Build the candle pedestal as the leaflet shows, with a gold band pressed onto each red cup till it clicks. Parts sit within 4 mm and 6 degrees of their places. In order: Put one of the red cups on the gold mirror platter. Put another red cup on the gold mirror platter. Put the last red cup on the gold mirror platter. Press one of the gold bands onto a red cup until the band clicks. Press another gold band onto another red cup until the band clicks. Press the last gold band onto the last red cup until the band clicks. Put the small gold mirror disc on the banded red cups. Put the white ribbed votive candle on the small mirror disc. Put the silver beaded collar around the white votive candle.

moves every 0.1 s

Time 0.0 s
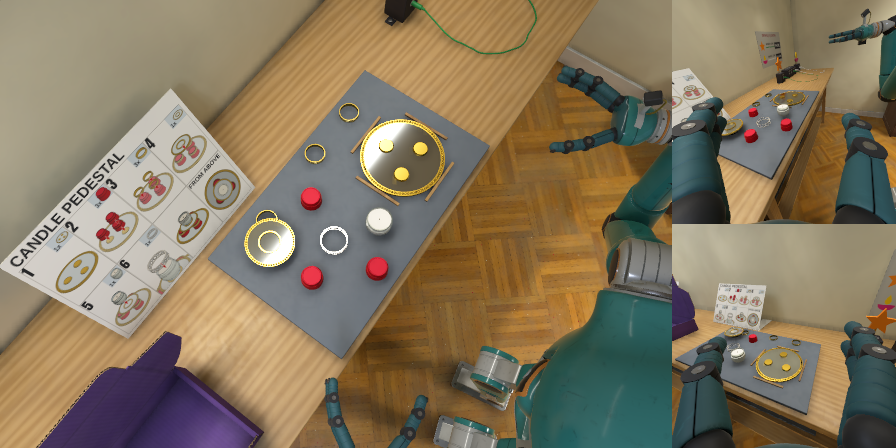C571 R597692373403507524524496597126t500425646i512574647m488574647e656760339 L511706251515507599597519484126t500575645i512426647m488426647e532746140

hold
B501498499
B504494497
B507488494
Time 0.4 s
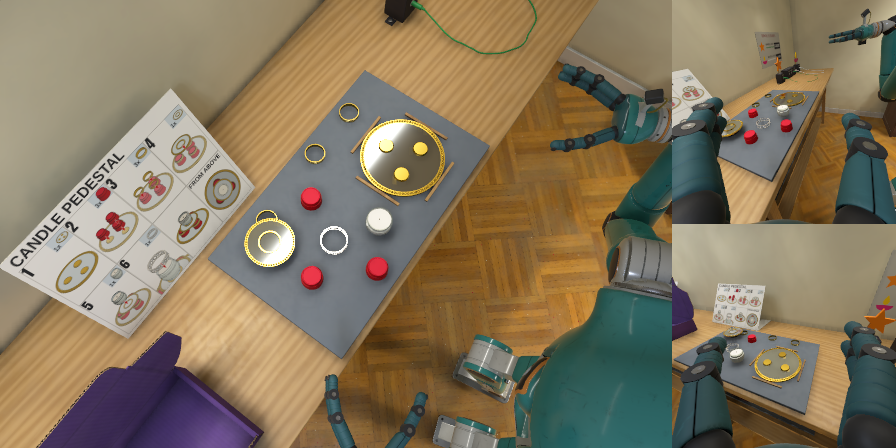C571 R598692375403507525524496597126t500425646i512574647m488574647e656760340 L511706254516506598597519483126t500575645i512426647m488426647e531746141

B510482492
B513476489
B516472487
B518468486
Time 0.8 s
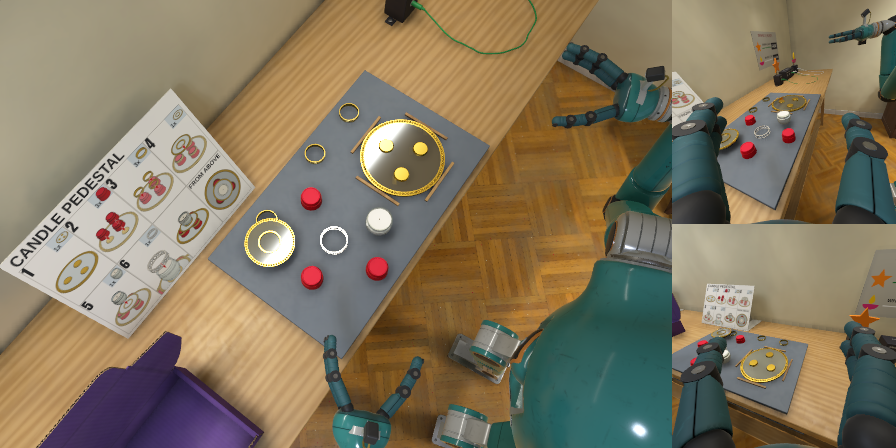C571 R601692388404507528528496596126t500425646i512574647m488574647e658760349 L510706270519506598596519480126t500575645i512426647m488426647e527746155

B520466485
B520465483
B520465483
B519465484
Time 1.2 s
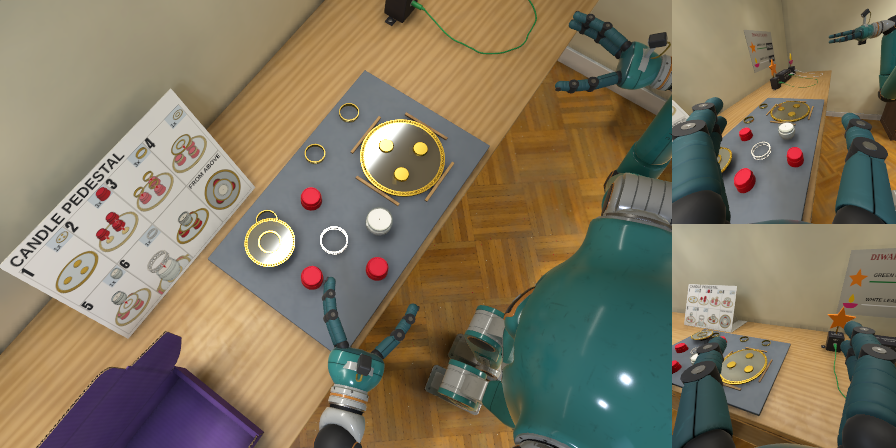C571 R606692406406507533532496595126t500425646i512574647m488574647e661760364 L510706293524507597595519475126t500575645i512426647m488426647e521746177

B519467485
B517470486
B515474488
B512479490
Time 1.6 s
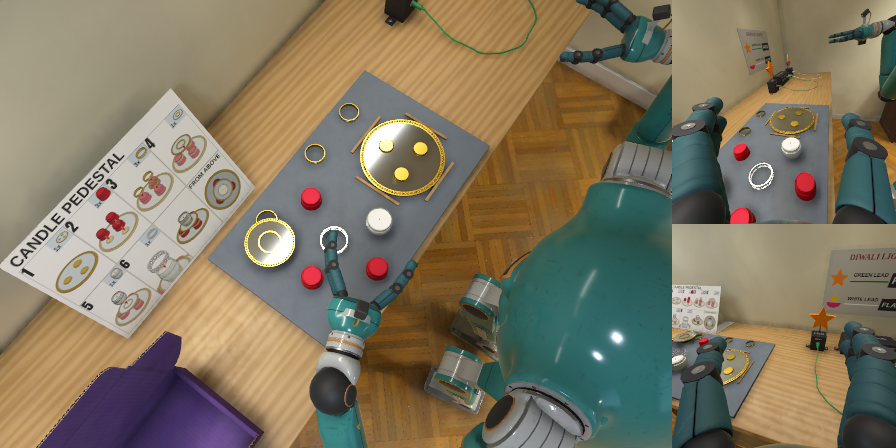C571 R611692421407508536536496593126t500425646i512574647m488574647e665760378 L510706311528507596594519471126t500575645i512426647m488426647e516746196

B509484493
B506490495
hold
hold
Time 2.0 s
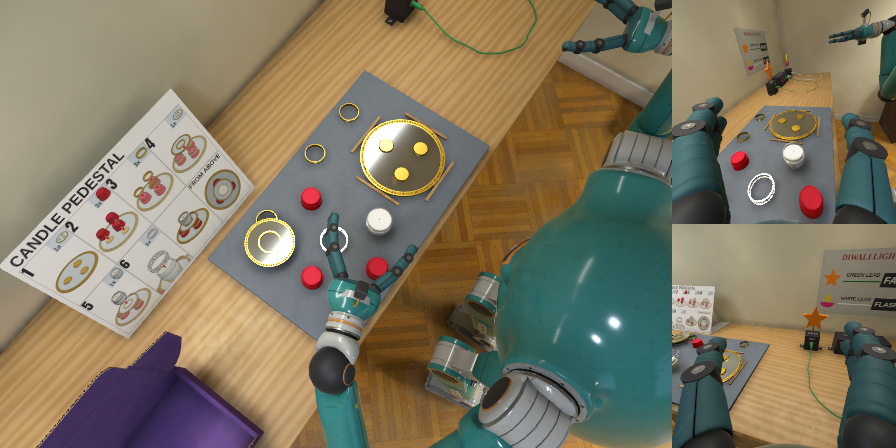C571 R613692425408507537537496593126t500425646i512574647m488574647e666760382 L511706317529507595593519470126t500575645i512426647m488426647e515746203

hold
hold
hold
hold
hold
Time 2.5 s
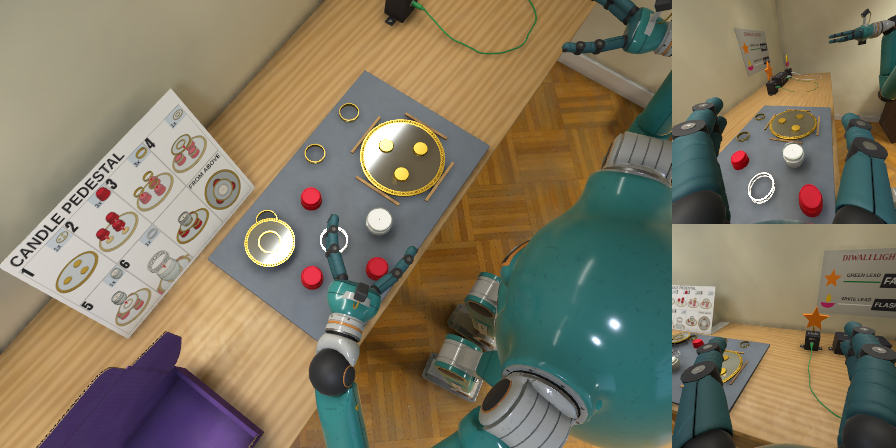C571 R613692424408507537537496593126t500425646i512574647m488574647e666760382 L511706316529507595593519470126t500575645i512426647m488426647e515746203

L497503504498498499500t500496500i500504500m500504500
L493506510495495499500t500488500i500512500m500512500
L487508515492492498500t500488500i500512500m500512500
L484511519490490496500t500490500i500511500m500511500
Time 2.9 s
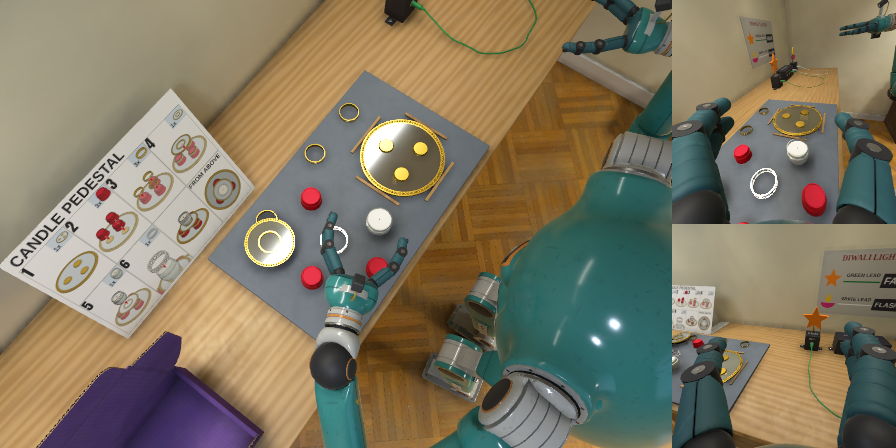C571 R613692424408507537537496593126t500425646i512574647m488574647e666760382 L507708320523513596596515475111t500565646i512436647m488436647e511741203

L483512522488488496500t500493500i500511500m500511500
L484512522487488496500t500494500i500511500m500511500
L486512521487488496500t500495500i500511500m500511500
L487513521487487496500t500494500i500511500m500511500
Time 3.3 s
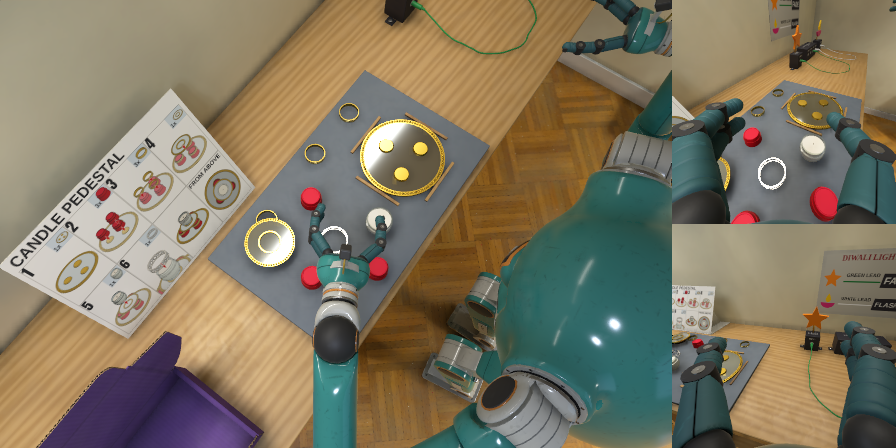C571 R613692424408507537537496593126t500425646i512574647m488574647e666760382 L500714330508529595599506490091t500557646i512449647m488449647e501731207

L488512520487487496500t500493500i500511500m500511500
L488512520488487496500t500492500i500504500m500504500
L487512521488487496500t500491500i500505500m500505500
L485512521487487496500t500491500
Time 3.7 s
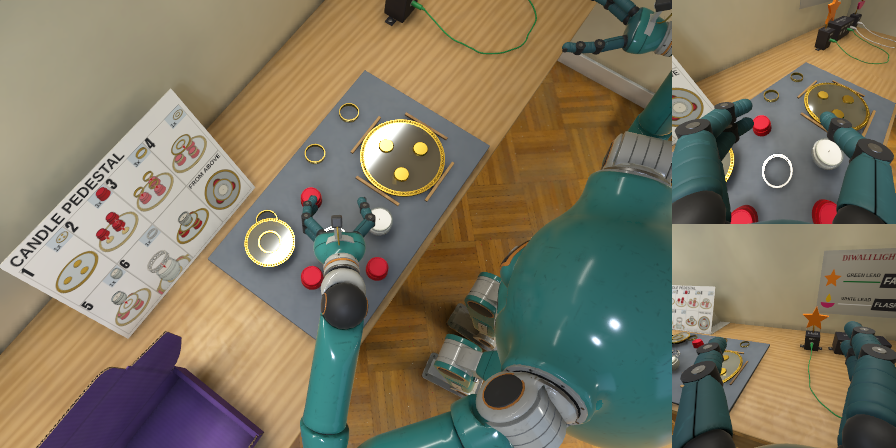C571 R613692424408507537537496593126t500425646i512574647m488574647e666760382 L494720339492546588600499509074t500548646i512458647m488458647e493728221

L485513521487487496500t500502500i500501500m500501500
L486514522487487496500t500495499i500507499m500507499
L486515521487487496500t500498500i500501500m500501500
L486517520487487496500
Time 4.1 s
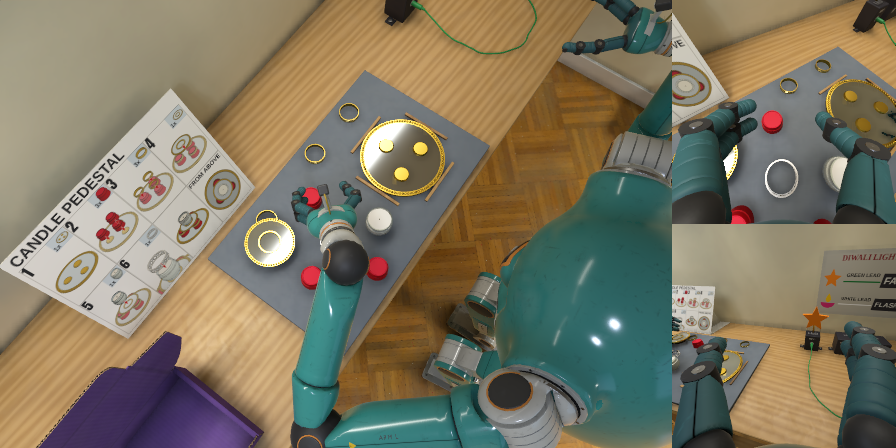C571 R613692424408507537537496593126t500425646i512574647m488574647e666760382 L487726348480563575596497529064t500543646i512463646m488463646e488725238

L487519519487488496500t500496500i500502500m500502500
L489521517488488497500t500497500i500499500m500499500
L492522513488488497500
L494522510489489497500
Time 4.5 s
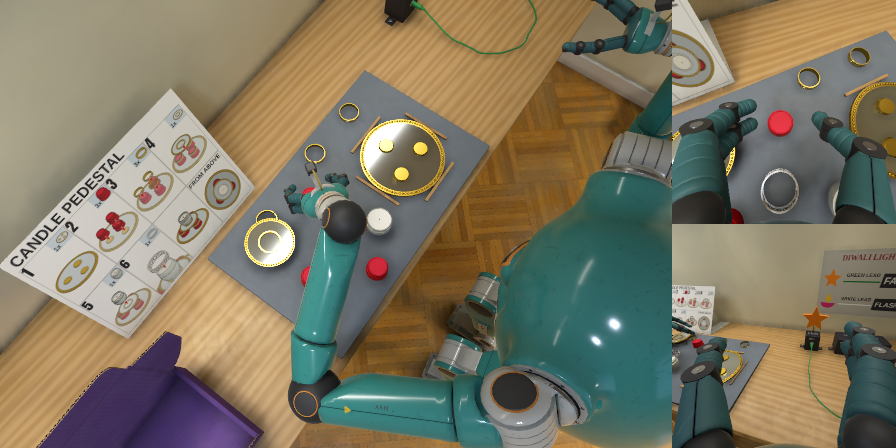C571 R613692424408507537537496593126t500425646i512574647m488574647e666760382 L483735355472577557589498546061t500540646i512462647m488462647e487722254

L496518506492492498500
L498514503495495498500
L499508500
L500503500
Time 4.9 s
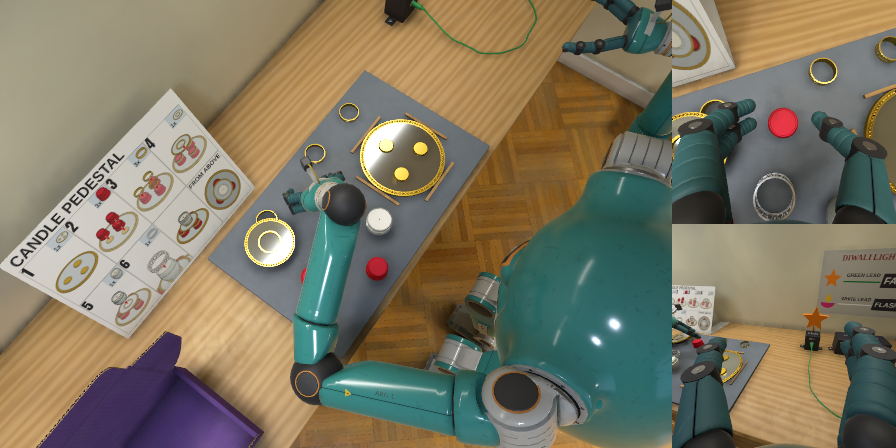C571 R613692424408507537537496593126t500425646i512574647m488574647e666760382 L481741356470582548584500554062t500540646i512461647m488461647e488723259

hold
hold
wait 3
L502505499
L503511498
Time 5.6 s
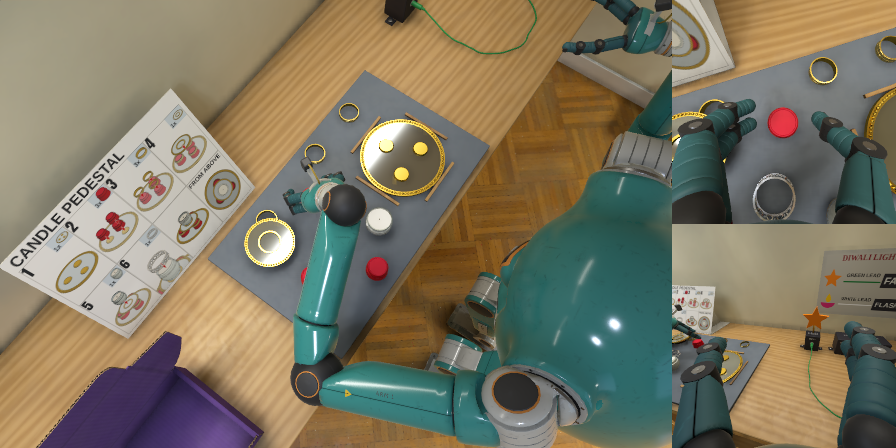C571 R613692424408507537537496593126t500425646i512574647m488574647e666760382 L482742356470582548584500554062t500540646i512461647m488461647e488723259

L502519498
L501522499
L501519499
L501513499
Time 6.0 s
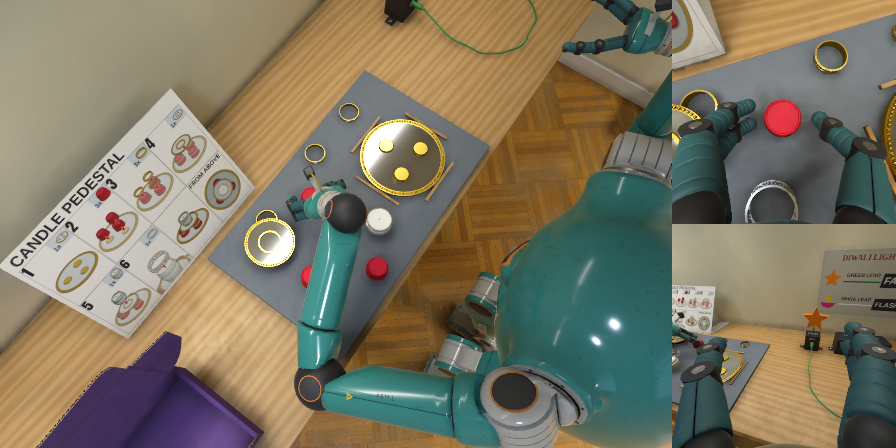C571 R613692424408507537537496593126t500425646i512574647m488574647e666760382 L482751355470582548584500554062t500540646i512461647m488461647e489727257

L500506500
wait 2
L500500500
Lt500496500i500504500m500504500
Lt500488500i500512500m500512500
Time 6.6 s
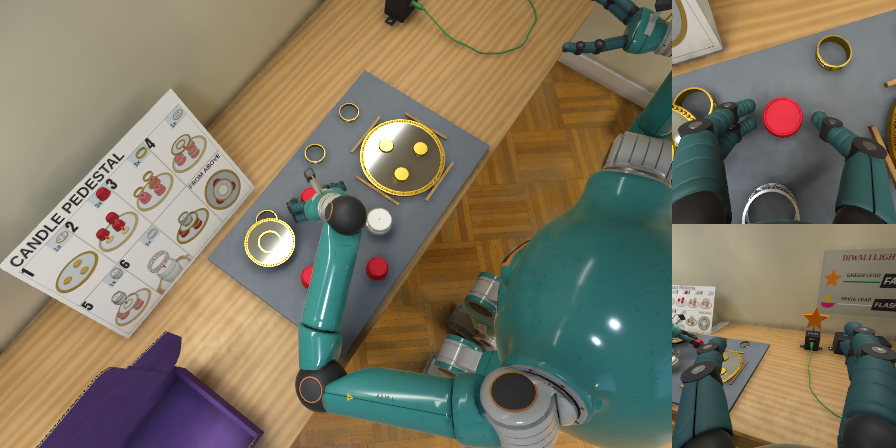C571 R613692424408507537537496593126t500425646i512574647m488574647e666760382 L482752356470582548584500554061t500539646i512461647m488461647e490728256

Lt500488500i500512500m500512500
Lt500487500i500512500m500512500
Li500508500m500508500
Lt500496498i500502499m500503499
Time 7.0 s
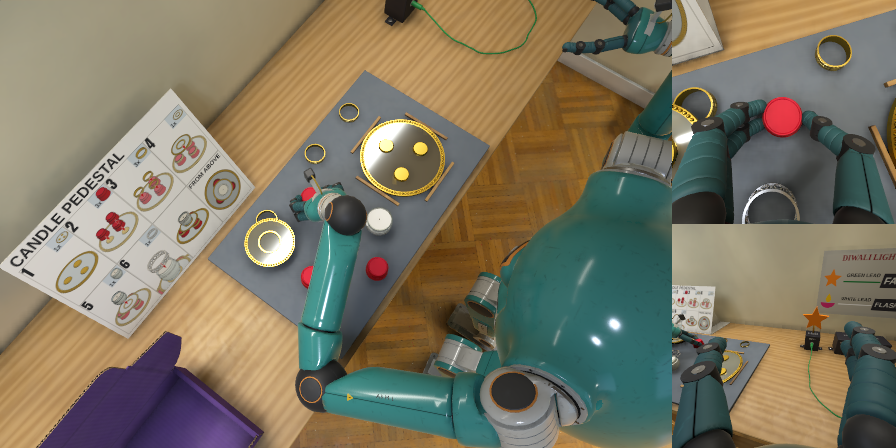C571 R613692424408507537537496593126t500425646i512574647m488574647e666760382 L482752355470582548584500554039t500528647i512473647m488472647e490728256

Lt500492497i500504498m500506498
Li500503498
Lt500491498i500505499m500508498
hold
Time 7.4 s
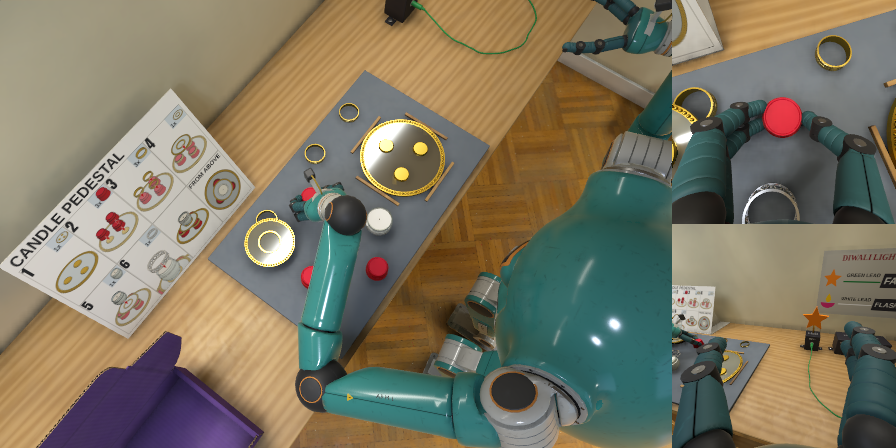C571 R613692424408507537537496593126t500425646i512574647m488574647e666760382 L482752356470582548584500554037t500527645i512474646m488472647e490728256

hold
L500492501
L503483503500501500500
L514478512500504500500
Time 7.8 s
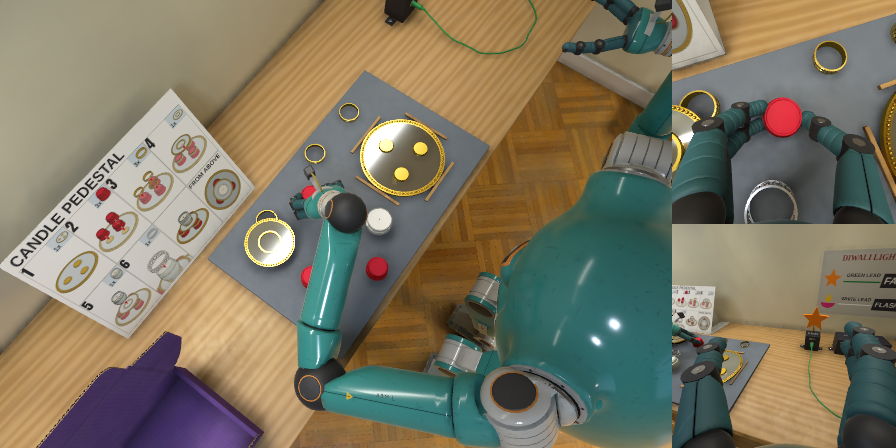C571 R613692424408507537537496593126t500425646i512574647m488574647e666760382 L483749356470582548585500553036t500526645i512475646m488472647e489726257

L526478521500507500500
L534483528499509500500e505494533
L538489532500509500500
L539494533500509500500
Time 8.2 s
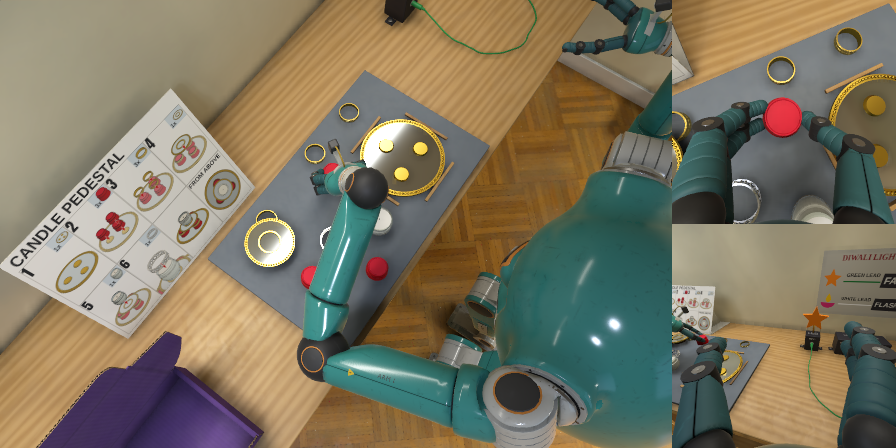C571 R613692425408507537537496593126t500425646i512574647m488574647e666760382 L496741367476583551590500543036t500526645i512475646m488472647e491723271

L539496532500509500500
L540497532500510500500
L540498532501510500500
L537501531501509500500
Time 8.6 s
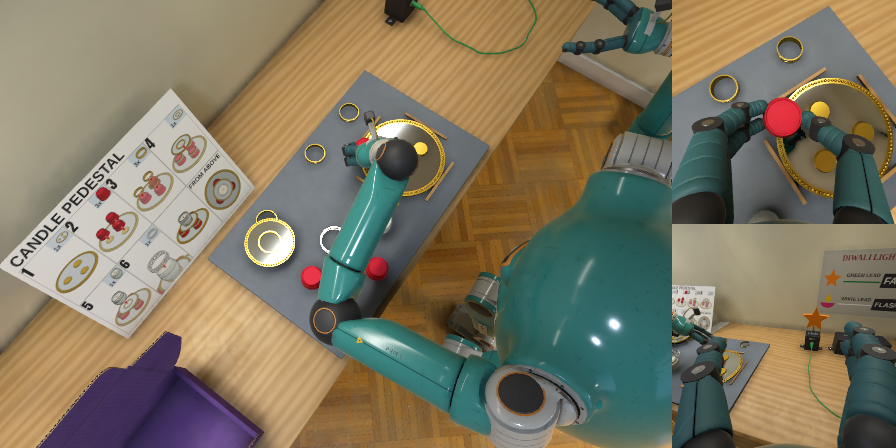C571 R613692424408507537537496593126t500425646i512574647m488574647e666760382 L514740381483583554596500529036t500526645i512475646m488472647e496721285

L532505527500507500500e518502526
L522509518500505500500
L511511509500503499500
L503508502
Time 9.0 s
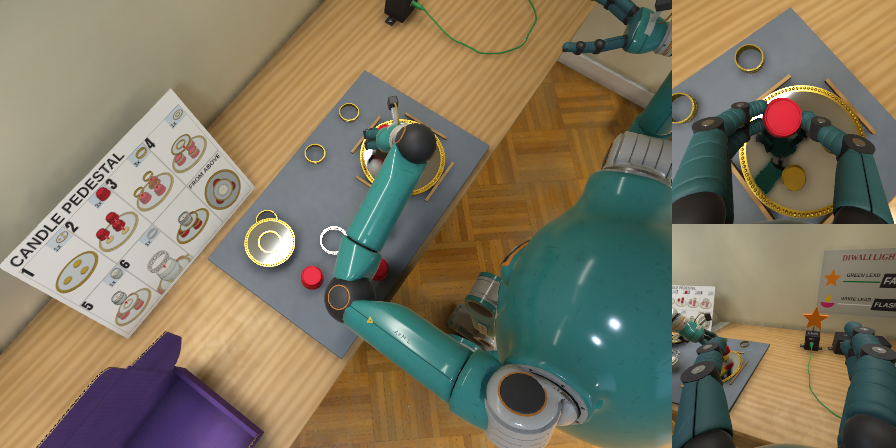C571 R613692425408507537537496593126t500425646i512574647m488574647e666760382 L524744390488583555598500522036t500526645i512475646m488472647e502722293

L501503500501501500500
L500501500
hold
L500500500
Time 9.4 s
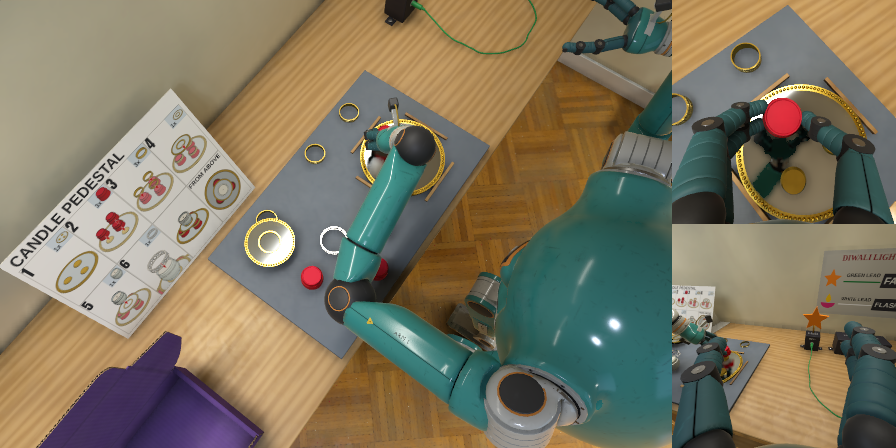C571 R613692424408507537537496593126t500425646i512574647m488574647e666760382 L524744390488582555598500521036t500526645i512475646m488472647e502723293

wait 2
L502502498
L503506497
L502510497
L502512497
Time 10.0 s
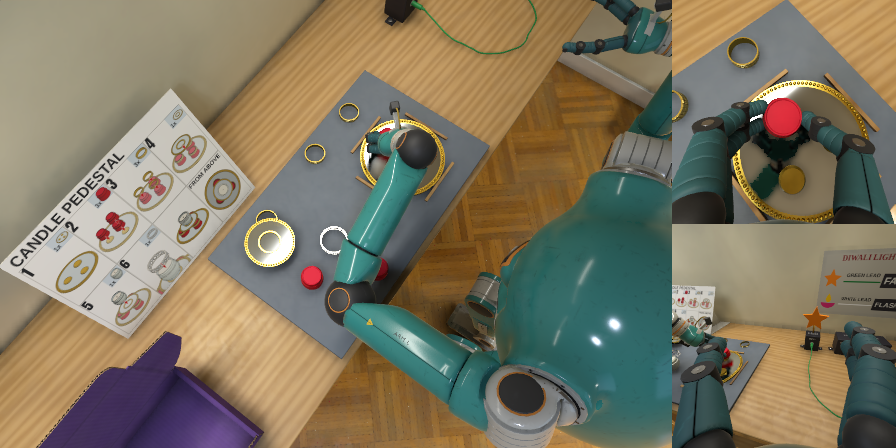C571 R613692424408507537537496593126t500425646i512574647m488574647e666760382 L525747389488582555598500521036t500526645i512475646m488472647e502724292

L502511498
L501508500
L500504500
L500503500i500505499m500509498
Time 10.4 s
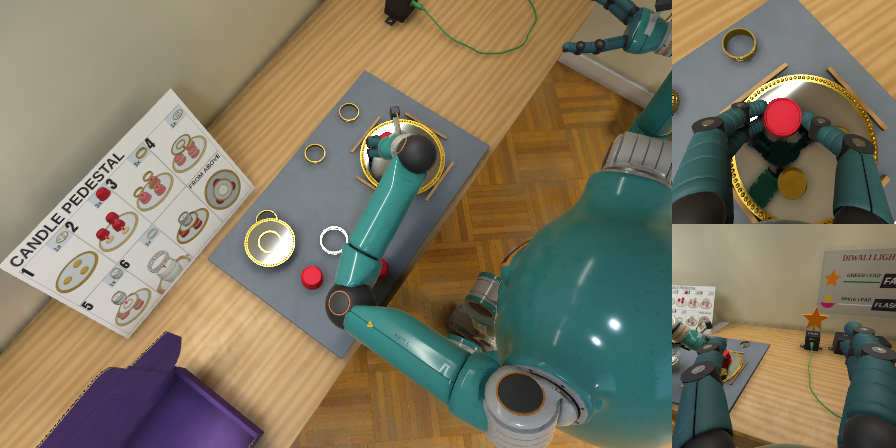C571 R613692424408507537537496593126t500425646i512574647m488574647e666760382 L525750389488582556598500521036t500526645i512474646m488472647e502726291

Lt500491498i500506499m500510498
Lt500490497i500507498m500511497
L500500500500500500500
hold
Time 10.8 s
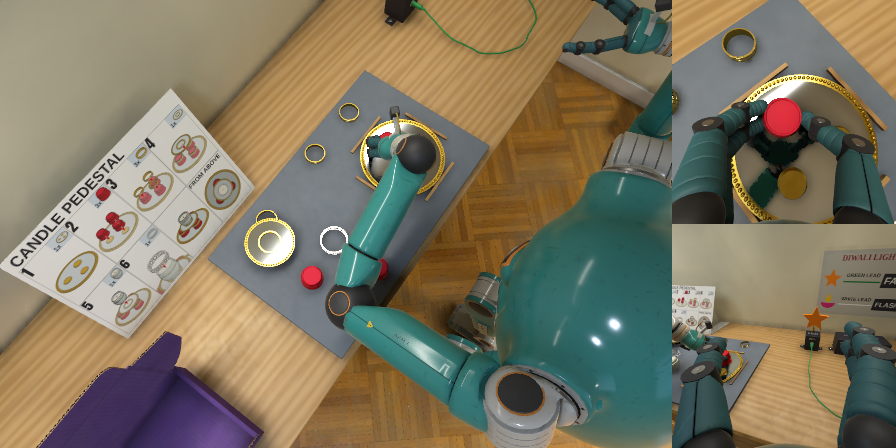C571 R613692424408507537537496593126t500425646i512574647m488574647e666760382 L525750389488582556598500521035t500526645i512475646m488472646e502726291

hold
hold
Lt500491498i500505499m500509498
Lt500496499i500502499m500504499
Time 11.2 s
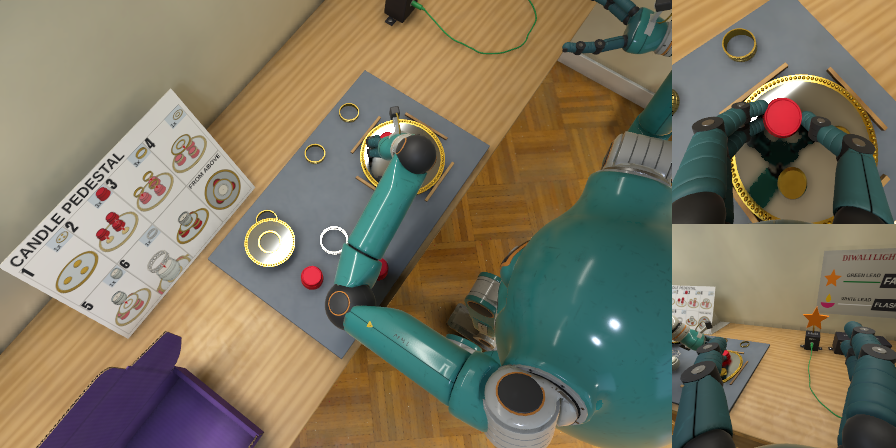C571 R613692424408507537537496593126t500425646i512574647m488574647e666760382 L525750389488582556598500521035t500526645i512475646m488473646e502726291

Lt500501500i500499500m500499500
Lt500502500i500498500m500498500
Lt500503500i500497500m500497500
Lt500504500i500496500m500496500
Lt500507500i500494500m500495500
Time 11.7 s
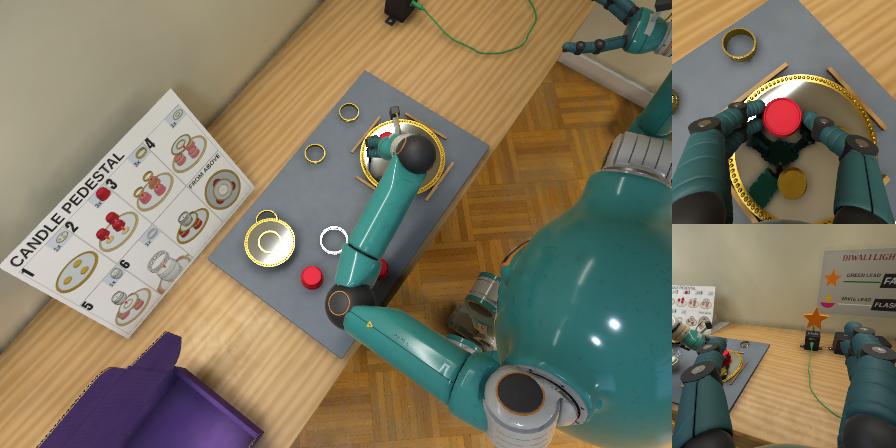C571 R613692424408507537537496593126t500425646i512574647m488574647e666760382 L525750389488582556598500521043t500530645i512471646m488468646e502726291

Lm500497500
Lt500503500m500499500
Lt500501500
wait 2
L500492500499500500500t500506500i500494500m500494500
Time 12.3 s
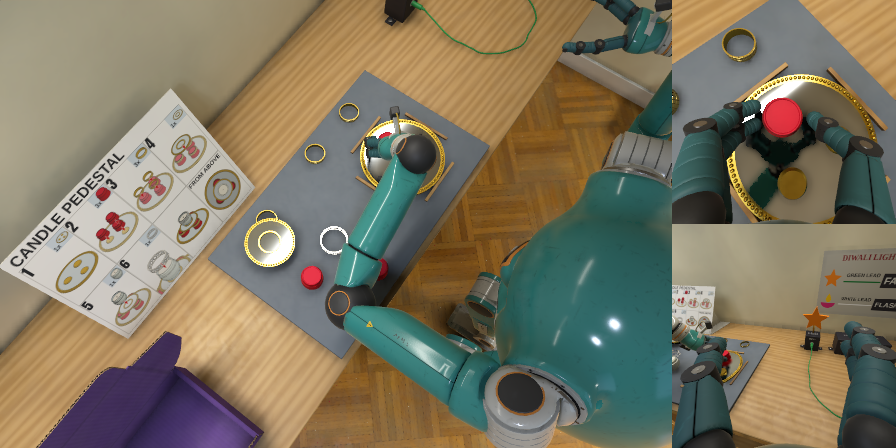C571 R613692424408507537537496593126t500425646i512574647m488574647e666760382 L525750389488582556598500521050t500534645i512467646m488467646e502726291

L499483498499499500500
L493475487500496500500m500495500
L486473473500493500500
L480480462499491500500
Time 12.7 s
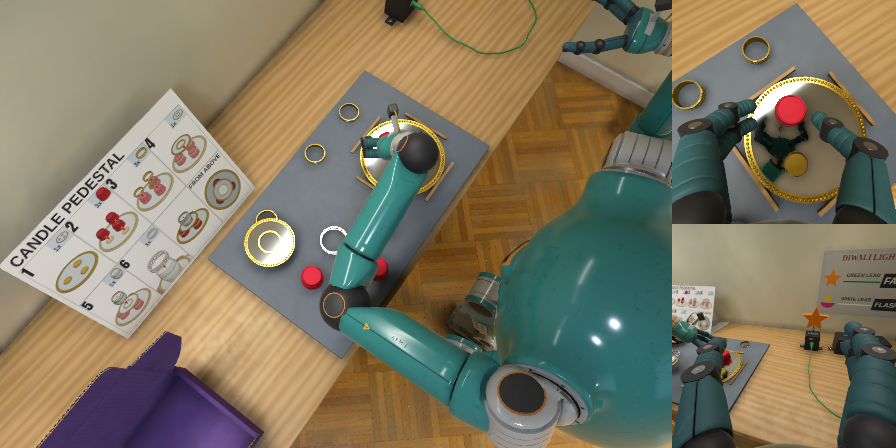C571 R613692425408507537537496593126t500425646i512574647m488574647e666760382 L522740383485582555597500526061t500540645i512462646m488461646e499722289

L476489457499490500500
L475495454499490499500e485506466
L475497453499490499500
L475499453499490500500
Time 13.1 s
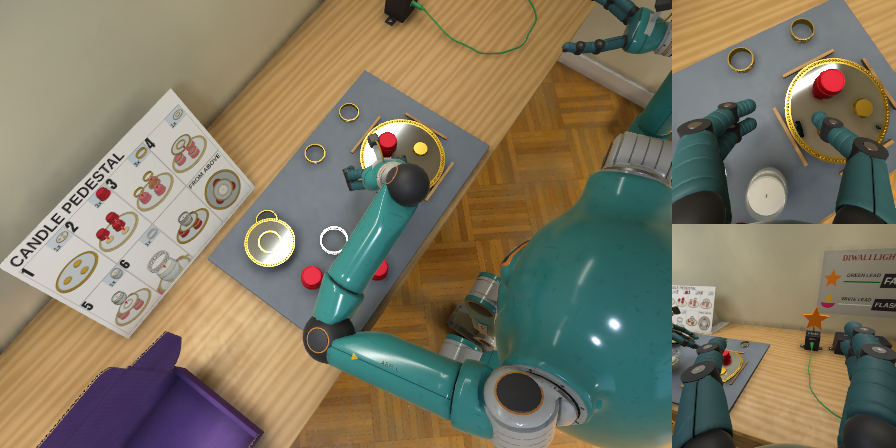C571 R613692424408507537537496593126t500425646i512574647m488574647e666760382 L512737363478583552592499540062t500540645i512462646m488461646e492723274

L475499454499490500500
L475499454499490500500e486490456
L475499453498490500500e487486453
L475499453498490499500
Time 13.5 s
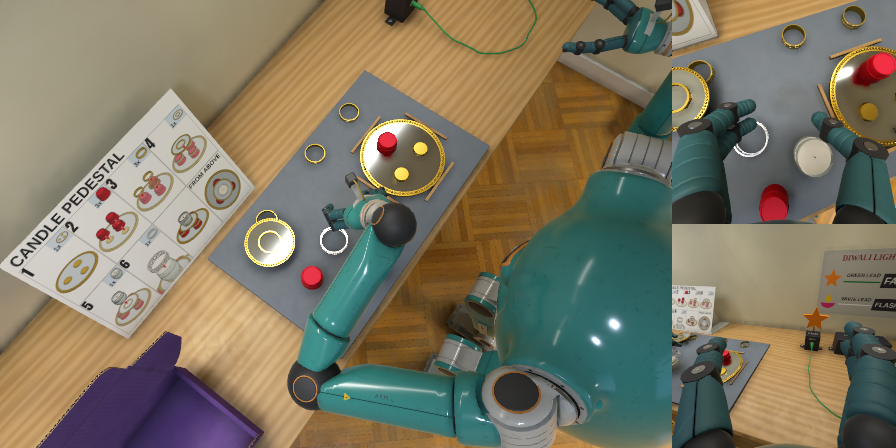C571 R613692424407507537537496593126t500425646i512574647m488574647e666760382 L501736343470583547585500553062t500540645i512462646m488461646e486720255

L475499454499490499500
L475499454499490500500
L476501455499491500500
L477506458499491500500
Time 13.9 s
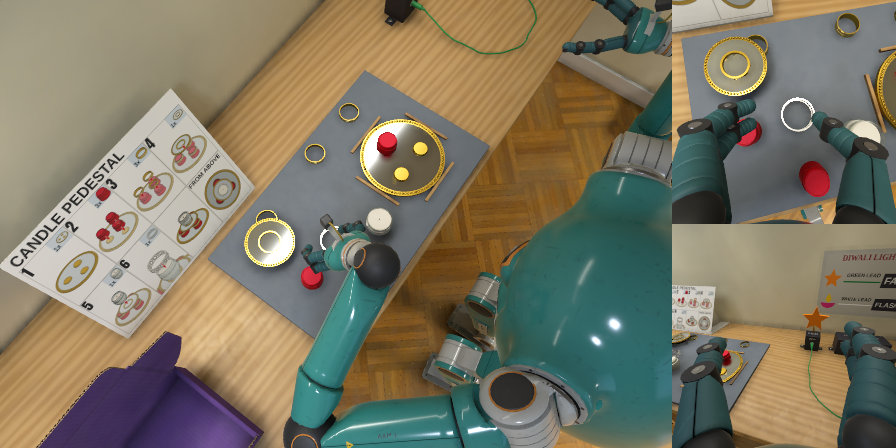C571 R613692424408507537537496593126t500425646i512574647m488574647e666760382 L490736322465584542576500565062t500540645i512462646m488461646e486718233

L480511462499492500500
L487514475499494500500
L494514489499496500500
L497509497
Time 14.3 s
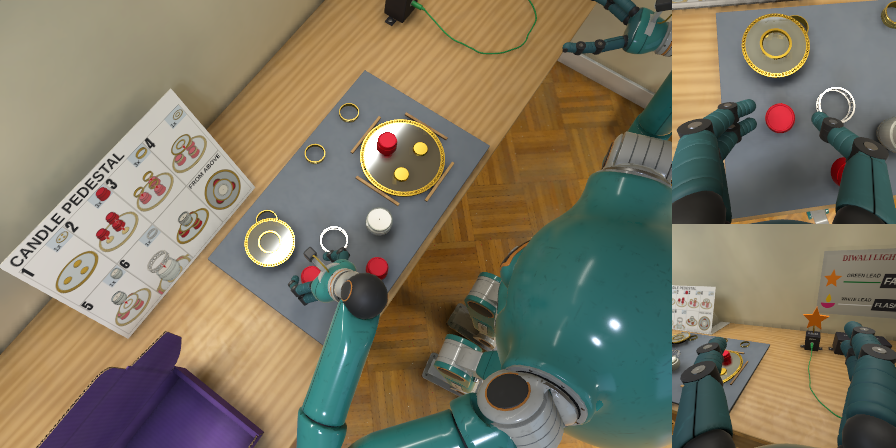C571 R613692424408507537537496593126t500425646i512574647m488574647e666760382 L484742311461584537570500572062t500540645i512462646m488461646e490718220

L499504499
hold
hold
hold
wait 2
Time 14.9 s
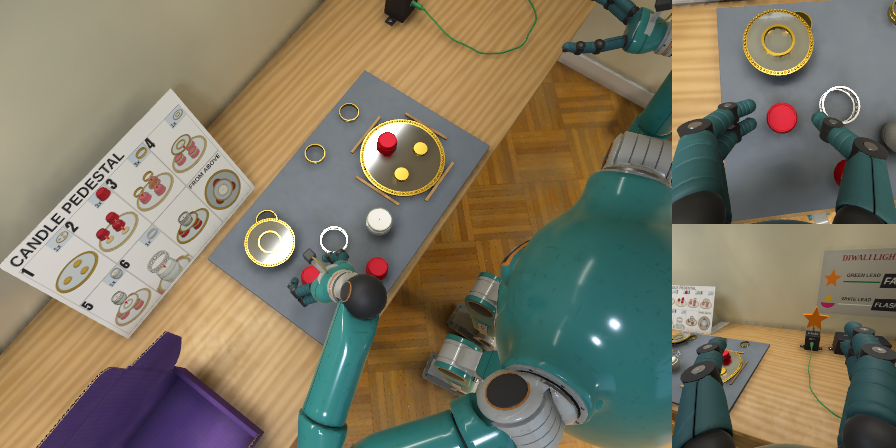C571 R613692424408507537537496593126t500425646i512574647m488574647e666760382 L484743311461584537569500572062t500540645i512462646m488461646e490718220

L500505500
L499510500
L499517500
L499520500501500500500
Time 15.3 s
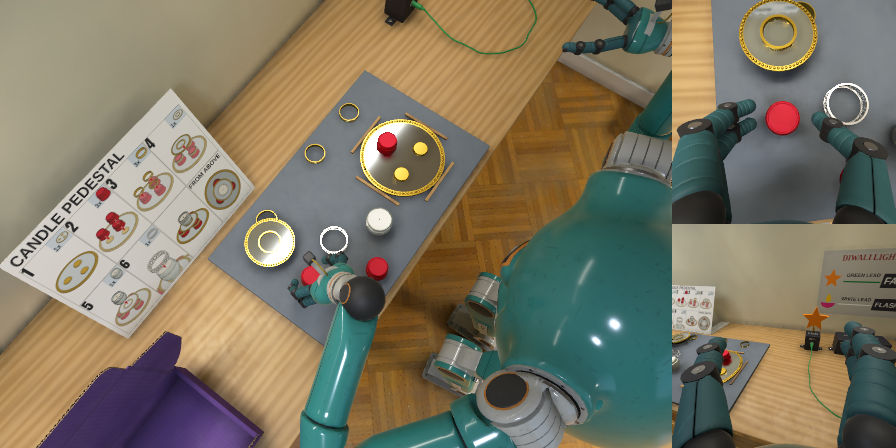C571 R613692424408507537537496593126t500425646i512574647m488574647e666760382 L483748311461584537569500572062t500540645i512462646m488461646e491720219

L500518500
L500512500
L500506500
hold
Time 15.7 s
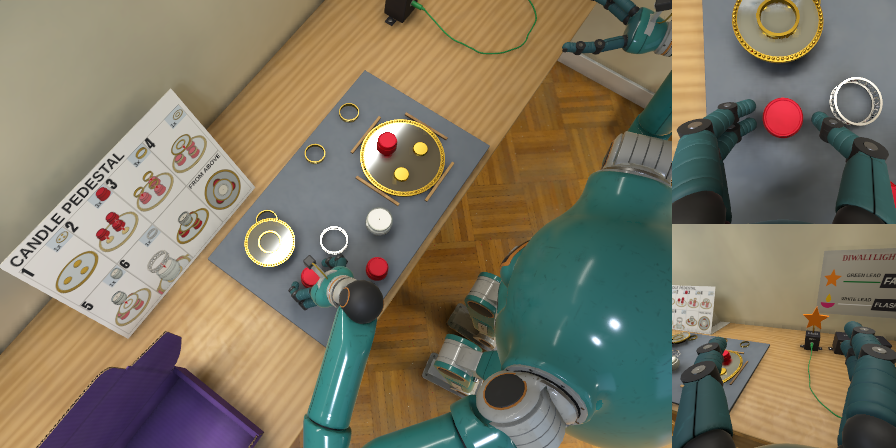C571 R613692424408507537537496593126t500425646i512574647m488574647e666760382 L483752311461584538569500572062t500540645i512462646m488461646e493723217

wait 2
Lt500492500i500508500m500508500
Lt500488500i500512500m500512500
Lt500488500i500512500m500512500
Lt500488500i500512500m500512500
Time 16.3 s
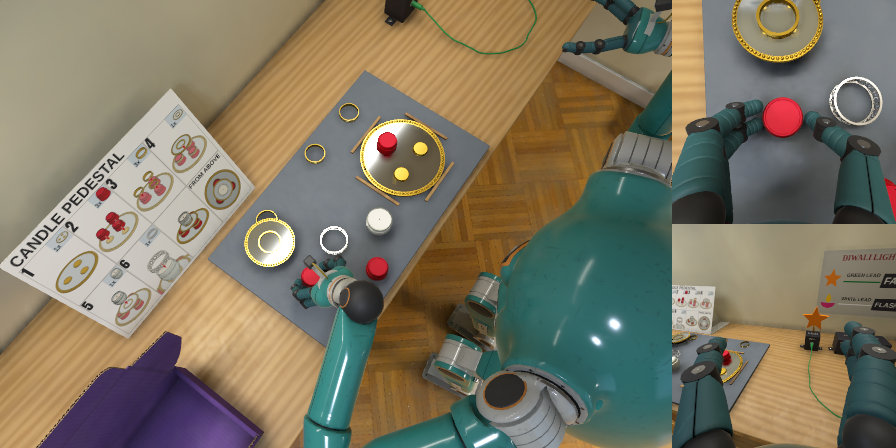C571 R613692424408507537537496593126t500425646i512574647m488574647e666760382 L483752311461584538569500572042t500530645i512471646m488470647e493723217

Lt500498500i500500501m500501500
Lt500497499i500500499m500502499
Lt500492497i500504498m500505498
Lt500490497i500506498m500508498
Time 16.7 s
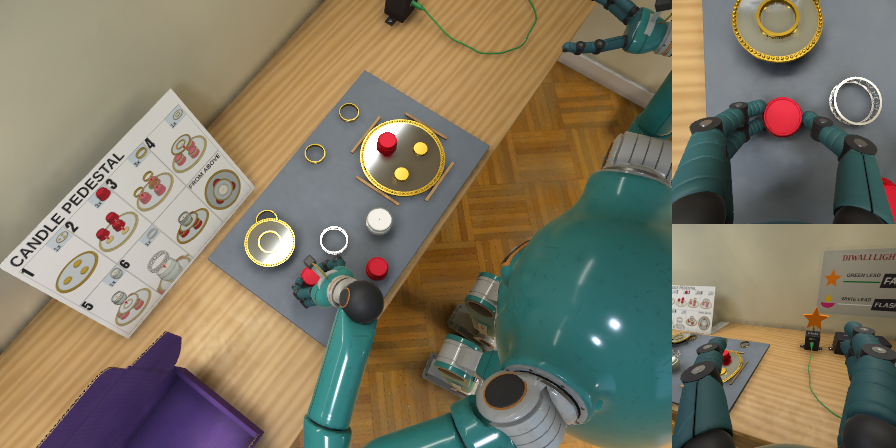C571 R613692424408507537537496593126t500425646i512574647m488574647e666760382 L483752311461584538569500572039t500528645i512473646m488471646e493723217

hold
Lt500490498i500507499m500510498
Li500507499
Li500507499
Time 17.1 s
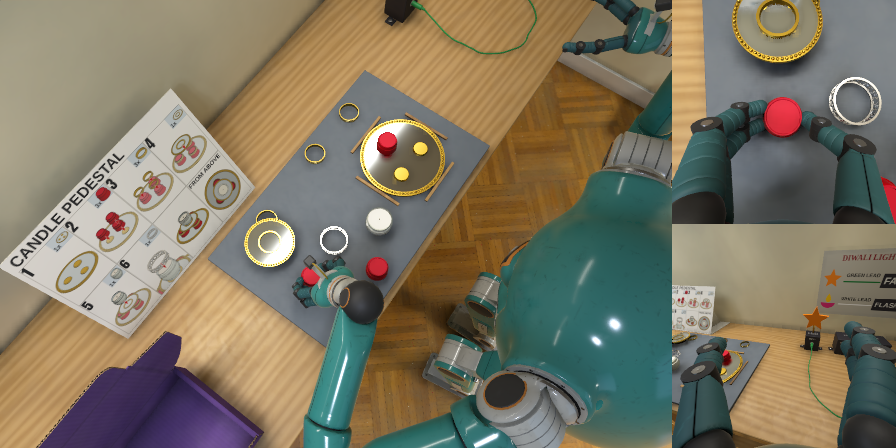C571 R613692424408507537537496593126t500425646i512574647m488574647e666760382 L483752311461584538569500572036t500526645i512474646m488473646e493723217

hold
L500496500
L500486501500501500500
L504475507500503500500t500492498i500505499m500508499
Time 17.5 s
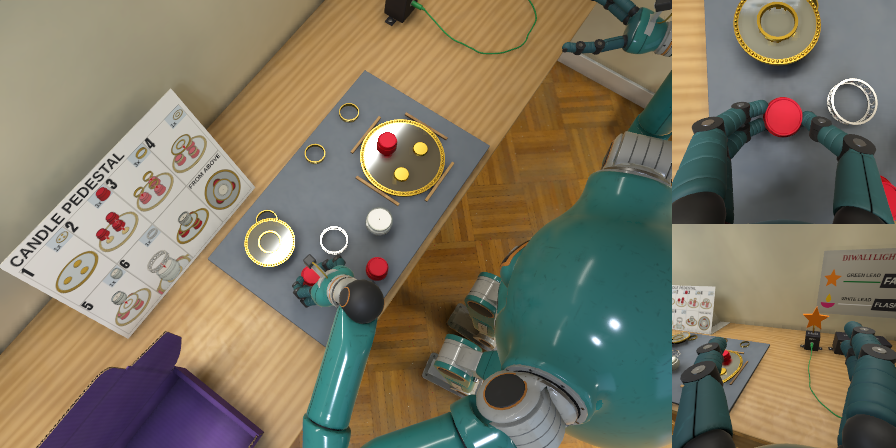C571 R613692424408507537537496593126t500425646i512574647m488574647e666760382 L483750311461584538570500572036t500527645i512475646m488473646e492721218

L511467516500506500500
L519468526500508500500
L528477534500509500500
L533488539499510500500
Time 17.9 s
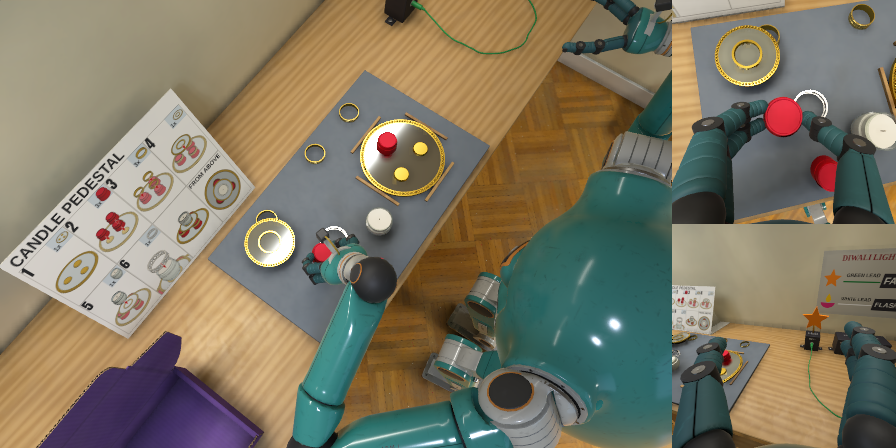C571 R613692424408507537537496593126t500425646i512574647m488574647e666760382 L491737321466584542577500564036t500527645i512475646m488473647e487718232

L534494541500510500500
L534496541500509500500e497498550
L534498541500509499500e499491548
L534498541501510499500e503492546
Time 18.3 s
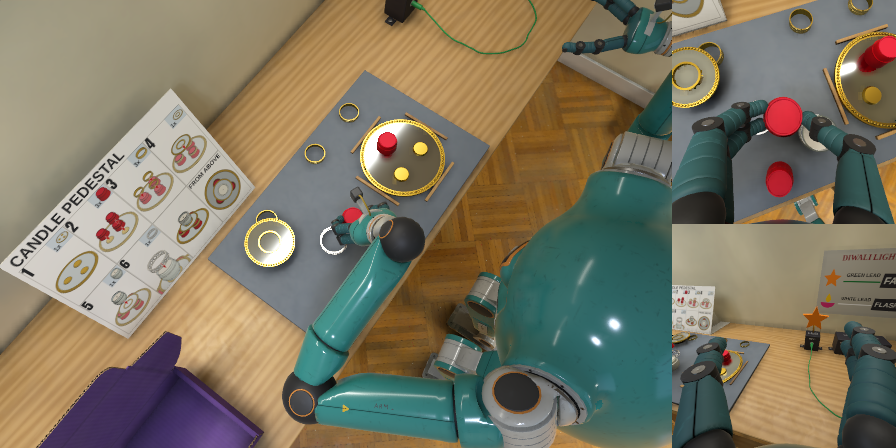C571 R613692424408507537537496593126t500425646i512574647m488574647e666760382 L506735339472584546585500552036t500527645i512475646m488473647e485716255

L534498541501510500500e508496546
L533497541501509500500t500491497m500508497e512498547
L533497542500509500500
L534498542500510500500
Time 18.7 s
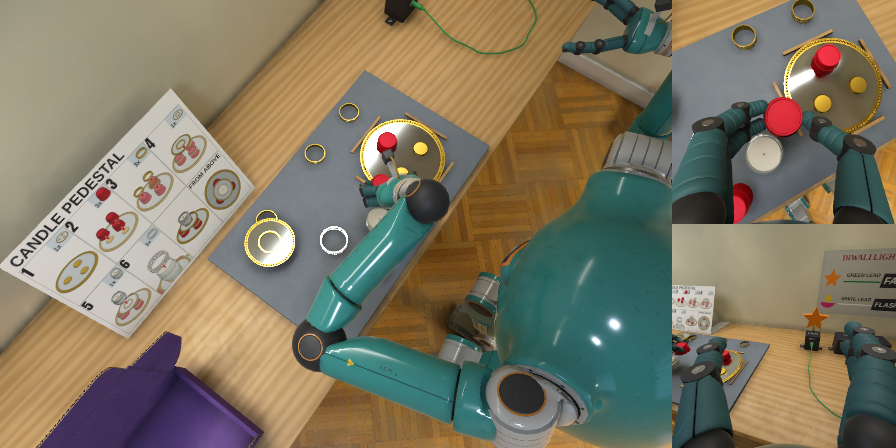C571 R613692424408508537537496593126t500425646i512574647m488574647e666760382 L521734358478584549592500540036t500527645i512475646m488473646e490715275

L534498542501510500500
L533499541501509499500t500490497m500509498
L533502541501509500500
L531509538501509500500
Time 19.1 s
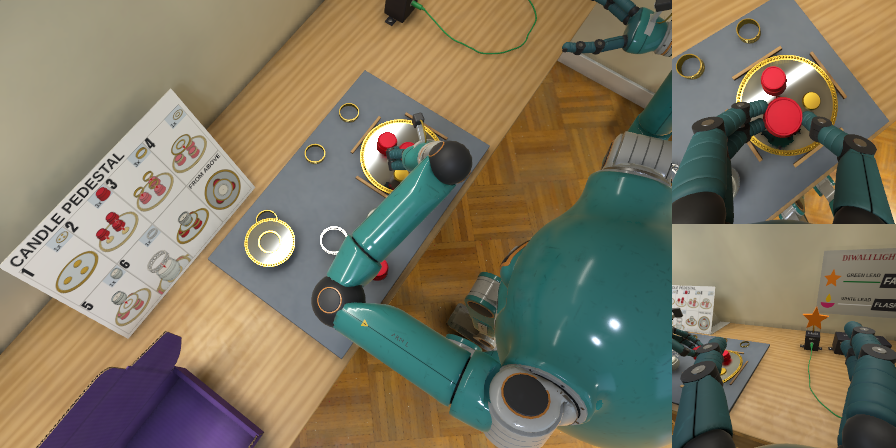C571 R613692424408507537537496593126t500425646i512574647m488574647e666760382 L536734376486584552596500526036t500527645i512475646m488473646e498712292

L528518533501509500500
L520522524501507500500
L510522512501505499500
L502516503
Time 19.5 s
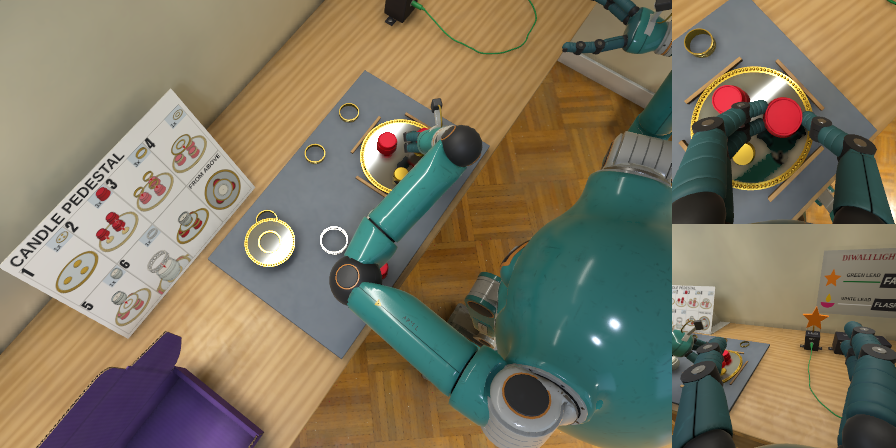C571 R613692425408507537537496593126t500425646i512574647m488574647e666760382 L545743387491584553599500516036t500527645i512475646m488473646e504715299

L499507500500501500500
L500502499
hold
hold
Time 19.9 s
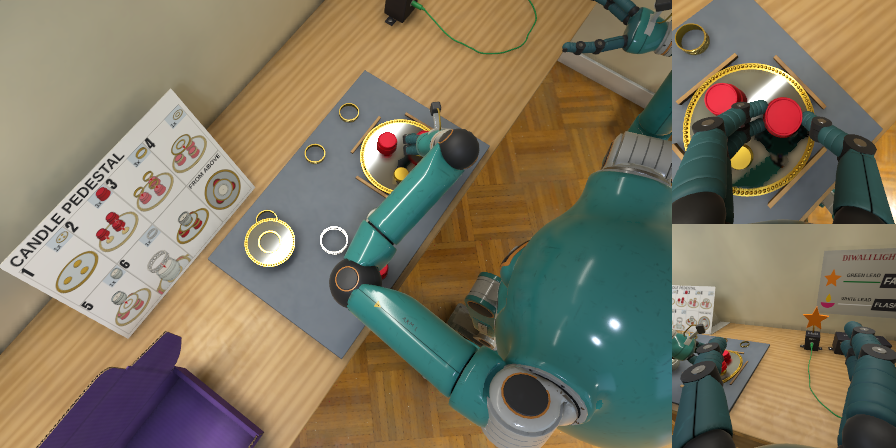C571 R613692424408507537537496593126t500425646i512574647m488574647e666760382 L545745387492584553599500515036t500527645i512475646m488473646e504716299

hold
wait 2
L499503500
L499506500
L499509500
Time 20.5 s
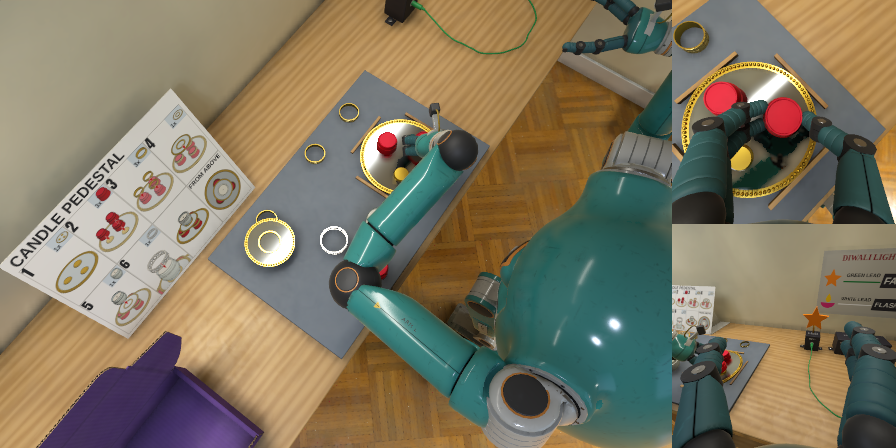C571 R613692424408507537537496593126t500425646i512574647m488574647e666760382 L545746386492584553599500515036t500527645i512475646m488473646e504717298

L500511500
L500510500e502509498
L500507500
hold
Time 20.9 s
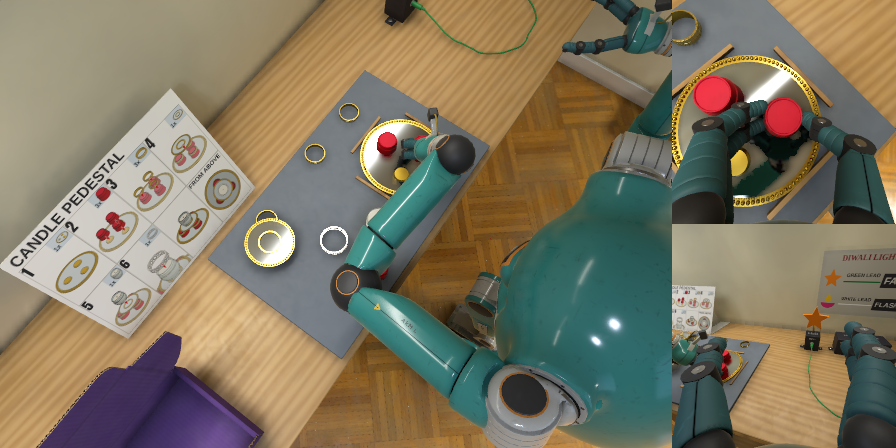C571 R613692424408507537537496593126t500425646i512574647m488574647e666760382 L545750387492584553599500515036t500527645i512475646m488473646e505720297

L500501500
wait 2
Lt500495499i500503500m500505499
Lt500501500i500501500m500501500
Lt500502500i500499500m500499500
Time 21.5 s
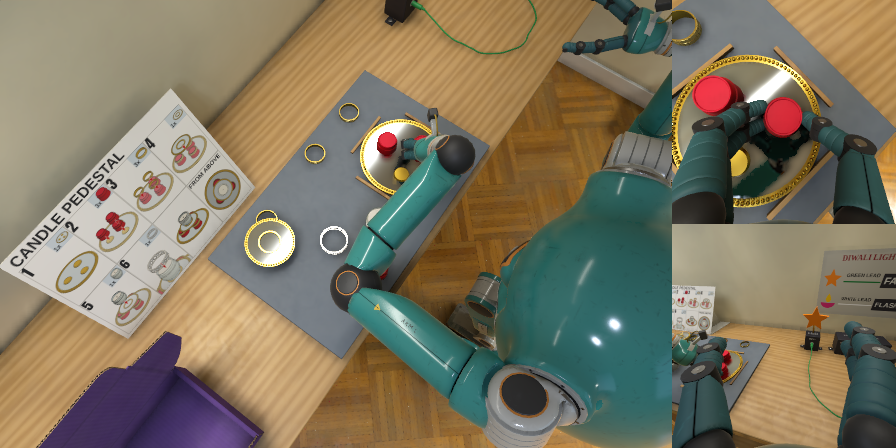C571 R613692424408507537537496593126t500425646i512574647m488574647e666760382 L545750386492584553599500515037t500528645i512474646m488472646e505720297

Lt500503500i500497500m500497500
Lt500503500i500496500m500496500
Lt500505500i500493500m500494500
Lt500505500i500495500m500496500
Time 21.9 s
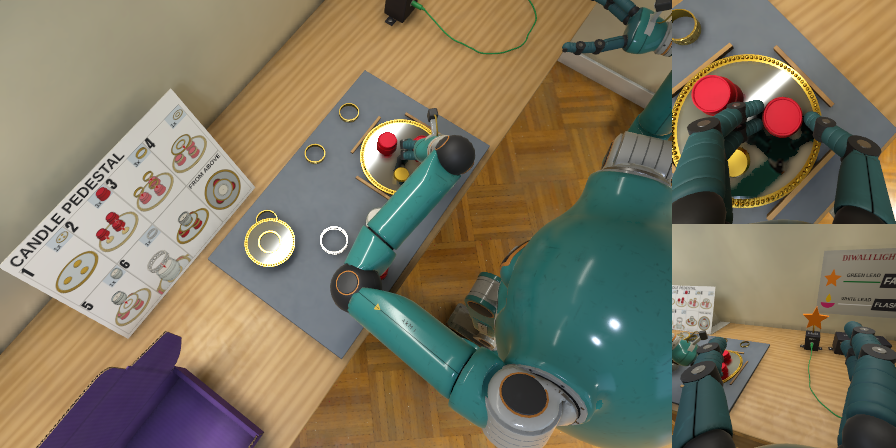C571 R613692424408507537537496593126t500425646i512574647m488574647e666760382 L545750387492584553599500515047t500532645i512469647m488468646e505720297

L500500500m500498500
hold
Li500499500
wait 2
L500491500t500506500i500494500m500494500
L499482498
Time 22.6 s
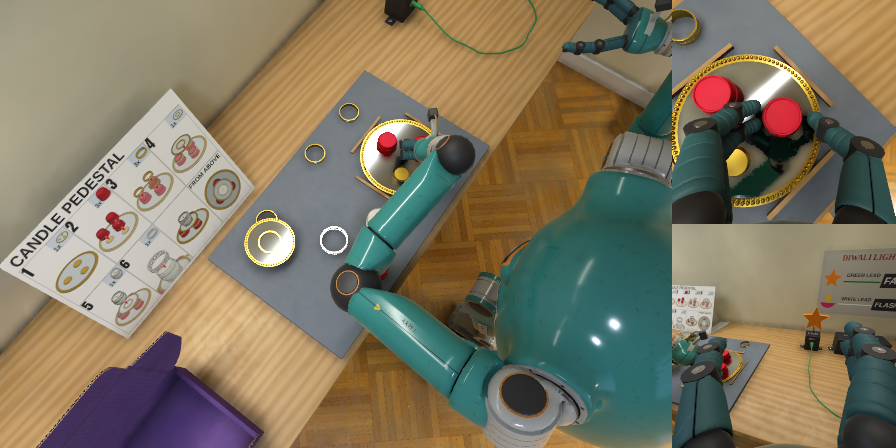C571 R613692424408507537537496593126t500425646i512574647m488574647e666760382 L545749386492584553599500515053t500536645i512466647m488466646e505719298

L494475487498499500500
L489474473497499499500
L485480462496499499500
L483489455496499499500
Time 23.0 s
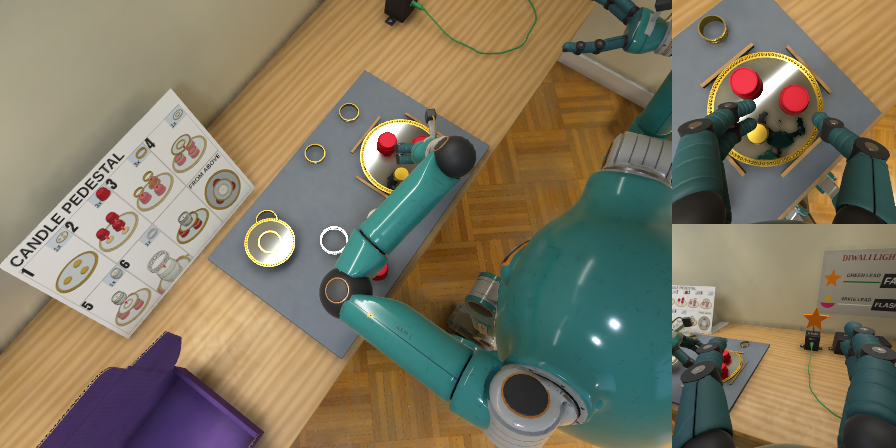C571 R613692424408507537537496593126t500425646i512574647m488574647e666760382 L541739376492586550599500517062t500540645i512461646m488461646e499714293

L482495452495499499500
L481498451495499499500e482504465
L481499451495498499500
L481499451495498499500
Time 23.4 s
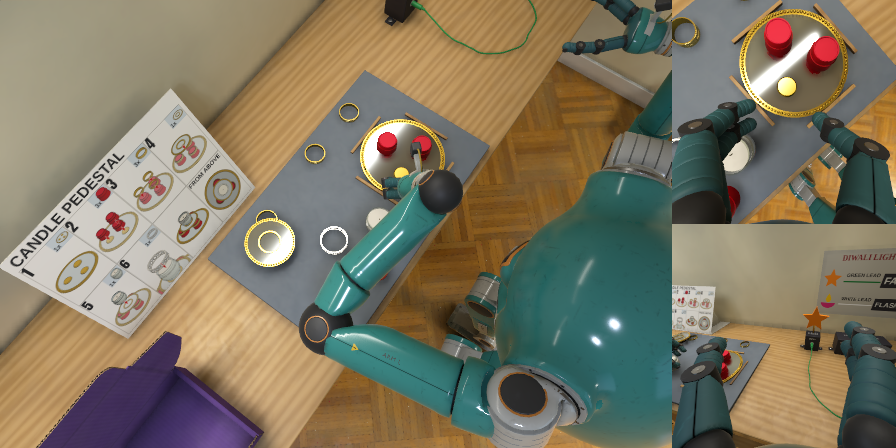C571 R613692424408507537537496593126t500425646i512574647m488574647e666760382 L533737355492589545598499519062t500540645i512461646m488461646e491715277

L481499451495499499500e484490457
L481499451495499499500e484483452
L481500451495499499500e488486450
L482502452495499499500
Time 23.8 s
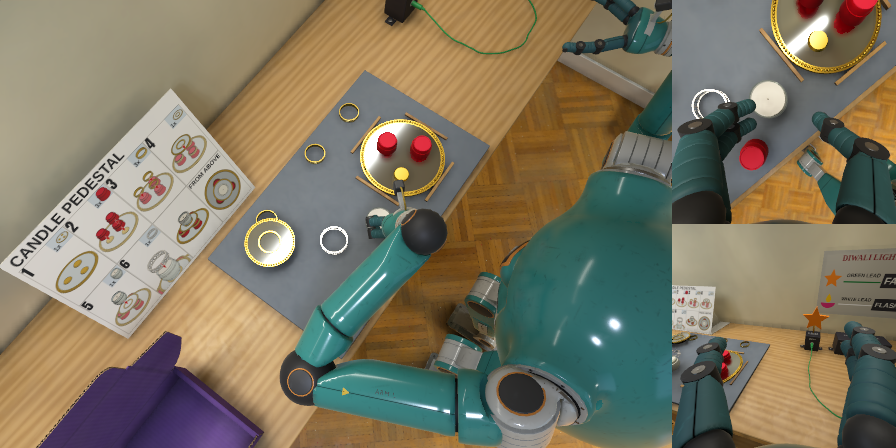C571 R613692424408507537537496593126t500425646i512574647m488574647e666760382 L524737334492592539598500520062t500540645i512461646m488461646e484710256

L483505455495499499500
L485509461495499499500
L490513474
L495513488498499500500
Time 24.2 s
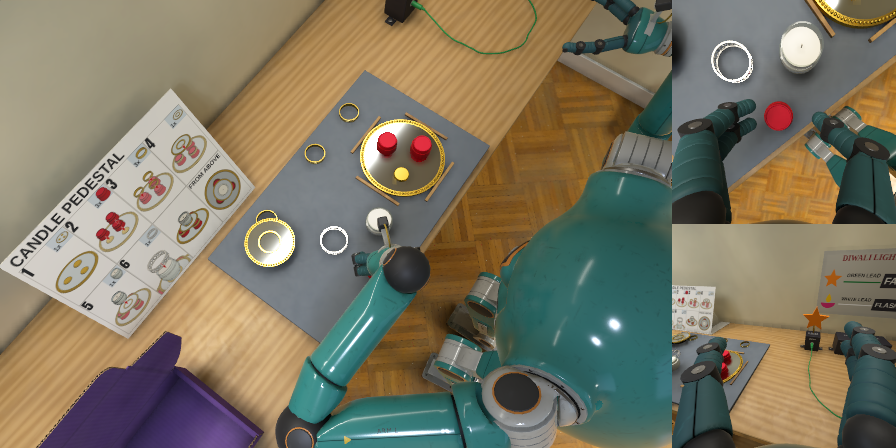C571 R613692424408507537537496593126t500425646i512574647m488574647e666760382 L518740317493594534598500522062t500540645i512461646m488461646e484710237

L499509496
hold
hold
hold
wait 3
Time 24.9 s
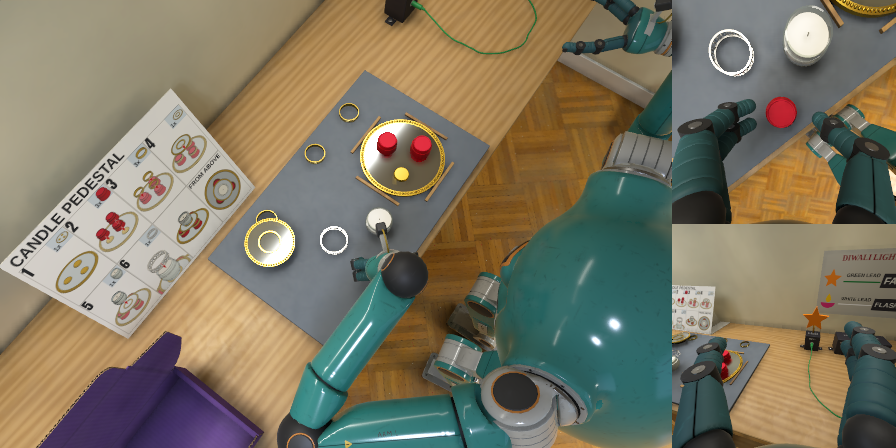C571 R613692424408507537537496593126t500425646i512574647m488574647e666760382 L518743316492594533597500523062t500540645i512461646m488461646e484711236

L499505500
L498510500
L498517500
L499521499
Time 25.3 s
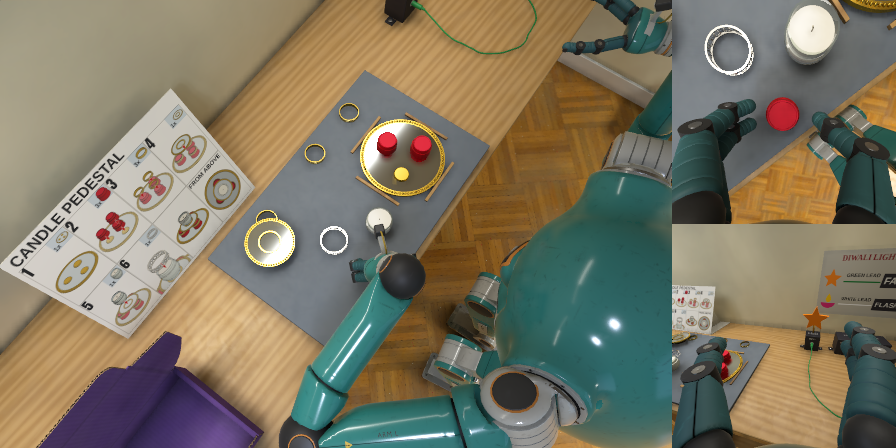C571 R613692424408507537537496593126t500425646i512574647m488574647e666760382 L517747316492594533597500523062t500540645i512461646m488461646e485714235

L500517500
L501511500
L500506500
hold
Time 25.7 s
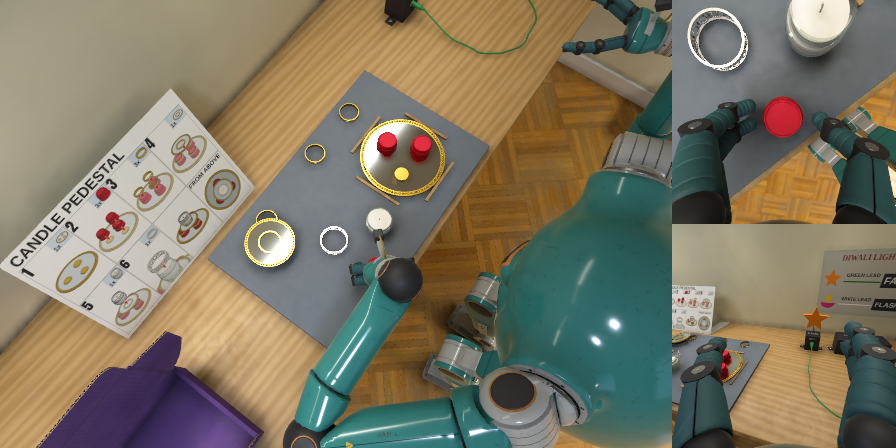C571 R613692424408507537537496593126t500425646i512574647m488574647e666760382 L517752316492594533597500523062t500540645i512461646m488461646e486717233

hold
hold
Lt500492500i500508500m500508500
Lt500488500i500512500m500512500
Lt500488500i500512500m500512500
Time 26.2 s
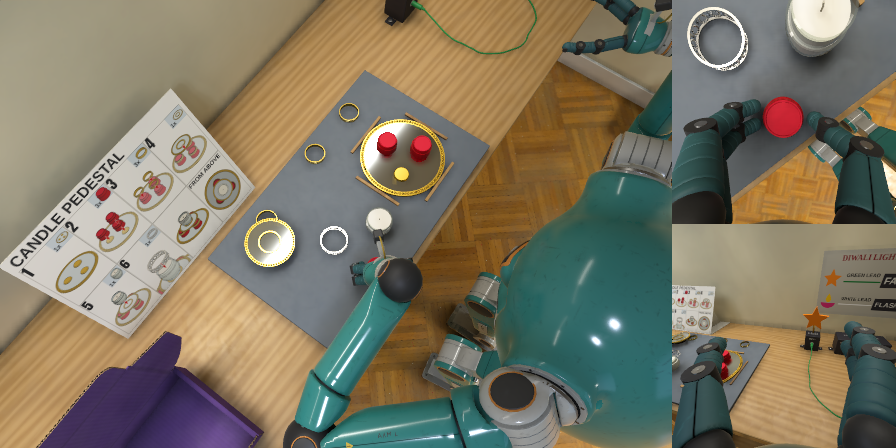C571 R613692424408507537537496593126t500425646i512574647m488574647e666760382 L517752316492594533597500523046t500532645i512469647m488469646e486717233

Lt500489500i500512500m500512500
Lt500495500i500504500m500504500
Lt500497499i500501499m500502499
Lt500493498i500503498m500505498
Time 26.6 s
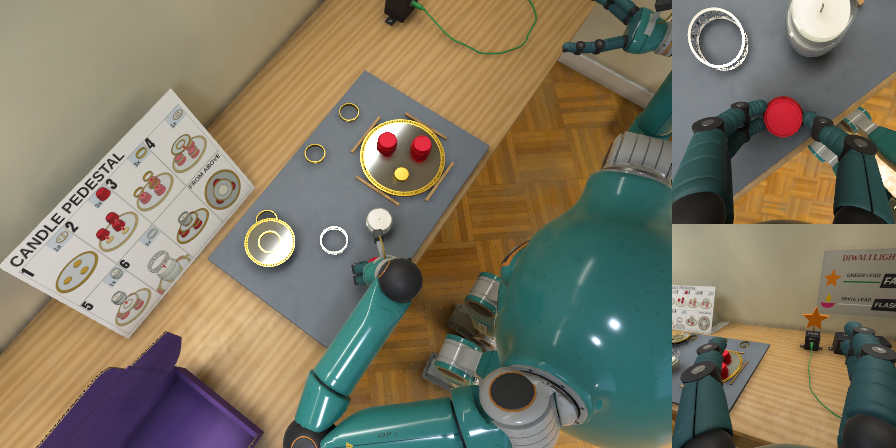C571 R613692424408507537537496593126t500425646i512574647m488574647e666760382 L517752316492594533597500523039t500529645i512474646m488471647e486717233

Lt500491497i500506498m500508498
Lt500493498i500504499m500506499
Li500504500m500507499
hold
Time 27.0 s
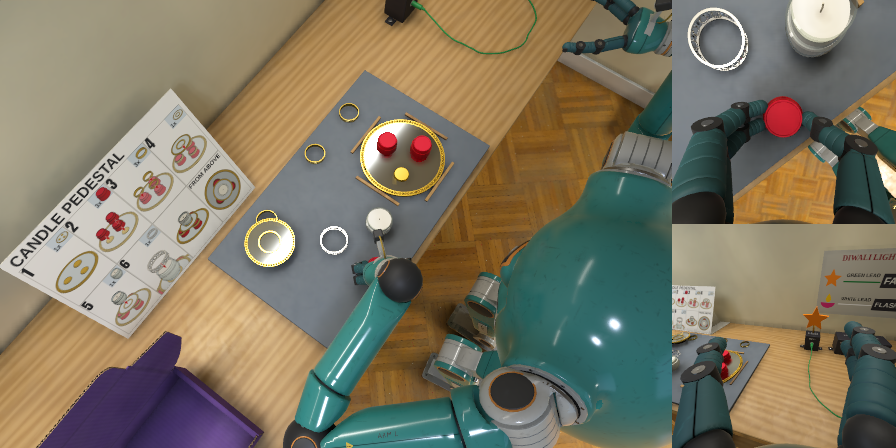C571 R613692424408507537537496593126t500425646i512574647m488574647e666760382 L517752316492594533597500523037t500527645i512475646m488472646e486717233

hold
L500492500
L500482503
L502472511
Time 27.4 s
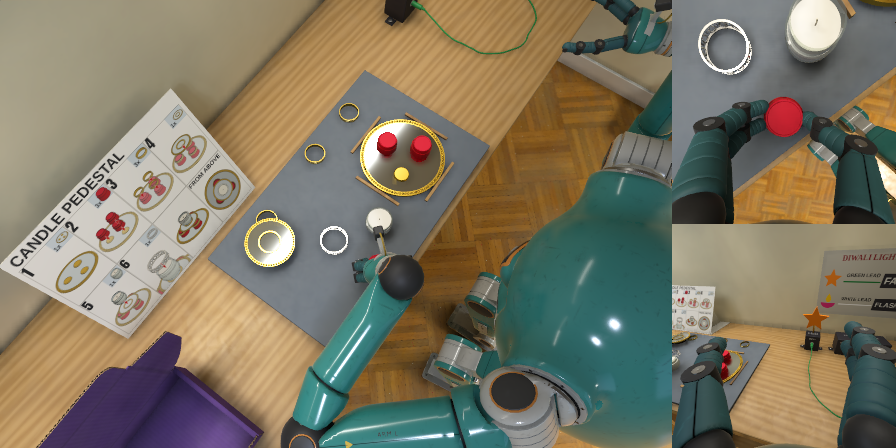C571 R613692424408507537537496593126t500425646i512574647m488574647e666760382 L517747317492594533597500523036t500527645i512476646m488473646e485715235

L506467521500501500500t500493499i500504499m500507499
L510471533
L512479543500501500500
L514488547t500492498i500505499m500508498
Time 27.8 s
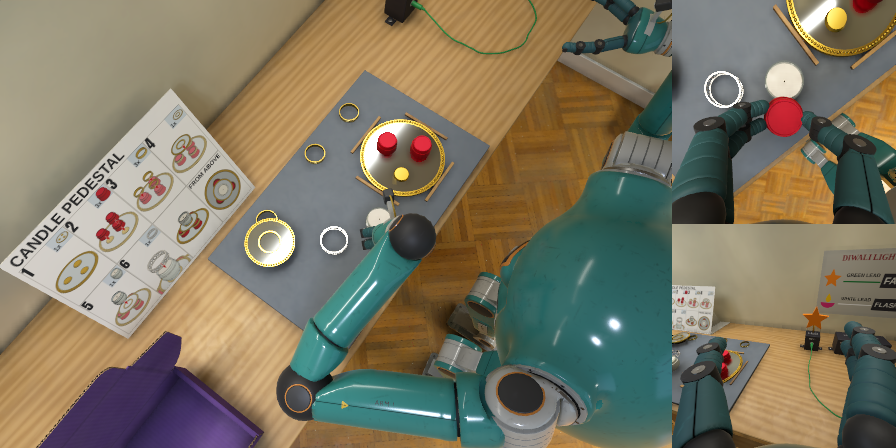C571 R613692425408507537537496593126t500425646i512574647m488574647e666760382 L522736332493594533598500521035t500526645i512476646m488473647e484709254

L514493548500501500500
L514496549t500491498m500509498
L514497549501501500500i500505499
L514500549t500490497i500506498m500510497
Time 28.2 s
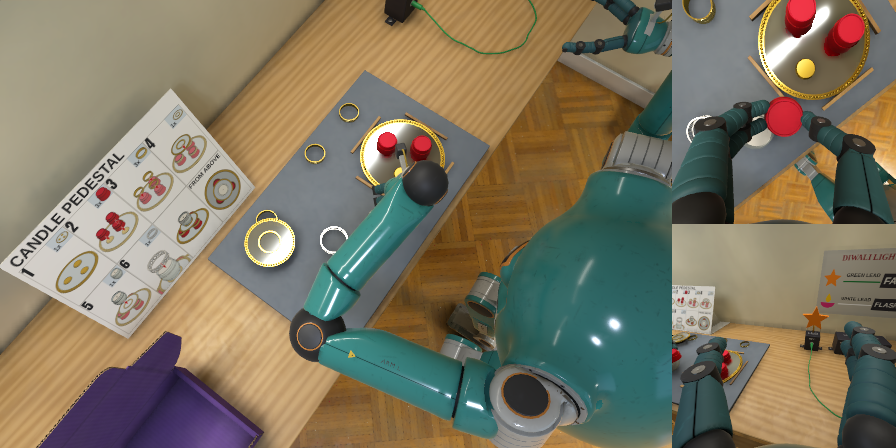C571 R613692425408507537537496593126t500425646i512574647m488574647e666760382 L528734353494594533598500520034t500526645i512477646m488474647e488707276

L513505548501501500500t500490497
L512514542
L510522532501501500500
L506521518
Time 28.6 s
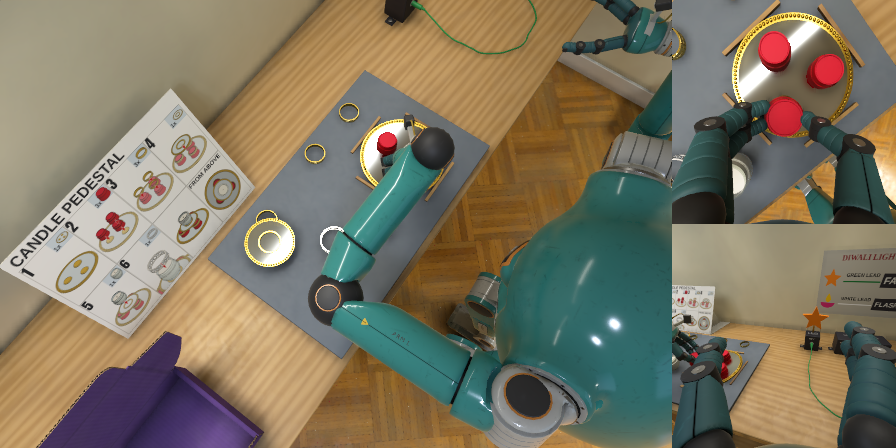C571 R613692425408507537537496593126t500425646i512574647m488574647e666760382 L533741370494594532598500519033t500526645i512477646m488474646e495707290

L502517507
L500510501
hold
hold
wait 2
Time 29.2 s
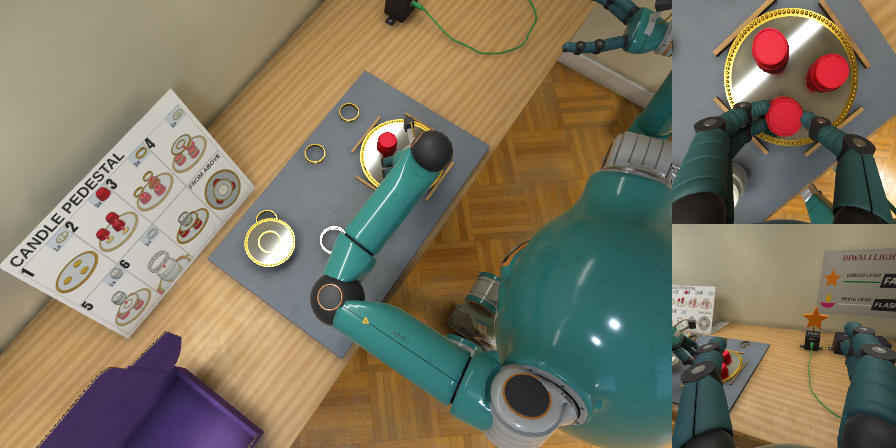C571 R613692424408507537537496593126t500425646i512574647m488574647e666760382 L533744371494594533598500519033t500526645i512477646m488474646e496710291

hold
hold
L499503501
L499507501
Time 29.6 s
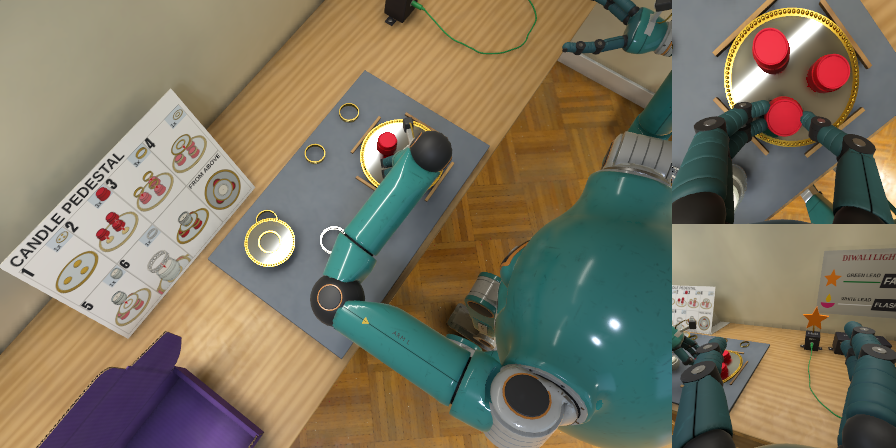C571 R613692424408507537537496593126t500425646i512574647m488574647e666760382 L533745371494594533598500519033t500526645i512477646m488474646e496710290

L499510500
L499511499
L500510500
L500507500
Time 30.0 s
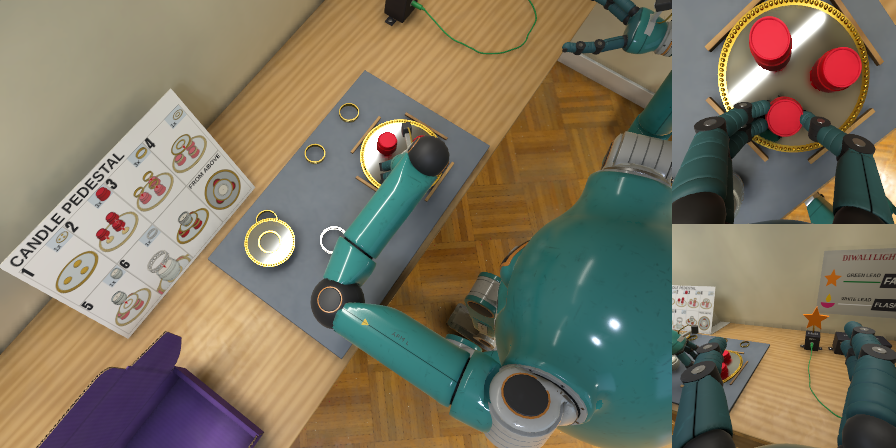C571 R613692424408507537537496593126t500425646i512574647m488574647e666760382 L533749371494594533598500519032t500525645i512478646m488475646e496713290

hold
L500502500
hold
hold
L500500500500500500500
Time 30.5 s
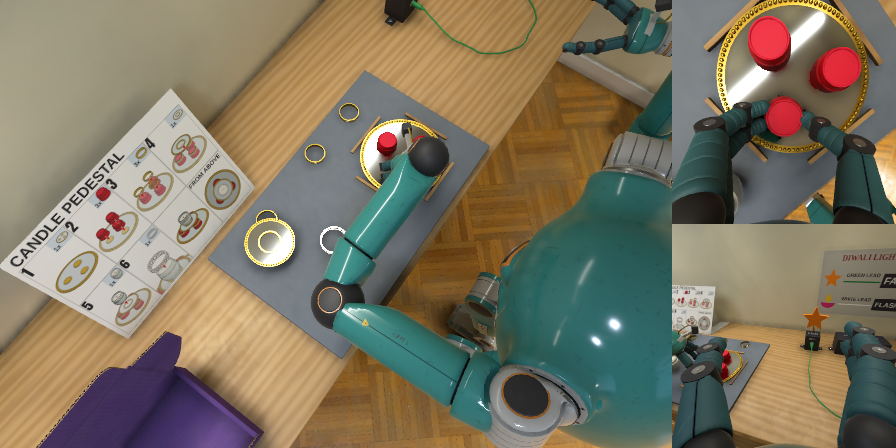C571 R613692424408507537537496593126t500425646i512574647m488574647e666760382 L533749371494594534598499519033t500526645i512477646m488474646e496713290

hold
hold
hold
L500500500
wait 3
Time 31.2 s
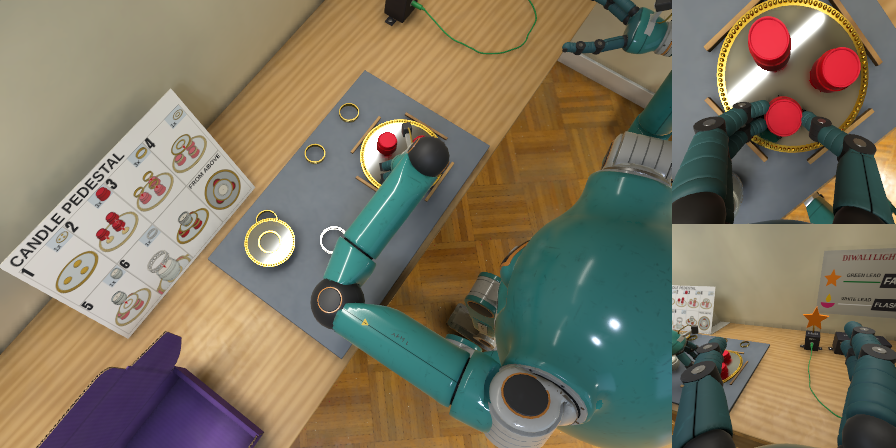C571 R613692424408507537537496593126t500425646i512574647m488574647e666760382 L533749371494594534598499519034t500526645i512477646m488474646e496713289

Li500505499m500510498
Lt500495499i500503500m500505499
Lt500501500i500500499m500500499
Lt500502500i500499500m500499500
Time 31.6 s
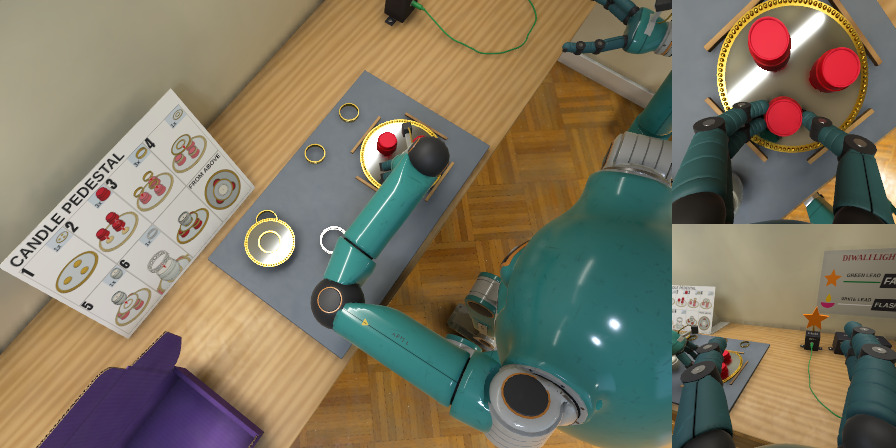C571 R613692424408507537537496593126t500425646i512574647m488574647e666760382 L533749371494594534598499519036t500528645i512476646m488473646e496713290

Lt500503500i500497500m500498500
Lt500503500i500496500m500497500
Lt500506500i500492500m500494500
Lt500505500m500495500
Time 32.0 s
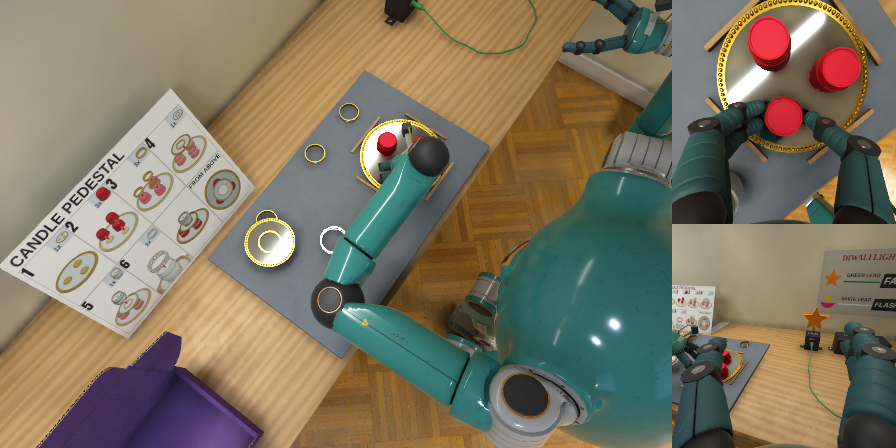C571 R613692424408507537537496593126t500425646i512574647m488574647e666760382 L533749371494594534598499519046t500532645i512470646m488468646e496713290

Lm500497500
hold
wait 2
L500492500t500503500i500496500m500497500
L496483499499501501500
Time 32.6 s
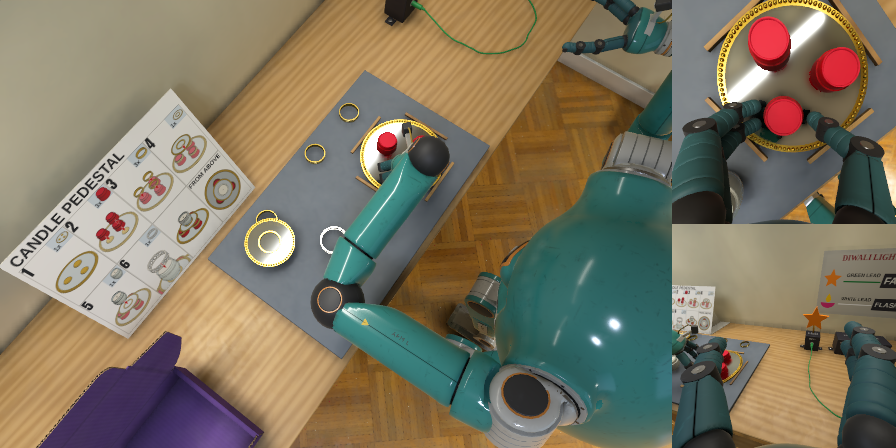C571 R613692424408507537537496593126t500425646i512574647m488574647e666760382 L533748371494594534598499519051t500535645i512467646m488466646e496712290

L483477495497502500500
L467476490495503500500
L456484486494504500500
L451493484493504500500i500500501
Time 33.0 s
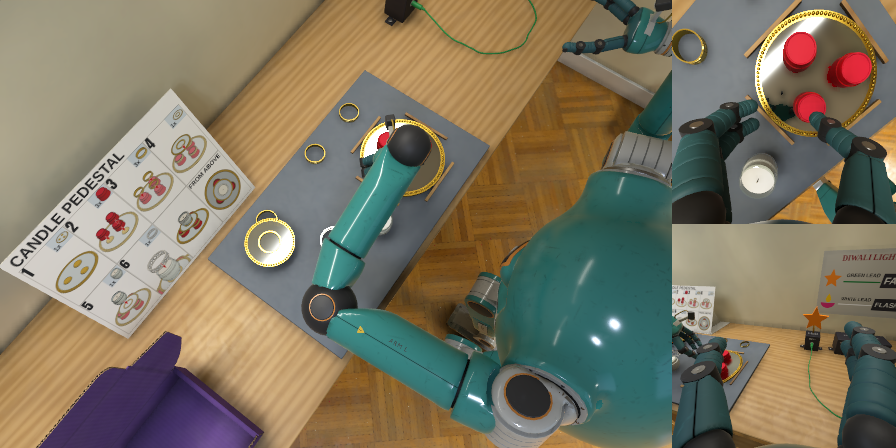C571 R613692424408507537537496593126t500425646i512574647m488574647e666760382 L521739367495596528599501514056t500537645i512464646m488464646e492705285

L448499483493504499500
L448501483494504499500
L448502483494504500500
L448501483493504500500
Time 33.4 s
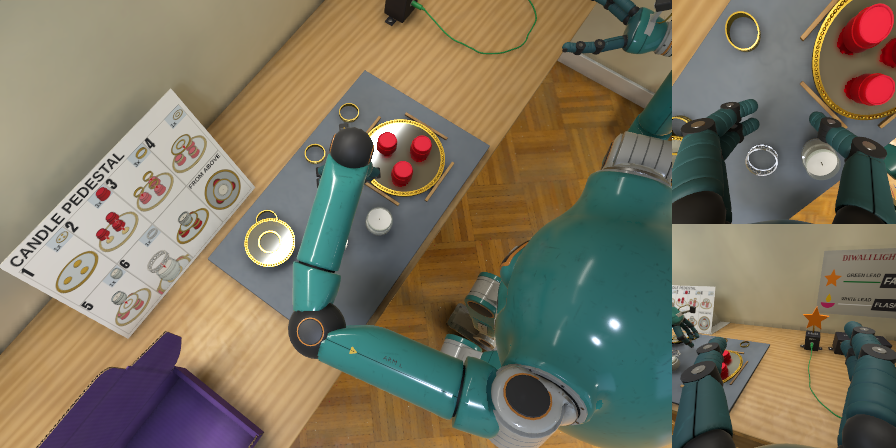C571 R613692424408507537537496593126t500425646i512574647m488574647e666760382 L498739359498598519600500508056t500537645i512464647m488464646e488702276

L448501483493504500500
L448502484494504500500
L448503483494504501500
L449504483493504501500
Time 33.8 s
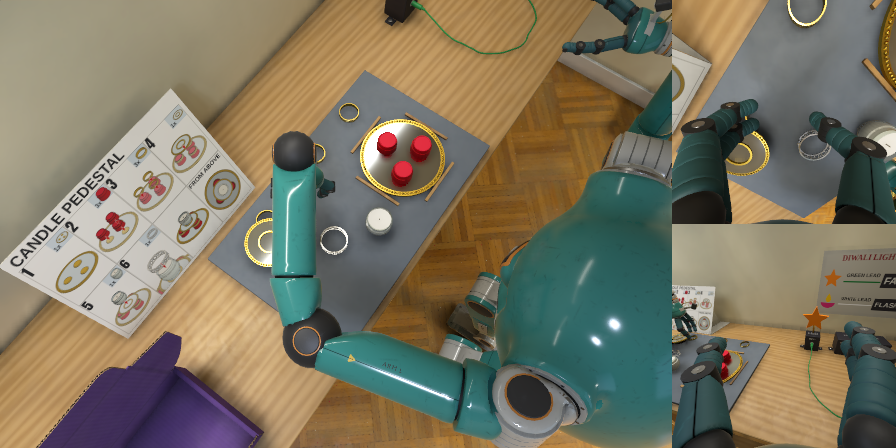C571 R613692424408507537537496593126t500425646i512574647m488574647e666760382 L476740351500600509600500502056t500537645i512464647m488464646e486699273

L452508485493504500500
L458513487494504500500
L472516491
L486514495498501501500
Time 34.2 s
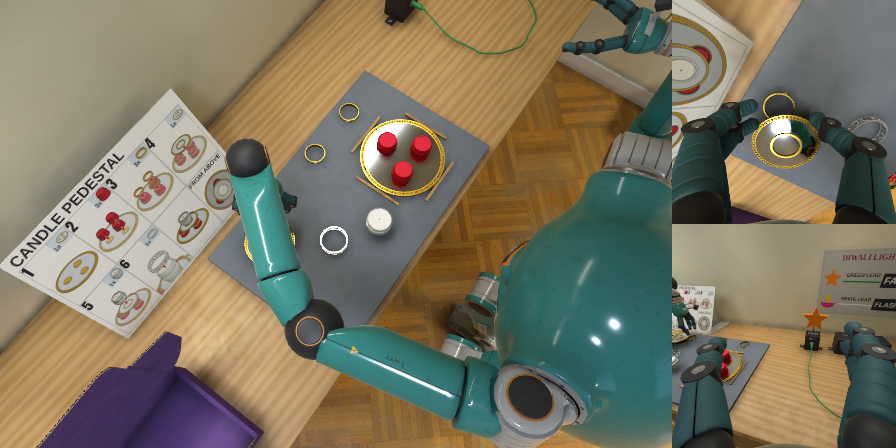C571 R613692425408507537537496593126t500425646i512574647m488574647e666760382 L458745346501600501600499497056t500537645i512464647m488464646e487697276

L496510498
hold
hold
L499500500
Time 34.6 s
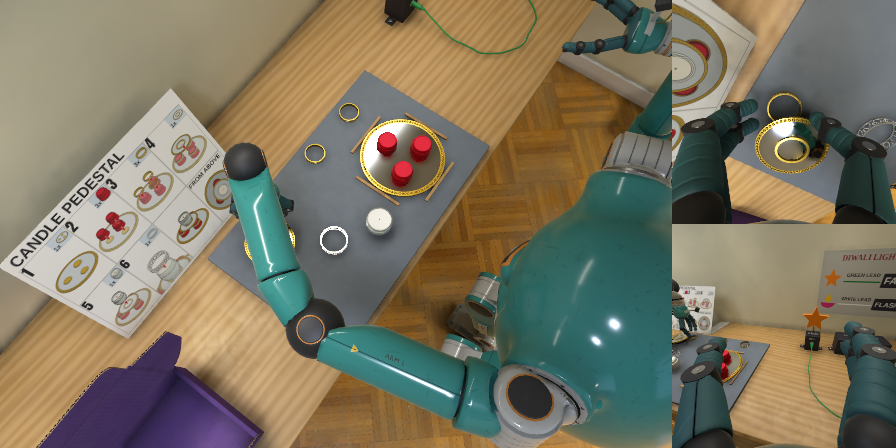C571 R613692424408507537537496593126t500425646i512574647m488574647e666760382 L457747345500600500600500496056t500537645i512464647m488464646e487698277

hold
hold
hold
L501504501500499500500
L502508501500497500500
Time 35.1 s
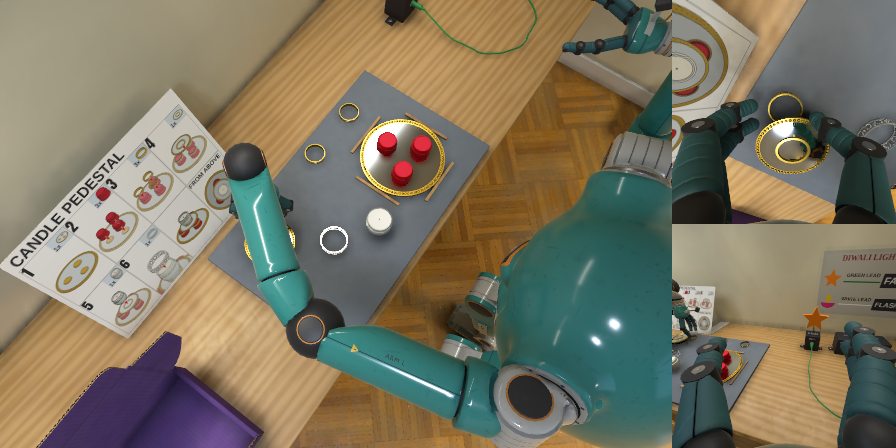C571 R613692424408507537537496593126t500425646i512574647m488574647e666760382 L457748345500600500600500497056t500537645i512464647m488464646e488699277

L502514501500496500500
L501517501500497500500
L500515500500498500500
L500510500
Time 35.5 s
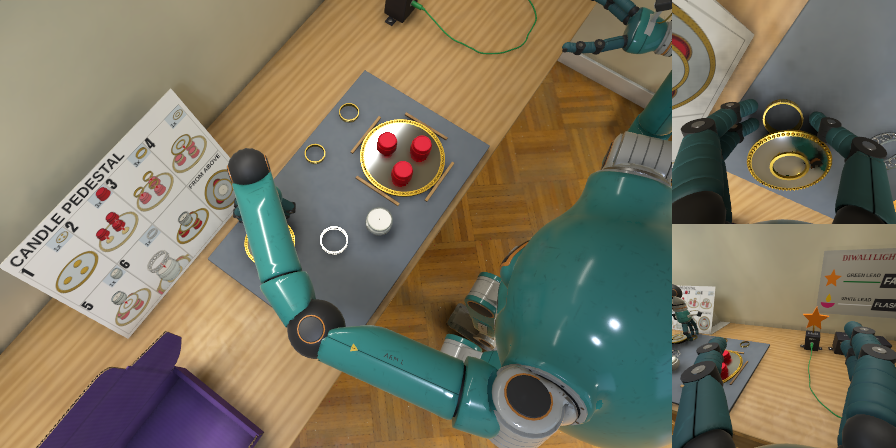C571 R613692424408507537537496593126t500425646i512574647m488574647e666760382 L458754346500600500600500502056t500537645i512464647m488464646e488702277

L500505500
hold
hold
Lt500496500i500504500m500504500
Lt500488500i500512500m500512500
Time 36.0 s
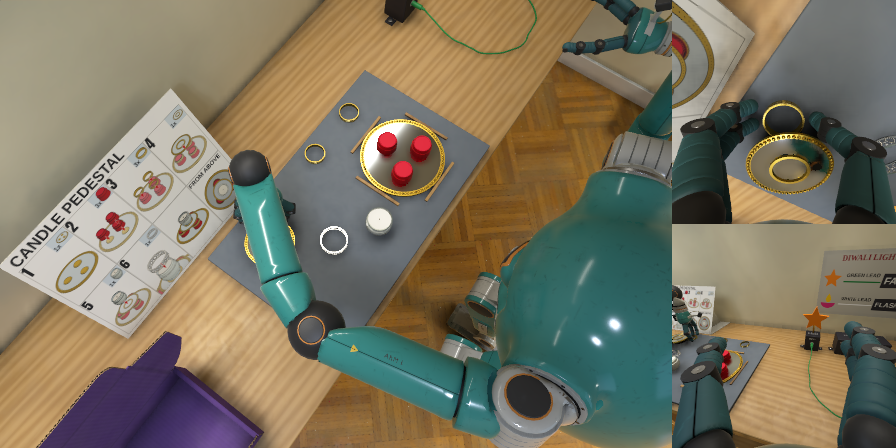C571 R613692424408507537537496593126t500425646i512574647m488574647e666760382 L457755346499600500600501502055t500537645i512464647m488465646e488702277

hold
Lt500489500i500512500m500512500
Lt500502500i500513500m500499500
Lt500497499i500500499m500504499
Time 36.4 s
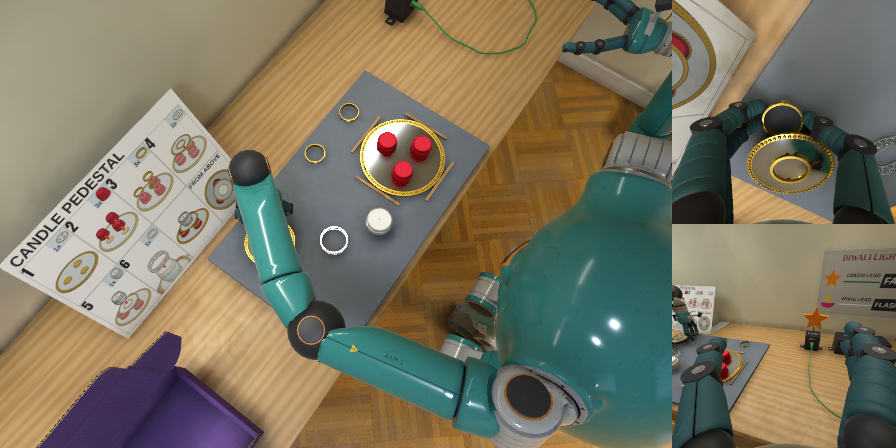C571 R613692424408507537537496593126t500425646i512574647m488574647e666760382 L457754346499600500600501502041t500529646i512474647m488469647e488702277

Lt500494498i500498499m500507498
Lt500489498i500499499m500509498
Lt500491498i500502499
Li500503499m500510498
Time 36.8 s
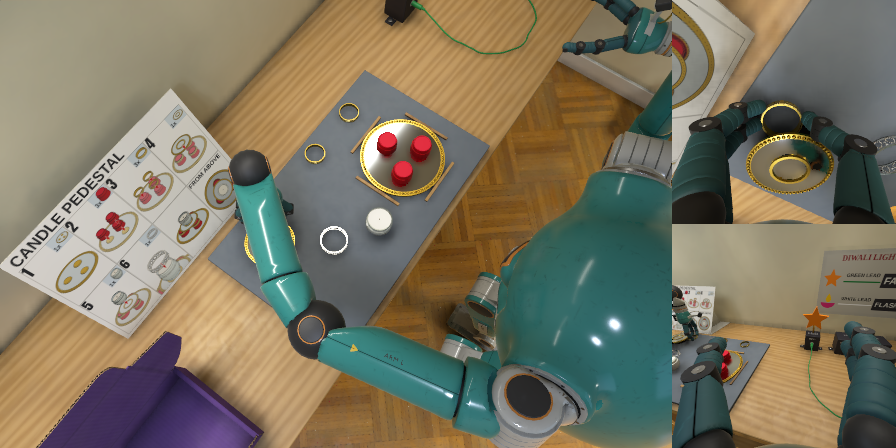C571 R613692424408507537537496593126t500425646i512574647m488574647e666760382 L457755346499600500600501502040t500528645i512473646m488468647e488702277

Lt500492498i500504499
hold
hold
L502500502
L503498506
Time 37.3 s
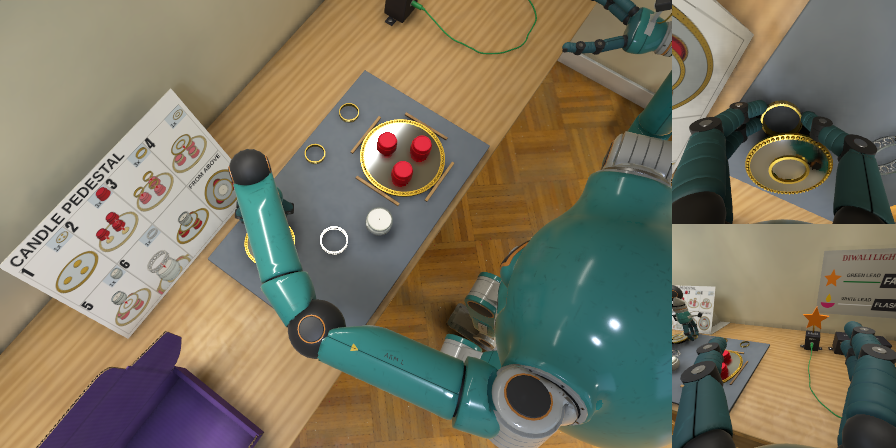C571 R613692424408507537537496593126t500425646i512574647m488574647e666760382 L458754346500600500600500502040t500528645i512474646m488468646e488702277

L507497515i500502500m500512498
L511495522
L512484524500499500500
L512471521
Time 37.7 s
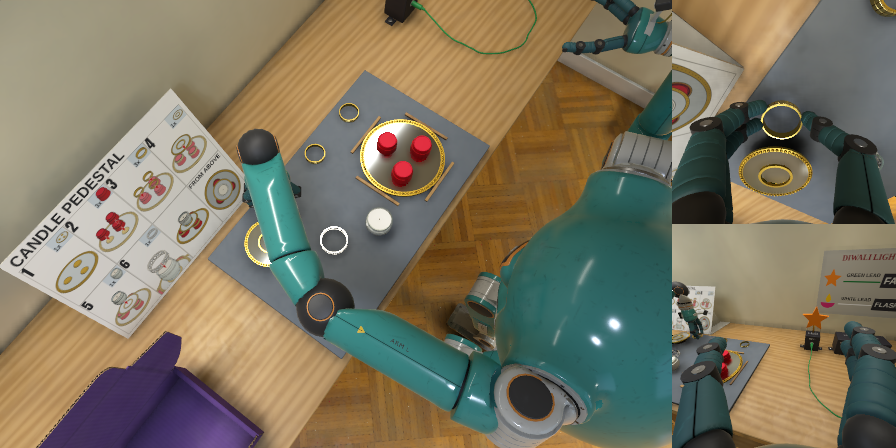C571 R613692425408507537537496593126t500425646i512574647m488574647e666760382 L462749355500600500600500503040t500528645i512474646m488469647e491700285

L517462515500498500500
L524461510500497500500
L535469509500497500500e501493501
L544480510500497500500e501498501
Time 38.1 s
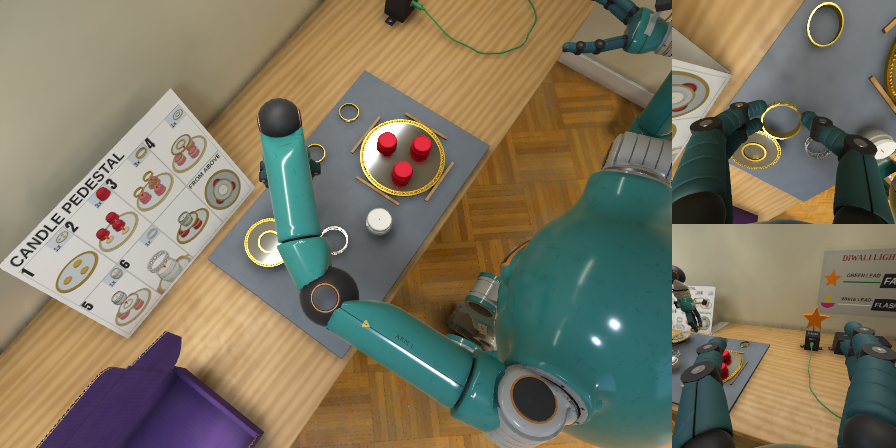C571 R613692424408507537537496593126t500425646i512574647m488574647e666760382 L475735360500600500600500506040t500528645i512474646m488469647e493693288

L549489511500497500500e501494502
L550493512500497500500e503492504
L551495512500497499500e506493510
L552494512500498499500e508490511
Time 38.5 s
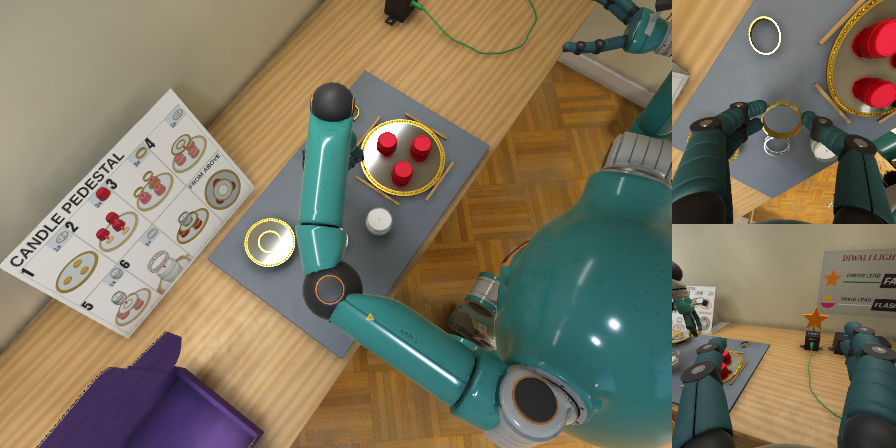C571 R613692424408507537537496593126t500425646i512574647m488574647e666760382 L497732365499600500599501511040t500528645i512474646m488469647e494690291

L552495512500498499500e510491514
L551496511500497499500
L550498511500497499500
L548500511500497500500
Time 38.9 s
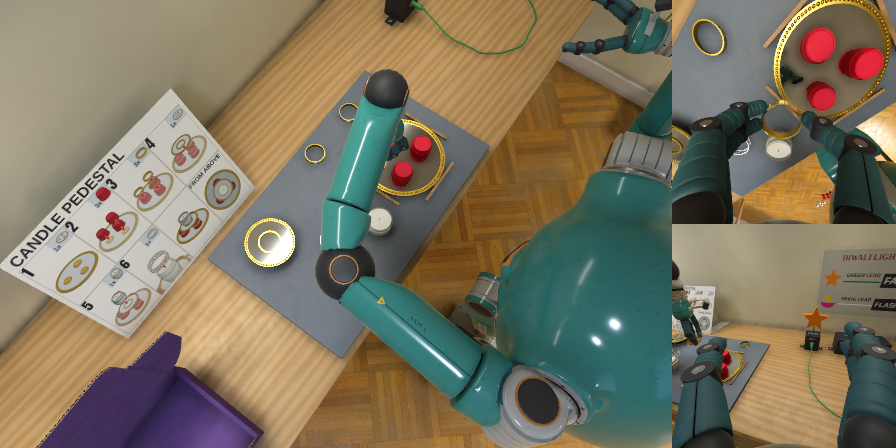C571 R613692424408507537537496593126t500425646i512574647m488574647e666760382 L519731370500600500599500515040t500528645i512474646m488469647e499688297

L543507510
L536514508500498499500
L523519505
L513520503500499499500
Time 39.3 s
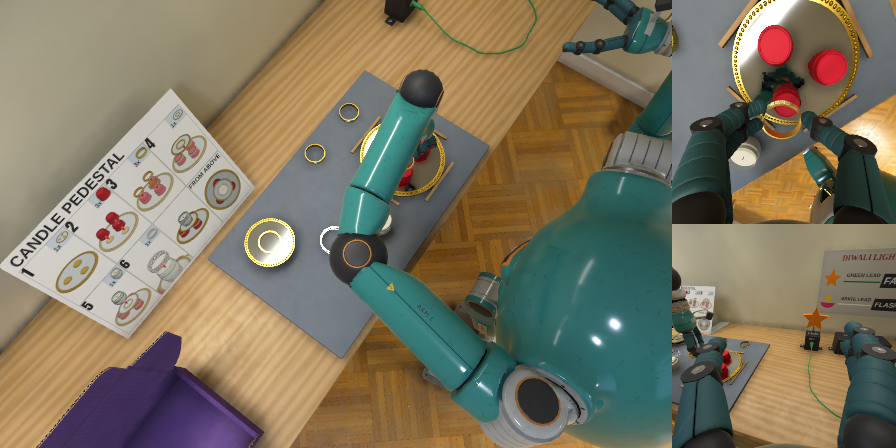C571 R613692425408507537537496593126t500425646i512574647m488574647e666760382 L532737373500600500598500517040t500528645i512474646m488469647e504691304

L506517501
L502511500
L500506500
hold
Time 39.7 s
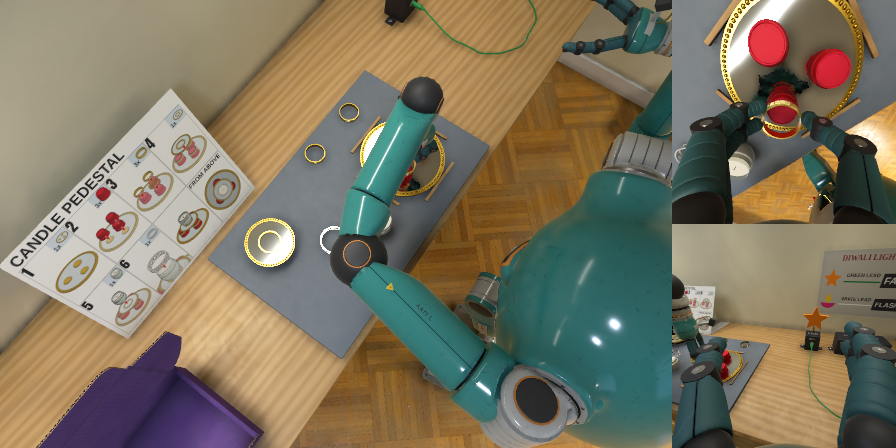C571 R613692424408507537537496593126t500425646i512574647m488574647e666760382 L533741373500600500598500518040t500528645i512474646m488469647e505694304

hold
hold
L500500500
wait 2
L500503500
L500505500
L500508500
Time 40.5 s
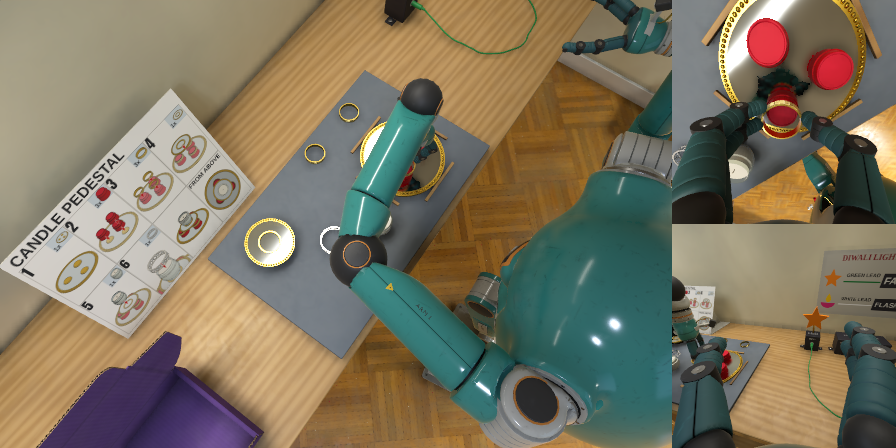C571 R613692424408507537537496593126t500425646i512574647m488574647e666760382 L533743373500600500598500518040t500528645i512474646m488469647e505694304

L501510500
L501510500
L500510500
L500508500
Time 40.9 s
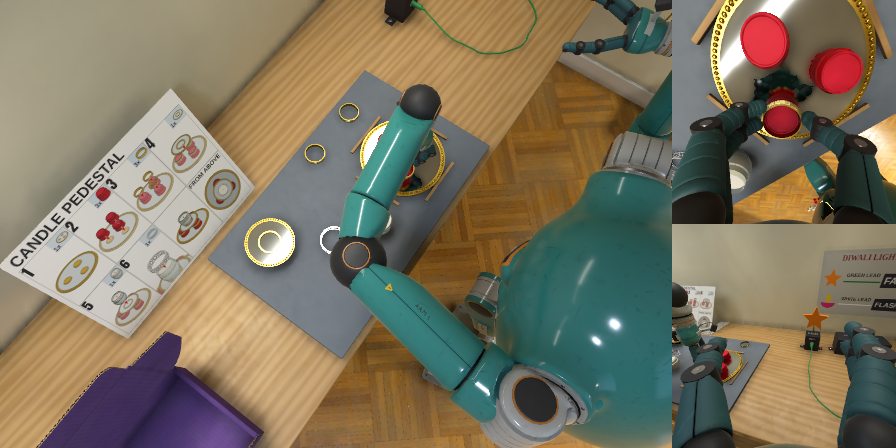C571 R613692424408507537537496593126t500425646i512574647m488574647e666760382 L533747373500600500598500518040t500528645i512474646m488469647e505697304

L500506500
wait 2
L500502500t500489497i500505499m500514498
L499503499t500480493i500512497m500521495
L499506499t500471488i500519494m500528492
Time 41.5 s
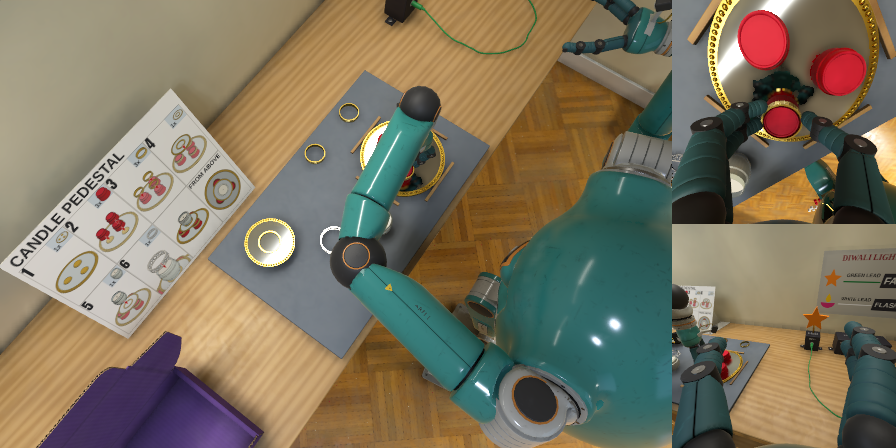C571 R613692424408507537537496593126t500425646i512574647m488574647e666760382 L533748373500600500598500518038t500527645i512475646m488469647e505697304

L499508499500499500500
L500510499t500471488m500529491
L499512499
L499513499
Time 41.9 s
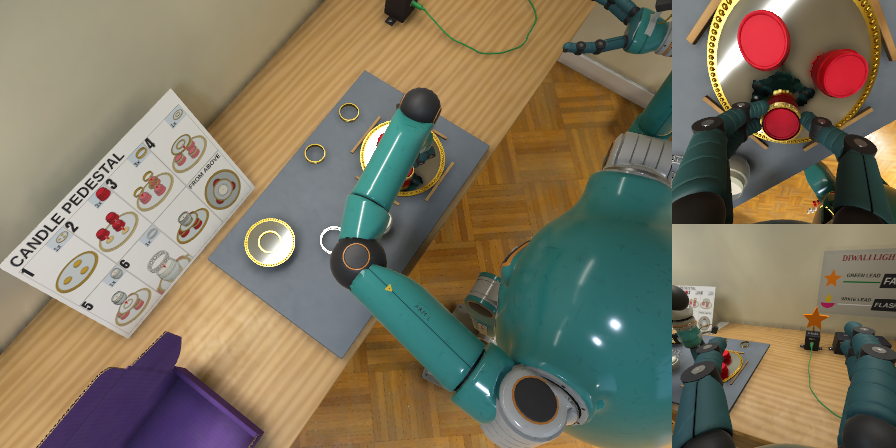C571 R613692424408507537537496593126t500425646i512574647m488574647e666760382 L533749373500600501598500519036t500526644i512476645m488469646e505698304

L500513499m500527492
L500513498
hold
L500505498
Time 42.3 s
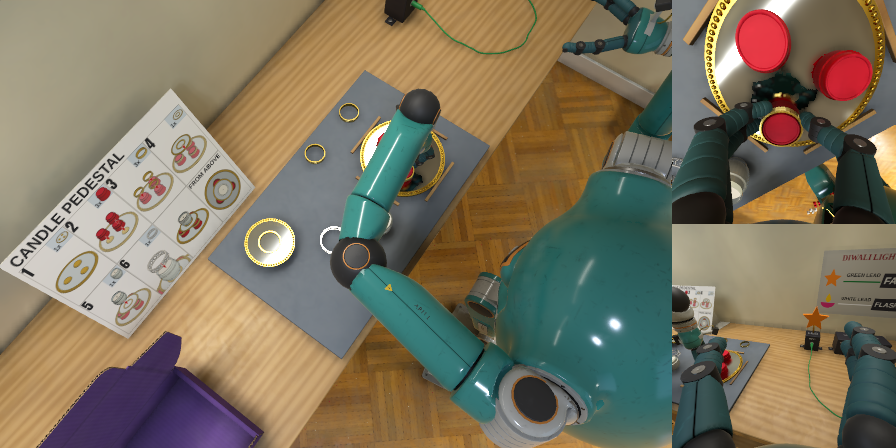C571 R613692424408507537537496593126t500425646i512574647m488574647e666760382 L533750374500600501598500519033t500525644i512480644m488469646e505698304

L500501498
L500499498
L500497498
L500497498
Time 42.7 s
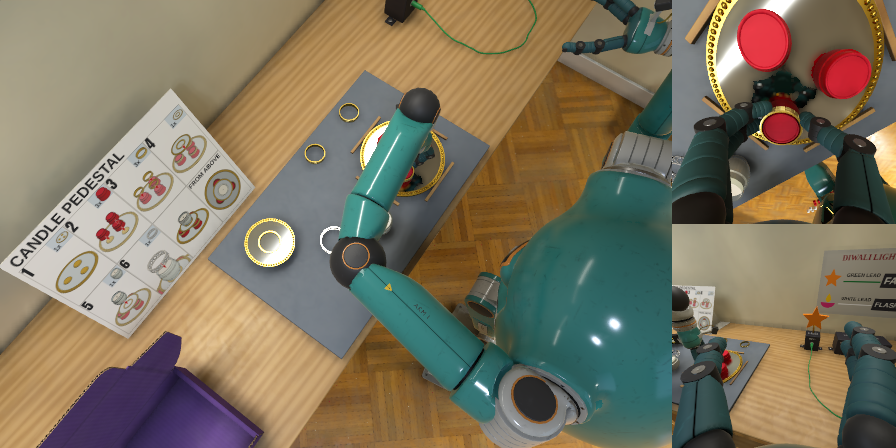C571 R613692425408507537537496593126t500425646i512574647m488574647e666760382 L533749373500600500598500519033t500524644i512479644m488469647e505698304

Lt500476491i500512497m500526493
Lt500482494i500507498m500521495
hold
Lt500486496i500506498m500517496
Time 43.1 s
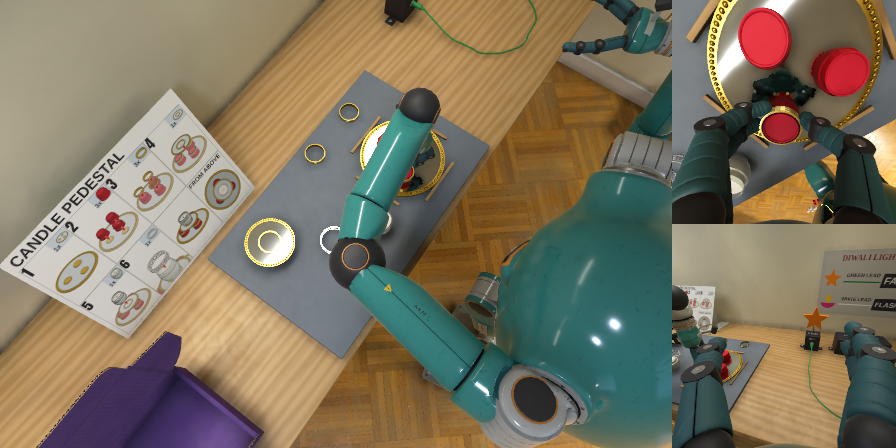C571 R613692424408507537537496593126t500425646i512574647m488574647e666760382 L533749373500600500598500519034t500525644i512479645m488468647e504698303

Lt500495498i500502499m500506499
Lt500500499i500499500m500499500
Lt500501500i500498500m500498500
Lt500502500i500497500m500497500
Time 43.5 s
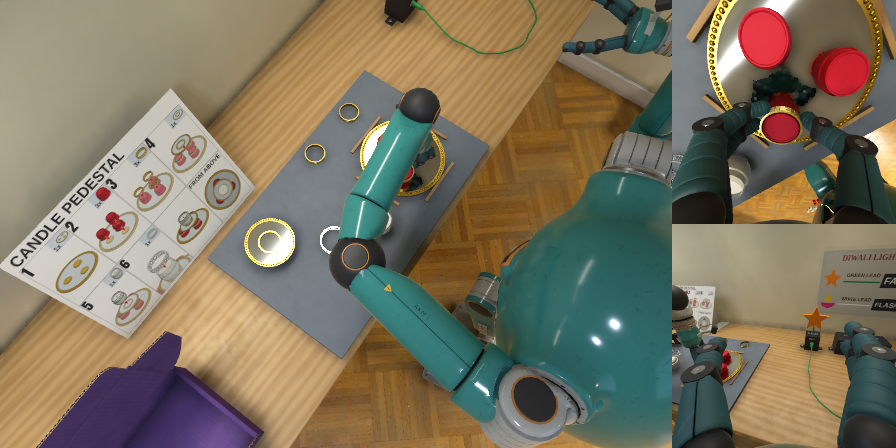C571 R613692424408507537537496593126t500425646i512574647m488574647e666760382 L533749373500600500598500519038t500527644i512477645m488466647e504698303

Lt500503500i500496500m500496500
Lt500507500i500491501m500496499
Lt500507501m500498500
Li500494502m500502500
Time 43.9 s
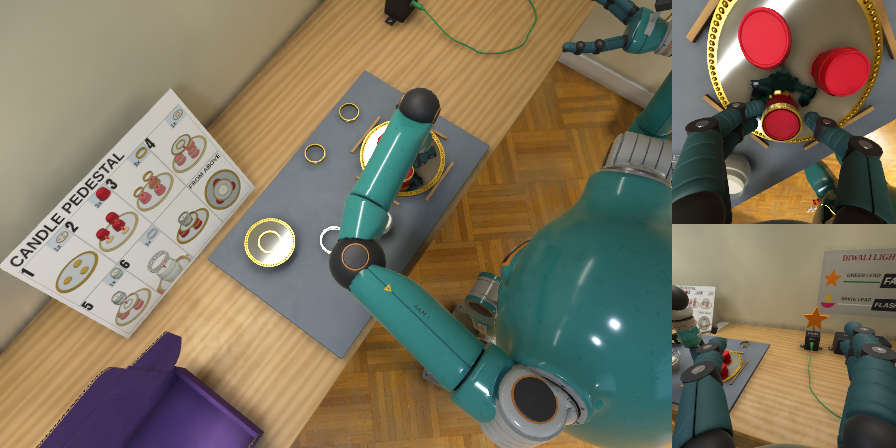C571 R613692424408507537537496593126t500425646i512574647m488574647e666760382 L533749373500600500598500519049t500532644i512470645m488463647e504698303

Li500497501m500503500
Li500498501
hold
hold
R494504506499500497500t500508500i500492500m500492500 L500490500500499501500
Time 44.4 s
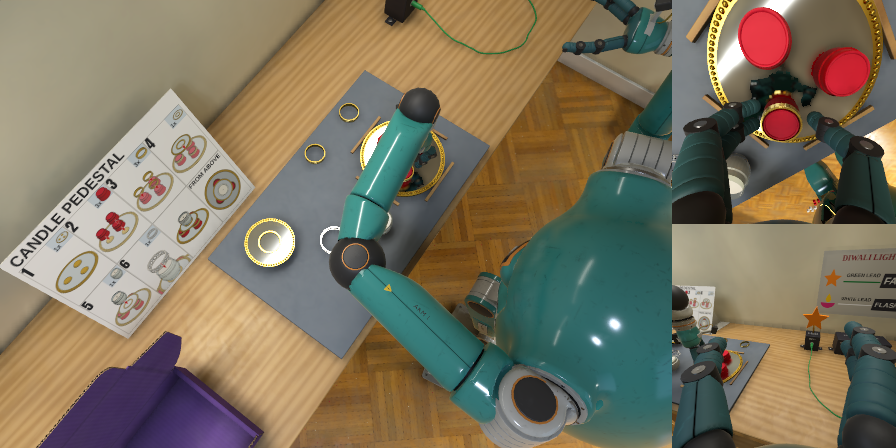C571 R613692425408508537537496593126t500425646i512573647m488573647e666760382 L533748373500600500598500519052t500535645i512466647m488465647e504698303

R485507513497500494500t500512500i500488500m500488500 L499479499501498501500
R474511521495501489500t500511500i500489500m500489500 L496466496504495502500
R465514525493501485500t500509499i500490499m500490499 L491457490506493503500
R457514524493501485500t500507500i500489500m500489500 L484457480506491504500
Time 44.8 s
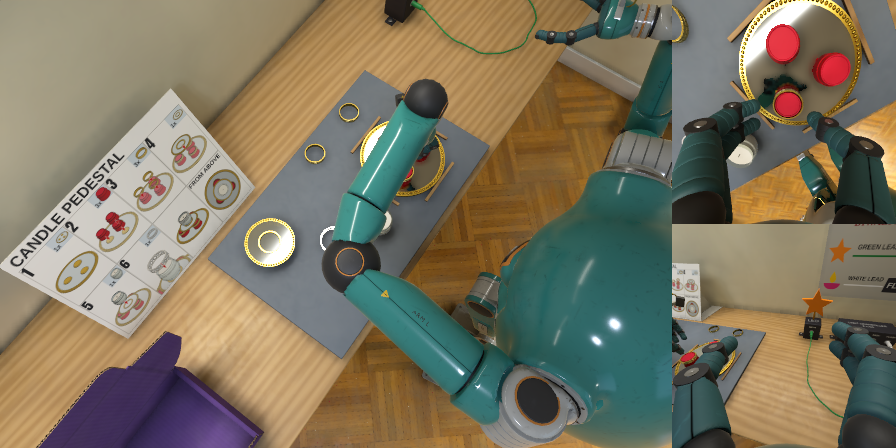C571 R600698434411527536537497593102t500439646i512558647m488558647e669753390 L530732370496600507596502527052t500535645i512466647m488465647e502690300

R452513521494501486500t500506500i500489500m500489500 L478465471506490504500
R448512514494501486500t500506500i500488500m500488500e492469538 L472476464506490504500
R447512508494501487500t500507500i500489500m500489500 L469485460506491503500e473487451
R446511500494501487500t500507500i500489500m500489500 L468491458506491503500e476488448
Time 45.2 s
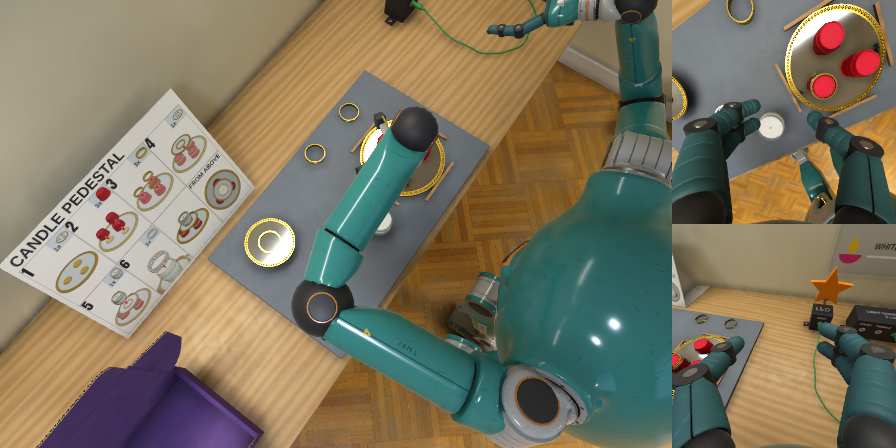C571 R578704439419548533537498593081t500447646i512545647m488545647e666740405 L518723354489598516591504541052t500535645i512466647m488465647e491684283

R446511493494501487500t500508500i500495500m500495500 L468494458506491504500e480493447
R447512486495501487500t500509500i500495500m500495500 L467497458506491504500
R449512479495501488500t500509500i500495500m500495500 L467496458506490504500
R455512471494500487500t500509500i500496500m500496500 L468496458506490504500
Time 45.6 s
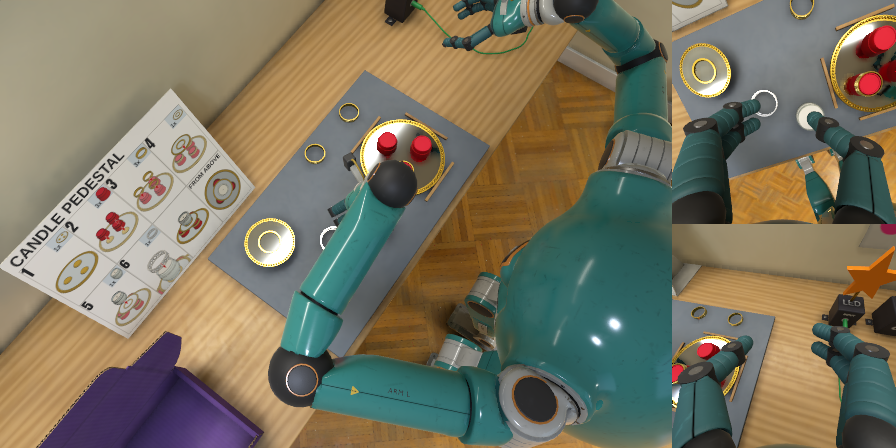C571 R555710432430565530538498592064t500457646i512538647m488538647e657720420 L503721336480595523584505554052t500535645i512466647m488465647e483682259

R461513467493500486500t500503499i500495499m500495499 L470496460506491503500
R473511474494501489500t500501500i500499500m500499500 L477497470504494502500
R484507483496501493500t500506499i500495499m500495499 L484498481503496502500
R489506487497500495500t500502500i500501500m500501500e493463502 L489498487502497502500
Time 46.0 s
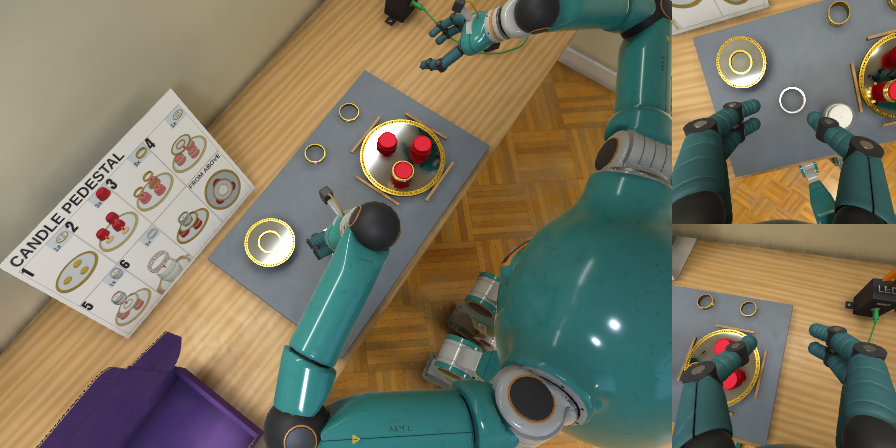C571 R545715422441577526539499592055t500463645i512534646m488534646e647697426 L494720324474593527579504561052t500535645i512466647m488465647e483683241

R489506487497499494500e493454499 L490499487501497501500
R490505489497500494500t500499500e491459498 L490499486502497501500
R491504491497501495500e482489503 L489499486502497501500
R483506494496500493500e462524512 L486498483503496502500
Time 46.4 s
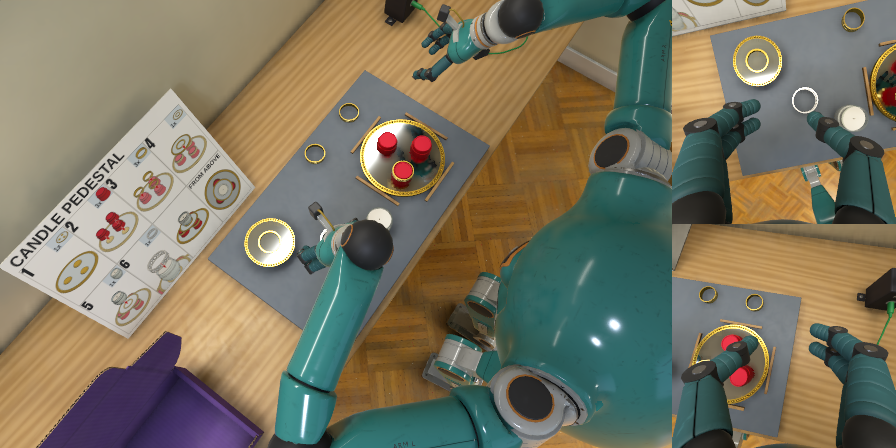C571 R541717418448582523540499592057t500462645i512536646m488536646e642684427 L490719318471591529576503565052t500535645i512466647m488465647e484682232

R472510496495500491500e442538513 L482498478504494502500
R464511496495500489500e433532507 L479498474504494502500
R459512495495500487500e431519500 L477497470504494503500
R452515495494500485500e426513492 L474496466505492504500
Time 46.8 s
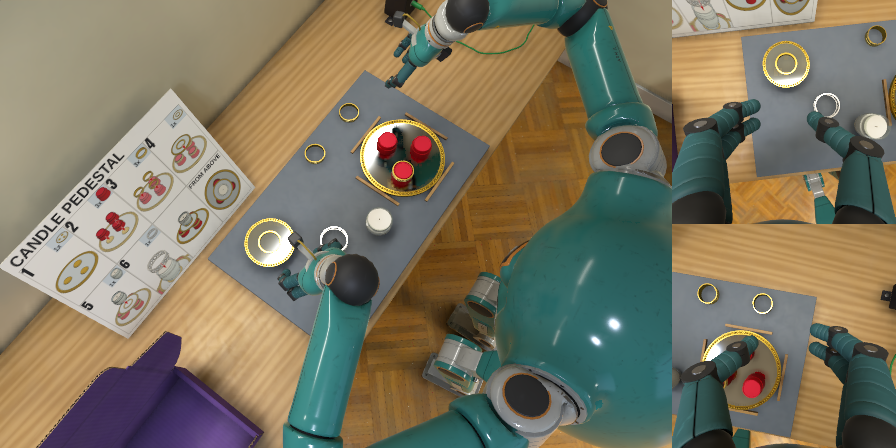C571 R525723416464592515540500592057t500462645i512536646m488536646e615697430 L480718306465588532569502572052t500535645i512466647m488465647e489681217

R449520495493501483500e424510484 L476497469505493503500
R449525495493501483500e429502478 L482497477503496502500
R456532496493501483500e442498476 L490499487501498501500
R466538498494501485500
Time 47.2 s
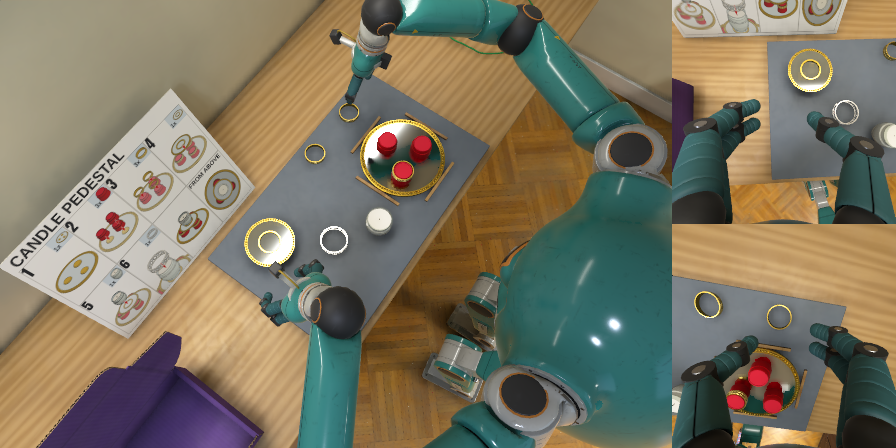C571 R506735414490599504541500591057t500462645i512536646m488536646e585698421 L473717298460586533565500576052t500535645i512466647m488465647e496678204

R478536500495501488500
R490528501497501493500
R497517501498500497500
hold
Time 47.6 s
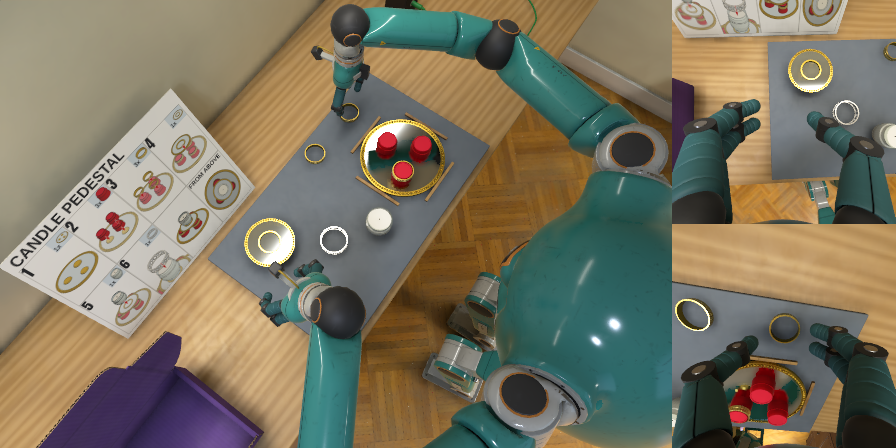C571 R502745414501600500541500591057t500462645i512536646m488536646e575701414 L473717298460586533565501576052t500535645i512466647m488465647e496678204

R500502500
hold
hold
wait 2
R502506499
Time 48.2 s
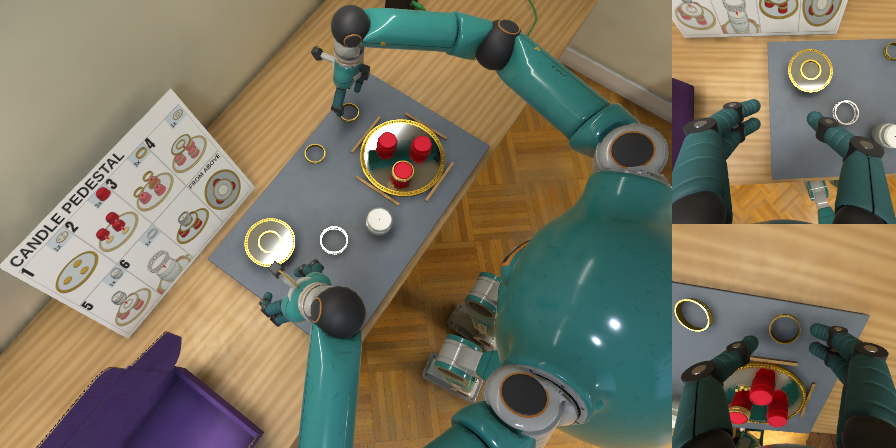C571 R502745414500600500541500591057t500462645i512536646m488536646e575701414 L473717298460586533565501576052t500535645i512466647m488465647e496678204

R504513498
R504521499
R502525499
R501522499
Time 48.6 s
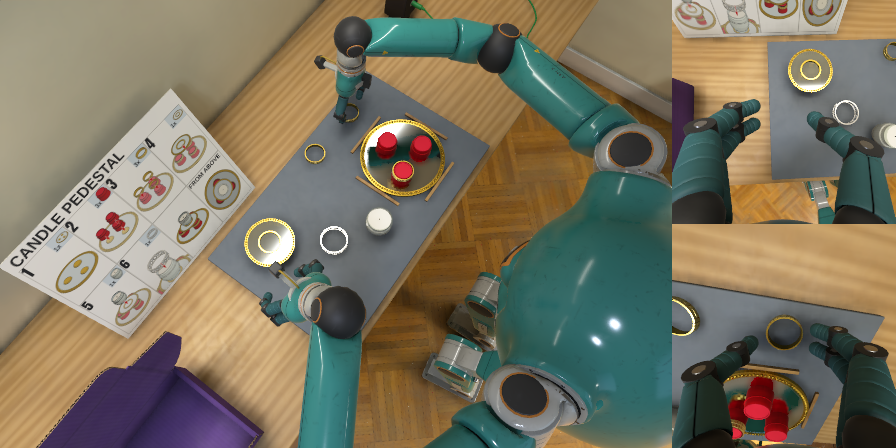C571 R503754413500600500541500591057t500462645i512536646m488536646e577705415 L473717298460586533565501576052t500535645i512466647m488465647e496678204

R500515500
R500507500
R500502500
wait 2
Rt500508500i500492500m500492500
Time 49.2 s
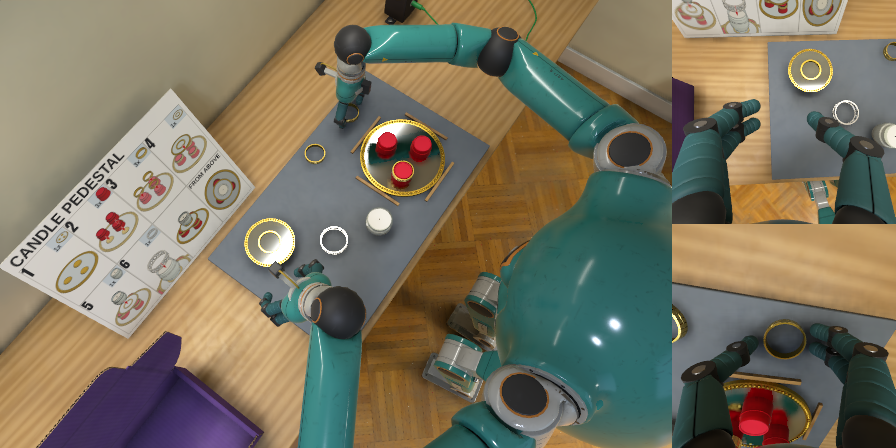C571 R503757413500600500541500591057t500462645i512536646m488536646e577707415 L473717298460586533565501576052t500535645i512466647m488465647e496678204

Rt500512500i500488500m500488500
Rt500512500i500488500
Rt500510500i500489500m500488500
Rt500502500i500499500m500499500
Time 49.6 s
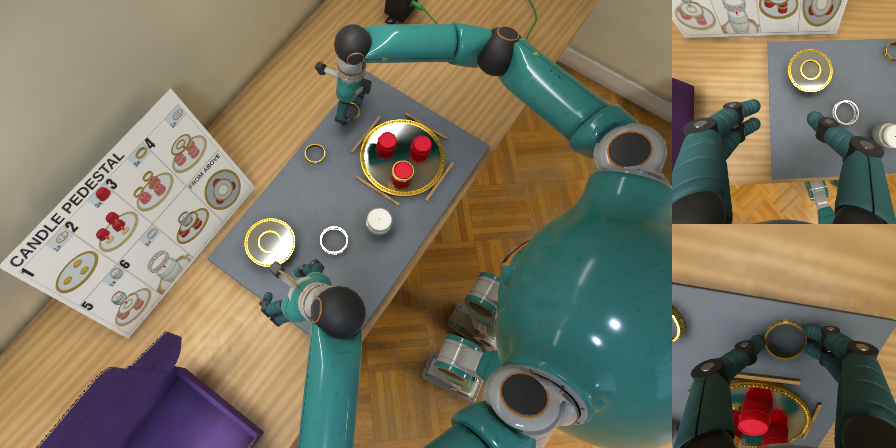C571 R504757413500600500541500591042t500471646i512529647m488530647e577707415 L473717298460586533565501576052t500535645i512466647m488465647e496678204

Rt500505498i500496499m500497499
Rt500509497i500494498m500494498
Ri500493498
Rt500509498i500491498m500492499
hold
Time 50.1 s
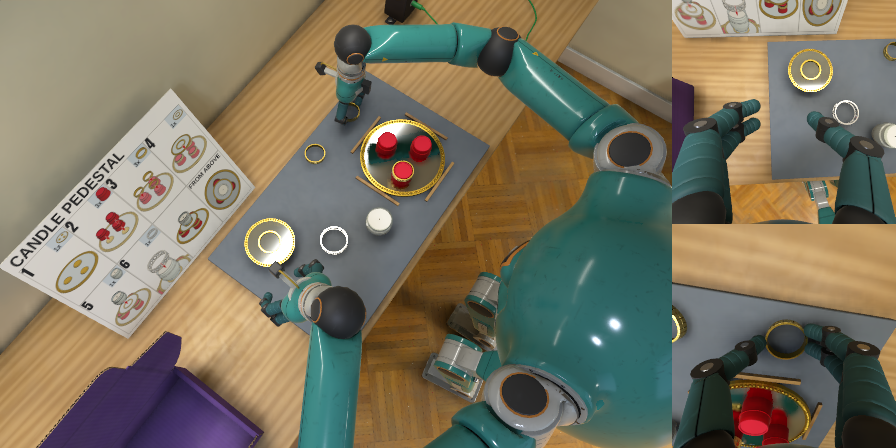C571 R504757413500600500541500591042t500472645i512529647m488531647e577707415 L473717298460586533565501576052t500535645i512466647m488465647e496678204

hold
R500493499
R501483497
R509472490500499500500
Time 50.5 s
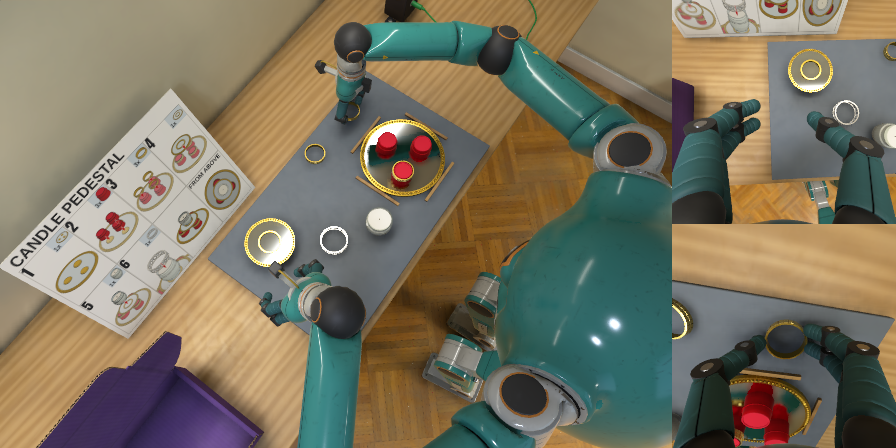C571 R504754412500600500541500591041t500471646i512529647m488530647e577706415 L473717298460586533565501576052t500535645i512466647m488465647e496678204

R518467481500497500500e513484510
R527472472500496500500e520481514
R532481466500496500500e522480514
R533490464500497499500e520488511
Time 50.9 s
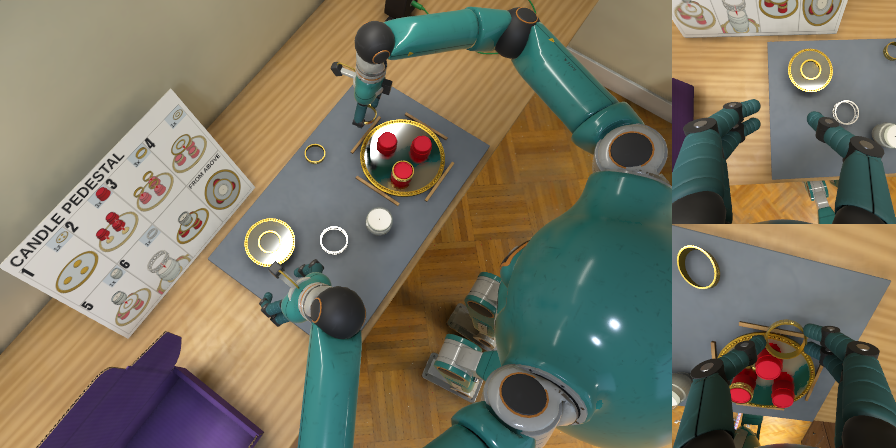C571 R514743401499600501536500593041t500471646i512529647m488530647e584698421 L473717298460586533565500576052t500535645i512466647m488465647e496678204

R530495467499497499500e514494507
R521503477
R511508488499499499500
R504507496
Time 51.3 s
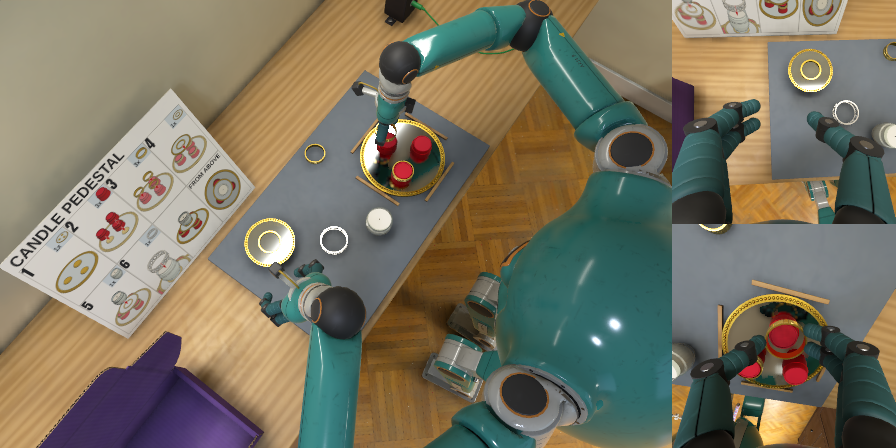C571 R523743391500600500534500594041t500471646i512529647m488530647e589697423 L473717298460586533565501576052t500535645i512466647m488465647e496678204

R501503499
hold
hold
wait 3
R501503499
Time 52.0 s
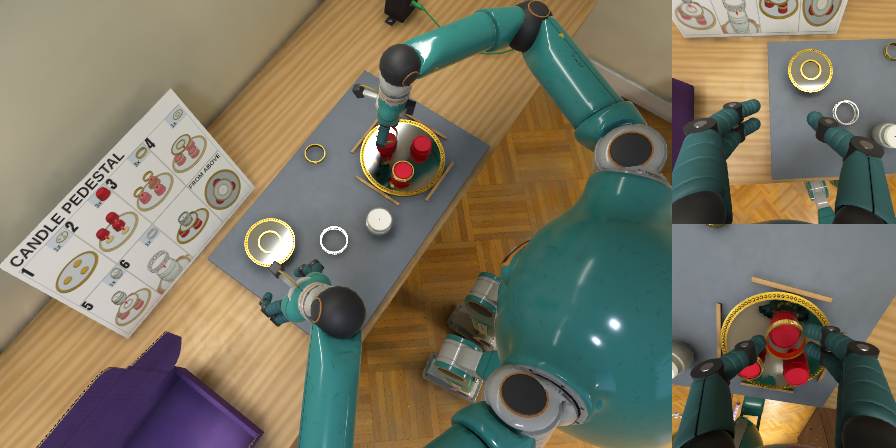C571 R523743391500600500534500594041t500471646i512529647m488530647e589698423 L473717298460586533565501576052t500535645i512466647m488465647e496678204

R502505498
R503508498
R503509498
R502511499
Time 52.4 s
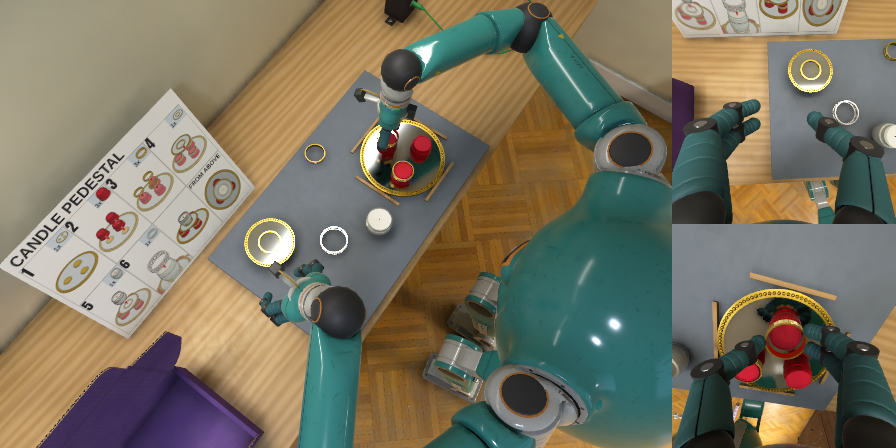C571 R524746390500600500534500594041t500471646i512529647m488530647e590699423 L473717298460586533565501576052t500535645i512466647m488465647e496678204

R500511499
R500509500
R500506500
hold
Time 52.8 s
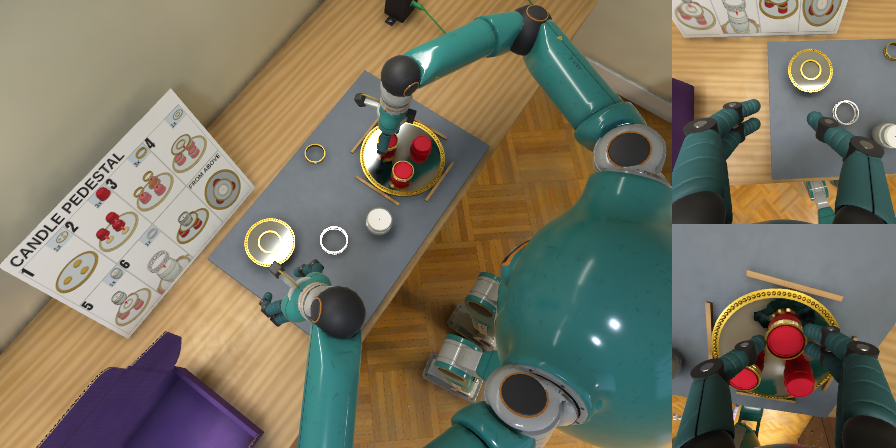C571 R524750390500600500534500594041t500471646i512529647m488530647e590701423 L473717298460586533565501576052t500535645i512466647m488465647e496678204

hold
R499503500t500517495i500487497m500487497
R499503499t500526490i500479494m500479494
R499506499t500530487i500476492m500476492
R500508499m500475492
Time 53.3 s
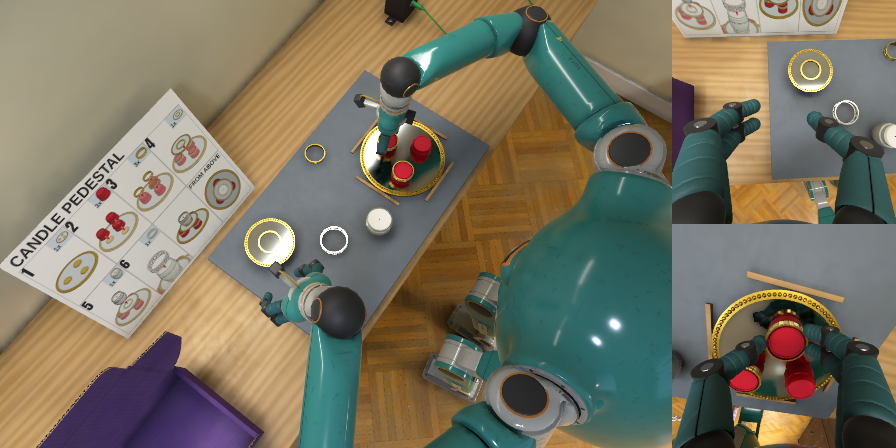C571 R524750390500600500534500594039t500473645i512528646m488530646e590701423 L473717298460586533565501576052t500535645i512466647m488465647e496678204

R500510499t500529488
R500512500
R500513500t500528489i500476493
R500514500
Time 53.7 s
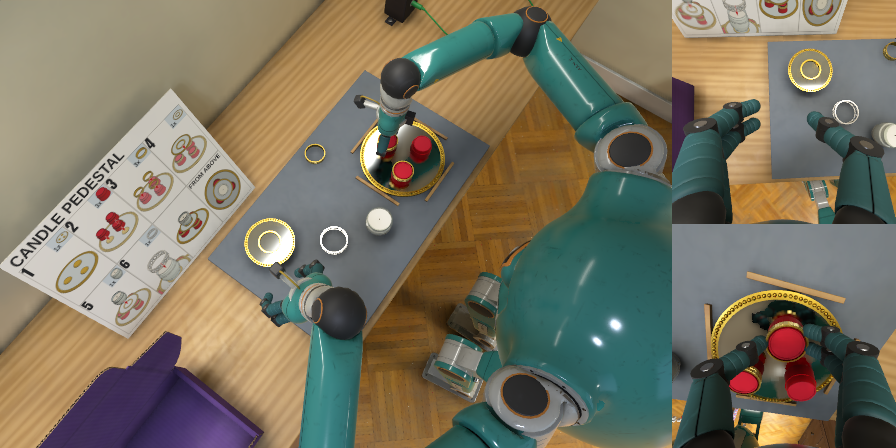C571 R524751390500600501534499594039t500474644i512528646m488530646e590702423 L474717297460586533565501576052t500535645i512466647m488465647e496678204

hold
hold
R501508500
R501504499
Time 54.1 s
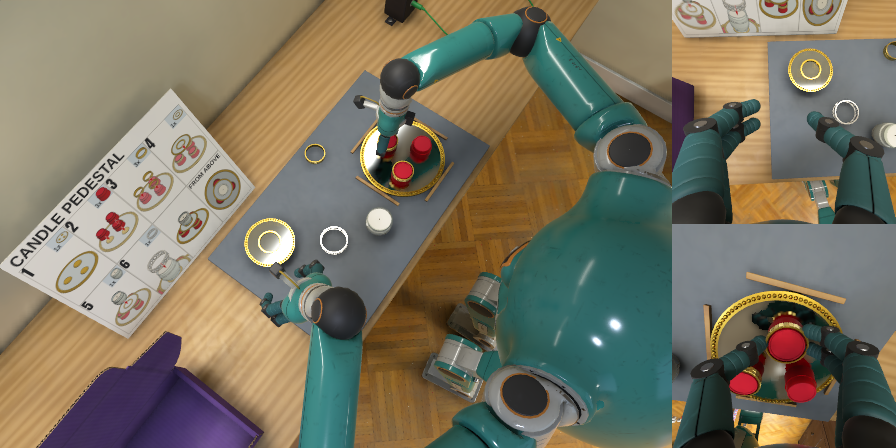C571 R524751390500600501534499594038t500474644i512527646m488530646e590702423 L473717298460586533565501576052t500535645i512466647m488465647e496678204

R501501499
R501499499499499500500
R501499500
hold
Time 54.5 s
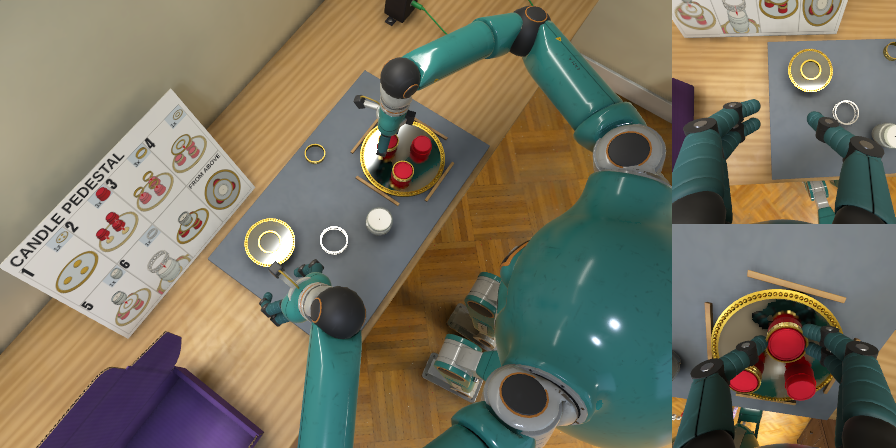C571 R524751389500600500533500594039t500473645i512527646m488530646e590702423 L473717298460586533565501576052t500535645i512466647m488465647e496678204

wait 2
Rt500515495i500488497m500487497
Rt500499500i500499500m500499500
Rt500499500i500501500m500501500
Rt500498500i500503500m500503500
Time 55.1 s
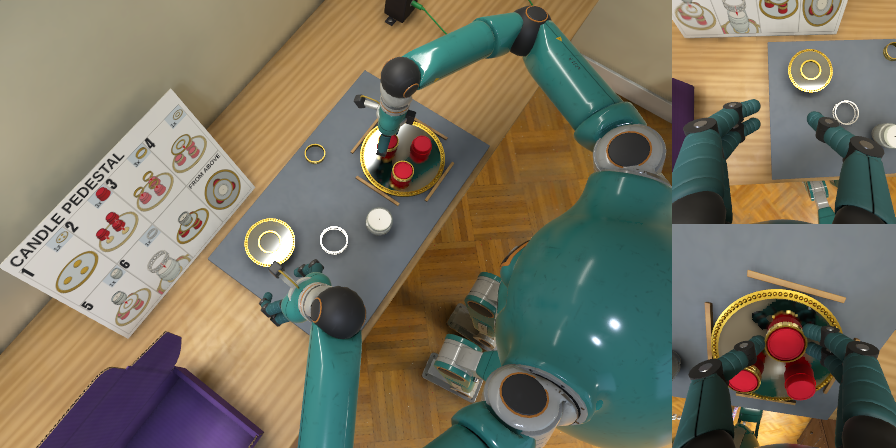C571 R524751390500600500533500594042t500471645i512528646m488531646e590701423 L473717298460586533565501576052t500535645i512466647m488465647e496678204

Rt500498500i500504500m500504500
Rt500498500
Rt500498500
Rt500497500i500502500m500499500
Rt500497500i500502500m500499500
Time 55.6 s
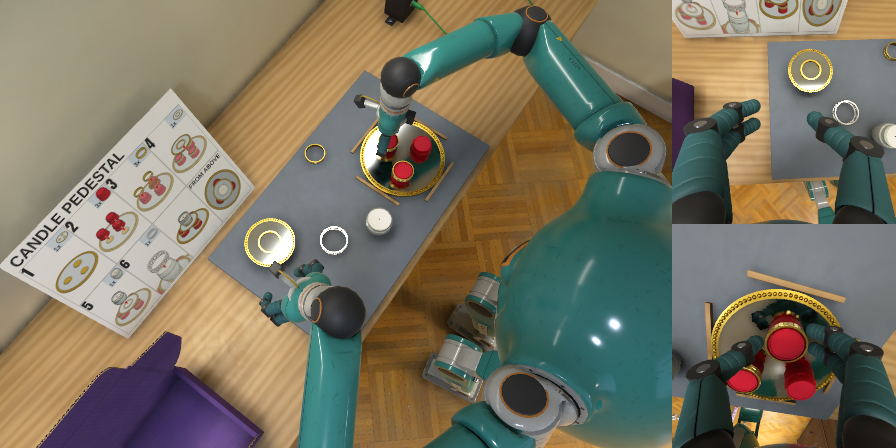C571 R524751390500600500533500594049t500467645i512532646m488534646e590702423 L473717298460586533565501576052t500535645i512466647m488465647e496678204

hold
hold
hold
R499492500t500496500i500503500m500503500
R495485499
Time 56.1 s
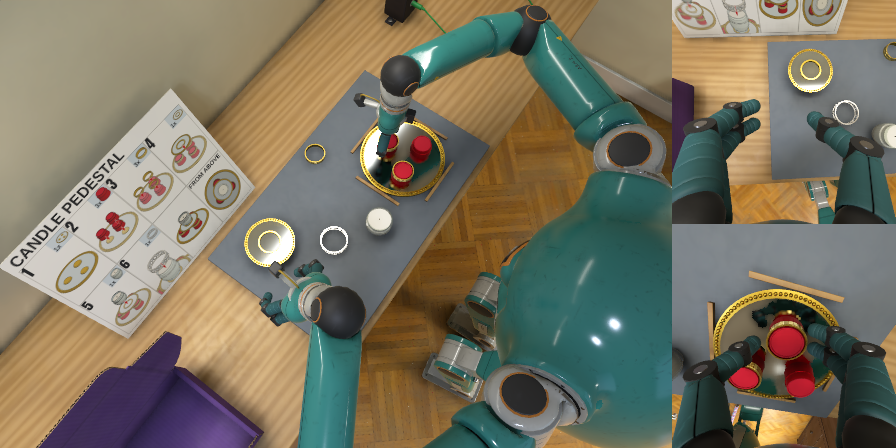C571 R524748389500600500533500594054t500464645i512535646m488535646e590701423 L473717298460586533565501576052t500535645i512466647m488465647e496678204

R481484498500498500500
R465487496501496500500
R455492495501495500500
R451496495500495500500
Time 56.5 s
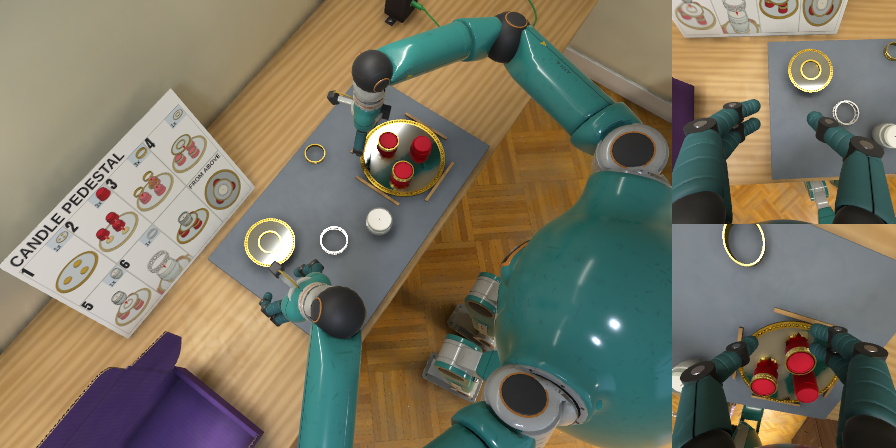C571 R508744388500600500528500596057t500462645i512536646m488537646e578699417 L473717298460586533565501576052t500535645i512466647m488465647e496678204

R450500495500496500500
R451502495501496501500
R455506495501496501500
R460509496500496501500
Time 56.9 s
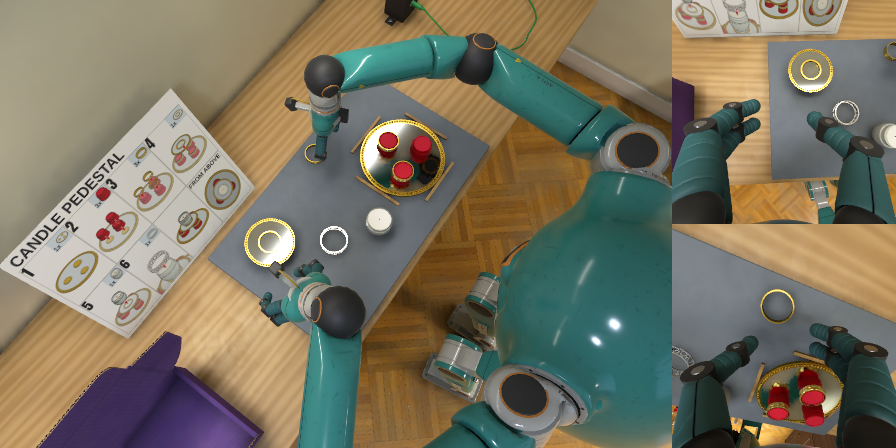C571 R488745386501600500522500598057t500462645i512536646m488537646e562697403 L473717298460586533565501576052t500535645i512466647m488465647e496678204

R473511497500497501500
R487511499
R495507500
hold
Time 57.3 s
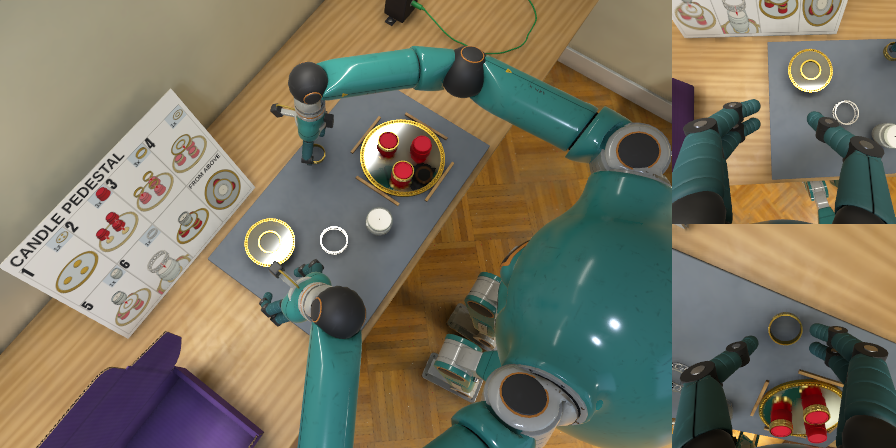C571 R483749385500600500520500598057t500462645i512536646m488537646e556697396 L473717298460586533565501576052t500535645i512466647m488465647e496678204

R500501500
R500501500
hold
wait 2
R501504500
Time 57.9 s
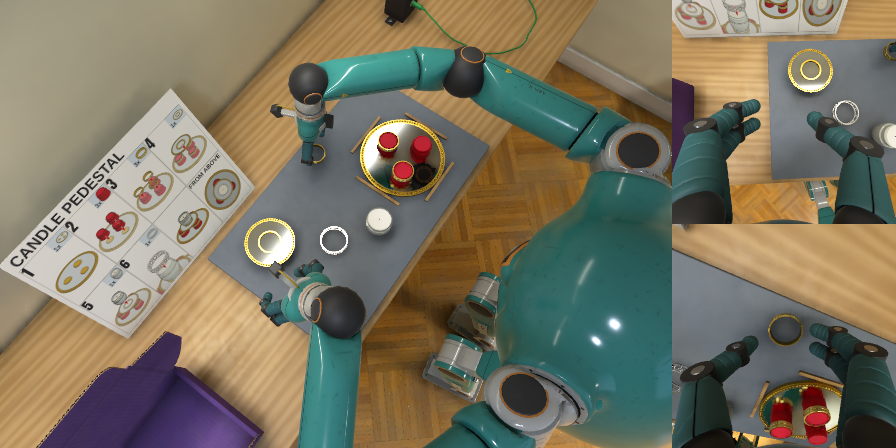C571 R483749385500600500520500598057t500462645i512536646m488537646e556698396 L473717298460586533565501576052t500535645i512466647m488465647e496678204

R501509501
R501516501
R500519500500499500500
R500516500
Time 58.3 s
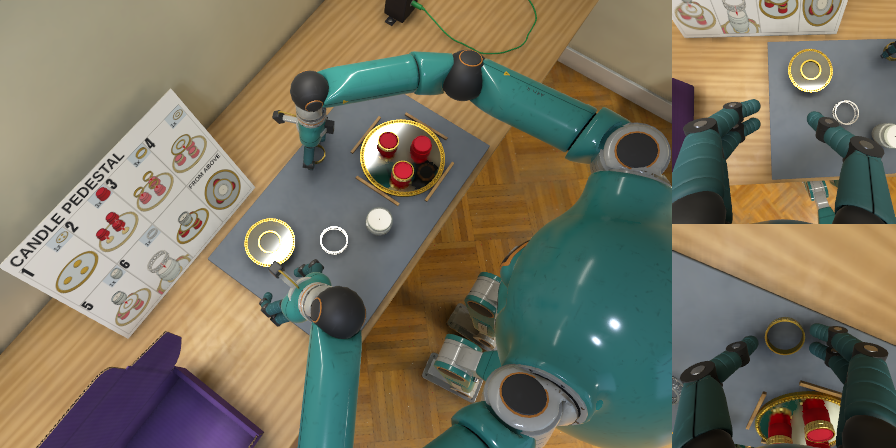C571 R483756385500600500519500598057t500462645i512536646m488537646e557701396 L473717298460586533565501576052t500535645i512466647m488465647e496678204

R500510500
R500505500
Rt500500501
hold
Rm500500501
Rt500504500i500496501m500496501
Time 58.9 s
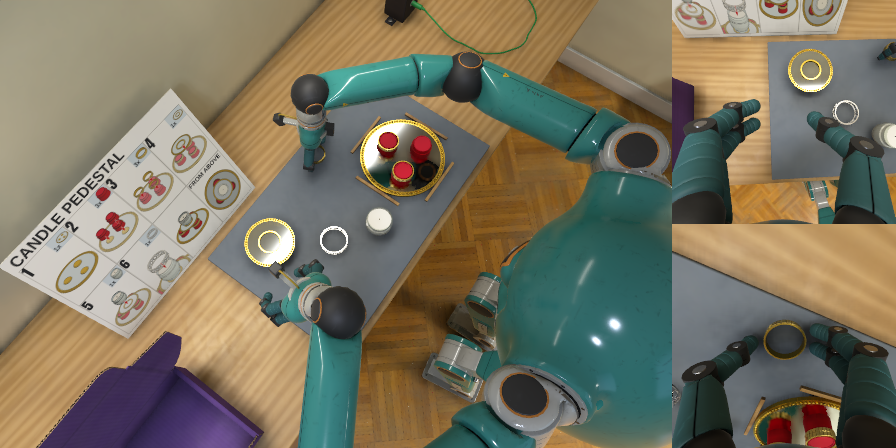C571 R483757385500600500519500598057t500462646i512536646m488537646e557702396 L473717298460586533565501576052t500535645i512466647m488465647e496678204

Rt500512500i500488501m500488501
Rt500512500i500488500m500488500
Rt500512500i500487500m500488500
Rt500500499i500499499m500487499
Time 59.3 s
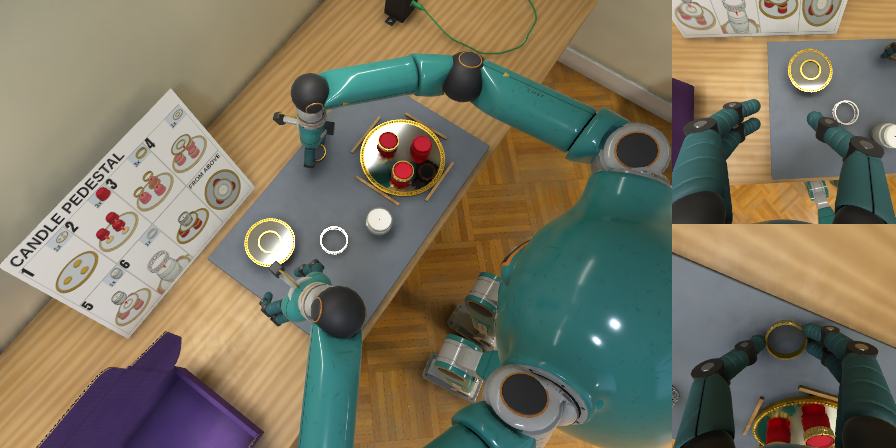C571 R483757386500600501519499598042t500471646i512529648m488532647e557702396 L473717298460586533565501576052t500535645i512466647m488465647e496678204

Rt500504498i500495498m500499499
Rt500508497i500492497m500498498
Rt500512497i500491498m500496498
Rt500510498m500494499
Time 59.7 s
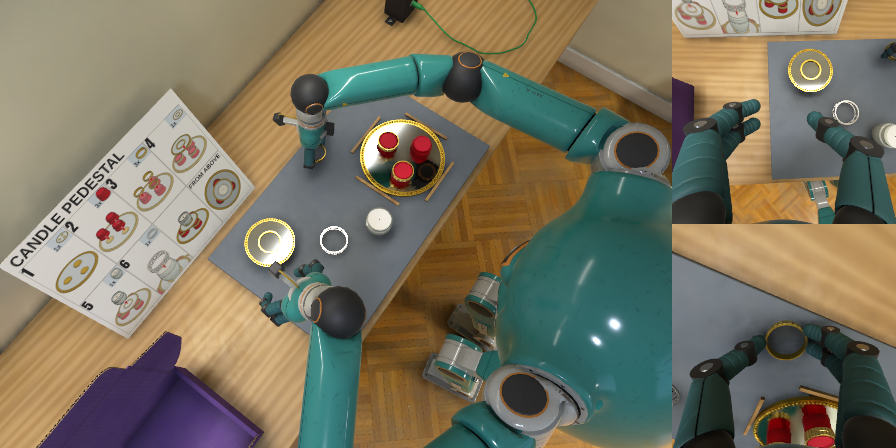C571 R483757386500600501519499598042t500472645i512529647m488532646e557702396 L473717298460586533565501576052t500535645i512466647m488465647e496678204

hold
hold
R501494499i500490498
R503484499499501500500
R512473501500503500500
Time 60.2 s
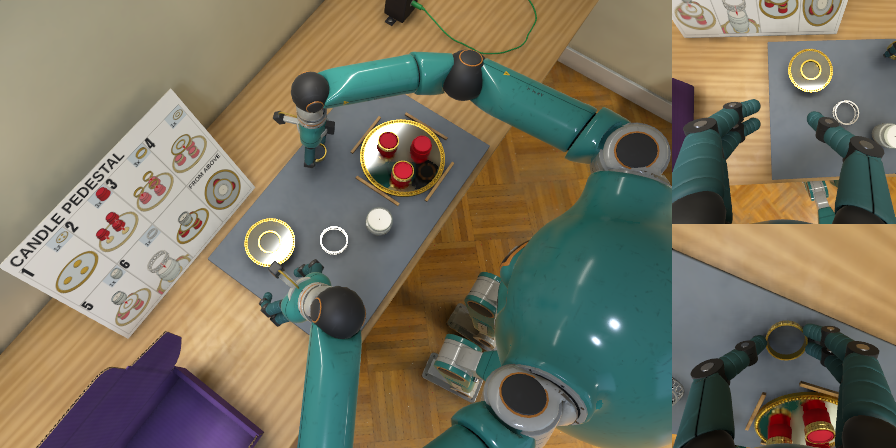C571 R484754385500600500520500598041t500472645i512529647m488531646e557700397 L473717298460586533565501576052t500535645i512466647m488465647e496678204

R525469501500504500500
R537474502500504500500
R546483502500504500500
R550489502499504499500
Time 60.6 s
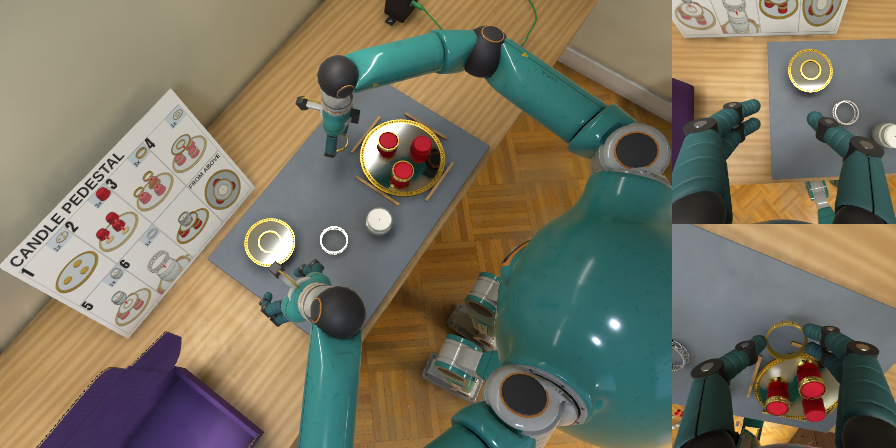C571 R498743386499600501525499597041t500472645i512529647m488531646e568697409 L473717298460586533565500576052t500535645i512466647m488465647e496678204

R551492502499504499500
R551494502500505499500e540490527
R551495502500505499500e539486523
R551495502499504499500e542490521
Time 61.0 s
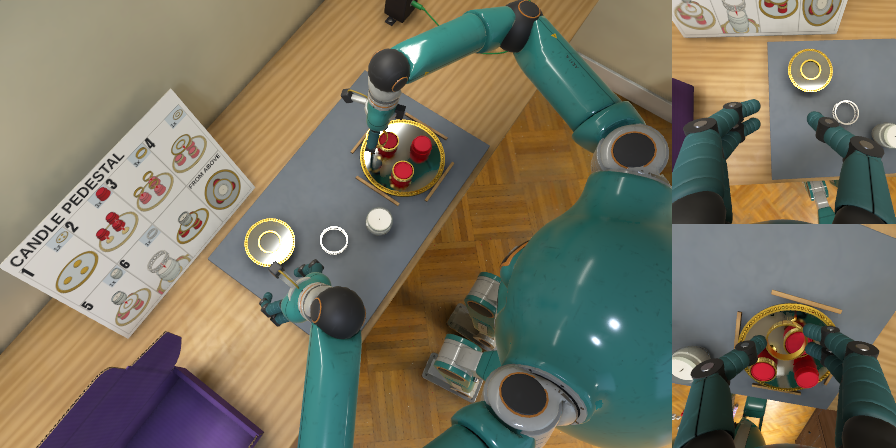C571 R520740387499600501532499595041t500472645i512529647m488531646e585694421 L473717298460586533565500576052t500535645i512466647m488465647e496678204

R551498502499504499500
R548502502499504499500
R541505501499504499500
R527509501499503499500
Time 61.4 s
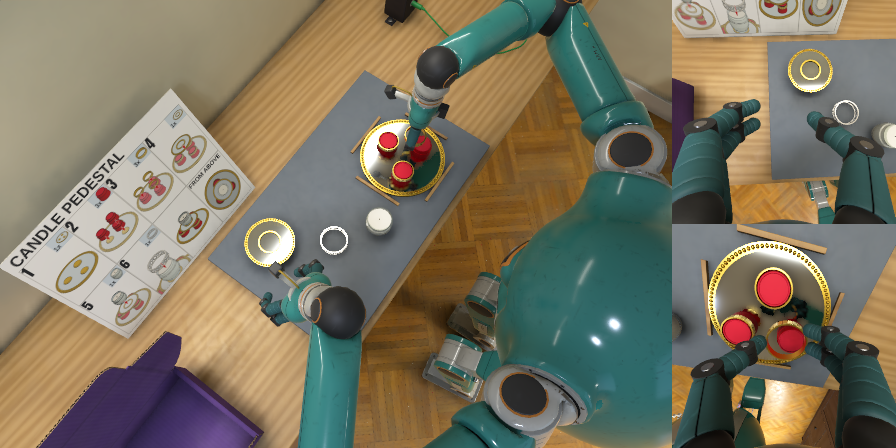C571 R540740387499600500537500593041t500472645i512529647m488531646e602692428 L473717298460586533565500576052t500535645i512466647m488465647e496678204

R513511501
R505508500500501499500
hold
R500501500
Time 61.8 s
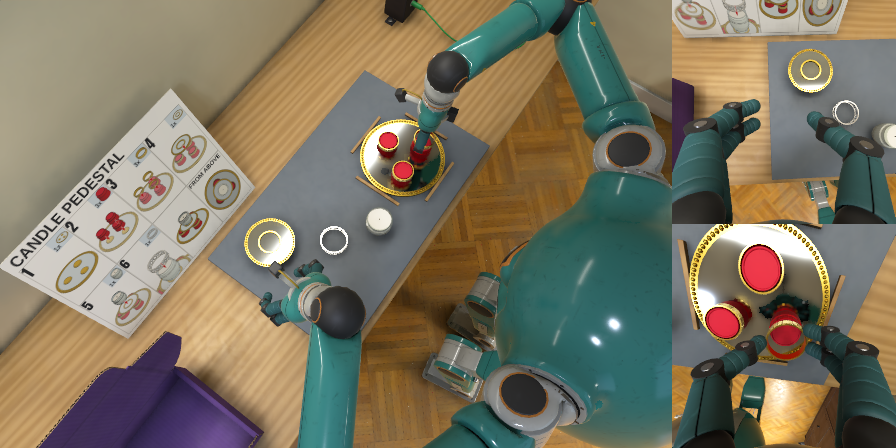C571 R544743388500600500539500592041t500472645i512529647m488531646e606692428 L473717298460586533565501576052t500535645i512466647m488465647e496678204

hold
hold
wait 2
R500502500
R500505500
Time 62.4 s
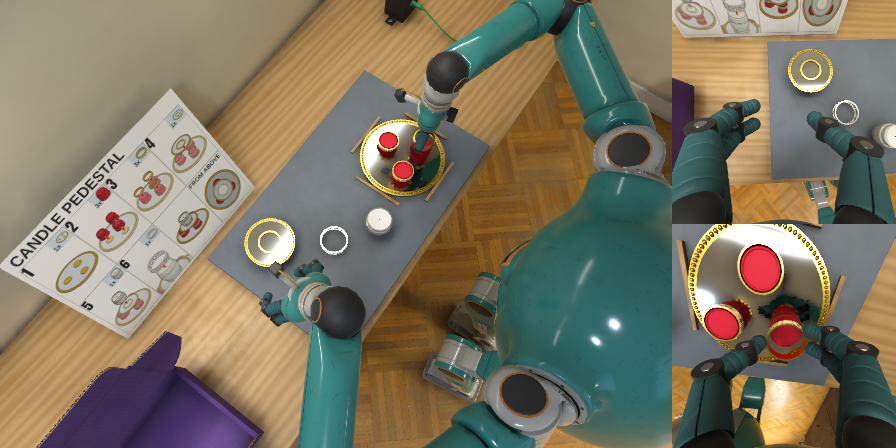C571 R544744388500600500539500592041t500472645i512529647m488531646e605693428 L473717298460586533565501576052t500535645i512466647m488465647e496678204

R500508500
R499509500
R499509500
R500509500
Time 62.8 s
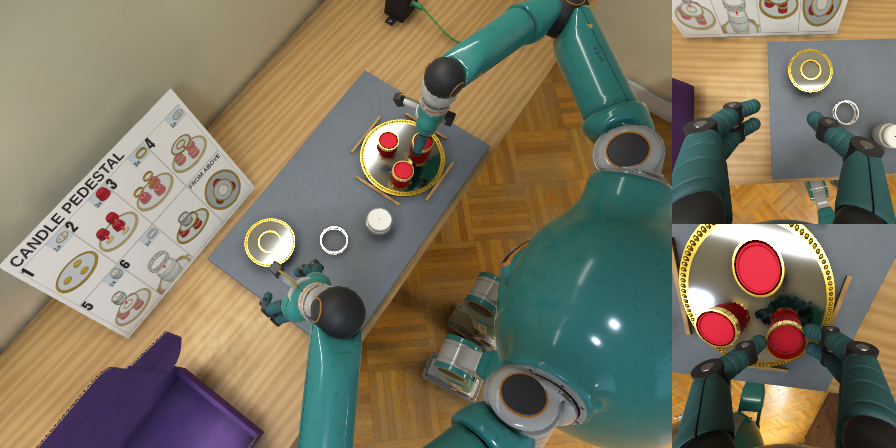C571 R543748388500600500539500592041t500472645i512529647m488531646e605695428 L473717298460586533565501576052t500535645i512466647m488465647e496678204

R500508500
R500506500
R500503500
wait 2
R500502500t500517495i500485497m500489498
R500503500t500526489i500478493m500481495
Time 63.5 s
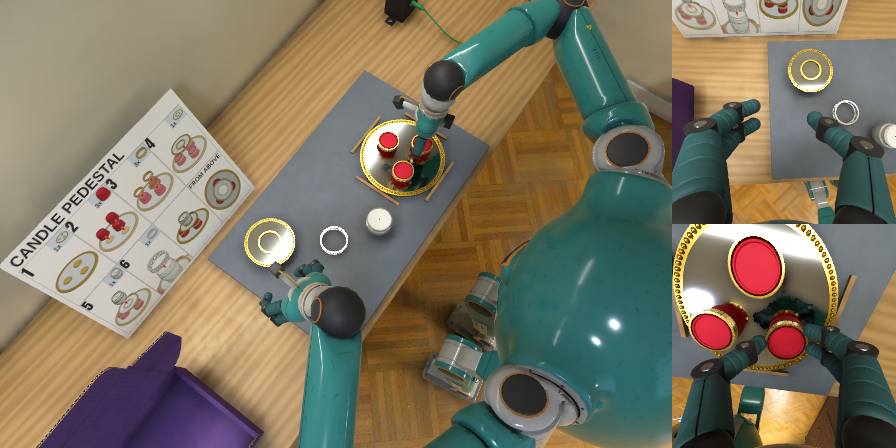C571 R543750388500600500539500592040t500472645i512528647m488531646e605696428 L473717298460586533565501576052t500535645i512466647m488465647e496678204

R500505500t500530487i500475492m500478494
R500508500i500474492m500478494
R500510500m500477494
R500512501i500474492
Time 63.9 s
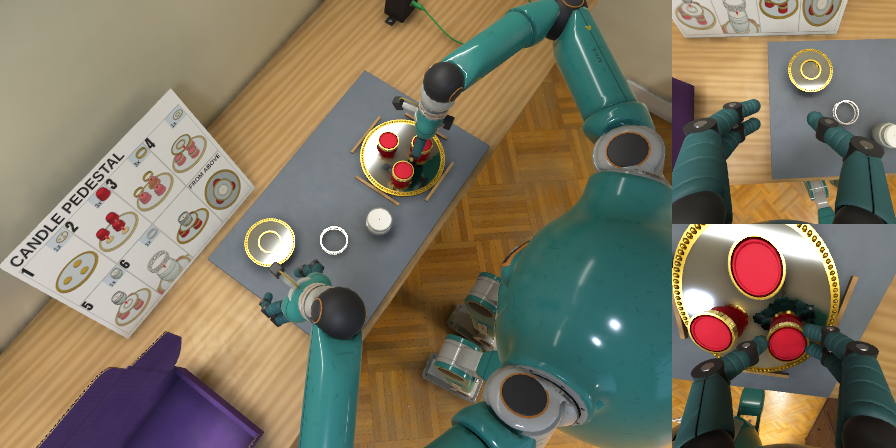C571 R543750387499600501539500592038t500474644i512528646m488531646e605696428 L473717298460586533565501576052t500535645i512466647m488465647e496678204

R501513501i500475492
R501513501
L499501501
hold
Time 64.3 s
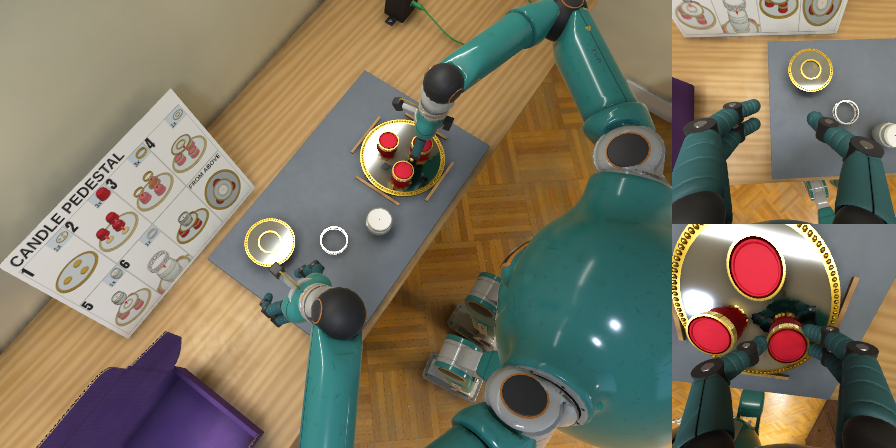C571 R543751388499600501539499592038t500474644i512527646m488531646e605696428 L473717297460586533565500576052t500535645i512466647m488465647e496678204

R501508500
R501504500
R501501500
R501499500
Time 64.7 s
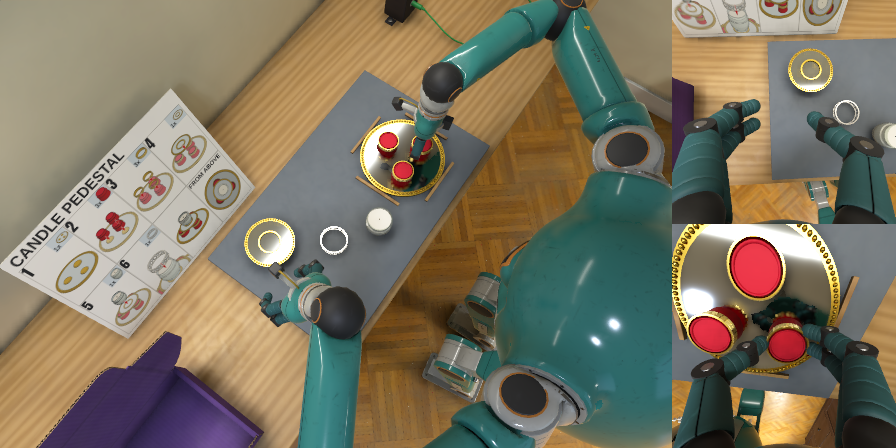C571 R543751387500600501539499592038t500474644i512527646m488531646e605696428 L473717298460586533565501576052t500535645i512466647m488465647e496678204

R501499500
hold
hold
Rt500521492i500481495m500482495
Rt500507498i500494499m500494499
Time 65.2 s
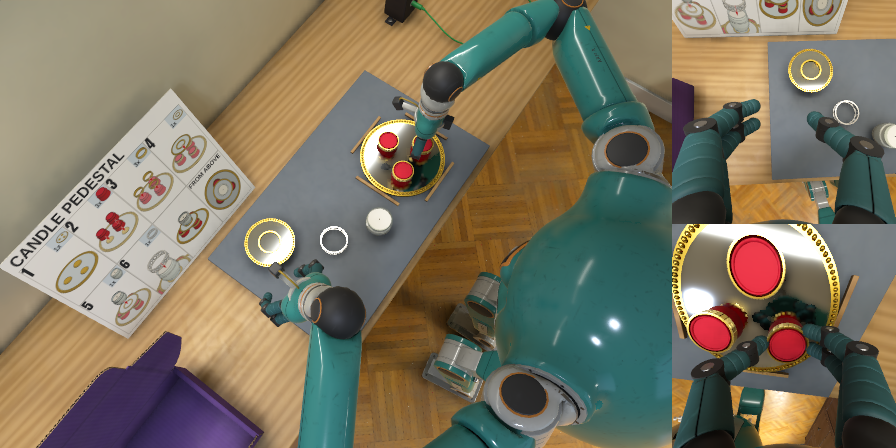C571 R543751387500600500539500592039t500474644i512528646m488532646e605696428 L473717298460586533565501576052t500535645i512466647m488465647e496678204

Rt500499500i500501500m500501500
Rt500498500i500502500m500502500
Rt500498500i500503500m500503500
Rt500497500i500503500m500504500
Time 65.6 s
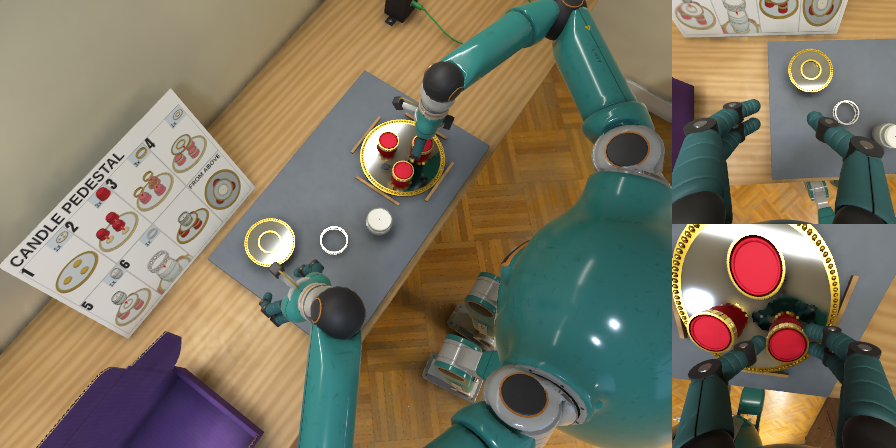C571 R543751387500600500539500592044t500471644i512531646m488534646e605696428 L473717298460586533565501576052t500535645i512466647m488465647e496678204

Ri500503500
Rt500496500m500501500
Rt500496501i500502500m500498500
hold
Rt500498501
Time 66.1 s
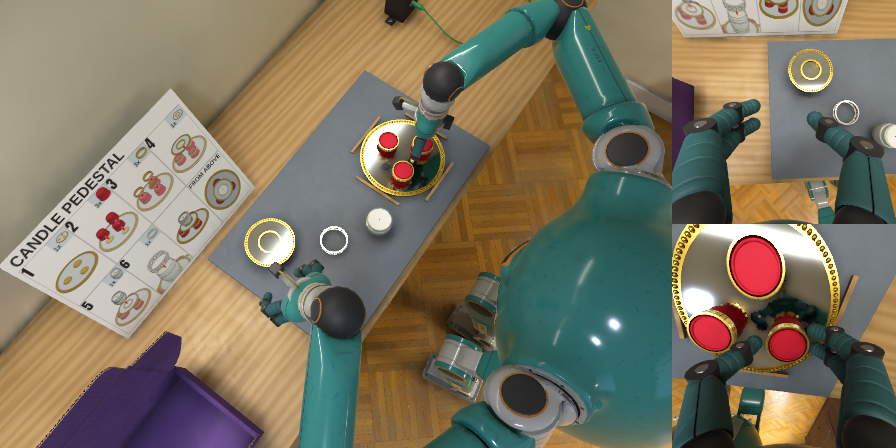C571 R543751387500600500539500592051t500466645i512533646m488535647e605696428 L473717298460586533565501576052t500535645i512466647m488465647e496678204

hold
Rt500499500
R500498500t500495500i500504500m500503500 L499500499
R499490500500499501500t500487500i500513500m500512500 L496500492500499500500
R496481498500498502500t500480500i500521500m500520500 L491500483500497500500
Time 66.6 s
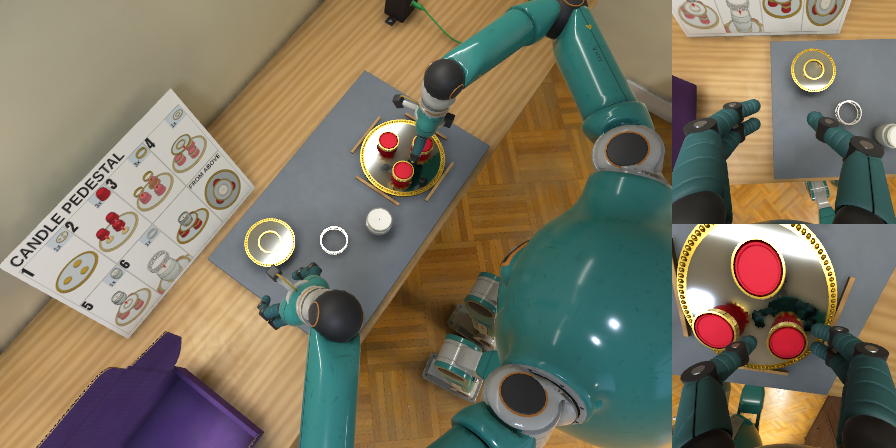C571 R543748388499600500538500592066t500458646i512541647m488541647e605695428 L472717295460586533564501577052t500535645i512466647m488465647e497678203

R484475488500496504500t500478500i500526500m500525500 L485500470500495500500
R471475479501493506500t500480500i500521500m500523500e470492492 L481500460500494500500
R461482473501492507500t500487500i500515499 L480500453500493500500
R457490470501492508500t500490499 L482500450500493500500
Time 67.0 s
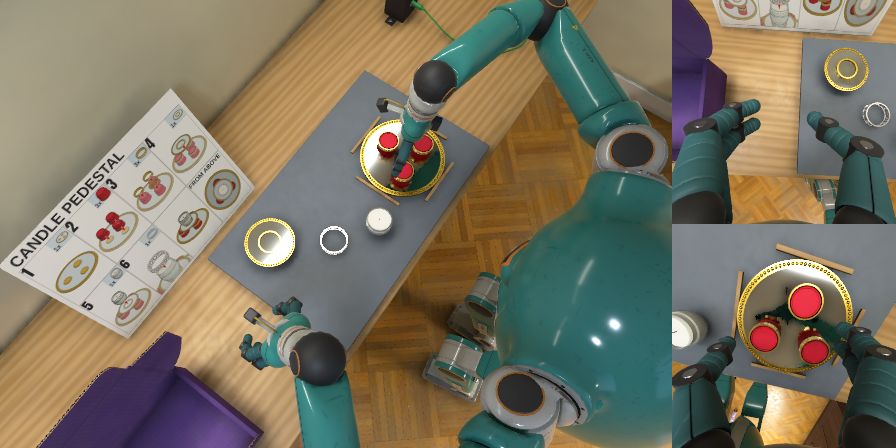C571 R529739378490599501529502596114t500435646i512566647m488566647e594693425 L464717277457586529556500583052t500535645i512466647m488465647e509672191

R456496469501492508500t500494500i500503500 L486500452500493500500
R455497469501492508500 L489500456500494500500
R455498469501493508500t500499500 L493500466500496500500
R455498469501492509500t500501500 L496500478500497500500
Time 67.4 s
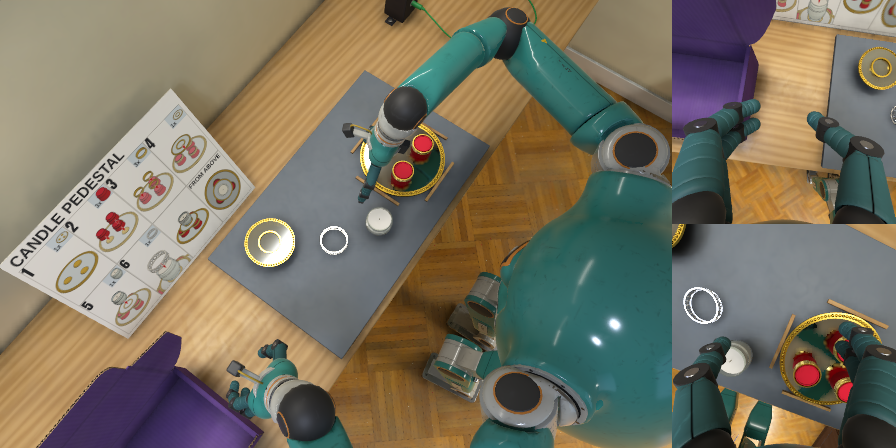C571 R509737365479598501517503598120t500431646i512568647m488567647e576695416 L460717260455585526550500587052t500535645i512466647m488465647e525664183

R456499469500492509500 L498500490
R456499469500492509500 L500500497
R455498469501492509500
R455498469501492508500
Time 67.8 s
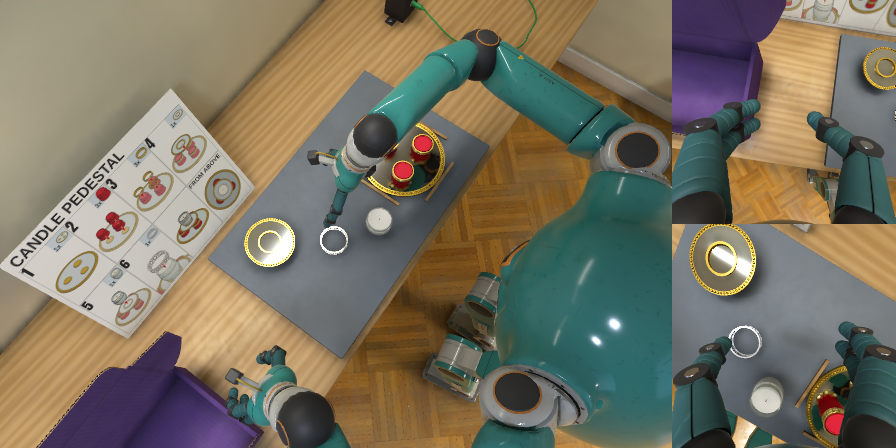C571 R490737351467594498504503600119t500432646i512567647m488567647e563696404 L460717259455586525549500587052t500535645i512466647m488465647e528663182

R455498469501492508500
R455499469501492509500
R455500470500492509500
R456502470500492509500
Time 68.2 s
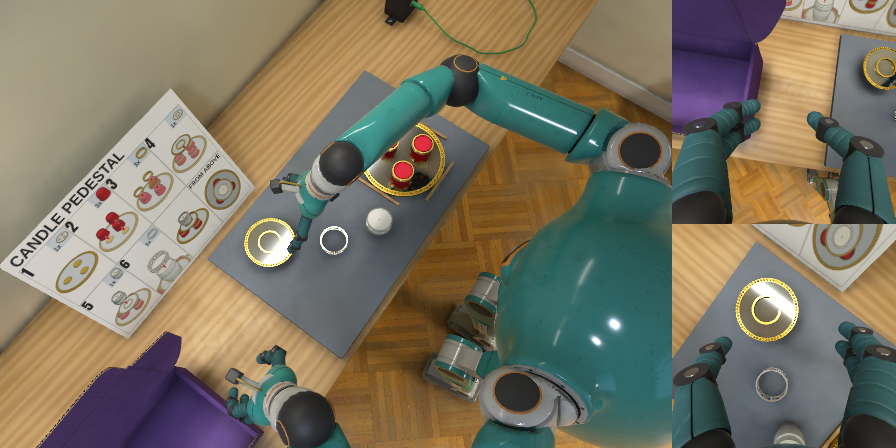C571 R470737337457590494492502600119t500432646i512567647m488567647e552696390 L460717259455586525549500587052t500535645i512466647m488465647e527663182

R458507471501493509500
R463513475501494508500
R475516484500495506500
R488515493500497504500
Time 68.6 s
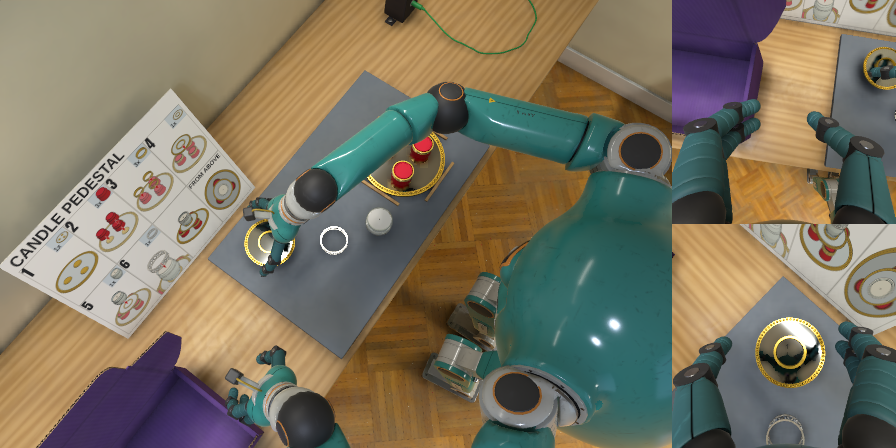C571 R457742328450586492483500599119t500432646i512567647m488567647e546698377 L460717259455586525549500587052t500535645i512466647m488465647e527663182

R496511499
hold
hold
hold
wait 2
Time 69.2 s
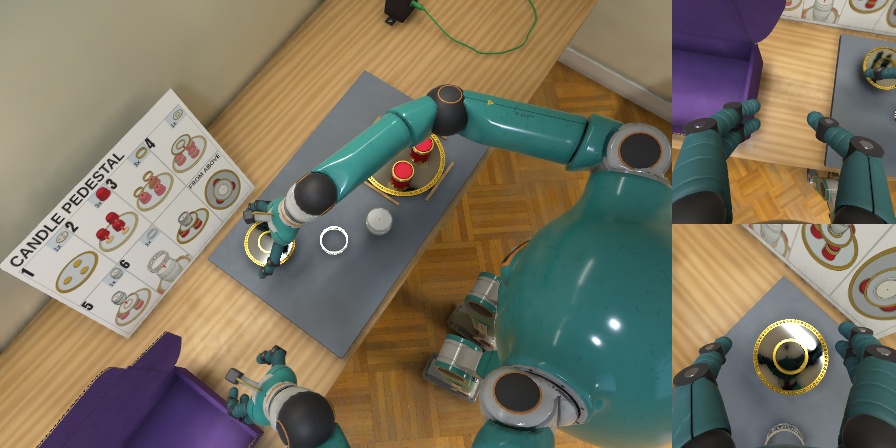C571 R456744328449585491483500599119t500432646i512567647m488567647e546700377 L460717259455586525549500587052t500535645i512466647m488465647e527663182

hold
R500505502
R499512504
R499520504
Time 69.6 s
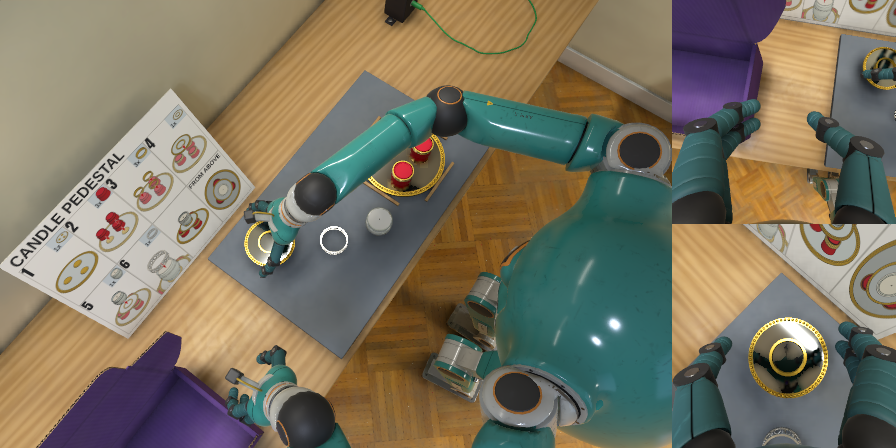C571 R456747329448585492483500599119t500432646i512567647m488567647e546701377 L460717259455586525549500587052t500535645i512466647m488465647e527663182

R499524502
R500521501
R500514501
R500507500
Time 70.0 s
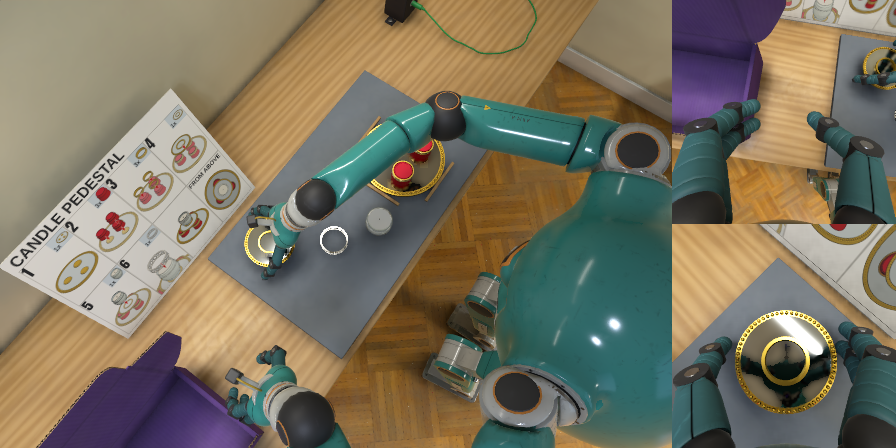C571 R456755330449585492483500599119t500432646i512567647m488567647e547706377 L460717259455586525549500587052t500535645i512466647m488465647e527663182

hold
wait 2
Rt500508500i500492500m500493500
Rt500512500i500489500m500489500
Ri500489500m500489500
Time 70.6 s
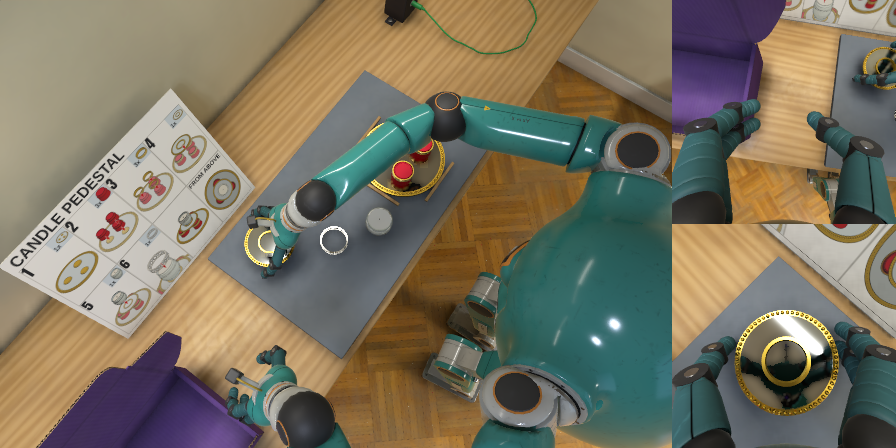C571 R456755330449585492483500599106t500438646i512561647m488561647e547706377 L460717259455586525549500587052t500535645i512466647m488465647e527663182

Rt500507500i500489500m500490500
Rt500505500i500489500m500489500
Rt500494500i500501500m500501500
Rt500499501i500501500m500499500
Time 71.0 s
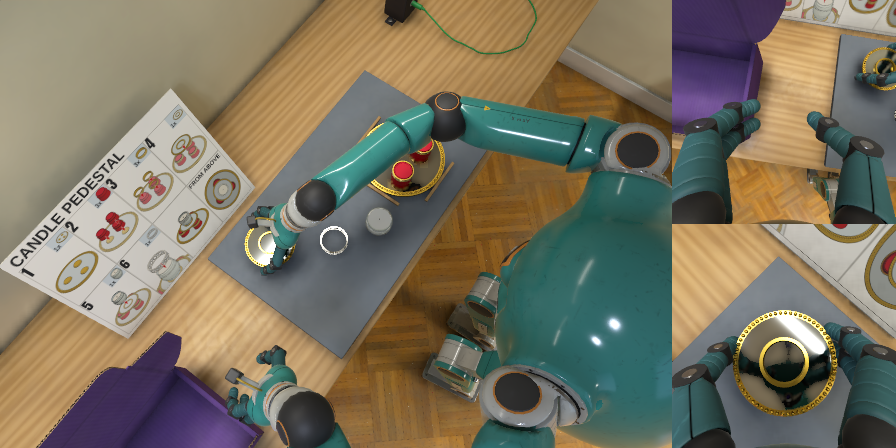C571 R456755330449585492483500599095t500441646i512551647m488555647e547706377 L460717259455586525549500587052t500535645i512466647m488465647e527663182

Rt500506502i500499501m500497501
Rt500510502i500493501m500492501
Rt500508501m500492501
Rt500511500i500490499m500487500
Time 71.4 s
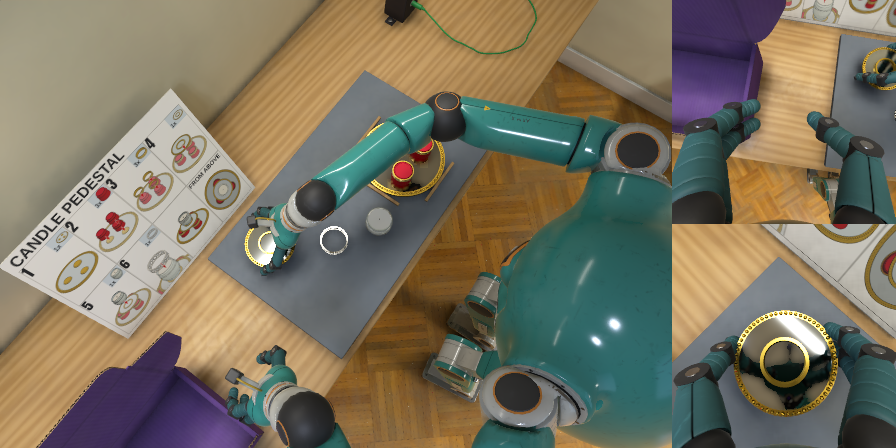C571 R456755329449585491483500599093t500442647i512550648m488554647e547706377 L460717259455586525549500587052t500535645i512466647m488465647e527663182

Ri500491499
Rt500511500
Ri500493500m500491500
R500500500i500494500
R500495501
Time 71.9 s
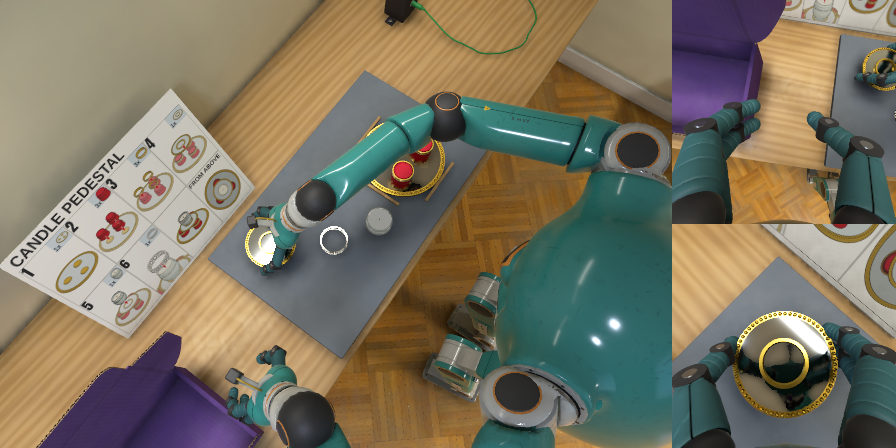C571 R456755330449585492483500599092t500442646i512549647m488552646e547706377 L460717259455586525549500587052t500535645i512466647m488465647e527663182

R501485501500501500500
R508475506500504500500
R521470515500507500500
R532473524500509500500 L500500500
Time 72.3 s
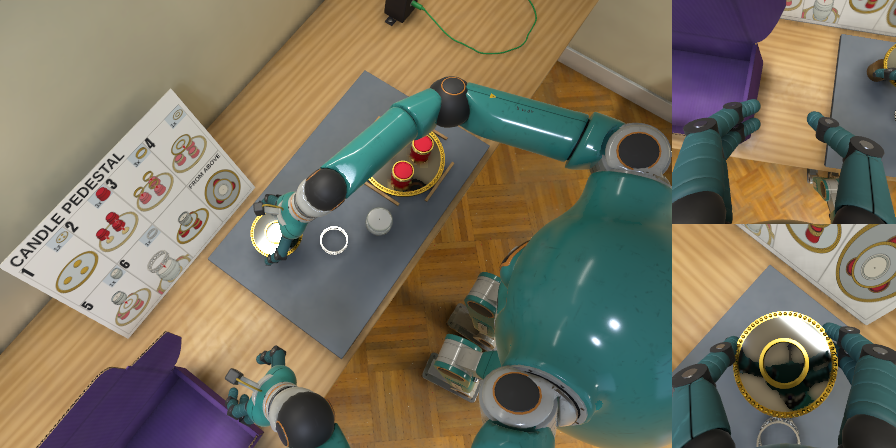C571 R462744334448585495490500600092t500442646i512549647m488552646e549701382 L460717259455586525549500587052t500535645i512466647m488465647e527663182

R540483530500510500500
R543491532499510499500
R544495533499511499500
R544497534500511499500
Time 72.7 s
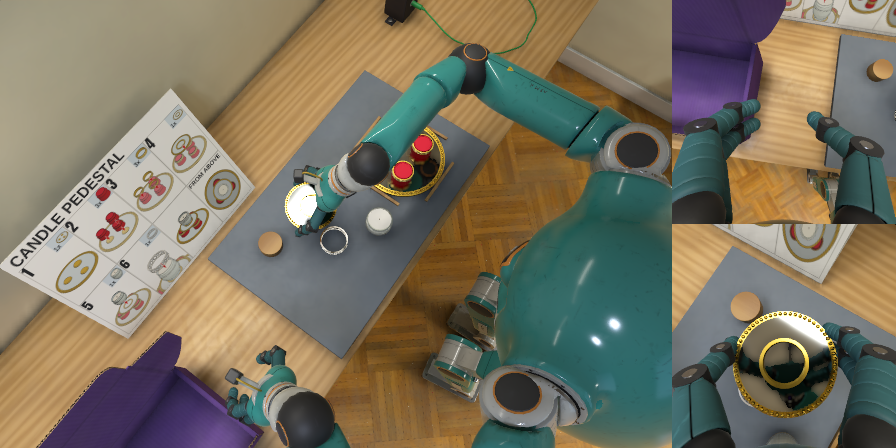C571 R480740348447585503506500600092t500442646i512549647m488552646e559700399 L460717259455586525549500587052t500535645i512466647m488465647e528663182

R545498534500511499500
R545498533500511499500
R544498533500510499500
R544498533500510499500
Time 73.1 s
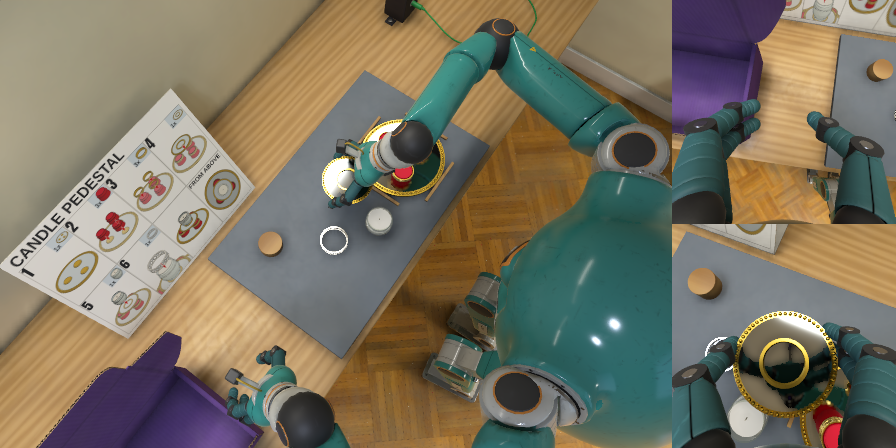C571 R499739362448585511521501598092t500442646i512549647m488552646e573699413 L460717259455586525549500587052t500535645i512466647m488465647e528663182

R544498533500511499500
R545499533500511499500
R545500533500511499500
R543503532500511499500
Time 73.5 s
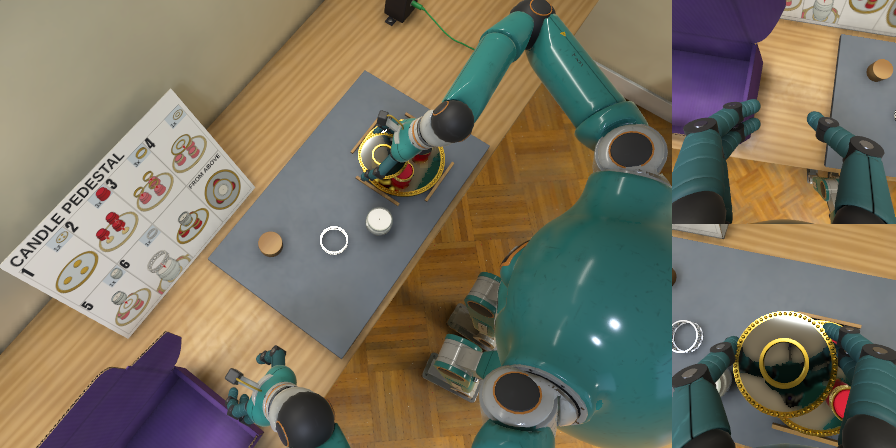C571 R518738377451585519537501593092t500442646i512549647m488552646e590697423 L460717259455586525549500587052t500535645i512466647m488465647e528663182

R540508530500510499500
R530512523500508499500
R517515513500505499500
R507513505
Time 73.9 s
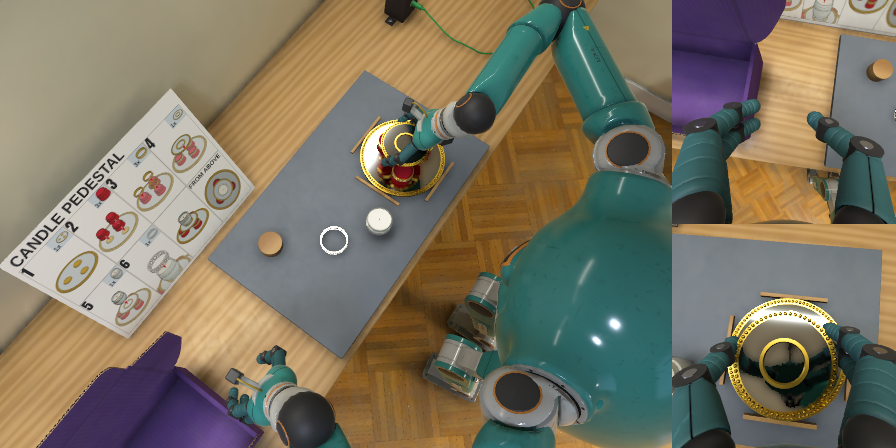C571 R530744385454585524546500589092t500442646i512549647m488552646e604696428 L460717259455586525549500587052t500535645i512466647m488465647e528663182

R502507502500501500500
hold
hold
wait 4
R500503500e500498500
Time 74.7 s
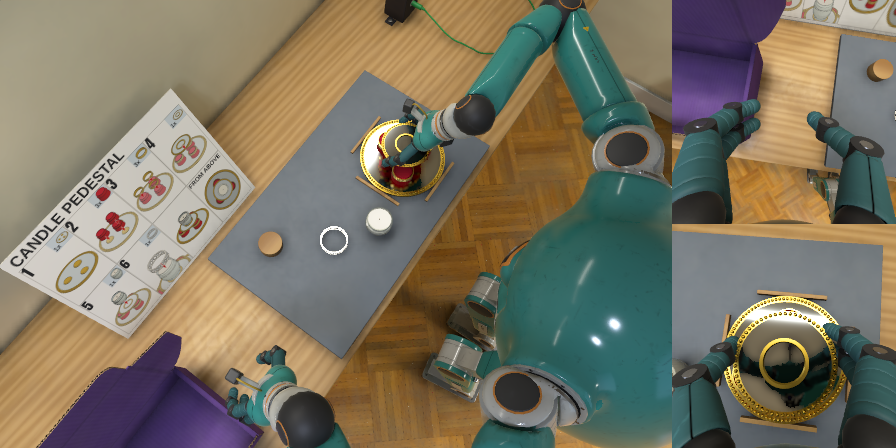C571 R530745386454585524546500589092t500442646i512549647m488552646e605697428 L460717259455586525549500587052t500535645i512466647m488465647e527663182

R500507500
R500511500
R500514500
R500512500
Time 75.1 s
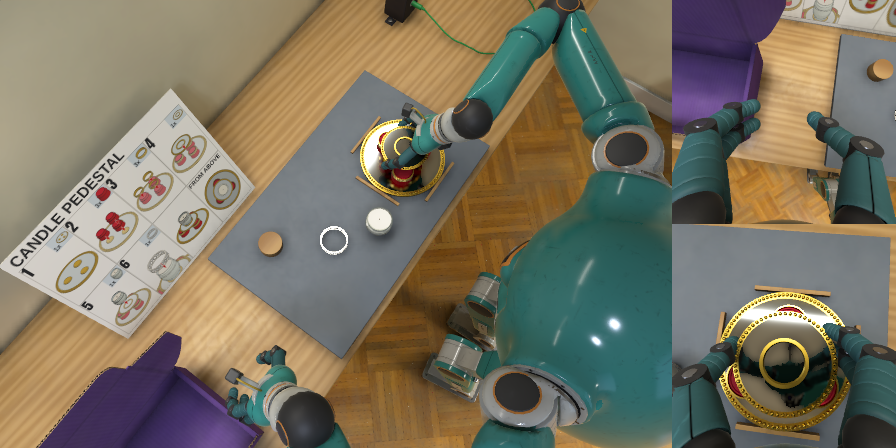C571 R530749386454585524546500589092t500442646i512549647m488552646e605699428 L460717259455586525549500587052t500535645i512466647m488465647e527663182

R500508500
hold
hold
hold
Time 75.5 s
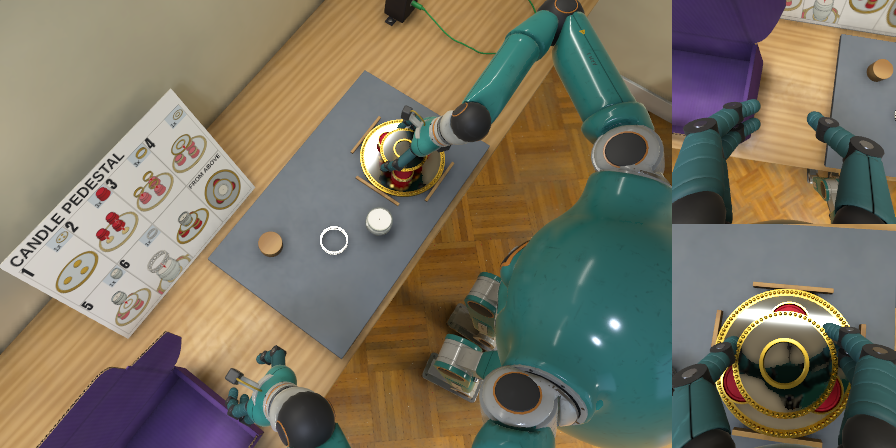C571 R530751386453585524546500589092t500442646i512549647m488552646e606700428 L460717259455586525549500587052t500535645i512466647m488465647e527663182

R500502500t500505501i500496501m500495501
Rt500501500i500500501m500500501
R500501500t500499500i500501500m500501500
Rt500498500i500503500m500502500
Rt500497500i500504499m500503499
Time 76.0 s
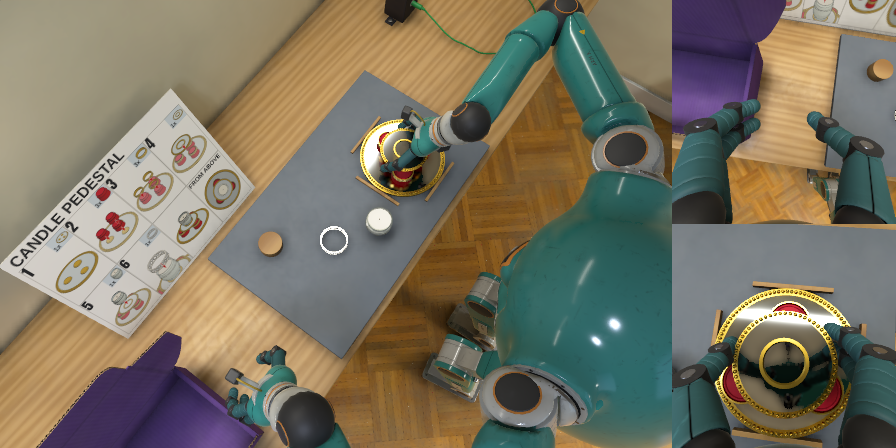C571 R530751386454585524546500589096t500440645i512551647m488555646e606700428 L460717259455586525549500587052t500535645i512466647m488465647e527663182

Rt500493500i500511500m500508500
Rt500485499i500517500m500515500
Rt500491501m500512501
Rt500494500i500511499m500509500
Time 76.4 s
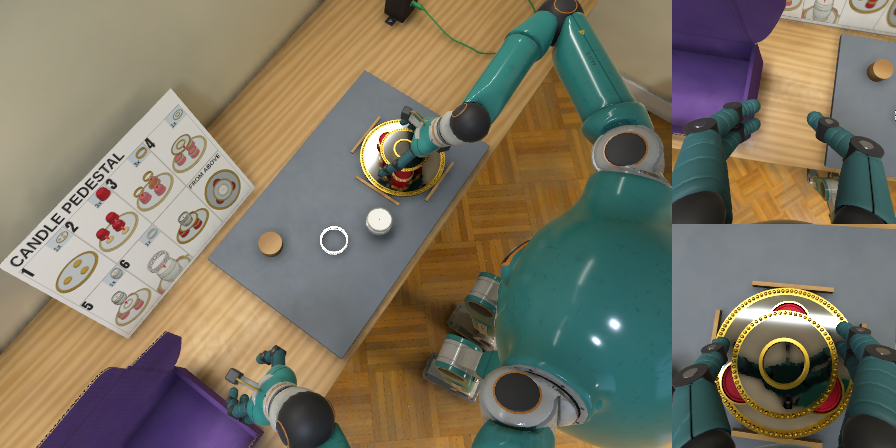C571 R530751386454585524546500589124t500427645i512567647m488568646e605700428 L460717259455586525549500587052t500535645i512466647m488465647e527663182

hold
hold
Ri500501500
hold
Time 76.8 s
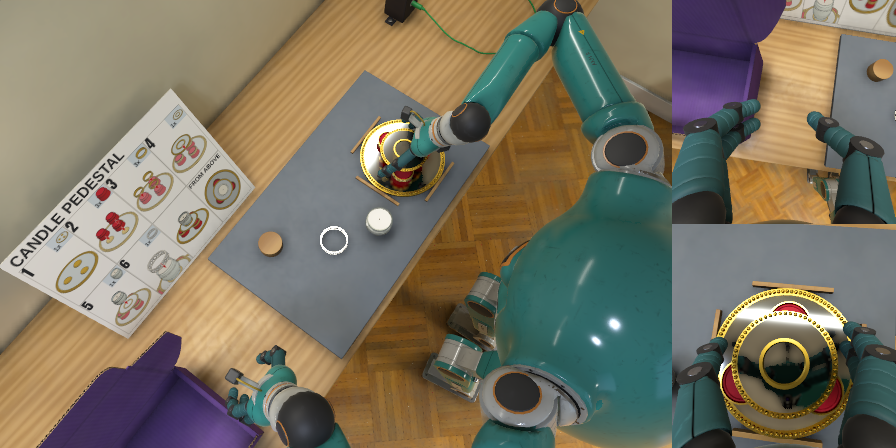C571 R530751386454585524546500589126t500426645i512572646m488572646e605700428 L460717259455586525549500587052t500535645i512466647m488465647e527663182

hold
R500490500t500505500i500495500m500495500
R499480498500499500500t500512500i500488500m500487500
R494474487500493500500t500512500i500488500m500488500
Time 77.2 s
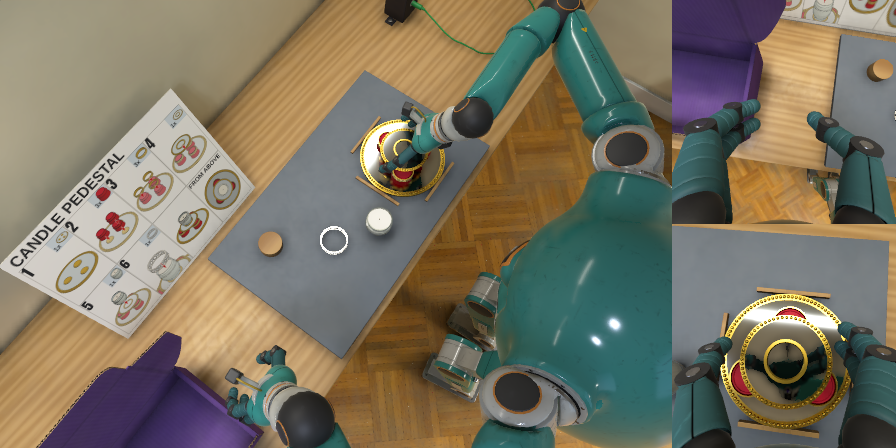C571 R529746385453585523545500589112t500435646i512564647m488563647e605698428 L460717259455586525549500587052t500535645i512466647m488465647e527663182

R488472472500486500500t500510500i500488500m500488500
R485478460500483500500t500506500i500488500m500488500
R485486452501481500500t500505500i500488500m500488500e463499489
R487492448501480501500t500505500i500489500m500490500e462500486
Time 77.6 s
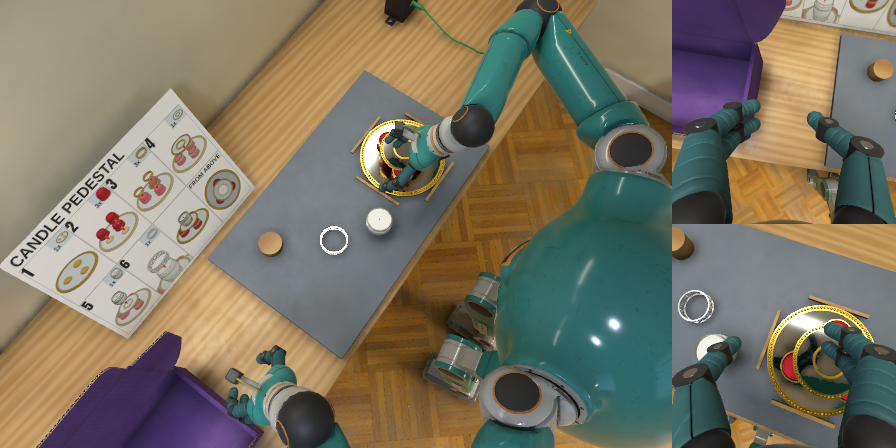C571 R523737366448585511520500598089t500443646i512550647m488549647e593696425 L460717259455586525549500587052t500535645i512466647m488465647e527663182

R490494447500481501500t500507500i500495500m500495500
R493497450500482501500t500508500i500496500m500497500
R496501455500483500500i500499500m500499500
R498507469499487500500t500501500i500496500m500495500
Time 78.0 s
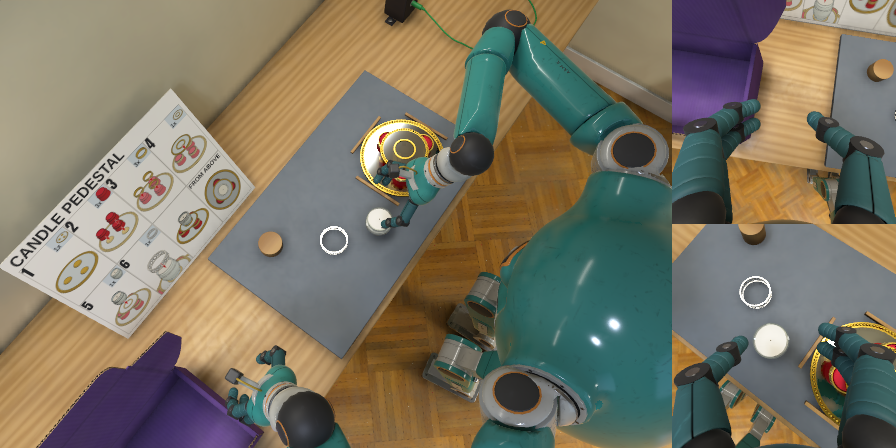C571 R520737345447585497494500600078t500451646i512545647m488545647e578697417 L460717259455586525549500587052t500535645i512466647m488465647e527663182

R500510483499492500500t500501500i500499500m500499500
R501508493i500499500m500499500
R500503498t500506500i500496500m500497500
Rt500503500i500501500m500501500
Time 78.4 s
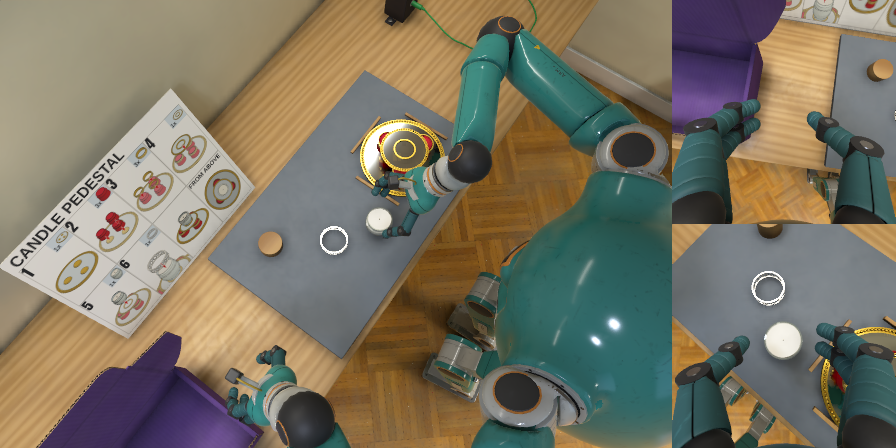C571 R520739342447585494489500599072t500453646i512542647m488543647e576700415 L460717259455586525549500587052t500535645i512466647m488465647e527663182

Rt500503500i500498500m500499500
Rt500500499i500502500m500502500
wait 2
R499504499
R499509498
R498516498
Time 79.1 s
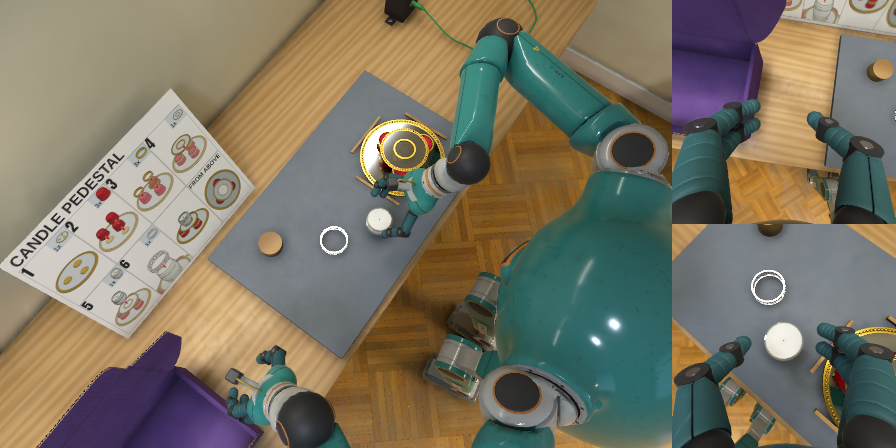C571 R520741342447585494489500599073t500454645i512544647m488544647e576701415 L460717259455586525549500587052t500535645i512466647m488465647e528663182

R498521498
R499523498
R499521499
R500516500
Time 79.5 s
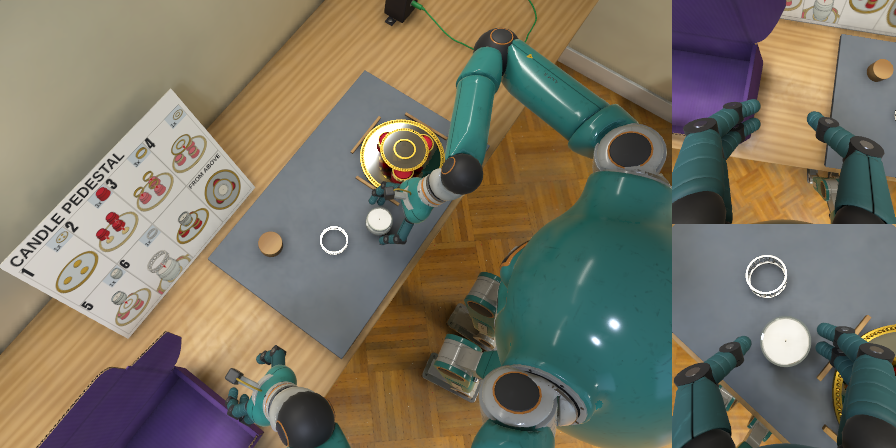C571 R519751341447585494489500599073t500454645i512544647m488544647e576708414 L460717259455586525549500587052t500535645i512466647m488465647e528663182

R500510500
R500505500
hold
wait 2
Rt500509501i500492500m500491500
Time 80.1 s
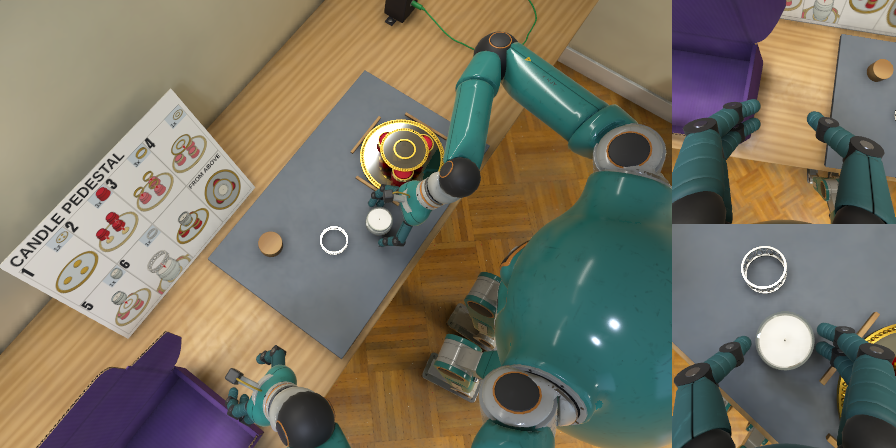C571 R519753341447585494489500599073t500454645i512544647m488544647e576710414 L460717259455586525549500587052t500535645i512466647m488465647e528663182

Rt500513501i500488500m500488500
Rt500512500i500488500m500488500
Rt500512500i500488500m500488500
Rt500502499i500499499m500499499
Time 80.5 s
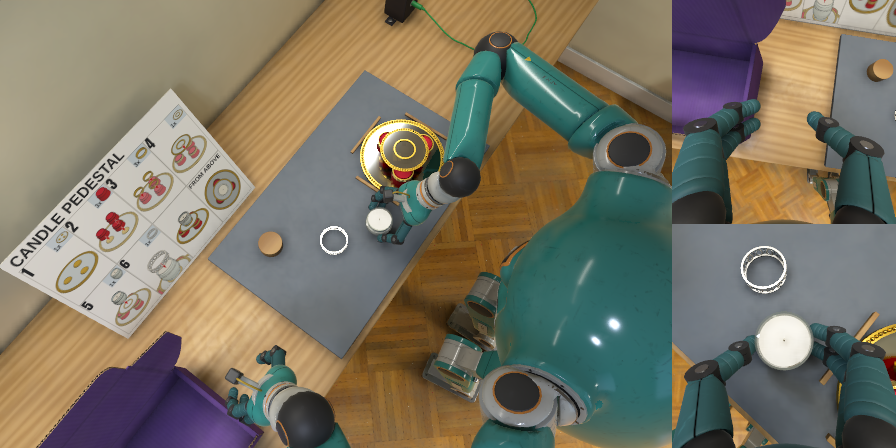C571 R519753342447585494489500599053t500464646i512535647m488534647e576709414 L460717259455586525549500587052t500535645i512466647m488465647e528663182

Rt500507498i500496499m500496499
Rt500512497i500492498m500493498
Rm500492498
Rt500514497i500488498m500489498
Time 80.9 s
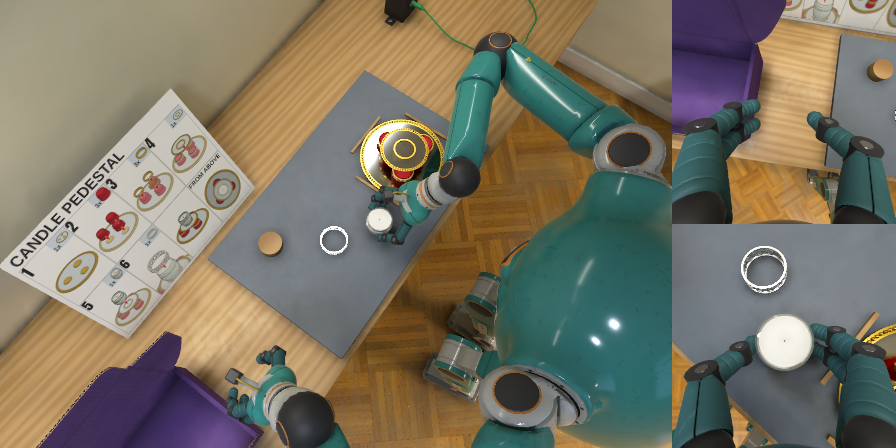C571 R519753341447585494489500599052t500465645i512535646m488534646e576710414 L460717259455586525549500587052t500535645i512466647m488465647e527663182

hold
hold
R500490501
R501480503e500483503
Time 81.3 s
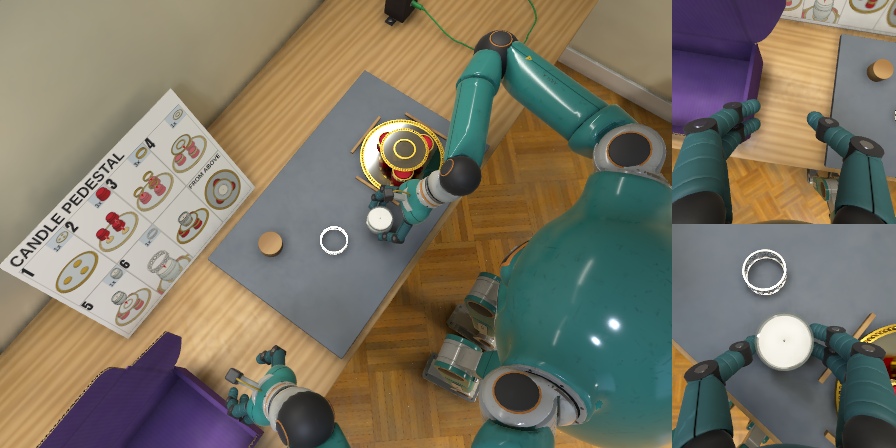C571 R519751342447585494489500599052t500465645i512534646m488534646e576709414 L460717259455586525549500587052t500535645i512466647m488465647e527663182

R504470515500502501500
R507466529500504500500
R510472541500504500500
R511480548500504500500
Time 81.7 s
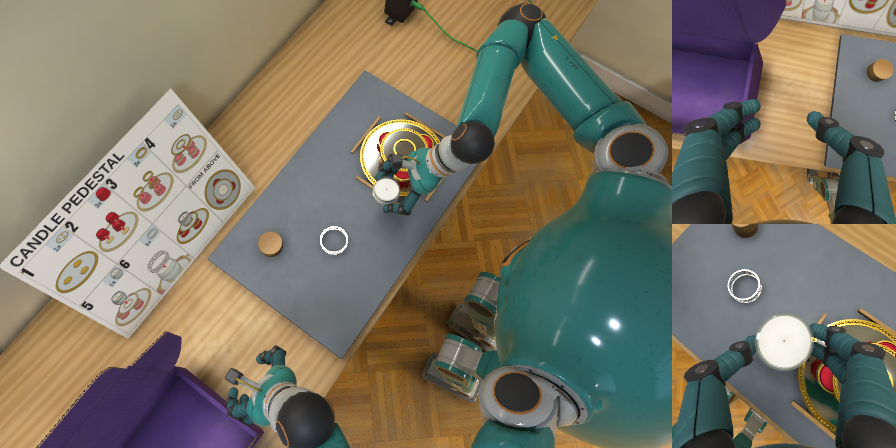C571 R522738356446584497494500600052t500465645i512534646m488534646e586698421 L460717259455586525549500587052t500535645i512466647m488465647e527663182

R515487551500504500500
R519490551500505500500
R521495548500505500500e562480512
R521499542500504500500e556480505
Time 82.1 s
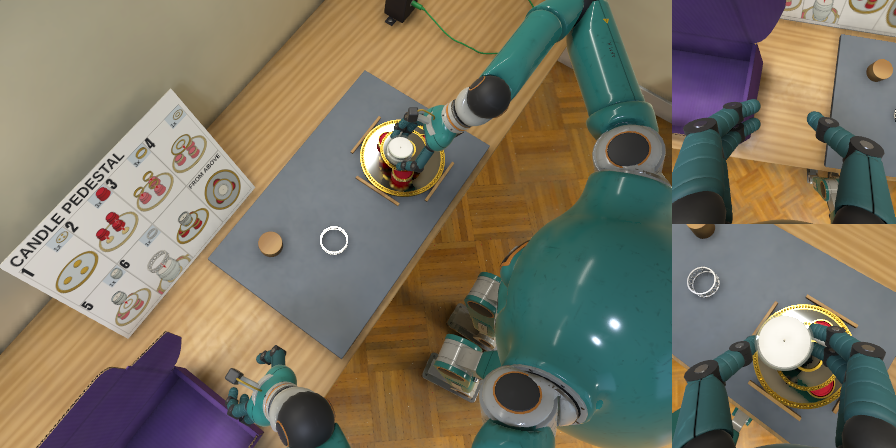C571 R531735377446584500501501600052t500465645i512534646m488534646e612690429 L460717259455586525549500587052t500535645i512466647m488465647e528663182

R516504528e540487501
R510509514501501499500e520495500
R504507506
R500503502500501500500
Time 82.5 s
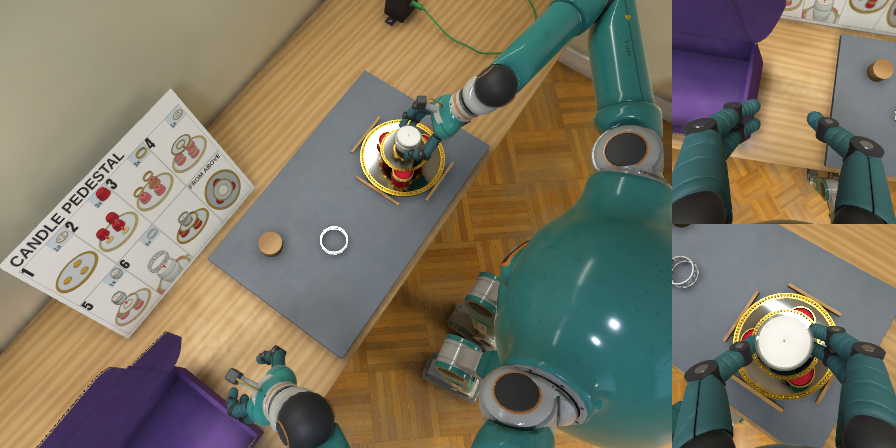C571 R534737383446584502503500600052t500465645i512534646m488534646e623687430 L460717259455586525549500587052t500535645i512466647m488465647e528663182

hold
hold
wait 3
R501502500
R501505500
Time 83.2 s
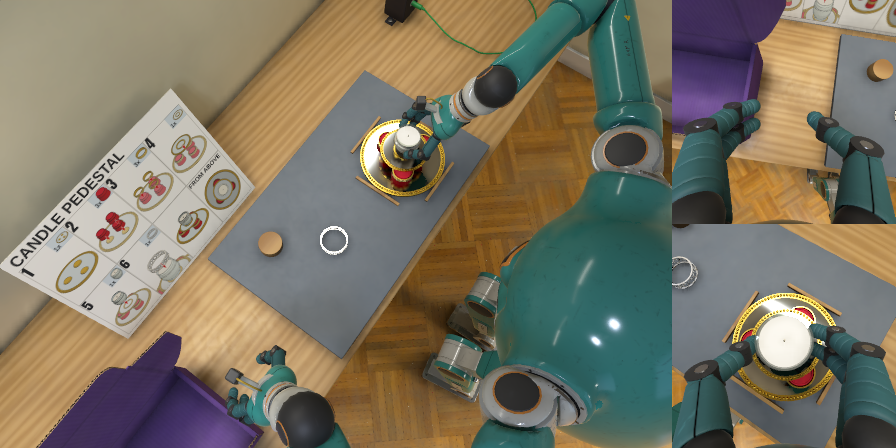C571 R534738383446584502503500600052t500465645i512534646m488534646e623687430 L460717259455586525549500587052t500535645i512466647m488465647e528663182

R500508500
R500510500
R500508500
R500505500
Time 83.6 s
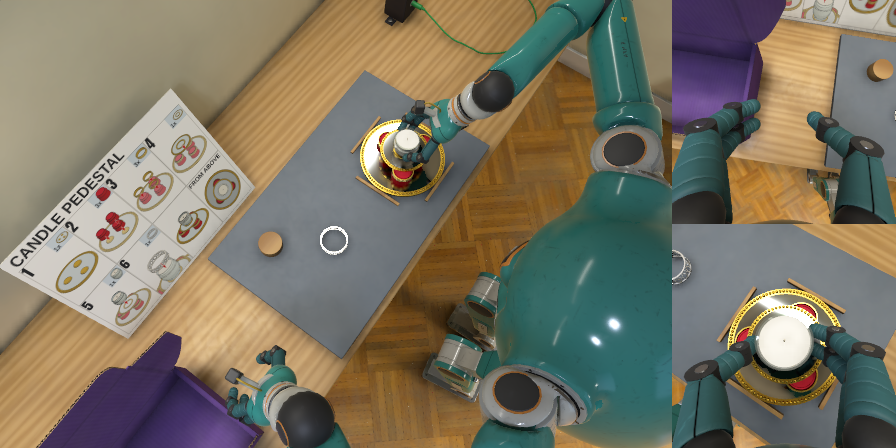C571 R534742383446584502503500600052t500465645i512534646m488534646e623689430 L460717259455586525549500587052t500535645i512466647m488465647e527663182

R500503500
R500501500
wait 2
Rt500507499i500494499m500495499
Rt500501500i500499500m500499500
Rt500498500i500502500m500502500
Rt500497500i500503500m500503500
Rt500496500i500504500m500504500
Rt500496500i500504500m500505500
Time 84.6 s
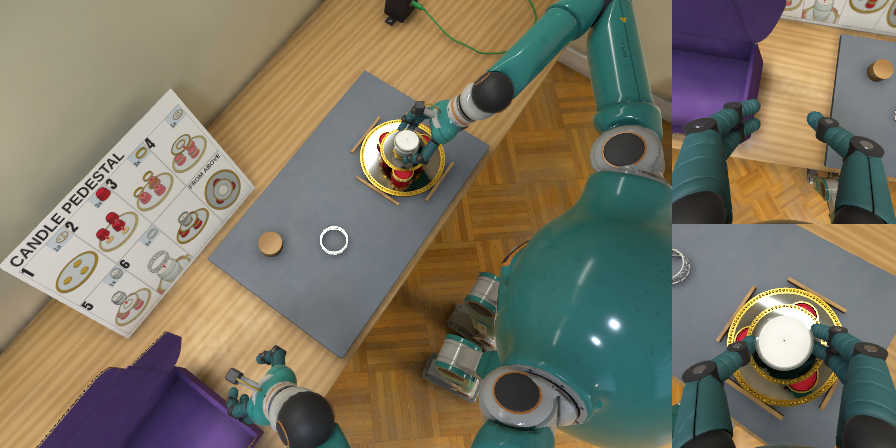C571 R534742383446584502503500600058t500462645i512537647m488537646e623689430 L460717259455586525549500587052t500535645i512466647m488465647e527663182

Rm500503500
Rt500498500
hold
hold
R500491500t500497500i500503500m500504500
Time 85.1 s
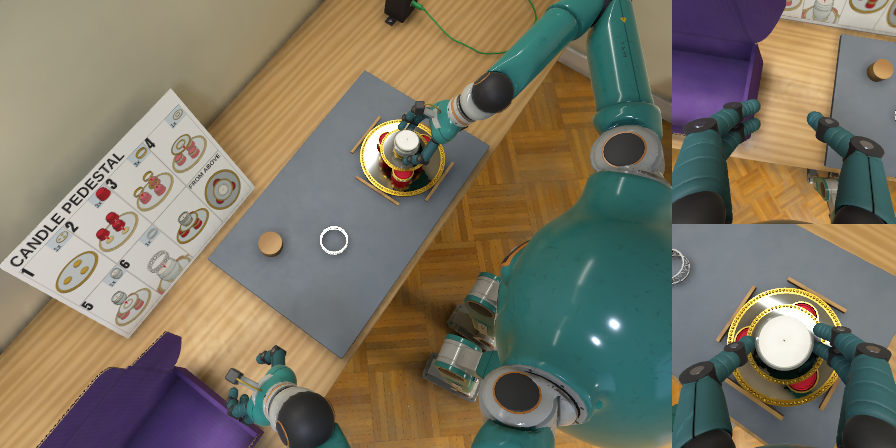C571 R534742383446584502503500600064t500459645i512540647m488540646e623689430 L460717259455586525549500587052t500535645i512466647m488465647e527663182

R499480499
R496467496500499497500
R492460490501497494500
R482468477501496491500t500499500
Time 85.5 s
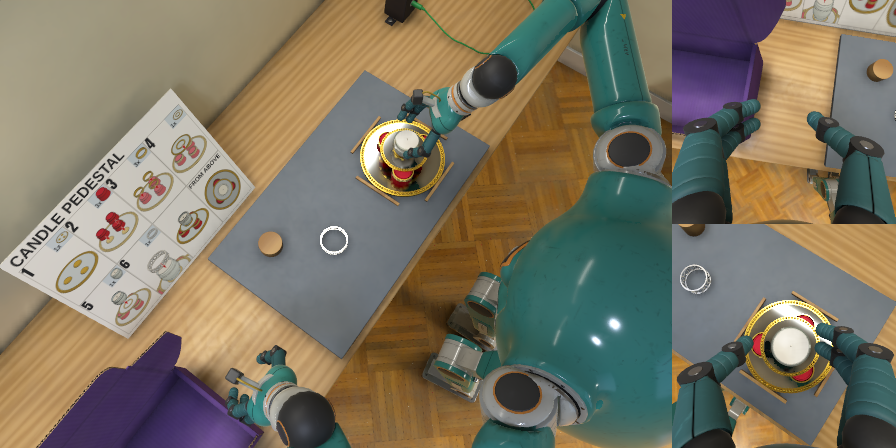C571 R532727380451587501501499600069t500457645i512542647m488543646e618685429 L460717259455586525549500587052t500535645i512466647m488465647e528663182

R472482465501496489500e426501488
R466495460501497489500e423499480
R466503458501497489500e428500473
R467507458501496489500
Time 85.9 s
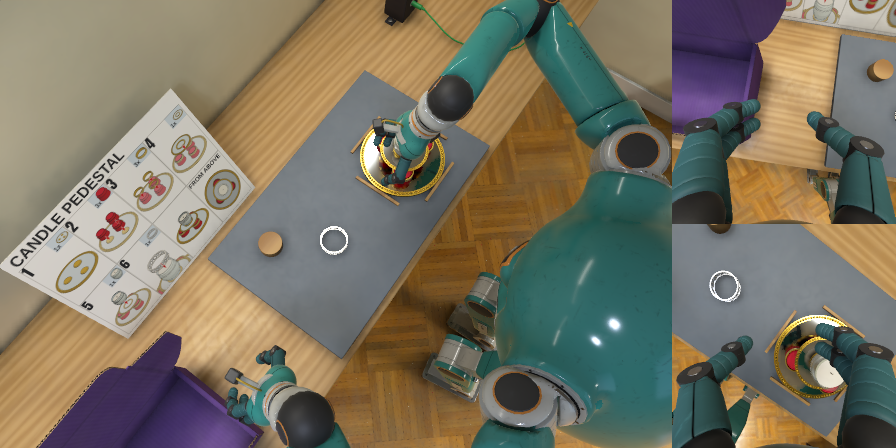C571 R518726362467594499495499600070t500456645i512542647m488543646e587686421 L460717259455586525549500587052t500535645i512466647m488465647e527663182

R467509459501496489500
R466509458501496490500
R467511458501496490500
R468515460501496490500
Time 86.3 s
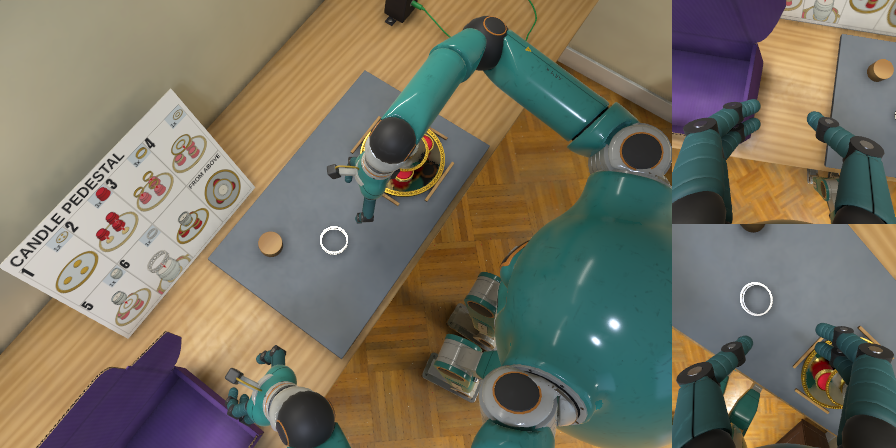C571 R504731344483599499489499599070t500456645i512542647m488543646e563687404 L460717259455586525549500587052t500535645i512466647m488465647e527663182

R470522463501496490500
R475530470501496490500
R482535479500497491500
R490530489500498494500
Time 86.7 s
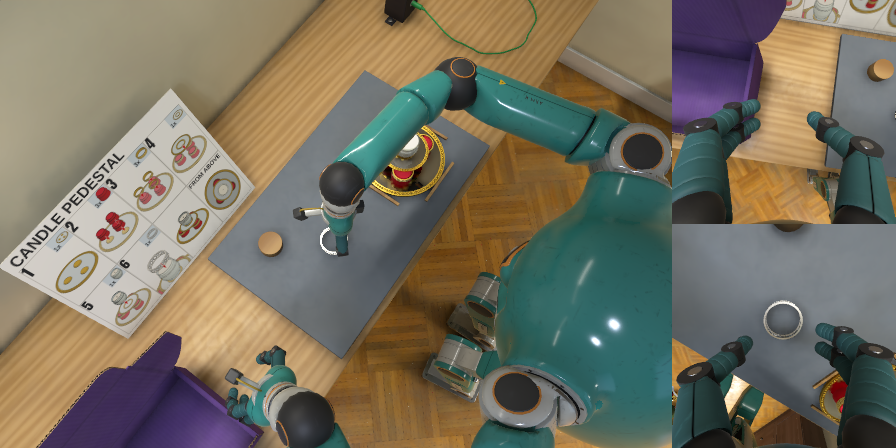C571 R495744332499600500483500599070t500456645i512542647m488543646e549692385 L460717259455586525549500587052t500535645i512466647m488465647e527663182

R496521496500499497500
R499511499
R500504500
hold
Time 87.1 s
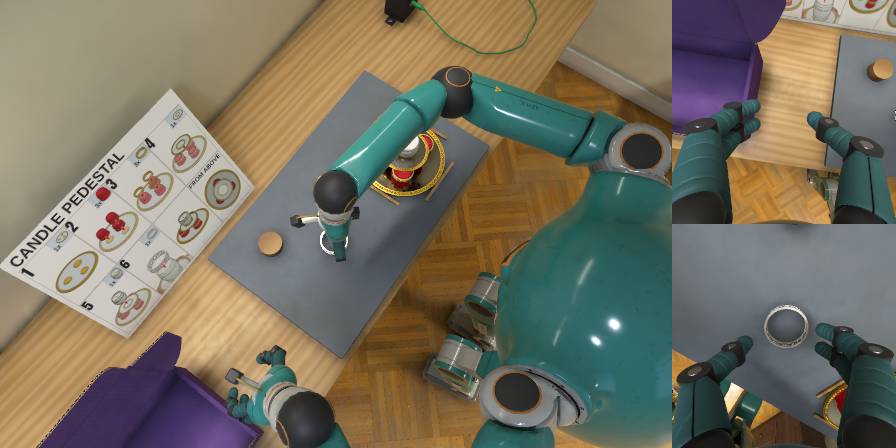C571 R495748332500600500483500599070t500456645i512542647m488543646e548695383 L460717259455586525549500587052t500535645i512466647m488465647e527663182

hold
hold
R499500500
hold
R500500500
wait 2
R500505500
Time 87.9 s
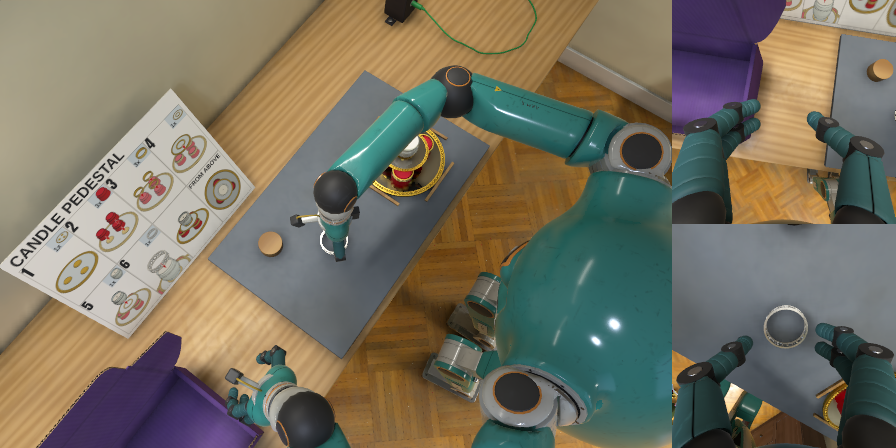C571 R494748332500600500483500599070t500456645i512542647m488543646e548695383 L460717259455586525549500587052t500535645i512466647m488465647e527663182

R499510501
R499516501500499500500
R500520500
R501518500
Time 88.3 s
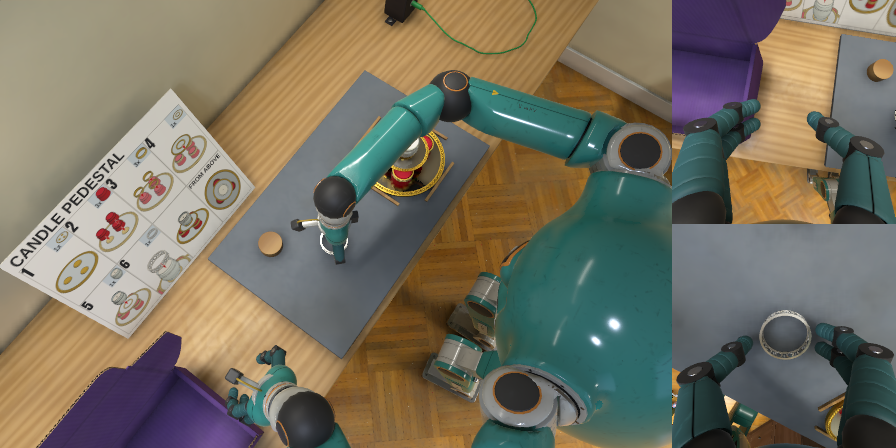C571 R494756332500600500482500598070t500456645i512542647m488543646e549698383 L460717259455586525549500587052t500535645i512466647m488465647e527663182

R500511500
R500505500
R500502500
hold
Rm500500501
Rt500504500i500496500m500495500
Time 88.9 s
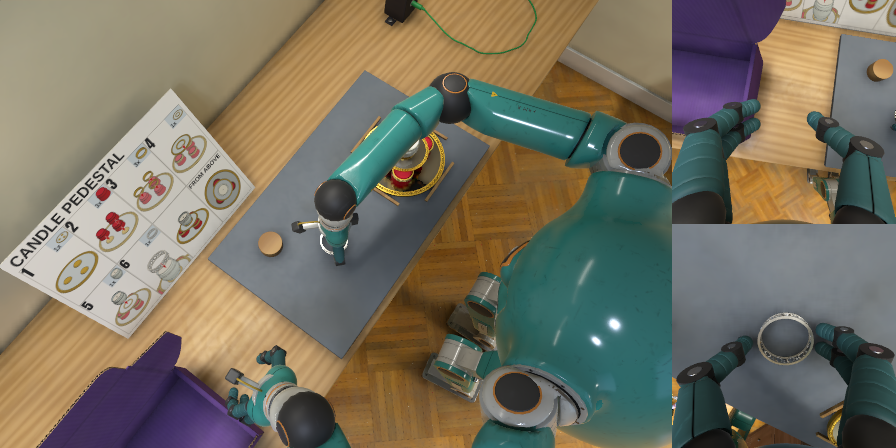C571 R494757332500600500482499598070t500456645i512543646m488543646e549699383 L460717259455586525549500587052t500535645i512466647m488465647e527663182

Rt500512500i500488500m500488500
Rt500512500i500488500
Rt500512500i500488500m500488500
Rt500501500i500499500m500501500
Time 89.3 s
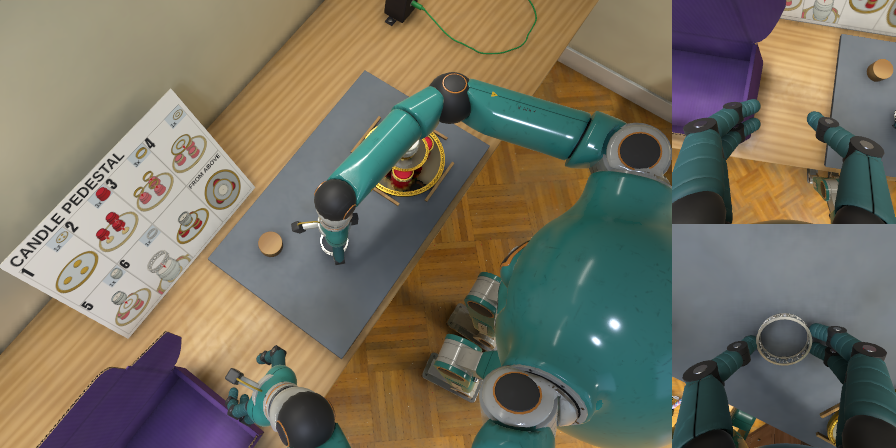C571 R494757332500600500482500598055t500463646i512535647m488535647e549699383 L460717259455586525549500587052t500535645i512466647m488465647e527663182

Rt500504499i500497500m500499500
Rt500508498i500495499m500497499
Rt500509498i500494499m500496499
Rt500510498i500492499m500494499
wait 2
R500494501
R501484501500502500500
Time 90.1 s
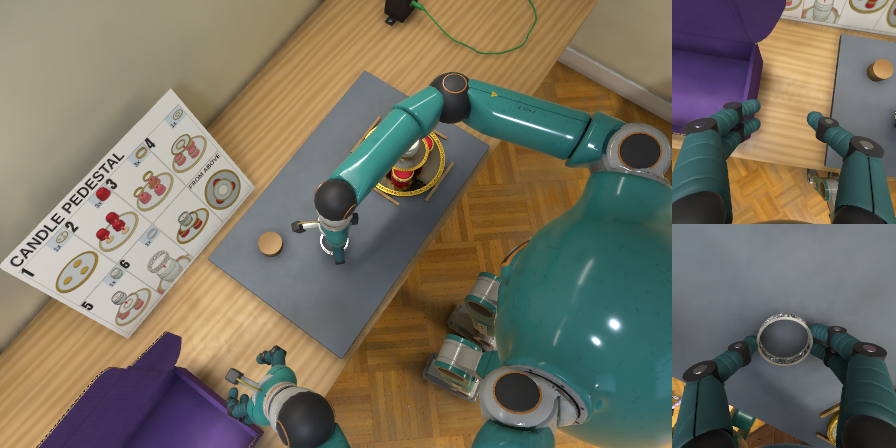C571 R494757332500600500482500598054t500464645i512535646m488535646e549699383 L460717259455586525549500587052t500535645i512466647m488465647e527663182

R504469505500505500500
R508460510500507500500
R514460518500508500500
R520465526500509499500
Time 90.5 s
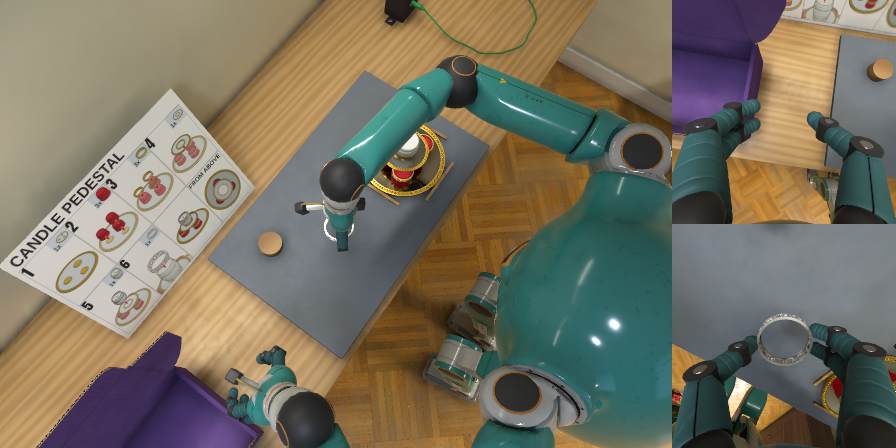C571 R498741337499600500491500600054t500464645i512535646m488535646e551691388 L460717259455586525549500587052t500535645i512466647m488465647e528663182

R525473533500509499500
R528481537500509500500
R530486538500509499500
R530488539500509499500
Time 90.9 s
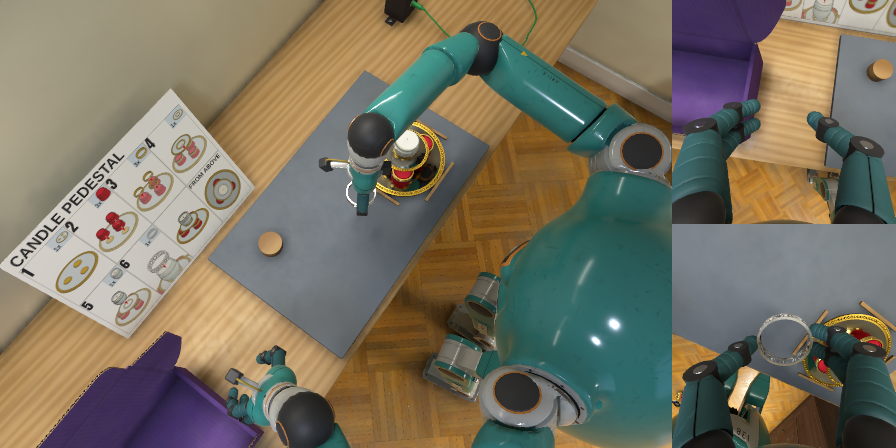C571 R509732352499600500505500600054t500464645i512535646m488535646e562687403 L460717259455586525549500587052t500535645i512466647m488465647e528663182

R530489539500509499500
R530490539500509499500
R530491539500509500500
R530492539500509500500
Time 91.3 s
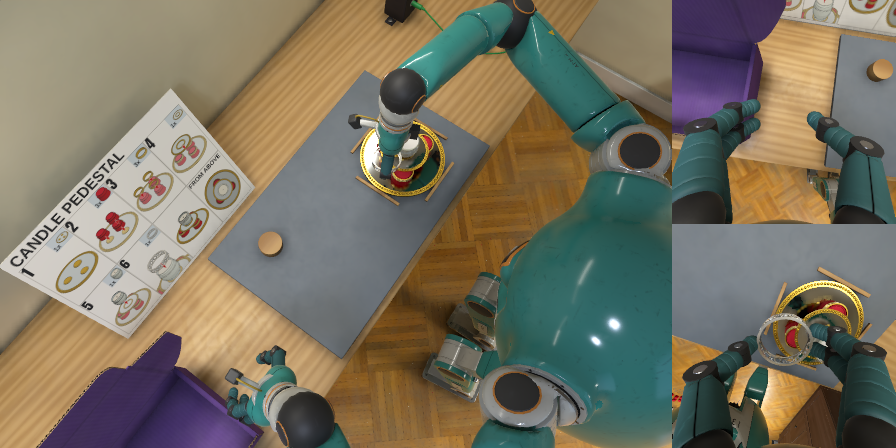C571 R522727369499600500519500598054t500464645i512535646m488535646e578685416 L460717259455586525549500587052t500535645i512466647m488465647e528663182

R529496537500508499500
R525501532500507499500
R516507521500505499500
R508510511500503499500
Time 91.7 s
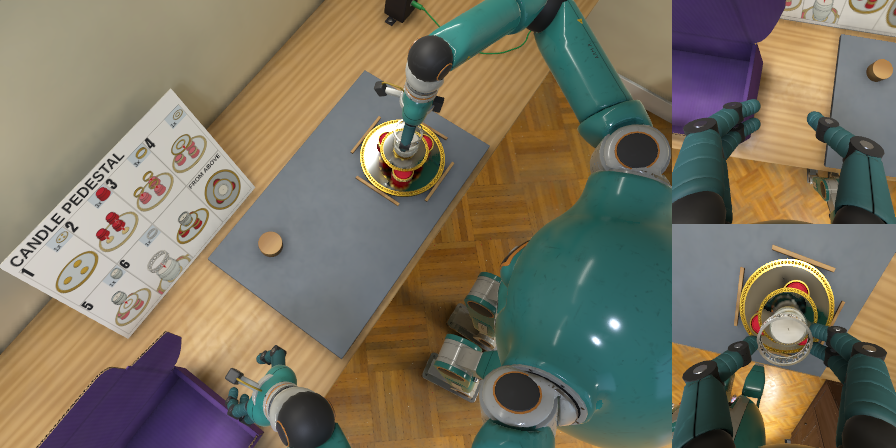C571 R533727382500600500529500596054t500464645i512535646m488535646e593685424 L460717259455586525549500587052t500535645i512466647m488465647e528663182

R502507504
R500503501
hold
hold
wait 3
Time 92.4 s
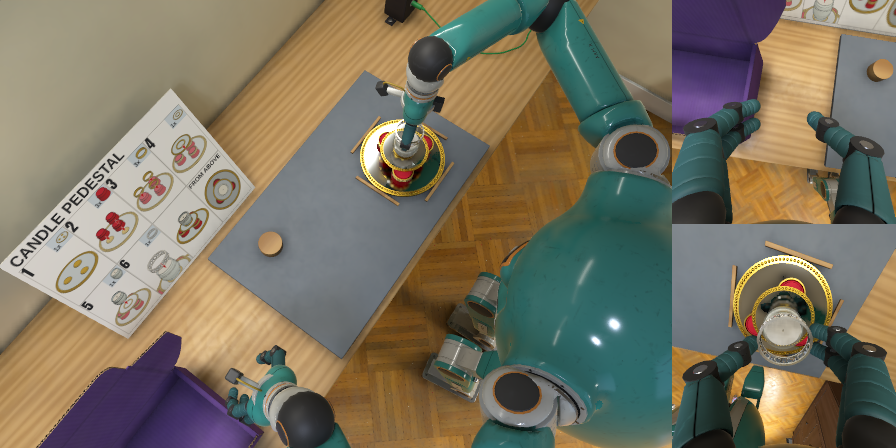C571 R534729384500600500530500595054t500464645i512535646m488535646e594686424 L460717259455586525549500587052t500535645i512466647m488465647e527663182

R500503499e502499501
R500507499e502500501
R500510499
R500512499
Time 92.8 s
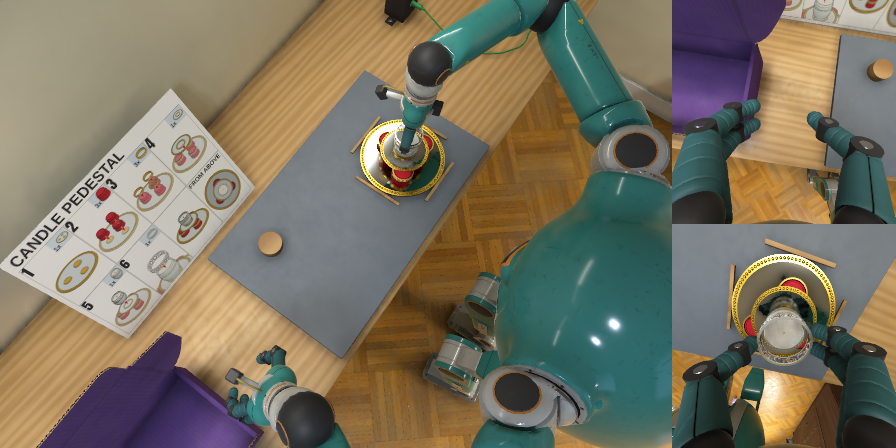C571 R534733383500600500530500595054t500464645i512535646m488535646e594686425 L460717259455586525549500587052t500535645i512466647m488465647e527663182

R500512499
R500511500
R500510500
R499508500
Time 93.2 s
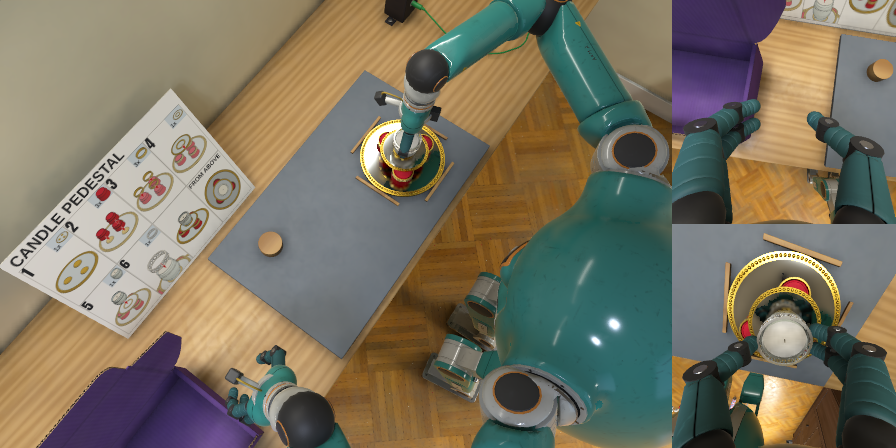C571 R534737383500600500530500595054t500464645i512535646m488535646e594689425 L460717259455586525549500587052t500535645i512466647m488465647e528663182

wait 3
Rt500504500i500496500m500497500
Rt500501500i500500501m500499500
Rt500499500i500502500m500502500
Rt500497500i500503500m500503500
R500501500t500497500i500504500m500504500
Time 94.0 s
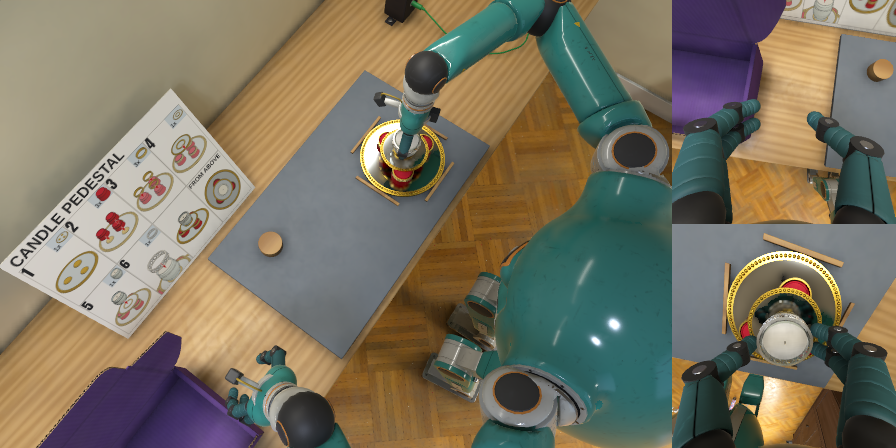C571 R533738383500600500530500595058t500462645i512537647m488537646e594689425 L460717259455586525549500587052t500535645i512466647m488465647e528663182

Rt500497500i500503500
hold
hold
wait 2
R500491500t500492500i500508500m500508501
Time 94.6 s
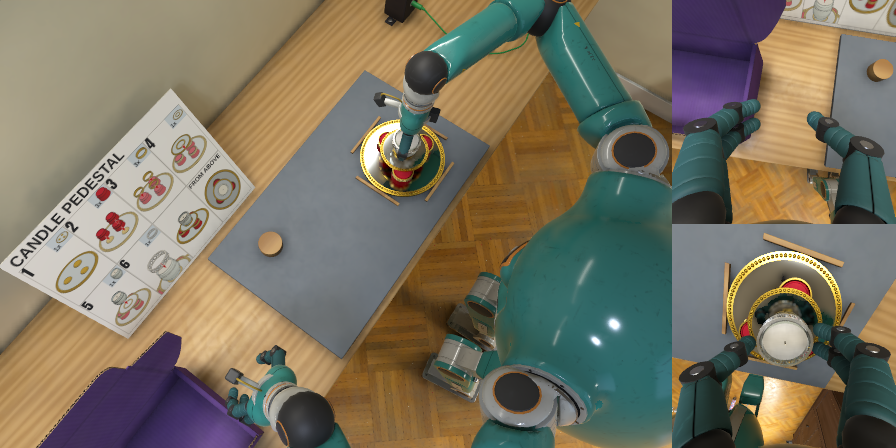C571 R533738383500600500530500595064t500459645i512540647m488540646e594689425 L460717259455586525549500587052t500535645i512466647m488465647e528663182

R501482501500501502500t500484500i500516500m500516501
R505472506503503507500
R510467512505506511500
R515470521506507514500
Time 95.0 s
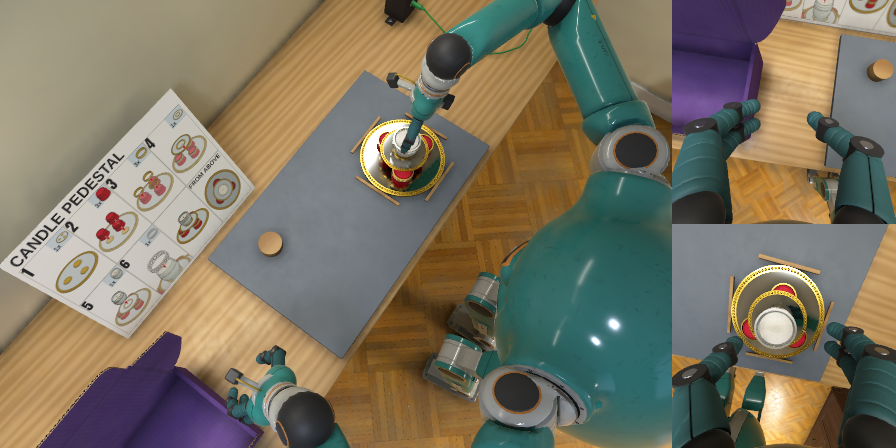C571 R536725387488599505536499593094t500444645i512555647m488555647e599684426 L460717259455586525549500587052t500535645i512466647m488465647e527663182

R518476529507507515500
R521483533507507515500
R522487534506508515500
R521491533506507514500
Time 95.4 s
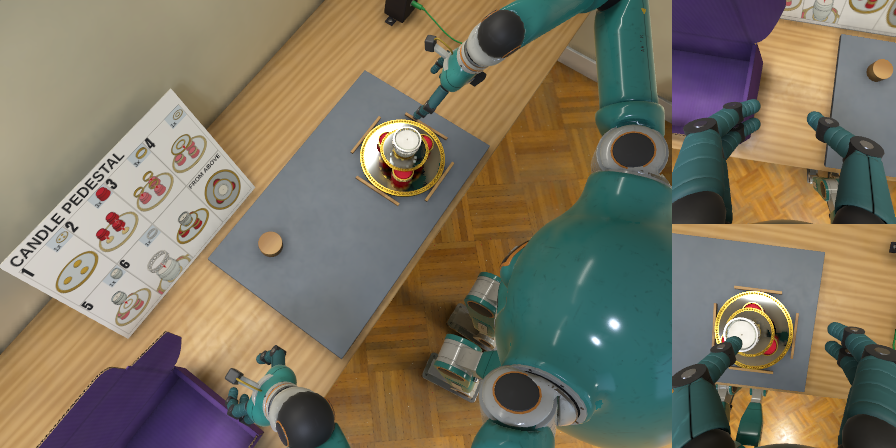C571 R544718402467593518546499589095t500444645i512556647m488555647e623678428 L460717259455586525549500587052t500535645i512466647m488465647e528663182

R520493530506506513500
R515495523505505510500
R510496515503503506500
R504498508
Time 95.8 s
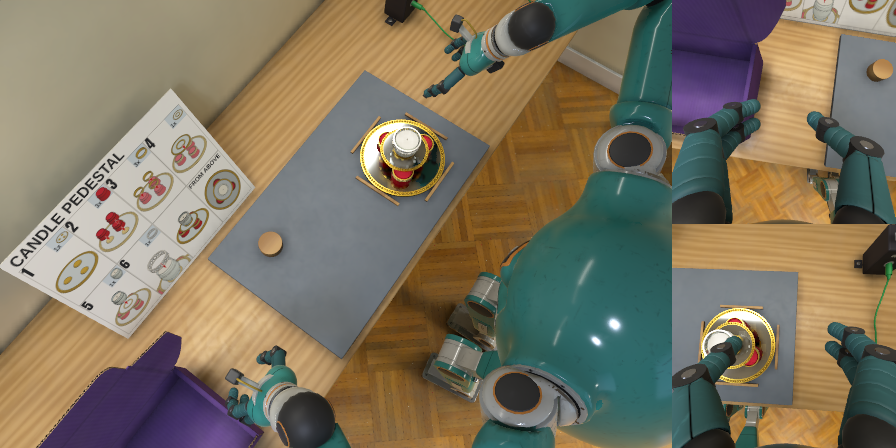C571 R550715411457587526552500586095t500444645i512556647m488555647e643672424 L460717259455586525549500587052t500535645i512466647m488465647e528663182

R501500503
hold
hold
hold
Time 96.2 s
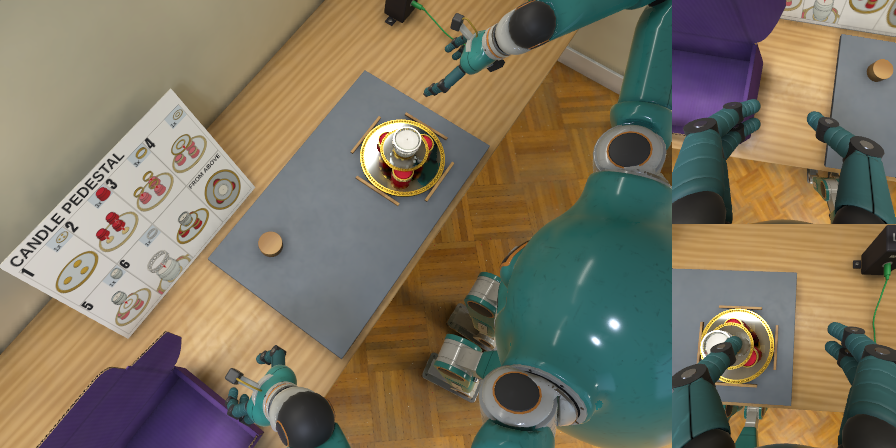C571 R550715411457587526552500586095t500444645i512556647m488555647e644672424 L460717259455586525549500587052t500535645i512466647m488465647e528663182

hold
hold
hold
hold
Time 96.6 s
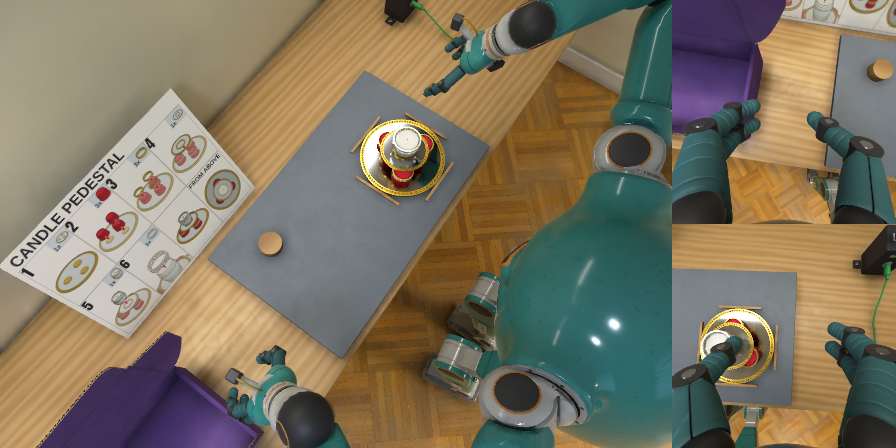C571 R550716411457587526552500586095t500444645i512556647m488555647e644672424 L460717259455586525549500587052t500535645i512466647m488465647e528663182

done
